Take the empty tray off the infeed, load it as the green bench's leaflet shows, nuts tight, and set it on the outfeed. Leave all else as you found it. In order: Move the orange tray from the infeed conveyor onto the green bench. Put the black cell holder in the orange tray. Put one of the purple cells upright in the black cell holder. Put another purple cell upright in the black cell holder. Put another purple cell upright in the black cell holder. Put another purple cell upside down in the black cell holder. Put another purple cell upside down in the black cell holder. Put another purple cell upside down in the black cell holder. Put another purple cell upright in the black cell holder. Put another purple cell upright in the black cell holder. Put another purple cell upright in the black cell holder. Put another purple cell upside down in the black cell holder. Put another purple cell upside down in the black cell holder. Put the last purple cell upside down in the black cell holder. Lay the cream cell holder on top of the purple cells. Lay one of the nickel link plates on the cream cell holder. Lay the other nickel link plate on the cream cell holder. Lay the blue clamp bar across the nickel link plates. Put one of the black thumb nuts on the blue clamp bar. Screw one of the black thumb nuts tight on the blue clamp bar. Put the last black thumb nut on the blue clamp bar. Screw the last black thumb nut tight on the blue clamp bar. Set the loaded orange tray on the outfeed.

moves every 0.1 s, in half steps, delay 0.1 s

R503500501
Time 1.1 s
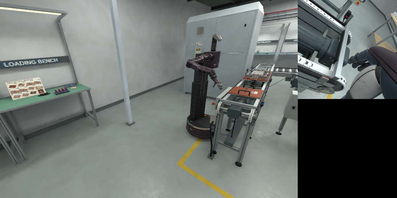C522 R692621603500600500550500413080t513490603i518589604m503590605r489590602l476588586e622553647

B500502506
B499507520
B498512538
B497517552
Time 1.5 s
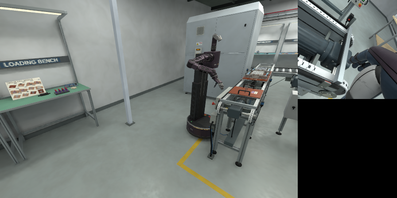C522 R701621604500600500554500416080t513490603i518589604m503590605r489590602l476588586e629553644

B496520559
B496520560
B497517552
B498512538
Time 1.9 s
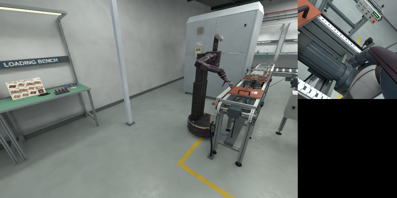C522 R728621610500600500568500427080t513490603i518589604m503590605r489590602l476588586e650553636

B499506520
hold
hold
hold
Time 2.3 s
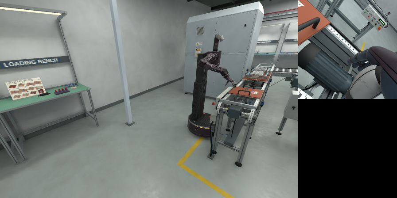C522 R733621611500600500571500429080t513490603i518589604m503590605r489590602l476588586e654552635

hold
hold
hold
hold
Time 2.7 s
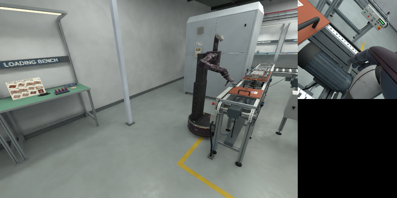C522 R733621611500600500571500429080t513490603i518589604m503590605r489590602l476588586e654553635

R523492503500478500500t500502501i500498501m500498500r500498500l500498501
R548484506500456500500t500512501i500488501m500488500r500488500l500491504
R561480507500444500500t500511501m500488500r500488500
R563480506500444500500t500513500i500489500m500488500r500489500
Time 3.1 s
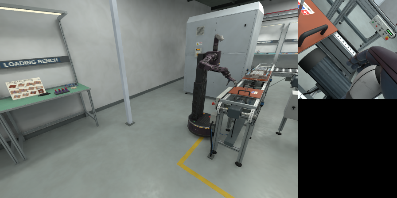C522 R740619612500600500585500448067t513499605i518578606m503580605r490580602l476580589e656559635

R561480507500444500500t500511500i500490500m500488500r500488500l501490503
R561480507500444500500i500494500m500492500r500492500l501490502
R561480507500442500500t500511500i500494500m500497500r500494500
R560480508499442498500t500504500m500496500r500496500l500496500
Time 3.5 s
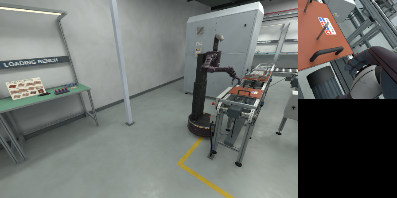C522 R752615613499600501599501484046t513511605i518569606m503570605r490569602l477570592e665570631

R560478510499444498500t501511498i500494499m500496499
R560480508498444501500t502525493i500485497m500490498
R561478507498444501500t500498500i500499500m500499500
R561480507500444500500e581504471
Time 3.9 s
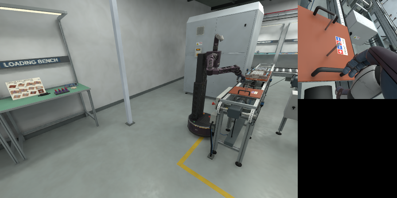C522 R764611614500600500597500523020t514528602i518559604m503562604r490566602l477568592e680576627

R560480510500444500500e580486469
R560478508500444500500e582474468
R558478509499444498500e586472473
R555480508499448498500e582470479
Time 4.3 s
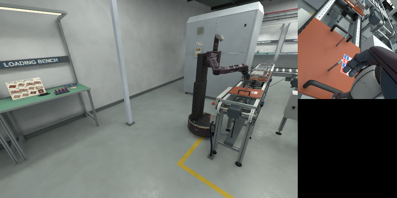C522 R775607615499600500584500555039t513514604i518565605m503566605r490566602l477568592e693574622

R535486507500466500500e556478488
R515494505500486500500
hold
hold
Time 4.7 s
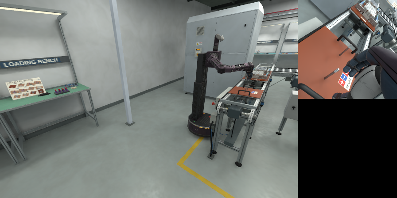C522 R781605616500600501570500571039t513514604i518565605m503566605r490566602l477568592e705570619

R499498503
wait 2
R502498504
R500498506
hold
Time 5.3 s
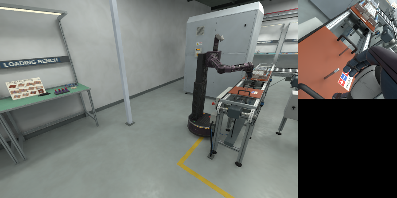C522 R781605616500600500571500571039t513514604i518565605m503566605r490566602l477568592e705570619

hold
R501498502
hold
R503522501e498500501
R504564500e500500500
R506596500e504502500
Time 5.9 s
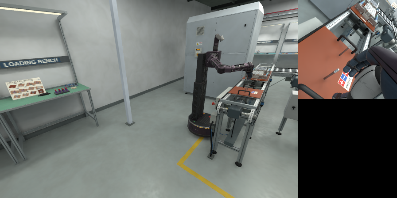C522 R781608616500600501571500571039t513514604i518565605m503566605r490566602l477568592e705570619

R507610497e513514505
R507606497
R506600498
R504590500
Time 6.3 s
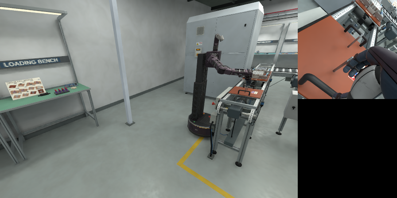C522 R782630615500600501571499571039t513513604i518565605m503566605r490566602l477568592e709575621

R503580501497500499500
R499556503
R499528503
R499506503498500501500
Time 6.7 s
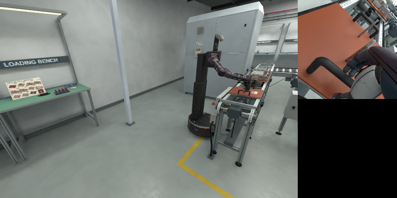C522 R783644615500600500571500571039t513513604i518565605m503566605r490566602l477568592e712581624

hold
hold
Rt500506500i500495500m500495500r500495500l500495500
hold
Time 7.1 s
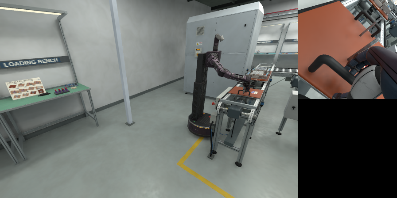C522 R783644615500600500571500571037t513515604i518564605m503565605r490565602l477567592e712581624

Ri500495500m500495500r500495500l500495500
Rt500504500i500495500m500495500r500494500l500495500
Rt500503500i500495500m500495500r500494500l500495500
Rt500503500i500495500m500495500r500494500l500495500
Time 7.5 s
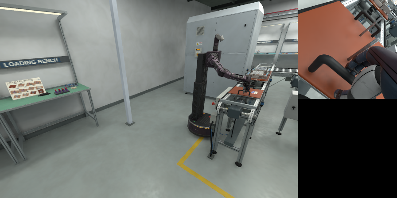C522 R783644615500600500571500571024t513521604i518557605m503558605r490557602l477560592e712581624

Rt500504500i500495500m500495500r500494500l500495500
Ri500495500m500495500r500494500l500495500
Rt500504500i500495500m500495500r500494500l500495500
Rt500504500i500495500m500495500r500494500l500495500
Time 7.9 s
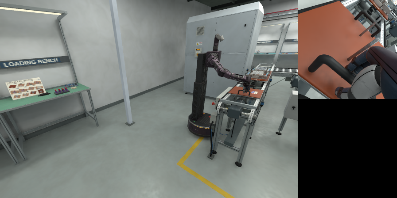C522 R783644615500600500571500571014t513524604i518551605m503551605r490550603l477554592e712581624

Rt499504500i500494500m500495500r500494500l500495500
Rt499504500i500494500m500495500r500494500l500495500
Rt500505500i500494500m500495500l500495500
Rt500505500m500495500l500499500
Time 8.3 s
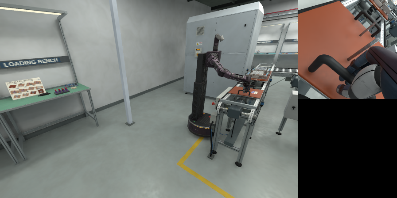C522 R783644615500600500571500571004t512529604i518545606m503546605r489544603l477549592e712581624

Rt500505500i500498499l500501500
Rt500505500
Rt501507498i499494498m500498499r500496500l500499500
Rt503521490i498486495m500494497
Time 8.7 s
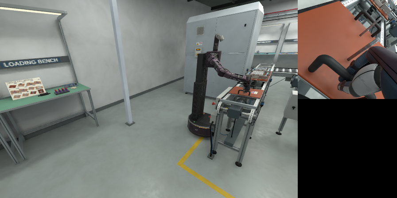C522 R783644615500600500571500571000t513534605i518544606m503542605r489541603l476549592e712581624

Rt505533479i498477489m501491494l501497499
Rt506534476i499473485m501491494r500498499l501496499
R503484503t506533478i501472485
R508460510t505531480r502494496
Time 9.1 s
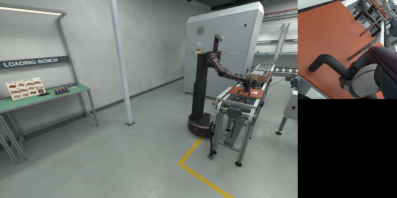C522 R783645615500600500571500571000t513538602i517544606m504536602r489539602l477547592e712581624

R516426517i497474485r502494497
R522398528r501496498l500497499e491458478
R530378535t504532479m500496498r500498499e499452477
R536378541e509456481
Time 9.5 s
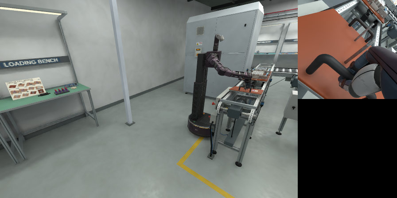C522 R785631618499600500571501571000t514538602i518543606m504535601r490537601l477547592e710576622

R542384545e520460485
R546392548t504530480r501496498l501496499e530460488
R553396554e539458490
R554402558e544448491
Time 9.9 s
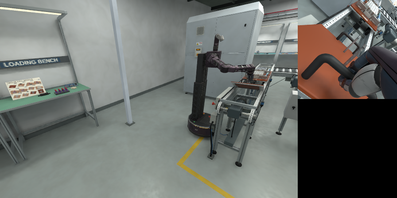C522 R794610626499600499570501571000t513539602i518543606m504535602r490537601l477547592e714568619

R558408561e552448496
R561416564e557456502
R565420568501500497500t504529482r501497499l501496499e567460509
R567426574e571464516
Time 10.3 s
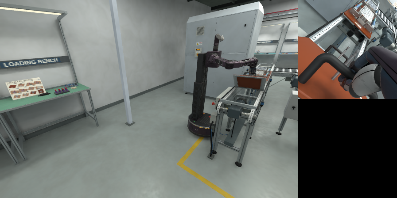C522 R808593640499600500570501571000t513539602i518543606m504535602r490537601l477546592e728557619

R570432575i496474485e576452521
R571440579e576452527
R574446580l500496499e577458535
R576454583e581464544
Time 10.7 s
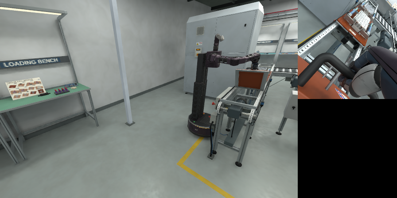C522 R820583652499600500570501571000t513539602i519543606m504535602r490536602l477545592e740551622

R561442568t504528482
R533414538t505531479i496476487r500497498
R512394512500502496500e516426513
R506392500500506496500e507412512
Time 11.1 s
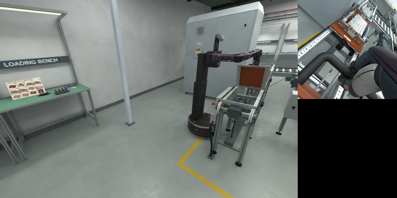C522 R831570663499600500570501571000t514539602i519544606m504535602r490535601l476544592e753540630

R522414495499510498500
R542442491499516498500e532454535
R559464491499520498500e539470542
R563470489499524498500
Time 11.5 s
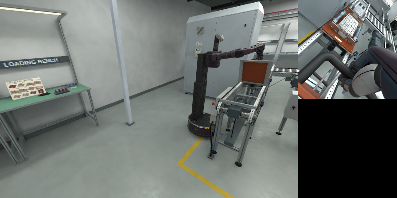C522 R839560661499600500577501564000t514539602i519544606m504535601r490536601l476544592e758530636

R546472492499518498500
R521478498498510496500
hold
hold
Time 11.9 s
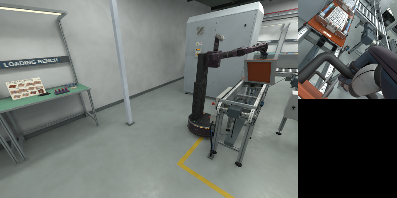C522 R846558659499600500582501557000t514540602i519545606m504534601r490535600l476543591e763528641

hold
hold
R495484504 B497498500
B491494500
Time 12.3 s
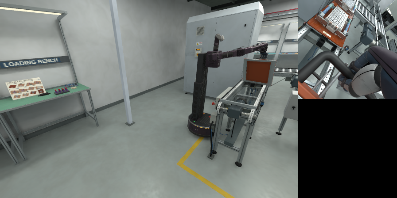C522 R846558659499600500582501557000t514540602i519545606m504534601r490536601l476544592e762528641

B485490501
B479486501
B474483501
B468479501
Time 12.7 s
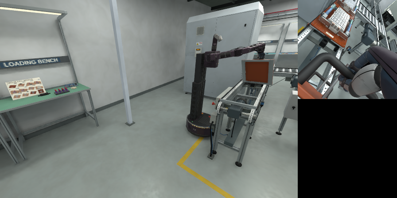C522 R838558661499600500582501557000t514540602i519545606m504534601r490535600l476543592e756528643

B463475501
B458472501
B454470501
B450467502
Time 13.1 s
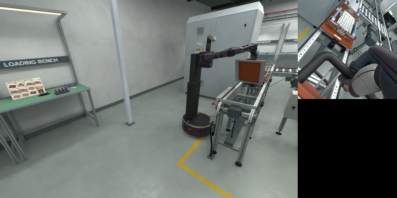C522 R815558666499600500582501558000t514540602i519545606m504534601r490536601l476544592e732528648

B447465502
B445463502
B443462502
B441461502
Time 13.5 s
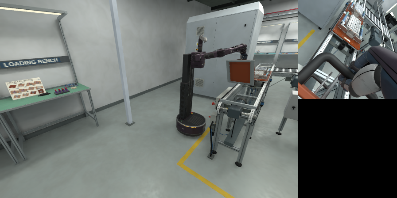C522 R787558672500600500581501558000t514540602i519545606m504534601r490535601l476544592e705528654

R495486504 B440460502
B440460502
B440460502
B441461502
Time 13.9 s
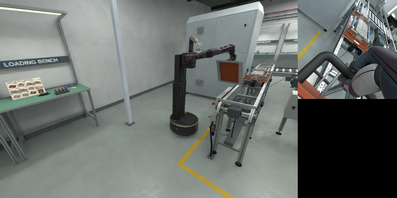C522 R757558679499600500581500559000t514540602i519545606m504534601r490536601l476544592e675528660

B443462502
B445463502
B448466502
B452469502
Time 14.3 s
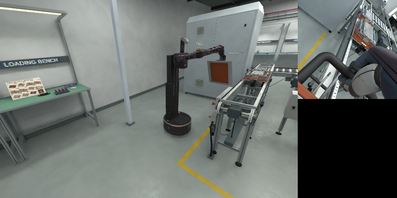C522 R732558684500600500581501559000t514540602i519545606m504534601r490536601l476544592e653528664

B456471502
B461474501
B466477501
B471480501
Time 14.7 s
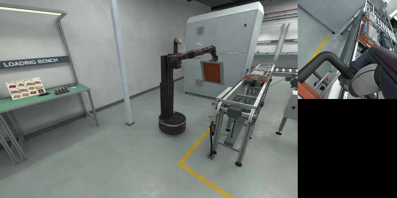C522 R708558689500600500580500560000t514540602i519545606m504534601r490536601l476544592e627528669

B476484501
B482488501
B488492501
B494497500
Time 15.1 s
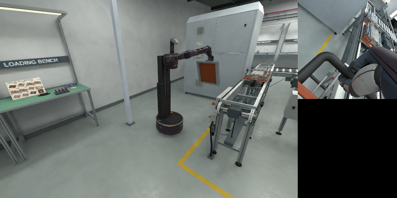C522 R699558691500600500580500560000t514540602i519545606m504534601r490536601l476544592e618528671

B499498499
B502496496
B503492493
B503487489
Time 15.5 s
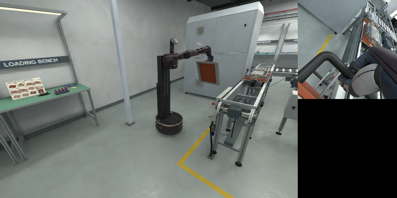C522 R698559689499600500581501559000t514540602i519545606m504534601r490536601l476544592e615528669

B504482486
B505478483
B506475480
B507471477
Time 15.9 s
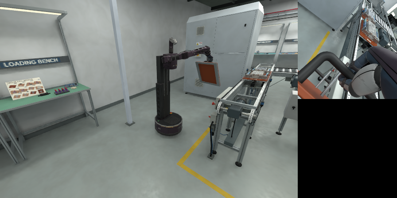C522 R690558677500600500583501555000t514540602i519545606m504534601r490536601l476544592e608528662

B508467473
B508463470
B509460468
B510456465
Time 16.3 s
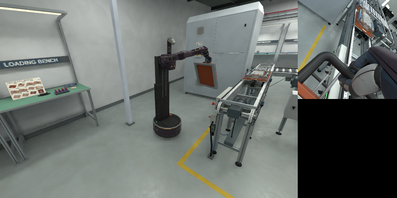C522 R675558654499600500588501548000t514540602i519545606m504534601r490536601l476544592e593528647

B510453462
B511450460
B512447457
B512444455
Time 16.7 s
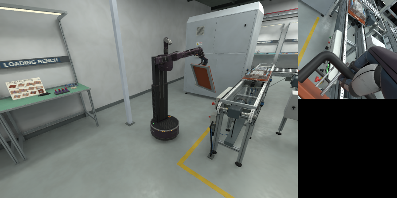C522 R647558621499600500593501536000t514540602i519545606m504534601r490536601l476544592e562528623

B512441453
B512440452
B513437449
B513435448
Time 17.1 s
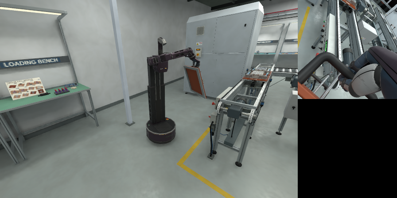C522 R611558590499600500597501522000t514540602i519545606m504534601r490536601l476544592e527528604

B514433446
B514431445
B514430444
B514429443
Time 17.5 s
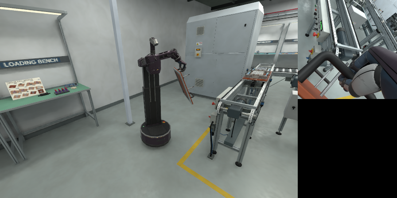C522 R566558560499600500600501506000t514540602i519545606m504534601r490536601l476544592e485528589

B515430444
B515429443
B514429443
B514429443
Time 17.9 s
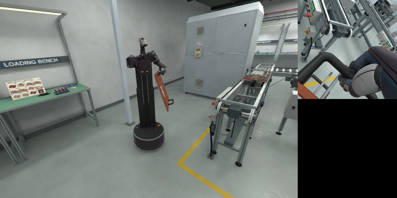C522 R513558538499600500599501488000t514540602i519545606m504534601r490535601l476544592e439528580

B514429443
B514429443
B514430444
B514431444
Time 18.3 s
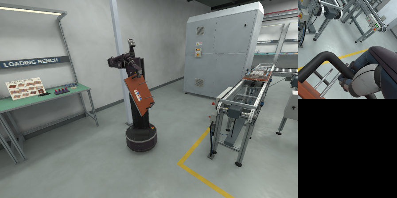C522 R458558526500600500596500472000t514540602i519545606m504534601r490535601l476544592e392528580

B514432445
B514434447
B514435448
B513438451
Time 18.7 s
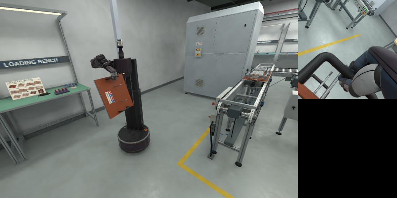C522 R411558523500600500591500458000t514540602i519545606m504534601r490535601l476544592e359528585

B512440452
B512442453
B512445455
B512447458
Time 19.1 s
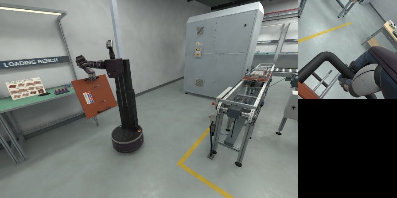C522 R359558528500600500583500444000t514540602i519545606m504534601r490535601l476544592e312528599

B511451461
B510453463
B509456465
B509460468
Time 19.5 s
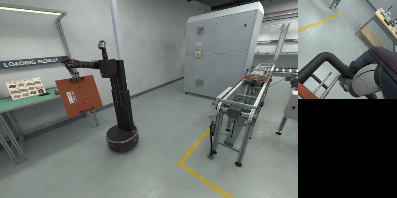C522 R326558535500600500577500436000t514540602i519545606m504534601r490535601l476544592e291528609

B508464471
B508468474
B507472477
B506476480
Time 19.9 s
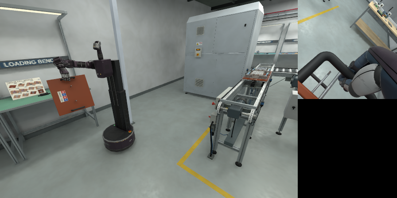C522 R298558544500600500571500429000t514540602i519545606m504534601r490535601l476544592e266528623

B505480484
B504484487
B503487490
B502492493
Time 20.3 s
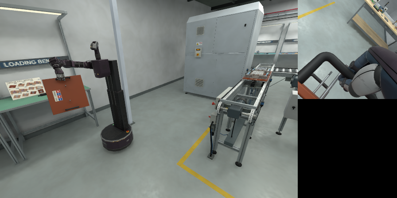C522 R285558550500600500568500426000t514540602i519545606m504534601r490535601l476544592e256528629

B501496497
hold
hold
hold
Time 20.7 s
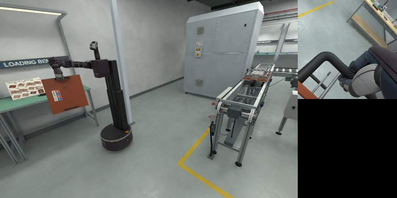C522 R284558550500600500567501426000t514540602i519545606m504534601r490535601l476544592e255528630

hold
hold
hold
B503500498
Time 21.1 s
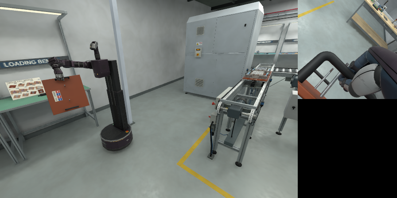C522 R284558550500600500567500426000t514540602i519545606m504534601r490535601l476544592e255528630

B507501494
B511502490
B515502487
B519502484
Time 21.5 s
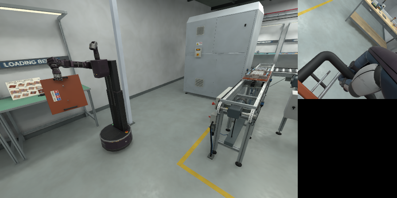C522 R278558548500600501565501424000t514540602i519545606m504534601r490536601l476544592e252528628

B523503481
B528503477
B532503473
B535504470
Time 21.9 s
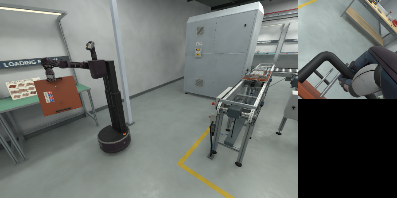C522 R263558542500600500560501420000t514540602i519545606m504534601r490536601l476544592e242528625

B539504467
B542504465
B545504462
B548505459
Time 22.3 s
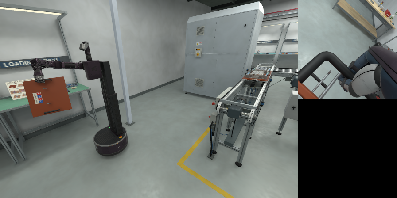C522 R238558537500600501551501414000t514540602i519545606m504534601r490536601l476544592e227528620

B551505457
B554505454
B557505452
B560506449
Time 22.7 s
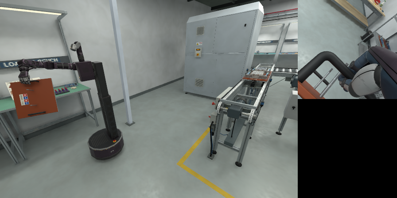C522 R207558532500600501539501408000t514540602i519545606m504534601r490536601l476544592e206528617

B562506447
B563505446
B564505446
B566506444
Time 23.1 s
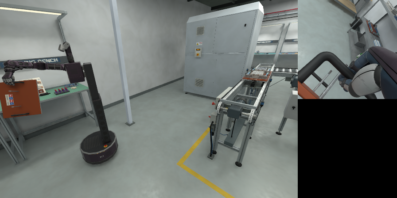C522 R173559533500600501526501403000t514540602i519545606m504534601r490536601l476544592e188528617

B567506443
B569505442
B569505442
B570506441
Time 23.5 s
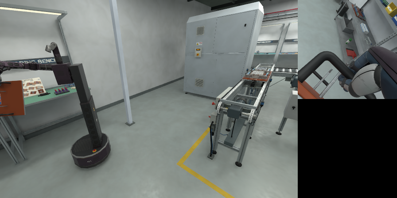C522 R129558541500600501506501400000t514540602i519545606m504534601r490536601l476544592e156528622

B568506442
B569506441
B569506442
B567506443
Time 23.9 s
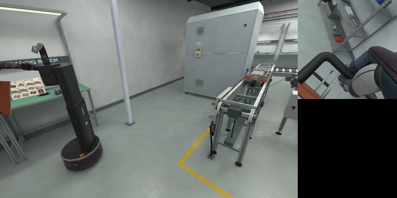C522 R090558556500600501489501401000t514540602i519545606m504534601r490535601l476544592e131528630

B566505444
B565505445
B563505447
B561505448
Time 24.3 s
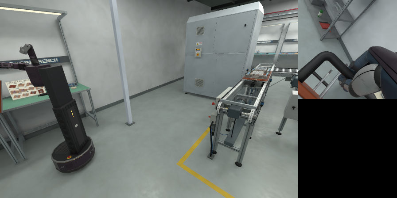C522 R056558577500600501472501404000t514540602i519545606m504534601r490536601l476544592e109528643

B560506449
B558506451
B556505453
B553505455
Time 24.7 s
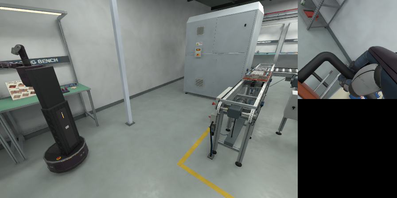C522 R032558596500600501460501408000t514540602i519545606m504534601r490536601l476544592e096528653

B549505458
B546504461
B543504463
B541504466
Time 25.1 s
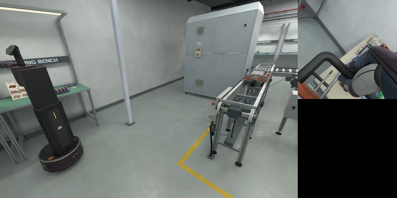C522 R010558621500600500448501415000t514540602i519545606m504534601r490536601l476544592e079528670

B537504469
B533504472
B529504475
B525503479
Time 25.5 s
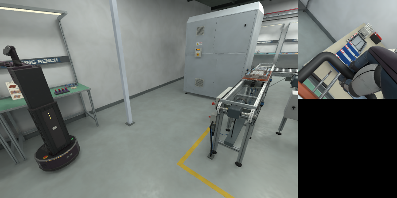C522 R000558637500600500440501420000t514540602i519545606m504534601r490536601l476544592e071528680

B521502482
B517502486
B512502489
B508501493
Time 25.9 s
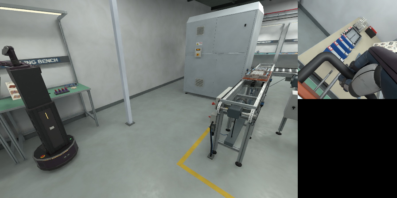C522 R000558646500600500437500423000t514540602i519545606m504534601r490536601l476544592e067528686

R508484494 B504500496
hold
hold
hold
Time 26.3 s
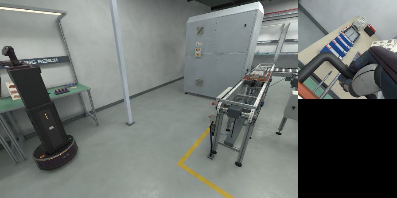C522 R000558648500600500436500423000t514540602i519545606m504534601r490536601l476544592e067528687

hold
hold
hold
hold
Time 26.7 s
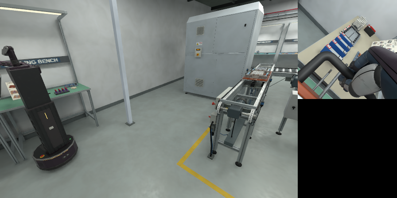C522 R000558647500600500436501423000t514540602i519545606m504534601r490536601l476544592e067528687

R506530504
R504572509500498500500
R502586510500496500500
R500562506
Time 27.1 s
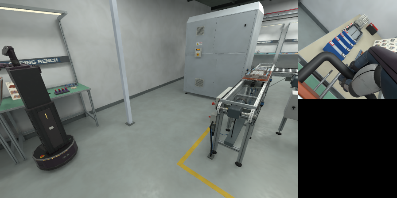C522 R000572649501600500437501422000t514540602i519545606m504534601r490536601l476544592e067536689

R504538500
R510522498
R524508510
R539504527e527500545
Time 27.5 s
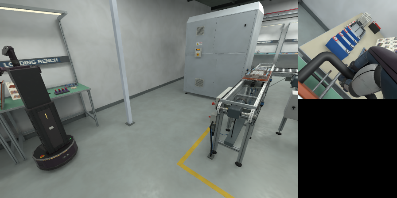C522 R000579651500600500438500422000t514540602i519544606m504534601r490536601l476544592e068541692

R557512548e543508567
R567522563e558514578
R573536567e564526575
R573544567e568528569
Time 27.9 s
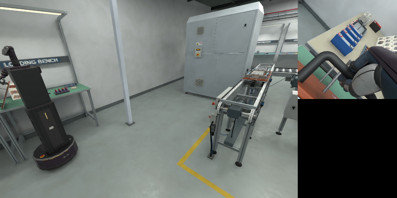C522 R002583661499600500438500422000t514540602i519544606m504534601r490535600l476544592e075543702

R570550564e566530559
R566556559e567528552
R562562556t505530479e564528545
R559566554l500499500e563534537
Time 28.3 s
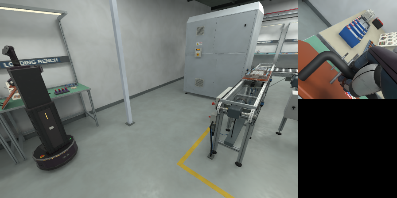C522 R016594675499600500437499422000t513540602i519543606m504533600r490534600l477542591e089548716

R556570551r500500501e560538529
R555572549i496476487e557536524
R551576546r500499500e548534517
R548580543e544536512
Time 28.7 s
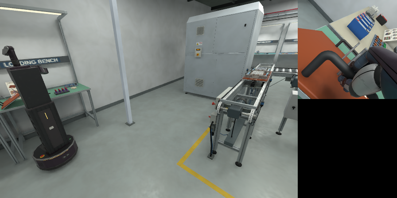C522 R027609685499600500437499422000t513540601i519543606m504533600r490534601l476542591e102556722

R543584536e537538506
R539586531e529540501
R535588527l501499500e522542495
R529586523t506529479e513544490
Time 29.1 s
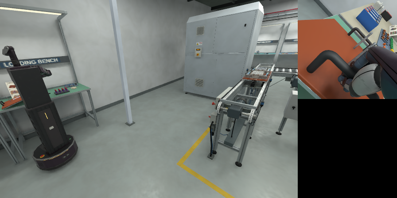C522 R036630694500600500437500422000t513541601i519543606m504533600r490533600l477542591e111566723

R521572515e506536489
R515554509l501499500e502526490
R508534503
R506520500l500499500
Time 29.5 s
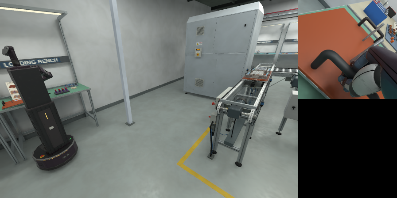C522 R039644697500600500438500422000t513541601i519543606m504533600r490533600l477541592e112573721

R504506498
Rl500498499
hold
hold
hold
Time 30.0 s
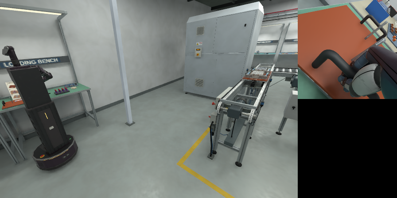C522 R039645697500600500438500422000t513541601i519543606m504533600r490533600l477540591e112574720

hold
hold
R503490497
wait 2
Rt507529480
hold
R501496497t503516492i498489496m500499500l500499500
Rt500500499i500499500m500499500l500499500
Rt500498500i500503500m500502500r499502500l500501500
Rt499497499i500502499m500505500r499505500l500503500
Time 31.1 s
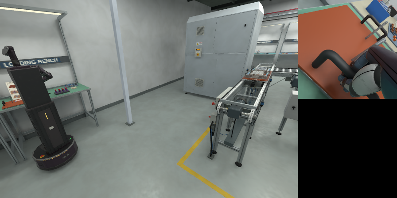C522 R039646697500600500438500422000t514539602i519545606m504533600r490533600l476540591e112574720

Rt499490501i500510499m500516505r498515502l499512500
Rt499474502i501523497m500527506r498526503l500528500
Rt499459502i499534497m500536505r498534502l499532500
Rt499461500i499531499m500536502r500540501l500533494
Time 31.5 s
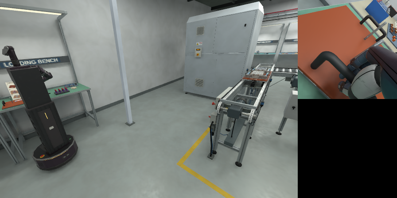C522 R039645697500600500438500422023t513522604i519561605m504554605r488554603l475561593e112574720

Rt500476499i498522499r501528500l502517495
Ri499510499m499515500r502515499l502510495
R500498496t500497499m499509498r502506498
R501476497m499506499r501503499
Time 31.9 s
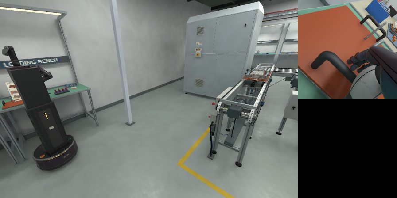C522 R039645697500600500438500422080t513490603i518589604m504585606r489588603l477585587e112574720

R501444497t500499500m500503499l499502499
R501412497
R501392497
R501380497e514436524
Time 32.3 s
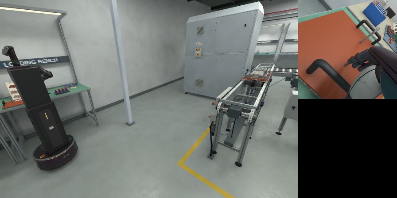C522 R039633697500600500438500422080t513489603i518589604m503589605r489590602l476588586e115566724

R501382497
R501414497
R500462496
hold
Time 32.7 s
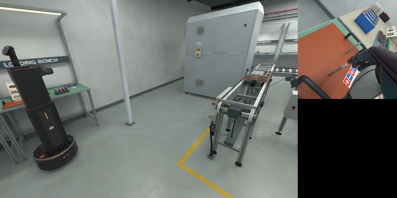C522 R040613697500600501438500422080t513489603i518589604m503590605r489590602l476588586e116558727

hold
hold
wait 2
R499500498
hold
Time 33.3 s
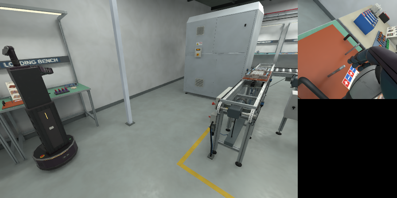C522 R039613697500600500438500422080t513489603i518589604m503590605r489590602l476588586e116558727

hold
R501500497
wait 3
Ri499500500m500489500r500496501
Ri497500500m500467493r500476499l501488505
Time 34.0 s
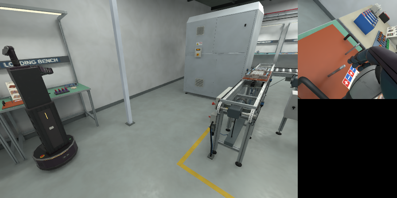C522 R039613697500600500438500422080t513489603i518589604m503590605r489590602l476588586e116558727

Ri496500500m501453473r501449481l504462502
Rm502462461r502451459l506447481
Ri498500500m502482467r504473456l505461461
Rr501495474l503485465
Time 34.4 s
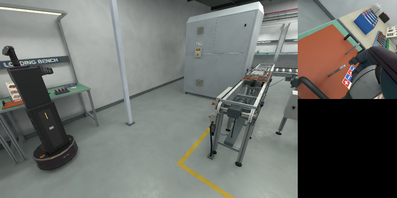C522 R039613697500600500438500422062t513489603i514589604m505539573r492535573l480538578e116558727

Rr500500491l501499484
Rl501500496
R504500516500508500500t500503501i500497501r500500499l501501497
R511506558500528500500t500515504i500485504m500500498r500500498
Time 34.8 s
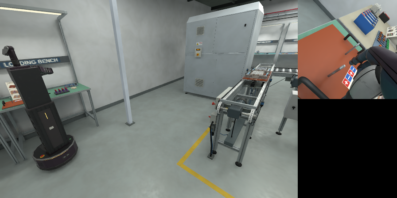C522 R039613697500600500437500422061t513489603i513589604m505537563r492533556l482532552e117558727

R518510596500546500500t500503501i500497501m500500499r500500499
R523512614500552500500
R524512616500554500500m500500501e547492509
R522512616501554502500e542490507
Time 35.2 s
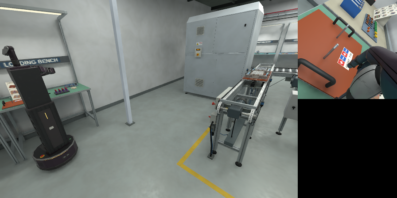C522 R043615717500600500417500444053t513494605i513584606m505537562r492534555l482533550e126557729

R520516611503552501500
R519528594502544499500
R515544574502536499500
R509564542501522502500
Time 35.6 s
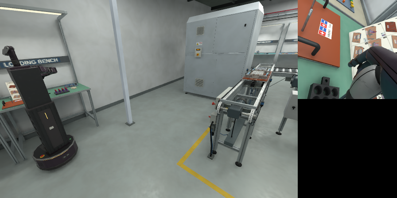C522 R047620738500600500403500475055t513493604i513584605m505537563r492534555l482533550e130558729

R502582516
R501594502502502499500
R499582498
R500550496
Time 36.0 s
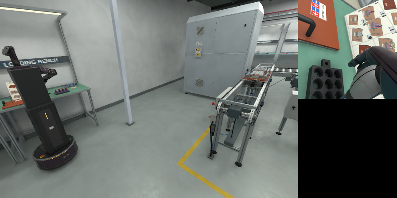C522 R048637742500600500402500482055t513493604i513584605m505537563r492534555l482533550e126567726

hold
hold
hold
hold
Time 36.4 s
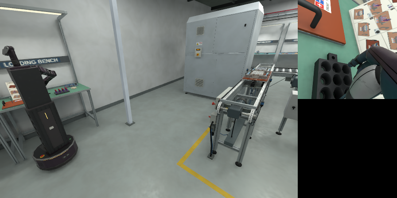C522 R048641742500600500402500482055t513493604i513584605m505537563r492534555l482533550e125569726

hold
R499498498
R499496498
hold
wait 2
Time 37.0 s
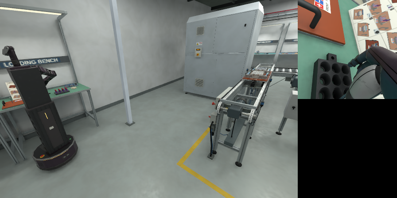C522 R047640742500600500402500482055t513493604i513584605m505537563r492534555l482533550e125568726

R493522503
R488542507500502500500
R491550504
R496544502
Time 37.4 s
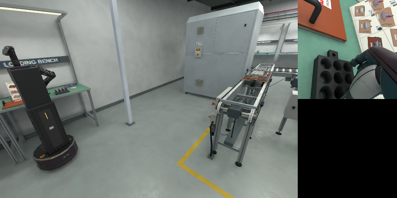C522 R046646743500600500402500482055t513493604i513584605m505537563r492534555l482533550e122572724

R500526500
hold
hold
hold
Rt500505500i500496500
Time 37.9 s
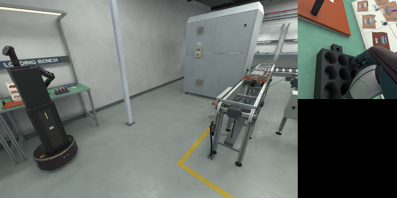C522 R046651744500600500402500483055t513493604i513584605m505537563r492534555l482533550e119576722

Ri500496500
Rt500505500i500498500
Rt500508502i500496501m500500499
Rt500518503i500488502m500500497r500500498l500500498
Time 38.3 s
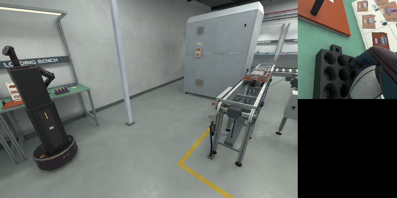C522 R046650744500600500402500483051t513495604i513581606m505537562r492534555l482533550e119576722

Rt500526502i500479502
Rm500500497r500500497l500500498
R500500496m500500497l501500498
Ri501480501r500500498
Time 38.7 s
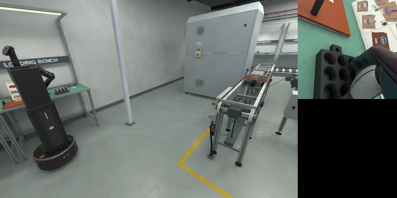C522 R046650744500600500402500483049t512497605i512580606m505537558r492533552l482533547e120576722

R501500497500500500500t501524501m500500497r500500498l500500498
hold
Rt501524501m500500498r500500498l500500498
R501496497m500500498r500500498e497492503
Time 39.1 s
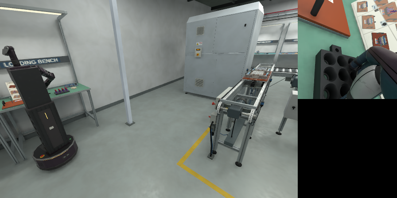C522 R046650744499600500402499483049t513497605i512579606m505537555r492533550l482533545e120576722

R501474497e507476512
R499446498m500501498r500501499l500501499
R499414498
R500392496
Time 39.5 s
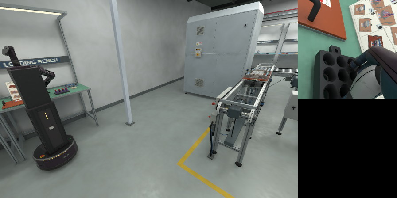C522 R046642744500600500402500483050t512496605i512578607m505538553r492534548l482534544e123569725

R500382494i501483501r500501499l500501499
R497392486
R484420461e509458511
R473452433e496470506
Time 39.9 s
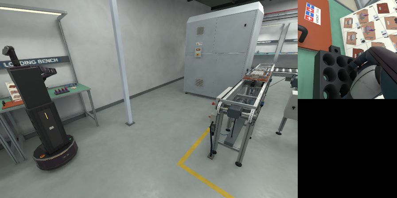C522 R045622742500600501401500483050t512496605i513578607m505538553r492535548l482535543e128560729

R461478410500498500500r499501499e481480501
R455492397
R450500391498498501500
R450500389498498501500
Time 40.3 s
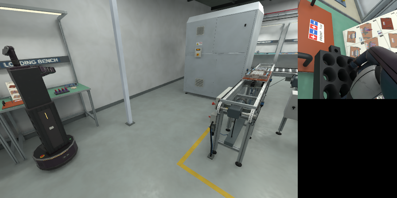C522 R037619724500600501402500482050t512496605i513578607m505538553r491536547l482535543e124555729

R453500392
R455500391500498500500
R454500389
R452500390e430510473
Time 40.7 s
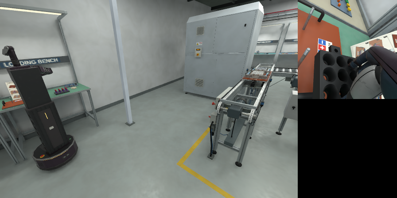C522 R026619700500600500402500480050t512496605i513578607m505538553r491536547l482535543e110558725

R452500390500498500500
R452500390
R453500392
R456500399
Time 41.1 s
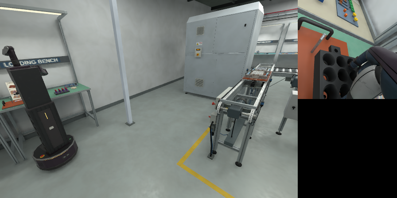C522 R018619681500600500402500480050t512496605i513578607m505538553r491536547l482535543e099560720

R472500432
hold
R500498496
hold
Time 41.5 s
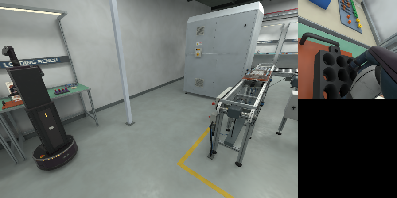C522 R013619670500600500402500480050t512496605i513578607m505538553r491536547l482535543e090563713

Rt502526501r500501500
hold
hold
hold
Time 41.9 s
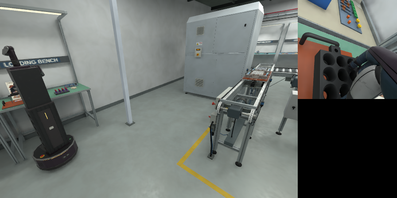C522 R013619670500600500402500480050t513496605i513578607m505538553r491536547l482535543e090563713

hold
R502508499499500503500
R500516500500502504500
R500520500500504504500
R501516497
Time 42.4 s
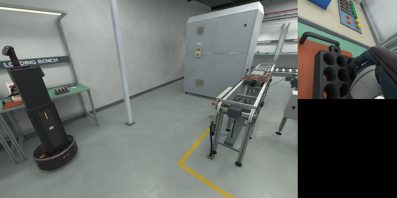C522 R013621671498600499402498480050t513496605i513578607m505538553r491536547l482535543e091565713

R501510497
R501510497
hold
hold
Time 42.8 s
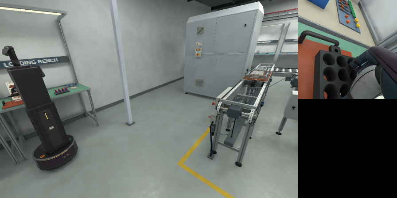C522 R012622671497600499402497481050t513495605i513578607m505538553r491536547l482535543e091566713

R501494497
R501480497e498482505
R499480498
R501488497
hold
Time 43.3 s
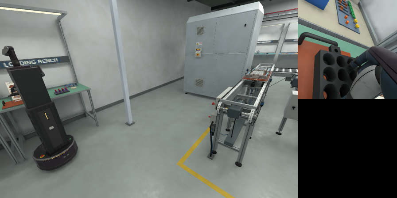C522 R012620671497600499402497481050t513496605i513578607m505538553r491536547l482535543e091564713

hold
hold
R499506498
R500514496
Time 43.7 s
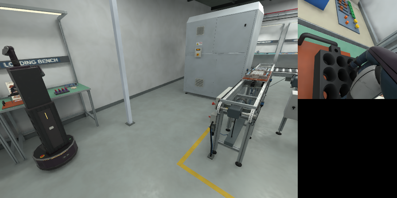C522 R012620671497600499402497481050t513496605i513578607m505538553r491536547l482535543e091564713

R500518496
R500516496
R501510497
R501508497
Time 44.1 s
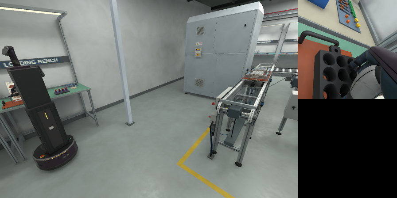C522 R012622670497600499402497481050t513496605i513578607m505538553r491536547l482535543e091565713

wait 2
R501492497i500484501
R501480497
R499478498
hold
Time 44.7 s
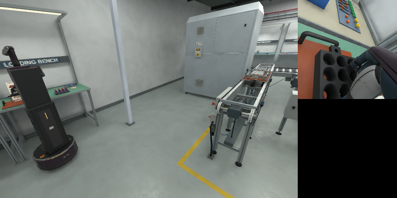C522 R012620670497600499402497481050t513496605i512578607m505538553r491536547l482535543e091564713

hold
hold
hold
R500506496500498500500
R500514496
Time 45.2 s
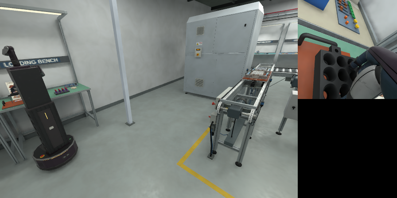C522 R012620671497600499402497481050t513496605i512578607m505538553r491536547l482535543e091564713

R500520496
R501518497
Rt500527501i501484501
R501506497
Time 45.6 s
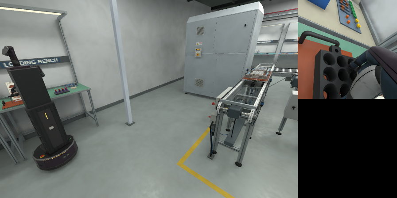C522 R012622670497600499402497480049t513496605i512578607m505538553r491536547l482535543e091566713

hold
hold
hold
hold
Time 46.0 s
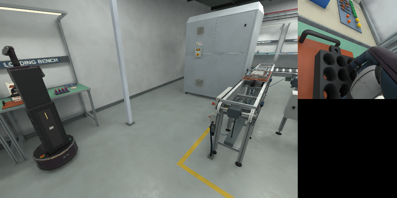C522 R012623670497600499402497480049t513496605i512578607m505538553r491536547l482535543e091566712

hold
R504498498
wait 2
R501516497
R501534497
R501544497
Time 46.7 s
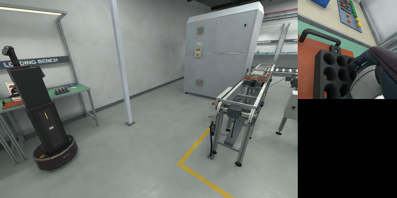C522 R012627671497600499402497480049t513497605i512579607m505538553r491536547l482535543e091568712

R503544497
R502546499
R501546497e500520489
R503546497e497518488
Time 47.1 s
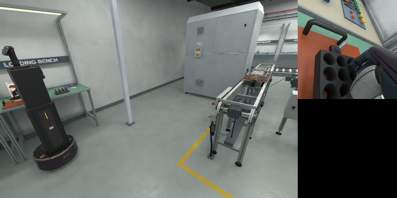C522 R012635671498600499402497480049t513497605i512579607m505538553r491536547l482535543e091572710

R503544497
R501544497
R502542499
R501528497
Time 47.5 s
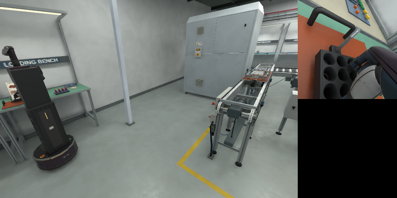C522 R012644671497600499402497480049t513497605i512579607m505538553r491536547l482535543e091576707

R503512497
hold
hold
Rt499520502i501487502
Rt500507501i501496501
Rt500499500i500501500
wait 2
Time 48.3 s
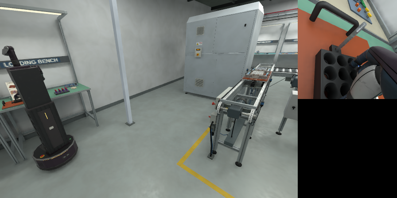C522 R013646671498600499402498480051t513496605i513582606m505538553r491536547l482535543e091578706

Re507512497
Re518534491
Ri500498500e528552484
Rt500502500e529558477
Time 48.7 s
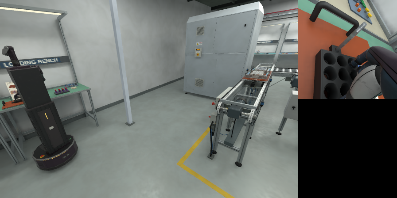C522 R012646671498600499402498480052t513495605i512581606m505538553r491536547l482535543e094583704

Re529558471
Ri500498500e527558465
R499498498501500502500t500502501e524556460
R498498496e521552452
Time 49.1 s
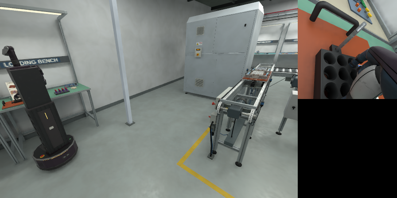C522 R012646670497600499402497480052t513495605i512581606m505538553r491536547l482535543e099595698

Ri500498500e518550445
Ri500496501e514548440
Rt500503501i500493501e511544437
Ri500491501e507538432
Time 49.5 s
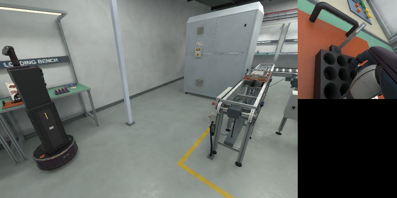C522 R012646670497600499402497480052t512494605i512579606m505538553r491536547l482535543e102604686

Ri500490501e503534428
Rt501505501i501489501e500526431
Ri501488501
R504500498
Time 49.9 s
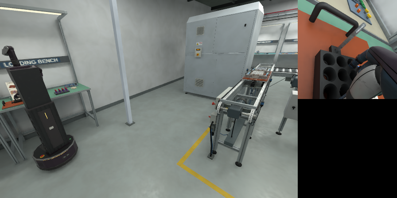C522 R012646670497600499402497480051t513494605i512578606m505538553r491536547l482535543e102609674

Rt501506501
Rt500506501
Rt500506501
R501496497t500509501i501490502m500499509r500497508l501498507
R501472497t500525501i501477500m500499507r500498507l501498505e497494519
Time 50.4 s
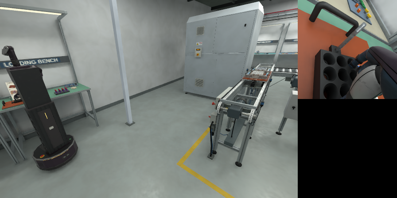C522 R012646670497600499402497480050t513495605i512578606m505538553r491536547l482535543e102609674

R501442497t501541497i503461494m500499503r500499503l500499502e495484541
R502410499t502546495i504455491m500500497r500500498l500500498e489468563
R502392499e482454577
R509388505m500500497r500500498l501501498e481444584
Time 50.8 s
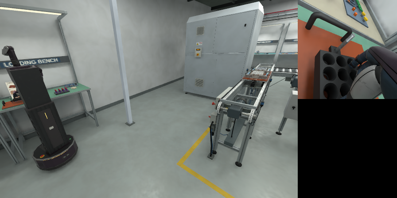C522 R012637671497600500402497481047t513498605i513577606m506537558r491534552l482533547e101606681

R519400516499500498500m500500498r500500498l501501498e493440587
R550436548499504498500m500500498r500501498e532440604
R580470584499510498500t502542495i500453491m500500498r500501498l500500498e579440617
R598496602497512499500e607454601
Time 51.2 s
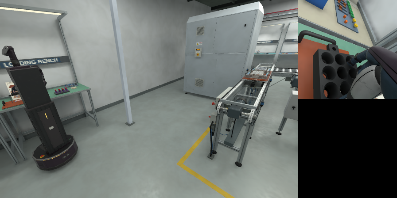C522 R019617677497600500401497483045t511500605i518580606m506537554r492534549l482534544e106592705

R601502608497514499500t506542495i499453490m500501499r500501498l500501499
R603504607499514498500
R600502606501514497500t508543495i496453490m500501499r500501499
R600502606499512498500t512543494i490454489
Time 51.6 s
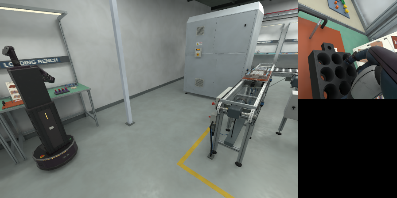C522 R039618699498600500400497493045t509500605i529577606m506538553r492535547l482535543e130586718

R600502606499512498500t515544494i484454488e615452526
R601502608502514499500t518544494
R600502606502514499500t511544494i498455491
R598502607501514497500t504544494i497454490
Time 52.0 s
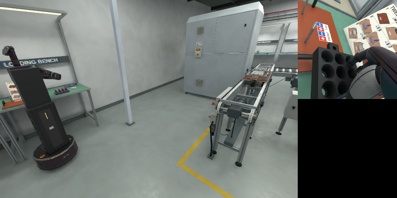C522 R059618721498600500400498502047t522498605i519578606m506538552r492536547l482535543e152574722

R599502608499514498500
R598502607499514498500t494543495i507457492
R600500606501514497500t492542495i507456492
R600500606501514497500t491542495
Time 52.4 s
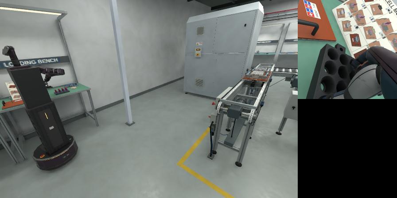C522 R079619743499600499401499511046t526499605i511578606m506538552r492536547l482535543e165556724

R598502607501514497500
R598504607502514499500
R591508601502512499500
R582520589502510499500
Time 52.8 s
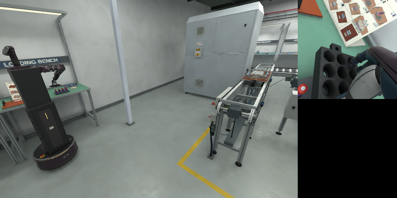C522 R099620765499600500402499521046t518499606i515579606m506538552r492536547l482535543e168547724

R573534576499506498500
R561550564499504498500
R548556549
R528542525t500542495i502453491
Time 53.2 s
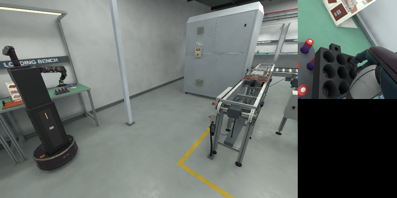C522 R113627780500600500403500525046t517499605i515579606m506538552r492536547l482535543e165560723

R507518506
R498502496
Rt506542495i491453490
Rt511542495i489453489
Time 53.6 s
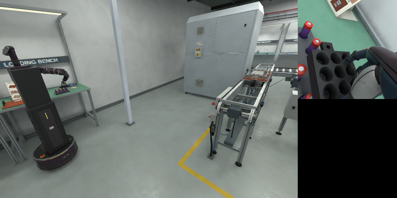C522 R116631783500600500403500525045t509500605i528578606m506538552r492536547l482535543e164563723

Rt514542495i489452489
Rt514542495i493452489
R494500496i503454491
Rt499542495i507455492
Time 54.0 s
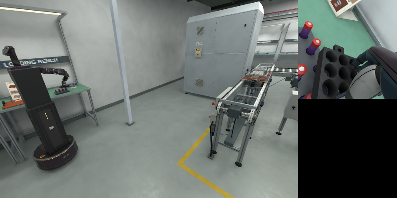C522 R116631783500600500403500525046t524500605i509578605m506538552r492536547l482535543e164563723

Rt494541495
Rt492541495
Rt492541495i506454491
hold
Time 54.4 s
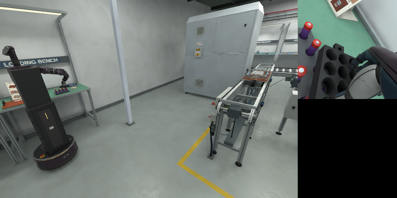C522 R115631783500600500403500525046t521500605i512579606m506538552r492536547l482535543e163564723

R497506493
R492522486
R489536483
R492542486
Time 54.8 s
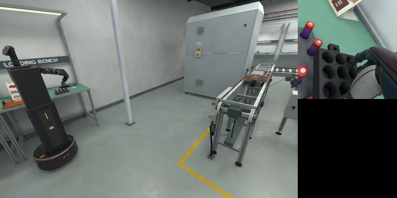C522 R114633782500600501403500525047t514499605i516579606m506538552r492536547l482535543e163565722

R495548489498498501500t502545494i501456492
R494546492
R495538493497498497500
hold
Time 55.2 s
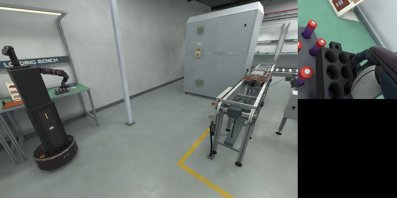C522 R114635781498600501403498526047t510498605i517579606m506538552r492536547l482535543e162568722

hold
hold
hold
Re494528492
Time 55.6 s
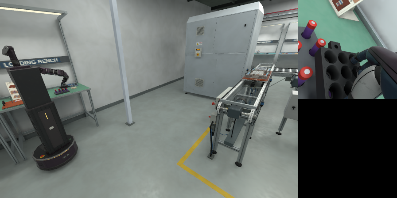C522 R114635781499600501403498526047t509499605i517579606m506538552r492536547l482535543e162568722

Re493542488
Re492550482
Re490552480
Re485554480
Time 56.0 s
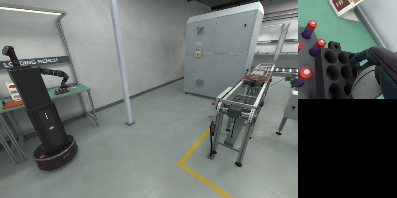C522 R114635781498600501403498525047t509498605i518578606m506538552r492536547l482535543e161573720

Re481556480
Re476556478
R495534493e472554479
Re467550479
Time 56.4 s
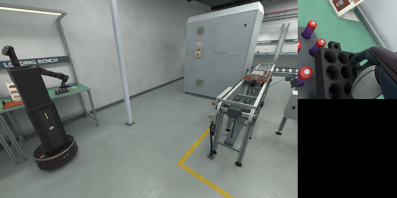C522 R114635781498600501403498525047t508499605i518578606m506538552r492536547l482535543e159580717

Re462548481
R497534493e465538484
hold
hold
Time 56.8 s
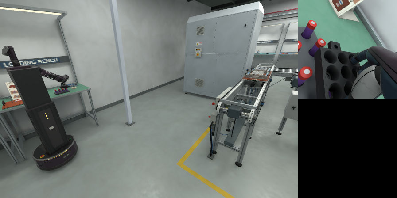C522 R114635781498600501403498525047t508499605i518578606m506538552r492536547l482535543e154587714

hold
Rt506538497i498462495
Rt505529500i497471498
Rt504522501i497478500
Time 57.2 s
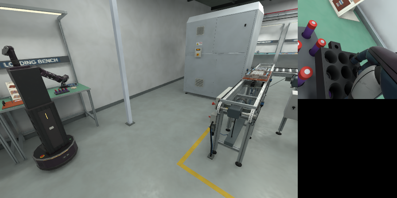C522 R114635781499600501403498525048t508498604i515578606m506538552r492536547l482535543e153588714

R498534494t505518502i499482501
Rt505515502i500485501
Rt504514502i500487501e506500498
Rt504513502i500489501
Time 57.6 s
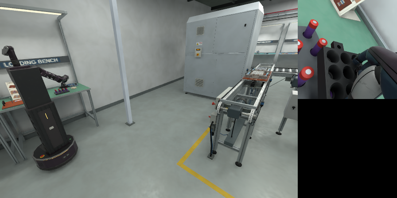C522 R113636781499600501403499525049t508496604i513579606m506538552r492536547l482535543e153587714

Rt504512502i500490501
R498514496t504511502i500491501
R500486496e520492501
R500450496t504510502i500491501e542470507
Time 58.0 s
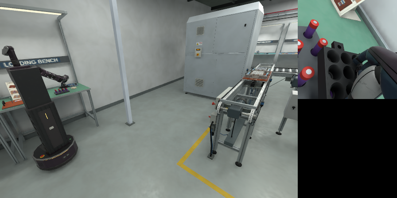C522 R114636781500600500403500524050t509496604i513579605m506538552r492536547l482535543e154587714

R498408496t501510502e556442516
R497386493e554426521
R496382491t499509501i501492501e548420521
R484398483501494502500e535426518
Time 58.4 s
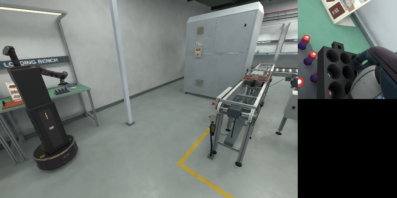C522 R114616780500600500403500525050t511496605i513580605m506538552r492536547l482535543e166574717

R460426460498482501500e522442512
R436460435498472501500t499509502e506466510
R418486417498464501500e492492508
R407496406500460500500e480504508
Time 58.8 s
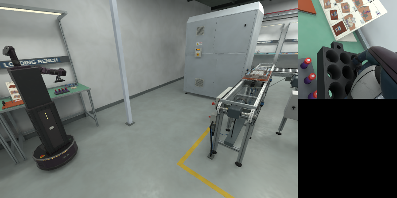C522 R103606769500600500400500508050t509496604i514580605m506538552r492536547l482535543e169566720

R403502402500456500500
R403502402501456502500e458514513
R404502403499458503500e450516514
R401502402499458503500e440516516
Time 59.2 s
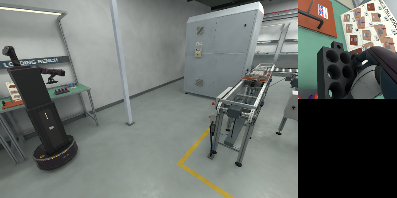C522 R084607750500600500402500479051t509496605i514580605m506538552r492536547l482535543e161568722

R401502402498458501500e429516516
R401502402501456502500e422512515
R403502402501456502500e415506514
R401502402501456502500e408500512
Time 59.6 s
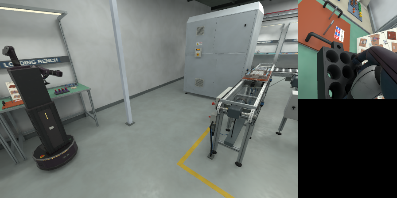C522 R064608731500600500413500451051t509496605i514580605m506538552r492536547l482535543e146570725

R403500402500458500500e399498507
R401500402499458503500e392494501
R403500402499458503500e387490495
R403502402501458502500e382484486
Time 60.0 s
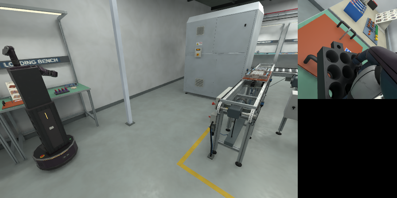C522 R045608712500600499431500428051t509496605i514580605m506538552r492536547l482535543e125569726

R405500401501458502500e378480477
R405500401501458502500t501508501e375474465
R406500403500458500500e374472451
R413508410500460500500e382478439
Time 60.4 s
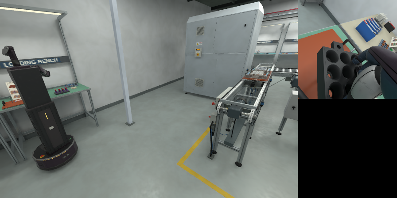C522 R026609693500600500455500411050t509496604i514580605m506538552r492536547l482535543e100564719

R429524423501468502500e400490437
R453546448501478502500e432502446
R476568473
R494572492
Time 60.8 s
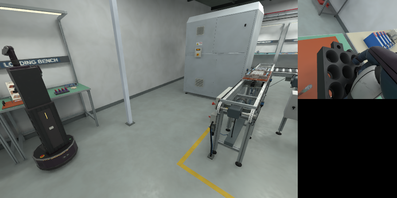C522 R015616682500600499470500404050t509496604i514580605m506538552r492536547l482535543e086563709

R501546497
R502516499503500501500
hold
hold
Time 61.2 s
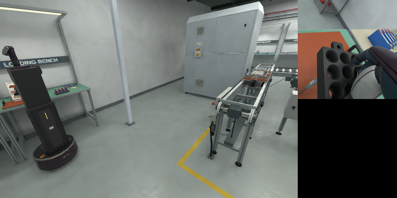C522 R015624682500600500471500404050t510496604i514580605m506538552r492536547l482535543e084568705

hold
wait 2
R504496498
hold
hold
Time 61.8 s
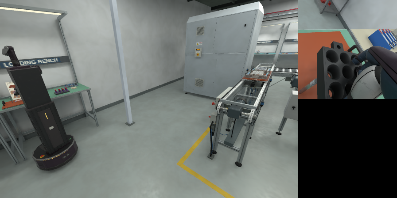C522 R015623682500600500471500404050t510496604i514580605m506538552r492536547l482535543e084568706

hold
R500492496500516500500
R500486494500532500500
R500488489498540501500
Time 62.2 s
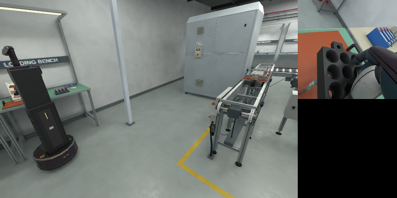C522 R015622681500600500461500408050t510496604i514580605m506538552r492536547l482535543e086567708

R500494485498540501500
R499498481499540498500e518492518
R496500480499540498500e515490515
R497500482498540501500e515490515
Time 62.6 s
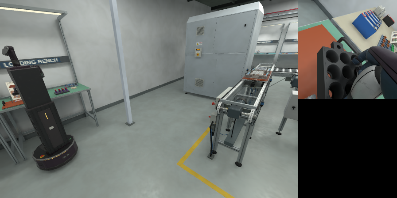C522 R015622679501600500437500422050t510496604i514580605m506538552r492536547l482535543e090566712

R499500481498540501500
R499498483500540500500
R497498482500540500500t499508501
R496500480498540501500
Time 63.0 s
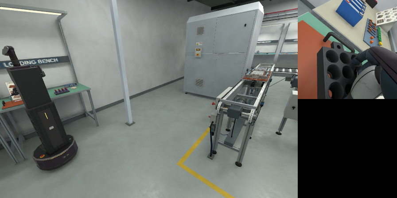C522 R014622676500600499418500443050t509496604i514580605m506538552r492536547l482535543e092565714

R496500480498540501500
R499500481499540498500
R497498482499540498500
R497500482500540500500
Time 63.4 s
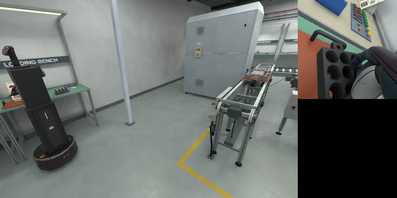C522 R013622672501600498405500468050t508496604i514580605m506538552r492536547l482535543e092565713

R497500482500538500500
R499500487500526500500
R500498494t501507502
hold
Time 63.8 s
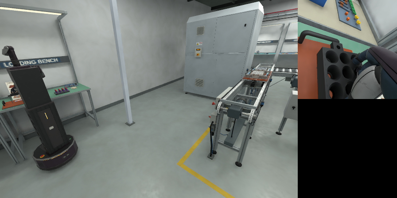C522 R013622670500600498401500485050t508496604i514580605m506538552r492536547l482535543e091568712

hold
hold
R498506494
R495514493
R496520495
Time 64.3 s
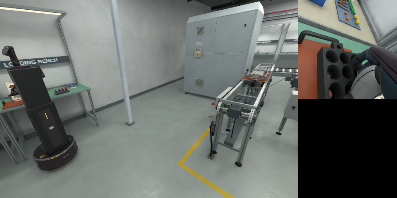C522 R012623670500600498401500485051t509495604i514580605m506538552r492536547l482535543e091569711

R498518496
R501512497
hold
R501508497501502497500
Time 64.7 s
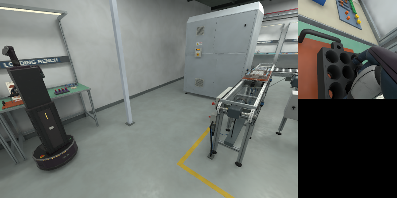C522 R012625670499600498401499485052t508495604i513580605m506538552r492536547l482535543e091570711

hold
hold
R502508499t503509502
R502500499
R502486499
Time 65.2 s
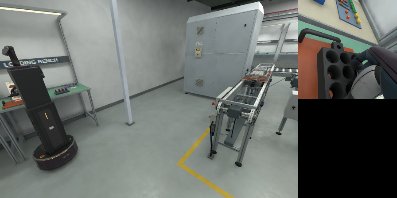C522 R012625670500600498401500486051t508495604i513580605m506538552r492536547l482535543e090570710

R499478498
hold
hold
hold
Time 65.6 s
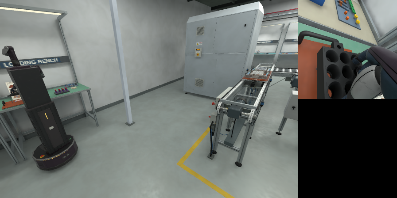C522 R012622670501600498401500486051t510495605i514580605m506538552r492536547l482535543e090568711

R501498497t499508501
R501500497
R502506499500498500500
R504514500497496499500
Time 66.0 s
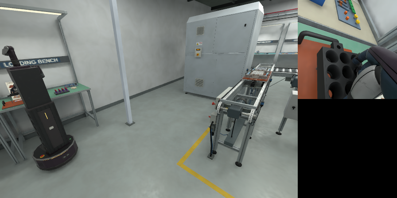C522 R012623670501600498401500485050t509496604i514580605m506538552r492536547l482535543e090568711

R504518500
R504516498
R501510497
hold
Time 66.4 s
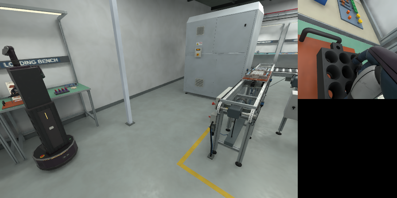C522 R012626670501600497401501484050t509496604i514580605m506538552r492536547l482535543e091570711

hold
hold
R501486497
R501472497e497478508
R499474498e496480506
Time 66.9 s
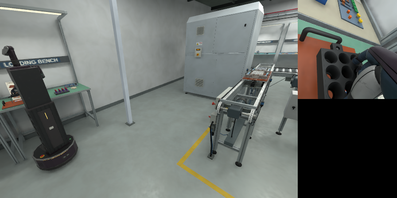C522 R012625670501600497401501484050t509496604i514580605m506538552r492536547l482535543e091568711

hold
hold
hold
hold
R505506496498502501500
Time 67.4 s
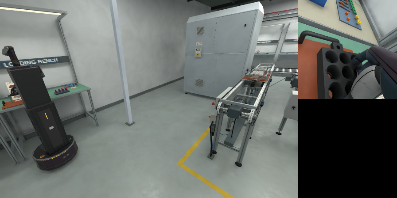C522 R012622671501600497401501484050t509496604i514580605m506538552r492536547l482535543e091567712

R507514495496504502500
R506518498
R501518497498502501500
hold
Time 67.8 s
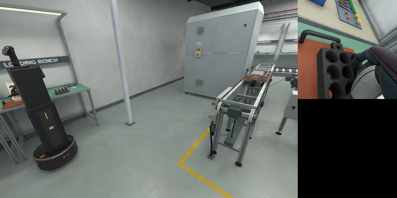C522 R013625670501600495401500486050t509496604i514580605m506538552r492536547l482535543e092569712

R501508497
hold
hold
R501492497
R501480497
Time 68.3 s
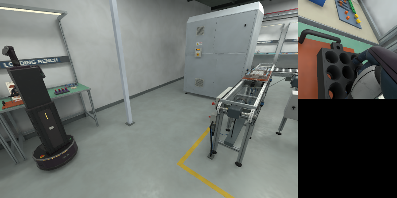C522 R013625670500600495401499486050t508496604i513580605m506538552r492536547l482535543e092569712

R499478498
hold
Rt502508502i500491502
hold
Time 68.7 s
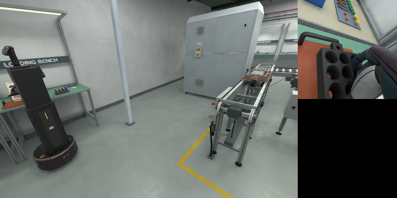C522 R013622670501600495401500486051t509496604i514580606m506538552r492536547l482535543e092568712

hold
R498506496
R498514496
R499520498
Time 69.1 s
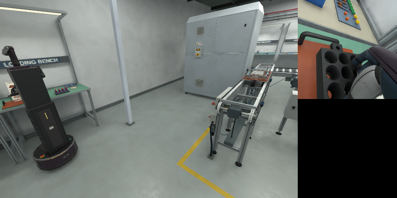C522 R013623670501600495401500486052t510495604i514580606m506538552r492536547l482535543e092568712

R501518497
R500510496
hold
Rt499509502i500491501
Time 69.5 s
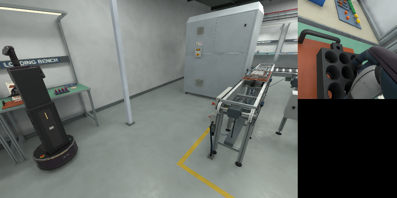C522 R013625670500600495401499486053t509494604i513580606m506538552r492536547l482535543e092570711

hold
hold
R501494497
R499480498
R499480498
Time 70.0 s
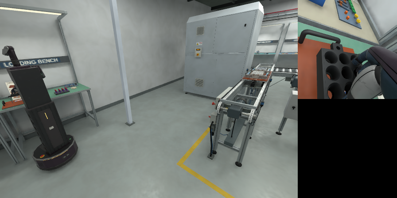C522 R013624670501600495401500486053t509493604i513580606m506538552r492536547l482535543e092569712

R501488497
hold
hold
hold
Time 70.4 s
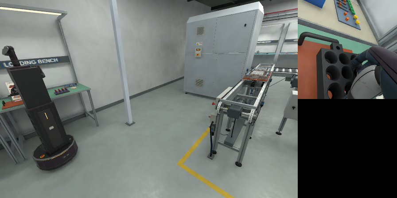C522 R013622670501600495401500486053t508493604i513580606m506538552r492536547l482535543e092568712

R498506496497500499500
R498514496497500497500
R500518496
R500516496
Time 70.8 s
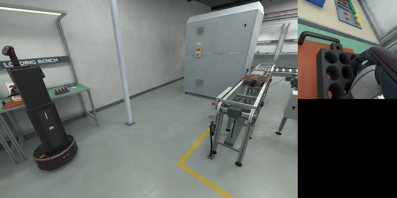C522 R012625670502600493401501486053t508493604i513580606m506538552r492536547l482535543e091569711

R501510497
hold
hold
hold
R500516496
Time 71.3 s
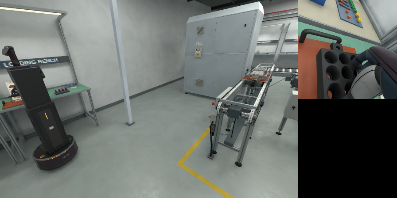C522 R012626670502600493401501486053t508493604i513580606m506538552r492536547l482535543e091570711

R500534496t501510502
R501546497
R501544497
R502548495e497518488
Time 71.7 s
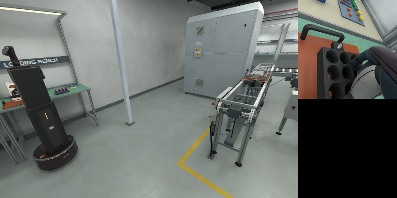C522 R012632670501600493401500486052t508494604i513580606m506538552r492536547l482535543e092574709

R500550496
R501544497
R502544499
R501544497
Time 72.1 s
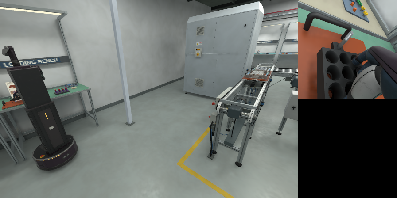C522 R012642670502600493401501486051t509495604i513580606m506538552r492536547l482535543e091578706

R500542496
R501526497
hold
hold
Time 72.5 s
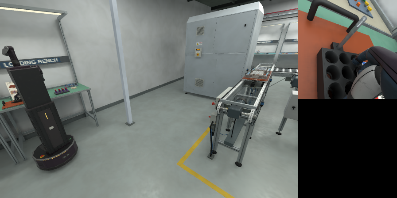C522 R012649670502600493401501486051t509495604i513580606m506538552r492536547l482535543e091581704

Rt501507501i500493501
Rt500502500i500498500
Rt500499500i500501500
Rt500498500i500502500
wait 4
R499492498i500498501
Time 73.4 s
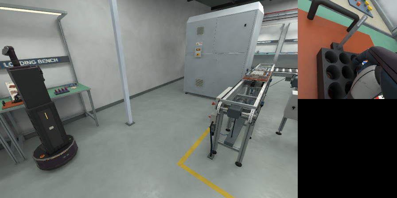C522 R013649670502600493401501486056t509492604i513584605m506538552r492536547l482535543e091581704

R499484498
R499480498
R501478497
R501476497t500501500
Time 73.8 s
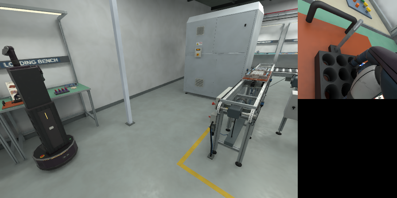C522 R012646670502600493401501486054t509493604i513582606m506538552r492536547l482535543e091580705

R501474497t501501500i500502499m500499502r500500501l500500501
R500466496t502500500m500499505r500500503l500499503
R500460496t503499500i500503499m500498506r500499503
R501470497i499504499m500499506r500498505l500498504
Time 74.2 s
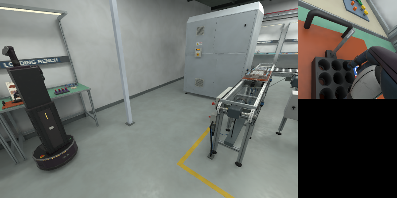C522 R012639670502600493401501486052t511494604i513581606m506536557r492535550l482534545e092577707

Rm500500505r500499503l500500503
Rr500501503
Rt501500500r500500502l500500501
Rl500500501
Re503508497
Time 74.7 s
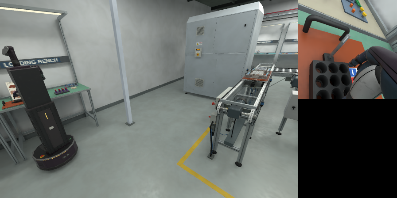C522 R013638670502600493401501486055t512493604i513585605m506536562r492535554l482534548e092576708

R498500496r500499501l501499501e512532488
Rl501499501e519552479
R501500497r500500501e523562473
Re523562467
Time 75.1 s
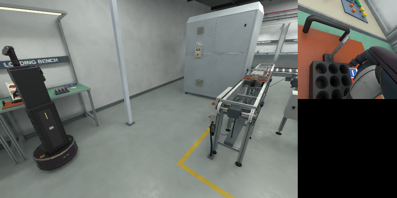C522 R012638670502600493401501486055t513493604i513585605m506536562r492533555l482533550e095585705

Re522562459
Re517558452
Re515554448
Re511552443
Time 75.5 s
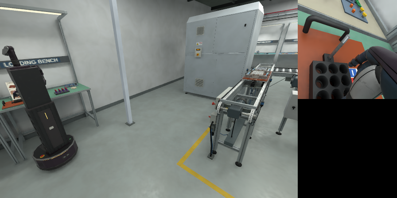C522 R012638670502600493401501486055t513493604i513585605m506536562r492534556l482533550e098594698

Re508548436
Re504542431
Re501538428
Re498528438
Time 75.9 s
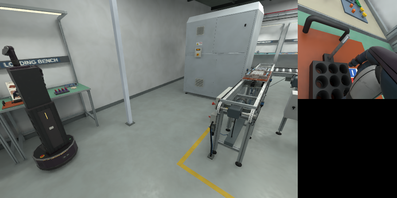C522 R012638670502600493401501486055t513493604i513585605m506536562r492534556l482533550e100605682

hold
hold
hold
hold
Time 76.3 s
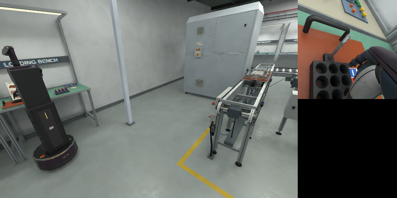C522 R012638670502600493401501486055t513493604i513585605m506536562r492534556l482533550e100607678

R499452498t500510500i500492500e492484527
R502408499t500514500i500489500e485464558
R510390509t500512500i500490500e487450583
R525406524500502500500t500512500i500490500e501446592
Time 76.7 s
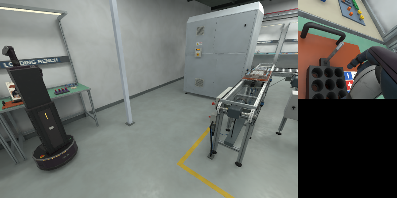C522 R012629670502600493401501486042t513502605i513577606m506536562r492534556l482533550e098604683

R553444556500506500500t500512500i500488500e541446609
R581478586502510499500t500505500i500489500e582444620
R597498605502512499500t500502500i500495500e611434621
R601500608499512498500t500502500i500498500e617440594
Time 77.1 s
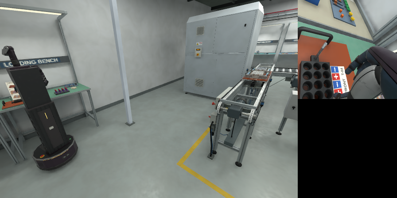C522 R024617683501600495400500491022t513514604i513562606m506536562r492534556l482533550e111590710

R603502607499512498500t500503500i500499500e621452569
R602502605502510499500i500495499
R599502604502510499500t500508499i501490498m500500499r500500498l500500499
R598502607502512499500t500501500i500501500m500500501r499500500l500500501e612452525
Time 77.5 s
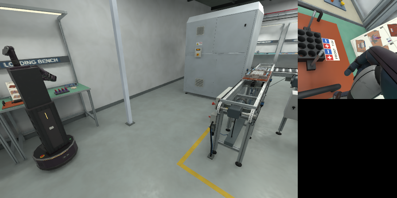C522 R042618703501600495400500498019t513517604i513561605m506536562r492534556l482533550e129583719

R596502607502512499500
R598502607502512499500r500500501l500500501
R598502607504512498500
R597502605504512498500
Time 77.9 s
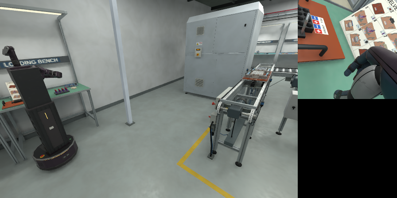C522 R064618727500600496400500507018t513518604i513561605m506536563r491534556l482533550e155568724

R596502606502512499500
R596502607502512499500
R596502607503512501500
R596502606503512501500
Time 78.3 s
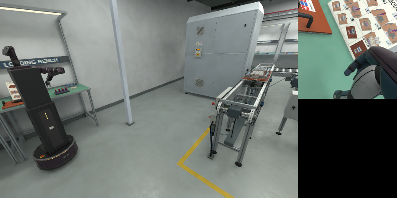C522 R084619749500600498401501515018t513518604i513561605m506536563r492534556l482533550e166553724

R597504605504512498500
R594508602504510498500
R582520587502508499500
R568536576
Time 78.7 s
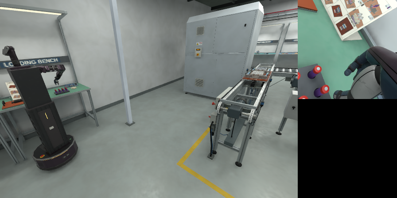C522 R101620768500600500403500522018t513518604i513561605m506536563r492534556l482533550e168548724

R559550564502502499500
R547556552
R527540528
R507518506499500498500
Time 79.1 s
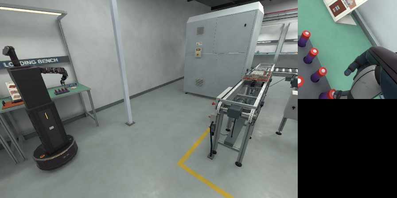C522 R114630783499600500403499525018t513518604i513561605m506536563r492534556l482533550e162563723

R498502496
hold
hold
R496518495
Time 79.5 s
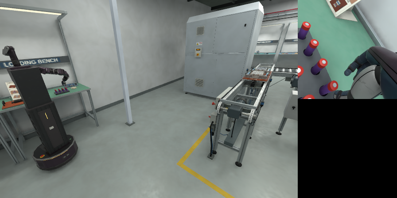C522 R115631784500600500403500525018t513518604i513561605m506536563r492534556l482533550e162564723

R494534496
R496542495
R496538495
R498522494
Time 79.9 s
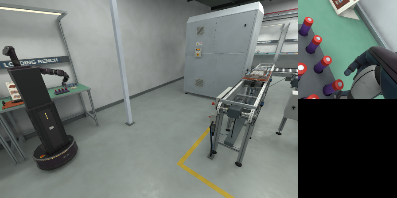C522 R114637783500600500403500525018t513518604i513561605m506536563r492534556l482533550e158569723

R498508496
hold
hold
hold
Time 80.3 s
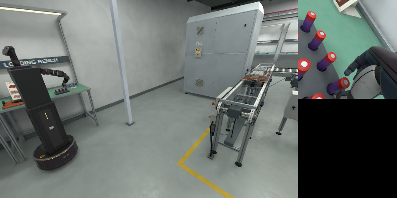C522 R114640783500600500403500525018t513518604i513561605m506536563r492534556l482533550e158570722

hold
Re495516493
Re495526489
Re493530488
Re492528490
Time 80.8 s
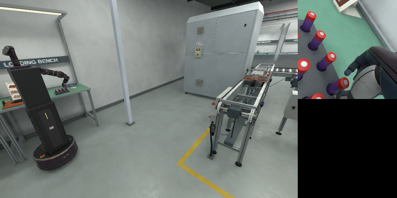C522 R114639783500600500403500525018t513518604i513561605m506536563r492534556l482533550e157574721

Re489528489
Re487528490
hold
hold
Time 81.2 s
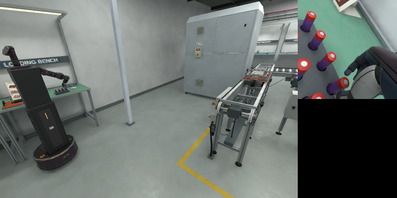C522 R114640783500600500403500525018t513518604i513561605m506536563r492534556l482533550e156579719

hold
Rt500505500i500495500
R499498498t500506500i500493500
Rt500507499i500494499m500500498r500500499l500500499
R501498497t500504500i500494500m499500500r499500500
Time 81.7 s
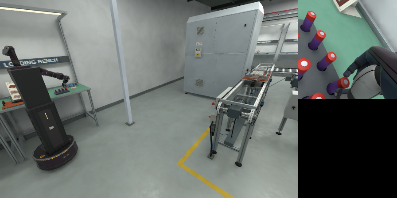C522 R114640784500600500403500525010t513523604i513555605m506536562r492534555l482533550e156579719

Rt500503500r499500500
Rt500502500i501496500m500500501
Rt500501499i500498499r501500500
Rt500505498i501494498m500500499r501500499
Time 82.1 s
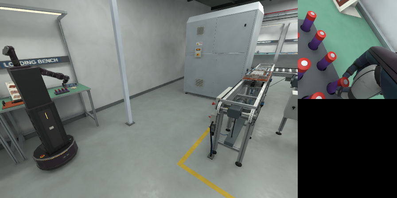C522 R114639784500600500403500525007t513524604i513553605m505536563r491534555l482533550e156579719

Rt501509497i501491497m500500497r500500497l501500498
hold
Rm500500497l501500498
Rt500507499m500500497r500500498l501500498
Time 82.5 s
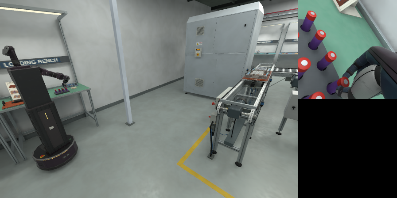C522 R114640784500600500403500525006t513526604i513552605m505537560r491534553l482533548e156579719

Rr500500498
Rm500500497r500500498l500500498
R499494498
R499470498t501508498m500500497r500500498l500500498
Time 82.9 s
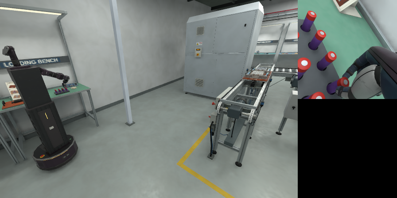C522 R114639784500600500403500525006t513525604i513551605m505537556r492533550l482533545e156579719

R499438498
R500408496
R500390496i501493498m500501498r500501499l500501499
R497386493500498500500
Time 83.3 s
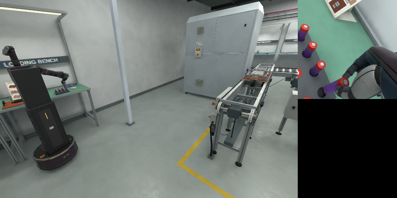C522 R114623784500600500403500525006t513525604i513552605m505537554r492533549l482533544e163571720

R490392487500496500500
R468418465500486500500
R442452439498476501500r500501499l500501499
R421480418498466501500
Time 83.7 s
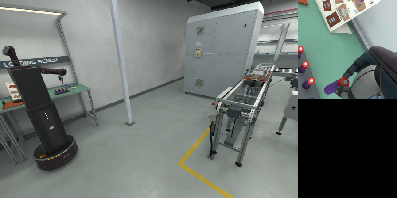C522 R108607778500600500401500516007t513525604i513552605m505538553r492534548l482534543e168563721

R409494406498460501500
R404502399498458501500
R403504397501458502500r500501499
R402504400501458502500e457518511
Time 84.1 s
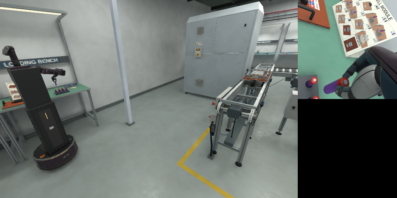C522 R090607759501600500401501489007t513525604i513552605m505538553r492535547l482535543e164566722

R402504400499456503500e446512516
R402502400498456501500e435512516
R402502400498458501500e428512515
R400502399499458503500e418512512
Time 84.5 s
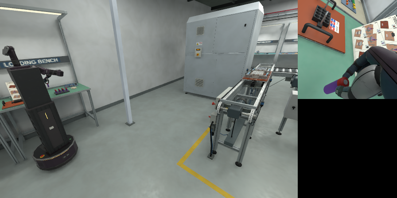C522 R071607739501600500408501460007t513525604i513552605m505538553r492536547l482535543e152569725

R400504399501458502500e411506511
R402504398501456502500e404502507
R402502400500456500500e398496503
R405502401498458501500e393492497
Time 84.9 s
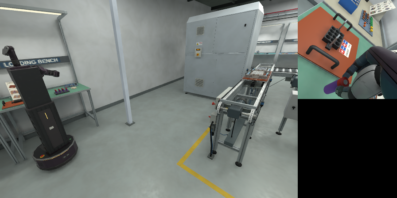C522 R052608719501600500424501435007t513525604i513552605m505538553r492536547l482535543e132570726

R405500401499460503500e388486490
R404502399501458502500e384480481
R407500400501458502500e379478470
R407500400500458500500e378478455
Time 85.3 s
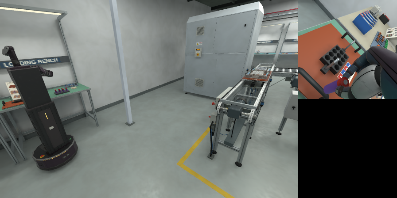C522 R033609700500600500446500416007t513525604i513552605m505538553r492536547l482535543e109566722

R408504402500460500500e376476441
R422518415501466502500e392488437
R440534434501474502500e420504438
R467560462501484502500
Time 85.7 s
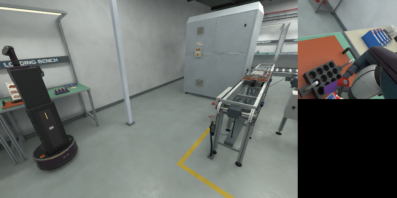C522 R018612684501600500466500406007t513525604i513552605m505538553r492536547l482535543e090563713

R489578485
R501560497
R502524499
hold
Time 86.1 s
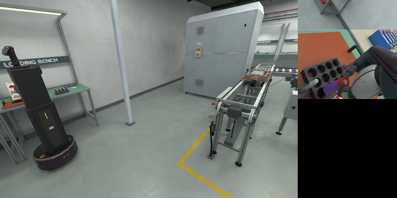C522 R015624682500600500471500404007t513525604i513552605m505538553r492536547l482535543e084569705

R500498496
hold
R501508497t501511497i502491497
R501528497504500498500i502490497
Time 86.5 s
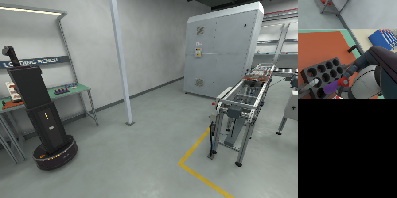C522 R015624682500600500471500404006t513526604i513552605m505538553r492536547l482535543e084569705

R501540497t501512496i502489497
R501538497504500500500
R503534497
R503534497
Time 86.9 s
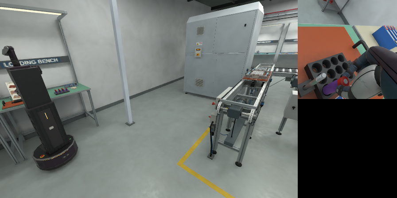C522 R015631682500600502471502404005t513527604i514552606m505538553r492536547l482535543e083572703

R501530497
hold
hold
hold
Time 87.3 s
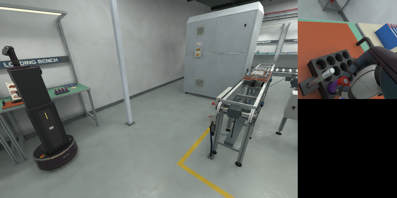C522 R015636681500600502471502404005t513527604i514552606m505538553r492536547l482535543e082575700

Rt501508498i501490497
Rt500503499i500496499
Rt500499500i500501500
Rt500497500i500503500
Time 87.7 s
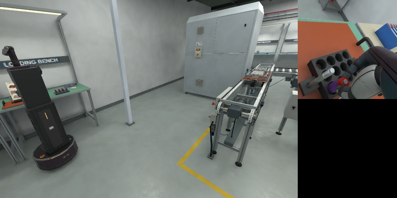C522 R015636681500600502471502404007t513525604i513553606m505538553r492536547l482535543e082575700

R501498497t500496500i500505500
Rt500492500i500508500m500499504r500498502l501498502
Rt500494500m500498506r500498505l500499504
Rm500499507r500499504l500499503
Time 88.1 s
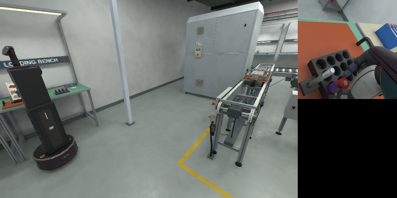C522 R015636682500600502471502404017t513519604i513561606m505536556r492534549l482533545e083575700

Ri500501500m500500505r500500503l500501504
Ri499500500m500501504l501499504
R501494497r500500502
R501472497
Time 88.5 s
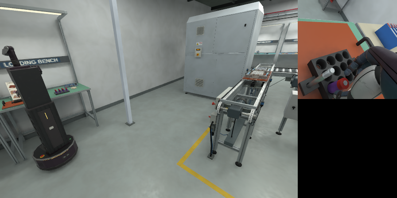C522 R015636682500600502471502404019t513517604i513562606m505537562r492534552l482533549e083574700

R501444497r500500502l500500501
R501416497e505456533
R501402497r500500502
R501426497
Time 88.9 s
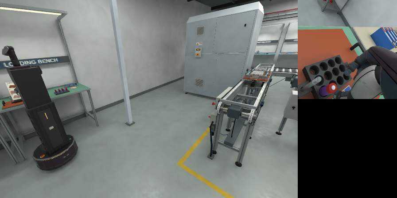C522 R015621682500600503471503404019t513517604i513562606m505537562r492534555l482533550e084567706

R501468497
hold
hold
hold
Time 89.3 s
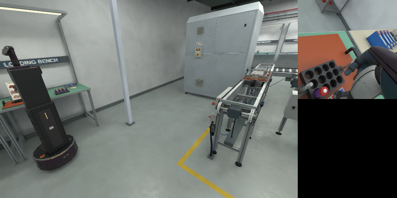C522 R015617682500600502471502404019t513517604i513562606m505537562r492534555l482533550e084565707

B500498498
B500492491
B500482481
B500471470
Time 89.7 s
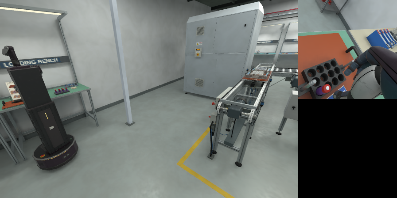C522 R018617687500600503468503405019t513517604i513562606m505537562r492534555l482533550e089565712

B500461460
B499454453
B499447446
B498443441
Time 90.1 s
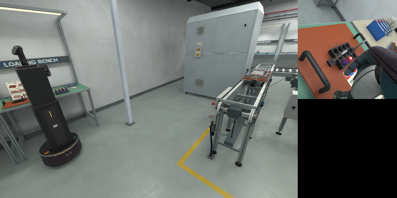C522 R041617719501600502456502410019t513517604i513562606m505537562r492534555l482533550e113565733

B498440437
B498441438
B498442440
B498444442
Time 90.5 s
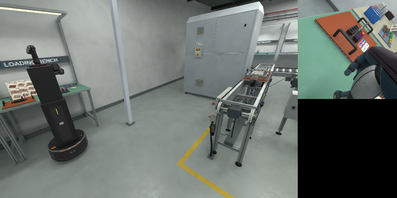C522 R077617756501600502440502420019t513517604i513562606m505537562r492534555l482533550e151565755

B498449447
B499455453
B500464462
B500473472
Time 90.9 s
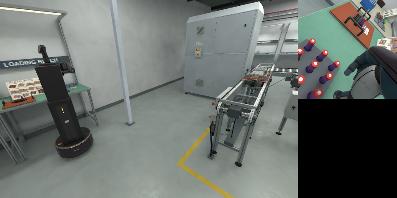C522 R107617776501600502430502429019t513517604i513562606m505537562r492534555l482533550e176565765

B500483482
hold
hold
hold
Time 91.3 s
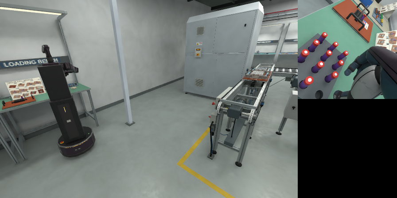C522 R117617782501600502427502432019t513517604i513562606m505537562r492534555l482533550e189565769

hold
hold
hold
hold
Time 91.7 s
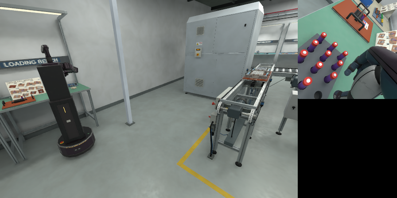C522 R117617782501600502427502432019t513517604i513562606m505537562r492534555l482533550e189565769

hold
R512530482500498500500
R526562468498494501500
R535582459496492502500
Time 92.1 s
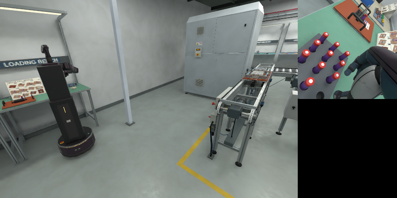C522 R119623779501600502428502431019t513517604i513562606m505537562r492534555l482533550e192569769

R531574461496494502500
R519548473498496501500
R507520486
hold
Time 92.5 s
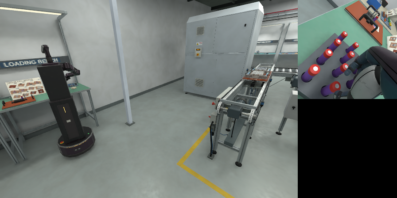C522 R123633774500600500430500429019t513517604i513562606m505537562r492534555l482533550e196575767

hold
hold
R500520500
R499540503
R500536500
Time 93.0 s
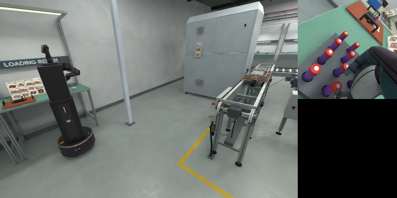C522 R123636775500600500430500428019t513517604i513562606m505537562r492534555l482533550e195577766

hold
hold
hold
R498498496t500511501i501487500
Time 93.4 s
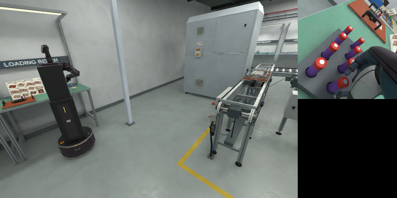C522 R123639775500600500430500429019t513517604i513562606m505537562r492534555l482533550e194578765

hold
R497500497t499510500i500492499
Rt500501499i500496499
Rt501505498i501492498m500500499r500500499l500500499
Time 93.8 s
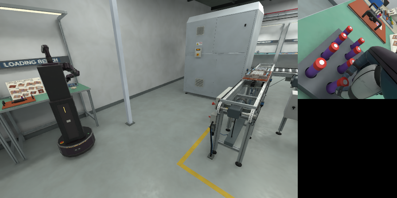C522 R123639775500600500430500429007t512525605i513553606m505537562r492534555l482533550e194578765

Rt501509497i502488496m500500497r500500497l500500498
Rt501510497i502489497l501500498
Rt501511497m500500497r500500498l501500498
Rt501510497m500500497r500500498l501500498
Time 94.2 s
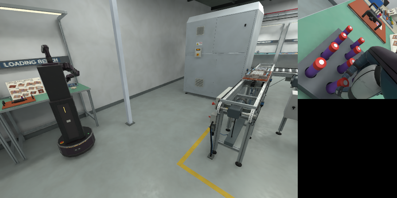C522 R123639775500600500430500429006t513525605i513551606m505537560r492534553l482533548e194578765

Rr500500498
hold
Rm500500497r500500498l500500498
R498486496
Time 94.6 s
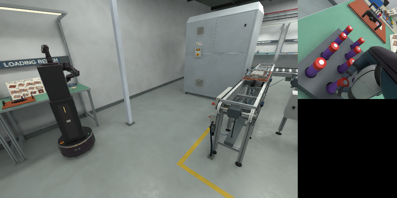C522 R123639775500600500430500429006t513525604i514551606m506537556r492534551l483533546e194578765

R500464496e512478512
R499438498m500500498r499501498l500501498
R499422498
R499412498
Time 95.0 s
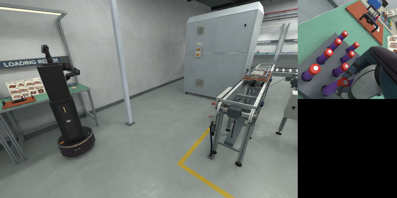C522 R123629775500600500430500429006t513525604i514551606m506537554r492534548l482534544e197573768

R498408496
R498408496e514450518
R498406496m500501499r500501499l500501499e510438520
R501426497e506450515
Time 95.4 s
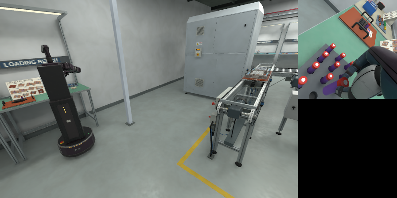C522 R123611775500600500430500429006t513525604i514551606m506538553r491535548l482534543e199563772

R501460497e503472507
hold
hold
R498500496
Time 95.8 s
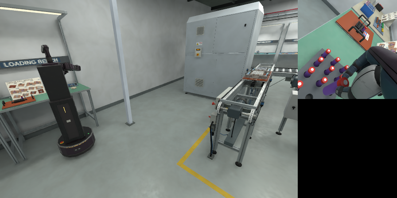C522 R123606775500600500430500429007t513525604i514551606m506538552r492535547l482535543e200559773

hold
B498506506
B495515516
B491526527
B487536536
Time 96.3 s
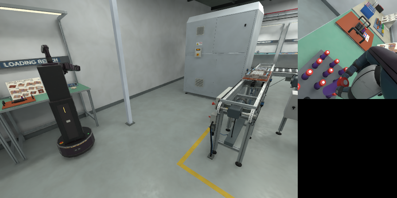C522 R118606770500600500432500426007t513525604i514551606m506538552r492535547l482535543e190559769

B483545545
B480551553
R501498497 B478556559
B477560563
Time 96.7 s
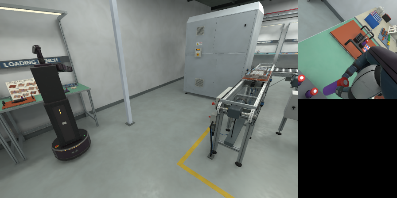C522 R089606742500600500444500417007t513525604i514551606m506538552r492535547l482535543e160559751

B476562564
B476562565
B477559562
B478555557
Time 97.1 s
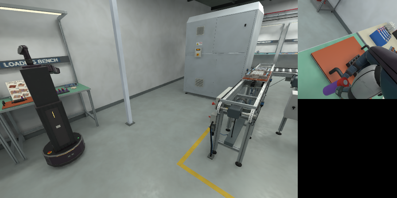C522 R058606700501600500461500408007t513525604i514551606m506538552r492535547l482535543e126559722

B481548550
B485541543
B489532534
B492523523
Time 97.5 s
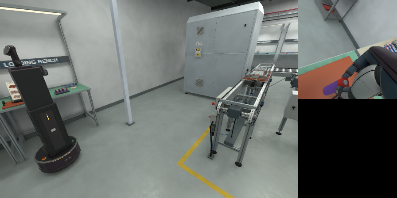C522 R041606665501600500474501403007t513525604i514551606m506538552r492535547l482535543e107559699

B496512512
hold
hold
hold
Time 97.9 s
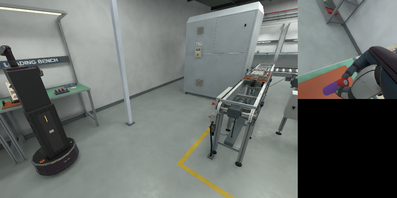C522 R038606657501600500477500403007t513525604i514551606m506538552r492535547l482535543e104559695

hold
hold
R486500508500522500500
R474504526500546500500
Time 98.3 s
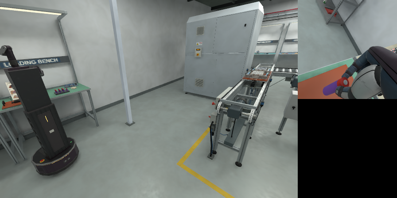C522 R037606658500600500476500403007t513525604i514551606m506538552r492535547l482535543e104559696

R467506535500558500500
R466506533501558502500
R465504532501558502500
R467504531501558502500
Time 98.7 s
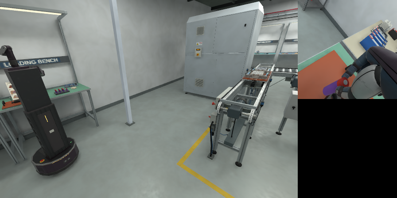C522 R031607665501600500441500419007t513525604i514551606m506538552r492535547l482535543e107559698

R466504533501558502500e505486507
R466506533501558502500
R464506534503558501500
R467510531503556501500
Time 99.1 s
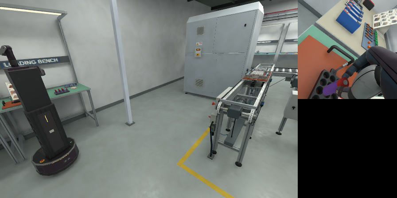C522 R024609672500600500414500449007t513525604i514551606m506538552r492535547l482535543e107557698

R476530521501542502500
R486548512500526500500
R495540504t502509498r500501500
R498518501
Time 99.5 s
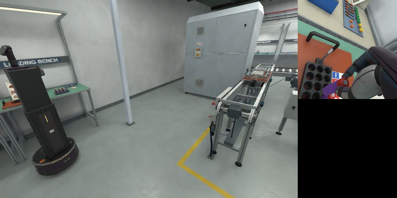C522 R020614676500600500404500471007t513525604i514551606m506538552r492535547l482535543e106559697

R501502497501500502500
hold
hold
R501538497503500501500t501513497i501488496
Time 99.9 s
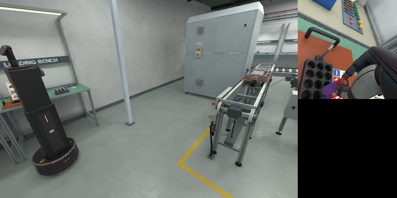C522 R019617677500600500404500473007t514525605i514551606m506538552r492536547l482535543e106560696

R502574499503500503500t501513496i502487495
R502580499
R500556500e495524487
R501544497
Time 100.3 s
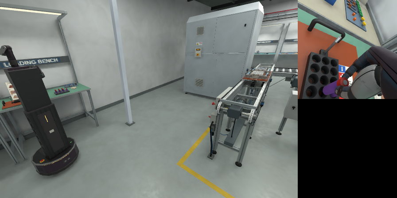C522 R019629677499600501404499473007t514525605i514550606m506538552r492536547l482535543e105567693

R501540497
R501528497
hold
hold
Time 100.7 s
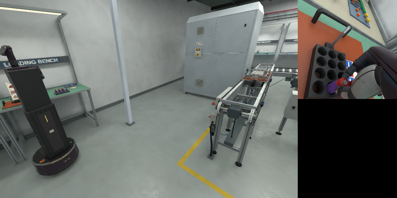C522 R019636677499600501404499473007t514525604i514550606m506538552r492536547l482535543e104570691

hold
Re504508498
Re510528494
Re514544488
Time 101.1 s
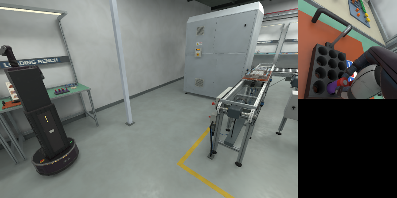C522 R019636677499600501404499473007t514525604i514550606m506538552r492536547l482535543e105572691

Re514550481
Re512548478
Re510548472
Re507548469
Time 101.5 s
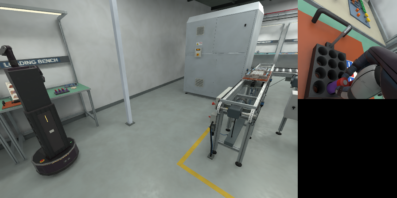C522 R019636677499600501404499473007t514525604i514550606m506538552r492536547l482535543e107582686

Re505546465
Re502544462
Re498540458
Re496536454
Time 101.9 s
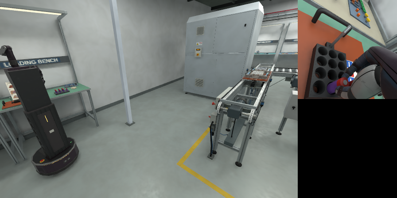C522 R019636677499600501404499473007t514525604i514550606m506538552r492536547l482535543e108591679

Re492534449
Re489530448
Re487526447
Re483520444
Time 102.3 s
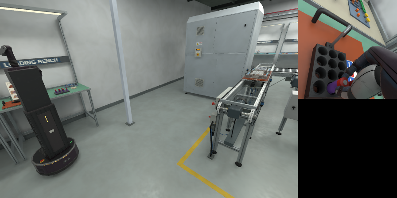C522 R019636677499600501404499473007t514525604i514550606m506538552r492536547l482535543e106597669

Re485514452
hold
hold
hold
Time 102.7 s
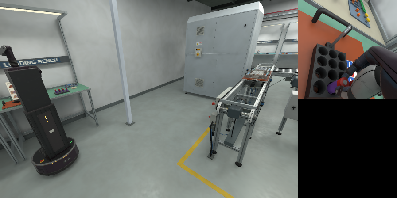C522 R019636677499600501404499473007t514525604i514550606m506538552r492536547l482535543e104599663

Rt501508498i501492497
R501496497t500502500i500498500
Rt500498500i500501500e505498511
R501492497t500496500i500503500
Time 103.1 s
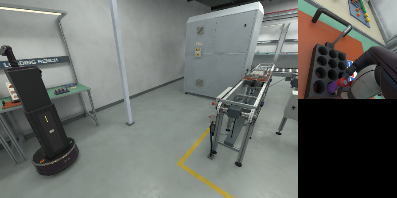C522 R019636677499600501404499473009t514524605i514552606m506538552r492536547l482535543e104599664

R499468498t500494499i500508499m500500501r500500501l500500501e507488527
R499440498t499492500i499510500m500499504r500498503l500499502e507480543
R504416500500502500500t499496500i499507500m500499505r500498505l500499502e508470557
R516412508500504500500t499499500m500500505r500500504l501499505e517466567
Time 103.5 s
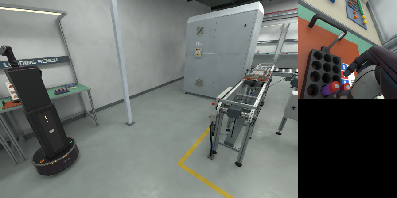C522 R019626677498600502404499473020t513516605i513561606m506537556r492534550l482534544e105595671

R549436534500510500500t500501500m500500505r500500502l500500503e551472583
R582466561500518500500m500500504r500500502l500500502e591476599
R606492579497522499500m500499503l500500501e618470603
R615500584497524499500r500500502l500500501e625466589
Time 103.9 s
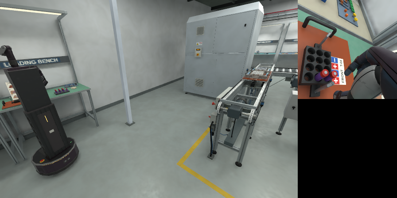C522 R030617686498600503402499482019t513517604i513562606m506537561r492534553l482534547e114591684

R618502586497524499500r500500502l500500501e626472565
R615502584497524499500l500500501
R613502585497524499500
R613500585500524500500r500499501
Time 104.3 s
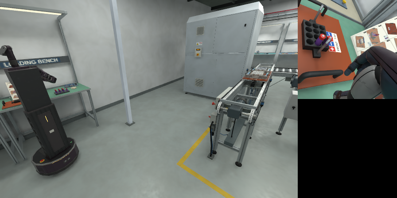C522 R056618706499600501400499501019t513517604i513562606m506536562r492534555l482533549e145585700

R614500587500526500500l501500501
R614502587499526498500l501499501
R614502587499524498500e597450505
R613502585499524498500
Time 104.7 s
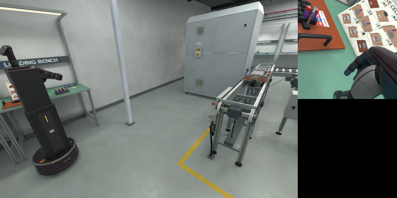C522 R079618724499600501402499518019t513517604i513562606m506536562r492533556l482533550e166575702

R613502585500526500500
R614502587500526500500
R613502585499524498500
R609502587501524497500e543454493
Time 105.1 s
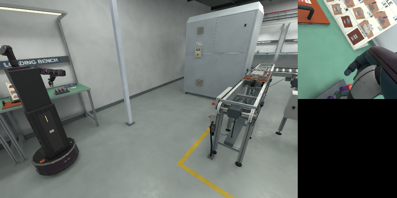C522 R102619741499600500406499535019t513517604i513562606m506536562r492533556l482533550e181560703

R606506584501522497500e535504481
R606516578499522498500e528532478
R591530564499516498500
R576548553501510497500
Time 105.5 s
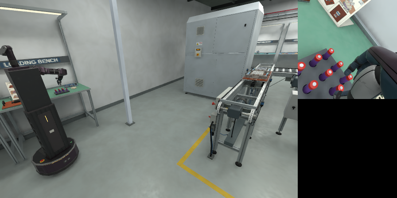C522 R122621758499600500412499548019t513517604i513562606m506536562r492533556l482532550e186562699

R562562546
R549566536
R528546521
R510520504
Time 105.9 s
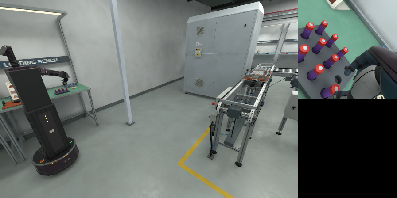C522 R133632766500600500413499549019t513517604i513562606m506536562r492533556l482532550e182571698

hold
hold
hold
hold
hold
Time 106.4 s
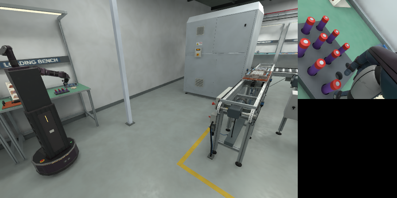C522 R133633766500600501413500549019t513517604i513562606m506536562r492533556l482532550e182571698

R497498497
hold
hold
hold
R496514500
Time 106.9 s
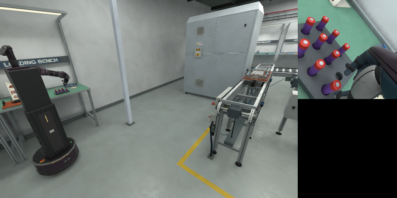C522 R133633766500600501413500549019t513517604i513562606m506536562r492533556l482532550e182571698

R494526500
R496532500
R497528499
R499518498
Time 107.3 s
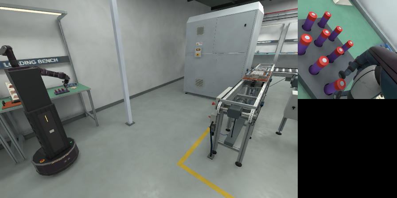C522 R132638766500600501413500549019t513517604i513562606m506536562r492533556l482532550e179574698

hold
hold
hold
Rt500512500i501488500
R498498496t500504499i500495499r500500499
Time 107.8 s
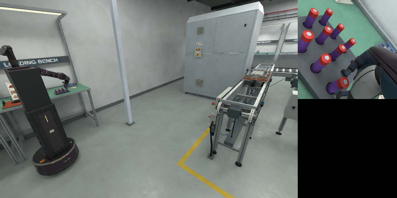C522 R132640766500600501413500549015t513520605i513559606m506536562r492533556l482532550e178576698

Rt500503500i500495500
Rt500503500i500495500
Rt500503500i500496500
Rt500504500i500495500
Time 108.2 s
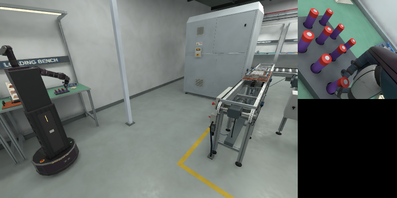C522 R132640766500600501413500549007t513524605i513552606m506536562r492533555l482532550e178576698

Rt500503499i500495498
Rt500508498i501491497m500500498r500501498l500501498
Rt501509497i502490496m500500497r500500497l500500498
Rt501510497l501500498
Ri501491497m500500497r500500498l501500498
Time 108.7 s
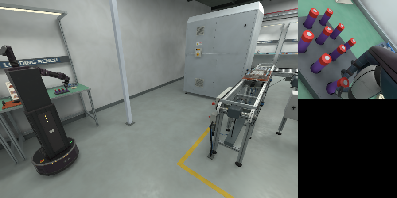C522 R132640766500600501413500549006t513524604i513550605m506537560r492534553l482533548e178576698

Rr500500498
Ri501491498m500500497r500500498l500500498
hold
R501486497m500500497r500500498l500500498
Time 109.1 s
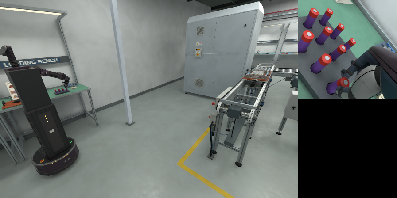C522 R132640766500600501413500549006t513525604i513551605m506537557r492533551l483533546e178576698

R501464497
R501438497
R499420498m500501498r500501499l500501499
R498412496
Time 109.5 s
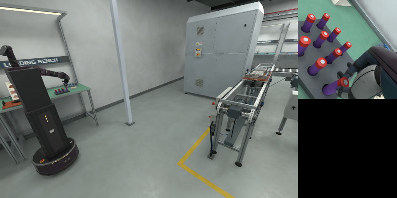C522 R132632766500600501413500549006t513525604i513551606m506537554r492533549l482533544e183569699

R498408496
R498404496r499501499l500501499
R498404496
R498424496
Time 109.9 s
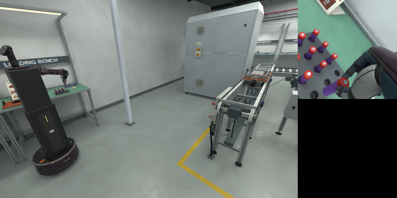C522 R132616766500600501413500549007t513525604i513551606m506538553r492534548l482534544e187562700

R498460496
Rr500501499
hold
hold
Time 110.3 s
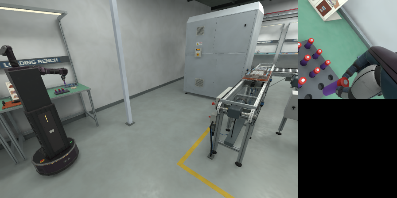C522 R132606766500600501413500549007t513525604i513551606m506538553r491535547l482535543e188559699

hold
R498488496e499484503
R498474496e499470503
R498464496e498460501
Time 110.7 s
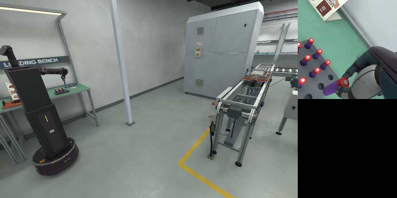C522 R132605766500600501413500549007t513525604i513551606m506538553r491536547l482535543e188556700

R500468496e500468500
R501482497e499478503
R499494498e500494500
hold
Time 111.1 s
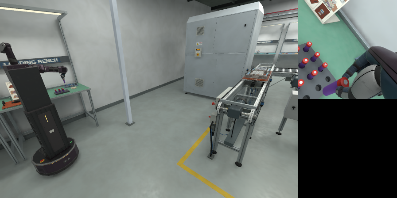C522 R132600766500600501413500549007t513525604i513551606m506538553r491536547l482535543e188552700

hold
hold
hold
B501502501
B506509506
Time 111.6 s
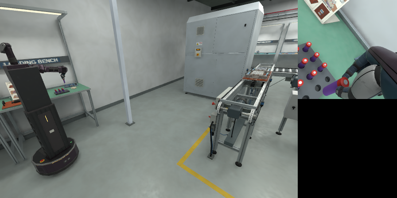C522 R132600766500600501413500549007t513525604i513551606m506538553r491536547l482535543e188552700

B514519513
B521530521
B527539527
B531546531
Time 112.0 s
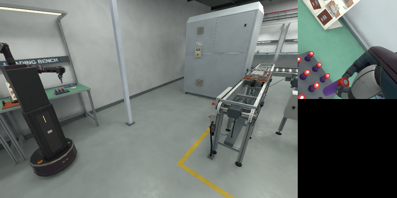C522 R114600760500600501411499545007t513525604i513551606m506538553r491536547l482535543e169552695

B534551534
B535554536
B534551535
B533548533
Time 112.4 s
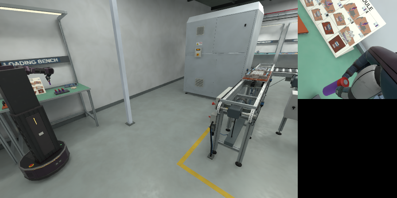C522 R073600743500600501407500536007t513525604i513551606m506538553r491536547l482535543e134552684

B530544530
B524536524
B518526518
B511516511
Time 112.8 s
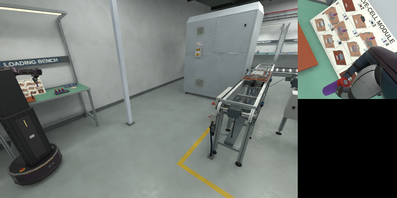C522 R041600726500600501404500528007t513525604i513551606m506538553r491536547l482535543e110552674

hold
hold
hold
hold
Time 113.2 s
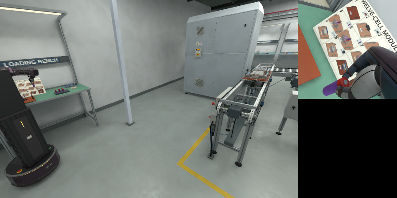C522 R038600724500600501404500527007t513525604i513551606m506538553r491536547l482535543e108552673

R494496492500500500500
hold
hold
R502498499
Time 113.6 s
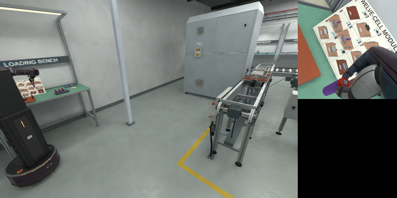C522 R037600724500600501404500527007t513525604i513551606m506538553r491536547l482535543e108552673

R502498499
hold
hold
R488508449500484500500
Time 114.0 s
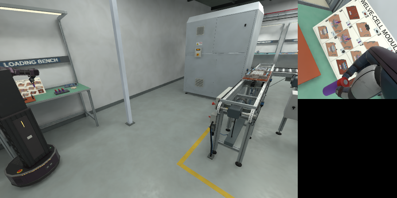C522 R037600724500600500404500527007t513525604i513551606m506538553r491536547l482535543e108552673

R475516402500468500500
R468522375500460500500
R468520375500460500500e517518489
R468524375499460498500e510508494
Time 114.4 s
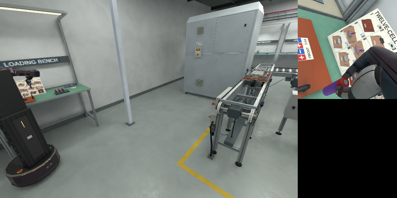C522 R034602709500600501401500510007t513525604i513551606m506538553r491536547l482535543e111557671

R466524376497458499500e502502499
R466524376498458501500e493498503
R468526381498460501500e486490508
R479542411498472501500e480494508
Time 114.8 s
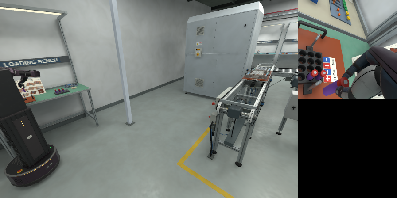C522 R026608682500600501402500479007t513525604i513551606m506538553r491536547l482535543e111557671

R488558444498482501500
R495542476
hold
R498502496500500500500
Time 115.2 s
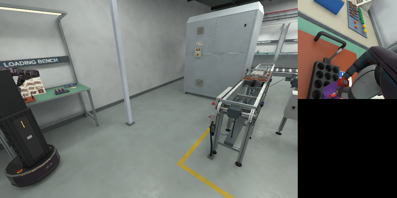C522 R024617673500600500405500468007t513525604i513551606m506538553r491536547l482535543e109557672

hold
hold
hold
R500538500500500504500t501511497i502488495
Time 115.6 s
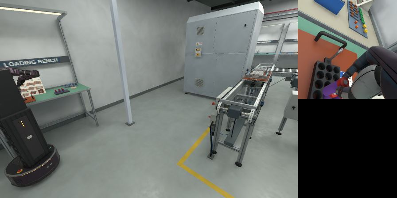C522 R024617672500600500405500468007t513525604i513551606m506538553r491536547l482535543e109557672

R500576500499500507500i502487495
R499580498t501512497
R497558499502500504500
R499546498
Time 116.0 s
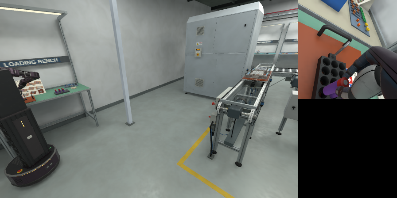C522 R024628673497600499405497468006t513525604i513550605m506538553r491536547l482535543e108564670

R500542496
R498526496500500500500
R499510498
hold
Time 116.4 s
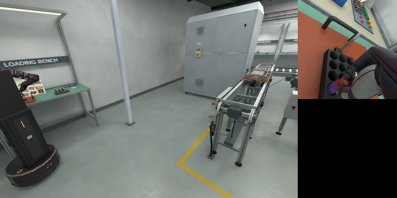C522 R024636673496600500405496468006t512525604i513550605m506538553r491536547l482535543e107570667

hold
hold
R499500498t501509498i501491497
Rt500503499i500497499
R499498498t500499500i500501500
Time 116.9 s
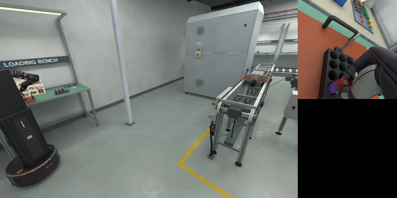C522 R024636673496600500405496468007t512525604i513550605m506538553r491536547l482535543e107570667

Rt500497500i500503500
Rt500495500i500505500
Rt501492500i500510500m500499504r500500503l500500502
Rt500496500i499508500m500500505r500499503l500499503
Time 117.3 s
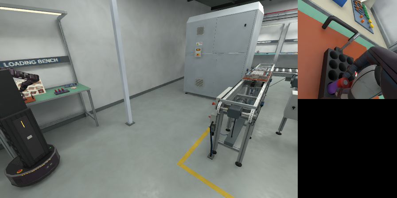C522 R024636673496600500405496468011t512521604i513554605m506538553r491536547l482535543e107570667

Ri500504500m499500505r500498506l501498505
Rm499500505r500500503l500499504
Rm500499504r500500503
Rm500500502
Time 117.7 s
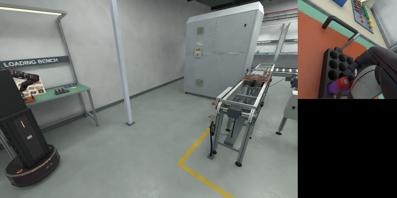C522 R024636673496600500405496468019t512517604i513561606m505537559r492534552l482533548e107570667

Rm500500502r500499503l500500501
R499494498r500500502
R499470498r500500501
R499440498l501500501
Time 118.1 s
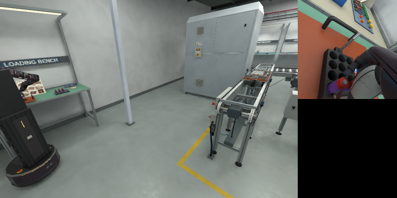C522 R024635673496600500405496468019t512517604i513561606m505537562r492534555l482533549e107570667

R499410498
R498402496
R498432496
hold
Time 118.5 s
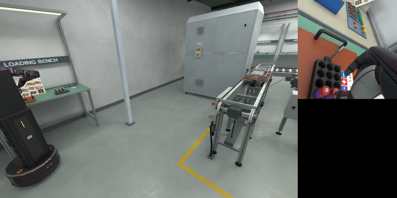C522 R024618673496600500405496468019t512517604i513561606m505537562r492534555l482533550e109559671

R499494498
hold
hold
B498498498
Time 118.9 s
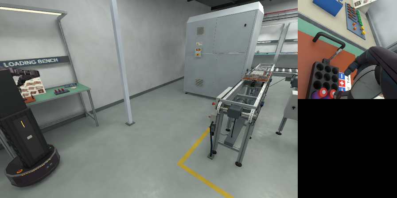C522 R024617673496600500405496468019t512517604i513561606m505537562r492534555l482533550e110557671

B493490493
R502500499 B486480487
B479470480
B472462473
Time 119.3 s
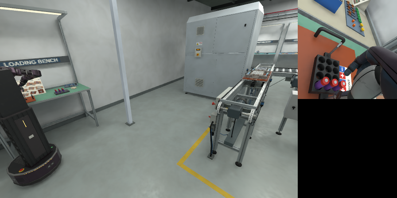C522 R035617681497600500404497472019t512517604i513561606m505537562r492534555l482533550e121557676

B467456469
B464451466
B462448464
B462449464
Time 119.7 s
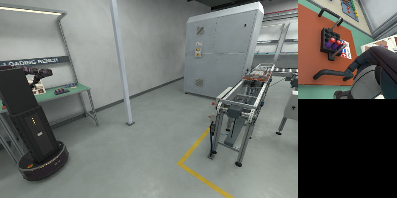C522 R064617699496600500402496480019t512517604i513561606m505537562r492534555l482533550e144557685

B465452466
B468456469
B473463474
B478471480
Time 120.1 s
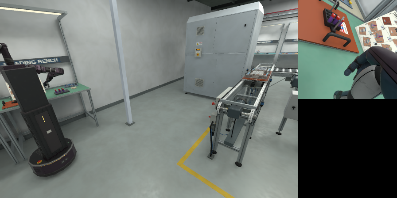C522 R101617718496600500401496491019t512517604i513561606m505537562r492534555l482533550e184557697

B486481486
B494491494
hold
hold
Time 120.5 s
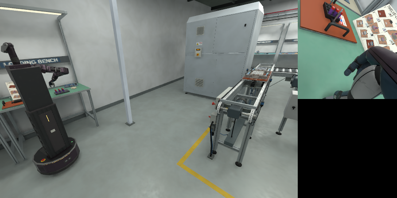C522 R111617722496600501400496493019t512517604i513561606m505537562r492534555l482533550e192557699

hold
hold
hold
hold
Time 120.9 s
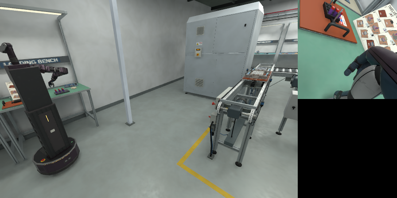C522 R110617722496600501400496493019t512517604i513561606m505537562r492534555l482533550e192557699

hold
R494502528499524498500
R494504559499548498500
R493504577499560498500
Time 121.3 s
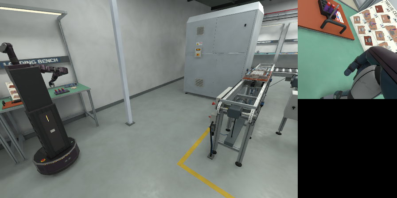C522 R109618727497600501400497508019t512517604i513561606m505537562r492534555l482533550e191556700

R493504577499562498500
R492502575500562500500
R492502575500562500500
R493504577499562498500
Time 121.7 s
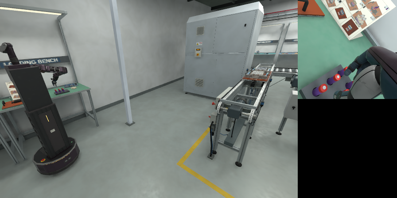C522 R108618741498600500410498544019t512517604i513561606m505537562r492534555l482533550e188555702

R493506577501562497500
R493508577501558497500
R492514575501552497500
R491528573501540497500
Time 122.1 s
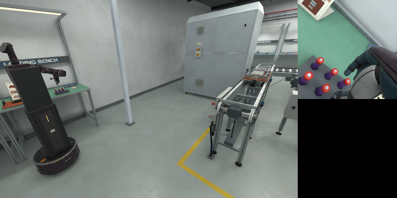C522 R107620759500600500438500579019t512517604i513561606m505537562r492534555l482533550e177568702

R491544568502528499500
R493560568502514499500
R493566561502506499500
R496544538
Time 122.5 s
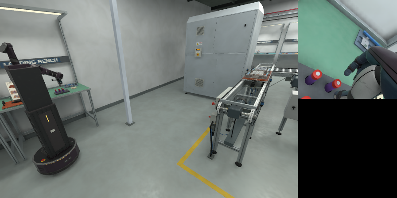C522 R106629771500600499449501586019t512517604i513561606m505537562r492534555l482533550e165574703

R497520514
hold
R500498496
hold
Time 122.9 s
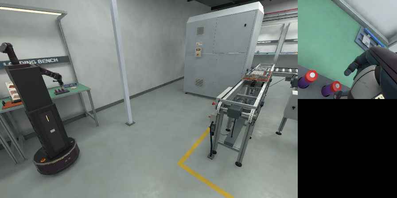C522 R105634775500600500449500586019t512517604i513561606m505537562r492534555l482533550e157576703

R501510497
R501532497
R500538496
R500522496
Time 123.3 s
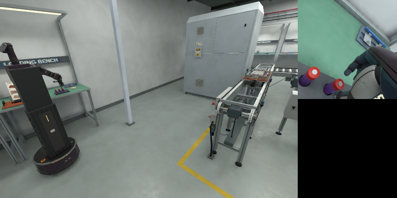C522 R106638775500600500449500586019t512517604i513561606m505537562r492534555l482533550e156577702

hold
hold
hold
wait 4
Rt500512500i500488500
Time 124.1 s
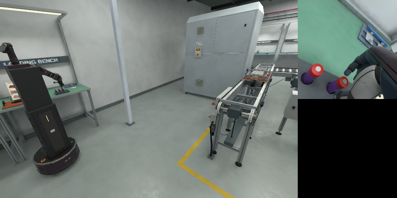C522 R106639775500600500449500586019t512517604i513561606m505537562r492534555l482533550e155578702

R499498498t500504499i500495499
Rt500503500i500496500
Rt500503500i500495500
Rt500503500i500496500
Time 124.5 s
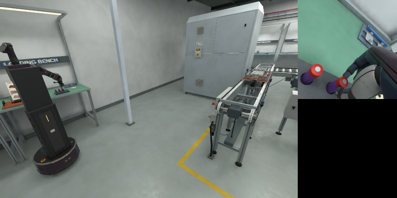C522 R106639775500600500449500586010t512523604i513555606m505537562r492534555l482533550e155578702

Rt500504500i500495500
Rt501503499i501495498
R498494496t501504499i501494498m500500498r500500498l500500498
R498468496t501506498i501493498m500500497
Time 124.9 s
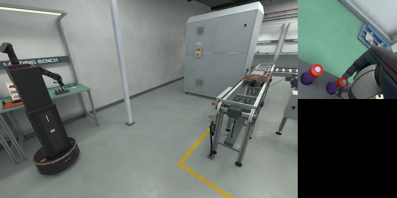C522 R106639775500600500449500586007t512524605i513551606m505537562r492534555l482533550e155578702

R501434497r500500497l500500498
R501404497t500506499m500500497l500500498
R500390496
R495390487498498501500
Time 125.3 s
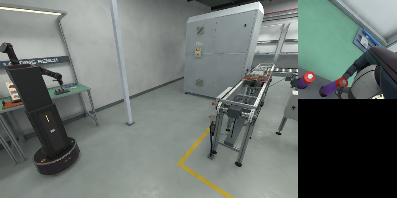C522 R106626775500600501449500586007t513524605i513551606m505537559r492534552l482533547e162572704

R487404473498494501500
R469438441496484502500
R453470411494476502500
R440490391493470505500
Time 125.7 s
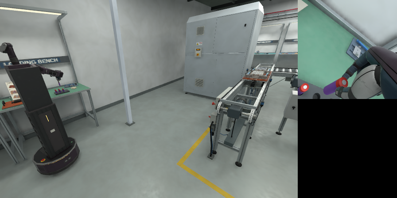C522 R103610770500600500445500584007t512524605i513551606m505537558r492534552l482533547e166568706

R434500382493468505500
R433504379493468503500
R434506376493468503500
R433504379493468503500
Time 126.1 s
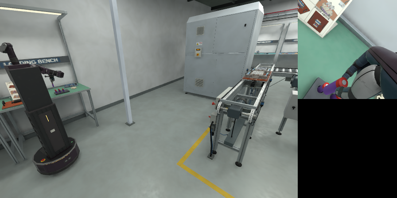C522 R089610744498600495427502569007t512524605i513551606m505537558r492534552l482533547e168571703

R433506379493466503500
R433504380493466505500
R433504379492468506500
R433502379493468505500
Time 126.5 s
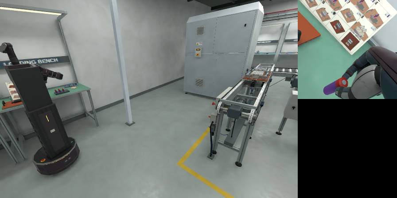C522 R076611720498600491414502550007t512524605i513551606m505537558r492534552l482533547e162578701

R433502379493468503500e447520492
R433504380493468503500e444512495
R434504382493468503500e438514491
R435504380493468505500e435512490
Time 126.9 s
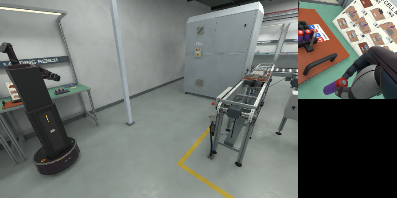C522 R064611699498599486406503533007t512524605i513551606m505537558r492534552l482533547e153581700

R435502380493468505500e429514484
R437506383493468505500
R437510385494470502500
R439520389494470502500
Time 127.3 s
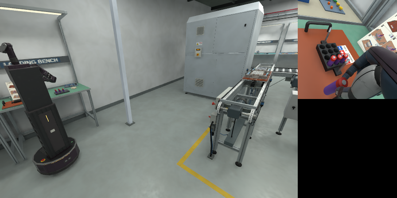C522 R051612676499598482401501511007t512524605i513551606m505537558r492534552l482533547e139584696

R441528394494472502500
R445536399494474500500
R451544408494476500500
R462558429496482502500
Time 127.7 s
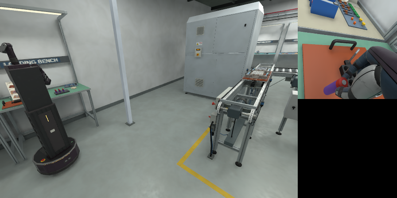C522 R038619652503597477401501489007t512524605i513551606m505537558r492534552l482533547e121590684

R477568455498488501500
R492572480
R498566496
R498546516
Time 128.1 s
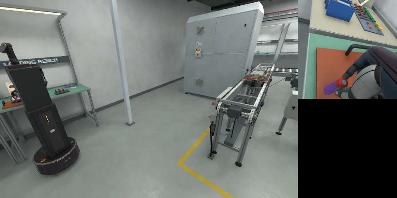C522 R034632644505597476402501481007t512524605i513551606m505537558r492534552l482533547e118594677

R494528533
R492522542503502501500
R493528542505500502500
R493534535510500502500t501507498i501495499r500501499
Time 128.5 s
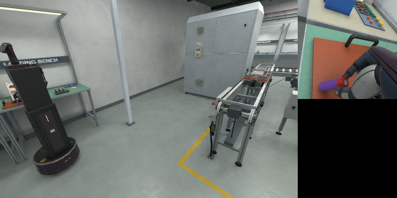C522 R033638650505597477402500482007t512524605i513551606m505537558r492534552l482533547e118593678

R494538526512500504500
R496538517517500504500
R499534509519500503500
R501520502
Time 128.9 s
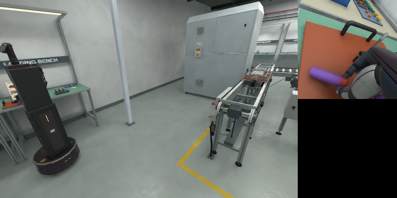C522 R031647656502599486402500481006t512525604i513552606m505537558r492535551l482533546e118594677

hold
R499500498503500501500
hold
hold
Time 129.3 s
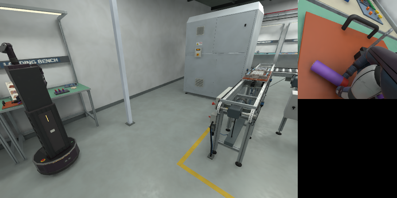C522 R031648657502599490402500481006t512525604i513552606m505537558r492535551l482533546e118594676

hold
R502500495513500501500t500503499i500497499
R502498490528500504500t501500500i500499500
R502498484540500507500t500498500i500502500
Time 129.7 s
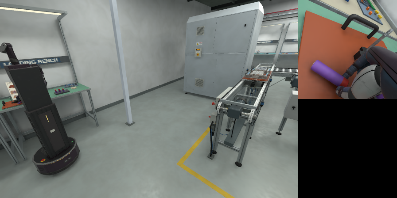C522 R031649657501600495402500481007t512525604i513552606m505537558r492535551l482533546e118595676

R504500479545500510500t500496500i500504500
R508500466550500510500t500493500i500509499m500500501r500500501l500500501
R510502455550500510500t500495500i500507499m500500502r500499502
R510502446550500510500t500499500i499504499r500499503l500499502
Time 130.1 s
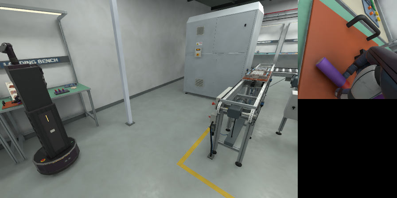C522 R032649654496597522402500481013t512521604i513556606m505537558r492535551l482533547e119598671

R511502448550500510500i499500500m500500502l501499502
R508502456549500508500m500500502r500500502l500500501
R505502465544502508500i500499500l500500501
R504502479528500506500m500500502r500500501l500500501
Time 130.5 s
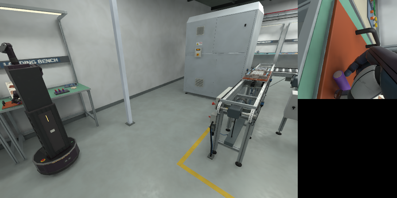C522 R034649645489582556402500481016t513519604i512560605m505537561r492534554l482533549e118603658

R502500490512500504500
hold
hold
hold
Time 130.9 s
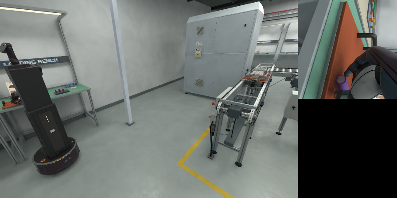C522 R034649644488577563402500482016t513519604i513559605m505537562r492534555l482533550e118604656

hold
hold
R500500500
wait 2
R501502497500496500500t500510500i501490500
R500504496500492500500t500502500i500498500m500500499
Rt500503500i500496500m500500501
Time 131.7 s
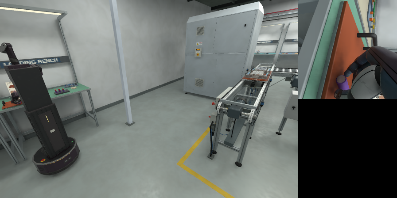C522 R034649644487577563402500481013t513521605i513557605m505537562r492534555l482533550e118604657

R501502497t500504500i500495500
Rt500504500i500495500m500500501
R499498498i500499500
R500490500i501497499m500500499e495494509
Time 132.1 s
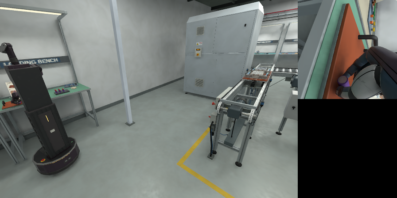C522 R034649643486577563402499478007t512525605i513553606m505537563r492534555l482533550e119604657

R500480504m500500498r500500499l500500499
R498472510
R495466515i500497499m500500498
R495468519
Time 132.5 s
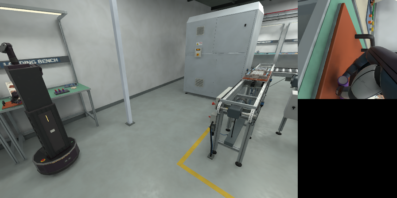C522 R034645645486577563402499478007t512525605i513553606m505537561r492534554l482533549e118602660

R496470521502500499500
R496476521
R495482519
hold
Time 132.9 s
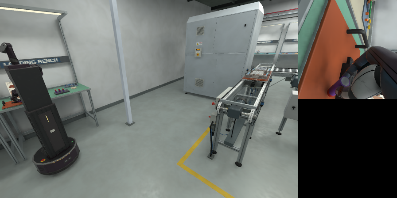C522 R033640649486576563402500478007t512525605i513552605m505537560r492534554l482532549e118601663

R499496503
hold
hold
hold
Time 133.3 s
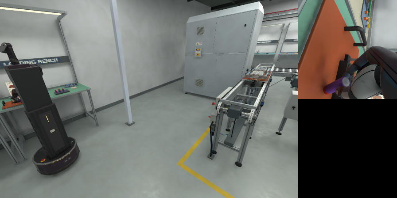C522 R033639650486576563402500478007t512525605i513552605m505537560r492534554l482532549e118601664

Rt502507498i501494499m500500499r500500498l501501499
R499494498496500500500t501510497i501491498m500500497l501501498
R498472501478500494500i501491497r500500498
R500444504457500490500t501510497i502489497m500500497r500500498l500500498
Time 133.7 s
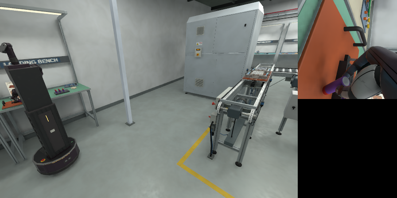C522 R033637650487580558402500478006t513526605i513552606m506537558r492534552l482533547e118600666

R499416507445500488500m500500497r500500498l500500498
R499398507443500487500r500500498e484462550
R493394509445504488500m500500498r500500498l500500498e473444561
R485404517450510490500e469430567
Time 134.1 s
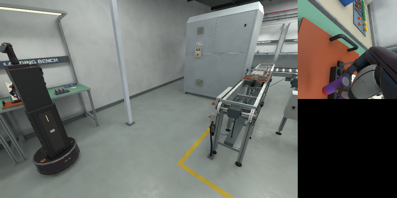C522 R032620651494597525402500479006t513526605i514552606m506537555r492534550l482533545e115593676

R470432536463526494500m500501498r500501498l500501498e468432554
R453462558475542497500e468438537
R441484572485552500500e464442523
R434492577490556502500e460450508
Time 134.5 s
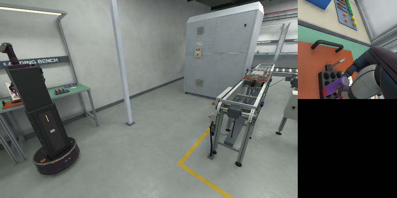C522 R024610661500600505400500504006t513526605i514552606m506538553r492535548l482534543e108580684

R433496578493558503500r499501499l500501500e454464489
R435502574494558502500
R452524557496544502500
R471546534498528501500
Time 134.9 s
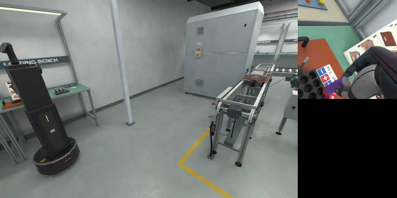C522 R012612676501600500408501540006t513526605i514552606m506538553r491535547l482535543e099574680

R488538514
R499518503503504501500
hold
hold
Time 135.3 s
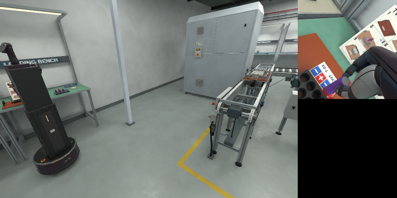C522 R010617678500600500411501545006t513526605i514552606m506538553r491535547l482535543e098575678

hold
R500538496503500507500t501512496i501487495r500501499
R502574495505500513500t501513496
R506580493
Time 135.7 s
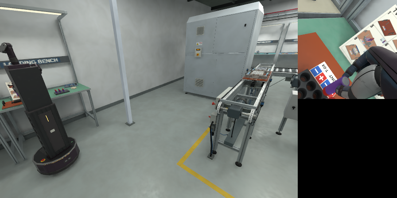C522 R010624678496600502411496545006t513526604i513551605m506538553r491536547l482535543e100579676

R505556496502500506500
R503546497
R501542497
R500530496
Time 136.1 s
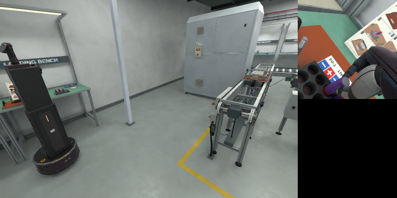C522 R010635678494600502411494545006t513526605i513551605m506538553r491536547l482535543e101583673

hold
R501500497
hold
hold
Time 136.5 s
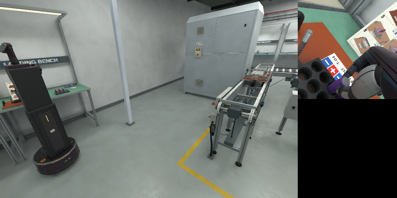C522 R010636677494600502411494545006t513526605i513551605m506538553r491536547l482535543e101583672

Rt500507498i501494498
R501496497t499500500i500499500
Rt500498500i500502500
R501490497t501496500i500504500
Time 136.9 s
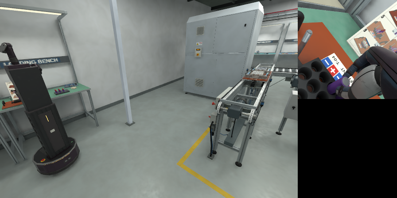C522 R010636677494600502411494545008t512524605i513553606m506538553r491536547l482535543e101583672

R501464497t501492500i500509500m500500502r500500501l500500501
R502434499t500493500i500508500m500499505r500497503l500498504e503480529
R509412505500502500500t500496500m500500505r500499504l500499503
R521412515500506500500i500501500m500500505r500498504l501498504
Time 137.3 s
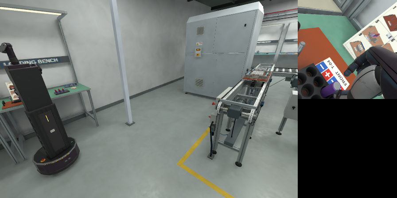C522 R010628678494600503411493545019t513518605i513561606m506537556r491534549l481534545e101582675

R555440544499514498500m500500504r500500505l501499503
R588474572499522498500m500499504
R611496590497526499500
R615500595497528499500r500500502l500500501e600504563
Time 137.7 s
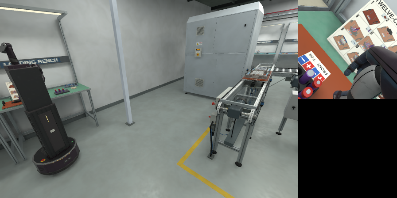C522 R026617690494600503417494556019t513517605i513561606m506537562r491534554l482533549e115581688

R618502596498530496500e602496558
R615504595498530496500t500501500e600490549
R615504595498530496500e600486543
R616502597498530496500
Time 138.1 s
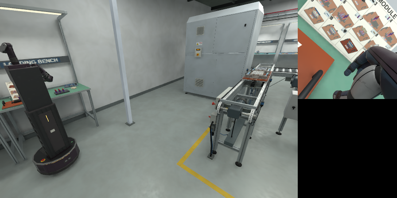C522 R049618710496600502430496572018t513518605i513561606m506536562r491534556l482533550e135579699

R615502595498530496500
R615502595499528498500
R614502593497528499500
R614502593499528498500
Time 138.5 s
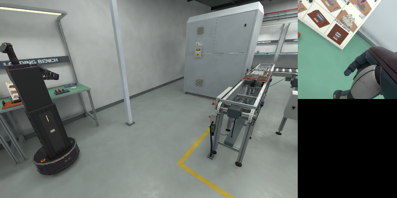C522 R072619730498600501446498584018t513518605i513561606m506536562r491534556l482533550e154574704

R612502594499530498500e576450516
R612502594499530498500
R610504593498528496500
R602512585498524496500
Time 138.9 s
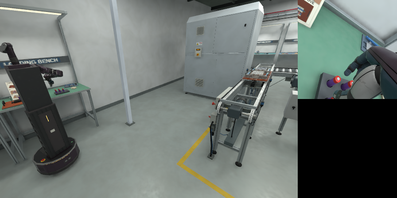C522 R095620749499600501464499593018t513518605i513561606m506536562r491534556l482533550e168564707

R589526574499518498500
R575542562500512500500
R563558552
R552564541
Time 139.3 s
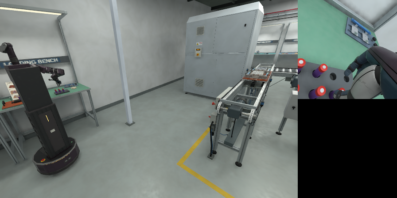C522 R109626762500600500473500596018t513518605i513561606m506536562r491534556l482533550e172562707

R531544522
R511518506
hold
hold
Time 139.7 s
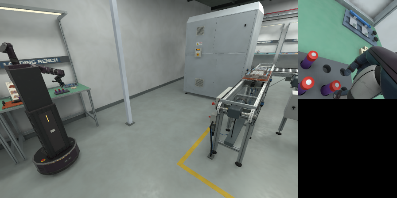C522 R115633766500600500473500596018t513518605i513561606m506536562r491534556l482533550e172564705

hold
hold
R499522498
R497542499
R497538497
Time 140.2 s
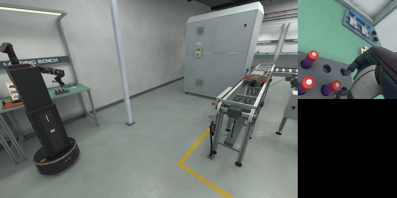C522 R115635766500600500473500596018t513518605i513561606m506536562r491534556l482533550e172565705

hold
hold
hold
hold
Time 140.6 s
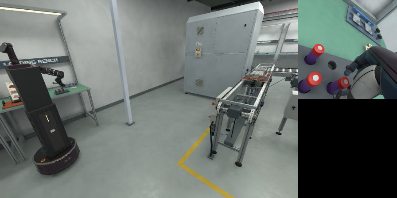C522 R115640766500600500473500596018t513518605i513561606m506536562r491534556l482533550e170569704

hold
Rt499512500i500488500
R500498500t499505499i500495499m500500499r500500499
Rt500504499i500495499m499500500r500499500
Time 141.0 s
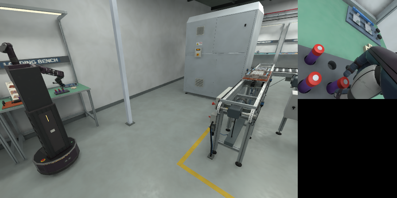C522 R115640766500600500473500596008t512524605i513554606m506536562r491534556l482533550e170569704

Rt500505500i500495500r500499500
Rt500502500i500496500
Rt500499500i500498500r500501500
Rt501503499i501496498m500500499r500501499l500500499
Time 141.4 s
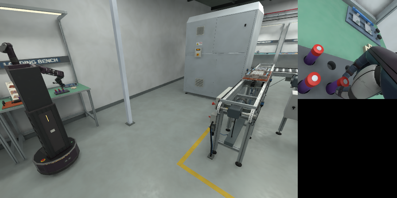C522 R115639766500600500473500596008t512524605i513552606m505536562r492533556l482533550e170569704

Rm501500498r500500498l500500498
Rt501507499i501496499m501500497r500500497
Rl501501498
Ri500495499m500500497
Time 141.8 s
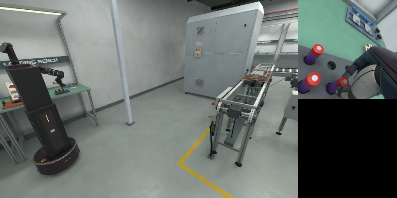C522 R115640766500600500473500596006t513525605i513552605m506537560r492534553l482533548e170569704

Rt500504499r500501498
hold
hold
R499482498
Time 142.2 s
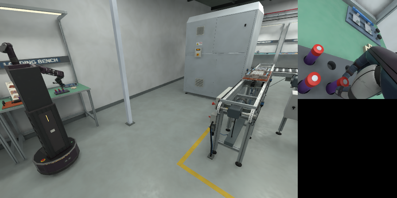C522 R115640766500600500473500596007t513525605i513552605m506537558r492535551l482534547e170569704

R499452498
R501420497
R500398496
R497392493
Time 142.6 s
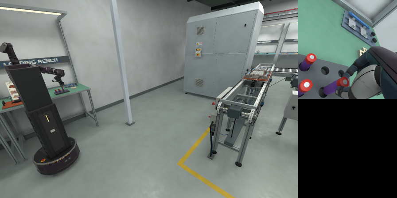C522 R115626766500600500473499596007t513525605i513552605m506537558r492535551l482534547e174560706

R491398484500496500500
R476420462498488501500
R455450434496476502500
R438480409494468502500
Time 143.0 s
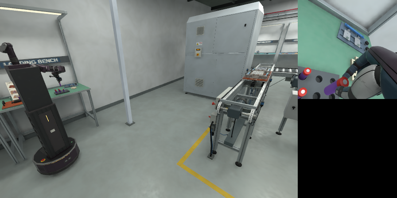C522 R110610760499600500465500594007t513525605i513552605m506537558r492535551l482534547e178551708

R430496395493464505500
R428504389493462505500
R425506386493460505500e481524501
R425504386493460505500
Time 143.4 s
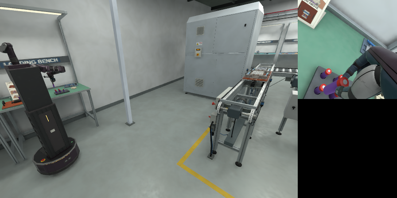C522 R096610738497600496443502582007t513525605i513552605m506537558r492535551l482534547e176553708

R422504385493460505500
R426504388493460505500
R426504388493460505500
R425504386493462505500
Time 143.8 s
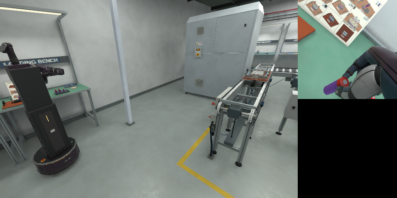C522 R083611718496600491424503565007t513525605i513552605m506537558r492535551l482534547e171560707

R426504388495462504500
R425504386495460504500
R425504386495460504500
R426504388493462505500
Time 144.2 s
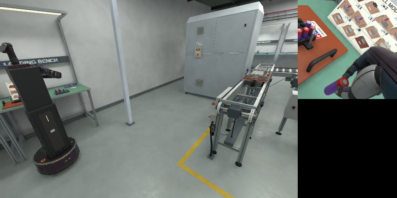C522 R066612693497599486408503539007t513525605i513552605m506537558r492535551l482534547e155574704

R426504390493462505500e420534479
R426504388493462505500
R426508390495462504500
R430516393494464502500
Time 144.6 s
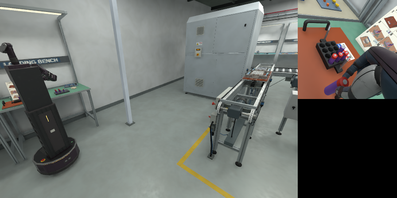C522 R051613671499598481401501514007t513525605i513552605m506537558r492535551l482534547e138581699

R435524399494466502500
R437532405494466502500
R441540410494468502500
R449552424496474500500
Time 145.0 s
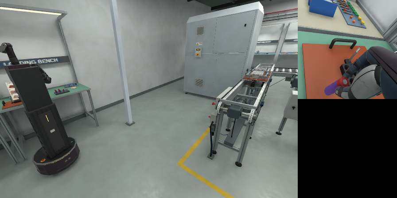C522 R040618654502598478400501493007t513525605i513552605m506537558r492535551l482534547e126584692

R467564447496484500500
R483572470498492501500
R495572489
R499556507
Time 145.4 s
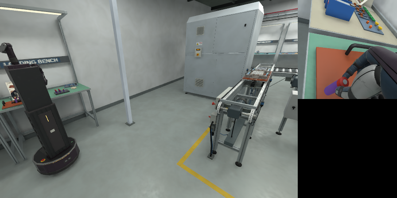C522 R033633644505597476402501482007t513525605i513552605m506537558r492535551l482534547e117590682

R497536525
R495522539501500502500
R492524544503500501500
R493530540507500501500
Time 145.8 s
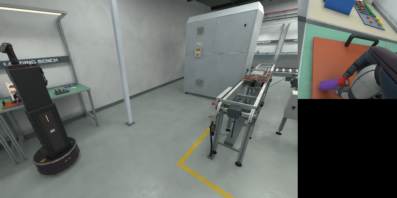C522 R032639651504597477402500482006t513525605i513552605m506537558r492535551l482534547e117590682

R493536531512500502500
R496540521516500502500
R498538512519500503500
R500530504517500504500
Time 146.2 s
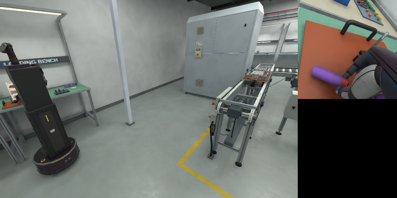C522 R031647657503599486402501481007t513525605i513552605m506537558r492535551l482534547e117591680

hold
hold
hold
hold
R501500497513500501500t500503499i500498499
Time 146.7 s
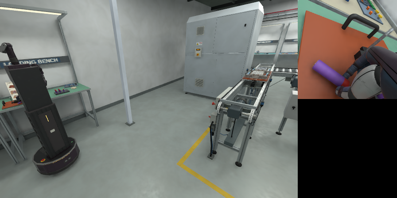C522 R031649657502599490402500481007t513525605i513551605m506537558r492535551l482534547e117591679

R501500493528500504500t500501500i500500501
R503500486540500507500t500498500i500502500
R504500479547500509500t500495500i500504500
R505500465550500510500t500493500i500507499m500500501r500500501l500500501
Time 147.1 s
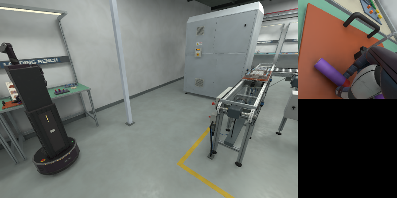C522 R032649657499600510402501481009t513523605i513553606m506537557r492535551l482534547e117594677

R507502454550500510500t500496500m500500502r500500502
R509502449550500510500t500499500m500499503l500499502
R509502449550500510500i500501500m500500503r500500502l500499502e489520448
R508502456550500510500m500500503l500499502
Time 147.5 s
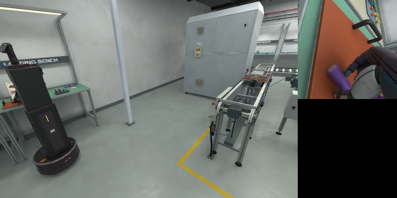C522 R033649650493592538402500482016t512519605i513560605m506536559r492535553l482534548e117598670

R505502465544500508500r500500502
R504502479528500506500
Rr500499501
hold
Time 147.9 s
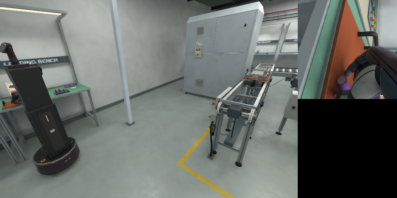C522 R034649644488577563402500482016t513519605i513560605m506536562r492534555l482533550e115601660

R500500500
hold
Rt500506500i500489500
R502500499502498499500
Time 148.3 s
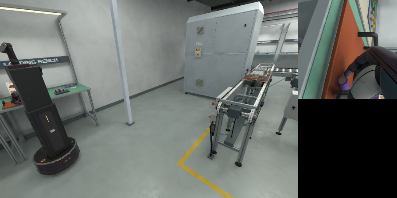C522 R034649644488577563402500482016t513519605i513559605m506536562r492533555l482533550e115601660

Rt500506500i500495500
Rt500502500i500499500
Rt500502499i500497499m500500499
Rt500502499i501495499r500500499l500500499
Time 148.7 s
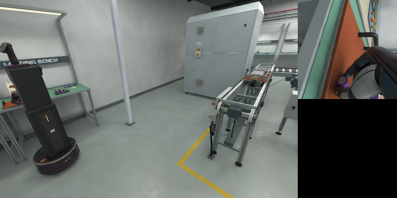C522 R034649644488576564402500481008t513524605i513552606m506536562r492533555l482533550e115601661

R500494500t500503499m500500498
R499484503r500501498
R499474507i500497499
R498468512
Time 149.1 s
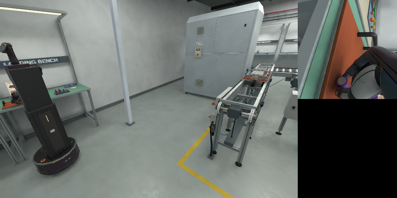C522 R034647645488576564402500481007t513523605i513551606m506536560r492534554l482533549e115600662

R495466515
R495468519
R496474521
R496480521
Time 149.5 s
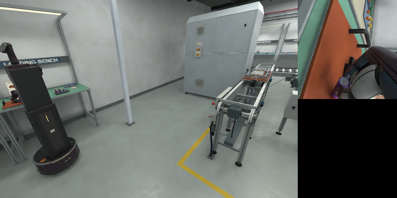C522 R033641649488576564402500481007t513524605i513551605m506536560r492534553l482533549e115598666

R497486514
R499492507500500500500
hold
hold
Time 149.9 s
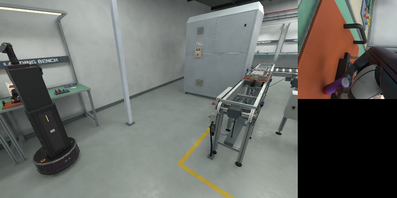C522 R033639651488576563402500481007t513524605i513551605m506536560r492534553l482533549e115597668

hold
Rt501508498i501494498m500500499l501501499
R499496498496500500500t501511497i501491497m500500497r500500498l501501498
R500474500479500496500
R499446503460500493500m500500497r500500498l500500498e500476541
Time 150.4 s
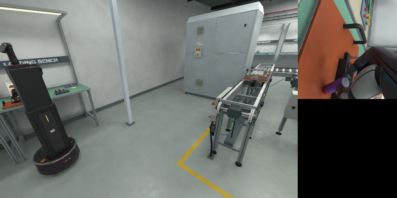C522 R032637651489580559402500481006t513525604i513550605m506536558r492534552l482534547e115597669

R500420504449500491500m500500497r500500498l500500498
R499404507445500488500r500500498
R495398509445502488500m500500497r500500498l500500498e487452553
R489402515449504491500e480434562
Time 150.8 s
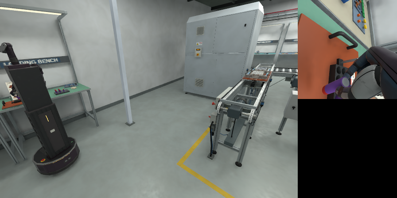C522 R032620652495596527402500481006t513525604i513550605m506537555r492534550l482534545e114589679

R470428536459516495500m500501498r500501498l500501498e474424558
R447456565471528497500e470432538
R427478586480540498500e463450511
R425494590487542499500
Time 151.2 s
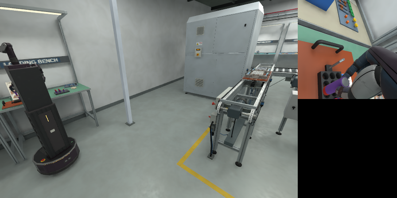C522 R025610661500600506400500494007t513525604i513550605m506537553r492535548l482534543e110579687

R441522568492534501500r499501499
R465546541496520502500
R487540516
R497518503501504502500
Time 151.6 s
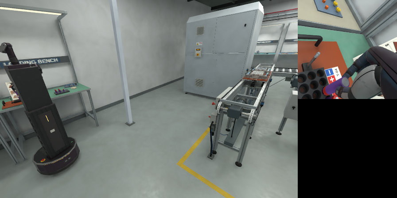C522 R015616673501600500401501514007t513525604i513550605m506538553r491536547l482535543e104576683

hold
hold
hold
R503538497503500503500t502512497i502488496l500501500
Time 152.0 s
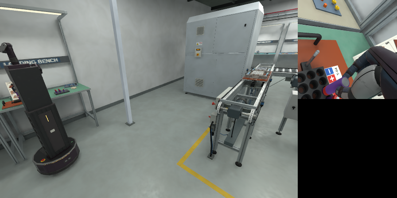C522 R015617673500600500401500515007t513525604i513550605m506538553r491536547l482535543e104576683

R502574495502500506500
R504580494502500506500
R503556497
R501546497
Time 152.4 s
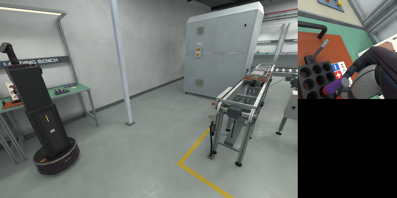C522 R015630673497600501401497515006t513525604i513550605m506538553r491536547l481535543e106582679

R501544497
R501528497
hold
hold
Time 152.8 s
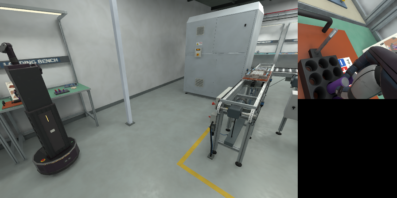C522 R015636673497600501401497515006t513525604i513550605m506538553r491536547l481535543e105584677

hold
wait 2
R500498496
hold
hold
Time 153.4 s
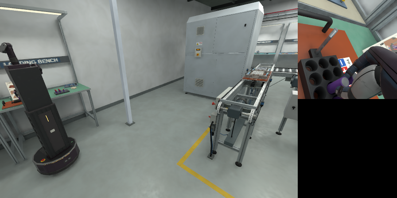C522 R015636673497600501401497515006t513525604i513550605m506538553r491536547l481535543e105584677

Rt500506498i501494498
R501496497t501500500i500499500
Rt500498500i500502500
R501490497t500496500i500504500
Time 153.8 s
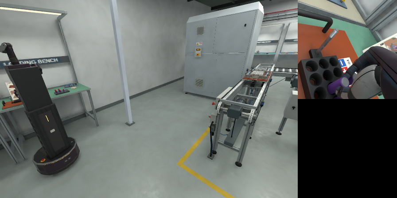C522 R015636673497600501401497515008t514523605i513551605m506538553r491536547l481535543e105584677

R501464497t500492500i500510500m500500502r500500501l500500501
R502432499t500494500m500499504r501497503l501498504
R510412504500498500500t500498500m499500505r500499504l500499503e507470538
R523410514t499500500m499500505r500499503l501498504
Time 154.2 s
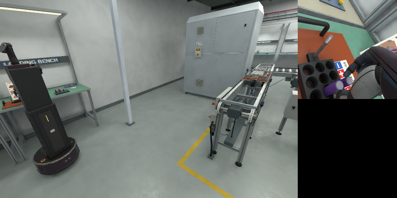C522 R015627673497600501401496515019t513517605i513560605m506537556r492534549l482534545e106581681

R558440541499496498500m500500505r500501504l500499503
R594474570499496498500l501499502
R617498588499496498500m500500502l500500501
R622502590499494498500m500500501r500500502l500500501
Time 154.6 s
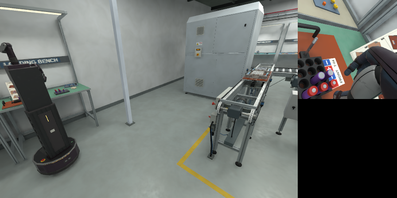C522 R025617681497600501401497513019t513517605i513562606m505537561r492535553l482533549e116579691

R622504590499494498500l500500501
R621504589499494498500
R622504590499494498500r500499501
R620502591499494498500e612444536
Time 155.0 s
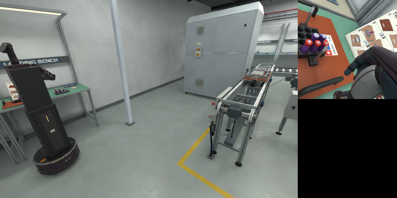C522 R052618701497600501400497509019t513517605i513562606m505537562r492535555l482533550e146573705

R617502590499494498500
R620502591498494496500
R617502590
R617500590501496497500
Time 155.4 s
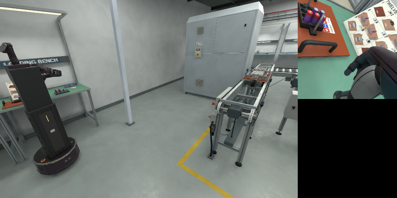C522 R076618720499600500400499504019t513517605i513562606m505537562r492534556l482533550e166561708

R619502589501494497500
R617502588499494498500
R614506587499494498500
R605512582
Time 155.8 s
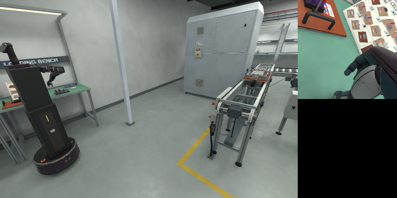C522 R100619738500600500400500501019t513517605i513562606m505537562r492534556l482533550e177552708

R592528570500496500500
R576544557
R563560548
R553564539
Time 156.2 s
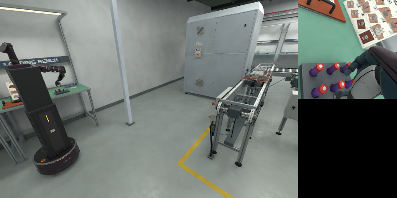C522 R118626753499600500400499499019t513517605i513562606m505537562r492534556l482533550e177556707

R533544521
R511518506
hold
hold
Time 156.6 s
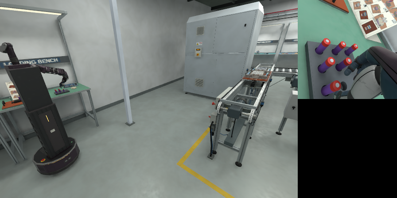C522 R124633757499600500400499499019t513517605i513562606m505537562r492534556l482533550e174561706

hold
hold
hold
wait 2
R497512499
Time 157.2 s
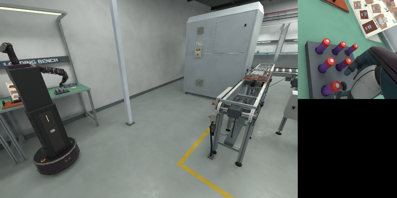C522 R123633757500600500400500499019t513517605i513562606m505537562r492534556l482533550e174561706

R497526499
R497532499
R497526499
R499516498
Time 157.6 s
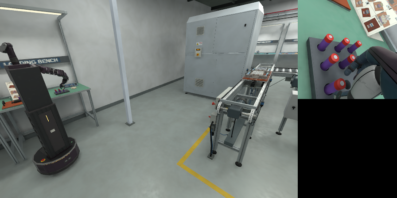C522 R123639757500600500400500499019t513517605i513562606m505537562r492534556l482533550e170566705

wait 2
R498498496
hold
Rt500512500i500488500
R500498496t500505499i500495499r500500499
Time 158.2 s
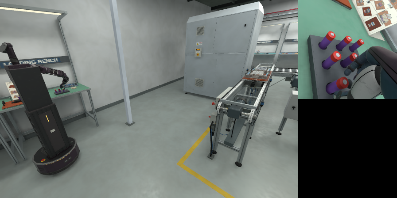C522 R123639757500600500400500499019t513518605i513561606m505537562r492534556l482533550e169567705

Rt500504500i500496500r500500499
Rt500504500i500495500r499500500
Rt500503500i500496500r500500501
Rt500504500i500495500
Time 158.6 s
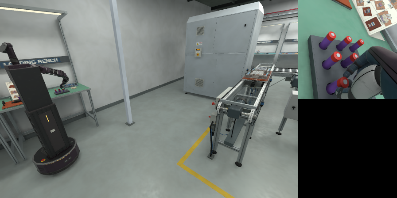C522 R123639757500600500400500499008t512525605i513553606m506537562r491534555l482533550e170566705

Rt501504499i501495499r500500499
Rt501505498i501494498m500500498r500500498l501500499
Rt500507498i501493498m500500497r500500497l501500498
hold
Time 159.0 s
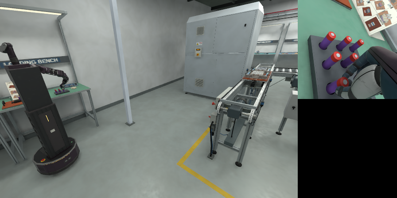C522 R123639757500600500400500499007t513525605i513552606m506537562r492534555l482533549e170566705

Rm500500497r500500498l500500498
hold
hold
hold
R499482498t501506499r500501499l500501499
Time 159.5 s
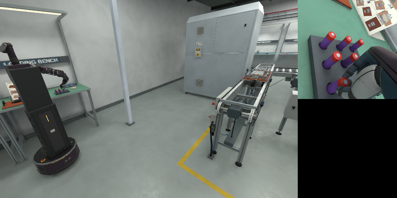C522 R123639757500600500400500499006t512525604i513552606m506537558r492534552l482533547e170567705

R498454496
R498422496
R500398496e540422512
R497392493
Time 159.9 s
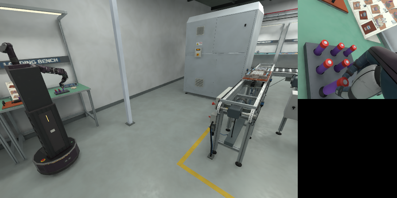C522 R123629757500600500400500499007t513525605i513552606m506537558r492534551l482534546e174560706

R492396486
R475420465497498499500
R453450439496496500500
R433480415494496500500
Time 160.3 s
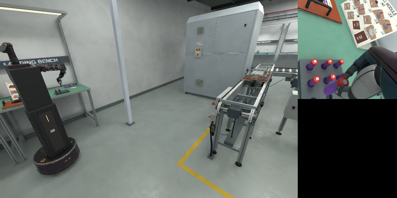C522 R118610751501600499400501498007t513525605i513552606m506537557r492535551l482534546e182543707

R421496403494496500500
R416502396494494500500
R418504395492494501500
R415502394492496501500
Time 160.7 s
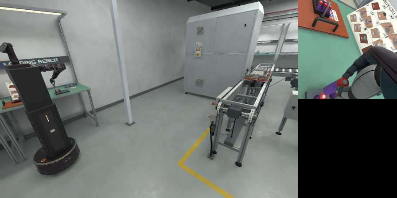C522 R103610731501600495400500494007t513525605i513552606m506537557r492535551l482534546e181545708

R416502396493496499500
R416504396493496499500
R418504395494496500500
R418504395494496500500
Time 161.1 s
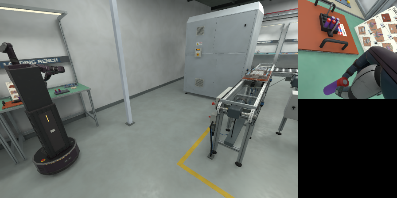C522 R086611710502600491400501492007t513525605i513552606m506537557r492535551l482534546e173556708

R418504395494496500500e432558498
R418504395494496500500
R417502394494494500500
R417502394491494499500
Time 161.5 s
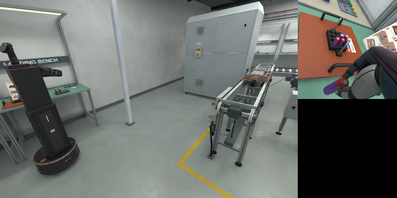C522 R069612689502599486401501488007t513525605i513552606m506537557r492535551l482534546e157568707

R418504395
R419506397494496500500
R421510398494496500500
R425516403494496500500
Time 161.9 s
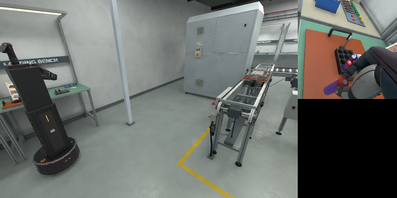C522 R053613669503598481401501485007t513525605i513552606m506537557r492535551l482534546e138578700

R428526404496496500500
R430534410496496500500
R434538415496496500500
R447550429496496502500
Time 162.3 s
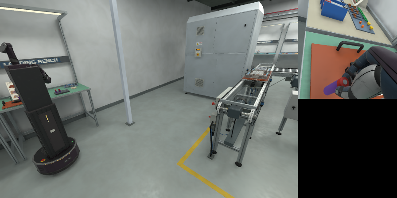C522 R040619653505597478402501483007t513525605i513552606m506537557r492535551l482534546e125584692

R465566452496498502500
R482574473
R494572490
R499556507
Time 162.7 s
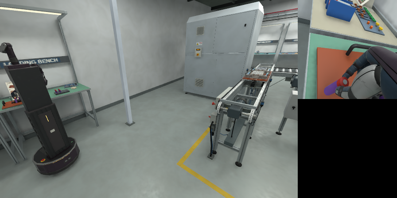C522 R034633644505597476402501481007t513525605i513552606m506537557r492535551l482534546e117590681

R496534528
R495522539503500501500
R494524544504500500500
R494532537507500501500
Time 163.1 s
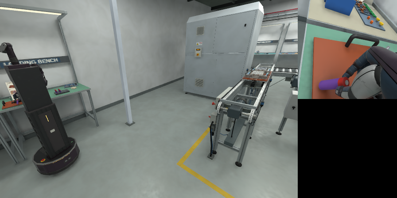C522 R033639651505597477402500481006t513525605i513551606m506537557r492535551l482534546e118590681

R493536531510500502500
R496538521514500503500
R497538514519500503500
R499528507517500504500
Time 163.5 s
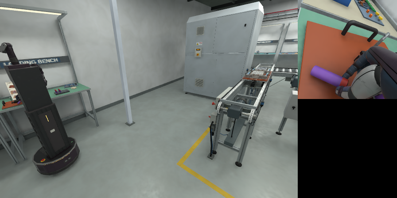C522 R031647656503599486402500481006t513525605i513551606m506537557r492535551l482534546e117591679

R501514502
R501504497
R501502497t499507498
hold
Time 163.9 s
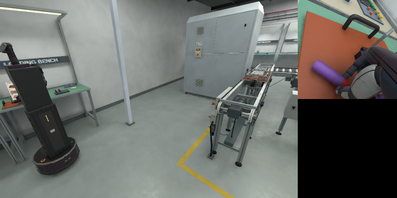C522 R031649657502599490402500481006t513525605i513551606m506537557r492535551l482534546e117591679

R501502497503500501500t500505499i501496499
R500502496514500503500t500501500i500498500
R501500493528500504500t501499500i500501500
R503500486539500505500t500497500i499503500
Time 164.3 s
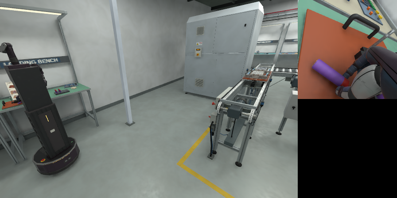C522 R031649657501600496402500481007t513525605i513552606m506537557r492535551l482534546e117592679

R504500479547500509500t500495500i499505500
R507500465550500510500t500494500i500508499m500500502r500500502l500500501e498520468
R509502453550500510500t500497500i500508499r500499502l500499502
R508502447550500510500r500499503l500499503
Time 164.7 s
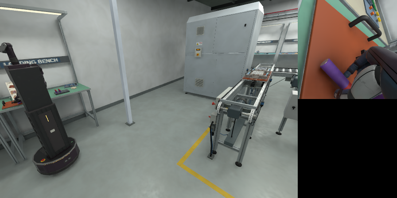C522 R032649653495596527402500481016t513519605i513558605m506537558r492534552l482534547e118595674

R507502449550500510500i500501500m500500502r500500502
R508502456550500510500t500501500i500498501m500500503r500500502
R507502465544500508500l501500501
R504502479528500506500i500498500
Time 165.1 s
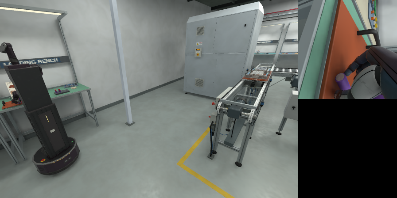C522 R034649644489580560402500481016t512519605i513560606m506537562r492534555l482533549e116601661

hold
hold
hold
hold
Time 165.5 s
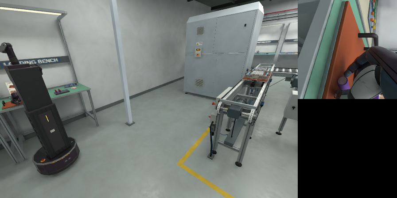C522 R034649644488576563402500481016t512520605i513559605m506537562r492534555l482533550e115601660

R501498497500498500500t500506500i500495500
R503498497500496500500
R501500497500496500500t500506500i500494500
R502500499t500505500i500494500
Rt500502499i500498499
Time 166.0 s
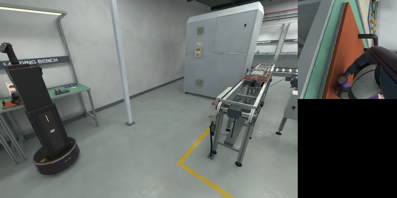C522 R034649643487577563402500479007t512525605i513554606m506537562r492534555l482533550e116601660

R500498500t500502499i500498499m500500499r500500499
R498488501l500500499
R498478505m500500498
R498472510r500500499
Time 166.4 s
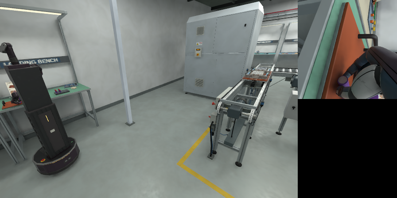C522 R034648644486577563402500479007t512525605i513553605m506537561r492534555l482533549e116601661

R497468514
R496468517
R496470521
R496476521
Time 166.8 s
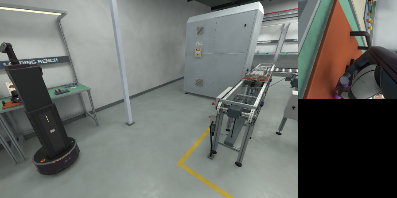C522 R033642647486577563402500479007t512525605i513553605m506537560r492534554l482533549e116599665

R497482519
R498490510
hold
hold
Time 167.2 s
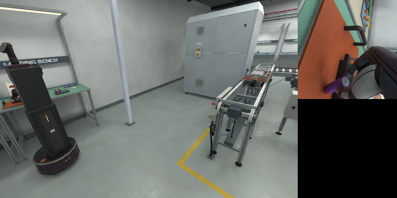C522 R033639651487577563402500479007t512525605i513553605m506537560r492534554l482533549e116598667

R499500498
hold
Rt501506498i501494498r500501499l500500499
Rt501509498i501492498m500500497r500500498l500500498
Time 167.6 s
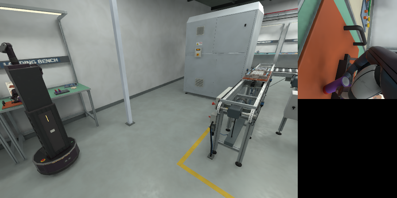C522 R033639651487577563402500479007t512526604i513553605m506537560r492534554l482533549e116598667

R500486500490500498500i501492498r500500498e498490516
R501464502471500493500r500500498l501500498
R500438504455500490500m500500497r500500498l501501498
R500422504450500490500r500500498
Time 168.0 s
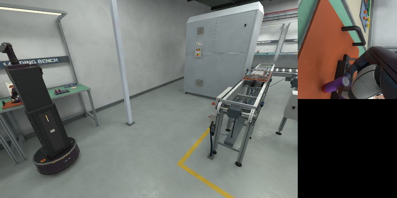C522 R033634651489584553402501479006t513527604i513553605m506537557r492534551l483533546e116595672

R498410505450500490500r500500498l500500498
R497402503450500488500i501492497m500500498r500500498l500500498e484452550
R487410516453504491500e479436559
R472432537462512492500e475428556
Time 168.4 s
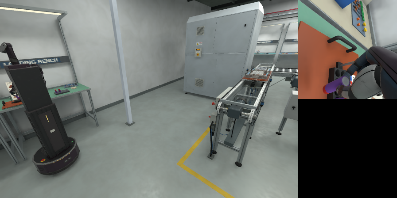C522 R033620651494597525402500479006t513527605i513553605m506537555r492534549l482534544e114590679

R455458560470520495500i501492498m500501499r499501499l500501499e474432543
R439480577480526498500e472448522
R442506574487526499500
R462536548493518499500
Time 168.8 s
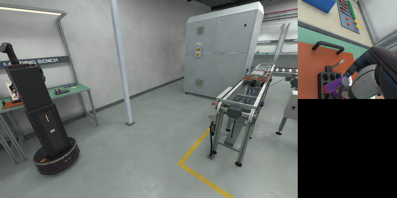C522 R023610663500600503400500493006t513526605i513553605m506538553r491535548l482535543e108576687

R483544522r500501499l500501500
R496528506
R500508500501502502500
R501500497
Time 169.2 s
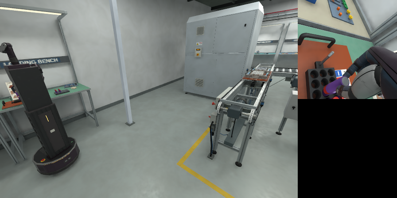C522 R019617668501600500400501499006t513526605i513553605m506538553r491535547l482535543e107577685

hold
hold
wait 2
R502498495
hold
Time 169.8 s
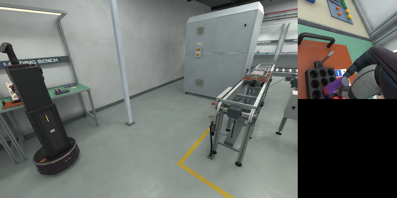C522 R019617668500600500400500499006t513526605i513553605m506538553r491535547l482536543e107578685

hold
hold
R502538499t501511497i502490497r500501500
R504576498501500502500t501511496
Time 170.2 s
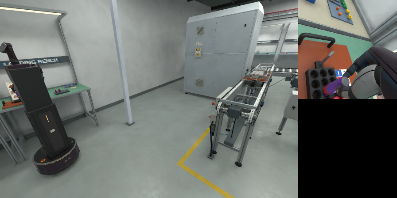C522 R019619668500600500400500499006t513527605i513553605m506538553r491536547l482536543e108578685

R503578497t501512496i502488496
R503558497
R501546497
R501542497
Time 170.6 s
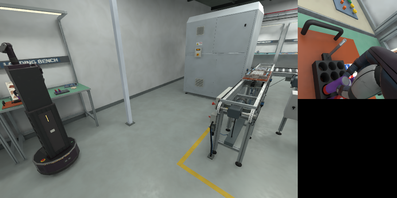C522 R020632668499600500400499499006t513527604i513553605m506538553r492536547l482536543e109583681

R501528497
hold
R501500497
hold
hold
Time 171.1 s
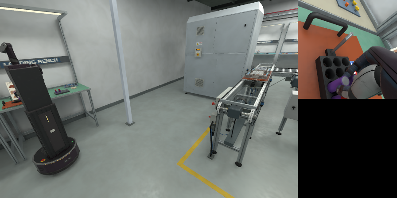C522 R020636668499600500400499499006t513527604i513553605m506538553r492536547l482536543e109585680

Rt500506498i501494498
Rt501500500i500499500
R501498497t500498500i500502500
Rt500496500i500504500
Rt500492500i500508500m500500502r500500501l500499501
Rm500499505r500500503l500498504
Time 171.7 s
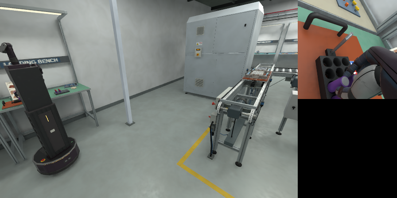C522 R020636668499600500400499499011t513523604i513556605m506538553r492536547l482536543e109585680

Ri500504500m499500505r500499504l500499503
Rm499500505r500498506l501499504
Rm500499504l501499503
R501496497m500499503r500499503
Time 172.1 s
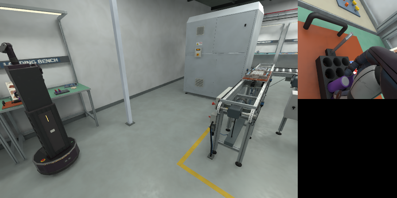C522 R020636668499600500400499499019t513517604i513561605m505537560r492534554l482533548e109585680

R501482497
R501458497m500500501r500500501l500500501
R501432497m500500501l500500501
R503414501l500500501
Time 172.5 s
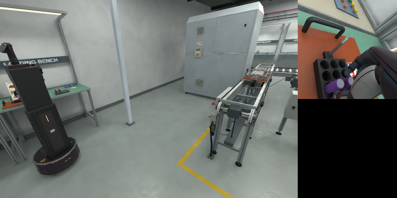C522 R020629668499600500400499499019t513517604i513561605m505537562r492534555l482533549e109583682

R520420522500506500500e514470540
R546446554500514500500
R570478586500522500500
R583496602499526498500
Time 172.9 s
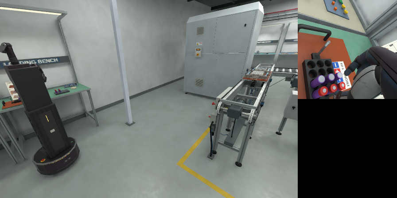C522 R027617678499600501400499508019t513517604i513561605m505537562r492534555l482533550e117579691

R587502607499528498500
R587502607500528500500
R587502605500528500500
R587502607499528498500
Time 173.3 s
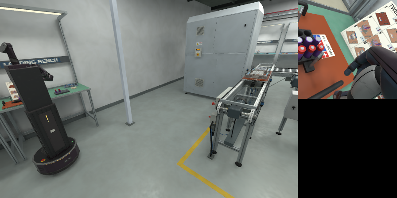C522 R045618700499600500404499527019t513517604i513561605m505537562r492534555l482533550e135577700

R588502609501528497500e580470532
R586502607502528499500e576466527
R586502607500528500500
R588502609500528500500
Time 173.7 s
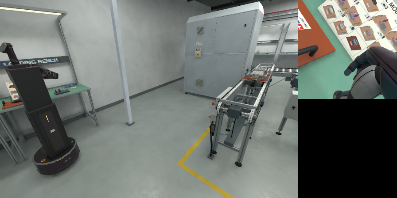C522 R063619723500600500411500545019t513517604i513561605m505537562r492534555l482533550e151571706

R587502607500528500500
R587502607501528497500
R585504606499528498500
R581508601500526500500
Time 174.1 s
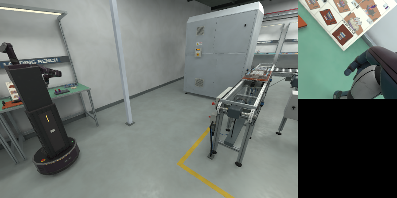C522 R080619745500600500421500562019t513517604i513561605m505537562r492534555l482533550e161565708

R571522588502520499500
R559538575502514499500
R549552562
R543562552
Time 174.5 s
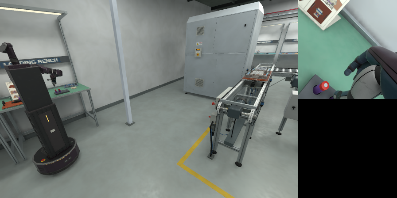C522 R093626761500600499428500569019t513517604i513561605m505537562r492534555l482533550e162566707

R531552537
R516528517
hold
hold
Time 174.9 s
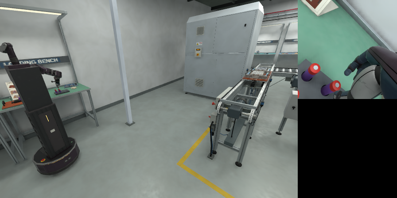C522 R097634766500600500428500569019t513517604i513561605m505537562r492534555l482533550e160569706

hold
hold
R499498498
R499510498
R497532497
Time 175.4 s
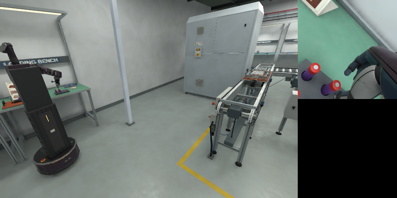C522 R097634766500600500428500569019t513517604i513561605m505537562r492534555l482533550e159569706

R498540496
hold
hold
R499498498
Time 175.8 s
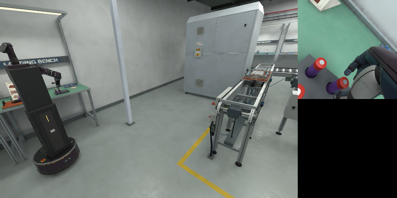C522 R097639766500600500428500570019t513517604i513561605m505537562r492534555l482533550e157572705

hold
hold
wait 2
Rt500512500i500489500
hold
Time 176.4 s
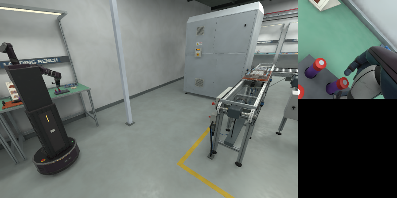C522 R097639766500600500428500570019t513517604i513561605m505537562r492534555l482533550e157572705

Rt500506500i500493500
Rt500505499i500496499m500500499r500500499
Rt501508497i501492497m500500497r500500497l500500498
Rl501500498
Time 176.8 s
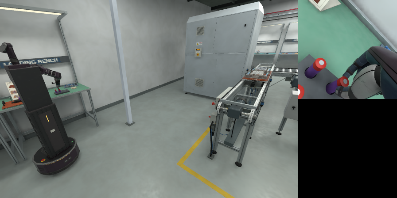C522 R097639766500600500428500570006t513526605i513553605m505537562r492534555l482533550e157572705

Rt501510497i502491497m500500497
R500498496m500500497r500500498l501500498
Ri501491498r500500498
Rm500500497r500500498l500500498
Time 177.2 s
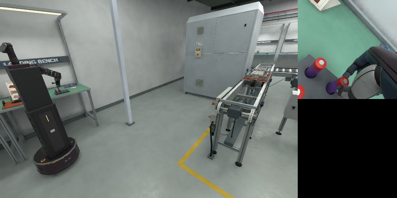C522 R097640766500600500428500570005t513526604i514553605m505537558r492534552l483533547e157572705

hold
Rt500509498m500500498r500500498l500500498
R499480498m500500498r500500498
R499450498
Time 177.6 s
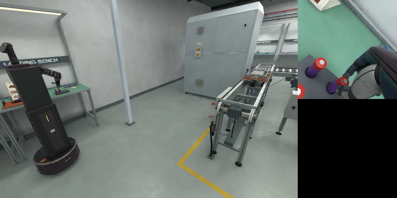C522 R097639766500600500428500570006t513526604i513553605m505537555r492534550l482533545e157571705

R501414497
R500392496m500501499r500501499l500501499
R497382493
R493384488e526444515
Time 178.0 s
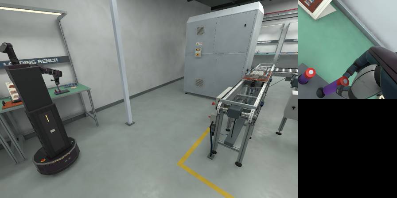C522 R097622766500600500428500570006t513527605i513553605m506538553r492534548l482534544e164562708

R474408469500498500500e514458512
R448444443500494500500r499501499l500501499
R421476420498492501500
R406492404498492501500
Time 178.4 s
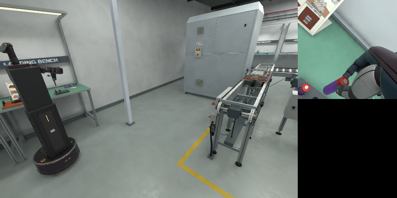C522 R092607761500600501427500569006t513527605i513553605m506538553r492535548l482534543e166557710

R402500400500490500500
R401504396500490500500
R401504396500490500500
R402504398500490500500
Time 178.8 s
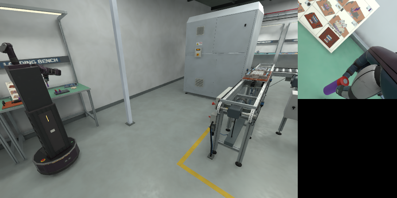C522 R073607742500600500423500564006t513527605i513553605m506538553r491535547l482535543e156563709

R402502398500490500500
R402502398500490500500
R403502395500490500500e409522473
R404502399500490500500e408516467
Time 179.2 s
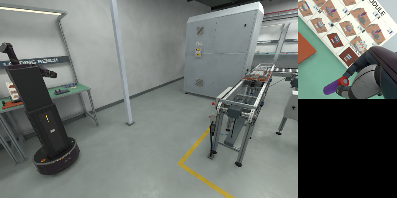C522 R050608719500600500418500558006t513527605i513553605m506538553r491535547l482535543e135572704

R403502397500490500500e405514459
R402502398501490502500e404512451
R403502397501490502500e404506445
R403502397501490502500
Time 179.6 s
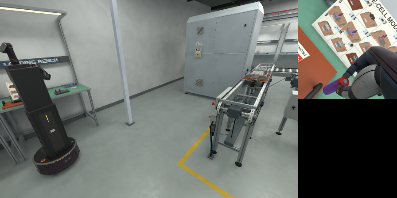C522 R031609699500600500415500552006t513527605i513553605m506538553r491535547l482535543e115574694

R404502399500490500500
R403502397500490500500
R418516411501492502500e422478433
R443542435501494502500e448486448
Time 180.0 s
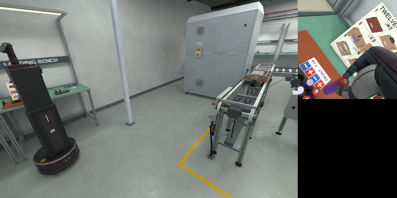C522 R011610679501600500411501546006t513527605i513553605m506538553r491535547l482535543e097571679

R472546468
R491528489
R501510497
hold
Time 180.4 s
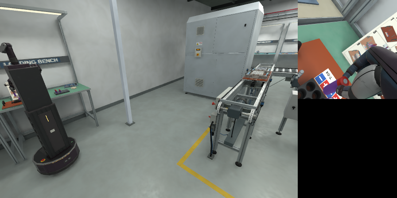C522 R005617673500600500410500544006t513527605i513553605m506538553r491535547l482535543e093571674

hold
R503536497500500504500t501510497i502489497r500501500
R507572495500500506500t501512496i502488496
R507576497
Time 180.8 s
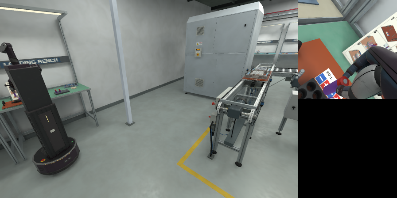C522 R005619673499600500410499544006t513527605i513553606m506538553r491536547l482535543e094572674

R504554498i502488496
R501544497501500502500
R502542495
R503528497
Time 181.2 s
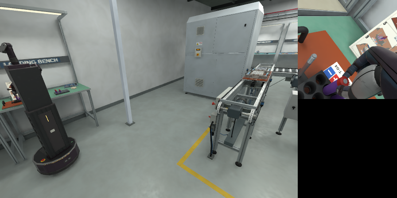C522 R006633673497600500410497544006t513527604i513552605m506538553r491536547l482535543e095578669

hold
hold
hold
Rt501506498i501494498
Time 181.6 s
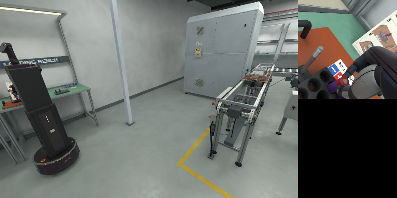C522 R006636673497600500410497544006t513527604i513552605m506538553r491536547l482535543e095579669

R499496498t500501500i500499500
Rt500498500i500502500
R501490497t500496500i500504500
R501468497t500492500i500508500m500500502r500500501l500500501
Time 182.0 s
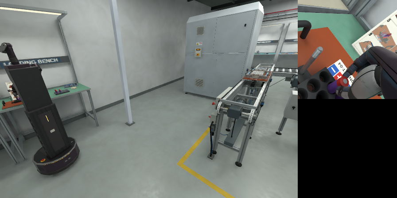C522 R006636673497600500410497544009t513525605i513554606m506538553r491536547l482535543e095578669

R502440499m500499505r500500503l500498504
R505418502500502500500i499504500m500498506r500498505l500499503e507474538
R517412510500504500500m500499506r500499503l501498503
R551436540499512498500m500500504r500498503l501499504
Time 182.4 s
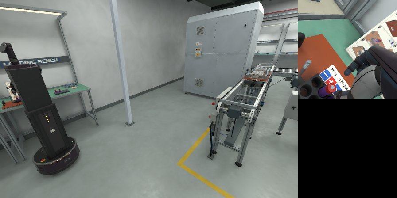C522 R007621673496600501411497546018t512518605i513561606m506536559r491535551l482533546e096575676

R584470567499522498500r500499503
R605496586499528498500m500500502
R612502592499530498500r500500502
R612504594499530498500e598504564
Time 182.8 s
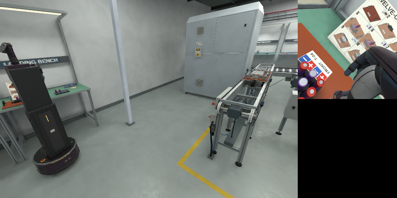C522 R026617689497600501420497560019t512517605i512562606m506536562r492534554l482532549e113577690

R611504590499530498500r500500501e597496557
R611502590499530498500
R612504592499530498500
R612502592499530498500
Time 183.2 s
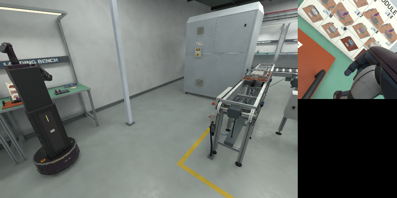C522 R048618708498600500434498575019t512517605i512562606m506536562r492534555l482532550e132576700

R612502592499530498500
R611502590499530498500e592468529
R611502590501528497500e589462526
R612502592500528496500e584460519
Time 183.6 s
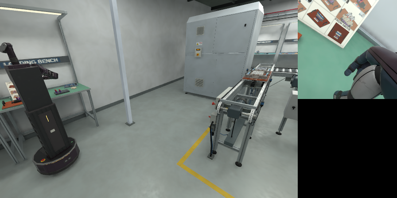C522 R070619727498600500451499587019t512517605i512562606m506536562r492534555l482532550e151571706

R611502590499530498500e577460514
R605506586499528498500e568460509
R599514582499524498500
R585528571499518498500
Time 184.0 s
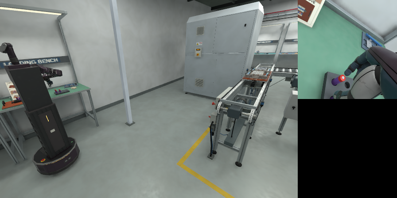C522 R092620745500600500468500595019t512517605i512562606m506536562r492534555l482532550e165563708

R573544561502512499500
R559558549
R549560540
R531542522
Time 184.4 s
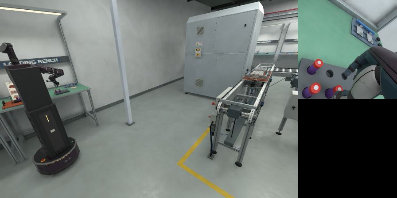C522 R105631756500600500473500596019t512517605i512562606m506536562r492534555l482532550e169563707

R511516506
hold
hold
hold
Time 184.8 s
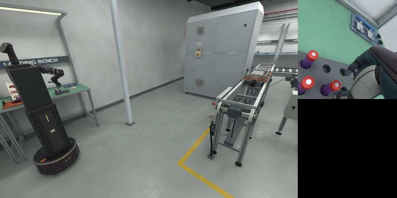C522 R106633757500600500473500596019t512517605i512562606m506536562r492534555l482532550e169564707

R499500498
R497500499
hold
hold
hold
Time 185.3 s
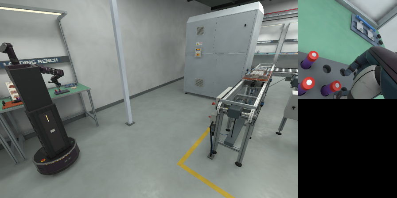C522 R106633757500600500473500596019t512517605i512562606m506536562r492534555l482532550e169564707

R501522497
R501542497
R498536496
R499514498
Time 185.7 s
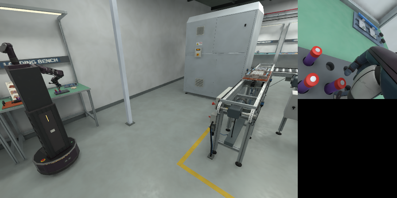C522 R106639757500600500473500596019t512517605i512562606m506536562r492534555l482532550e167567706

hold
hold
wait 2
Rt500506500i500493500
Rt500505500i500494500
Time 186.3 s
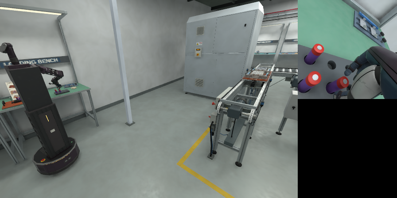C522 R106639757500600500473500596019t512517605i512561606m506536562r492534555l482532550e167568706

R497498499t500507499i501492499m500500499r500500499
Rt500505500i501493500m500501500r500500501
hold
Rt500499500i500499500r500500501
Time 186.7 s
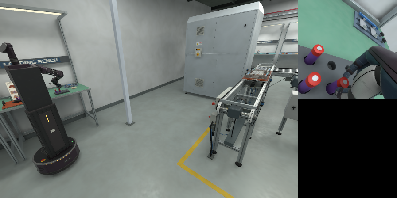C522 R106639757500600500473500596008t513524605i513553606m506537562r492534555l482532550e167568706

Rt500504499i500496498m500500499r500500499
Rt501509497i501492496m500500497r500500497l500500498
Ri501492497l501500498
Rt501509498i501492498m500500497r500500497l501500498
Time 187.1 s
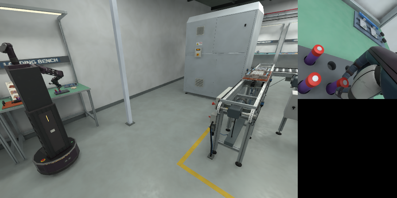C522 R106639757500600500473500596007t513525604i513551605m506537560r492534554l482532548e167568706

Rm500500497l501500498
Rr500500498
Rm500500497r500500498l500500498
hold
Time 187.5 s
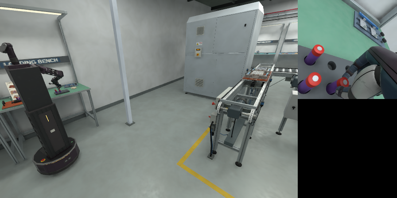C522 R106639757500600500473500596006t513525604i513551605m506537557r492533551l483533546e167568706

R501494497m500500498r500500498l500500498
R501466497m500500498r500500498l500501498
R499432498
R499402498m500500498r500501498
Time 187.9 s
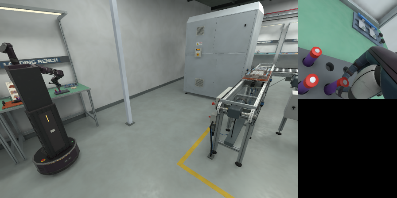C522 R106633757500600501473499596006t513525604i513551605m506537554r492533549l482533544e169564707

R499386498
R495382493
R484392483498494501500
R457426459497486499500
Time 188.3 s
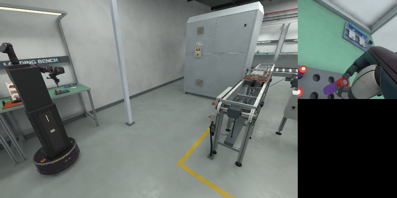C522 R105614757500600501473499596006t513525604i513551605m506537553r492534548l482534543e173556708

R429460434499476498500e476504505
R408488415500468500500r500501499l500501500
R398498406500466500500
R397504402500464500500
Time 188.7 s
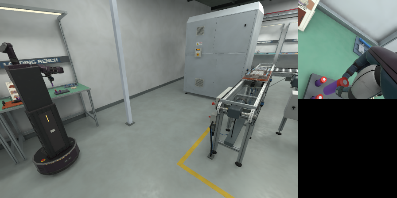C522 R088606741500600500454500589006t513525604i513551605m506537553r492535547l482534543e166557709

R397502402500464500500
R399504401498464501500r499501500
R397502402498464501500e418534491
R397502402500466500500e414518492
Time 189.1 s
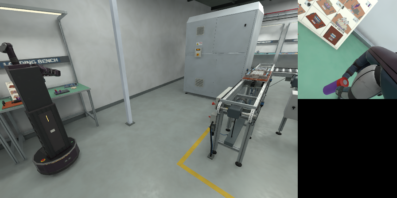C522 R070607724500600500436500576006t513525604i513551605m506537553r491535547l482534543e156565708

R397502402501466502500e410514487
R399504403501464502500e411506485
R399504403498464501500e409502479
R397502402498464501500e403504471
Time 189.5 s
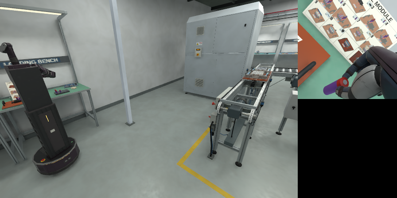C522 R047608703500600500417500556006t513525604i513551605m506537553r491536547l482535543e133568705

R397502402500464500500e404508462
R399502401501464502500e406506455
R399502401501464502500
R399500401501466502500
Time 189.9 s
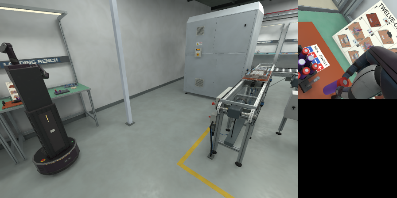C522 R026609684500600500406500533006t513525604i513551605m506537553r491536547l482535543e113569696

R405506405501466502500
R429528428498474501500
R456548456498484501500
R481540480501494502500
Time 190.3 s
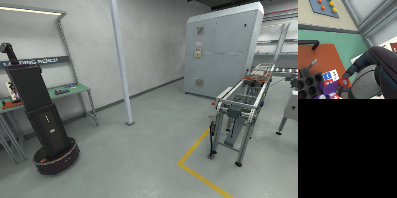C522 R011614669501600500401501515006t513525604i513551605m506537553r491536547l482535543e099570683

hold
hold
hold
hold
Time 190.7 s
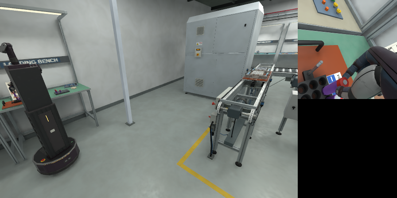C522 R010616668500600500401500515006t513525604i513551605m506537553r491536547l482535543e098571682

R501500497
hold
R503500497
hold
hold
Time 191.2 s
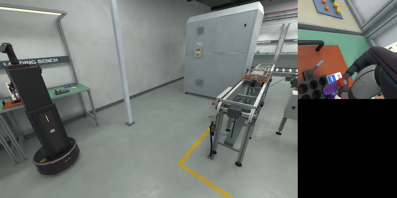C522 R010617668500600500401500515006t513525604i513551605m506537553r491536547l482535543e099571682

hold
R501538497t501511497i502490497
R503574497498500501500i502489496
R503578497t500512496i502488496l500501499
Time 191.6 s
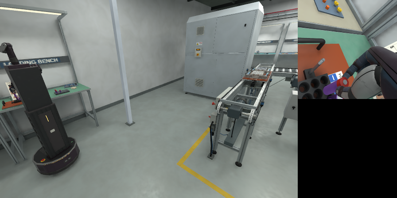C522 R010624668500600500401500515006t513525604i513551605m506537553r491536547l482535543e099574680

R500554496
R501544497t501512496
R503540497
R503528497
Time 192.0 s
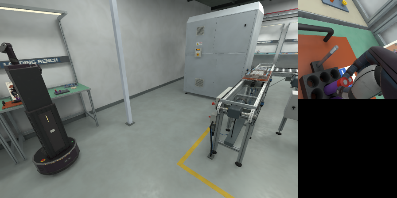C522 R010634668500600499401500515006t512526604i513551605m506537553r491536547l482535542e099578676

hold
hold
hold
hold
hold
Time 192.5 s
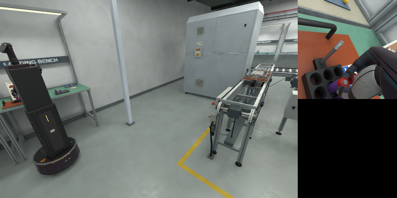C522 R010636668500600499401500515006t512526604i513551605m506537553r491536547l482535542e099578676

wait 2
Rt501506499i501494499
R501496497t500501500i500499500
Rt500498500i500502500
Rt500496500i500504500
Rt501492500i500509500m500500502r500500501l500500501
Rt501494500m500500505r500499504l501498503
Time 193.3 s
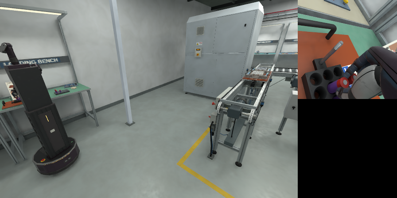C522 R010636668500600499401500515010t512523604i513554606m506537553r491536547l482535542e099578676

Rm500499506r500499503l500499503
Rm499499506r500499505l501498505
Rm499500504r500500503l500499503
Rm500500503r500501503l500500502
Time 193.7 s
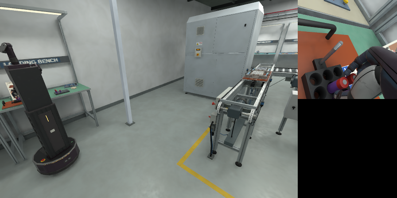C522 R010636668500600499401500515018t512518604i513562606m505536560r491535552l482533547e099578676

R501498497r500500502l500500501
Rm500500501l500500501
R501482497
R501454497r500499501l501500501
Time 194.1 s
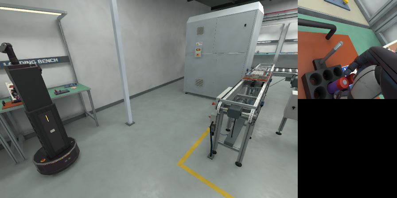C522 R010635668500600499401500515019t512517604i513562606m505536562r491535554l481533549e099578676

R504426500
R510408504500498500500
R533420523500496500500
R569454552502490499500
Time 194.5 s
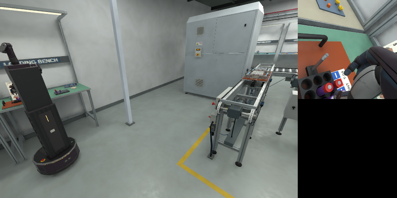C522 R012621669499600499401499514019t512517604i513562606m505536562r491534555l482533550e100574681

R600486574500486500500
R616500586499486498500e614490583
R618502586499486498500
R616504586499484498500
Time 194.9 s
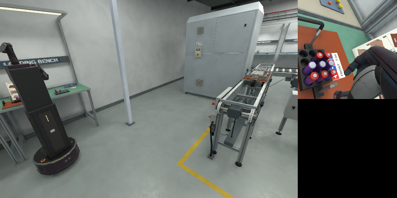C522 R031617684499600500400499506019t512517604i513562606m505536562r491534555l482533550e117573696

R618504586499484498500
R618504587499484498500
R618504587500484500500
R618502587500484500500
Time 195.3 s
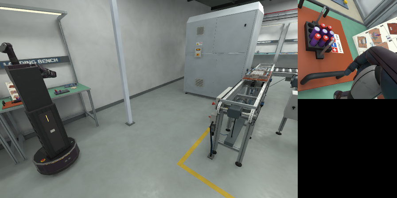C522 R057618704500600500400500494019t512517604i513562606m505536562r491534555l482533550e146566708

R618502587500486500500
R617502588499486498500
R614504587499486498500
R614502587500484500500
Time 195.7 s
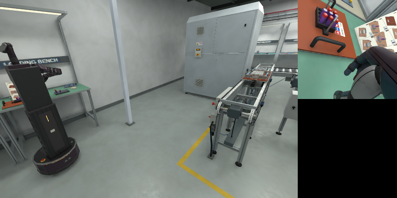C522 R078619720500600500401500485019t512517604i513562606m505536562r491534555l482533550e161559710

R612504583500486500500
R609508580502486499500
R597522572502488499500
R582538561500492500500
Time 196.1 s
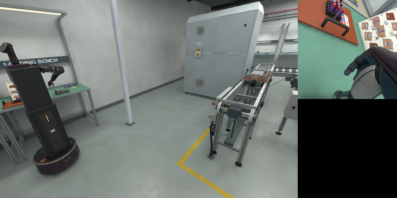C522 R102621739499600500403500475019t512517604i513562606m505536562r491534555l482533550e173554709

R568554550499496498500
R556564542e477534497
R542554528
R521528513
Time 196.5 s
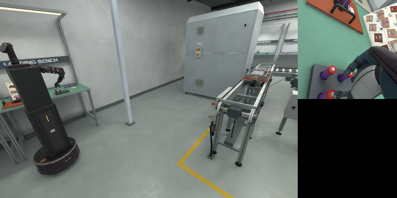C522 R114632748500600499404499473019t512517604i513562606m505536562r491534555l482533550e170559708

hold
hold
hold
hold
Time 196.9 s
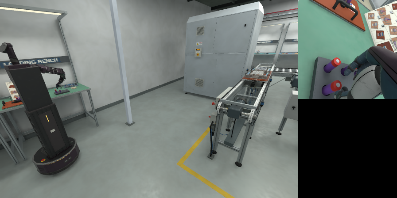C522 R115633748500600500404500473019t512517604i513562606m505536562r491534555l482533550e169560708

R499500498
R497500499
hold
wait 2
R498522496
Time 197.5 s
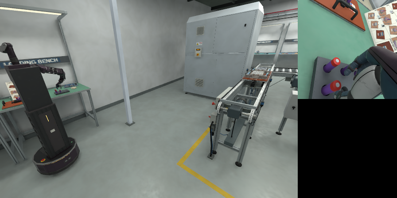C522 R115633748500600500404500473019t512517604i513562606m505536562r491534555l482533550e169560708

R497542497
R497536497
hold
R501500497
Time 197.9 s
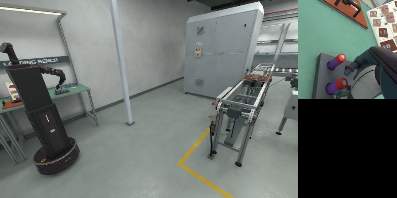C522 R114639748500600499404500473019t512517604i513562606m505536562r491534555l482533550e166565707

hold
hold
hold
Rt500505500i499493499
Rt500511500i500487499
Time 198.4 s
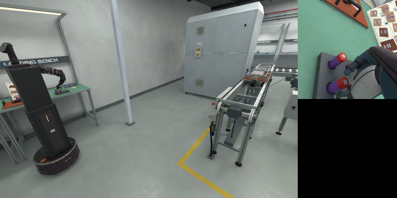C522 R114639748500600500404500473019t512517604i513562606m505536562r491534555l482533550e166565707

R497498499t500511500i500489500
Rt500503499i500496499
Rt501506498i501494497m500500498r500500498l500500498
Rt501507498i501493497m500500497
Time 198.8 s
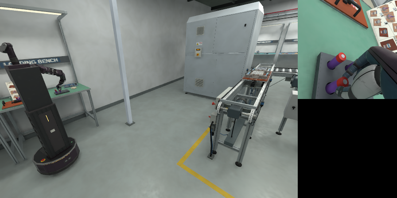C522 R114639749500600500404500473007t512525605i513553606m505536562r491534555l482533550e165565707

Rt501508498i501493498r500500497
Rm500500497l501500498
Rr500500498
Ri501493498m500500497r500500498l501500498
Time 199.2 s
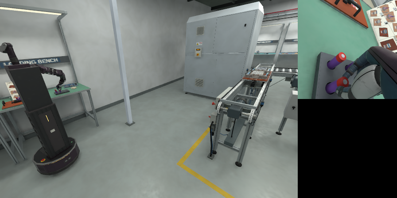C522 R114639749500600500404500473006t513525604i513552605m505537559r491534552l482533547e165565707

Rr500500498l500500498
hold
R500494496m500500498r500500498l500500498
R500466496
R501432497
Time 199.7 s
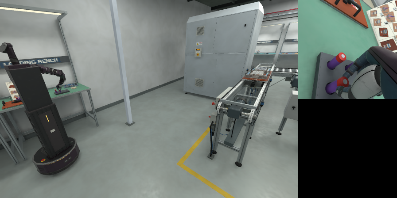C522 R114639748500600500404500473006t513525604i513552605m505537556r492533550l482533544e166565707

R501400497m500501498r500501499l500501499
R498386496
R492384492
R483394485
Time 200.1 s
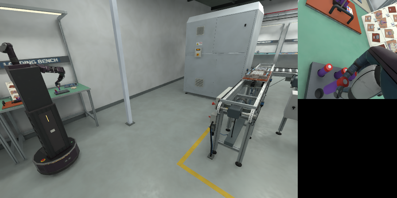C522 R114619748500600500404500473006t513526604i513552605m505538553r492534548l482534543e175550709

R456426462500502500500r500501499l500501500
R428460437500506500500
R405488418498508501500
R396498411498508501500
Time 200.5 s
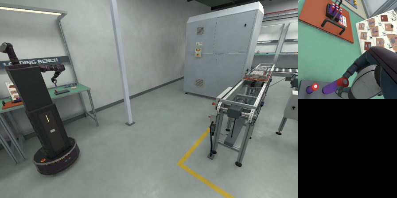C522 R106607742501600501403501475006t513526604i513552605m505538553r492535547l482535543e177546709

R393502408499508503500e460526508
R392502406501508502500
R394502405500508500500
R394504405500508500500
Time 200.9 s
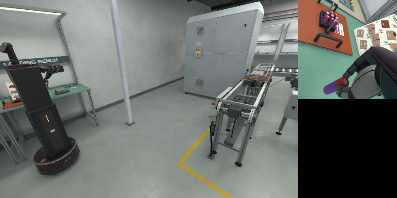C522 R085607724500600500402500480006t513526604i513552605m505538553r492535547l482535543e169551710

R392504406498508501500
R393502408501508502500
R393502408501508502500
R394502405501510502500
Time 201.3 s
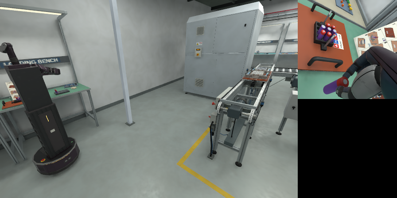C522 R064608706501600500401501486006t513526604i513552605m505538553r492535547l482535543e153561710

R394502405500510500500
R395502407500508500500e388524464
R395502407501508502500
R395502407501508502500
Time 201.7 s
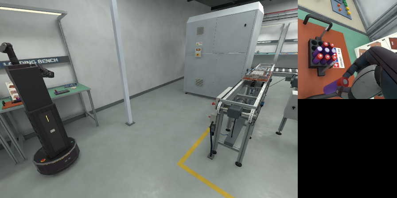C522 R040609685501600500400501492006t513526604i513552605m505538553r492535547l482535543e124569702

R394502405501508502500
R400508409501508502500
R423528430
R454548456500504500500
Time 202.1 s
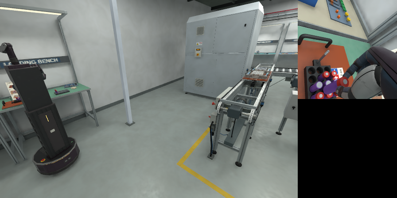C522 R021610669500600500400500497006t513526604i513552605m505538553r492535547l482535543e108571691

R483540481
R497520493
R502504499501500502500
hold
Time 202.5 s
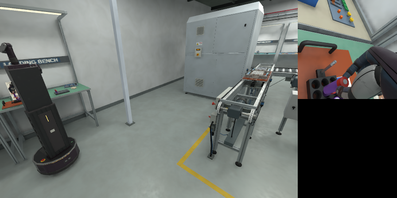C522 R015617663501600500400501499006t513526604i513552605m505538553r492535547l482535543e102573684

hold
R501498497
hold
R503498497
hold
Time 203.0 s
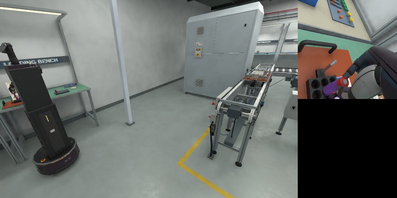C522 R015617663500600500400500499006t513526604i513552605m505538553r492535547l482535543e102573684

hold
hold
R501538497t501510497i502491497r500501499
R501574497i502490497
R503576497t501510497
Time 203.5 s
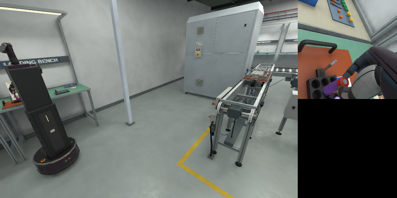C522 R015622664500600500400500499006t513526604i513552605m505538553r492536547l482535543e103576682

R501556497502500499500
R501546497
R501542497
R501528497
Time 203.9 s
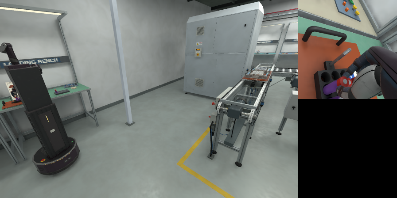C522 R015632664501600500400501499006t513526604i514552605m505538553r492536547l482535543e103579679

hold
hold
hold
Rt500505499i500495499
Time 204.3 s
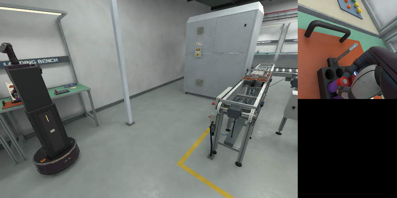C522 R015636664501600500400501499006t513526604i514552605m505538553r492536547l482535543e103581678

R501498497t500500499i500499500
Rt500498500i500502500
Rt500496500i500504500
Rt500494500i500507500m500500502r500500501l500500501
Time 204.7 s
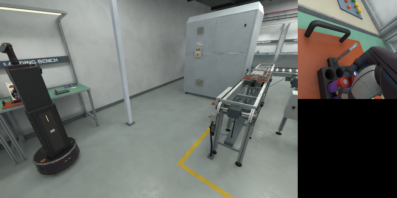C522 R015636664501600500400501499010t512524604i513554605m505538553r492536547l482535543e103581678

Ri500507500m500500505r500498505l500500503
Rr500499504l501498504
Rt500498501i499502500m500500505r500498504l500499502
R501498497m500499504r500499504l501498503
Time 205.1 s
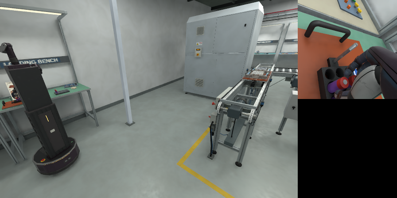C522 R015636664501600500400501499018t512518604i513561605m505537558r492534551l482534546e103581678

R501496497m500499504r500499504
R501480497m500500502r500500503e500488511
R501452497m500500501l500500501e500478522
R503424501l500500501
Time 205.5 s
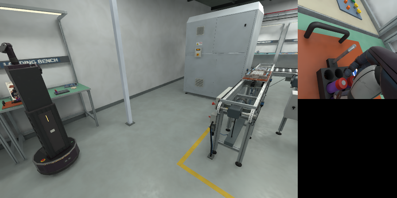C522 R015632663500600500400500499019t512517605i513561605m505537562r492533555l482532549e103579680

R509408507500502500500
R526422532500506500500l500500501
R556456568500512500500
R579486597500518500500
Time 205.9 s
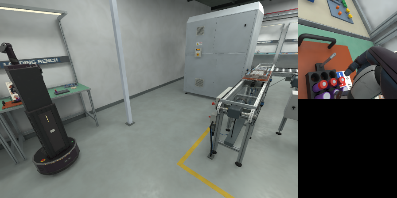C522 R020618670500600501400500503019t512518605i513561605m505537562r492534555l482532550e108574689

R590498612500520500500
R592502613499520498500e596486560
R592504611499520498500e596480554
R589502610500520500500
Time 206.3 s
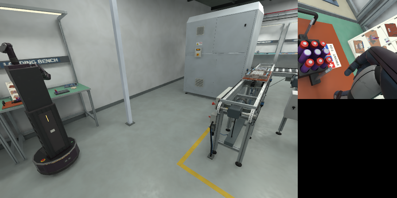C522 R036618691500600500401500516019t512518605i513561605m505537562r492534555l482532550e123573698

R589502610500520500500
R590502614500522500500
R590504614500522500500
R590502612500520500500
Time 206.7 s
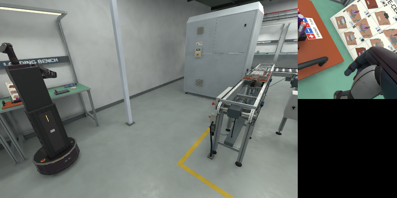C522 R056619717500600500405500532019t512518605i513561605m505537562r492534555l482532550e145568707

R590502612500520500500
R588504609502520499500
R585510606502520499500
R576520596500516500500e532480504
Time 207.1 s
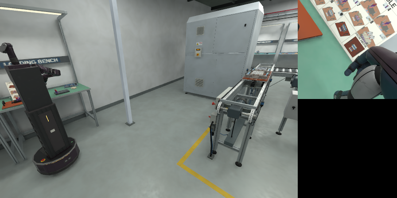C522 R072619737500600500410500543019t512518605i513561605m505537562r492534555l482532550e155563709

R567536583500510500500
R554552568
R544564555502502499500
R532554541
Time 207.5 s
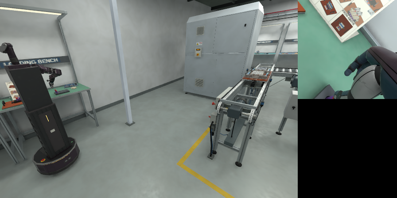C522 R085628753500600499412500548019t512518605i513561605m505537562r492534555l482532550e159562709

R517530519
hold
hold
R500498496
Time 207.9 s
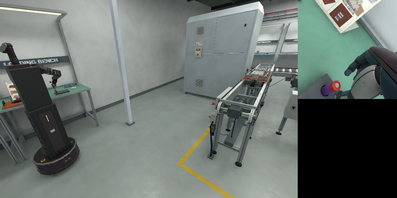C522 R088633757500600500413500549019t512518605i513561605m505537562r492534555l482532550e157565708

R501502497
R501522497
R498540496
R498534496
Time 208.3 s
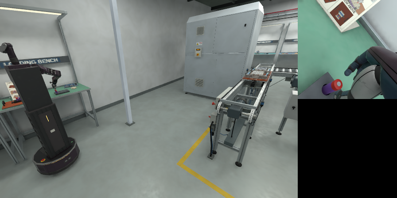C522 R088637757500600500413500549019t512518605i513561605m505537562r492534555l482532550e156568707

R498514496
hold
hold
Rt501507500i500494500
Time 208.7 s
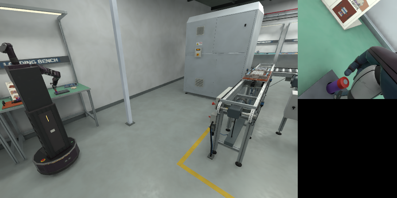C522 R088640757500600500413500549019t512518605i513561605m505537562r492534555l482532550e155569707

Rt501512500i501488500
R499498498t500505499i500494500
Rt500506499i500495499m500500499r500500499l500501499
Rt500505499m500500498r500500498l500500498
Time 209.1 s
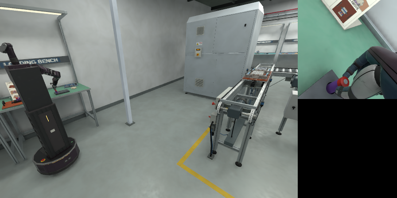C522 R088640757500600500413500549008t513525605i513554605m505537562r492534555l482532550e155569707

Ri501496499m500500497r500500497
Rl500500498
Rt501505499m500500498r500500498
Rm500500498r500501498
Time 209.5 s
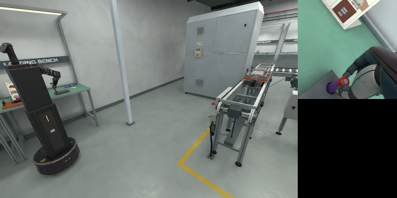C522 R088640757500600500413500549006t513526605i513553605m506537559r492534552l482533547e155569707

Rl500501499
hold
hold
R501494497
R501468497
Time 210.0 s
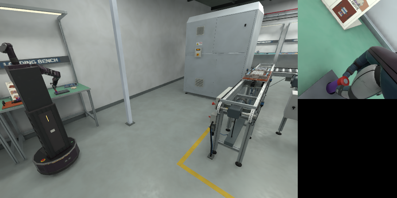C522 R088639757500600500413500549006t513526605i513553605m506537557r492535551l482534546e155569707

R499438498
R498408496
R500392496
R500384496
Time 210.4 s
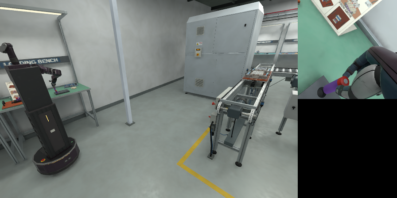C522 R088624757500600501413500549006t513526605i513553605m506537557r492535551l482534546e161561709

R501390497
R501428497
hold
R498496496
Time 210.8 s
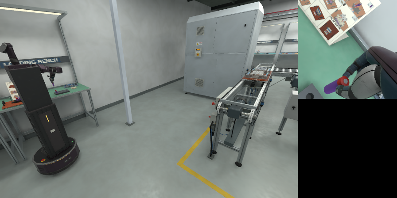C522 R088609757500600501413500549006t513526605i513553605m506537557r492535551l482534546e164555711

hold
hold
hold
hold
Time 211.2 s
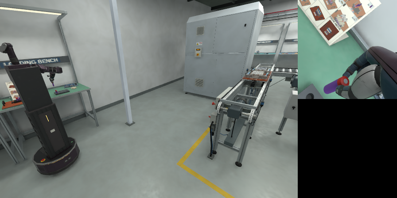C522 R088609757500600500413500549006t513526605i513553605m506537557r492535551l482534546e164555711

hold
R498500496
hold
hold
hold
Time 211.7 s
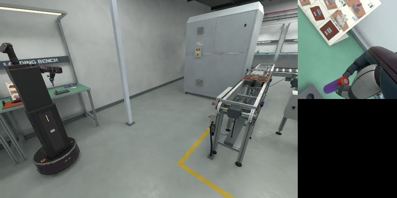C522 R088609757500600500413500549006t513526605i513553605m506537557r492535551l482534546e164555711

B501504496
B502515486
B504530472
B507543458
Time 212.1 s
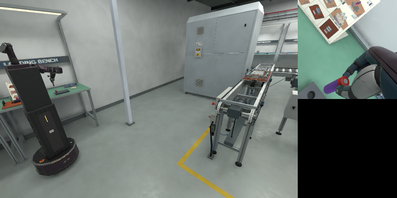C522 R091610756500600500415500552006t513526605i513553605m506537557r492535551l482534546e165555705

B509552449
B510555447
B509554449
B508545456
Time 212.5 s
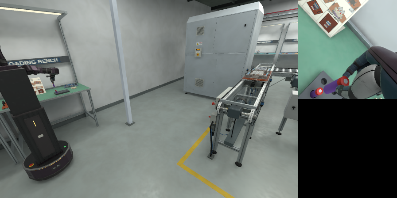C522 R101608743500600501424500565006t513526605i513553605m506537557r492535551l482534546e167555683

B506534467
B503519481
hold
hold
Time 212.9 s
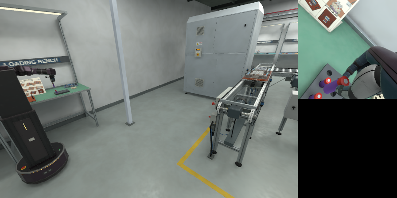C522 R105609738500600500428500570006t513526605i513553605m506537557r492535551l482534546e167555674

hold
hold
hold
hold
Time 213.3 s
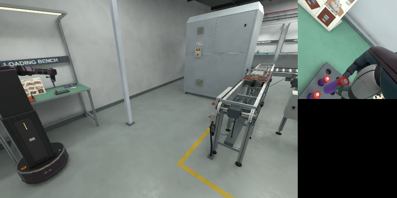C522 R105609739500600500428500570006t513526605i513553605m506537557r492535551l482534546e167555674

hold
hold
hold
hold
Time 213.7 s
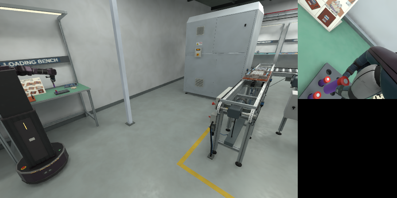C522 R105609739500600500428500570006t513526605i513553605m506537557r492535551l482534546e167555674

hold
R467500457498488501500
R437502416494476502500
R421504392493470503500
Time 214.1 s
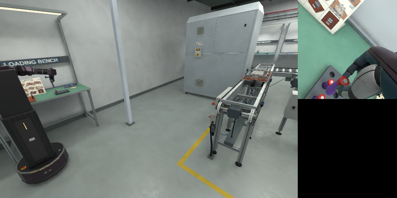C522 R099609731499600499423500564006t513526605i513553605m506537557r492535551l482534546e167555674

R417504389493468503500
R417504389491468504500
R418504391491468504500
R418506391491468504500
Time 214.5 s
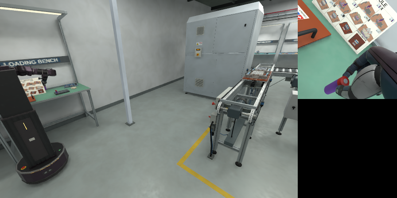C522 R083610710498600493411501546006t513526605i513553605m506537557r492535551l482534546e165558674

R419504393493470503500
R416504392491470504500e454524508
R416504392493468503500
R418504391493468503500
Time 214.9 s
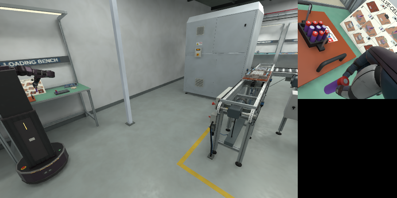C522 R067612688498599488403501526006t513526605i513553605m506537557r492535551l482534546e155564676

R418504391493468503500
R422508394490470502500
R423512398492472501500
R425520403492472501500
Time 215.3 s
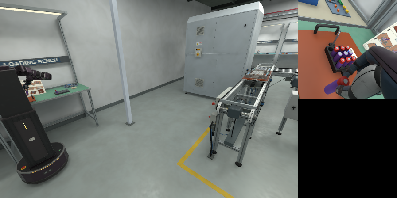C522 R053613669500598482400501507006t513526605i513553605m506537557r492535551l482534546e145569675

R429530406493472503500
R433536411494474500500
R438544418494478500500
R453556439496484500500
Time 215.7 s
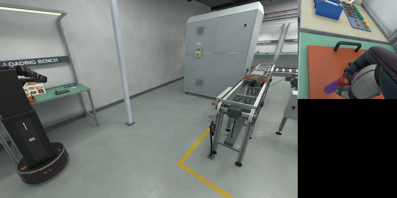C522 R037620649504597477401501486006t513526605i513553605m506537557r492535551l482534546e124578670

R472570459498490501500
R490572480
R496564495
R497544514
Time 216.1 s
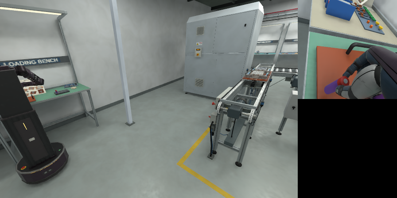C522 R033634644505597476402500482006t513526605i513553605m506537557r492535551l482534546e120584665

R493526531
R491520541503500501500
R493528540504500500500
R493534535509500501500
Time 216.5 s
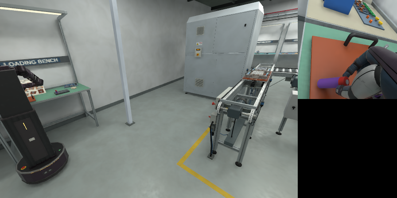C522 R032640652504597477402500482006t513526605i513553605m506537557r492535551l482534546e118585664

R494538528514500503500
R497538519517500504500
R499534509519500503500
R499522503
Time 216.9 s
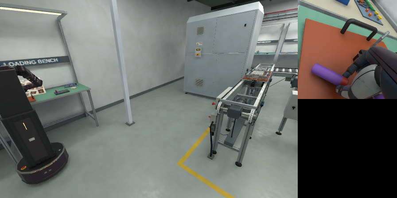C522 R031648657503599487402500482006t513526605i513553605m506537557r492535551l482534546e116587662

R499508498507500501500
hold
hold
hold
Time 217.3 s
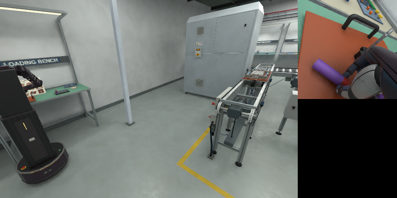C522 R031649657502599490402500482006t513526605i513553605m506537557r492535551l482534546e116587661

hold
R500500496512500502500t501503499i500497499e505496507
R501500493528500504500t500501500i500499500
R501498487540500507500t500499500i500501500
R504500479547500509500t500497500i500503500
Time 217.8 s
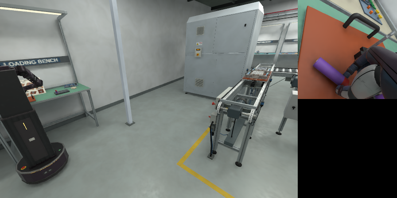C522 R031649656500600506402501482007t513526605i513554605m506537557r492535551l482534546e118587662

R505500465548500511500t500495500i500505500
R507502454550500510500t500494500i500505500m500500502r500500502l500500501
R507502449550500510500i500502500r500499502l500499502
R508502451551500509500m500500504r500499503l501499502
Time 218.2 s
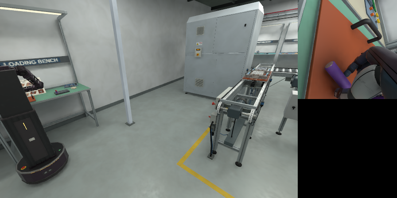C522 R033649650493592538402500482015t513520605i513559605m506537559r492534552l482534547e122595655

R506502456550500510500r500500503l501499502
R505502465544500508500r500500502
R502500480528500506500l500500501
Rl500500501
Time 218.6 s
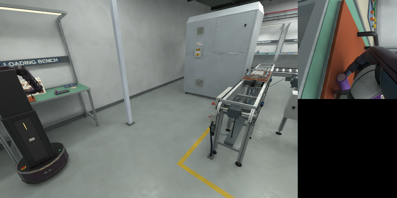C522 R034649644488578562402500482016t513519605i513559605m506537562r492534555l482533549e123602646

R499500498
R499500498502500499500i499500500m500500501
R499500498
hold
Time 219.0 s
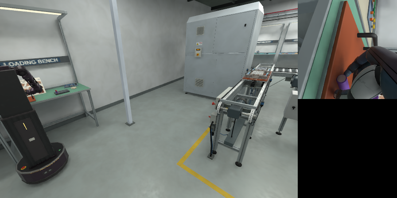C522 R034649644488576563402500482016t513519605i513559605m506536562r492534555l482533550e123602646

Rt499506500i500495500
R498502496500498500500
R498504494t500506500i501494500
Rt500506500i500494500
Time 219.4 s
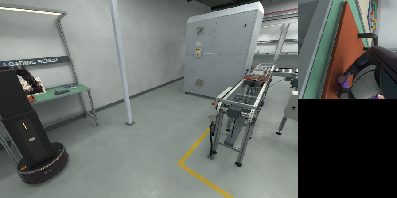C522 R034649643488576563402500481009t512524605i513555605m506536563r492534555l482533550e123602646

Rt500502500i500498500
Rt500502499i500498499m500500499l500500499
R500494500m500500498r499500499
R499484503t501502499
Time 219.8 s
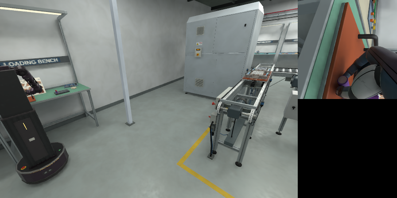C522 R034649643488577563402500481007t512525605i513553605m506537562r492534555l482533549e122602646

R497474508
R496468510
R496466517
R495468519
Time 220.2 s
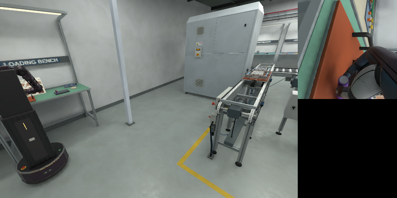C522 R033643645488577563402500481007t513525605i513553605m506537561r491534554l482533549e122600648

R494474522
R495480519
R495486515
hold
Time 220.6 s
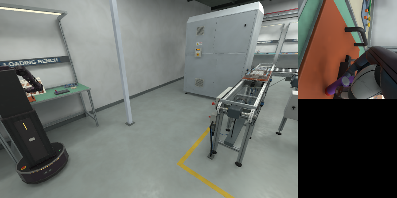C522 R032639650488577563402500481007t513525605i513553605m506537561r491534554l482533549e122598651

hold
hold
R501500497
hold
Rt499506498i501495498m500500499r500501499l500501499
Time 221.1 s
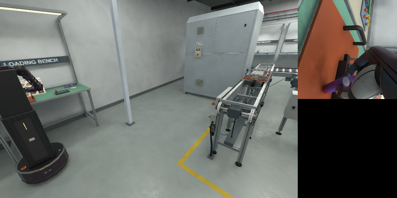C522 R032639650488577563402500481007t513525605i513553605m506537561r491534554l482533549e122598652

Rt499509498i501492498m500500497r500500498l501500498
R498486501488500498500r500500498l501500498
R497460503467500494500m500500497r500500498l501500498
R498430505450500490500t501508498i501492498m500500497r500500498l500500498
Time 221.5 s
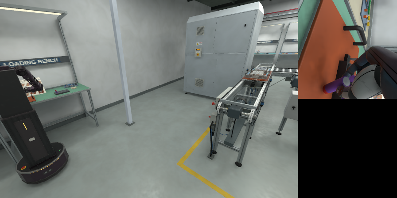C522 R032637650488580559402500481006t512526604i513552605m506537558r491534552l482533547e122596654

R498406505443500489500r500500498e488438559
R493396505443502489500m500500497r500500498l500500498
R489396509446504490500
R472416516454514493500r500501498l500501498
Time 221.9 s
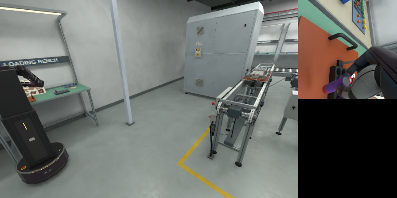C522 R032620651495597526402500482006t512526604i513552605m506537555r492534550l482533545e119585664

R446444531469530498500m500501499
R422472543480546499500
R410488550487554501500
R405494552492558501500r500501499l500501499
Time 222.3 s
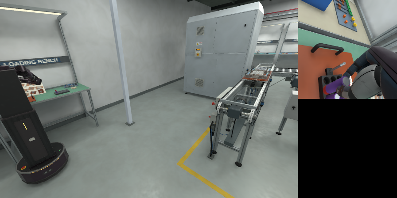C522 R020610657500600505400500505006t512526604i513552605m506538553r492534548l482534543e106580663

R405498552494558502500e409466468
R419512544496550502500e422462474
R445538529499534503500e445480473
R471544514501518502500
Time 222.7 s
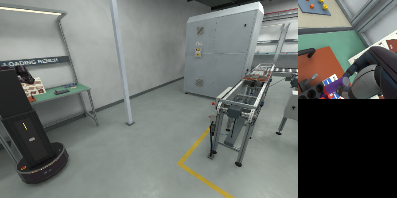C522 R003612667501600500408501539006t512526604i513552605m506538553r492535547l481535543e091574657

R491528504
hold
R501500497503502501500
hold
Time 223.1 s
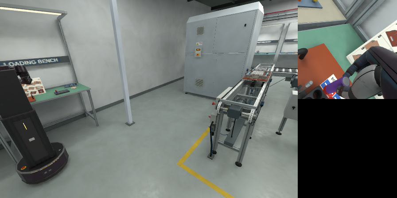C522 R001617668500600500410500544006t512526604i513552605m506538553r492535547l481535543e089575655

hold
R501538497503500503500t502510497i502491497r500501499
R502574495504500505500t502511496i502489496
R504578494t502512496i502488496
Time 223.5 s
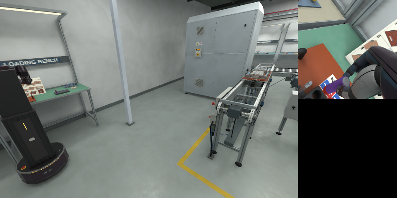C522 R001622668499600501411499545006t512526604i513552605m506538553r492536547l481535543e090578653

R503556497
R501546497
R501542497501500502500
R501528497
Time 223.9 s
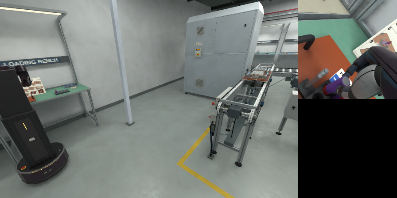C522 R001634668498600502411498545006t513526604i513552605m506538553r492536547l481535542e089581649

hold
hold
hold
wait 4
Rt501506499i501494499
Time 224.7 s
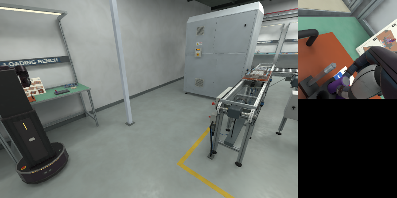C522 R001636668498600502411497545006t513526604i513552605m506538553r492536547l481535542e089582649

Rt499500500i500499500
R501496497t500498500i500502500
Rt500496500i500504500
Rt501493500i500508500m500500502r500500501l500500501
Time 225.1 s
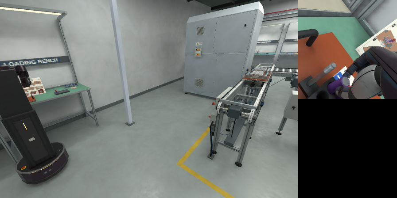C522 R001636668498600502411497545010t512524604i513554605m506538553r492536547l481535542e089582649

Rm500499505r500497503l501498504
Rt500496500m499500505r500498505l500499503
Rm499500505r500499503l501499505
Rm500500504r500500502
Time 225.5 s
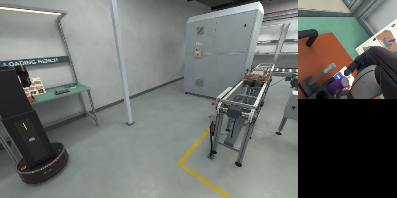C522 R001636668498600502411497545018t513518605i513561606m505537559r492534551l482533546e089582649

Rm500499503r500501503l501499503
Rm500500502
Rm500500501r500500502l500500501
R501484497l500500501
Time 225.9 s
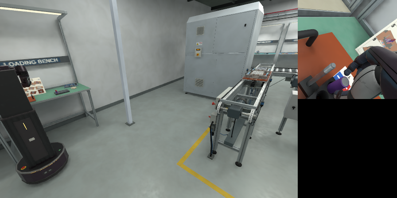C522 R001636668498600502411497545019t513518605i513561606m505537562r492535554l482533549e089582649

R501458497r500500501
R502430499r500500501
R505412502
R525418518500506500500r500499501
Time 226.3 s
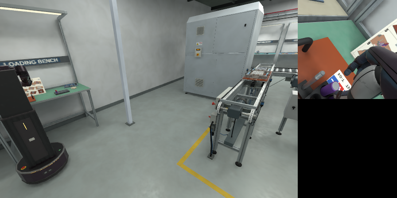C522 R001627668497600502411497545019t513518605i513561606m505537562r492534555l482533550e091580651

R556448546499516498500e548492547
R585480571499524498500e573502552
R602496584499528498500
R610500589499530498500
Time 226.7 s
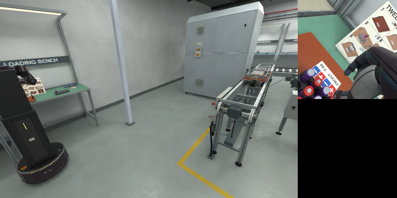C522 R014618678498600502417497555019t513518605i513561606m505537562r492534556l482533550e099579660

R609502587497530499500
R608502588500530500500
R606502588500530500500
R608502589499530498500e579488524
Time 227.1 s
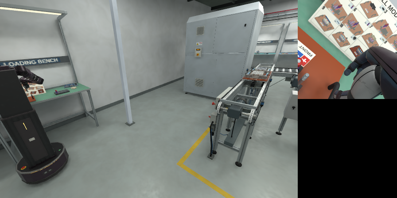C522 R038618699498600502432498573019t513518605i513561606m505537562r492534556l482533550e121580668

R608502588499530498500e574484521
R608502589499530498500e570482519
R607502586499530498500
R608502589499530498500
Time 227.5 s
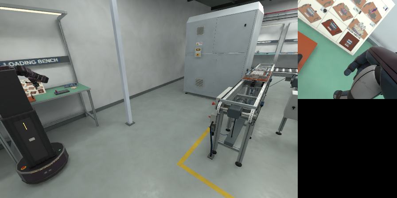C522 R060619717500600501448499586019t513518605i513561606m505537562r492534556l482533550e136577672

R606502588500530500500
R605504586500530500500
R600508580500526500500
R588520572500520500500
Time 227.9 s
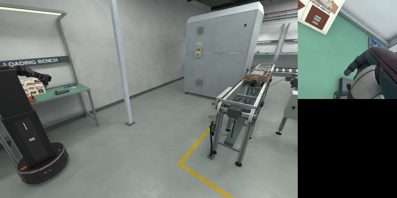C522 R081620735500600500466500594019t513518605i513561606m505537562r492534556l482533550e144574673

R575538562500514500500
R562552550501508497500
R554562542
R538552530
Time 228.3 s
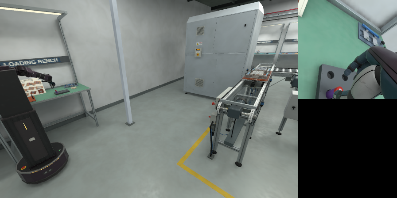C522 R095629747500600499473501596019t513518605i513561606m505537562r492534556l482533550e144574673

R519528514
hold
hold
hold
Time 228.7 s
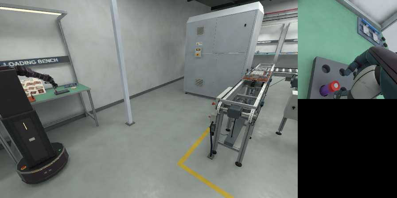C522 R097633749500600500473500596019t513518605i513561606m505537562r492534556l482533550e142575673

R498500496
hold
R498506496
R498518494
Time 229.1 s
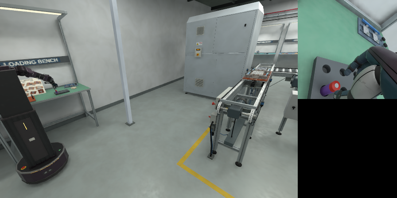C522 R097634749500600500473500596019t513518605i513561606m505537562r492534556l482533550e142575673

R498526494
R500528496
R500522496
hold
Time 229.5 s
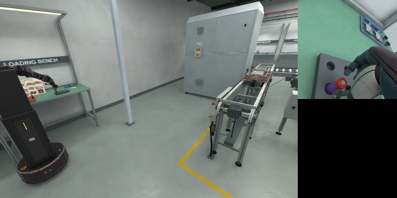C522 R097639748500600500473500596019t513518605i513561606m505537562r492534556l482533550e140577672

hold
R499498498
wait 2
R499498498t500506500i500494500
R500498500t500504500
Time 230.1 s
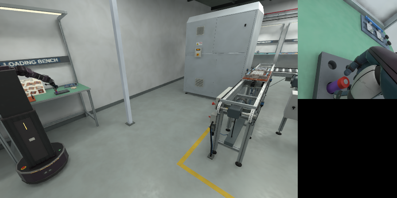C522 R097640748501600500473500596018t513518605i513561606m505537562r492534556l482533550e139577672

Rt500505499i500495499m500500499r500500498l500500499
Rt500504500i500494500m500500501r499500500l500501500
Rt500504500m500500501l500501500
Ri500496500r500500501l500500501
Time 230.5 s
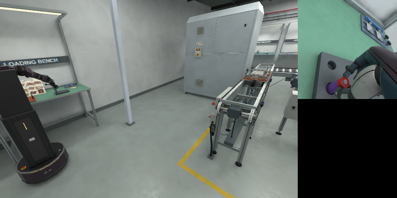C522 R097640749500600500473500596008t513524604i513554606m505537562r491533555l482533550e139577672

Rt500501500
R498494496t500504499i500495498m500500498r500500498l500500499
R498466496m500500497l500500498
R501434497t500506499i501495499r500500497e535474511
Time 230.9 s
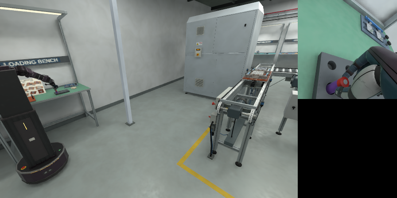C522 R097640749500600500473500596007t513524605i513552605m505537562r492534555l482533550e139577672

R503404497m500500497l501500498
R500392496r500501498
R493392488499496503500m500500498l500501498
R485404474499490503500
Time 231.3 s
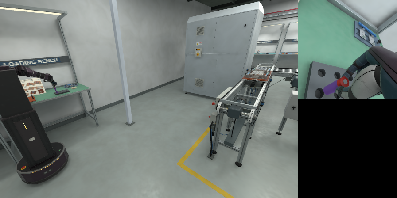C522 R097620748500600501473500596007t512525605i513552606m505537558r492534552l482533547e148569675

R468436444496478502500
R449466413495466504500
R436492392493458505500
R431500386492454506500
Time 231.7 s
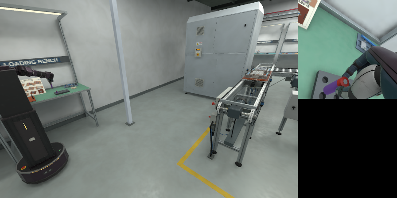C522 R089610736498600499456500590007t512525605i513552606m505537558r491534551l482534546e155568674

R428504383492452506500e510506494
R427506381492452506500e502508495
R430506382492452506500
R427506381492452506500
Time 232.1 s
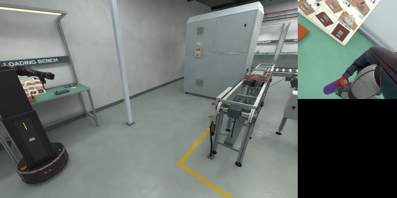C522 R077610716497600494433502574007t512525605i513552606m505537558r491534551l482534546e156569673

R427506381492452506500
R427504381492452508500
R430504382492452508500
R430504382493452505500
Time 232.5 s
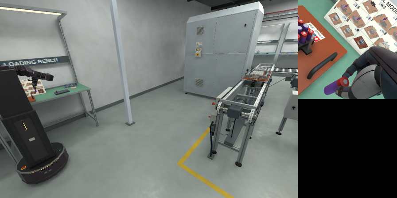C522 R061612690496599487411502545007t512525605i513552606m506537558r491534551l482534546e148575672

R428508385493452505500
R430512388493454505500t502505499r500500499
R433520391493456503500
R438528396493458503500
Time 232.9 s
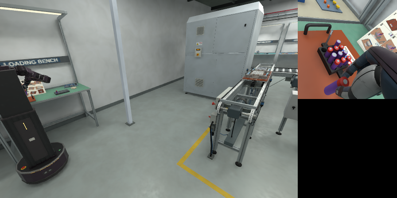C522 R047614667498598482401501514007t513525605i513552606m506537558r492534551l482534546e136580670

R440536402492460501500
R443544409494464500500
R457558431496472500500
R474570457498484501500
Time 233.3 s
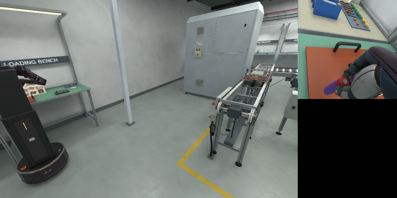C522 R036622648503597477401500487007t514525605i513552606m505537558r492534551l482534546e122586664

R491572478498492501500
R498566494
R497544514
R494526533
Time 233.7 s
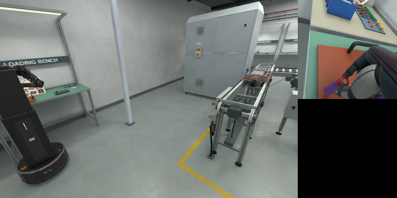C522 R034634644505597476402500481007t514525605i513552606m505537558r492534551l482534546e120590660

R491520541503502501500
R491528541505502502500t499505499
R492536534510500502500
R494538528514500503500
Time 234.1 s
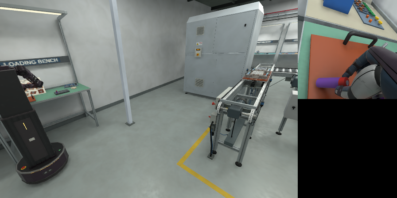C522 R032641653504597478402500482007t513525605i513552606m506537558r492534551l482534546e117590659

R497538519519500503500
R498534510519500503500
R499522503513500501500
hold
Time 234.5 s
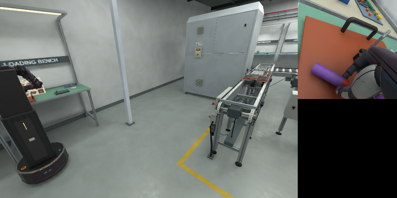C522 R031648657502599488402500481007t513525605i513552606m505537558r492534551l482534546e116591658

hold
hold
R500500496514500503500t501504499i500497499
R501500493528500506500t500501500i500499500
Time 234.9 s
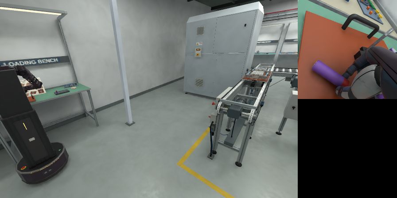C522 R031649657502600491402500481007t513525605i513552606m506537558r492534551l482534546e117591658

R503500486540500507500t500499500i500501500
R503500477544500508500t500497500i500503500
R505500465547500509500t500495500i500505500
R508500456550500510500t500494500i500507500m500500502r500500502l500500501
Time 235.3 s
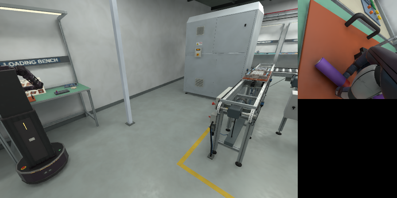C522 R032649655497598518402500481010t513523605i513554606m506537558r492534551l482534546e121595654

R507502449552500511500t500497500i499505500l501499502
R507502449550500510500i499502500l501499502
R508504458549500508500m500500503r500500502l501499502
R506502467544500508500e506526456
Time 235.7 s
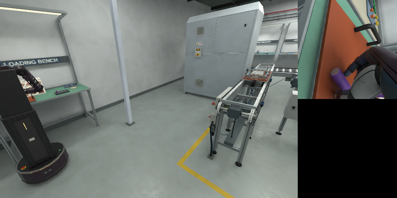C522 R033649648491588546402500482017t512519605i513560606m506537559r492534553l482533548e124602646

R502502480530500505500r500500502l500500502
Rl500500501
Rr500500501
hold
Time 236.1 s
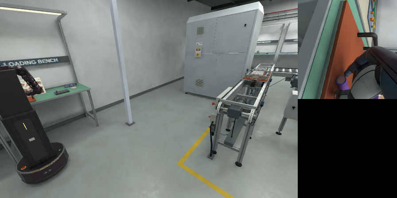C522 R034649644488577563402500482017t513519605i512560606m506537562r492534555l482533550e125605640

hold
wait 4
R501502497501496502500t500507500i500493500
R504502494501492502500
R504502494500492500500t500506499i501492499
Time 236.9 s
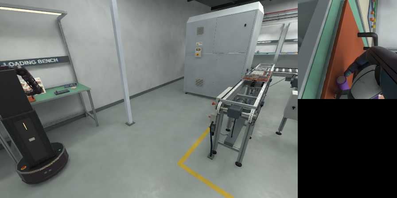C522 R034649644487576563402500480012t513522605i512556606m506537562r492534555l482533550e126605641

Rt500504499
Ri500496499
R497498499m500500499r500500499l500500499
R498488501
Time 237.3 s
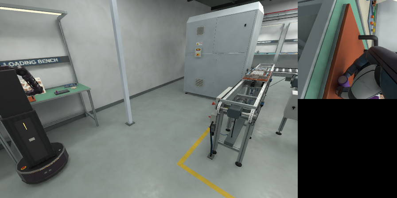C522 R034649643485577563403500477007t512525605i513553606m506537562r492534555l482533550e126605641

R497478503
R498470510m500500499r500500499l500500499
R495468515
R494468518
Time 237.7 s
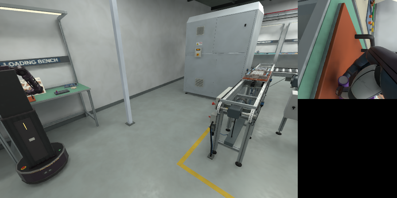C522 R034645645485577563403500477007t512525605i513552606m506537561r492534554l482533549e126603644

R493472520
R494476522
R495484519
R496490510
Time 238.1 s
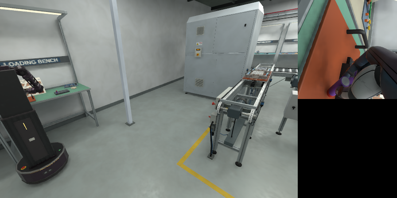C522 R033640649485577563403500477007t512525605i513552606m506537560r492534554l482533548e125601647

hold
hold
hold
Rt501507498i501493498m500500499r500500499
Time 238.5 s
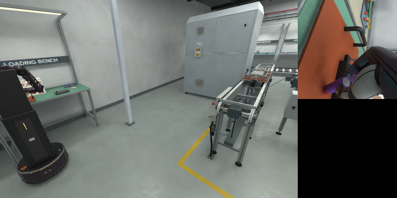C522 R033639650485577563403500477007t512525605i513552606m506537560r492534554l482533548e125601648

R499494498497500499500t501510497i501491497m500500497r500500498l501501498
R500472500479500496500i501490497r500500498
R500446504459500491500m500500497r500500498
R499420507447500487500m500500497r500500498l500500498
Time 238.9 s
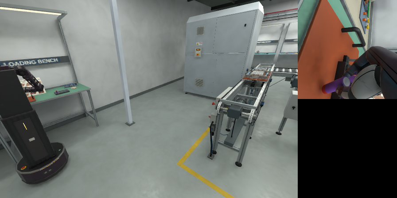C522 R033634650488585552403500477006t513526604i513552605m506537557r492534551l482534547e125598652

R496402506443500487500r500500498
R490394506443502487500m500500498r500500498l500500498e469440556
R480400510448506489500m500500498r500501498e462430555
R450426525460518493500e443442534
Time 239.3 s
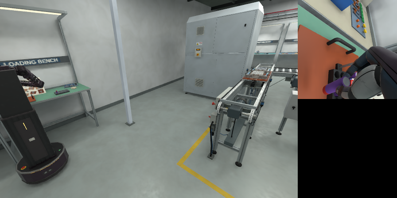C522 R031615651496598517402499479006t513526604i513552605m506537554r492534549l482534544e119586663

R417458539472532496500e421462502
R392482549482542499500m500501499r500501499l500501499
R387496551487544501500
R414524538494534500500
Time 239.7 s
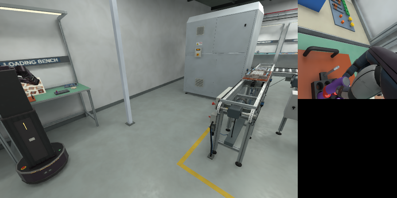C522 R012610660500600501400500505006t513526604i513552605m506538553r492535548l482535543e101579661

R449544523498522501500
R479538511
R494516502501504502500
hold
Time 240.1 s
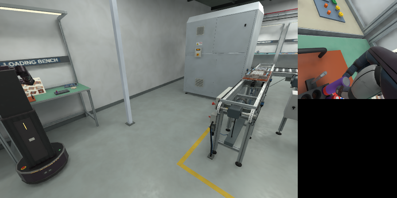C522 R005617664500600500401500514006t513526604i513552605m506538553r492535548l482535543e095579656

hold
R499500498
R501522497503500503500t501512497i502489496r499501499
R503560497505500507500i502488496
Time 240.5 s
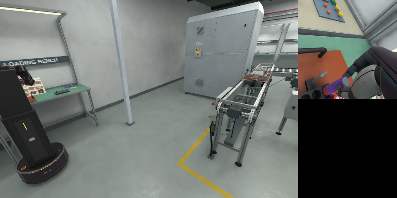C522 R005618664499600500401499514006t513526604i513551605m506538553r492536547l482535543e095580656

R505578496505500507500
R502566495502500506500
R500550496
R501548497
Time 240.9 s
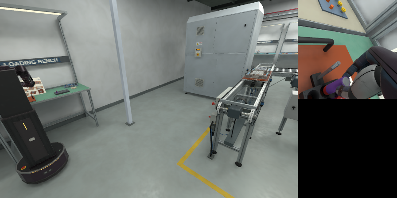C522 R006632663496600502401496514006t513526605i513551605m506538553r491536547l482535543e097585652

R499536498
R499518498
R501504497
hold
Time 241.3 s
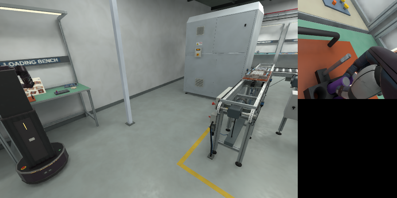C522 R006637664496600502401495514006t513526605i513551605m506538553r491536547l482535543e096586651

hold
Rt501509497i501491497
Rt500503499i500497499
R499498498t500499500i500501500
Rt500497500i500503500
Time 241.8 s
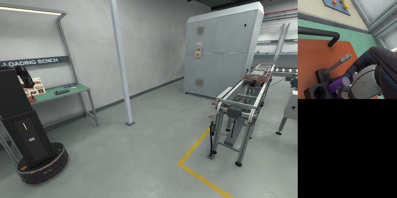C522 R006637663496600502401495514008t513525604i513553605m506538553r491536547l482535543e096586651

Rt500495500i500505500
Rt500492500i500509500m500498503r500499504l500500501
Rt500494500i500507500m500500505r500499503l500498504
Rt500497500i500503500m499500505r500498505l500499503
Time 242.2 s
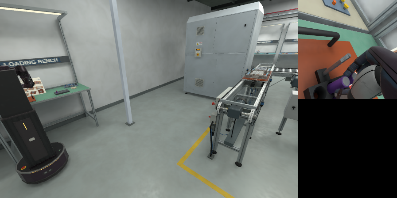C522 R006636664496600502401495514018t513518604i513561605m506537556r491535550l482534545e096586651

Rm499500505r500500503
Rm500499504r500501503l501500501
Rm500499503r500500502l501500501
Rm500500502r500500502l500500501
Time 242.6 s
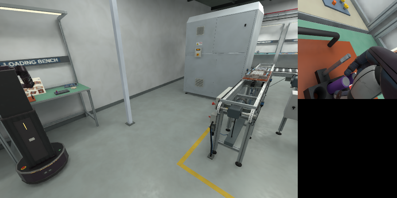C522 R006636664496600502401495514018t513518604i513561605m505536561r491535554l482533547e096586651

R501494497l500500501
R501470497r500500501l500500501
R501444497r500499501l500500501
R502418499l500500501
R510410504500502500500
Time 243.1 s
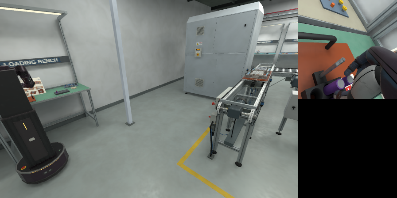C522 R006629663495600502401495515019t512518604i513561605m505537562r491534555l481533548e097584654

R542432528500508500500l501500501e539484542
R575464556499516498500
R602488575499520498500
R609498580497522499500l500499501
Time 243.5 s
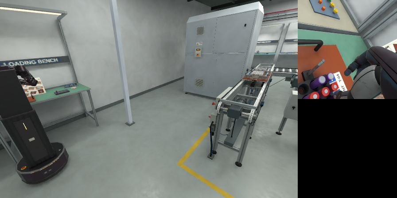C522 R013618669496600503402495520019t512518604i513561605m505537562r491534555l482533549e105583660

R612502582497522499500
R612504583498522496500
R612504582498522496500
R612502583499522498500
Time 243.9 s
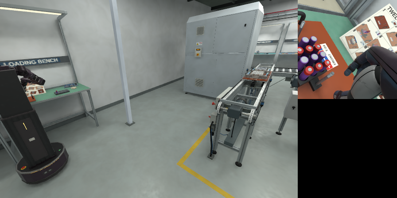C522 R038618688497600502407497536019t512518604i513561605m505537562r491534555l482532550e129583668

R612502583499522498500
R612502583499522498500
R612502583499522498500
R612502582499524498500
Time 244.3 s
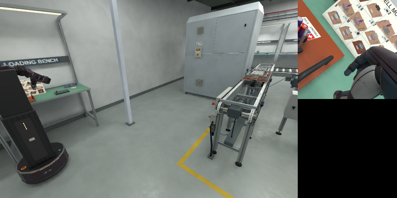C522 R061619706498600501414498551019t512518604i513561605m505537562r491534555l482532550e147579670

R610502582499524498500
R610504582499522498500
R607508581499520498500
R600514574499518498500
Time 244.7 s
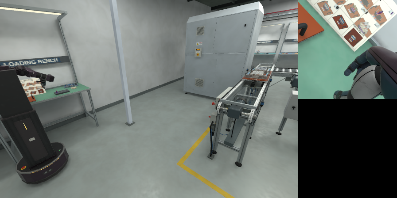C522 R084620723499600500423499563019t512518604i513561605m505537562r491534555l482532550e158573670

R587530564499514498500
R572544553500508500500
R560558545502504499500
R549562536
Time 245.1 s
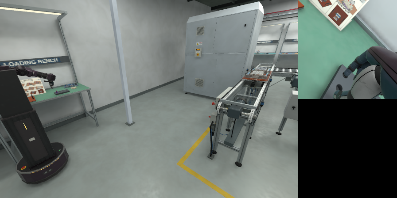C522 R100627736499600500428500569019t512518604i513561605m505537562r491534555l482532550e160573670

R530542520
hold
hold
hold
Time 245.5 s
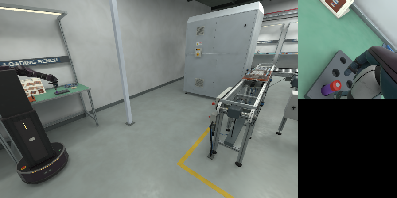C522 R106634740500600500428500570019t512518604i513561605m505537562r491534555l482532550e158575669

hold
R499522498
R499540498
R498534496
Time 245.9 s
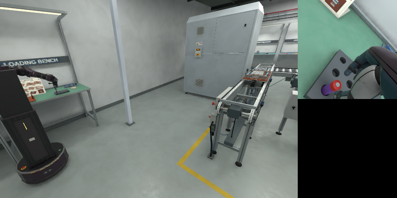C522 R106636740500600500428500570019t512518604i513561605m505537562r491534555l482532550e156576669

hold
R498500496
hold
hold
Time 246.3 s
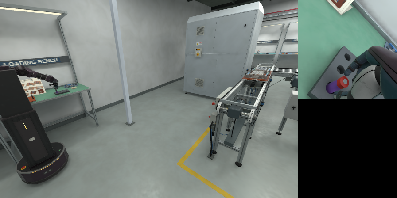C522 R106640740500600500428500570019t512518604i513561605m505537562r491534555l482532550e155577669

hold
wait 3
R499496498t500512500i500488500
R497498499t500504499i500496499l500500499
R497498499t500503500i500496500l501500500
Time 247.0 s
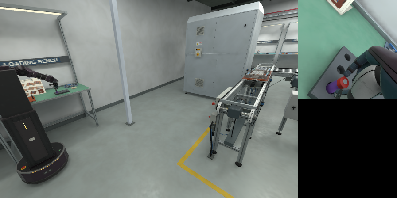C522 R106639740500600500428500570009t513524604i513554606m505537562r491534555l482532550e155577669

Rt500503500i500495500
Rt500503500i500496500
Rt500504500i500495500
Ri501495499
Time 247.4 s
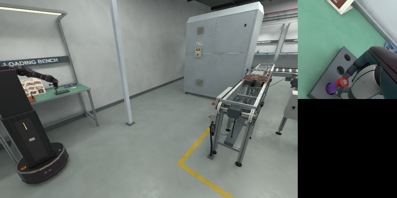C522 R105639740500600500428500570008t512524605i513552606m505537562r491534555l482532550e155577669

Rt501505499i501494498m500500498r500500498l500500498
Rt501507498i501493498m500500497
Rr500500497l500500498
Rm500500497l500501498
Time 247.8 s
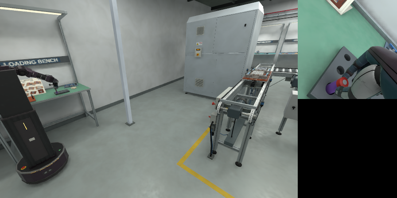C522 R105639740500600500428500570007t513525605i513551606m505537560r491534553l482532548e155577669

hold
hold
Rt500506499r500501499
R499482498
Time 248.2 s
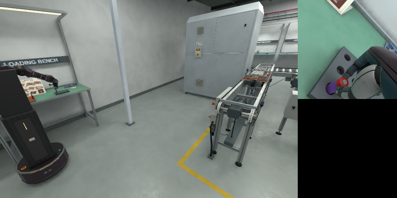C522 R105639740500600500428500570007t513525605i513551606m505537558r491534552l482533547e155577669

R501452497
R501420497e537460511
R500398496
R495390493
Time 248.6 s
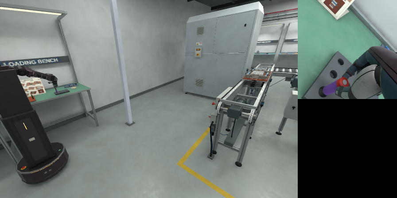C522 R106626740500600501428500570007t513524605i513551606m505537558r492535551l482533547e161570671

R489394485498496501500
R474418463496490502500
R452454436494482502500
R434482413493476503500
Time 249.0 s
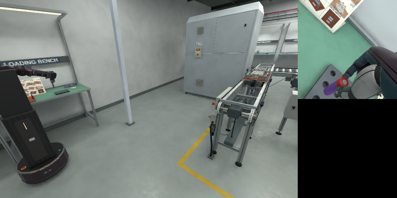C522 R101610733499600499424500565007t513524605i513551606m505537558r492535551l482533547e166564671

R423498398493470503500
R419504393493468503500
R418506391491468504500
R419506393491470504500
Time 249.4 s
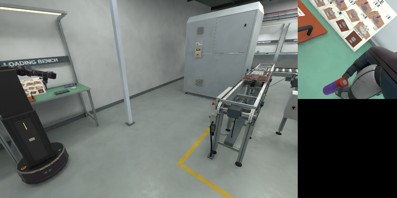C522 R085610713498600494412501548007t513524605i513551606m505537558r492535551l482533547e164567671

R418506391491470504500
R416504392491468504500
R416504392491468504500
R416504392493468503500
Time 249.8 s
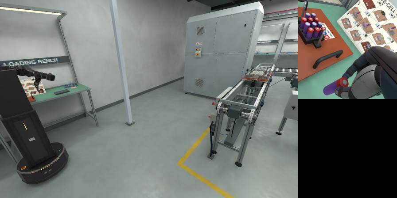C522 R069611691498599488404502528007t513524605i513551606m505537558r492535551l482533547e155574671

R418506391493468503500
R420506395493470503500
R422510394493470503500
R424516399493472503500
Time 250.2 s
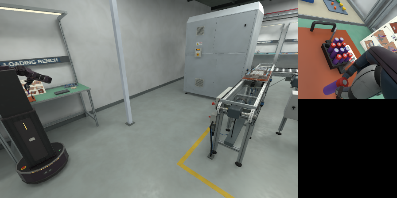C522 R053613670500598483400501507007t513524605i513551606m505537558r492535551l482533547e141581669

R427524402492472501500
R429532408492474501500
R433540411494474500500
R446550427496480500500
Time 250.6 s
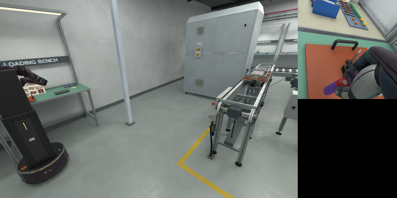C522 R039619651503597478401500488007t513524605i513551606m505537558r492535551l482533547e126587664

R464564450498486501500
R481572471498492501500
R493570488
R496556506
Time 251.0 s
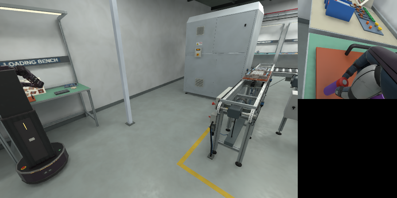C522 R034633644505597476402500481007t513524605i513551606m505537558r492535551l482533547e120592658

R495534524
R492522538
R492522542504502500500
R492532538507500501500
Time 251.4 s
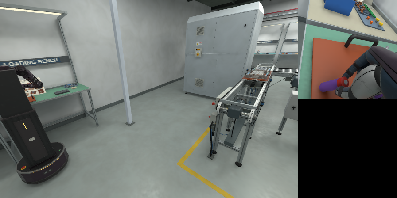C522 R032639651504597477402500482007t512525605i513551606m505537558r492535551l482533547e118591658

R495538530512500502500
R496538521516500502500
R496538512519500503500
R498530505517500504500
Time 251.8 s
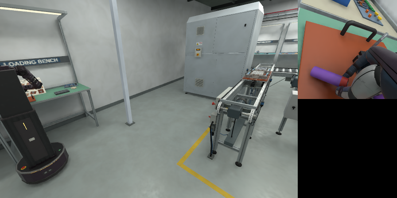C522 R031647657503599486402500481006t512525605i513551606m505537558r492535551l482533547e116592656

hold
hold
hold
hold
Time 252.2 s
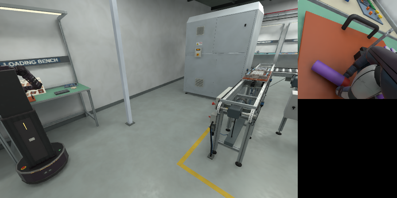C522 R031649657502599490402500481006t512525605i513551606m505537558r492535551l482533547e116593655

R500498496514500503500t501505499i501496499
R501498493528500504500t500502500i500499500
R503498486540500507500t500499500i500501500
R504500479547500509500t500497500i500503500
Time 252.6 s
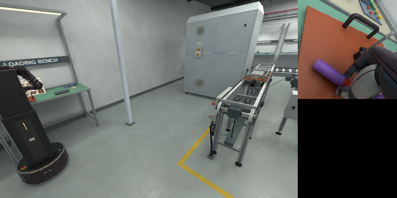C522 R031648657500600502402500481007t512524605i513551606m505537558r492535551l482533547e118594655

R505500465550500510500t500495500i499505500
R505502455550500510500t500493499i499508499m500500502r500500502l500500501
R506502448550500510500t500497499m500499503
R505502450550500510500i500503500m500499503l500500501
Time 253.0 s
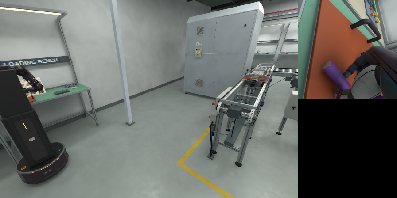C522 R032649650493592538402500481017t512518604i512559605m505537559r492534553l482533547e124601647

R506502456549500508500t500501500m500500502r500500502l500500501e509532449
R503502466544500508500m500500502l500500501
R501500480528500506500l500500501
hold
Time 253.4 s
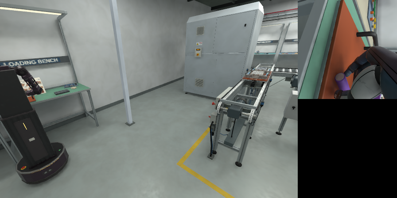C522 R033648644488577562402500481016t512519604i513560606m505536562r492534555l482533549e125607638

Rr500499501l501500501
R500502500502500499500
hold
Rl500499501
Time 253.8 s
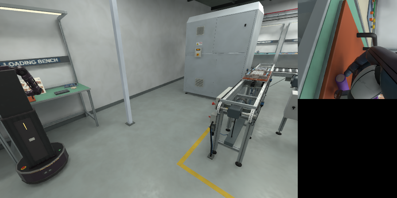C522 R033649644488576563402500481016t512519604i513560606m505536562r492534556l482533550e125607637

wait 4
R499502498
hold
hold
hold
R501500493500498500500t500510500i500494500
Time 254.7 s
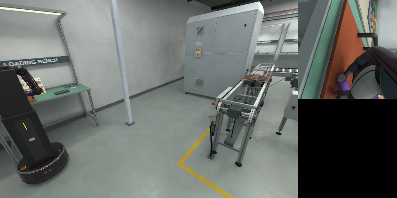C522 R033649644488576563402500481016t512519604i513560606m505536562r492533556l482532550e125607637

R502500490500496500500
R503502492500496500500t500505500i500493500
R500500496t500502500i500495500
R499500498i501496499m500501499r500500499l500500499
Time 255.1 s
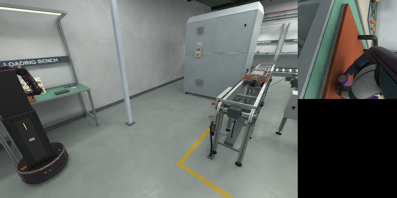C522 R034649643487577563402500479006t512526605i512554606m505536562r492533556l482532550e126607637

Rt501502499
R499490503m500500498r500501498l500501498
R498478505i500498499
R498470510
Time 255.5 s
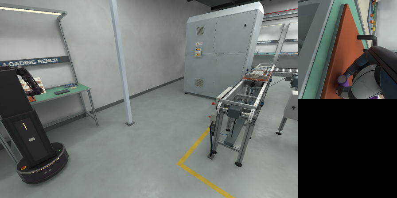C522 R033647643486576563402500479007t513525604i513553606m505537560r492534554l482533548e126606638

R496468512
R494468518
R493470520
R494476522
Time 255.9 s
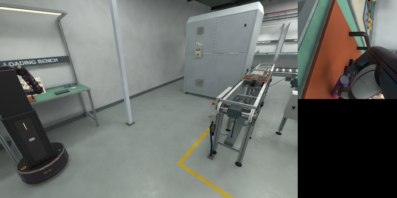C522 R033641647487577563402500479007t513526604i513553605m505536560r492534554l482533548e125605642

R495482519
R496490512
hold
hold
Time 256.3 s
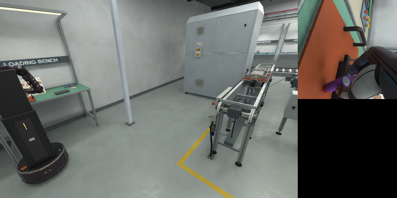C522 R032639650487577563402500479007t513525604i513553605m505536560r492534554l482533548e125604644

hold
Rt500507499i501495499m500500499r500500499
R499496498497500499500t500509498i501492498m500500497r500500498l501500498
R498476501481500495500r500500498
R497450503462500492500t500509497i501491497m500500497r500500498
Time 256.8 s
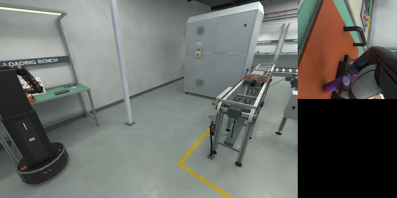C522 R032638650487578561402500479005t513527604i513553605m506536558r492534552l482533547e125603645

R498426505450500490500m500500497r500500498l500500498
R498412505448500489500r500500498
R497402503448500489500m500500498r500500498l500500498e474440563
R492402506450502488500e470422573
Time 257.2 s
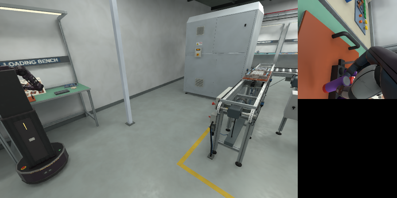C522 R032624650493594533402500479005t512527604i513553605m506536555r492534550l482534545e121594656

R467422516458510492500m500501498r500501498l500501498e456422561
R440448527465520495500e441434540
R411472537475528497500e423454508
R401492539484534498500e415468483
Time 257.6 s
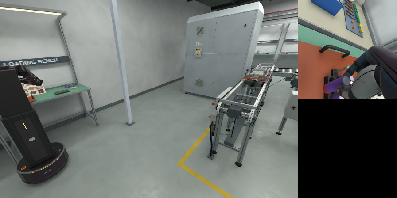C522 R026611653499600508401500486005t512527604i513553605m506537553r492535548l482534543e113583664

R422522530491526499500r499501499l500501500
R453544517496516502500
R483538507
hold
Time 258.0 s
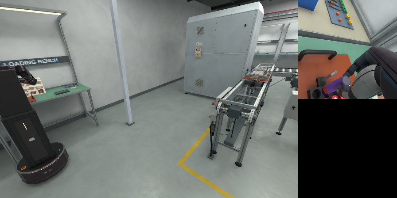C522 R010616659501600499400501504005t512527604i513553605m506537553r491536547l482535543e100580659

hold
hold
hold
hold
R501500497
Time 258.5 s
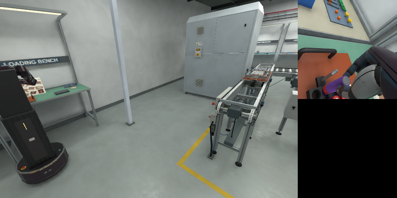C522 R010617659500600500400500504005t512527604i513553605m506537553r491536547l481535543e100580659

hold
R500498496
R500498496500502500500
hold
hold
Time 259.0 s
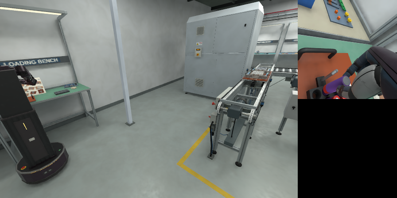C522 R010617659500600500400500505005t512527604i513553605m506537553r491536547l481535543e100580659

hold
R501538497503500501500t502512496i502489497
R503576497506500504500
R502580495i502488497
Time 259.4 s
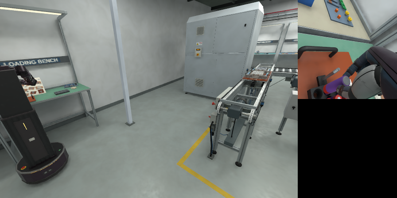C522 R011624659499600501400499505005t513528604i513553605m506537553r491536547l481535543e101583657

R502560495505500502500
R501548497
R501544497
R501530497
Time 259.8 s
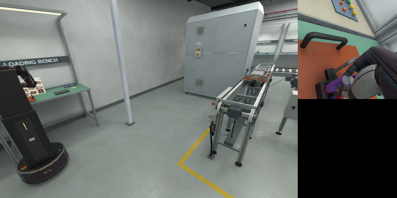C522 R011635659498600503400498505005t513528604i513553606m506537553r491536547l481535543e101587654

hold
hold
hold
R499498498t501506498i501494498
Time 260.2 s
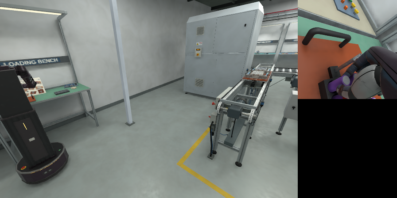C522 R011637659498600503400498505005t513527604i513553606m506537553r491536547l481535543e101587653

Rt499500500i500499500
R499496498t500498500i500502500
R501492497t500496500i500504500
R501468497t500492500i500509499m500499502r500500501l500500501
R499438498i500507499m500500505r501497503l501498504
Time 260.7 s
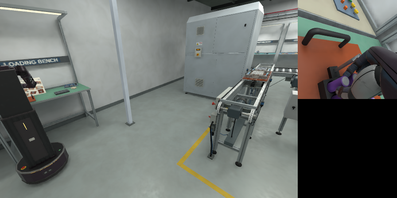C522 R011634659498600503400498505012t513523604i513558606m506537553r491536547l481535543e101587654

R499410498i499504500m500500505r500498505l500499503
R501402497m500500505r500499503l501498504
R501430497i500499500m500500504r500500502l500499503
R500468496m500500504r500500502l501499502
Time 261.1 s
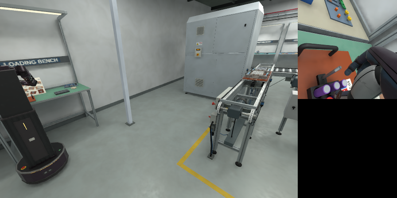C522 R011618659498600504400498505019t512518604i512562605m506537560r491534552l482533548e101582658

Rl500500501
Rr500500502l500500502
Rr500500502
R499476498t500487500i499513500
R499432498t500482500i499518500r500500501
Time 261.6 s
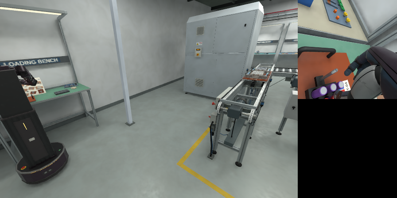C522 R011617659498600503400498505019t512517604i513562605m506537562r492534554l482533550e101581659

R499396498i500514500e489444535
R500382496e488418548
R501408497e491424541
R501452497i500501500e496456521
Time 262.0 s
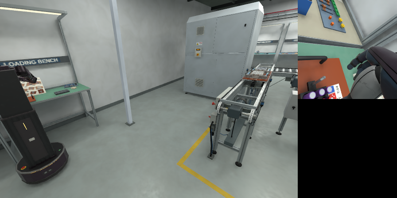C522 R011597659498600504400497505044t512500604i513578605m506537562r492534555l482533550e099568666

Re498486505
R500498496
hold
hold
B502496497
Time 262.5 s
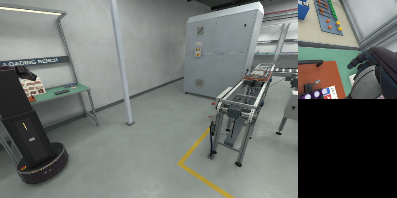C522 R011593659498600503400498505045t512500604i512579605m506537562r492534555l482533550e099567667

B506490492
B511482487
B516475482
B520468477
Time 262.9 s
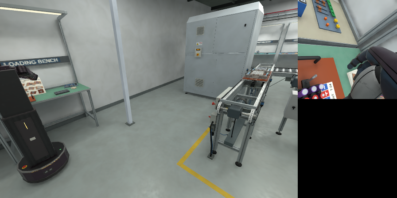C522 R015593667498600504400498507045t512500604i512579605m506537562r492534555l482533550e105567676

B523462472
B526456468
B529452465
B532447462
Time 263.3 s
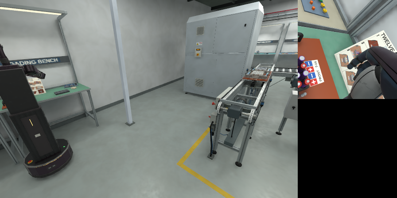C522 R027594692499600504401498515045t512500604i512579605m506537562r492534555l482533550e115567691

B534443459
B535441457
B536440456
B536439456
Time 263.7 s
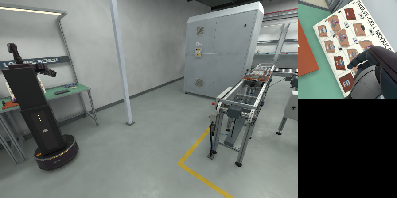C522 R054594735499600504404498528045t512500604i512579605m506537562r492534555l482533550e145567725

B535440457
B534441458
B533443459
B532446461
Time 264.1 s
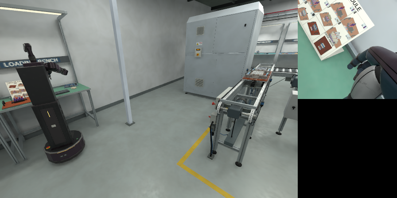C522 R080594766499600504408498539045t512500604i512579605m506537562r492534555l482533550e166567743

B529452464
B527456467
B523462472
B519468477
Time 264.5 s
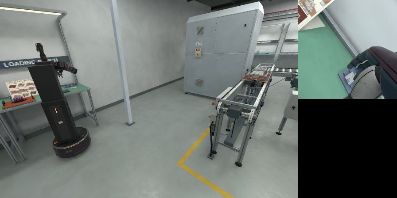C522 R112594796500600504413498550045t512500604i512579605m506537562r492534555l482533550e196567765

B516475482
B512482487
B507489492
hold
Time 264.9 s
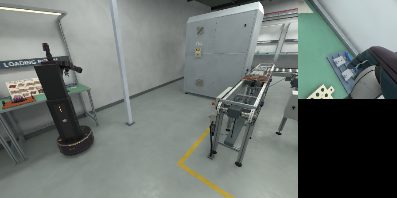C522 R126594808500600504416498554045t512500604i512579605m506537562r492534555l482533550e207567771

hold
hold
hold
hold
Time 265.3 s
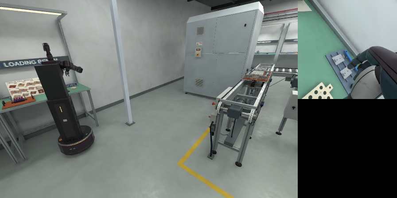C522 R126593808500600504416498554045t512500604i512579605m506537562r492534555l482533550e207567771

R500502500
R498510496e500510500
R496524495e500526500
R498540496e500542500
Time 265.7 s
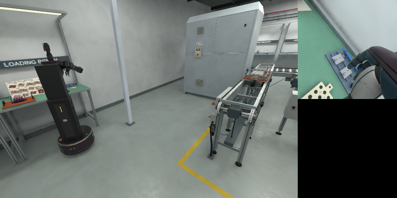C522 R127595808500600504416498554045t512500604i512579605m506537562r492534555l482533550e207569771

R498552496e499550498
R499552498e501550497
R498550496e499548498
R498542496e500544500
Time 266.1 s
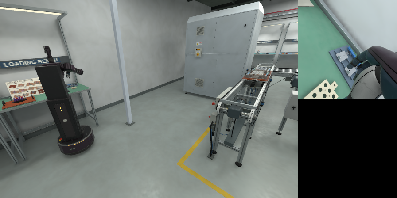C522 R127605808500600504416498554045t512500604i512579605m506537562r492534555l482533550e207579770

R497540497e500542500
R497540499e501540502
R499542498e500542500
R499536498e501540502
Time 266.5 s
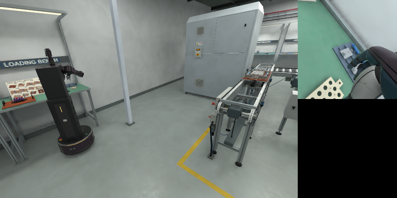C522 R126614808500600504416498554045t512500604i512579605m506537562r492534555l482533550e207587771

R498522496e499532503
R498508496
hold
hold
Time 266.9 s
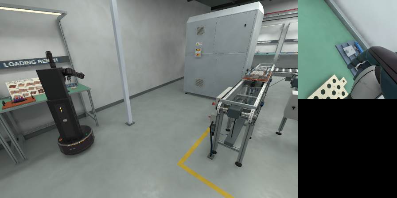C522 R127618808500600504416498554045t512500604i512579605m506537562r492534555l482533550e207591771

hold
hold
R503502533497522499500e492480508
R505506565494540500500e479472511
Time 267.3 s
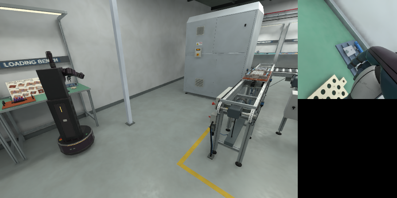C522 R127618810500600503419499558045t512500604i512579605m506537562r492534555l482533550e207590771

R503522570494542502500e474486504
R501544549496530502500e477506497
R502568525500518500500
R501584508
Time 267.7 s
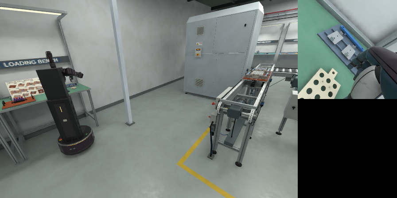C522 R128624821500600499433500574045t512500604i512579605m506537562r492534555l482533550e203588772

R499594498e488550477
R498590496
R498560496
hold
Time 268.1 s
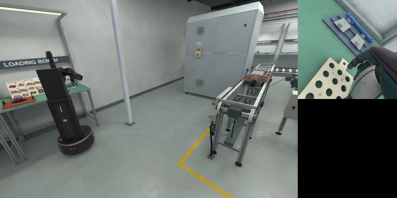C522 R128643821500600500434500575045t512500604i512579605m506537562r492534555l482533550e200598767

hold
hold
hold
R496518502500502500500
R493536505
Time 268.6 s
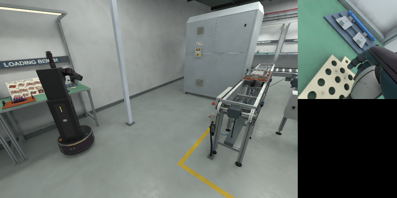C522 R128644821500600500434500575045t512500604i512579605m506537562r492534555l482533550e199598767

R495544504500502500500
R498536501
R499522498
hold
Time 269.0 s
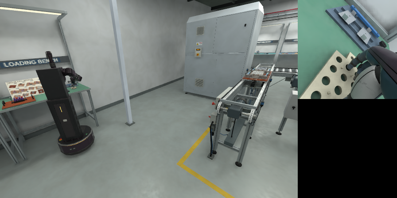C522 R127652822500600500435500576045t512500604i512579605m506537562r492534555l482533550e197601765

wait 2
Rt500506500i500495500
hold
Ri500496500
Rt500506501i500494501m500500499l501500499
Rt501513500i501487500m500500497r500500498l501500498
Rt501519500i501481500
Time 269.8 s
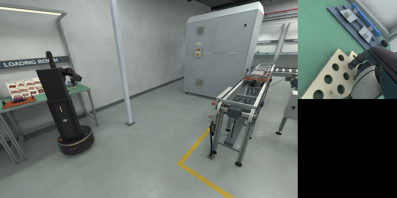C522 R127652822500600500435500576040t512503604i512576606m506537562r492534555l482533550e196601765

Rm500500497r500500497l501500498
Rt501520499i501481499m500500497l501500498
Rr500500498
Rm500500497r500500498l500500498
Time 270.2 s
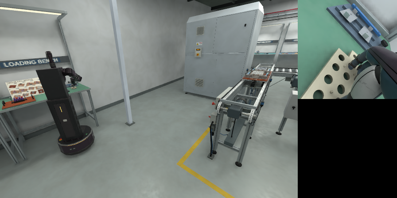C522 R127652822500600500435500576039t512504605i512574606m506537558r492533552l483533547e196601765

hold
R499494498m500500498r500500498l500500498
R499476498m500500498r500500498
R499452498
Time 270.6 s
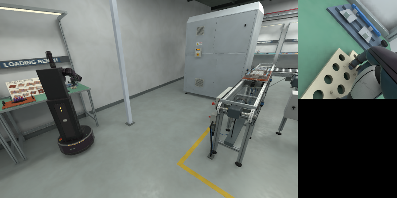C522 R127651822500600500435500576039t512504605i512574606m506537555r492533550l482533545e196601765

R498426496
R498408496m500501499r500501499l500501499
R499396498
R500394496
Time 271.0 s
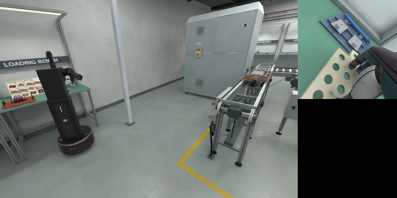C522 R127633822500600500435499576039t512504605i512574606m506538553r492534548l482534544e200594769

R509408485e519460520
R524426475e540462518
R544456454r500501499l500501499e569466515
R561480438e594466509
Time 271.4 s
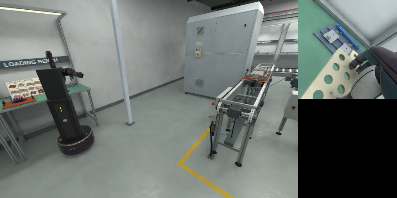C522 R130619819500600501435499576039t512504605i512574606m506538553r492534548l482534544e204589772

R572496427e603462503
R570500428e595464495
R546502449r499501500e560478494
hold
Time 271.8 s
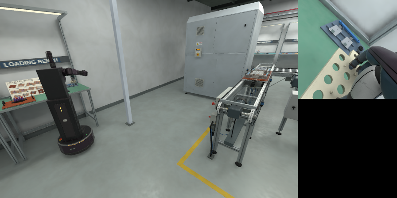C522 R145618805500600501435499576039t512504605i512574606m506538553r492535547l482535543e226581772

hold
R497500499
hold
B500500502
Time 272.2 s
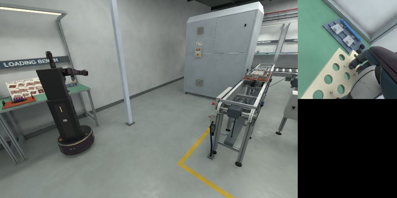C522 R145618805500600500435500576039t512504605i512574606m506538553r491536547l482535543e226581772

B501501508
B502502518
B503502528
B503503536
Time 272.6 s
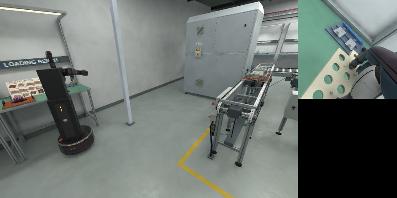C522 R138618804500600500431500573039t512504605i512574606m506538553r491536547l482535543e220581775

B504504544
B505505552
B506506559
B506506566
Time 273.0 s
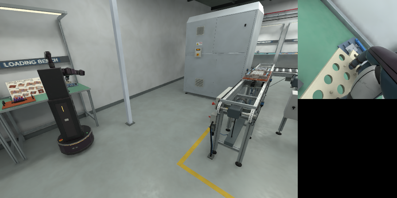C522 R119618799500600500423500563039t512504605i512574606m506538553r491536547l482535543e208581780

B506507571
B507507575
B507507578
B507508580
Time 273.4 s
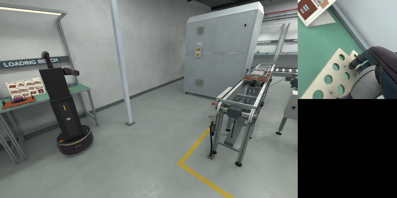C522 R089618786500600500411500545039t512504605i512574606m506538553r491536547l482535543e180581787

B507508582
B508508582
B508508580
B507508578
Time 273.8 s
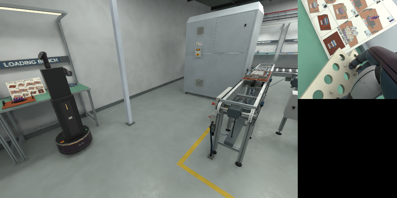C522 R056618761500600500402500519039t512504605i512574606m506538553r491536547l482535543e140581786

B506507576
B506506572
B506506565
B506506558
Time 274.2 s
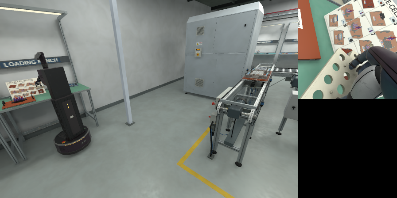C522 R036618736500600500400500498039t512504605i512574606m506538553r491536547l482535543e113581778

B505505552
B504504544
B503503535
B503502527
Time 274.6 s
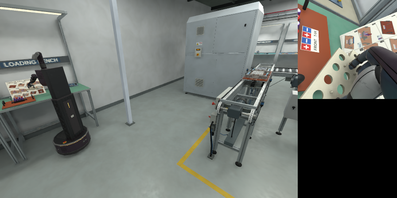C522 R026618718500600500401500484039t512504605i512574606m506538553r491536547l482535543e096581770

B502501517
B501501508
Rt500519498i502482499
hold
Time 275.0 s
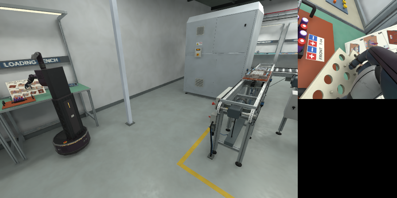C522 R024618713500600500402500481039t512504605i512574606m506538553r491536547l482535543e093581768

hold
hold
R488500451500482500500
R476500406500462500500
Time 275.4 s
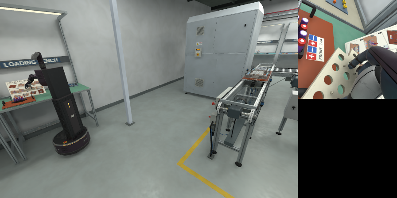C522 R024618711500600500403500477039t511504604i513574606m506538553r491536547l482535543e091581766

R469498379500452500500
R469498377500452500500
R470498380501452502500t502519499
R472500384501454502500
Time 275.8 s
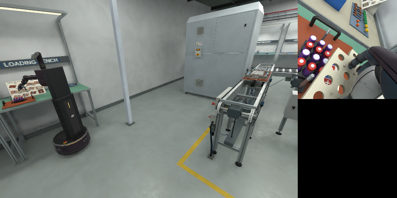C522 R017618687500600500415500447039t511504604i513574606m506538553r491536547l482535543e080581750

R475510398501460502500
R481518417500468500500
R491516452498480501500e487502458
R499506481e495496487
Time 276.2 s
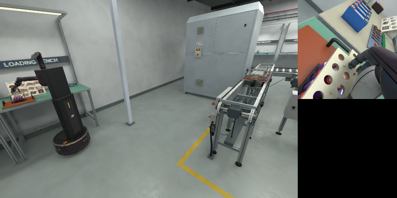C522 R013621670501600500430501429039t512504604i513574606m506538553r491536547l482535543e074581736

Rt503520499i500482499e497496499
hold
hold
R500508500504504498500
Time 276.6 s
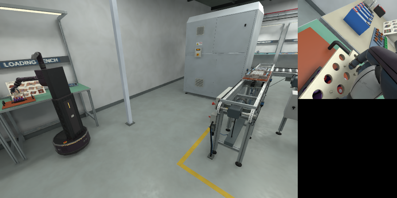C522 R013621670500600500430500428039t514504605i512574606m506538553r491536547l482535543e074580736

R498516501507506495500
R500520500
R502518499
R502512499t500519499
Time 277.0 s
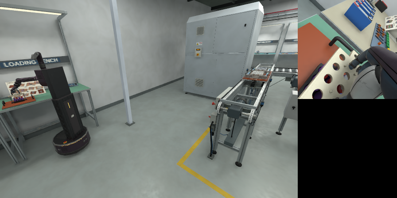C522 R012624671502600503428504430039t514504605i512574606m506538553r491536547l482535543e074581734

hold
hold
hold
R501486497
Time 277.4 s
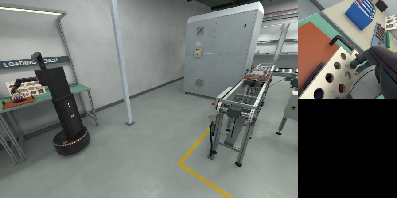C522 R012625671502600503428504430038t514505605i512573606m506538553r491536547l482535543e074582734

R501474497
R501474497t499519499i502483499
hold
hold
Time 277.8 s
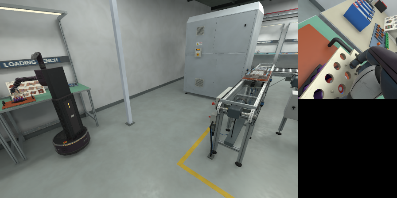C522 R012621671502600503428504430038t512505605i513573606m506538553r491536547l482535543e074580734

hold
R503508497
R505518496503498501500
R505524496
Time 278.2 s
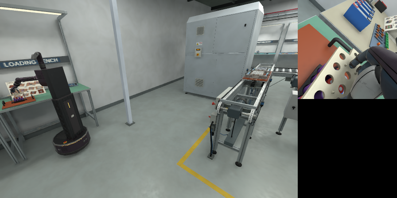C522 R013623670502600503429504430038t512505605i513573606m506538553r491536547l482535543e074581734

R504522498
R502514499t502519499
hold
hold
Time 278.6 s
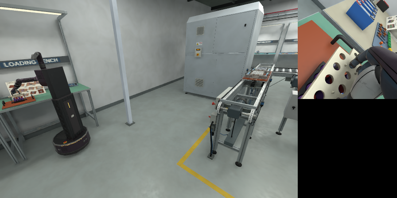C522 R013626670502600504429504430038t512505605i513573606m506538553r491536547l482535543e074582733

hold
R502512499
R502526499
R503534497
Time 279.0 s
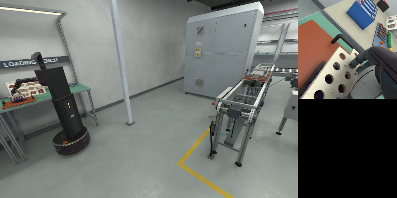C522 R013629671502600504429504430038t512505605i513573606m506538553r491536547l482535543e075584733

R503532497
R502520499
R502508499
Rt502518499i500485500
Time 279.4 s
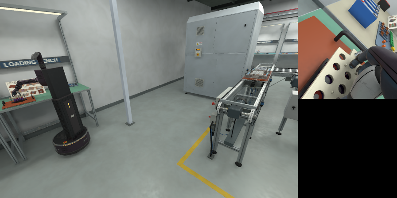C522 R013632670501600503429503430038t512505605i513573605m506538553r491536547l482535543e075586733

hold
Rt503517499i501486500
Rt501508500i500493500
Rt499500500i500499500
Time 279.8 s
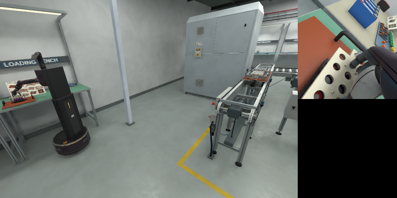C522 R013632670501600503429503429039t512504605i513573606m506538553r491536547l482535543e075586733

Rt500498500i500502500
Rt500497500i500504500
Ri500503500
hold
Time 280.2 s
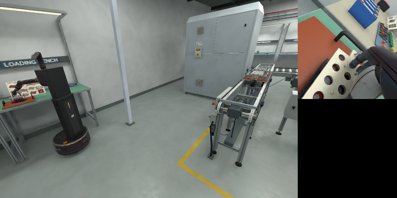C522 R013632670501600503429503430044t512500604i512576605m506538553r491536547l482535543e075586733

Rt500501500
Rt500501500
R502502499
R502496499i500501500
R500488500i501501500
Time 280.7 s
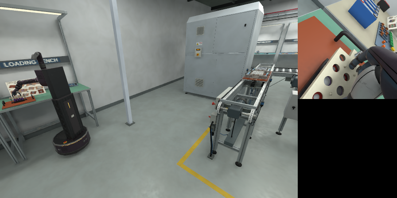C522 R013632670501600503429503430044t512501604i512577605m506538553r491536547l482535543e075586733

R499478498
R502478499i500501500m500499503r500500501l500500501
R504486498m500500505r501497503l500499503
Rt501499500m500500505r500499505l501497503
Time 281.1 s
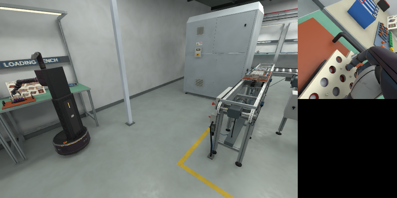C522 R013629670502600504429504430044t512501604i513578605m506537555r491535548l481535543e075584733

Rm500500505l501499504
Rm500499504r500500502l500500503
R503500497r500500502l500500503
R511500489m500499502
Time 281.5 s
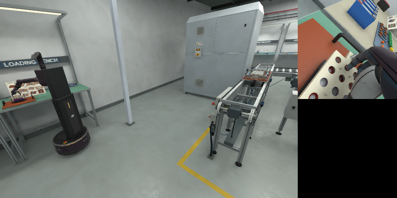C522 R013629670502600504429504430045t513500604i513578605m506537561r492534552l482533548e075584733

R518500482r500500502
R515506485r500500502l500500501
R508514492
R501516497
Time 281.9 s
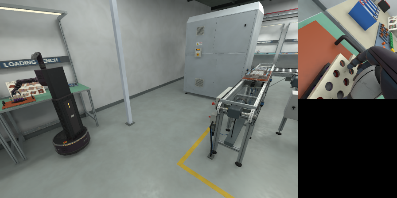C522 R015630668502600504429504430044t513500604i513578605m506536562r492534555l482533550e075585733

R502510499
R502498499
R502488499
R501488497
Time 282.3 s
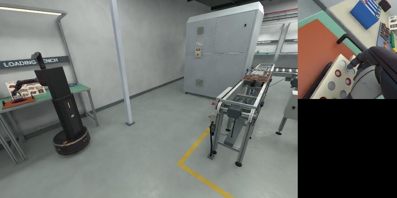C522 R015631668502600504429504430044t513500604i513578605m506536562r492534555l482533550e075585733

hold
hold
R502498499
hold
R502488499t500489499i500511499
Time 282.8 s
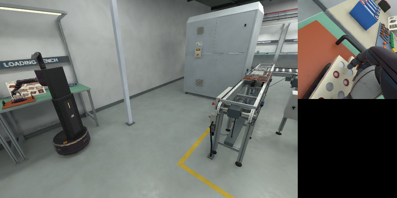C522 R015630668502600504429504430044t513500604i513578605m506536562r492534555l482533550e075585733

R502472499
R501450497e492468506
R501432497
R503436497
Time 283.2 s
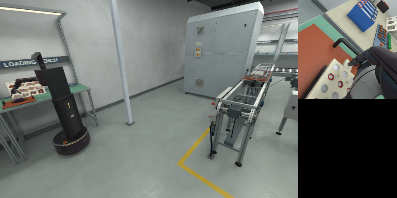C522 R015623668502600504429504430060t513489603i513587604m506536562r492534555l482533550e074582733

R504464498
hold
hold
hold
hold
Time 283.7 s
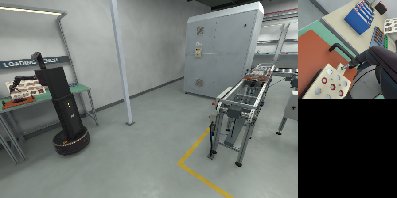C522 R015617668502600504429504430060t513489603i513587604m506536562r492534555l482533550e073578734

B498495494
B492483481
B485469464
B480458450
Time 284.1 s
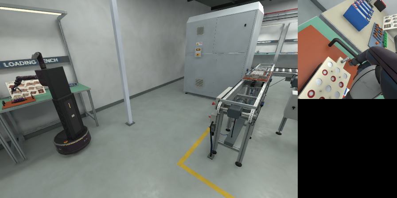C522 R017618676503600504426505432060t513489603i513587604m506536562r492534555l482533550e077578739

B477452443
B476451443
B478455448
B482464458
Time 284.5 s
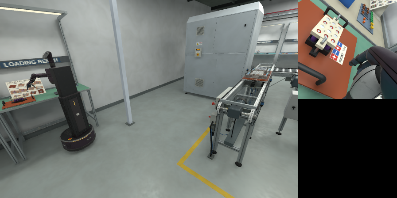C522 R039617721503600503415504447060t513489603i513587604m506536562r492534555l482533550e109578772

B489478473
B496492489
hold
hold
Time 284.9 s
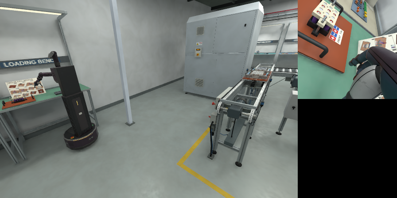C522 R045617731503600503413504451060t513489603i513587604m506536562r492534555l482533550e118578779

hold
hold
hold
hold
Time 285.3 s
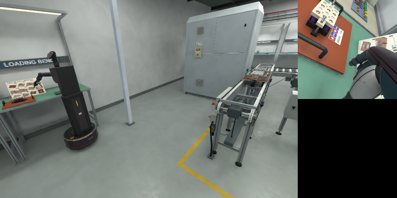C522 R045617731503600503413504451060t513489603i513587604m506536562r492534555l482533550e118578779

hold
hold
hold
hold
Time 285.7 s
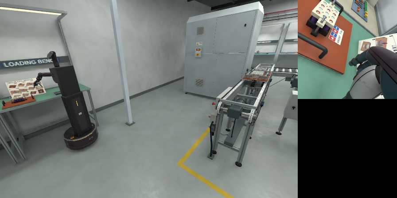C522 R045617731503600503413504451060t513489603i513587604m506536562r492534555l482533550e118578779

hold
R519500540500514500500
R536500582501528502500
R547500608501534502500
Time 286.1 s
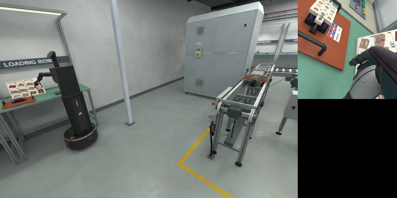C522 R048617739503600503409504459060t513489603i513587604m506536562r492534555l482533550e123578786

R547500608501536502500
R546500606500536500500
R543500604500536500500e564498560
R543500604500534500500e567492557
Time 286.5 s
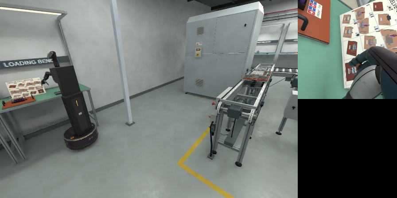C522 R057617761502600502402503483060t513489603i513587604m506536562r492534555l482533550e136579799

R544500605501534502500
R545500605501534502500
R545500605500536500500
R545500603502536499500
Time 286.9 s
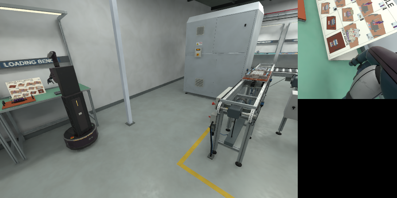C522 R066618782502600501400501507060t513489603i513587604m506536562r492534555l482533550e149579809

R543500604502536499500
R543500604501536502500
R545500605501536502500
R545500605501534502500e553490519
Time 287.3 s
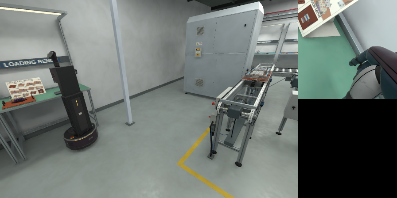C522 R074618804501600501405501532060t513489603i513587604m506536562r492534555l482533550e161578814

R544500605502534499500e545486516
R543500604501536502500e542488513
R543500604501536502500
R545500605501536502500
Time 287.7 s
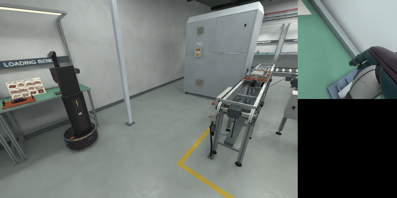C522 R083618825500600501416500554060t513489603i513587604m506536562r492534555l482533550e170576817

R545498605503534501500
R543498604503534501500
R541502600500534500500
R537512591500532500500
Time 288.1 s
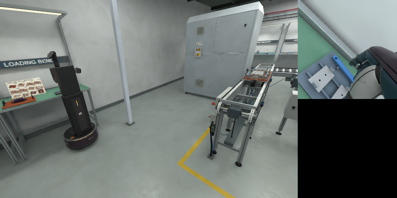C522 R092618847500600501431500572060t513489603i513587604m506536562r492534555l482533550e175575817

R533524575503526501500
R522550547503518501500
R511572521e496522495
R502586504
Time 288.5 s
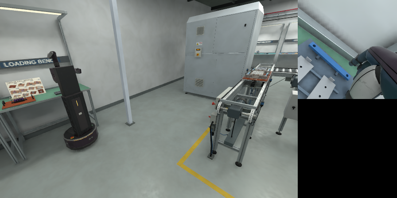C522 R096625858500600501441499581060t513489603i513587604m506536562r492534555l482533550e175577817

R499584498
R500554496
R501520497
hold
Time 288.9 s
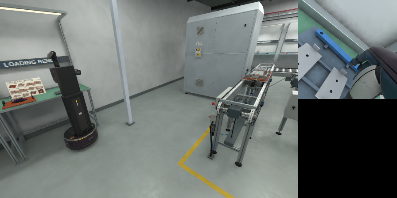C522 R096639859500600501441499581060t513489603i513587604m506536562r492534555l482533550e173583816

hold
hold
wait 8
R499516507500504500500
R497534514498506501500
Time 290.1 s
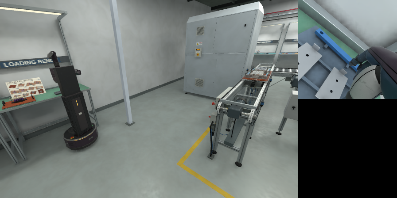C522 R096639859500600501441499581060t513489603i513587604m506536562r492534555l482533550e172583815

R496542512
R500536504500502500500
R502522499
R501508497
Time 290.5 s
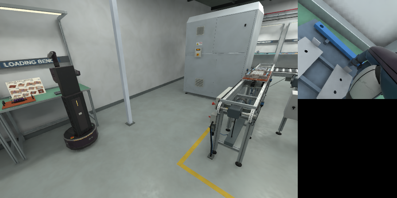C522 R096647861500600500444500583060t513489603i513587604m506536562r492534555l482533550e169587814

hold
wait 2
Rt500504501i500497501
Rt500510501i500489501
Ri500492501
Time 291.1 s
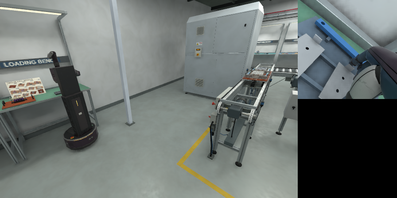C522 R096648861500600501444499583056t513492604i513585605m506536562r492534555l482533550e169587813

Rt500506500
Rt500504501i500499501
Rt500507502i500492502m500500498r500500498l501500499
Rt500512502i501487502m500500497l501500498
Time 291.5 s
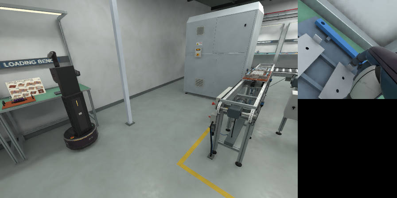C522 R096648861500600501444499583049t513497604i513582606m506536562r492534555l482533550e169587813

Rr500500497
Rm500500497l501500498
Rt500512501i500489501m500500497r500500498l501500498
Rr500500498
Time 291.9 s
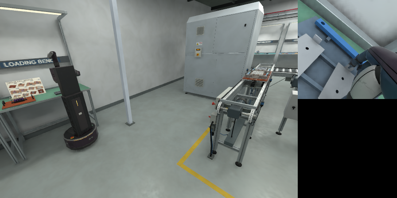C522 R096648861500600501444499583048t513497605i513580606m506536558r492534552l483533547e169587813

Rm500500497r500500498l500500498
R501490497
R501468497t501512501m500500497r500500498l500500498
R501438497
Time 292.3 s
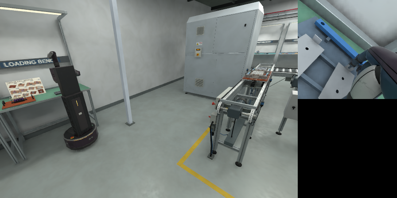C522 R096646861500600501444499583048t513498605i513580606m506536555r492534550l482533545e169586814

R498408496
R501390497m500501499r500501498l500501499e516448517
R501384497
R501396497
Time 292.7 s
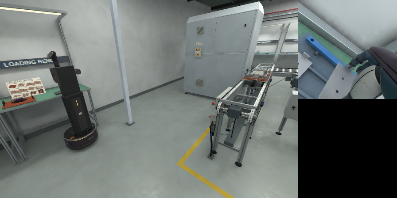C522 R096626861500600501444499583048t513498605i513580606m506537553r492534548l482534544e173577817

R500438496
hold
R499496498
hold
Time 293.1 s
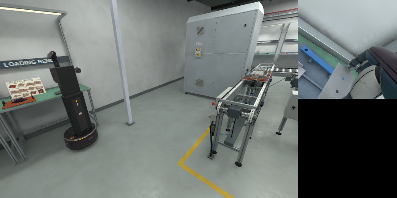C522 R096618861500600501444499583048t513498605i513580606m506537553r492535547l482534543e173574817

R501498497
B499502504
B497506512
B495511524
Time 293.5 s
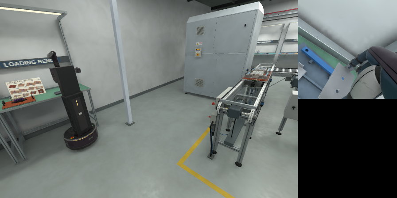C522 R093618859500600500442500582048t513498605i513580606m506537553r492535547l482534543e171574816

B492516535
B490520545
B488524554
B486528563
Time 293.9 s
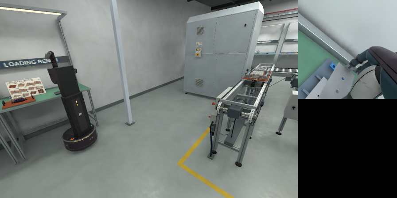C522 R076618841500600501434499575048t513498605i513580606m506537553r492535547l482534543e161574809

B483531570
B482533574
B482534577
B481535579
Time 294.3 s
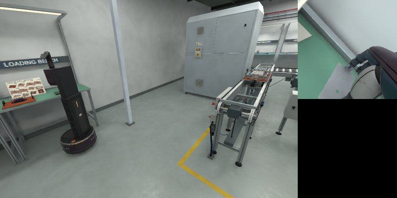C522 R045618794500600501418499557048t513498605i513580606m506537553r492535547l482534543e133574781

B481535579
B482534576
B483532573
B484530568
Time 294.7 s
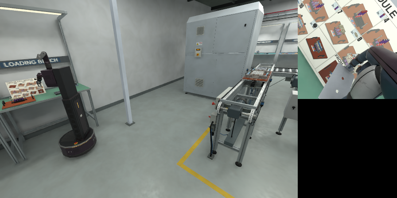C522 R027618744500600501407499537048t513498605i513580606m506537553r492535547l482534543e116574752

B486527561
B488524553
B490519543
B493514532
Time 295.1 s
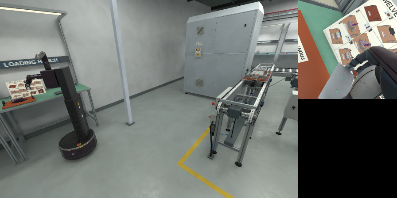C522 R022618707500600501402499521048t513498605i513580606m506537553r492535547l482534543e108574729

B495510521
B498505510
hold
hold
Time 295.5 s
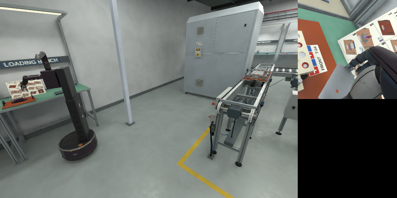C522 R022618698499600500402499517048t513498605i513580606m506537553r492535547l482534543e107574723

hold
hold
R503496497500500500500
hold
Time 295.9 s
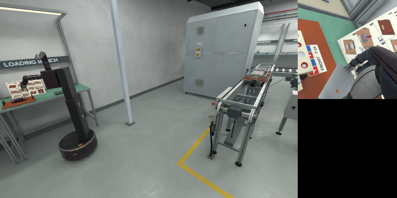C522 R021618698499600500402499517048t513498605i513580606m506537553r492535547l482534543e107574723

hold
R497498473500520500500
R493498447500540500500
R491498426500550500500
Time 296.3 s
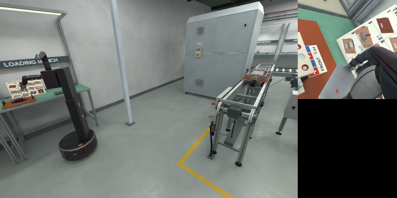C522 R021618694500600500405500530048t513498605i513580606m506537553r492535547l482534543e104575719

R491498426500550500500e458490424
R491500430500550500500e460474419
R491502437500546500500e462472414
R494512448500538500500e472486421
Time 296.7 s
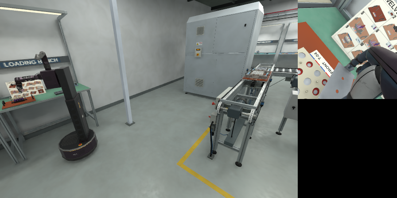C522 R018619680500600499420501560048t513498605i513580606m506537553r492535547l482534543e096571702

R495524463501528502500e483500438
R501540480e490510461
R501550491500506500500e496512474
R504536498
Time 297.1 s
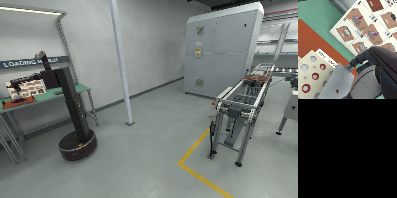C522 R017626675500600500429500570048t513498605i513580606m506537553r492535547l482534543e093572693

R504512498500500500500
R504498498
hold
hold
R500504500503500501500
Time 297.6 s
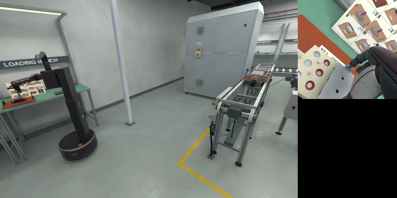C522 R017628675500600500429500570048t513498605i513580606m506537553r492535547l482534543e093573693

R500512500504500500500
R499516498
R501512497
R504506498
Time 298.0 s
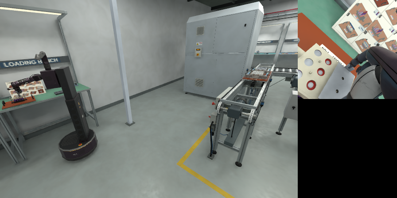C522 R017631675500600502429499570048t513498605i513580606m506537553r492535547l482534543e093574691

hold
hold
R502500499
hold
hold
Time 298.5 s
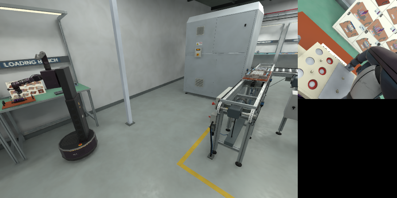C522 R017631675500600501429499570050t513496604i513582606m506537553r492535547l482534543e093575691

Rt501506501i500494501r500501500
Rt500501500i500500501r500500499
Rt500498500i500502500r500499500
Rt500496500i500503500r500499500
Rt500496500i500503499
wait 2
Ri500503499
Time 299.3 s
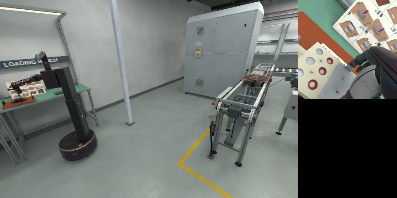C522 R017631675500600502429499570056t513492604i513583606m506537553r492534547l482534543e093575691

hold
hold
R505498496504496505500t500498499i501506498m500499504r500500502l500500502
R507496495506494510500i500505498m500500505r500501504l500499503
R507498495506496510500m500500505r500500504l500499502
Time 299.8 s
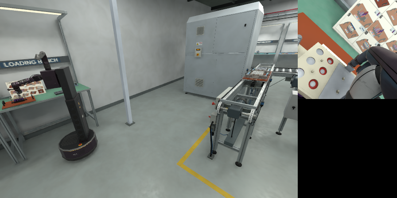C522 R017631675497600504427495568057t513491603i513585605m506536556r492534550l482534545e093575692

R504498498t499499500m500500505l500499504
Ri500504499m500500504r500500502
hold
Rm500500502r500500502
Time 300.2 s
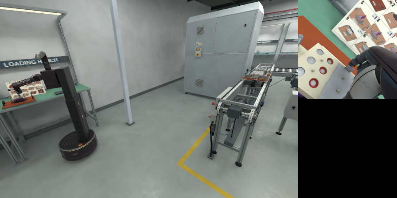C522 R017631675495600505427492568060t512490603i513587604m506537561r492534553l482532549e094575693

Rt500502501i499498501r500500503l500500501
Rt500511501i499489501
Rt500512501i500489501
Rt500504501i500496501
Rt500505502i500493502m500500498r500500498l501501499
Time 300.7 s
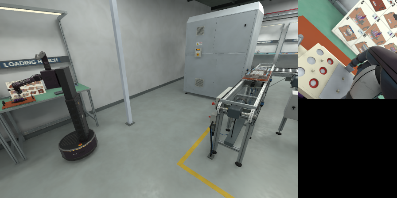C522 R017631675495600505427493568049t512497604i512581605m506536562r492534556l482532550e094575693

Rt501510503i501488502m500500497l501500498
Rr499500497l501500498
Rm500500497l501500498
Rt500511502i500489501r500500498l500500498
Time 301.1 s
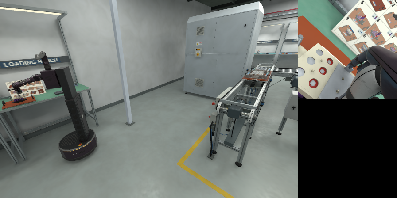C522 R017631675495600505427493568050t513496605i513580606m506537560r492534553l483533548e094575693

Rm500500497r500500498l500500498
Rr500500498l500500498
hold
Rm500500497r500500498l500501498
hold
R504500498
Rm500501499r500501498l500501499
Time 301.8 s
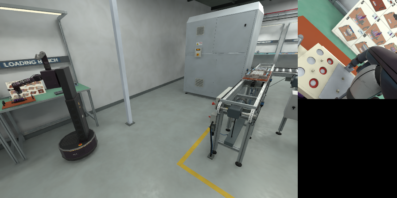C522 R017631675495600505427493568049t513496605i513580606m506537554r492534549l482534544e094575693

hold
hold
R503500501496500495500
R501498502492500490500
R501488502492500492500
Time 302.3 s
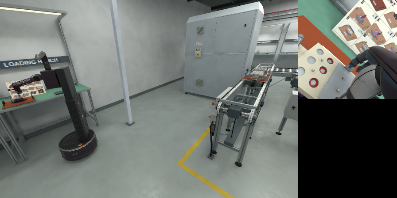C522 R017631675497600503427496568050t513497605i513581606m506538553r492535547l482535543e094575693

R500478500496500495500
R502480499e499482503
hold
R504494498
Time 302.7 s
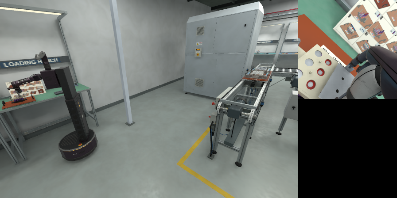C522 R017629675500600500427500568050t513497605i513580606m506538553r492535547l482535543e093572693

hold
hold
hold
R502502499505500502500
R502508499512500504500
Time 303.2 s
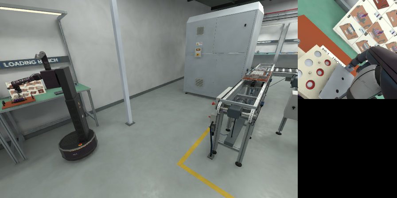C522 R017629675500600501427499568050t513497605i513580606m506538553r492535547l482535543e093572693

R501516497510500504500
R501516497506500504500
R502510499503500501500
hold
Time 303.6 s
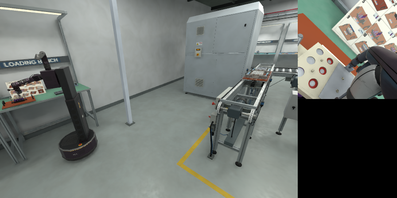C522 R017631675498600506427494568050t513496605i512580606m506538553r492535547l482535543e093574691

hold
R502502499
hold
Rt501510502m500500499r500501500
Rt500505501i500495501
Rt500501500i500501500m500500501r500499500
Rt500498500i500502500m500500501r500499500
Rt500497499i500503500
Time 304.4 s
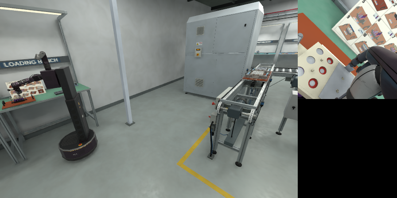C522 R017632675498600507427494568052t513495605i512582606m506538553r492535548l482535543e093574690

hold
hold
hold
hold
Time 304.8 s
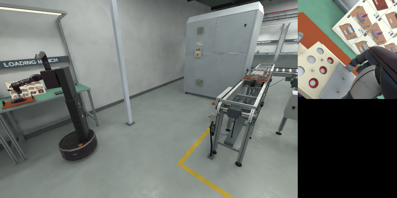C522 R017632675498600507427494568056t513493604i512584605m506538553r492535548l482535543e093574691

Rt500501500
Rt500502501
hold
hold
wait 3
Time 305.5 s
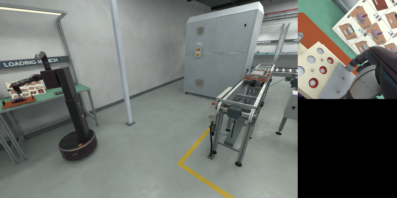C522 R017632675498600507427494568054t513494605i512584605m506538553r492535548l482535543e093574691

hold
hold
Rt500502500
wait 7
Rt500503500
Rt501504500
hold
hold
Ri500499500
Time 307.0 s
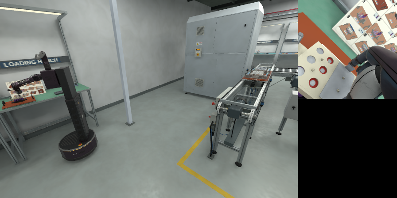C522 R017632675498600507427494568051t513497604i512585605m506538553r492535548l482535543e093574691

hold
hold
hold
hold
hold
Rt500502500
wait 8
Rt499502500
hold
hold
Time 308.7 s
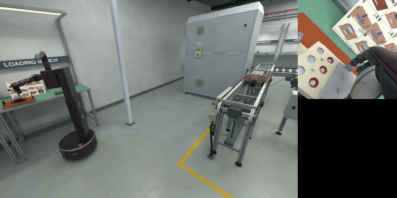C522 R017632675498600507427494568050t513498604i512584605m506538553r492535548l482535543e093574691

hold
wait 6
R502478499t500504502i500497501
R502456499t500499500i500501499e498464510
R502428499e496436512
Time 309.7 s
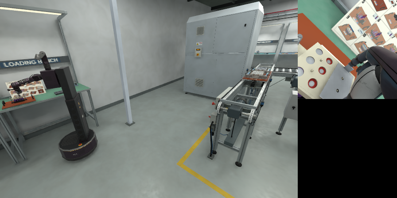C522 R017630675498600507427494568050t513498605i512583605m506538553r492535548l482535543e093574691

R504418498t500497500e498428510
R504440498t500495500i500504500m500499502r500500501l500500501e499450507
R504476498t500495500i500504500m500499505l500499503
R502496499t500496499r500499505
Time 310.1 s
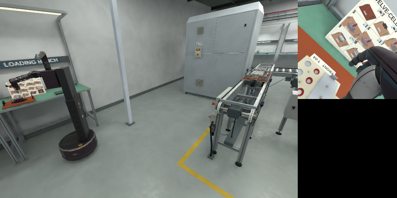C522 R017617675498600507427494568056t513493604i512587604m506537555r492535548l482535544e092562693

Rt500497499m500500505r500499504l501499504
Ri500501500m500500504l501499503
Rr500500502l500499503
B500497495
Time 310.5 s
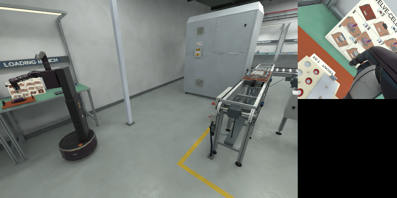C522 R017617675498600507427494568060t512490603i512589604m506536561r492534553l482533548e092561693

Rm500500501r500500502 B500489484
B499478470
Rr500500502l501500501 B498468456
B497461445
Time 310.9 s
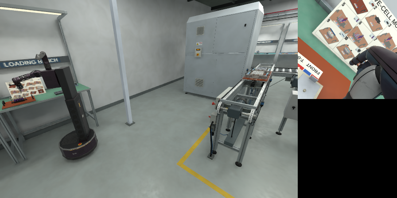C522 R018617697499600507433494574060t512490603i512589604m506536562r492533555l482532550e095561709

B496454436
B496450429
B496449427
B495449428
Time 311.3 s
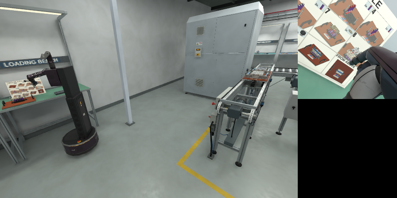C522 R029617755500600507449494586060t512490603i512589604m506536562r492533556l483532550e107561750

B495451431
B496455437
B497462446
B498470457
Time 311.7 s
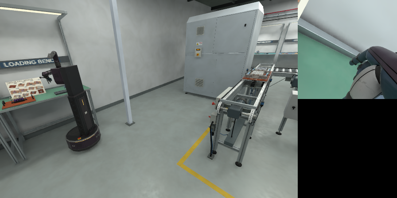C522 R051617804501600507467494594060t512490603i512589604m506536562r492533556l483532550e125561784

B499481472
B500490486
hold
hold
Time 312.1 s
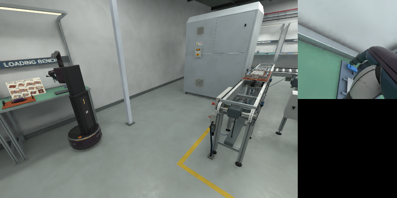C522 R058617816502600507472494596060t512490603i512589604m506536562r492533556l483532550e131561793

hold
hold
R527500534498490501500
R549500566496478502500
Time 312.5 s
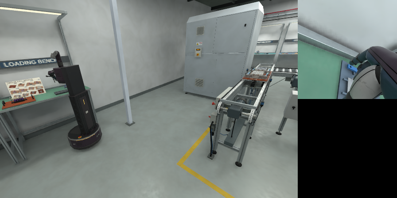C522 R059617818502600507469494595060t513490603i512589604m506536562r492533556l483532550e133561795

R564500586496474502500
R565502588496472502500
R562502582496472500500
R559504580496474500500
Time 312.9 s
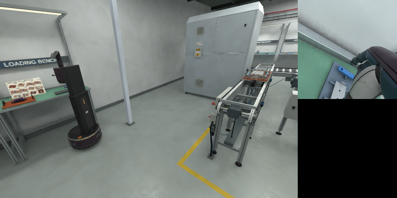C522 R071618836500600504452497588060t513490603i512589604m506536562r492533556l483532550e150562808

R552516567496478502500
R538534551498484501500e533502517
R523554529
R510570513500496500500
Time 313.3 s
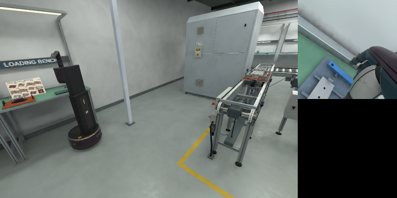C522 R079623846500600502442498582060t512490603i512589604m506536562r492533556l483532550e157563812

R503580501
R501578497
R503552497
hold
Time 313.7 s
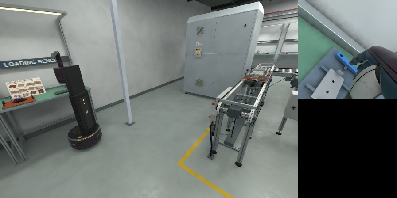C522 R079638847500600502441499581060t512490603i512589604m506536562r492533556l483532550e155569811

hold
hold
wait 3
R501496497
hold
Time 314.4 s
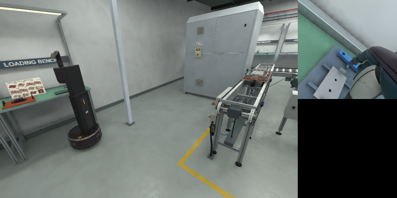C522 R079639847500600502441498581060t512490603i512589604m506536562r492533556l483532550e154570810

hold
R501498497
hold
R498508501498502501500
R497528508498504501500
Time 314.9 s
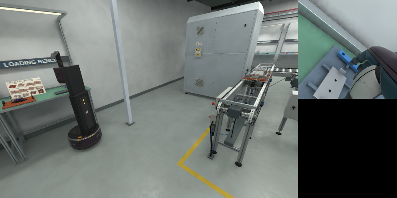C522 R079640848500600501442499581060t512490603i512589604m506536562r492533556l483532550e154571810

R496540510498504501500
R498542505
R498530501500502500500
hold
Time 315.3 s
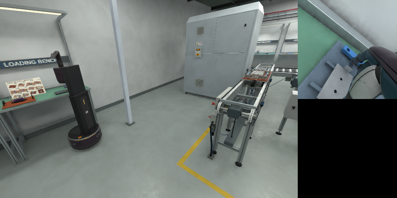C522 R078648849500600500444500583060t512490603i512589604m506536562r492533556l483532550e150576806

R501500497500500500500
hold
hold
Rt500509501i500495501
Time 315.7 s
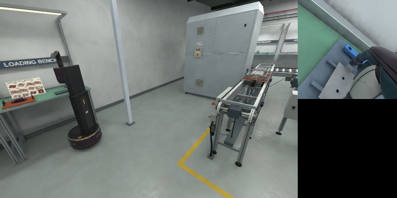C522 R078648849500600500444500583060t512490603i512589604m506536562r492533556l483532550e149577806

Ri500488501
Rt500508501i500492501
Rt500505500i500496500
Rt500506501i500495501r500500499l500500499
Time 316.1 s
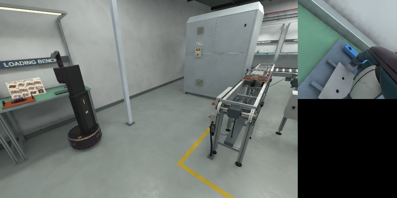C522 R078648849500600500444500583049t513497604i512581605m506536562r492533556l483532550e150577806

Rt500511501i500490502m500500498r500500498l500500498
Rt500514501i500486502m500500497r500500497
Rl501500498
Rt501514501i501486501m500500497r500500498l501500498
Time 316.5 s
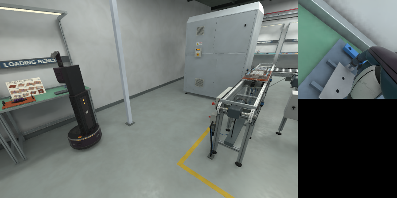C522 R078648849500600500444500583047t512499604i512580605m506536559r492533553l483532548e150577806

Rr500500498l501500498
Rm500500497r500500498l500500498
hold
R503484497m500500497r500500498l500500498
R503460497
R501428497e518454518
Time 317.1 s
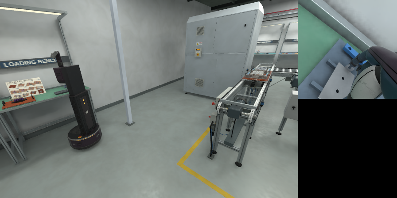C522 R078647849500600500444500583047t513498604i513580605m506537556r492533550l483533545e150576807

R501402497m500501498r499501498l500501499
R504388494
R511388489
R528416473
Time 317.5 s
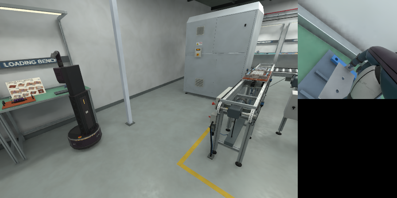C522 R079627849499600500444500583048t513498604i513580605m506537553r492534548l482534544e157564812

R550450449
R554478447r500501499l500501499
R534492467
hold
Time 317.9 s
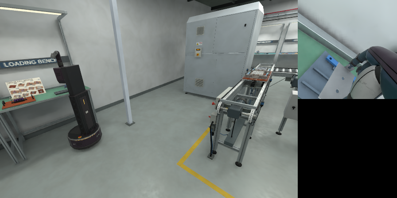C522 R087618841499600501444499583048t513498604i513580605m506538553r492535547l482534543e168560816

hold
hold
hold
hold
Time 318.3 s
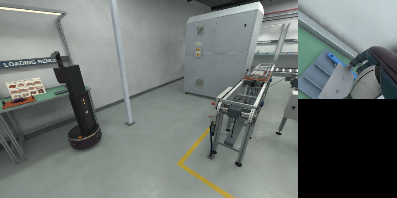C522 R087618841500600500444500583048t513498604i513580605m506538553r492535547l482535543e168560816

R503498497
hold
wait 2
B500502503
B501506511
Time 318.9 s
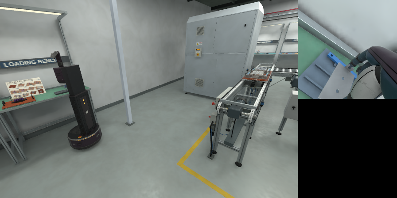C522 R087618840500600500443500582048t513498604i513580605m506538553r492535547l482535543e168560816

R500498496 B503512522
B505519533
B506526544
B507531554
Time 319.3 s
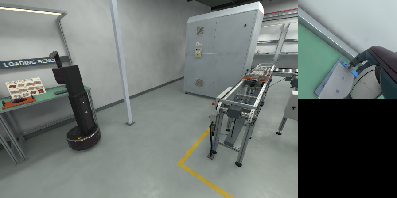C522 R071618823500600500436500577048t513498604i513580605m506538553r492535547l482535543e153560806

B507536563
B508539568
B508542574
B509544578
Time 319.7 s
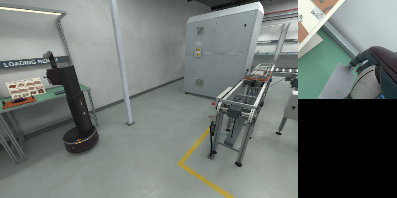C522 R042618779500600500422500562048t513498604i513580605m506538553r492535547l482535543e126560779

B509545579
B508544578
B508543575
B508541571
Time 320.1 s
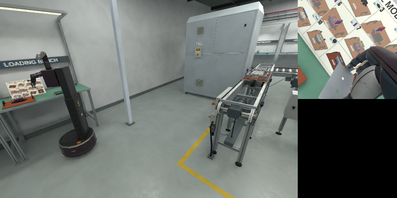C522 R020618722500600500409500542048t513498604i513580605m506538553r492535547l482535543e101560742

B507537564
B507533558
B506527548
B505522539
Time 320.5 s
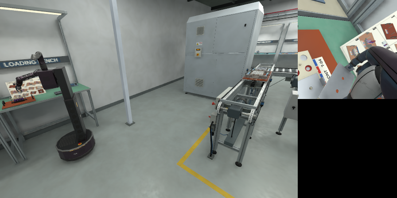C522 R012618677500600500403500526048t513498604i513580605m506538553r492535547l482535543e089560711

B503515528
B502509516
hold
hold
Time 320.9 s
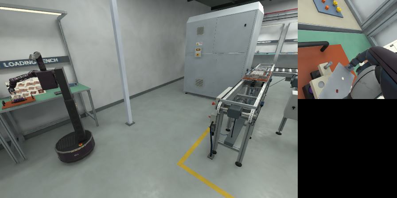C522 R012618663500600500402500520048t513498604i513580605m506538553r492535547l482535543e087560701

hold
hold
hold
hold
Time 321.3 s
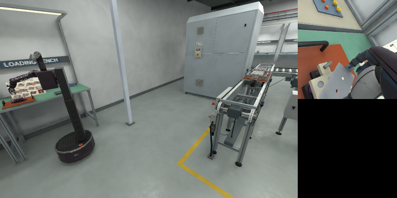C522 R012618663500600500402500520048t513498604i513580605m506538553r492535547l482535543e087560701

hold
hold
R497510503500522500500
R492524506500542500500
R488532507500554500500
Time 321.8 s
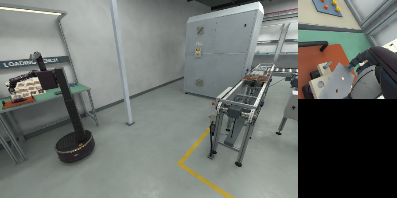C522 R011620664500600500404500529048t513498604i513580605m506538553r492535547l482535543e085561698

R488532507500554500500
R490530508500554500500
R490528508503552501500
R496518506503534501500
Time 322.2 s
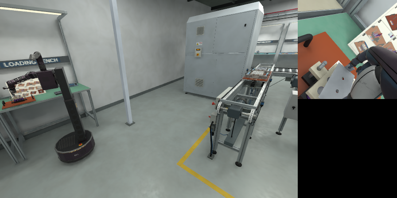C522 R009626665500600499422501562048t513498604i513580605m506538553r492535547l482535543e081565688

hold
hold
hold
hold
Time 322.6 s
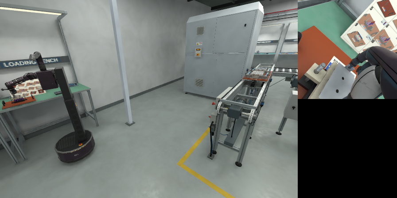C522 R008628666500600500429500570048t513498604i513580605m506538553r492535547l482535543e080566686

hold
R501496497
R501496497
hold
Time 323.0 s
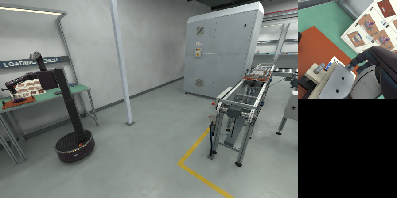C522 R008628666500600500429500570048t513498604i513580605m506538553r492535547l482535543e080566686

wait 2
R504506498
R504512500502500499500
R504516500
R504514500
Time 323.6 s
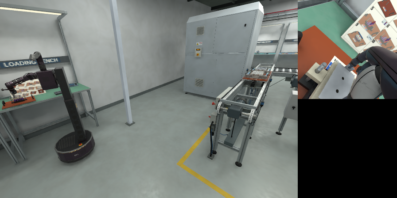C522 R008630666500600501428500570048t513498604i513580605m506538553r492535547l482535543e080567685

R502508499
hold
hold
hold
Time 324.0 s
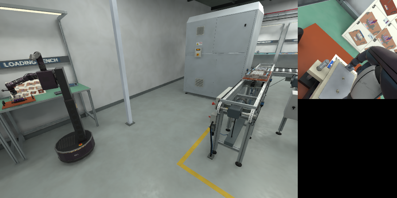C522 R008631666500600501428500570049t513497604i512581605m506538553r492535547l482535543e080567685

Rt501510501i500491501r500501500
Rt500503500i500498500
Rt500499500i500501500r500499500
Rt500497500i500503500r500499500
Rt500495500i500505500
Rt500494499i500506499m500499504r500500502l501498502
R504498498t500497499i500503499m500500505r500499505l500499504
Rt500499500m500500506r500499504
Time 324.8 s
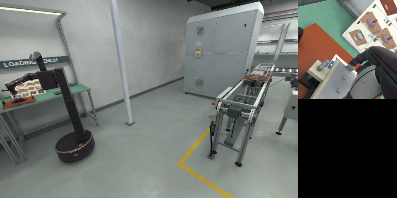C522 R008632666500600501429500570058t512491603i512587604m506537556r492534549l482533545e080568685

Rm500500505l500500502
Rm499499504r500500502l500500501
Rl500500501
Ri500504499m500500502r500500502l500500501
Rr500500502l500500501
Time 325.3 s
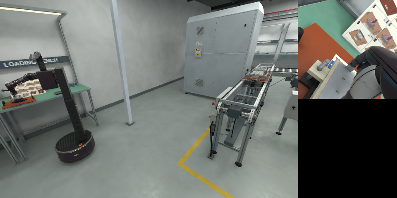C522 R008632666500600501429500570056t512491604i512584605m505536562r492533553l482533547e080568685

Rl501500501
Ri500501500r500500502l501500502
R503482501e499488503
R502462499e500478506
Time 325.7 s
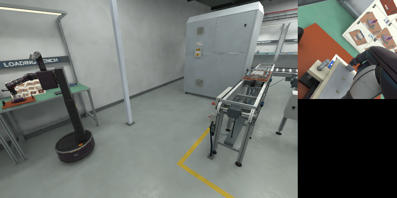C522 R008631666500600501429500570058t512491604i512588604m505537563r492533555l482533549e080567685

R504436498e500456511
R504418498e502440506
R504436500e502452504
R504468498
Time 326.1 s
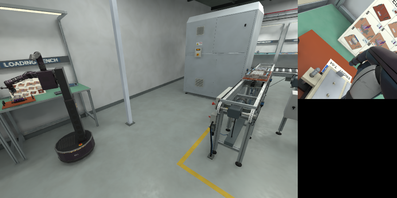C522 R008619666500600501429499570058t512491604i512588604m505537563r492533556l482533550e080557686

R502494499
hold
hold
hold
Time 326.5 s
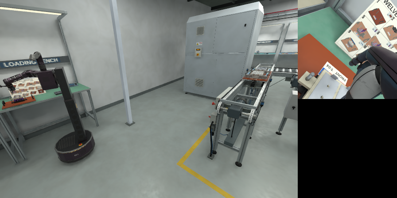C522 R008617666500600501429500570058t512491604i512588604m505537563r492533556l482533550e080557686

Ri502500500m499500507
Rt500499500i505501500m499506523
Rt500498500i506502500m499528538
Ri505502500m501548533
hold
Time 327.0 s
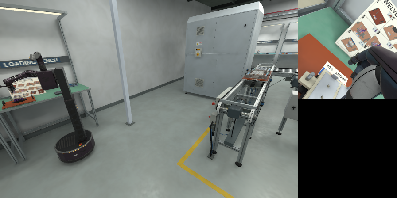C522 R008617666500600501429500570063t512490604i517589604m504543588r492533556l482533550e080557686

Rm500525503
Rm500512499
Rm500506500
hold
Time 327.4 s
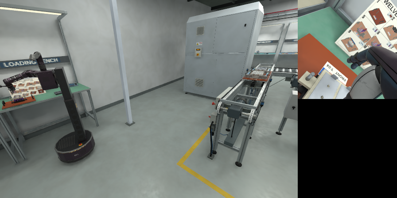C522 R008617666500600501429500570080t513490603i520590604m505588605r492533556l482533550e080557686

hold
R521498483t500507501i500496501m500495500
R537498465t500517501i500488501m500488499e500482500
R546496455t500516501i500487501m500489500e502476499
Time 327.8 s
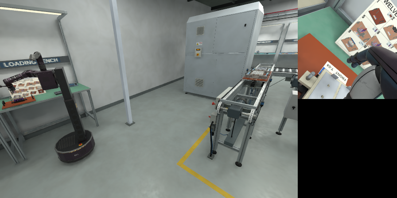C522 R010617664500600501429500570080t513494604i519586605m505586605r492533556l482533550e081555687

R545496458t500513500i500489500m500488500e500478496
R531498474t500512500i500489500m500488500
R513500490t500508500i500489500m500488500
Rt500503500i500497500m500496500
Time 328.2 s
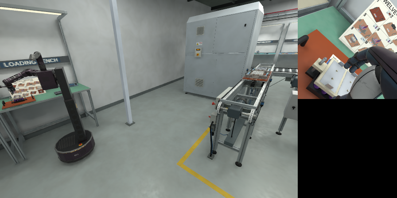C522 R017617657500600501428499570045t513512604i519570606m505570605r492533556l482533550e081553686

Rt500507500i500500499m500499500r500500499
Rt500502500i500496500m500496500
Ri500497500m500497500
Rt500506499i500494500m500495499r500501498l500500499 B499497497
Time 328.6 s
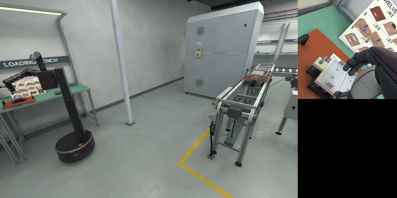C522 R017617657500600501429500570035t513517604i519565605m505565605r492533555l482533550e081553686

Rt500501500i500499500m500499500r500501500l500499500 B497490490
Rt500505499i500498499m500497499l500500499 B495481480
R503498507500500500500t500496500i501500500m500500501r500500501l500500501 B492471469
B489463460
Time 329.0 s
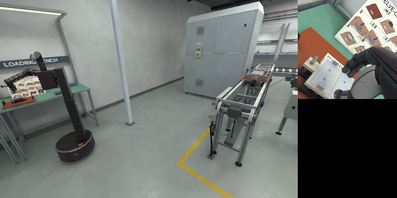C522 R017617669500600501432499573029t513520604i519562605m505562605r492534555l482533549e082553700

Rt500496501 B487456454
R503498501 B485450448
B484445442
B483444439
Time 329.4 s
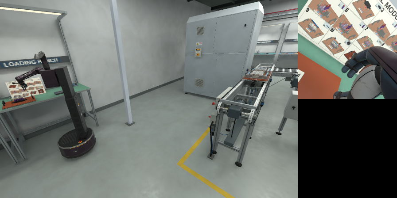C522 R018617708501600501441499581034t513516604i520563605m505563606r492534555l482533550e086553727

B482444440
B482445441
B484448444
B486453450
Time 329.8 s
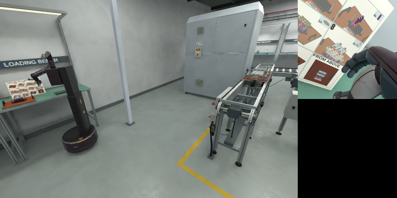C522 R032617770501600501458500591034t513516605i520563605m505563606r492534555l482533550e103552778

B488458456
B490466463
B493474472
B496484483
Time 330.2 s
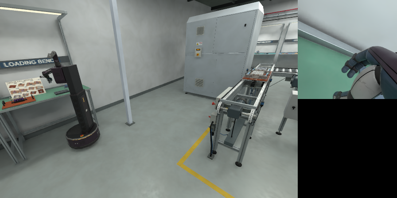C522 R044617803501600501469500595034t513516605i520563605m505563606r492534555l482533550e114552798

R500498494 B498493493
hold
hold
hold
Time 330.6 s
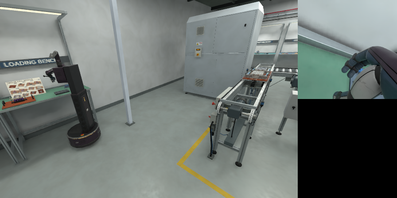C522 R048617811501600501472499596034t513516605i520563605m505563606r492534555l482533550e118552805

hold
hold
hold
hold
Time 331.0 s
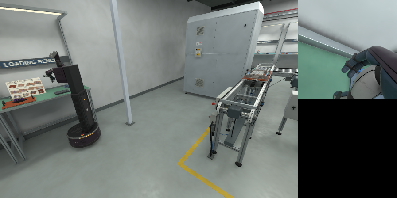C522 R048617811501600501472499596034t513516605i520563605m505563606r492534555l482533550e118553805

R521498539500494500500
R541500583501488502500
R556500609501484502500
R558500608501484502500
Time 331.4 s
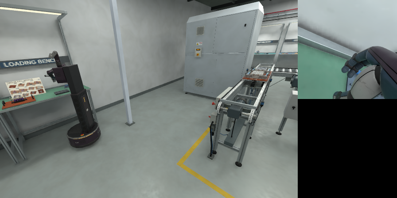C522 R052617819501600501469499595034t513516605i520563605m505563606r492534555l482533550e124553810

R554500605501484502500e572512544
R552500604503484501500e572518537
R552500604503484501500
R553502608501484502500
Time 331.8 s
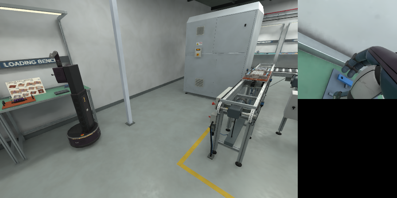C522 R064617843500600502457498590034t513516605i520563605m505563606r492534555l482533550e142557820

R553500608501484502500
R552502604503484501500
R546512589503486501500
R537528573501488502500
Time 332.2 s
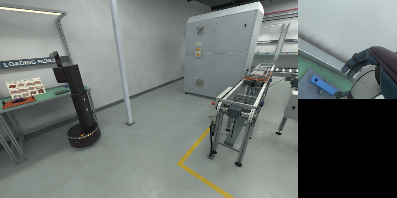C522 R073618863499600502448498585034t513516605i520563605m505563606r492534555l482533550e149560823

R524552547501492502500
R511574521
R503588503
R501588497
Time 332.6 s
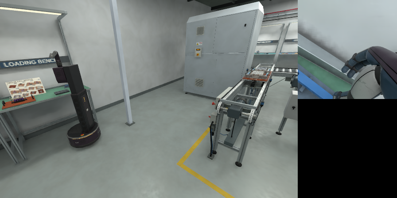C522 R078630874498600502443497582034t513516605i520563605m505563606r492534555l482533550e147564822

R501558497
hold
hold
hold
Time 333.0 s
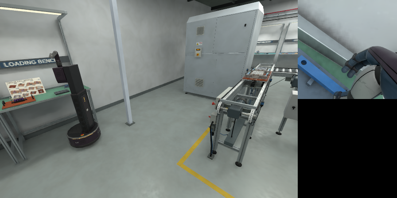C522 R078640874498600502443497582034t513516605i520563605m505563606r492534555l482533550e144568821

hold
R497518499499500498500
R496536500496502495500
R497542497
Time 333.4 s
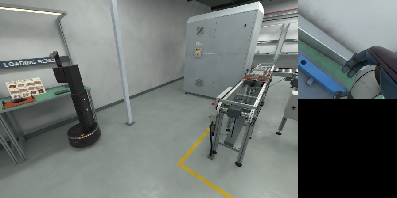C522 R078642874499600502443498582034t513516605i520563605m505563606r492534555l482533550e141570819

R498534496
R503518497
hold
hold
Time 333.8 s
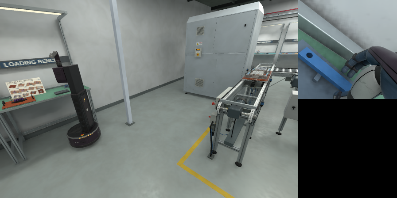C522 R077649874500600500444500583034t513516605i520563605m505563606r492534555l482533550e138574818

hold
R501498497
Rt500507500i499494500m500493500
Rt500513500i499488500m500487500
Rt500510500i500490500m500491500
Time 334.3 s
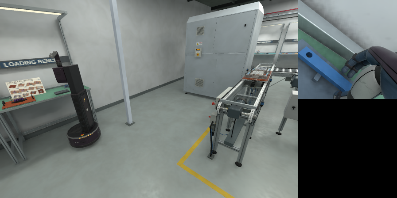C522 R077649874500600500444500583027t513519605i520559605m505559606r492534555l482533550e138574817

Rt500506498i500497499m500497498
Rt501511496i499497498m500496497r500500498l500500498
Rt502517494i499494498m500493496
Ri499493498m500492497r500500498l501500498
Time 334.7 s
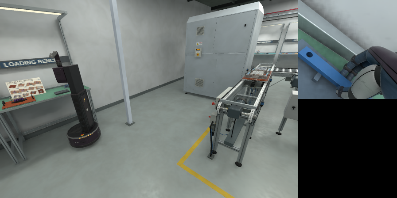C522 R077649875500600500444500583015t513526604i520554605m505554605r492534555l482533550e138574817

Rt501514495i499492498r500500498l501501498
Rt501514495i499491497m499491496r500500498
Rm499491497r500500498l500500498
Rr500500498l500500498
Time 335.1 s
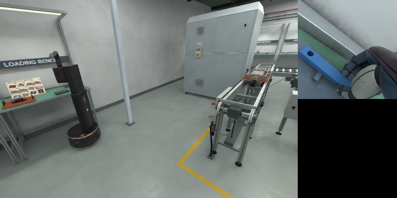C522 R077649874500600500444500583013t513527604i520553605m505553605r492534551l483534546e138574817

hold
Rt501515495i499493498m500492497r500500498l500500498
hold
R502496495
Rr499501498l500501499
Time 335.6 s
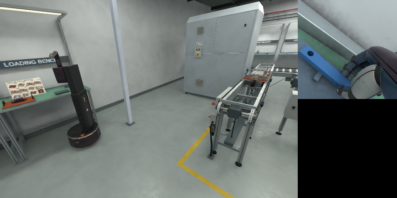C522 R077649874500600500444500583013t513527604i520553605m505553605r492534549l482534544e138574818

hold
hold
R502472495
R502442495
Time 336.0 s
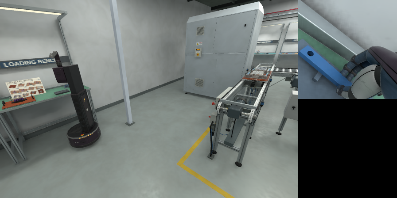C522 R077647874500600500444500583013t513527604i520553605m505553605r491535547l482535543e139572818

R502410495
R502390495
R503382497
R503388497
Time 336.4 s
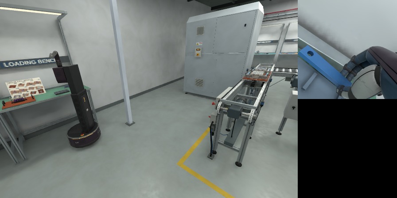C522 R077627874500600501444499583013t513527604i520553605m505553605r491535547l482535543e147563822

R503426497
R500470496r500501499
hold
hold
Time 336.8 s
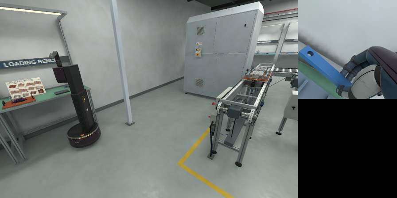C522 R077618874500600500444500583013t513527604i520553605m505553605r491536547l482535543e150561823

R501498497
B500503503
B501511513
B502523528
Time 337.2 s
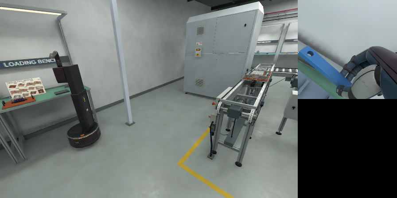C522 R076618873500600500443500582013t513527604i520553605m505553605r491536547l482535543e150561823

B503535542
B503546555
B503554564
B503559570
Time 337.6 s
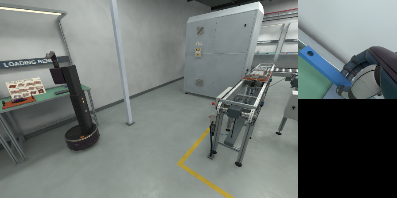C522 R050618832500600500430500572013t513527604i520553605m505553605r491536547l482535543e131561795

B503561573
B502560572
B502558569
B503552562
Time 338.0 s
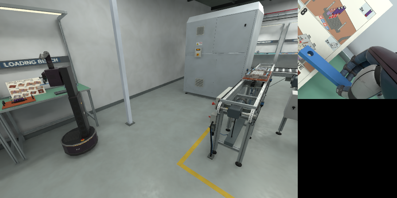C522 R027618773500600501417500555013t513527604i520553605m505553605r491536547l482535543e113561754

B503545553
B502534541
B502523528
B501511514
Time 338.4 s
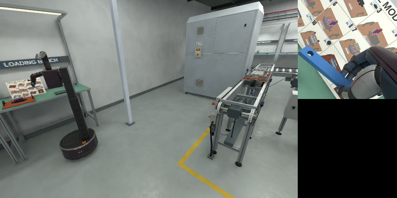C522 R019618736500600501410500544013t513527604i520553605m505553605r491536547l482535543e107561728

hold
hold
hold
hold
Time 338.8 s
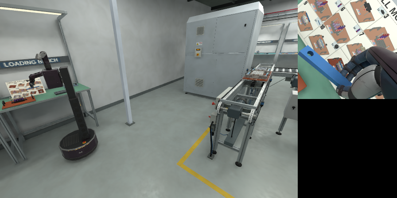C522 R019618736500600500410500543013t513527604i520553605m505553605r491536547l482535543e107561727

hold
hold
hold
R498498453500506500500
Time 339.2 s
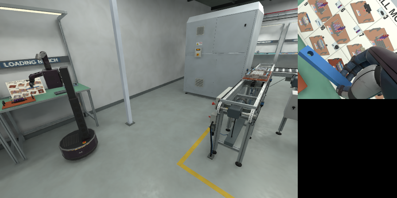C522 R019618735500600500410500543013t513527604i520553605m505553605r491536547l482535543e107561727

R493498405500514500500
R490496376500516500500
R490498376500518500500
R490500381500518500500
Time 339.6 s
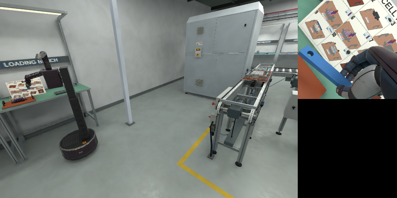C522 R017618717500600500414500551013t513527604i520553605m505553605r491536547l482535543e104560723

R490500381500518500500
R490498383500516500500e454490426
R492498380500516500500
R490496381500516500500
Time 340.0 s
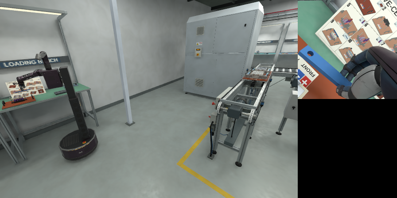C522 R014618691500600500422499562013t513527604i520553605m505553605r491536547l482535543e093559707

R491502385499516498500
R493514405500514500500
R497528434500510500500
R500522468
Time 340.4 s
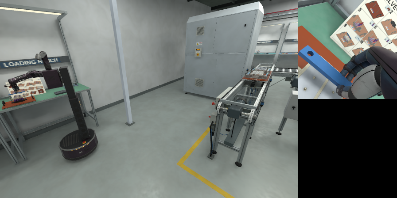C522 R013621672500600500428500569013t513527604i520553605m505553605r491536547l482535543e087561690

hold
R504498500
hold
hold
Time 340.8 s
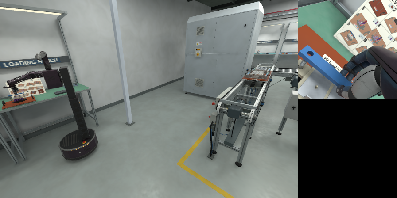C522 R013623671500600500428500570013t513527604i520553605m505553605r491536547l482535543e087562689

hold
hold
R501498502
hold
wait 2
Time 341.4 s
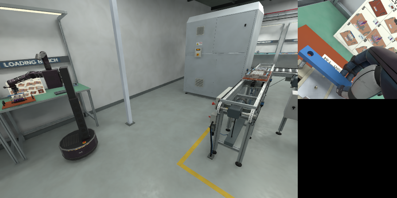C522 R012623671500600500428500570013t513527604i520553605m505553605r491536547l482535543e087562689

R506504498501498502500
R508512494501496502500
R507518497
R504516498
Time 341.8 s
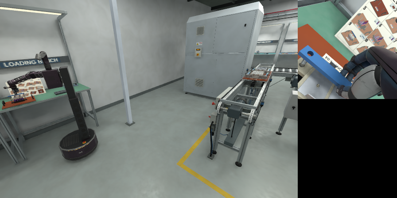C522 R013625670500600500427499568013t513527604i520553605m505553605r491536547l482535543e087563689

hold
R504502498
hold
hold
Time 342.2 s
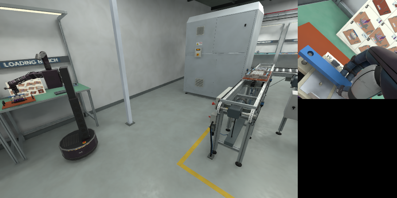C522 R013627670500600500427499568013t513527604i520553605m505553605r491536547l482535543e087564689

hold
R504516498
R504532498
R504528498
hold
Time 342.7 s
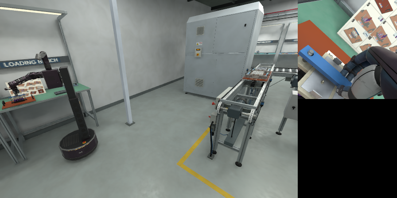C522 R013630670500600500427499569013t513527604i520553605m505552605r491536547l482535543e087566688

hold
hold
R503504497
R505500496
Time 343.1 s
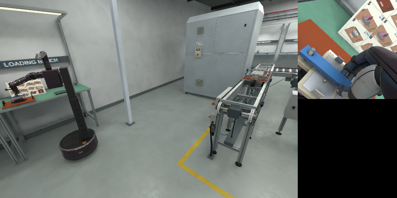C522 R013630670499600500427499569013t513527604i520553605m505553605r491536547l482535543e087566688

R506500498
R504500500i499492497r500501500
R503500501
hold
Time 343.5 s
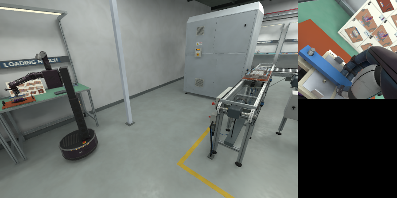C522 R013630670499600500427499569013t513527604i520553605m505553605r491536547l482535543e087566688

R499502498
R500502496
R503500497e498492494
R506496498e501492502
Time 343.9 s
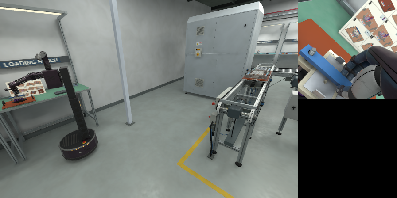C522 R013631670500600500427500569013t513527604i520553604m505553605r492536547l482535543e087567688

Re501496502
R504500500
R504502500
hold
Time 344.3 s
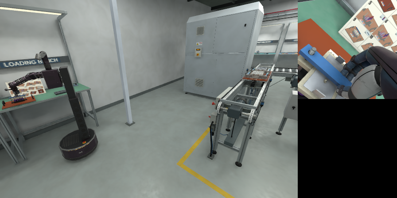C522 R013631670500600500427499568013t513527604i520553604m505553605r491536547l482535543e086566688

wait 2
R504500498t500511496i499494498m500494497
Rt500504499i500498499m500498499
Rt500499500i500501500m500501500
Rt500497500i500503500m500503500
R502500499t500495500i500505500m500505500
hold
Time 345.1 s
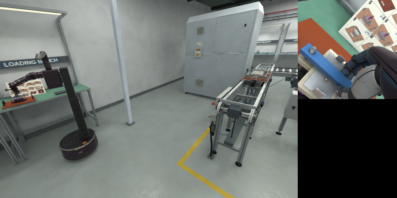C522 R013632670500600500427500568020t513524604i520557604m506556605r491536547l482535543e086566688

Rt500496500i500502500m500503500r500500501l500500501
Rr500500503l500499503
Rt500498501i500500501r500499503
Rr500498505l501499504
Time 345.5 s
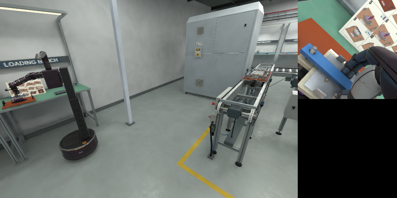C522 R013632670500600500427500568026t513521604i520559605m506559605r492536549l482534545e086566687

Ri500501500r500498504l501499503
Rr500500503l500499503
Rr500500502
Rr500500502
hold
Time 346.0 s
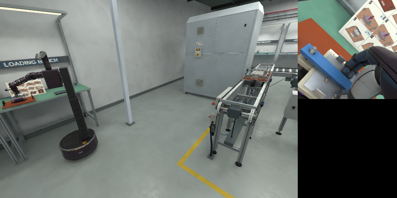C522 R013631670500600500427499568027t513520605i520560605m506559605r492534555l482532549e086566687

Rl501500501
Rt500496500i499503501m500503500
R504496500498502505500
R503494501495504509500i500502500
R503494501495502509500
hold
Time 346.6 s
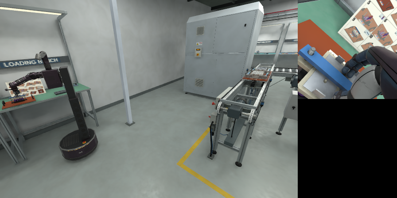C522 R013631670496600498428498570033t512516605i520562605m506562605r492534555l482532550e087565690

hold
hold
Rt500513500i500490500m500489500
Ri500489500m500488500
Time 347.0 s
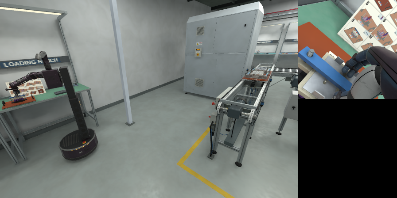C522 R013631670495600498428498569033t512516605i520562605m506562605r492534555l482532550e087565690

Rt500507499i500489500m500492500
Rt500503499m500496500
Rt501508497i499499499m499497498l500500499
Rt502515496i498496498m499494497r500500498l500500498
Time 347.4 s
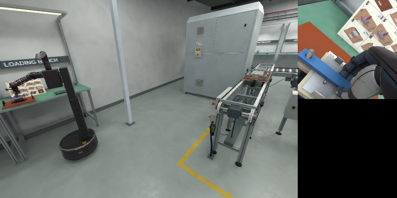C522 R013631671495600498428498570015t512525605i520552606m506552606r492534555l482532550e087565690

Rt502520493i498493497m499492496
R504496498m500491496r500500498l501500498
Ri499492497r500500498l501500498
Rt502517494r500500498
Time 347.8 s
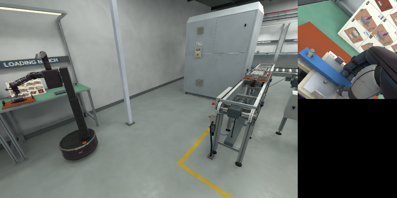C522 R013631670495600498428498569013t513527604i520553605m506553605r492534553l483532547e087565690

Rm499490496r500500498l500500498
hold
Rr500500498l500500498
hold
R502492499502502495500r500500498l500501498
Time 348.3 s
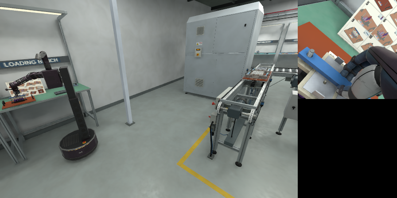C522 R013631670495600498428498569013t512527604i520553605m506553605r492534550l482533545e087565690

R501486497505502491500
R501476497503500492500
R501468497t501517494r500501499l500501499
R504462500
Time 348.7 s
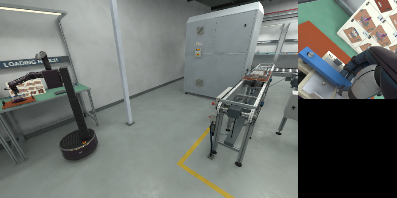C522 R012627670500600500428500570013t512527604i520553605m506553605r492534548l482534543e086564688

R504462500
R504474500r499501499l500501500
hold
hold
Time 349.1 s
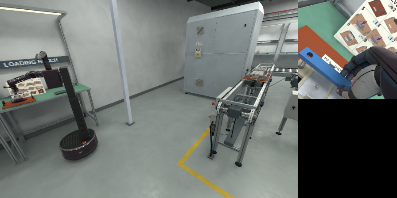C522 R013622670500600500428500570013t512527604i520553605m505553605r491535548l482535543e087562689

R502498499
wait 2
R504506498499500503500
R504516498498498505500
R504520500
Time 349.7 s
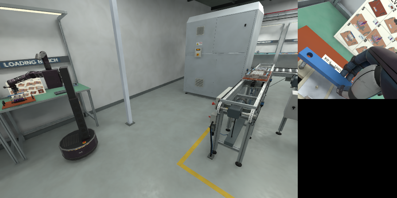C522 R013623670499600499428500570013t512527604i520553605m505553605r491536547l482535543e087562690

R504516500
R504508498
hold
R502498499
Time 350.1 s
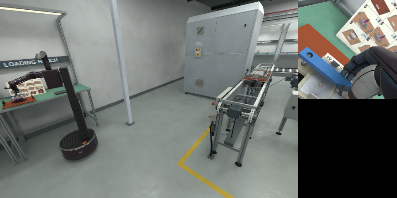C522 R013626670498600499428499569013t512527604i520553605m505553605r491536547l482535543e087564690

hold
hold
R504516498
R504534498
R504530498
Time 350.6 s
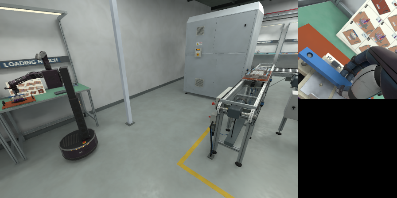C522 R013629670498600498428499569013t512527604i520553605m505553605r491536547l482535543e087566689

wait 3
Rt501512497i500495499m499493497
Rt500503499i500498500m500498499
Rt500499500i500501500m500501500
Rt500497500i500503500m500503500
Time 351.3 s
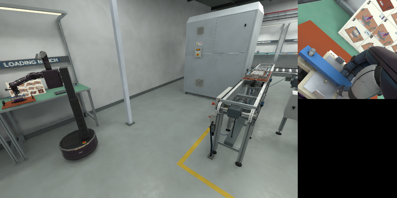C522 R013631670497600498428499569014t512526604i520553605m505553605r491536547l482535543e087566689

Rt500494500i500505500m500506500
Rt501493500i500507500m500507500r500499504l500500502
Rt501495500i500503500m500504500r500499503l500499503
Rt500498500r501498504l501497504
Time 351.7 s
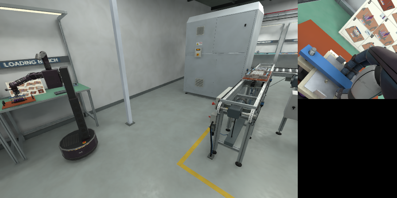C522 R013632670498600499428499569027t512520604i520560605m505560605r491535549l481535544e087566689

Rr500499504l501498504
Rr500500504l500500503
Rl500500502
Rr500500502
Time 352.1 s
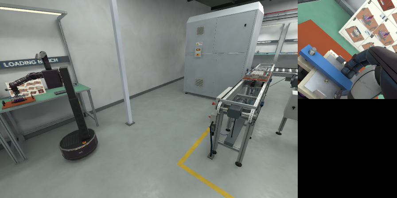C522 R013632670498600499428499569028t512519604i520559605m505560605r491534554l482533549e087566689

Rl501500501
Rt500499500i500502500m500501500
R503496501499502503500t500497500i500503500m500503500
R504494500498502505500
R504492500498500505500
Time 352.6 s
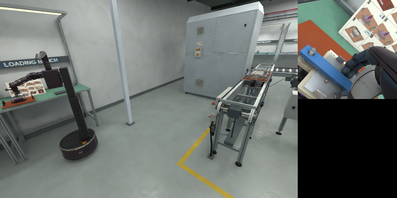C522 R013631670496600498428499570033t512517604i520562605m505562605r492534556l482533550e087566690

hold
hold
hold
Rt500508500i500494500m500492500
Rt500513500i500489500m500488500
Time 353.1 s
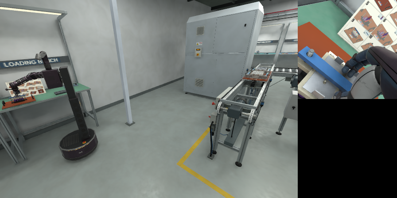C522 R013631670495600497428498569034t512516604i520562605m505563605r492534556l482533550e087566691

Ri500489500m500488500
Rt501505499i500498500m500498499r500500499
Rt501510496i499496498m500495497r500500498l500500498
Rt502517494i498493497m499492496r500500497
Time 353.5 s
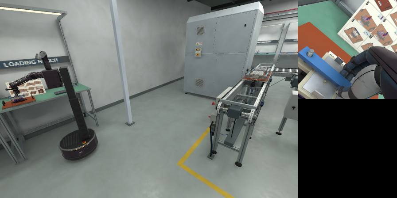C522 R013631670495600497428498569015t512525605i520553606m505553606r492534555l482533550e087566691

Rl500500498
Ri499492498r500500498l501500498
Rr500500498
Rr500500498l500500498
Rr500500498l500500498
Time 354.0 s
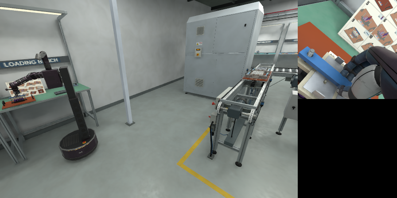C522 R013631670495600497428498569013t512527604i520553605m505553605r492534551l482533546e087566691

hold
R502494499501502497500r500500498l500501498
R499490498505502491500
R501480497505500491500e494488481
R501470497r500501499l500501499
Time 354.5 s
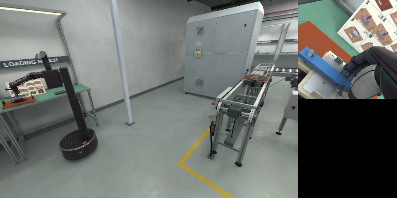C522 R012630670499600499429500570013t512527604i520553605m505553605r492534549l482534544e086565688

R504462498
R504460500
R502470499
R502484499t501515495r500501499
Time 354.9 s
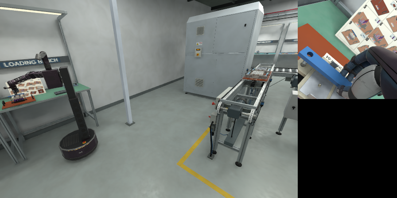C522 R013624670500600500428500570013t512527604i520553605m505553605r492534548l482535543e087562689

hold
hold
R504500500
R505506502499500503500
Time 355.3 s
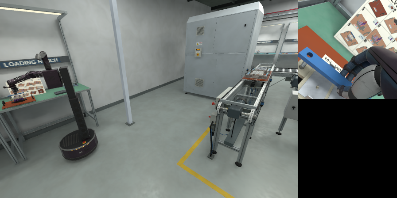C522 R012622670500600500428500570013t512527604i520553605m505553605r492535547l482535543e087561689

R505514502498498505500
R505518502
R504518500
hold
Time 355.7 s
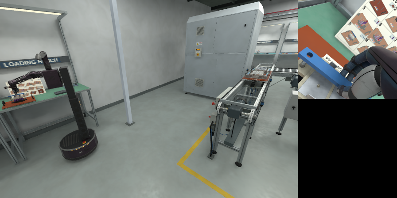C522 R013625671498600499428499569013t512527604i520553605m505553605r492535547l482535543e087563691

hold
hold
R504518498
R504534498
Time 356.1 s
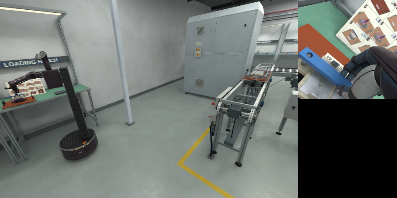C522 R013627670497600499428499569013t512527604i520553605m505553605r492535547l482535543e087564690

R502530499
hold
hold
hold
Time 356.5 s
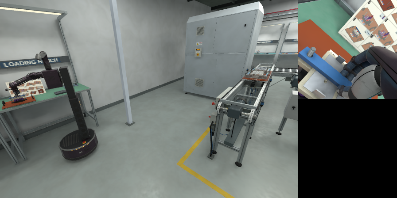C522 R013632670497600499428499569013t512527604i520553605m505553605r492535547l482535543e087566689

hold
Rm500493497r500501500
Rt500507498i500496499m500496499
Rt500499500i500501500m500501500r500499500
Rt500498500i500503500m500502500r500499500
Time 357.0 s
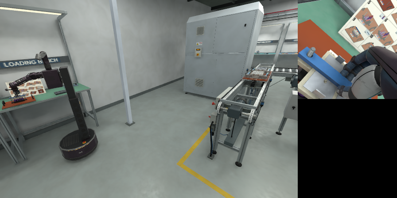C522 R013631670497600499428499569015t512526604i520553605m505553605r492536547l482535543e087566689

Rt500496500i500504500m500504500
Rt500494500i500505500m500506500r500500502l500500501
Rt501495500m500504500r500500503l500499503
Rr500499503l501498504
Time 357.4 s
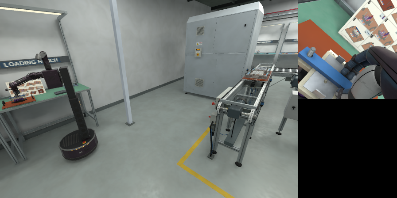C522 R013632670497600499428499569026t512520604i520559605m505559605r492535549l482534544e087566689

Rr500499505l500499504
hold
Rr500500504l500500502
Rl501499502
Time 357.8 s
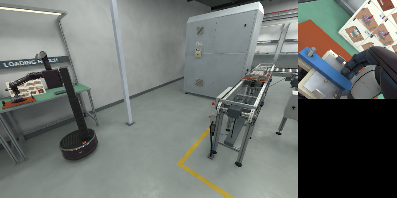C522 R013632670497600499428499569027t513520604i520559605m505559605r492534555l482533548e087566689

hold
Rl500500501
R504494500t500492500i500507500m500508500
R504476500t500490500i500509500m500509500
R504454498t500492500
R502430499e502462514
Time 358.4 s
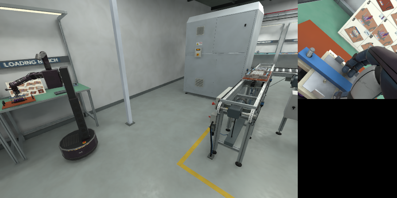C522 R013629671497600499428499569042t512512604i520566605m505567605r492534555l482533550e087564690

R502422499e505458513
R504446498
R504478498
hold
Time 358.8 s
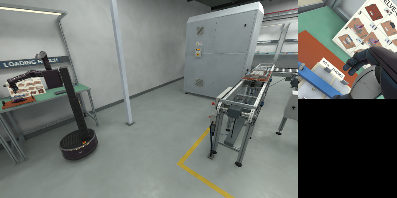C522 R013617670497600499428499569045t512510604i520568605m505568605r492534555l482533550e087558692

R502498499
hold
B499498497
B496494489
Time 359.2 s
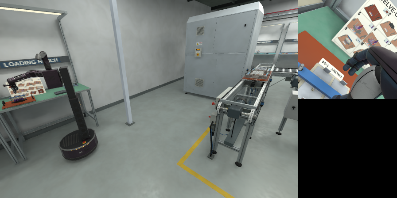C522 R013617671497600499428499569045t512510604i520568605m505568605r492534555l482533550e087558693

B493488477
R504498505498500501500 B489482466
B485477456
R503498503 B481472446
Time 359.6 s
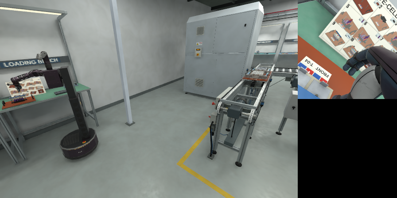C522 R015617692497600499433499575045t512510604i520568605m505568605r492534555l482533550e093558712

B479468437
B477465431
B475463427
R503498497 B473461423
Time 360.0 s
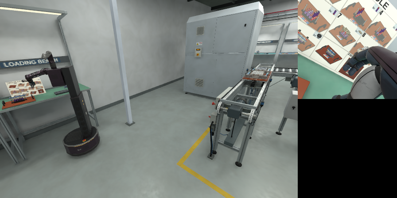C522 R029617743497600499449499586045t512510604i520568605m505568605r492534555l482533550e110558749

B472460421
B472461422
B473462424
B475463427
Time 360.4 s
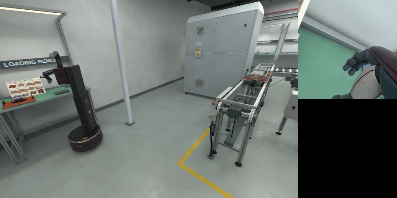C522 R059617801497600500470499596045t512510604i520568605m505568605r492534555l482533550e139558787

B477466433
B480470440
B482473448
B486478458
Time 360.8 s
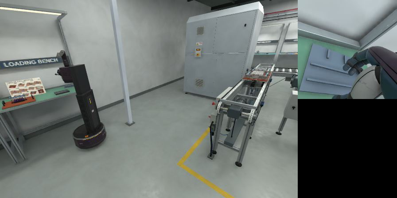C522 R094617842497600500490499599045t512510604i520568605m505568605r492534555l482533550e167558812

B490484468
B494490480
B497495492
hold
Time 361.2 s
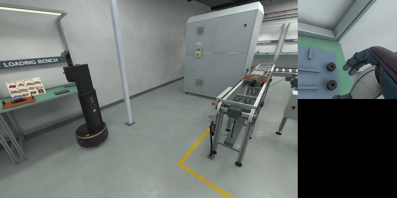C522 R111617857497600500498499600045t512510604i520568605m505568605r492534555l482533550e178558819

hold
hold
hold
hold
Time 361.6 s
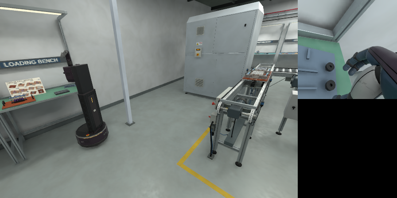C522 R110617857497600501498499600045t512510604i520568605m505568605r492534555l482533550e179558819

hold
hold
R507500512500480500500
R513502527501458497500
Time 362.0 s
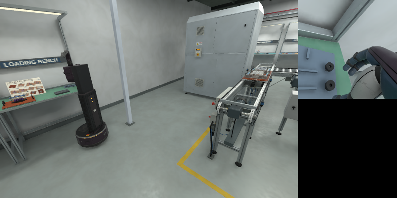C522 R111617857497600501497499600045t512510604i520568605m505568605r492534555l482533550e180559820

R519502535501446497500
R517504532501448497500
R515516526501456497500
R511532521501464497500
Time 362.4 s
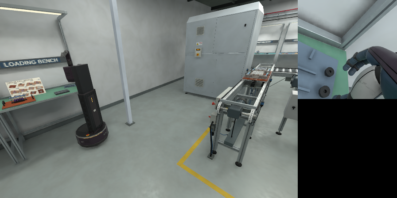C522 R114618864499600500463499593045t512510604i520568605m505568605r492534555l482533550e188560824

R507552512499476498500
R505570507500488500500
R503580501e485534491
R501580497e478534488
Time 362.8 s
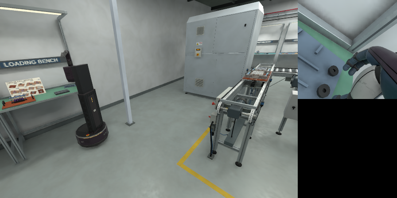C522 R115630867500600500450500587045t512510604i520568605m505568605r492534555l482533550e187566824

R500552496
R501520497500500500500
hold
hold
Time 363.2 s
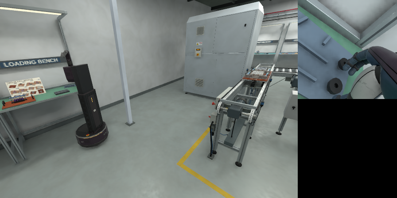C522 R115639867500600500450500586045t512510604i520568605m505568605r492534555l482533550e185569823

R503498497
hold
R501498497
R501498497500508500500
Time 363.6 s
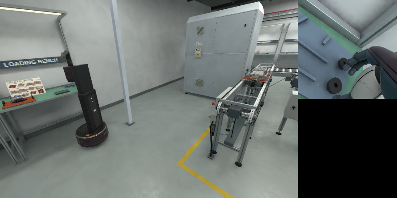C522 R115639867500600500450500586045t512510604i520568605m505568605r492534555l482533550e185569823

R500498500500522500500
R500498500500532500500
R500498500500536500500
R500498500501538502500
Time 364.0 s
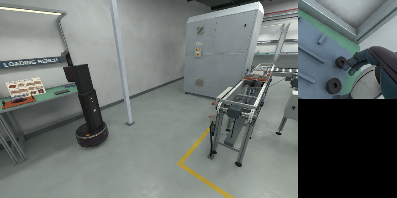C522 R115639867500600500464500593045t512510604i520568605m505568605r492534555l482533550e182570821

R500498500501538502500
R502498499502538499500
R502498499501538497500
R502498499500530500500
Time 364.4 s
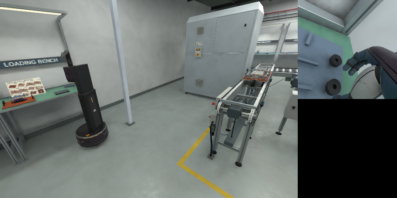C522 R115639868500600500490500599045t512510604i520568605m505568605r492534555l482533550e175572817

hold
hold
hold
R501498497
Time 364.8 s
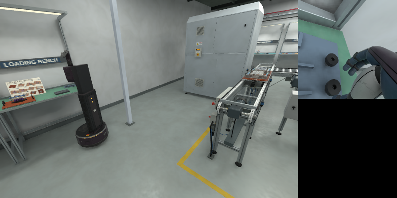C522 R115639868499600500500500600045t512510604i520568605m505568605r492534555l482533550e174572815

R501502497
R501518497
R503534497
R501540497
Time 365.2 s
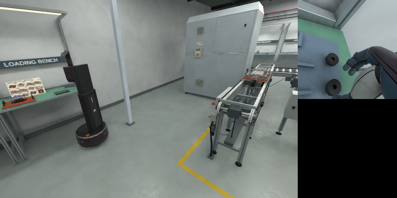C522 R115642868499600500499500600045t512510604i520568605m505568605r492534555l482533550e172575814

R501536497
R501520497
hold
hold
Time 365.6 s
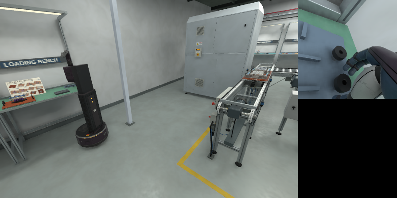C522 R115648868500600500499500600045t512510604i520568605m505568605r492534555l482533550e170579811

hold
Rt500513500i500488500m500488500
hold
Rt500509500i500491500m500492500
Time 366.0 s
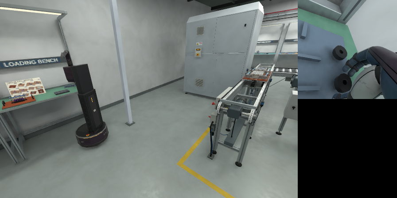C522 R115648868500600500499500600028t512519604i520559605m505559605r492534555l482533550e170579811

Rt501505499i500498499m500498499r500500499
Rt501508498i499498499m500497498r500500498l500500498
Rt501511497i499496499m500496498r500500497l501500498
hold
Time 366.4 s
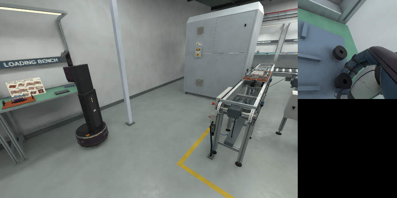C522 R115648868500600500499500600023t513522604i520558605m505557605r492534554l482533548e170579811

Ri500494499m500495499r499500498l501501498
Rr499500498l500500498
Rr500500498l500500498
Rt500510498r500500498l500500498
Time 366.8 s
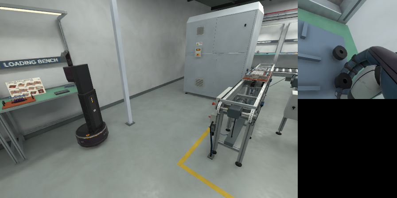C522 R115648868500600500499500600022t513522604i520557605m505557605r492534551l482533546e170579811

R503494497
R503478497r500500498l500501498
R501454497
R501426497e518446527
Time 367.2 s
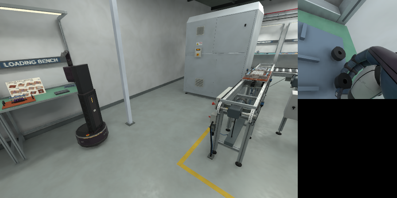C522 R115645868500600500499500600022t512522604i520557605m505557605r492534549l482534544e171578812

R501408497r500501499l500501499
R503398497
R504398494
R509406490
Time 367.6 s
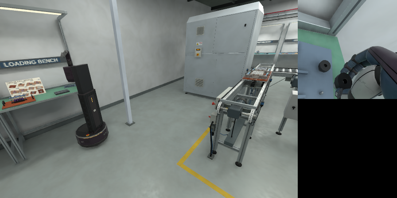C522 R115625868499600500499500600022t512522604i520557605m505557605r492535548l482535543e177564819

R519418479t501510498r500501499
R540448460e557456528
R554474447e566462529
R543494458e544478518
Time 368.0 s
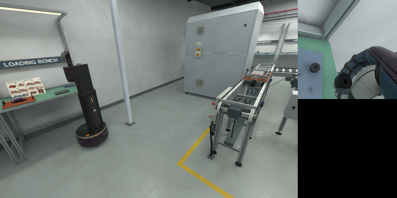C522 R121613862499600501499499600022t512522604i520557605m505557605r492535547l482535543e188555824

R519498479
hold
R499500498
R501500497
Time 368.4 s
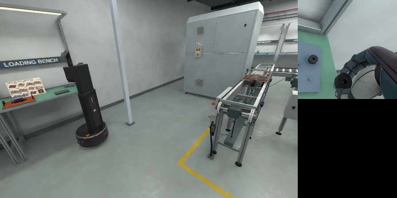C522 R124613859499600500499500600022t512522604i520557605m505557605r492536547l482535543e190554825

B501502502
B505507507
B511515514
B517523521
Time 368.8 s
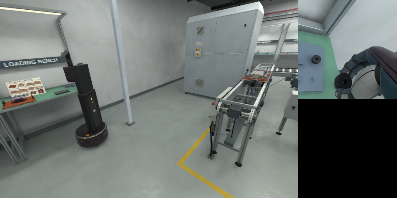C522 R121614857499600500498500600022t512522604i520557605m505557605r492536547l482535543e188554824

B522530529
B527537535
B531544541
B533548545
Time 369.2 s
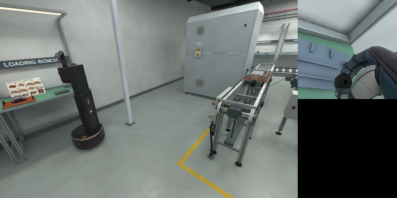C522 R094613835499600500489500599022t512522604i520557605m505557605r492536547l482535543e167554810

B536553550
Rt502510498i499495499r499501500 B537554551
B538556552
B539557553
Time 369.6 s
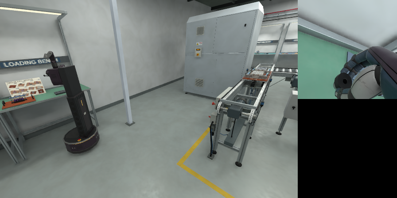C522 R051614789500600500472500596022t513522604i520557605m505557605r491536547l482535543e124554774

B538556552
B537554551
B535551548
B533547544
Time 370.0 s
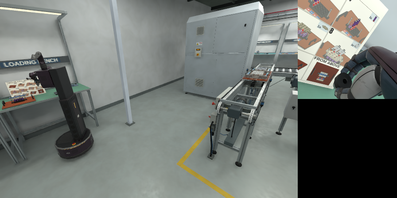C522 R019614743500600500458500591022t513522604i520558605m505557605r491536547l482535543e095554739

B529541538
B525535533
B519527526
B514520519
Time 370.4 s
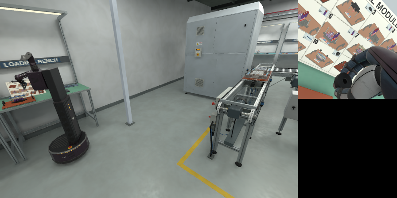C522 R004614712500600500450500586022t513522604i520558605m505557605r491536547l482535543e081554719

B509512511
hold
hold
hold
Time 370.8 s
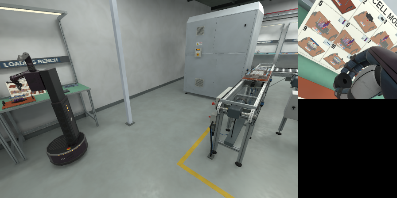C522 R000614703500600500447500585022t513522604i520558605m505557605r491536547l482535543e075554708

hold
Rt500510497m500496499
hold
hold
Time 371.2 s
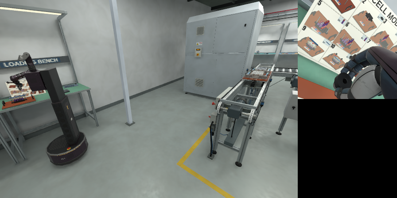C522 R000614703500600500447500585022t513522604i520558605m505557605r491536547l482535543e075554708

hold
R488498498500478500500
R474498495500454500500
R465498495500442500500
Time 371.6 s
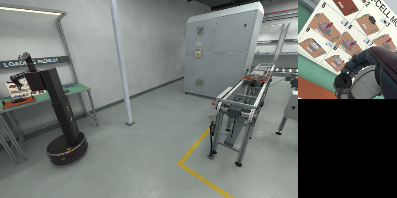C522 R000614702500600500439500579022t512522604i520558605m505557605r491536547l482535543e075554708

R465498495501442502500
R464498497501440502500
R466498497501440502500
R467498494500440500500
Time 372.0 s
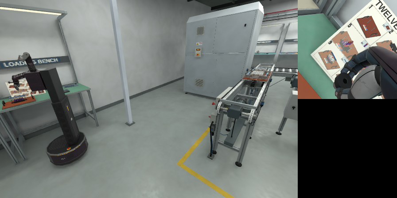C522 R000614702500600500413500549022t512522604i520558605m505557605r491536547l482535543e076556710

R470498491500442500500
R474496485499442503500
R480496478499442503500
R490498472501440502500
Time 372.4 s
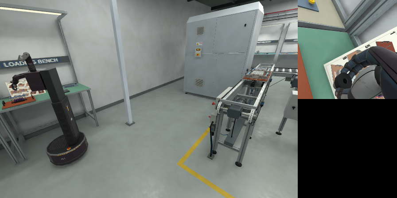C522 R000613699500600499400500505022t512522604i520558605m505557605r491536547l482535543e074560707

R499498466501440502500
R506498456501440502500
R512498450500440500500e491508484
R521498441500440500500
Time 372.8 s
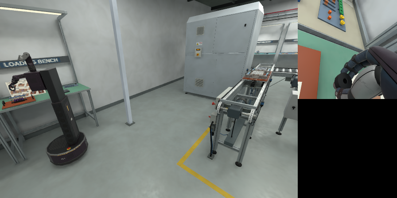C522 R000614693500600500405500470022t512522604i520558605m505557605r491536547l482535543e072562705

R526498437500442500500
R534498430500442500500
R539498426500442500500
R540498425500440500500
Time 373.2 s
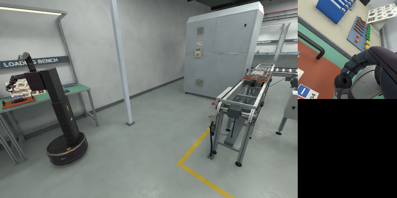C522 R000614678500600500428500430022t512522604i520558605m505557605r491536547l482535543e071564703

R540498425500442500500
R541498422500442500500
R540500423500444500500e486498476
R532516441500454500500e485506474
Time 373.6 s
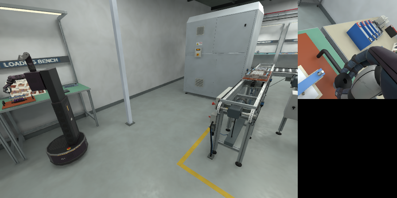C522 R000614663500600500461500408022t512522604i520558605m505557605r491536547l482535543e069565699

R522528459500468500500
R513524479499484498500
hold
hold
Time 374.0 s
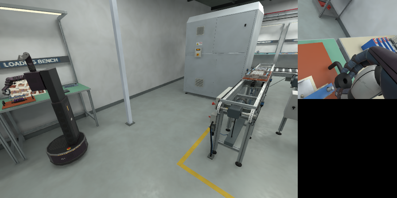C522 R000618657500600500476500403022t512522604i520558605m505557605r491536547l482535543e067567696

R504498498
hold
R502504499
R501516502496500500500
R501526502493500499500
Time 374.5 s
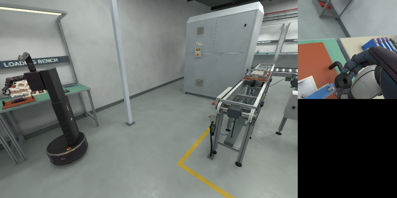C522 R000619658500600499475499403022t512522604i520558605m505557605r491536547l482535543e067568696

R503532501
R502524499
hold
R504502498503522501500
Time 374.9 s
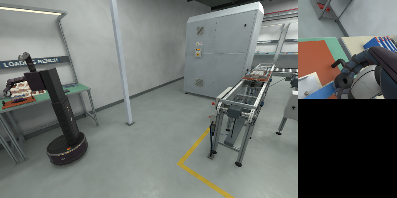C522 R000624658501600496475497403022t512522604i520558605m505557605r491536547l482535543e067571695

R504500498503558501500
R504498500501582502500e537472569
R504498500498586501500
R504500498498580501500
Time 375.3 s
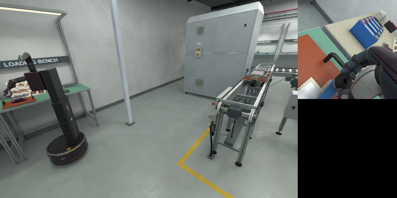C522 R000624658499600498439498420022t512523604i520557605m505557605r491536547l482535543e071568703

R506500498498576501500
R506500498498576501500
R504500498498568501500t503509498i499494498m500495498
R503498497500542500500
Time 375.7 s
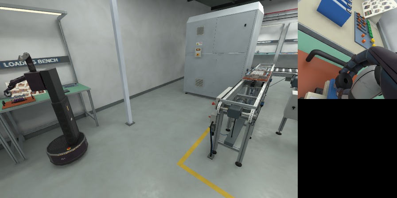C522 R000624658498600497406497466022t511523604i520558605m505558605r491536547l482535543e074562707

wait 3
Rt502506499i499496499m500496499
Rt501501500i500499500m500499500
Rt500499500i500502500m500502500
Rt500497500i500504500m500504500
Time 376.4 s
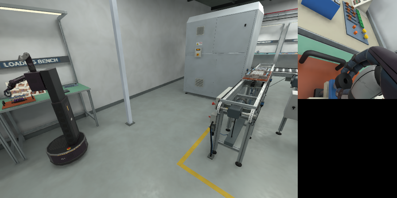C522 R000624658498600498404497473024t511522604i520559605m505559605r491536547l482535543e074562707

Rt500493500i500507500m500507500r500500501l500500501
Rt501492500m500506500r500498503l501498502
Ri500503500r501497504l501498503
Rr500500504l500499502
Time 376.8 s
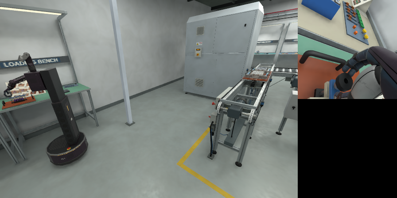C522 R001624658498600498404497473039t512514604i520565605m505566605r491534550l482533545e074562707

Rr500500503l500499503
Rr500500504l500500504
R502498499500492500500r500499503
R502500499502464499500r500500502
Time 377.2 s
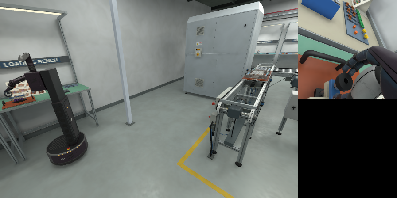C522 R001624658498600498404497471040t512513604i520565605m505566605r492534555l482533549e074562707

R502500499502438499500r500500501
R500498500503426501500
R499496498503422501500e495536489
R501498497504418500500
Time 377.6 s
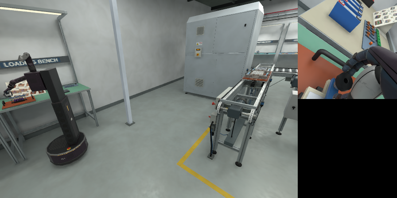C522 R000624658499600499427499431040t512513604i520565605m505566605r492534555l482533550e073565706

R501498497504410498500
R500498496502412499500
R502498495500440500500
hold
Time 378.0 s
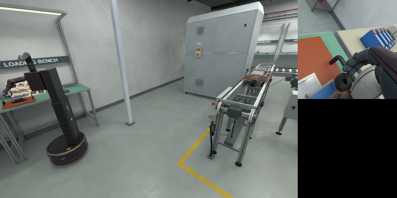C522 R000624658500600500470500405040t512513604i520565605m505566605r492534555l482533550e069570698

hold
hold
R505498496
R512498478
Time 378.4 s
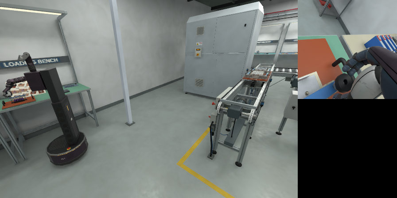C522 R000624657500600500475500403040t512513604i520565605m505566605r492534555l482533550e067571695

R520498459
R514496451
R501496450t501502500
R479498459t500504500
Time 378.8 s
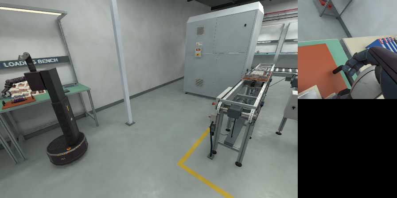C522 R002624650500600500475500403045t514508604i520565605m505566605r492534555l482533550e067571695

R461498475t499506500
R455500501t496507500
R461500525t493504500
R484502541t493500500
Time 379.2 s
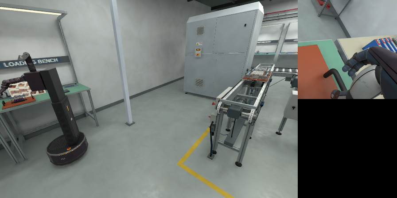C522 R000624648500600500475500403035t514518604i520565605m505566605r492534555l482533550e062572682

R509500544t496497501
R529498533t499496501
R542498517t501494501
R545498494t504495500e524494559
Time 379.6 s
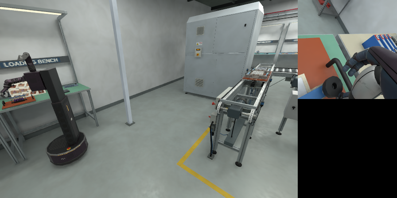C522 R000624655500600500475500403038t506515605i520565605m505566605r492534555l482533550e065572691

R539498475t507496500e515492537
R524498458t508500500e504494509
R504498453t507504500e494498485
R479498459t505506500
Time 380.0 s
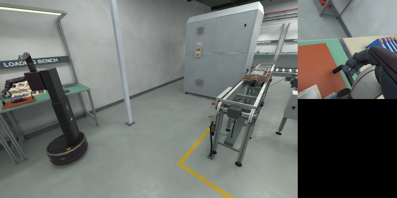C522 R002624649500600500475500403046t514507605i520565605m505566605r492534555l482533550e067571695

R461498475t501508500
R457500500t498505500
R463500526t495503500
R486502540t495500500
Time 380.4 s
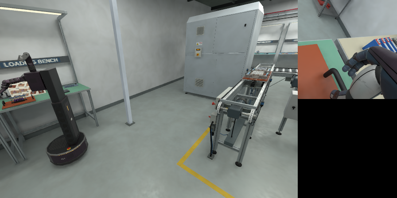C522 R000624648500600500475500403034t517519604i520565605m505566605r492534555l482533550e062572682

R508500546t494496500
R529500538t496493500
R542500524t500490501
R547500498t503490501
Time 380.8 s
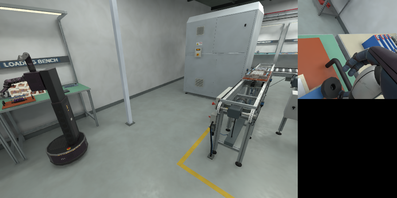C522 R000625655500600500475500403037t506516604i520565605m505566605r492534555l482533550e065572691

R544498475t507493501
R526498457t508497501
R504500451t507501500
R478500462t504503500
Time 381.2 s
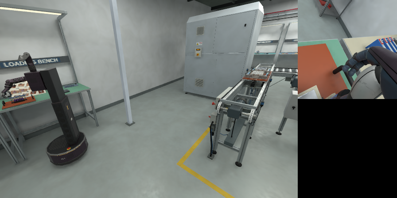C522 R002625649500600500475500403046t515507605i520565605m505566605r492534555l482533550e067572694

R463500479t501505500
R458498502t498505500
R463500526t494504500
R485500543501498502500t492500500
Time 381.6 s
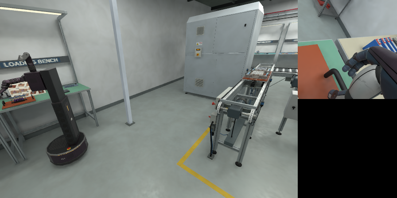C522 R000624647500600500475500403035t519518604i520565605m505566605r492534555l482533550e062572682

R507502549t491496500
R528502541t493492501e521492561
R541502526t498488501
R546500501t502489501
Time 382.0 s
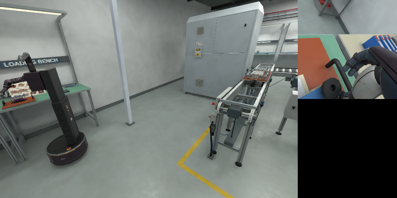C522 R000625654499600500475500403035t506518604i520565605m505566605r492534555l482533550e064572687

R542498476t506493501
R524498460t507498501
R503498455t506502500
R478500463t504504500
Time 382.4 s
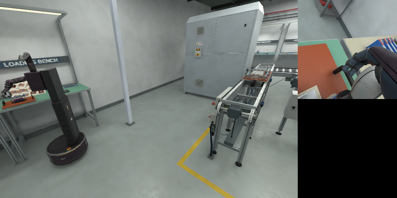C522 R003625650500600501475500403047t512505605i520565605m505566605r492534555l482533550e067571696

R460498477t501507500
R457498500t497509500
R461500525t494507500
R483502542t492502500
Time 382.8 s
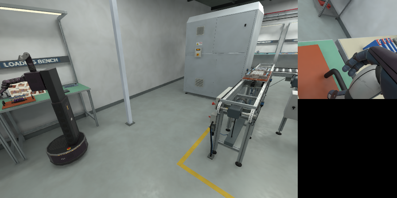C522 R000624647500600500475500403037t520516604i520565605m505566605r492534555l482533550e063572685

R505502550t491497500
R530502551t492494500
R544504544t497489501
R537502526t502489501
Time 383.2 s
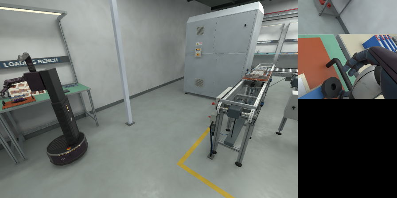C522 R000625656500600500476500403036t507516604i520565605m505566605r492534555l482533550e066572692

Rt504493501
Rt504499500
R501500497
Rt502502500
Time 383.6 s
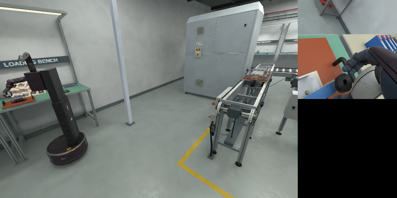C522 R000625657500600500476500403041t512512604i520565605m505566605r492534555l482533550e067572695

hold
R509496490
R519496466e504494509
R520496453e500490504
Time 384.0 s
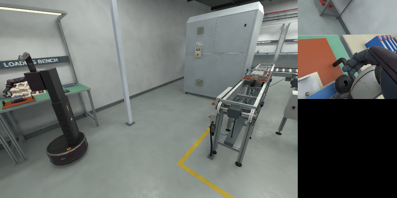C522 R001625655500600500476500403040t512513604i520565605m505566605r492534555l482533550e067572696

R509498449
R490498454t501504500
R469498463t500507500
R457498485t497508500
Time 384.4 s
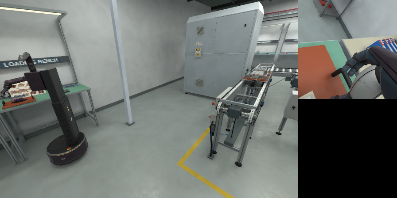C522 R000625647500600500475500403043t519510605i520565605m505566605r492534555l482533550e065571690

R455500512t493507500
R473502535t495501500
R499500544t497498500
R521498539t500496500
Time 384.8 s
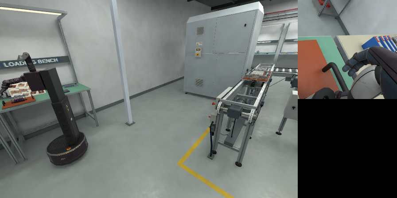C522 R000625652500600500476500403035t511518604i520565605m505566605r492534555l482533550e062572683

R537498526t501495500
R544500506t503494500
R543498484t505495500
R533498465t507498501
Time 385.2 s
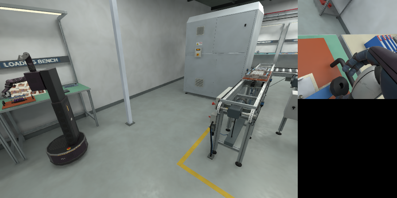C522 R001625655499600501476500403043t509509604i520565605m505566605r492534555l482533550e067572695

R515498453
R491498456t505505500e485496469
R467498468t502506500
R466490481t499506500
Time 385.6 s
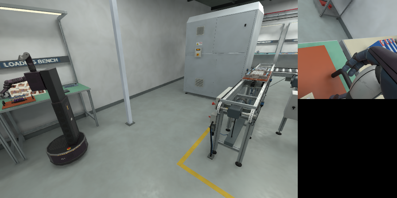C522 R000625647500600500476500403041t519511604i520565605m505566605r492534555l482533550e065572690

R480476493t495504500
R501472523t496501500
R521480567t497499500
R526502578
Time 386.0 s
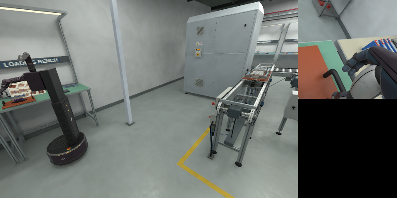C522 R000621651500600500476500403039t514514605i520565605m505566605r492534555l482533550e065570691

R516524550
R505528513
R500516496
hold
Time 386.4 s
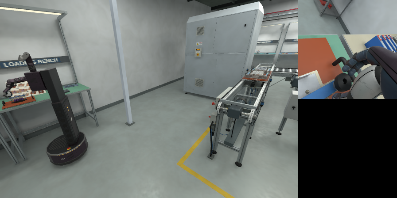C522 R000625658500600500476500403040t513513605i520565605m505566605r492534555l482533550e067572695

R504498498
hold
R505498496
R512498478
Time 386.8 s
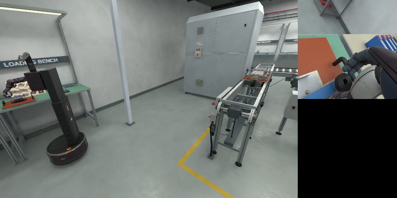C522 R000625658500600500476500403040t513513605i520565605m505566605r492534555l482533550e067572695

R522496459
R516496450e500490500
R502496452
R479498459t500505500
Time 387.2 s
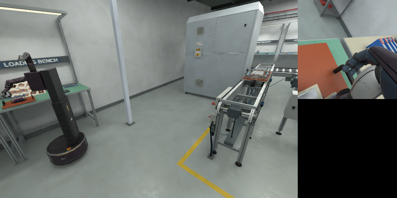C522 R002625651500600501475500403045t513508605i520565605m505566605r492534555l482533550e068572696

R461500473t498507499
R454500499t495508499
R461500525t492504499
R486500540t496500500
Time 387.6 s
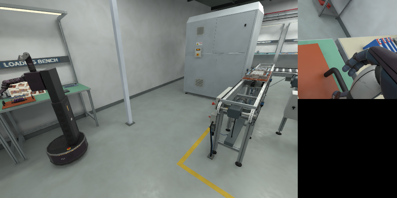C522 R000625647500600500475500403035t514517604i520565605m505566605r492534555l482533550e063572685

R509498544t498497500
R533498543t501496501
R542500534t502495501
R534500520t504495501
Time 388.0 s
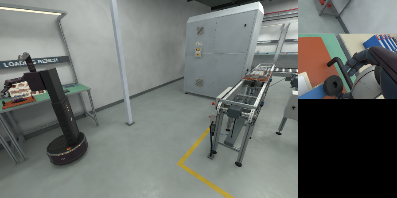C522 R000625656499600500476500403037t509516604i520565605m505566605r492534555l482533550e064572688

R518498506t503498500
Rt501500500
hold
hold
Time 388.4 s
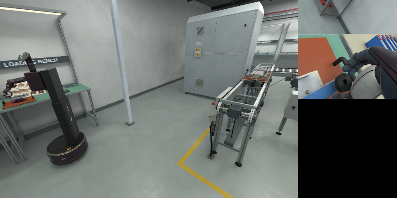C522 R000626657500600500476500403040t513513605i520565605m505566605r492534555l482533550e067572695

Rt500512500i500489500m500488500
hold
Rt500506500i500494500m500494500
Rt501509497i499497499m500498498r500500499
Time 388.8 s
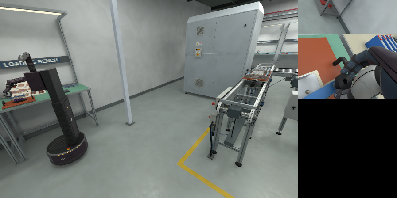C522 R000625658500600500476500403025t512520605i520557605m505557606r492534555l482533550e067572695

Rt502523492i498491497m500491496r500500497l501500498
Rt504535484i498484494m500485493
Rt505534484i498483494m499485493l501500498
Rt505535483i498481493m499483492r500500498l500500498
Rm499483493r500500498
Rr500500498l500500498
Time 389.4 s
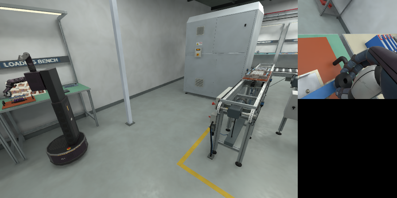C522 R000626658500600500475500403020t512523604i522556605m504555604r492534551l482533546e067572695

Rm500484493r500500498
R503498497500506500500t506533485i496483494m501486494r500500498l500501498
R503498497500536500500t505532486i496484495r500500498
R504498498500570500500t505531487i496485495m500487495r500501498l500501498e528476558
R504498498501586502500t505530488i497486495m499488495
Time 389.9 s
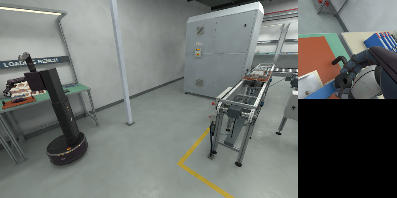C522 R000626658500600501461501408020t512523604i521556605m505555605r492534549l482534544e070570701

R504498498500586500500t505528489l500501499
R503498497498584501500t505527489m500488495r500501499
R505498496498584501500
R503498497498566501500i498487496m500488495e504498505
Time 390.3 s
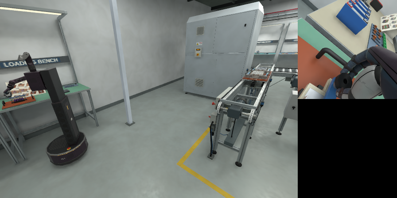C522 R000626658500600501420501440021t510522604i520556605m505556605r492535548l482535543e073565706

R501498497498536501500
Rt512528489i498487496m499486494r499501500
hold
hold
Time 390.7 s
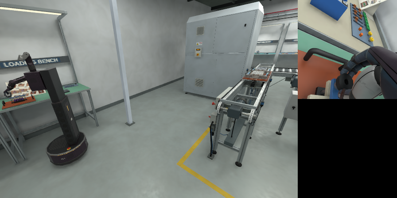C522 R000626657500600500406500465021t509523604i521555605m505557605r491536547l482535543e073565706

R502498499502532499500
R500498500500562500500t511528489i497488496
R500498500501578502500
R501498502501576502500
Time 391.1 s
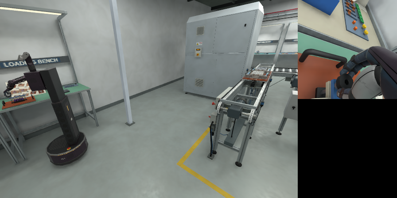C522 R000626657500600500400500490020t509523604i520554605m505558605r491536547l482535543e071566704

R501498502500550500500t512526489i498490496m499485494
R502498504500524500500
hold
Rt514527489m499484494
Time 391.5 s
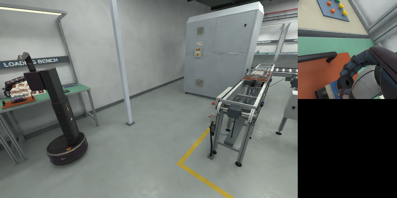C522 R000626656500600500402500519019t508523604i520552604m506558605r491536547l482535543e070566701

hold
Rt508514496i499495498m499491497
Rt499500500i500499500m499500500
Rt500498500i500502500m499502500
Rt501496500i500504500m499504500
R503498503t502490500i499510501m500509500r500500501l500500501
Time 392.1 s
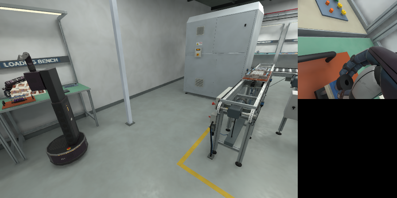C522 R000626657499600500402499519024t508521604i521555605m506560606r491536547l482535543e070566701

Rt503490500i499512500r500499504l501498504
Rt503494500i498509500m500502499r500499503l500499503
Rt503499500i499503500r500499505l501498504
Rm499498500l500499503
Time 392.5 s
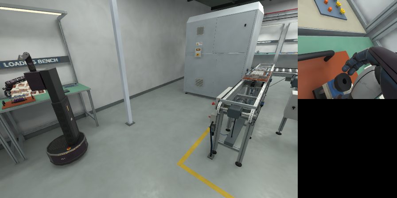C522 R000625658500600500402500520042t511512604i520566605m506567605r491535551l482534546e070566701

Rr500499504
hold
Rl501500501
R504498498500480500500
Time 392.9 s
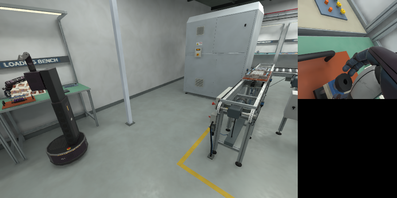C522 R000625657500600500402500520041t512512604i520566605m505565605r491534555l482533549e070566701

R504498498500446500500
R503500501500420500500e520492533
R503500501500408500500
R502496499500408500500
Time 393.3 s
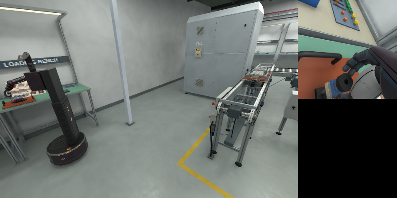C522 R000626657500600501401500489041t512512604i520566605m505565605r491534555l482533550e072566705

R499496498500412500500
R499498498500414500500
R499498498498412501500
R502498499498408501500
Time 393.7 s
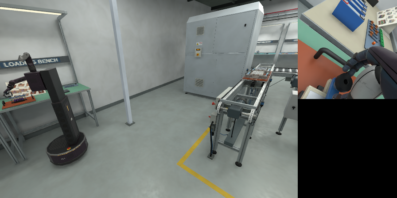C522 R000626658501600501430501428041t512512604i520566605m505565605r491534555l482533550e072569704

R501498497498406501500
R503498497498420501500
R504498494500452500500
hold
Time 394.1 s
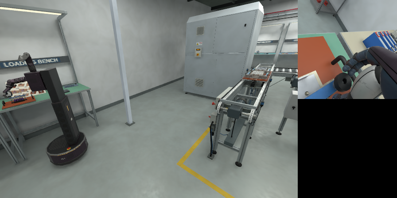C522 R000626657500600499480500402041t512512604i520566605m505565605r491534555l482533550e066573692

hold
R503498501501500502500
hold
hold
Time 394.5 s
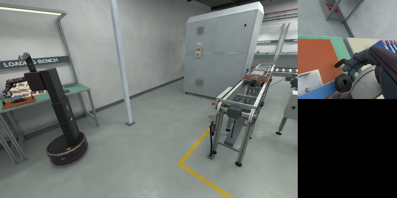C522 R000626658500600500484500401041t512512604i520566605m505565605r491534555l482533550e066573691

Rt500504500i500497500m500496500
Rt500512500i500488500m500488500
R504498498m500488500
Rt500509500i500495500m500494500
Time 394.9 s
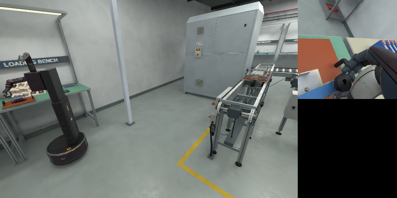C522 R000626657500600500484500401024t512520604i520557605m505556606r491534555l482533550e066573691

Rt500501500i500498500m500498499
R504498498t502516495i499492497m500491496r500500499l500500499
Rt503529489i498484495m499485493r500500497l500500498
Rt505535483i498482493m499482491
Rl501500498
Rt505535483i497480493m500482492r500500498l501501498
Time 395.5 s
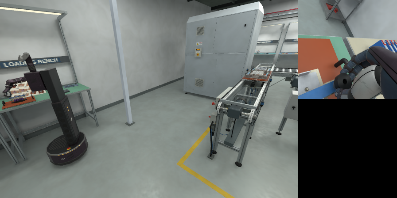C522 R000626658500600500484500401020t512522604i521556605m504554605r491534553l482533548e066573692

Rt504534484m501483492r500500498
Rt504533485i496481493m502484493r500500498l500500498
Rt504530487i497483494m501486494r500500498l500500498
Rt503527490i498485495m499488495r500500498
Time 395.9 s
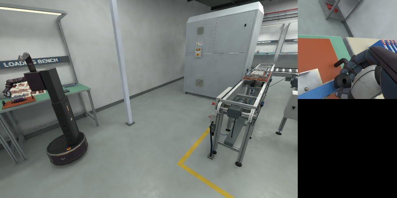C522 R000626657499600500484500401020t513522604i520555605m506553605r492534551l482533545e066573692

R506498498500512500500t501522492i499488496m499490496r500501498l500501498
R504498498500544500500t501520493m500491496r500501498e522488547
R504498498500574500500t502519494i498489497m500492497
R504498500500588500500t504521493m500491496r500501499l500501499
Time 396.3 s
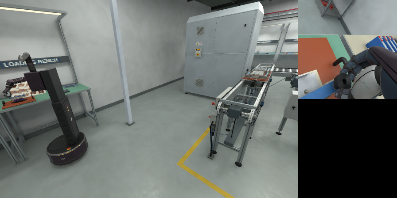C522 R000626657500600501465501406020t510521604i521555605m505554605r492534548l482534543e069571699

R504498498498578501500t508524492i497489496m500488495
R502498499498546501500t512523493r500501499
Rt516523493i497491497m499486494r500501499
Rt518523493
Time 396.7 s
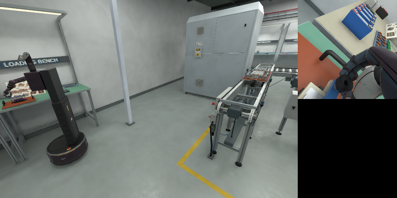C522 R000626657500600500430500428018t502523603i521552604m506555606r492536547l482535542e073568705

Rt519523492
Rt517520494i498493497m498488495
Rt508508499i499497499m499495498
R501496502t500499500i500501500m500501500
Rt500497500i500503500m501502500
Rt500495500i500504500m500504500
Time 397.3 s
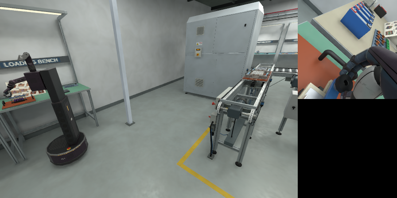C522 R000626657500600500430500429021t502521603i521554605m506557606r492536547l482535542e073568705

Rt505487500i500514500m500513499r500499503l500498502
Rt507489501i500515500m499511499l500498505
R503498497t508493501i499511500m499507500r500499506l500499503
Ri499503500r500499504l500501503
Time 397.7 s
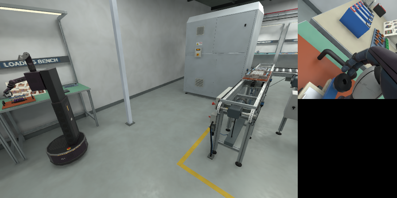C522 R000625658500600500429500429043t506511603i521566605m506567605r492535549l482533545e073568705

Rt503500501i499499500r500500503l501500503
R504496498t502501501r500500502l501499503
R504490498
R502480499r500500501l500500501
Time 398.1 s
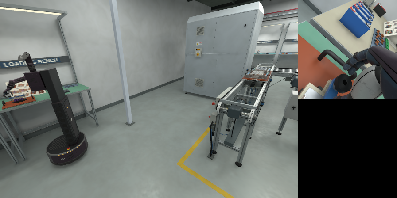C522 R000625657500600500429500429047t511509604i520569605m506569605r492534554l482533549e073568705

R502456499r500500501l500500501e502476506
R502430499
R504438498r500499501
hold
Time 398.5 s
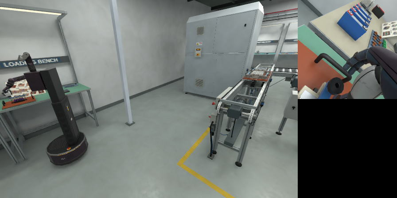C522 R000615658500600500429500429046t512510605i520569605m506569605r492534555l482533550e073563706

hold
hold
R501498497
hold
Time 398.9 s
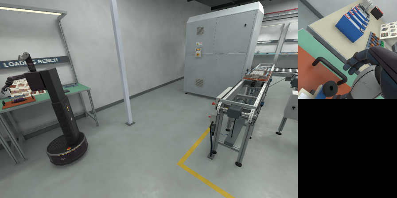C522 R000614658500600500429500429046t512510605i520569605m506569605r492533556l482533550e073562706

B499497496
B498491487
B496483475
B494475464
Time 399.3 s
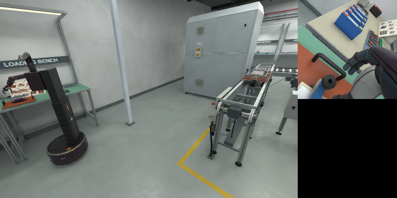C522 R001614667500600500427500432046t512510605i520569605m506569605r492533556l482533550e076562714

B493468454
B491462446
B489457438
B487452432
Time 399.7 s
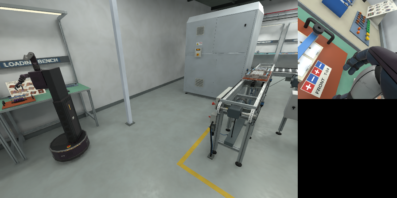C522 R009614709500600500417500444046t512510605i520569605m506569605r492533556l482533550e091562743

B487449426
B486447423
B485446421
B485446422
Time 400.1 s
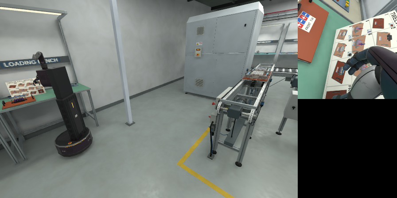C522 R032614767500600500406500465046t512510605i520569605m506569605r492533556l482533550e119562780

B485447422
B486450427
B487453432
B489456437
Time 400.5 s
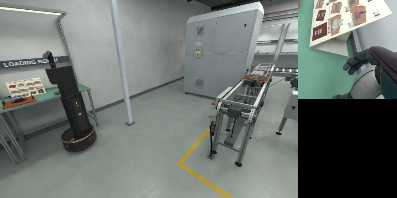C522 R067614815500600500401500487046t512510605i520569605m506569605r492533556l482533550e155562810

B491462445
B493469455
B494475464
B496482475
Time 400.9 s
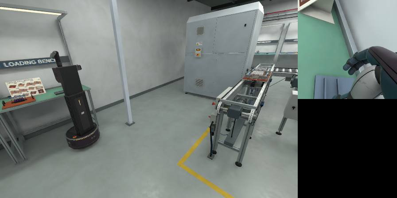C522 R095614842500600500400500501046t512510605i520569605m506569605r492533556l482533550e181562824

B498490486
hold
hold
hold
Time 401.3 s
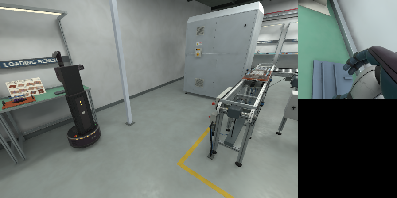C522 R100614846500600500400500503046t512510605i520569605m506569605r492533556l482533550e185562826

hold
R504500500
hold
hold
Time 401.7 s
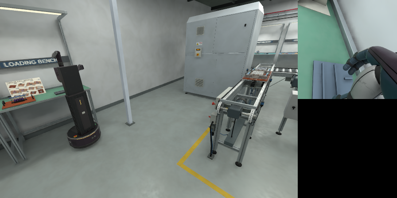C522 R100614846500600500400500503046t512510605i520569605m506569605r492533556l482533550e185562826

hold
R505502524500522500500
R512506549500546500500
R514506566500560500500
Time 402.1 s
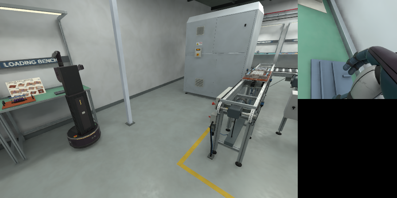C522 R101614851500600500402500518046t512510605i520569605m506569605r492533556l482533550e186562826

R514506566502560499500
R514506566503560501500
R513508564503560501500
R513506564502558499500
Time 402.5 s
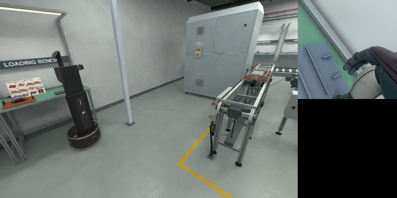C522 R104616864500600500417500556046t512510605i520569605m506569605r492533556l482533550e184562826

R513508564502558499500e466498497
R512516556502552499500e463500494
R511528547503546501500
R507552532500532500500
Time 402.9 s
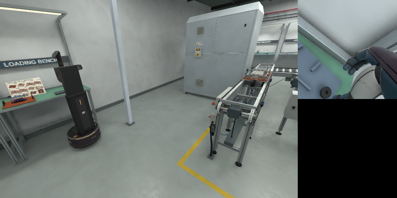C522 R106620876500600500443500582046t512510605i520569605m506569605r492533556l482533550e177562824

R503572518500518500500
R502586506
R502586499
R501558497
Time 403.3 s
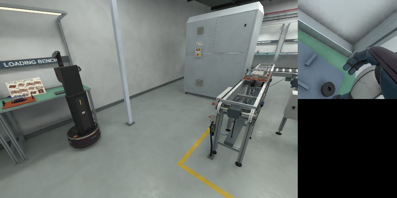C522 R106634879500600499449501586046t512510605i520569605m506569605r492533556l482533550e172569823

hold
R501500497
hold
hold
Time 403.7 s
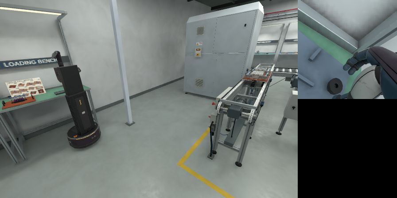C522 R106639879500600500449500586046t512510605i520569605m506569605r492533556l482533550e170573821

R502516504502502499500
R501536508
R502544504
R500536500
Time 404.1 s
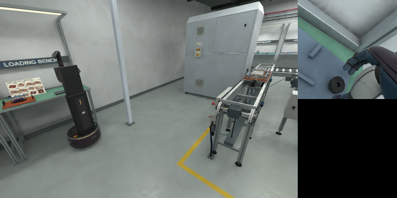C522 R106645880500600500450500587046t512510605i520569605m506569605r492533556l482533550e167578819

R502520499
hold
hold
hold
Rt501511500i500488501m500488500
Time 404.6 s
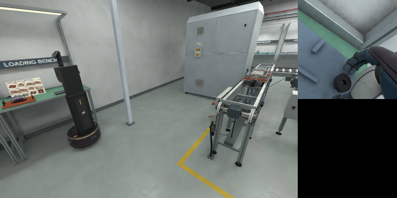C522 R107648881500600500450500587046t512510605i520569605m506569605r492533556l482533550e165580818

hold
Rt500511500i500488500m500488500
Rt500505499i500497499m500497499
Rt500508497i499497498m500497498r500500498l500500498
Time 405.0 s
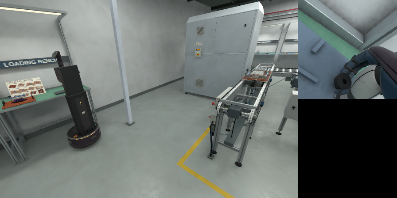C522 R107648881500600500450500587025t512520605i520557606m506557606r492533556l482533550e165580818

Rt501512496i499495498m499496497
Rm499495498r500500497l501500498
Rt501511498l501501498
Ri499494499r500500498
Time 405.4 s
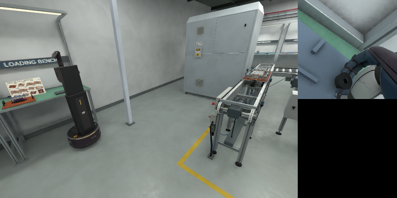C522 R107648881500600500450500587023t513521604i520557605m505557604r492533553l483533547e165580818

Rr500500498l500500498
Rr500500498l500500498
R501494497
R501474497r500500498l500500498
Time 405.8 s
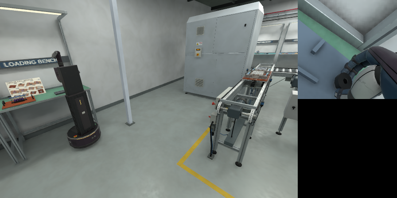C522 R106648881500600500450500587023t513521604i519557605m505556604r492533550l482533545e165580818

R501448497
R501418497e531444522
R502400495r500501499l500501499e533434521
R502390495
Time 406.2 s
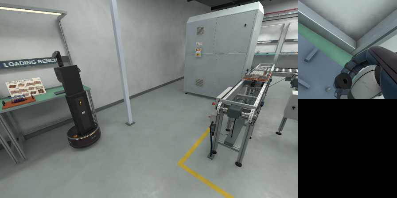C522 R106636881500600501450500587023t513521604i519557605m505556604r492533549l482533544e169574821

R503390492
R516406481r499501499l500501499
R531430465
R553460446
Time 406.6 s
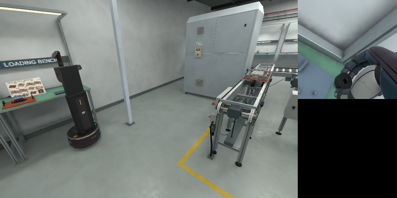C522 R108617879500600501450499587023t513521604i519557605m505556604r492535548l482535543e176562824

R571484430
R580498421r500501499e612494504
R581500419e602496497
R580500417
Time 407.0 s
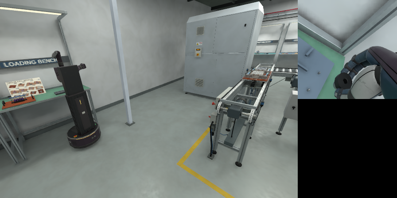C522 R124613864500600501450499587023t513521604i519557605m505556604r491536547l482535542e201558826

R580502417
R580502417
R575500424
R548500448
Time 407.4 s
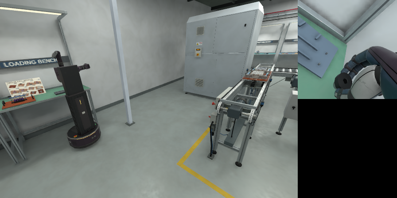C522 R140613848500600501450499587023t513521604i519557605m505556604r491536547l482535542e219561822

R519502477
hold
hold
hold
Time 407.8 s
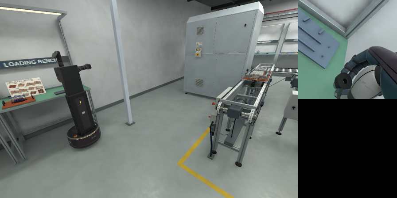C522 R142614846500600501450500587023t513521604i519557605m505556604r491536547l482535542e222561822

hold
B500501501
B503505507
Rt500511497m501496499 B508514520
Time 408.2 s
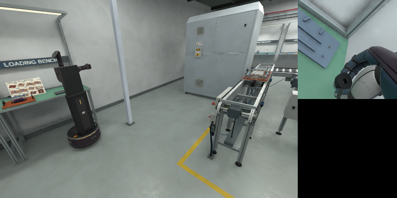C522 R141614845500600500449500586023t513521604i519557605m505556604r491536547l482535542e220561821

B514524535
B519534548
B522542558
B525548566
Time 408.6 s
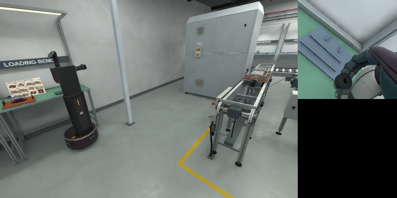C522 R109614829500600500438500579023t512521604i520557605m506557605r491536547l482535542e191561816

B526551571
B527553574
B527552573
B526550570
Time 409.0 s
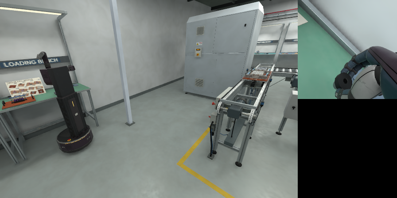C522 R063614794500600500423500564023t512521604i520557605m506557605r491536547l482535542e146561799

B523545563
B519537552
B516529541
B510519527
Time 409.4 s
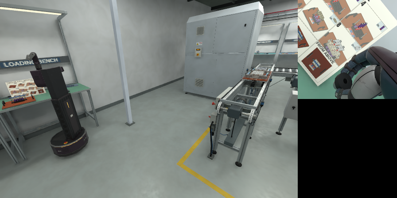C522 R037614764500600501414500551023t512521604i520557605m506557605r491536547l482535542e121561784

B505508513
Rt502510498
hold
hold
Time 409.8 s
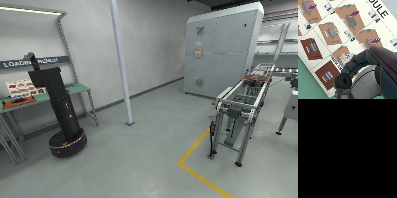C522 R032614758500600500412500548023t512521604i520557605m506557605r491536547l482535542e112561778

hold
hold
hold
hold
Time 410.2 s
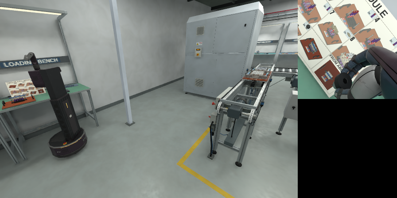C522 R032614757500600501412500548023t513521604i520557605m506557605r491536547l482535542e112561778

R500500474500478500500
R496498448500454500500
R496498432500442500500
R494498433500440500500
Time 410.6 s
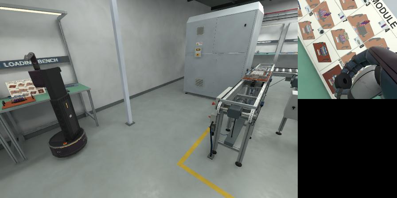C522 R031613749500600501403500525023t513521604i520557605m506557605r491536547l482535542e112561778

R495500435500442500500
R494500433500440500500
R495500435500442500500
R494498433498442501500
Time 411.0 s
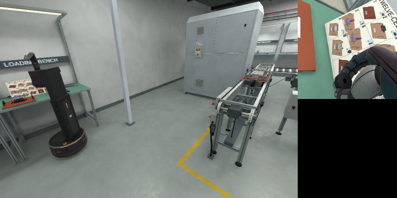C522 R030614736500600501401500484023t513521604i520557605m506557605r491536547l482535542e108561777

R496498432498442501500
R496500432500440500500
R495500435500440500500e459490484
R495500435500442500500e456486482
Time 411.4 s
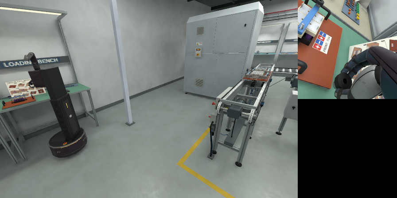C522 R029614723500600501416500445023t513521604i520557605m506557605r491536547l482535542e101560775

R495498435500442500500e450490479
R496498432500440500500
R494498433500442500500
R495500435500442500500
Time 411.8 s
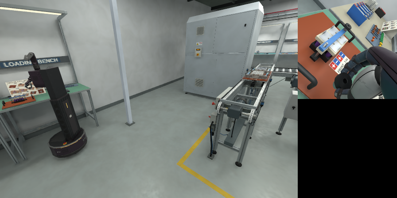C522 R028613710500600501444500417023t513521604i520557605m506557605r491536547l482535542e091558770

R497500434500440500500
R497500434500440500500
R497500434500442500500
R496500432500442500500
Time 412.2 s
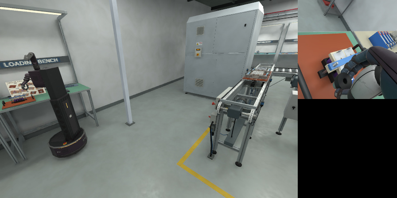C522 R027614697500600500482500402023t513521604i520557605m506557605r491536547l482535542e078560762

R496500432500440500500e438506444
R496500437500444500500e441506440
R496516450500456500500e455512449
R499530466500468500500e469520461
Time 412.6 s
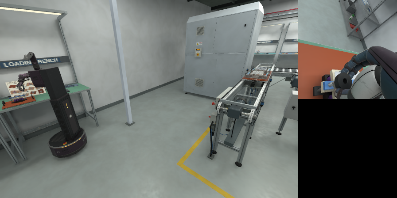C522 R025615685500600500520500402023t513521604i520557605m506557605r491536547l482535542e067562751

R501524482
hold
hold
R504498498500500500500
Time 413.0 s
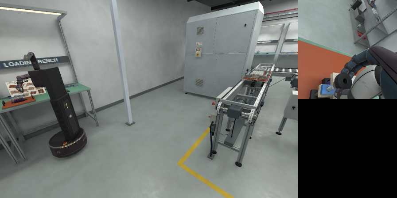C522 R025618683500600500527500404023t513521604i520557605m506557605r491536547l482535542e065564748

hold
R501500497
R501504497
R502512499498500501500
R500516500496500502500
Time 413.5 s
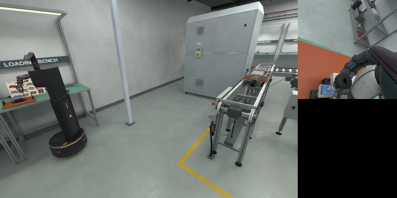C522 R025619683500600500527500404023t513521604i520557605m506557605r491536547l482535542e065565748

R500518500
R502520499
R503522497
R503518497
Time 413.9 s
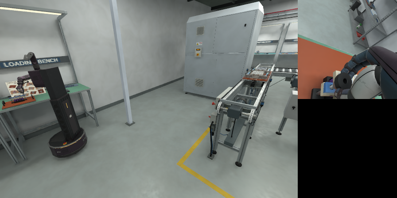C522 R025623684500600498527498404023t513521604i520557605m506557605r491536547l482535542e065567748

hold
R502500499500520500500
R502500499500558500500e525484533
R503500501501584502500
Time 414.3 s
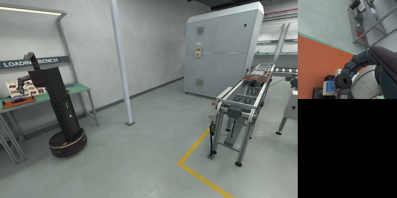C522 R025625683500600498517498402023t512521604i520557605m506557605r491536547l482535542e067566751

R503500501501590502500
R502500499500586500500e523456525
R504500498498580501500e515472515
R506500498498574501500
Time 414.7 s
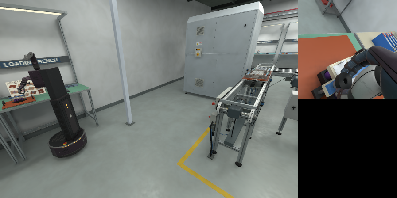C522 R025625684498600500458499409023t512522604i520557605m506557605r491536547l482535542e072559756

R504500498498562501500
R501500497498536501500t503510498i500494499m499494499
hold
hold
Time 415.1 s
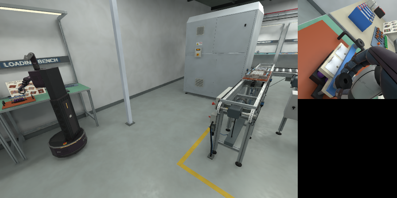C522 R025625684498600499430497428023t512522604i520557605m505557605r491536547l482535542e073561757

hold
R502500499t502506499i499497499m500497499
Rt500501500i499500500m500499500
Rt500498500i500502500m500502500
Rt500496500i500504500m500504500
Rt500492500i500509500m500508500r500500501l500500501
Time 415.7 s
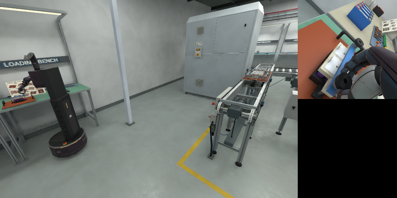C522 R025625684498600499430498428027t512519604i520559606m505560606r491536547l482535542e073561757

Rt501493500i500507500r500499503l500499503
Rt501496500r500498506l501498505
Rl500499503
Rr500500503l501498503
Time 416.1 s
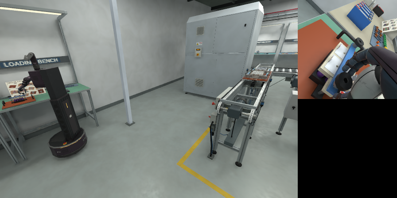C522 R025625684498600499430498429040t512513604i520566606m505566606r492534552l482533547e073561757

Ri500499500r500500503
R503500497502486499500r500500502l501499502
R503500497502456499500r500500502e497500499
R501498497504432498500
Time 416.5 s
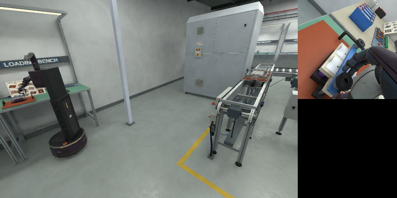C522 R026625683498600500439499420040t513513604i520565606m505566606r492534555l483532549e072561757

R497498499502422499500l500501501
R499498498502418499500
R500498496499412498500
R502496495499404498500
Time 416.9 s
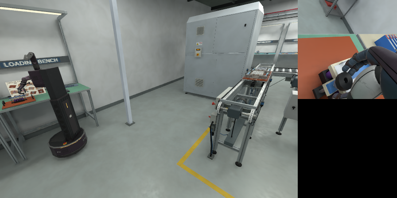C522 R025625684500600500491500400040t513513604i520565606m505566606r492534555l482533550e069564753

R502496495499420498500
R502498495500456500500
hold
hold
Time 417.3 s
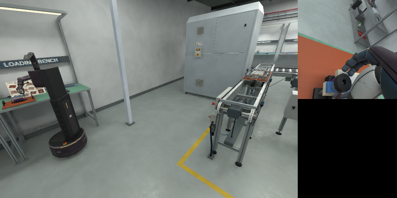C522 R025624683500600500527500404040t513513604i520565606m505566606r492534555l482533550e065568748

hold
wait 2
R501500497
R502502499
hold
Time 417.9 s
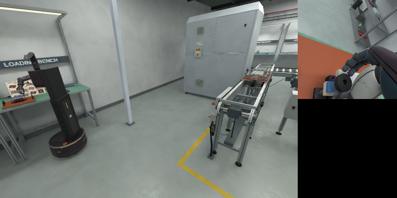C522 R025624683500600500527500404040t513513604i520565606m505566606r492534555l482533550e065568747

hold
hold
R522498485
R538498471
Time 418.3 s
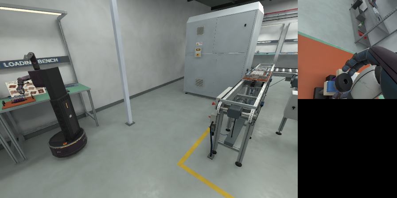C522 R026625683500600500527500404040t513513604i520565606m505566606r492534555l482533550e065568748

R538498461
R525498455
R502498452t500505500
R477498455t498507500
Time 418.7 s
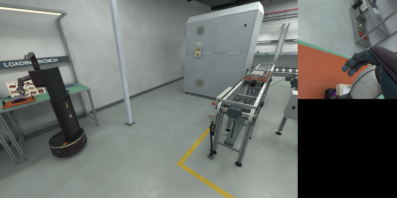C522 R032625676500600500527500404045t515508605i520565606m505566606r492534555l482533550e064567747

R460500476t496507500
R452500500t493503500e486502477
R465502525e499498498
R483500542t496497500
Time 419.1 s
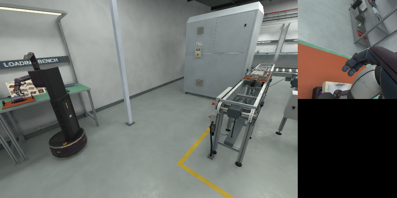C522 R023625674500600500527500404036t511517605i520565606m505566606r492534555l482533550e061568741

R508500540t500496500
R526500532t502495500
R540500514t504495500
R546498496t507497500
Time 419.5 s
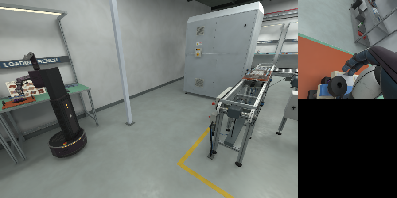C522 R026625681500600500527500404042t507511604i520565606m505566606r492534555l482533550e064568747

R539498473t508501500
R526498459t507505500
R502500452t504507500
R478500457t501508500e473500461
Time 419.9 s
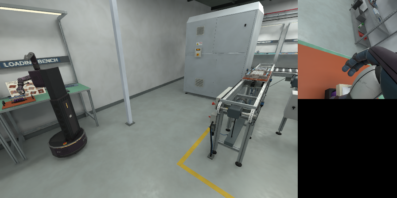C522 R031625675500600500527500404043t518510604i520565606m505566606r492534555l482533550e063568746

R460500477t498506500e477496466
R453500502t494503500e486500477
R463500526t493499501
R482502540t493495501
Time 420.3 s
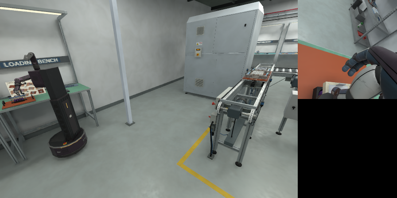C522 R024624673500600500527500404032t515521604i520565606m505566606r492534555l482533550e060568741

R505502543t495492501
R526502537t499490501
R540500518t502491501
R547500498t506494501
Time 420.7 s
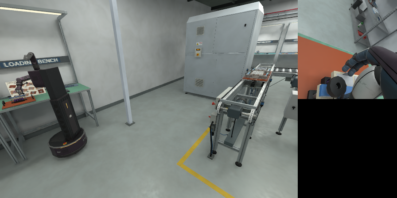C522 R026625681500600500527500404043t505511604i520565606m505566606r492534555l482533550e064568747

R539500475t508499500
R525500461t508504500
R502498454t506508500
R480498456t502510500e474494463
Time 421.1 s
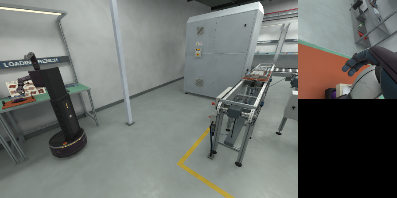C522 R031625675500600500527500404048t517505605i520565606m505566606r492534555l482533550e063568746

R461500475t498511500e477496466
R452500500t494507499e486504477
R461502527t493502500e498506496
R481502543t492497500
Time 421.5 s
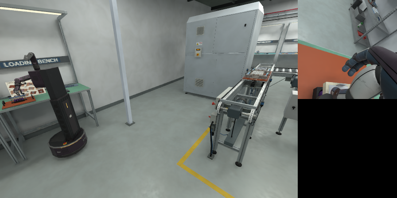C522 R024625673500600500527500404032t516522603i520565606m505566606r492534555l482533550e060568741

R506502545t494493501
R526502537t498490501
R540500518t502490501
R547500498t506493501
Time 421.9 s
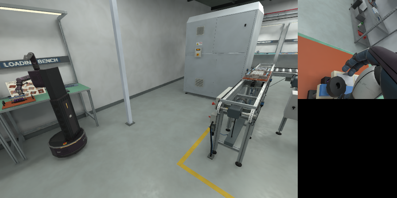C522 R026625681500600500527500404042t504512604i520565606m505566606r492534555l482533550e064568747

R539500475t509498501
R527500461t509503501
R504500451t507507501
R480500456t502510500
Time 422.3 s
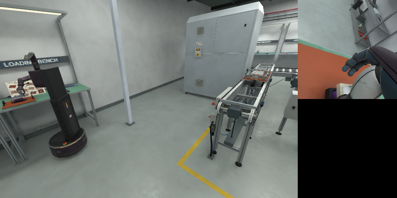C522 R031625675500600500527500404049t517504605i520565606m505566606r492534555l482533550e063568746

R462500477t498511500
R452500500t495508500
R461502527t493502500e495500493
R479502543t492497500e508496514
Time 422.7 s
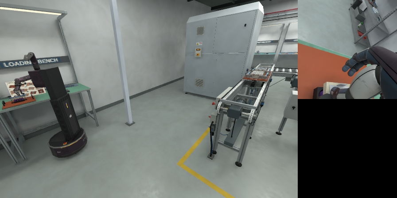C522 R024625673500600500527500404031t517522604i520565606m505566606r492534555l482533550e061569741

R502502553t493492500
R518502553t497489501
R520502537t501489501
Rt504492501
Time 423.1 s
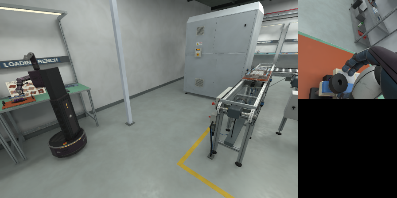C522 R025626683500600500527500404039t509514604i520565606m505566606r492534555l482533550e064569747

Rt503498501
Rt503501500
hold
R512498493
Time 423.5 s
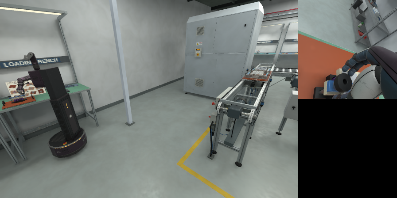C522 R025626683500600500527500404041t512512604i520565606m505566606r492534555l482533550e065569747

R531496481
R539496469
R533498458
R513500453t500504500
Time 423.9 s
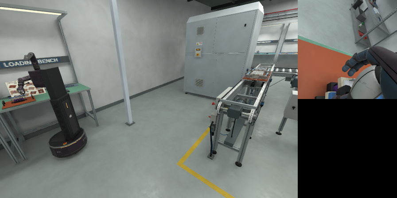C522 R031625679500600500527500404046t513507604i520565606m505566606r492534555l482533550e065568748

R491500452t499507500e478498468
R468500465t497508500e477500464
R453500487t493506500e481504469
R456502514t493502500e492506486
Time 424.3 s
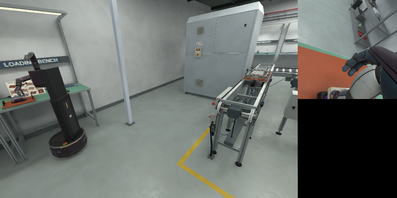C522 R026625672500600500527500404036t515517604i520565606m505566606r492534555l482533550e061568741

R471502536t495498500e505504507
R496500543t499496500e514498523
R519498535t501496500
R535498522t504496501
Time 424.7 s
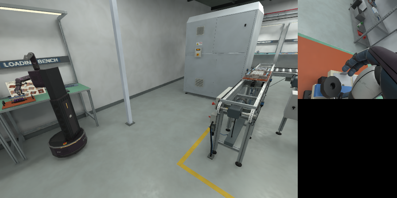C522 R024625679500600500527500404038t508515604i520565606m505566606r492534555l482533550e063568745

R544500506t505497501
R541500485t507500501
R533500465t507503500
R513500453t505506500
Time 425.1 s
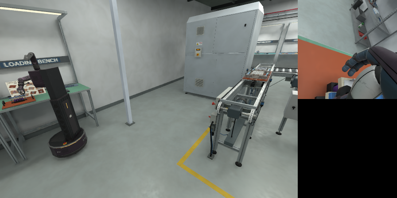C522 R031626678500600500527500404046t514507605i520565606m505566606r492534555l482533550e065568748

R489500453t502508499
R469500467t499506499
R458500492t496503499
R462492507t495500500
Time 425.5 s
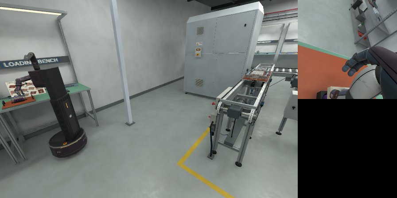C522 R026625672500600500527500404034t518519604i520565606m505566606r492534555l482533550e061569742

R477476507t494496500e496482495
R498472522t496495501
R512482556
R516502565t500498501
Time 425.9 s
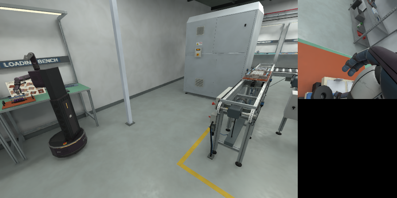C522 R024622678500600500527500404039t512514604i520565606m505566606r492534555l482533550e062567744

R510524541t501499500
R504528509
R500518496
hold
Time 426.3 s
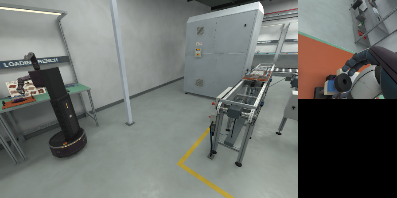C522 R025626683500600500527500404040t513513605i520565606m505566606r492534555l482533550e065569747

hold
R503498501
hold
hold
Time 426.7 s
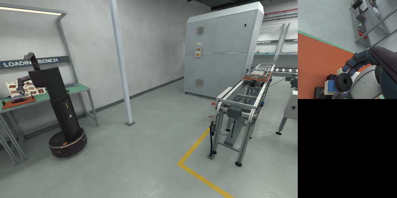C522 R025626683500600500527500404040t513513604i520565606m505566606r492534555l482533550e065569747

Rt500512500i500487500m500487500
hold
Rt500511500i499493499m500494499
Rt500500499i499496499m500498499
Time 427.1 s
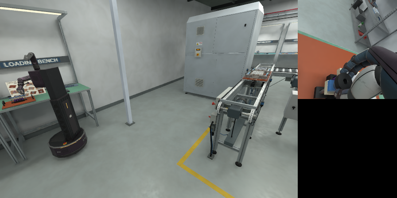C522 R025626683500600500527500404024t513521605i520557606m505557606r492534555l482533550e065569747

Rt501514496i498490497m500492497r500500499l500500499
Rt503527490i498483495m499485494r500500497l500500498
Rt504536483i497478492m499481491
Rl501500498
Rr500500498l501501498
Rt504533485m500484493r500500498
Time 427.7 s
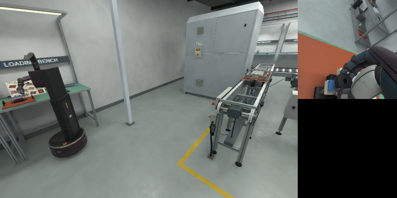C522 R025626683500600500527500404020t512523604i521556606m505555605r492534552l483534547e065569747

Rt504530487i497481493m500485494r500500498l500500498
Rt503527489i497483494m500487494r500500498l500500498
Rt503524491i497485495m499488495r500500498
R504498498500506500500t502520493i498487496m499490496r500500498l500500498
R502498499500538500500t502518494m499491496r500501498l500501498
R502500499501574502500m500491497e529476540
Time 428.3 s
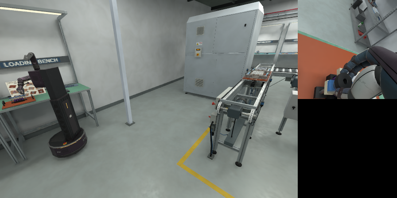C522 R025626683500600500523500403021t512522604i520556606m505555605r492534549l482534544e066569749

R502500499501590502500t504520494m500490496
R502500499500590500500t506523492i497485495m500488495r500501499
R502500499500588500500t509524492m499487495
R502500499500586500500i497487496
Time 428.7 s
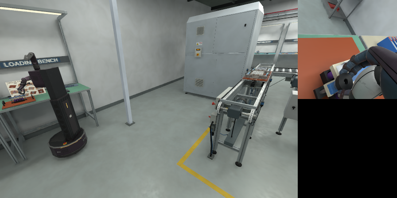C522 R025626683500600501465501406019t506523603i521554605m506556606r492535547l482535543e071562755

R500498500498574501500t513523492r499501500
R498498501498544501500t516522493i497489496
R498498501501518502500t518521494
Rt519520494i497491497m499487495e509534507
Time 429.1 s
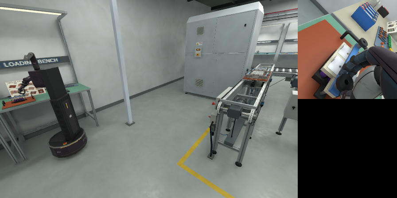C522 R025626683500600499431500427018t503523603i522552605m506556606r491536547l482535543e072562756

Rt518518495m499488495
Rt518517495i497492497
Rt517516496m499489496
Rt513513497i497493497m499491496
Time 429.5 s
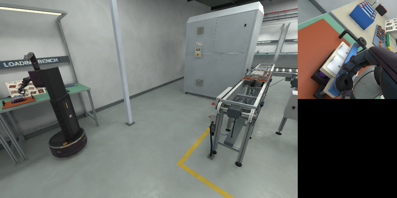C522 R025626683500600500431500428019t503523603i522553605m506557606r491536547l482535543e073566757

Rt506506500i499497500m499496499
R500496500t500499500i500501500m500501500
Rt500497500i500502500m500503500
Rt501495500i500504500m500504500
Rt505487500i500514499m500512499r500498502l500500502
Rt507490501i499515499m500509499r500499502l500499502
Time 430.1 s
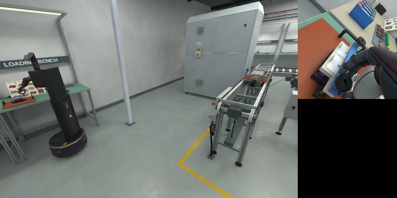C522 R025626683500600500430500428028t504518603i522557606m506561606r491536547l482535543e073566757

Rt506494501i498510500r500499506l500498505
Rt504499501i498502500m499500500r500499505l500499503
Rt503501500i499498500r500500503
Rr500500502l501500501
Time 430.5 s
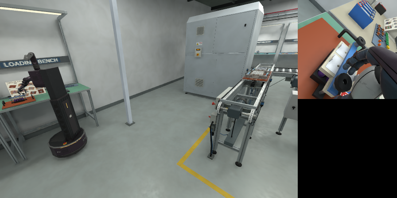C522 R025626683500600500430500429045t511511604i520569605m505568605r491534553l481533547e073566757

Rl501500501
R501498497l500500501
R501492497r500500501l500500501
R502480499l500500501
R502456499l501500501
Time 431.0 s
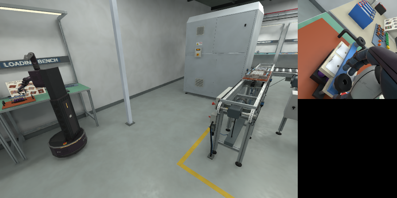C522 R025625683500600500430500428044t512511604i520568605m505568605r491534555l482533549e073565757

R502430499
R503440497
R503470497l500500501
hold
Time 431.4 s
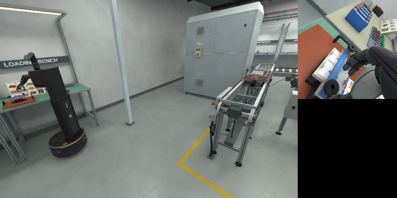C522 R025614683500600500430500429044t512511604i520568605m505568605r491534555l482533549e074561758

hold
hold
Rt500498501i499502501m500501500
Rt500492501i499509501m500505500r500498508l501499502
Rt500485501i498513501m499513501r500502527l501498516
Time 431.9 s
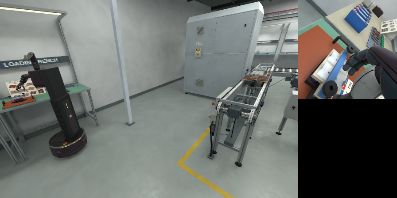C522 R025614683500600500430500428046t512510605i520569606m505568605r491534556l482533550e074561758

Rt501482499i498517499m499518500r498527544l498515536
Rt501486498i498511499m499516500r495551537l494545535
Ri499507498m499510499r498550518l492553518
Rt500497499r501527502l496535501
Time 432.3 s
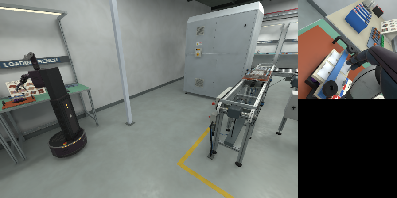C522 R025614683500600500430500428080t513491604i518587605m504587606r488569604l478560592e074561758

Rr502513498l500514495
R503500501t500505501i500497500m500497500r501501499l501497501
R529504527t500516501i500489500m500488500r501491499l501489503
R563508558t500515501i500490500m500488500l500488502
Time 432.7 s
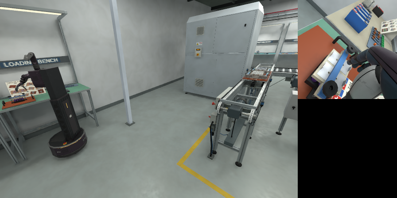C522 R026614684500600500430500428080t513493604i517584606m503588605r489586603l477579590e075561760

R577522570t500512500i500493499m500489500r500489500l500493501
R566534561t500510500i500491499m500488500r500488500l500496500
R541530535t500506500i500490500m500488500r500490500
R515514511t500505500i500495500m500495500r500495500
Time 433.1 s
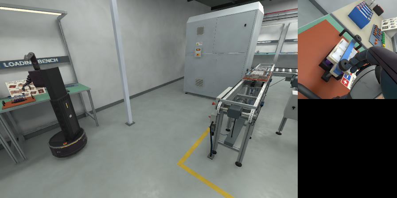C522 R038618696499600500430499429053t513508605i517573605m503574605r490572602l477569592e088563769

Rt500501500r500498500
Rt500512498i500495499m500498499
Rt500502500i500498500m500499500
R502514499t500499500m500498500
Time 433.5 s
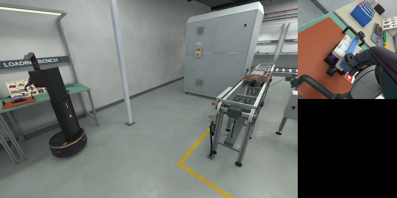C522 R040620697500600500430500428036t513517604i517565605m503567605r490567602l477568592e090564770

R501548497e494514496
R501578497e487524490
R499584498
R501578497
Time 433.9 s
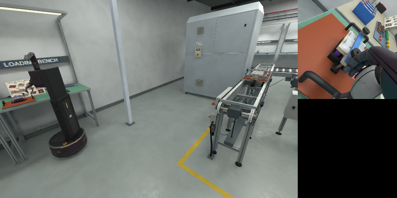C522 R040628697500600500430500428039t513514604i517566605m503566605r490567602l477568592e089566769

R501568497500500500500
R503554497
R501528497
hold
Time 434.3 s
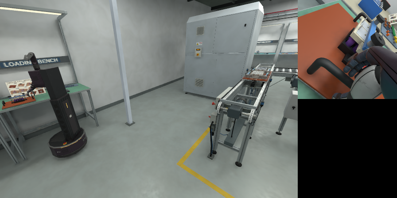C522 R040643697500600500430500428039t513513604i517566605m503566605r490567602l477568592e087573767

R501500497
hold
Rt500503500i500496500m500496500r500496500l500497500
Rt500505500i500495500m500495500r500495500l500495500
Ri500495500m500495500r500495500
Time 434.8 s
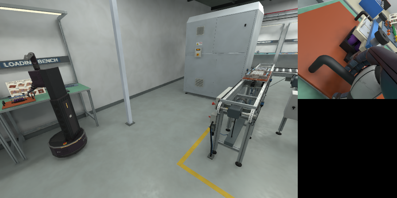C522 R040644697500600500430500428034t513516604i517562605m503563605r490563602l477565592e087574767

Rt500504500i500495500m500495500r500495500l500495500
Rt500504500i500495500m500495500r500495500l500495500
Ri500495500m500495500r500495500l500495500
Rt500504500i501495500m500495500r500495500l500495500
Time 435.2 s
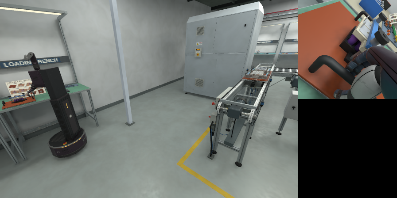C522 R040644697500600500430500428023t513520604i517556605m503556605r490557602l477559592e087573767

Rt500504500i501495500m500495500r500495500l500495500
Rt499504500i500495500m500495500r500495500l500495500
Rt499504500i500494500m500495500r500494500l500495500
Rt500504500i500494500m500495500r500494500l500495500
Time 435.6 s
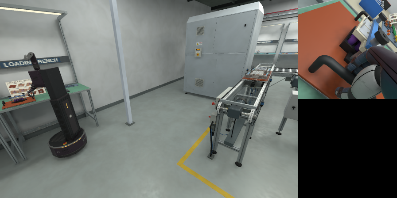C522 R040644697500600500430500428012t512525604i518550606m503550605r490551602l477553592e087573767

Rt500505500i500494500m500495500r500494500l500495500
Rt500505500i500494500m500495500r500494500l500495500
Rt500505500m500495500r500495500l500495500
R502500499t500505500i500498499m500496500l500499500
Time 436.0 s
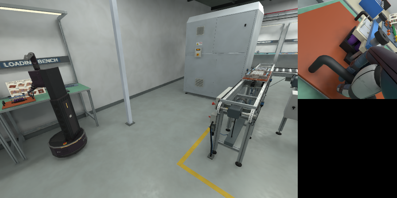C522 R039644697500600500430500428002t513530605i518545606m503545606r490544603l476548592e087573767

Rt500505500
Rt500504499i499494498m500499499r500496500l501498499
Rt502519491i498485494m500495497
Rt505533481i497477489m501492495
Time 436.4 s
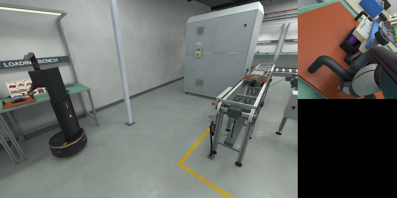C522 R039644697500600500430500428000t513534604i517544606m503541604r490540603l477546592e086574767

Rt506536475i498473485m501490494l501498499
R502488499t506533478m500492495l501498499
R497464493t505532479i497475486l500497499
R489434485t504530480r501494496
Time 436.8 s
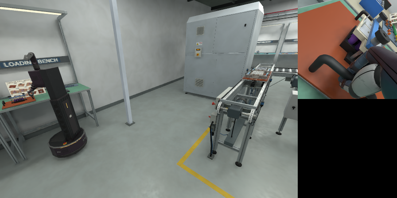C522 R039644697501600500430501428000t514538602i518543606m504536602r490539603l477547592e087574767

R482400477
R474374468
R467370462t504531480r501498499l501496499
R463378457e462450477
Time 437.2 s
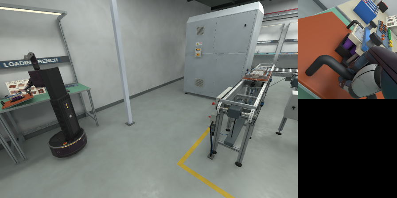C522 R035624692501600500430501428000t514538602i518543606m505536602r490537601l476546592e083565766

R459388452e459444469
R453390448
R448396443
R445404440
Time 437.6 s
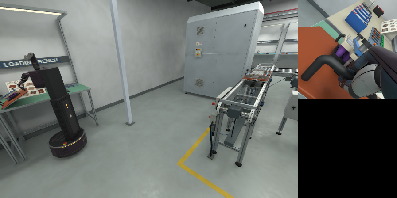C522 R025605683501600500430501428000t514538602i518543606m505536602r490537601l477546592e074556758

R444412437t503529481i496474485l501495499
R441418436
R437424431
R436430429t503529482l502494498e455468421
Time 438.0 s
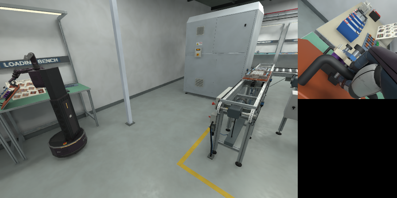C522 R013591671501600500431501428000t513538602i518543606m505536602r490536601l476545592e063549745

R433436426e458468414
R431442422e461476406
R429450421e464486396
R429456421e468492386
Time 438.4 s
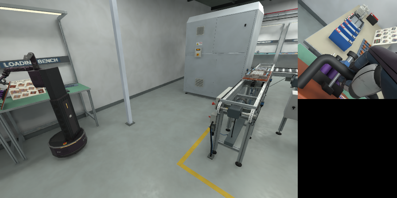C522 R000582658502600500431502428000t513538602i518542606m505536602r490536601l476545592e057545731

R428462419e475496372
R439452430t505531479i497476487r500498499l501496499e487490373
R466416460e503470408
R496386491499500507500e513444447
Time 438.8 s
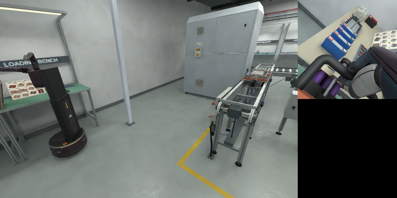C522 R000576642503600501431503428000t514538602i518544606m505535601r490537601l476545593e051544702

R517378521499496507500
R532400541500488504500
R533436558499480503500
R535464568499476503500
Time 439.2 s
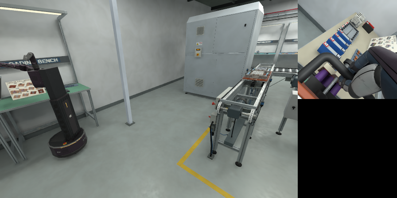C522 R000560647501600500435501424000t515538602i518545606m504534601r490535601l476543592e053537702

R535480574501474502500e510496572
R538478575499474503500e516486569
R541472572498474501500e521480561
R541474568500474500500e520486554
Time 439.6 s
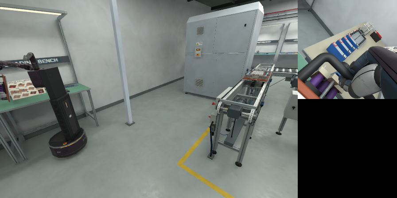C522 R000560664500600500451500413000t514538602i518545606m504534601r490536601l476544592e056536721

R540474566500474500500e522484547
R534476555500478500500e521492541
R524476531e511488517
Re503488497
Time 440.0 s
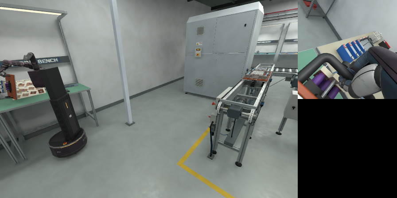C522 R000559675500600500464500407000t514538602i518544606m504534601r490536601l476544592e060535731

hold
R507478495501500502500
hold
hold
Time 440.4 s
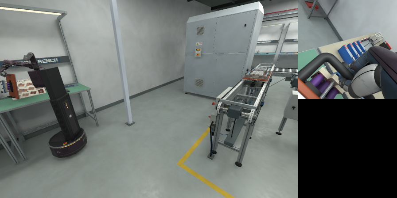C522 R000559675501600500464500407000t514538602i518545606m504534601r490536601l476544592e060535730

B499501500
B497502501
B494505502
B491507503
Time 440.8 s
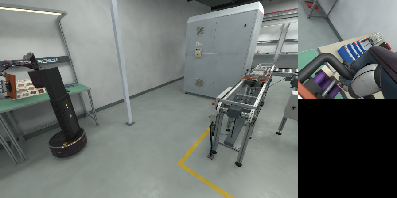C522 R000560674501600500464500407000t514538602i518545606m504534601r490536601l476543592e061535729

B488509503
R510476494 B486511504
B483514505
B481516506
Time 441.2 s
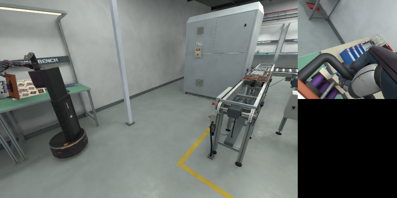C522 R006559668500600500465500406000t514538602i518545606m504534601r490536601l476543592e066534724

B478518507
B475519507
B473521508
B470523509
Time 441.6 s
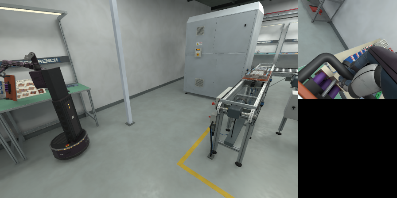C522 R015559658501600500467500406000t515538602i518545606m504534601r490536601l476543592e073535717

B468525509
B466527509
B464529510
B462530512
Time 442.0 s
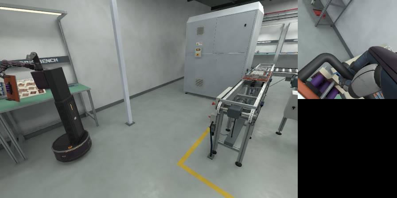C522 R032559642500600500470500405000t514538602i518545606m504534601r490536601l476543592e089535700

B459532513
B457534513
B455535513
B454536513
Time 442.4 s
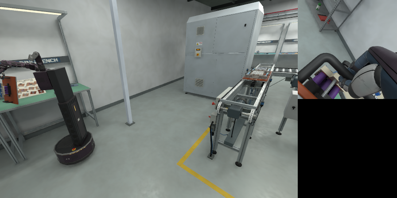C522 R051559623500600500474500403000t515538602i518545606m504534601r490536601l476543592e106535684

B452538514
B450539514
R508478499 B448541515
B448541515
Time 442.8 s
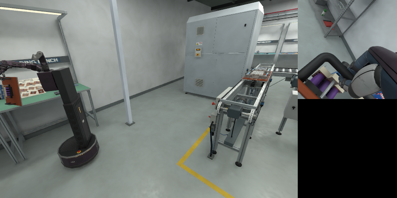C522 R072560605501600500478500403000t515538602i518545606m504534601r490536601l476544592e122535671

B446542516
B444543517
B444544516
B443545516
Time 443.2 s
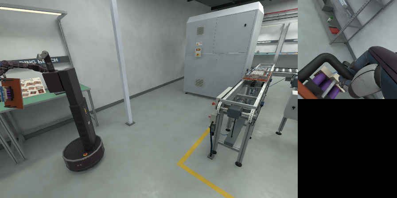C522 R103559581500600500483500401000t515538602i518545606m504534601r490536601l476543592e152534647

B442545517
B440545518
B439547518
B441547517
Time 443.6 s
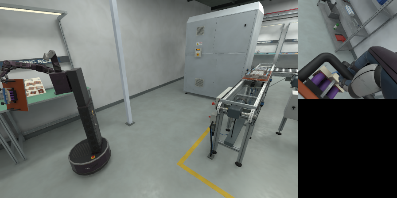C522 R133559560501600500488500401000t515538602i518545606m504534601r490536601l476543592e179535629

B440547517
B439547518
B439547518
B439547518
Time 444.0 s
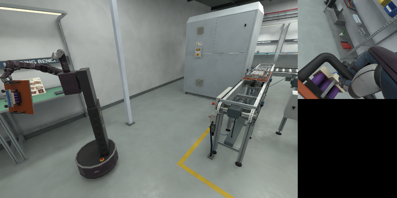C522 R165559539500600500494500400000t515538602i518545606m504534601r490536601l476543592e207535610

B440547517
B441546517
B440547517
B441546517
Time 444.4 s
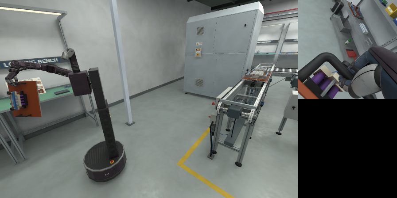C522 R198559521501600500499500400000t515538602i518545606m504534601r490536601l476543592e236535594

B440546517
B442545517
B443545517
B444544517
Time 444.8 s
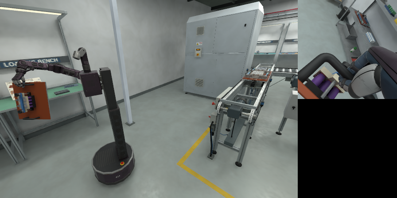C522 R231559505500600500504500400000t515538602i518545606m504534601r490536601l476543592e265535580

B444543516
B446541515
B448541515
B449540515
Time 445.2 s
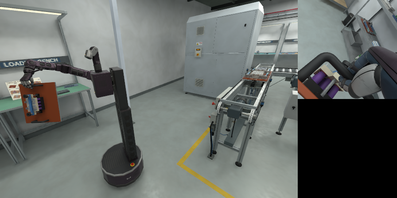C522 R263559492500600500509500400000t515538602i518545606m504534601r490536601l476544592e293535568

B451538515
B453537514
B455535513
B456534513
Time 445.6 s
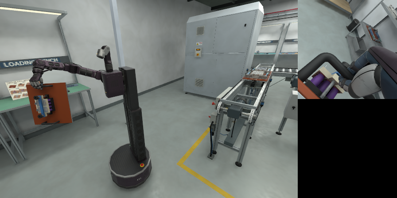C522 R291559481500600500513500401000t515538602i518545606m504534601r490536601l476544592e318535559

B459533512
B461531511
B463529511
B464528511
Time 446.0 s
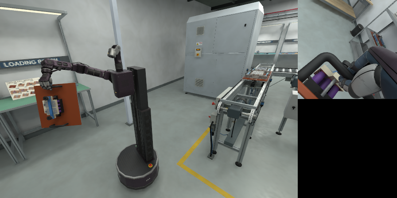C522 R315559473500600500516500401000t515538602i518545606m504534601r490536601l476544592e339535552

B467526509
B470524509
B472522508
B474521508
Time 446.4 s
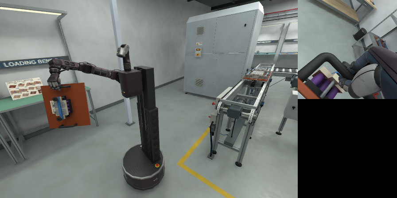C522 R333559468500600500519500402000t515538602i518545606m504534601r490536601l476544592e356535547

B477519507
B479516506
B482514505
B485512504
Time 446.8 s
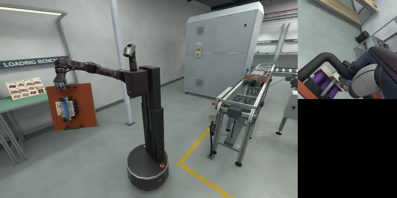C522 R345559464500600500521500402000t515538602i518545606m504534601r490536601l476544592e365535544

B488510504
B490508503
B493506502
B495503501
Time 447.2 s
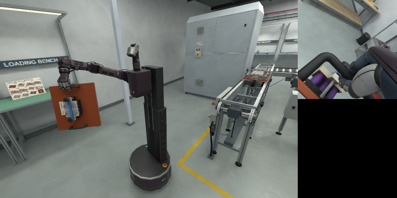C522 R353559463500600500522500402000t515538602i518545606m504534601r490536601l476544592e373535542

B498502501
B500503503
B501508507
B501515513
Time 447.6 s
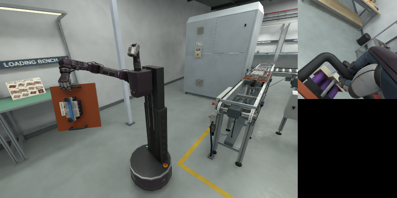C522 R354559461501600500523500403000t515538602i518545606m504534601r490536601l476543592e374535540

B501521519
B501527525
B501533530
B501539535
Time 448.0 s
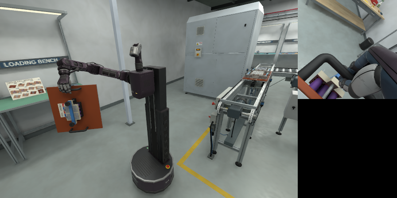C522 R366559442500600500530500404000t515538602i518545606m504534601r490536601l476543592e380534522

B501544539
B501549544
B500553548
B500557552
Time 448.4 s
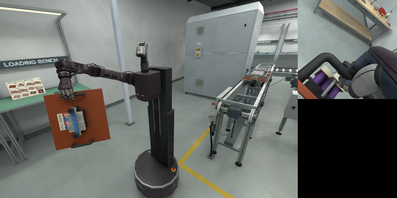C522 R387559414500600500540500408000t515538602i518545606m504534601r490536601l476543592e390534501

B500561555
B501565559
B500567560
B500569562
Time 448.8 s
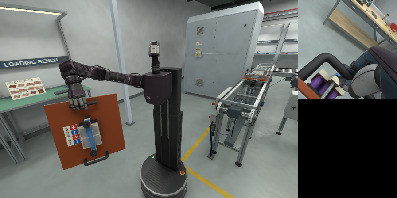C522 R424559379500600500555500416000t515538602i518545606m504534601r490536601l476543592e411534465

B500571564
B500573566
B500573566
B500574567
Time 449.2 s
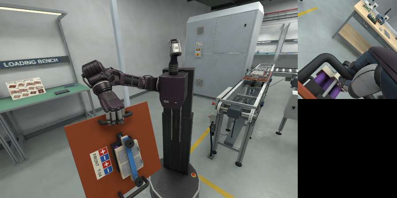C522 R481559341500600500572500431000t515538602i518545606m504534601r490536601l476543592e453534420

B499574567
B499573565
B500570563
B500569562
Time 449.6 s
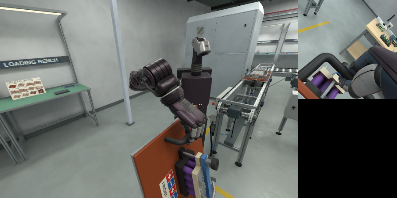C522 R538559320500600501584500446000t515538602i518545606m504534601r490536601l476543592e495534391

B500567561
B500564558
B501561555
B501557551
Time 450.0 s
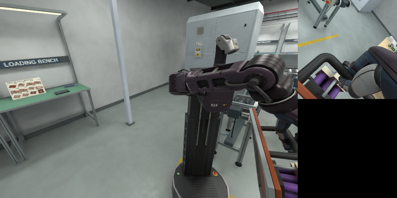C522 R585559311500600501592500460000t515538602i518545606m504534601r490536601l476543592e527535376

B501553548
B500548543
B501544539
B501539535
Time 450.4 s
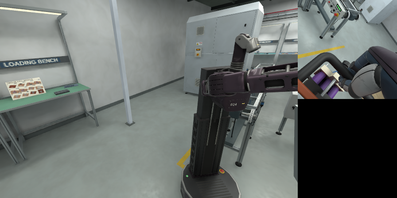C522 R632559310500600501597500475000t515538602i518544606m504534601r490536601l476544592e570535364

B501533530
B501527524
B501521519
B501515514
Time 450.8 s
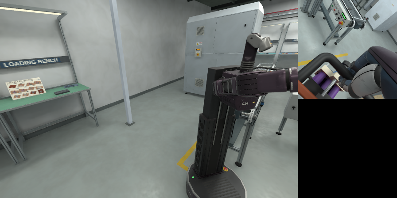C522 R656559311500600500598500482000t515538602i518545606m504534601r490536601l476543592e590535361

B500509508
hold
hold
hold
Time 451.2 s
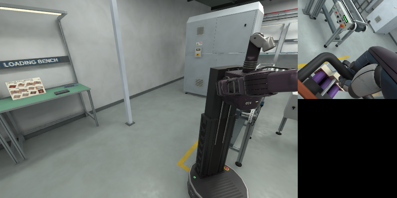C522 R660559312500600501599500484000t515538602i518544606m504534601r490536601l476544592e593535361

hold
hold
hold
hold
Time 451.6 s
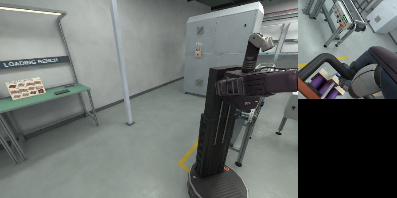C522 R659559312500600500599500483000t515538602i518545606m504534601r490536601l476543592e593535361

hold
hold
hold
hold
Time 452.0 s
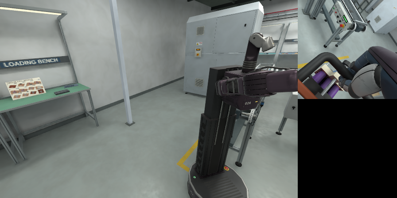C522 R660559312500600501599500484000t515538602i518545606m504534601r490536601l476543592e593535361

hold
B502501501
B506503504
R506478508 B510506507
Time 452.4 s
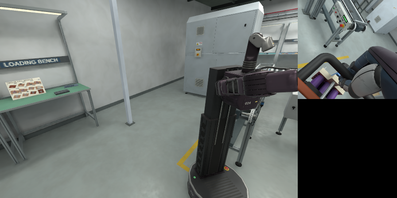C522 R660559312500600500599500484000t515538602i518545606m504534601r490536601l476543592e593535361

B514508509
B517510511
B521512513
B524515515
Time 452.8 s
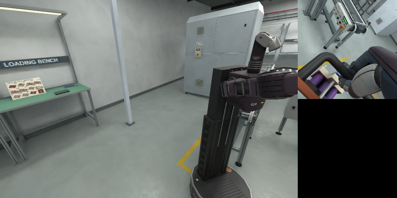C522 R672559306500600501599500487000t515538602i518545606m504534601r490536601l476543592e604535352

B528517517
B531519519
B535520522
B538522524
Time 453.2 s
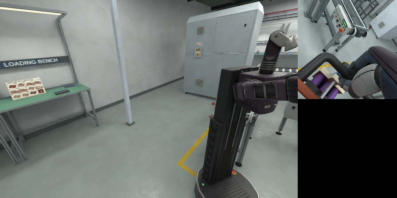C522 R691559297500600500600500493000t515538602i518545606m504534601r490536601l476543592e620535339

B541524526
B542526527
B546528529
B548530531
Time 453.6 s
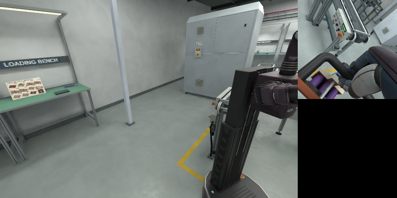C522 R719559285500600500600500501000t515538602i518545606m504534601r490536601l476543592e646535322

B551531532
B553532533
B555533535
R498478510 B556535536
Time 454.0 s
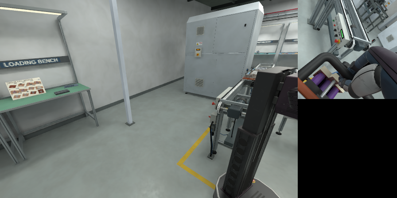C522 R755559275500600500599500511000t515538602i518545606m504534601r490536601l476543592e678535304

B558536537
B560538538
B561538539
B562538540
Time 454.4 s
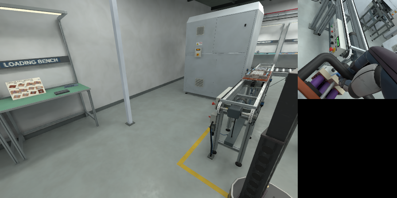C522 R792559268500600500598500521000t515538602i518545606m504534601r490536601l476543592e707535291

B564539541
B563540540
B563540540
B564540541
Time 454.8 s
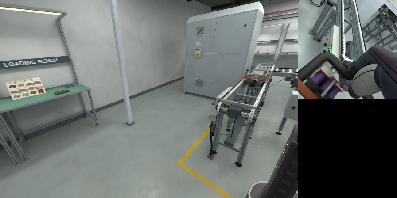C522 R843560265500600500594500534000t515538602i518545606m504534601r490536601l476543592e761535275

B565540542
B564539541
B563539540
B563539540
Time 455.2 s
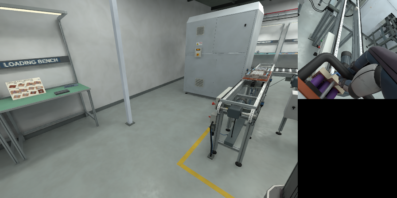C522 R888560268499600500589500546000t515538602i518545606m504534601r490536601l476543592e806535268

B563540540
B562538539
B561538539
B559536538
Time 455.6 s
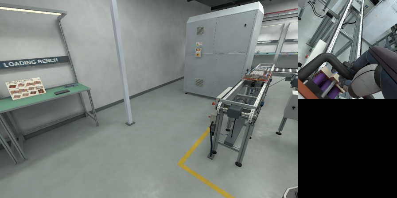C522 R932559277500600500583500556000t515538602i518545606m504534601r490536601l476543592e850534267

B558536537
B556535536
B553533533
B552531532
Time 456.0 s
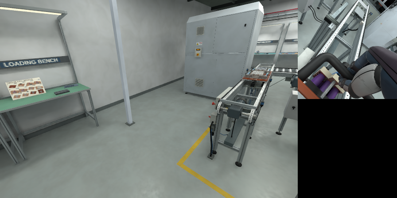C522 R970560289499600500576500565000t515538602i518545606m504534601r490536601l476543592e889535270

B550530532
B546528530
B543526528
B542525526
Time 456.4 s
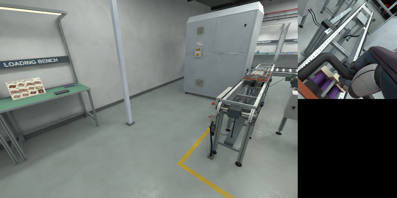C522 R999560302499600500570500571000t515538602i518545606m504534601r490536601l476543592e922535276

B539524524
B535521522
B532519520
B529517518
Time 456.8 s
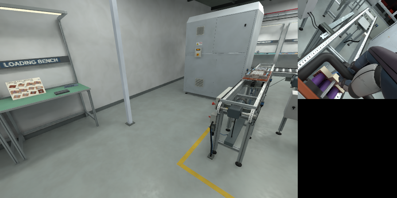C522 R999559314499600500565500576000t515538602i518545606m504534601r490536601l476543592e947535282

B525515516
B522513514
B518511512
B515509509
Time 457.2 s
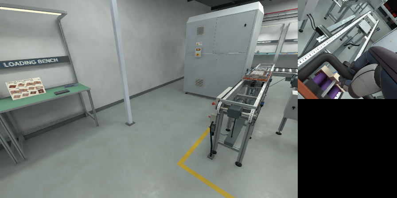C522 R999559323500600500562500579000t515538602i518545606m504534601r490536601l476543592e962535287

B511506507
B507504504
B503502502
hold
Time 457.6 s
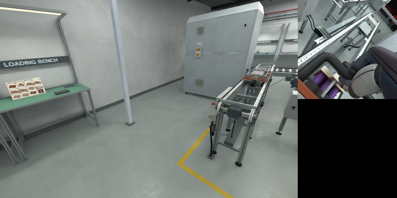C522 R999559325499600500561500579000t515538602i518545606m504534601r490536601l476543592e967535289

hold
hold
hold
R496482506
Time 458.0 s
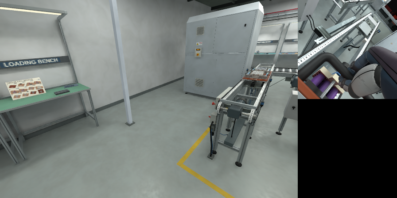C522 R999559325500600500561500579000t515538602i518545606m504534601r490536601l476543592e967535289

R497484508e505490511
R498488510e501496508
R500490511e504498509
R501494513e506502510
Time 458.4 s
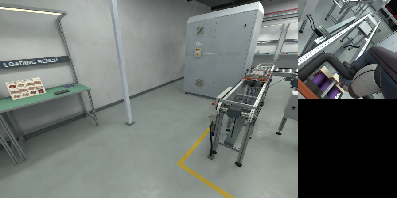C522 R999561326500600500561500579000t515538602i518545606m504534601r490536601l476543592e968535290

R501496513e507500512
R503500514e510506513
R506502515e511506515
R504502516e512504514
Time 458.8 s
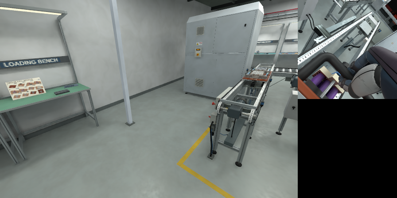C522 R999565328500600500561500579000t515538602i518545606m504534601r490536601l476543592e969537291

R504500516e510506513
R502496514e509504511
R500492511e507500512
R498488510e505498511
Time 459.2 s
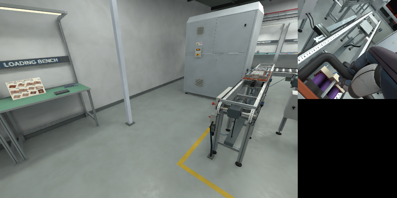C522 R999569329500600500561500579000t515538602i518545606m504534601r490536601l476543592e971538292

R495484509e504500509
R494480507e504496509
Re504494509
Re501492508
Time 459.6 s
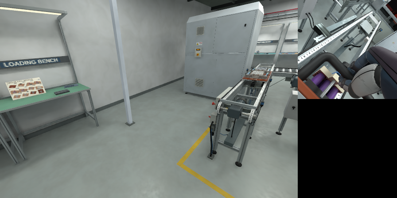C522 R999570330500600500561500579000t515538602i518545606m504534601r490536601l476543592e971539292

Re501494508
Re501494508
Re501494508
Re500494506
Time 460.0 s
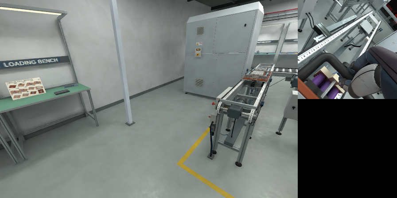C522 R999570330500600500561500579000t515538602i518545606m504534601r490536601l476543592e971539293

R492482506e502496506
R491490504500498500500e502502504
R491498504e501506502
R493500505e501506502
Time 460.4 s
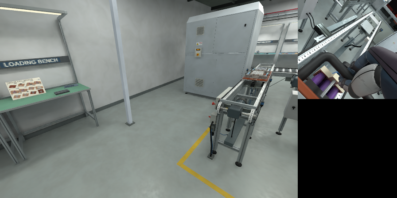C522 R999572330499600500560500580000t515538602i518545606m504534601r490536601l476543592e971540292

R493500505e498502501
R492498506e500504500
R492498506e500504500
R493498505499498498500e498504501
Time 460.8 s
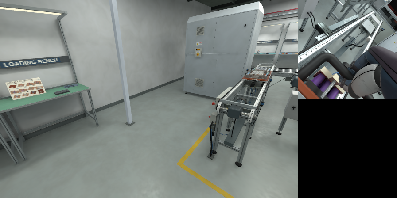C522 R999576330499600500560500580000t515538602i518545606m504534601r490536601l476543592e971542291

R485496495e492500492
R468490481e479500474
R448492459e457500453
R429500438e436504435
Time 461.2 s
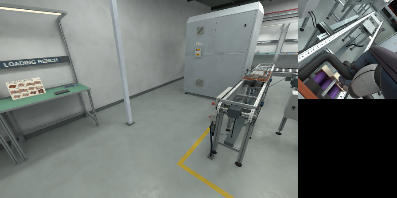C522 R999578327500600500559500580000t515538602i518544606m504534600r490536601l476543592e969543288

R417514426e425510429
R417524424e422520433
R419534425e421524440
R423540428499500503500e422528448
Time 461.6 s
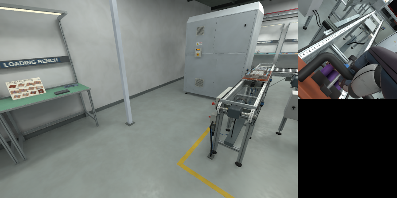C522 R999585310501600501560499580000t515538602i518544606m504534600r490535600l476543592e951547271

R423550430e421528455
R427558433e424532462
R430566436e429536469
R434572441e438538476
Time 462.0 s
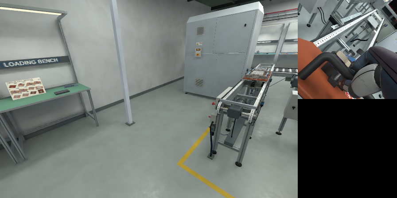C522 R999598295501600501560499580000t515538602i518544606m504533600r490535600l476542592e935554262

R440578445e440534481
R444584449e452530488
R450590453e460530488
R455592460e470530495
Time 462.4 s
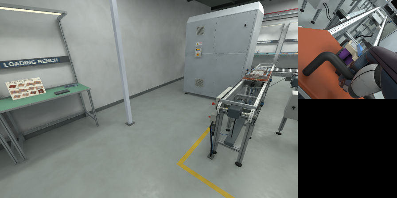C522 R999616284501600501560499580000t515538602i518544606m504533600r490535600l477542592e924561259

R459596465m500499500r501499500l500499500e480532498
R464598471i497475486e491530499
R472588479
R482564488t505531479m500499499l500498499
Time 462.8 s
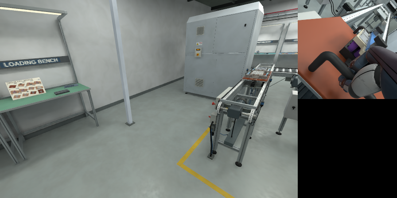C522 R994637277500600501560499580000t514538602i518543606m504533600r491534600l476541592e922567259

R487538495t504531479l501498499
R493520499
R494508502
hold
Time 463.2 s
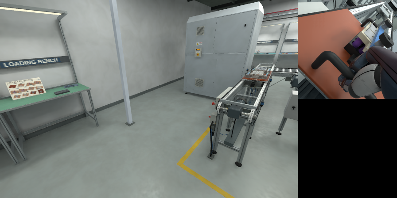C522 R993645276500600501560499580000t514539602i518543606m504533600r491534600l477541591e922570259

R497490503
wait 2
R498494505t502517492i498487495l500499500
Rt500499500i500499500m500499500l500500501
Rt500498500i500502500m500502500r500502500l500502500
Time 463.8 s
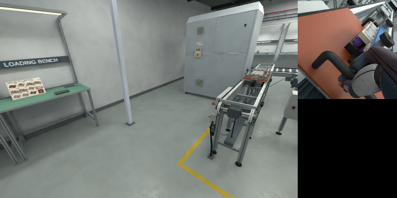C522 R993645276500600501560499580000t514538602i519544606m504533600r491534600l476540592e923571260

Rt500497500i500503500m500505501r500505500l499505500
R496496502t499490501i500511499m500513503r500516501l499513500
Rt498473501i500526497m500527505r500528503l500526500
Rt498460501i499537496m500536505r499537502l501533498
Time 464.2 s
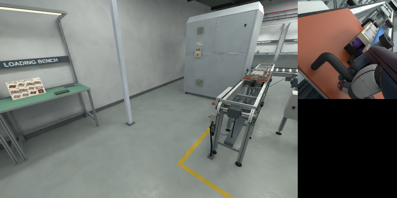C522 R993645276500600500560500580004t514530603i519551607m504542602r491544601l475550592e923570259

Rt499473501i499526499m500529503r499527501l500522499
Ri499511500m499519500r499515500l501513497
Rm499510499r499508499l501505498
hold
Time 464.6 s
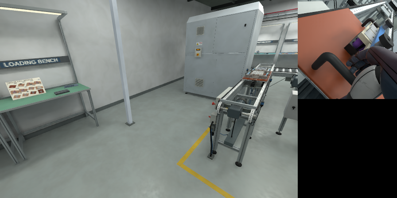C522 R993645276500600500560500580067t513498605i518582605m504575606r490576603l475578591e923570259

Rm500503500
hold
Rr500501500
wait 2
R499496503
hold
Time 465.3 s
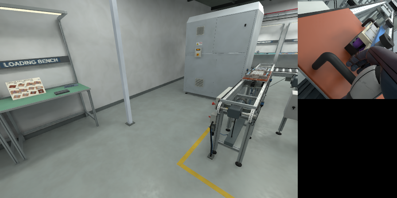C522 R993645276500600500560500580070t513498605i518581605m503580605r489581602l477579590e923570259

hold
R501498502
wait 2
R499484503
R499462503
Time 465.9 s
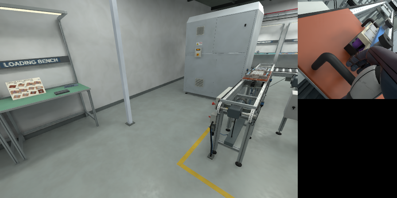C522 R993644276500600500560500580070t513498605i518581605m503580605r489581602l477579590e922570259

R499436503
R499416503
R499404503
R497400503e479468496
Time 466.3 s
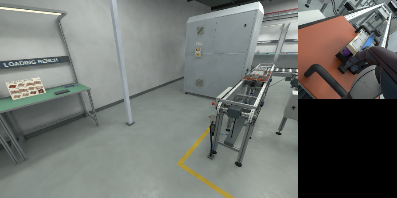C522 R993628276500600500560500580070t513498605i518581605m503580605r489581602l477579590e918565258

R494400511
R483404522
R474410532
R469412539
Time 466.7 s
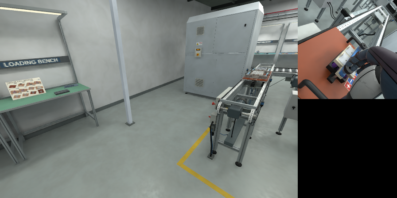C522 R990611278500600500560500580070t513498605i518581605m503581605r489581602l477579590e914561258

R473432533
R482464520
hold
hold
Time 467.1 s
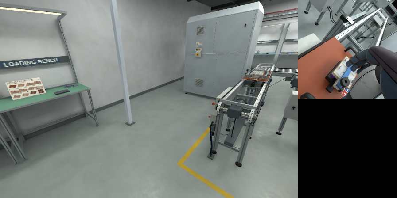C522 R986600283500600500560500580070t513498605i518581605m503581605r489581602l477579590e909559258

hold
R502500504
hold
hold
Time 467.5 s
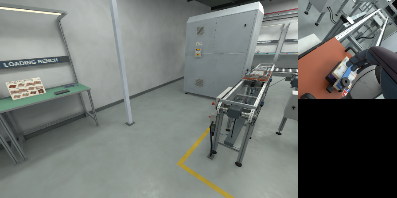C522 R986601284500600500560500580070t513498605i518581605m503581605r489581602l477579590e909559258

hold
hold
hold
hold
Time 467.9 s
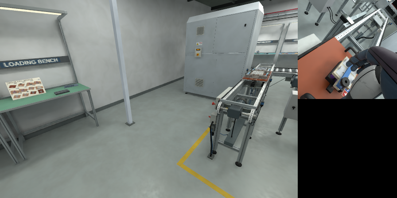C522 R986601283500600500560500580070t513498605i518581605m503581605r489581602l477579590e909559258

hold
hold
hold
hold
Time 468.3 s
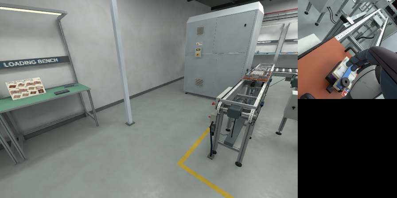C522 R986601284500600500560500580070t513498605i518581605m503581605r489581602l477579590e909559258

done
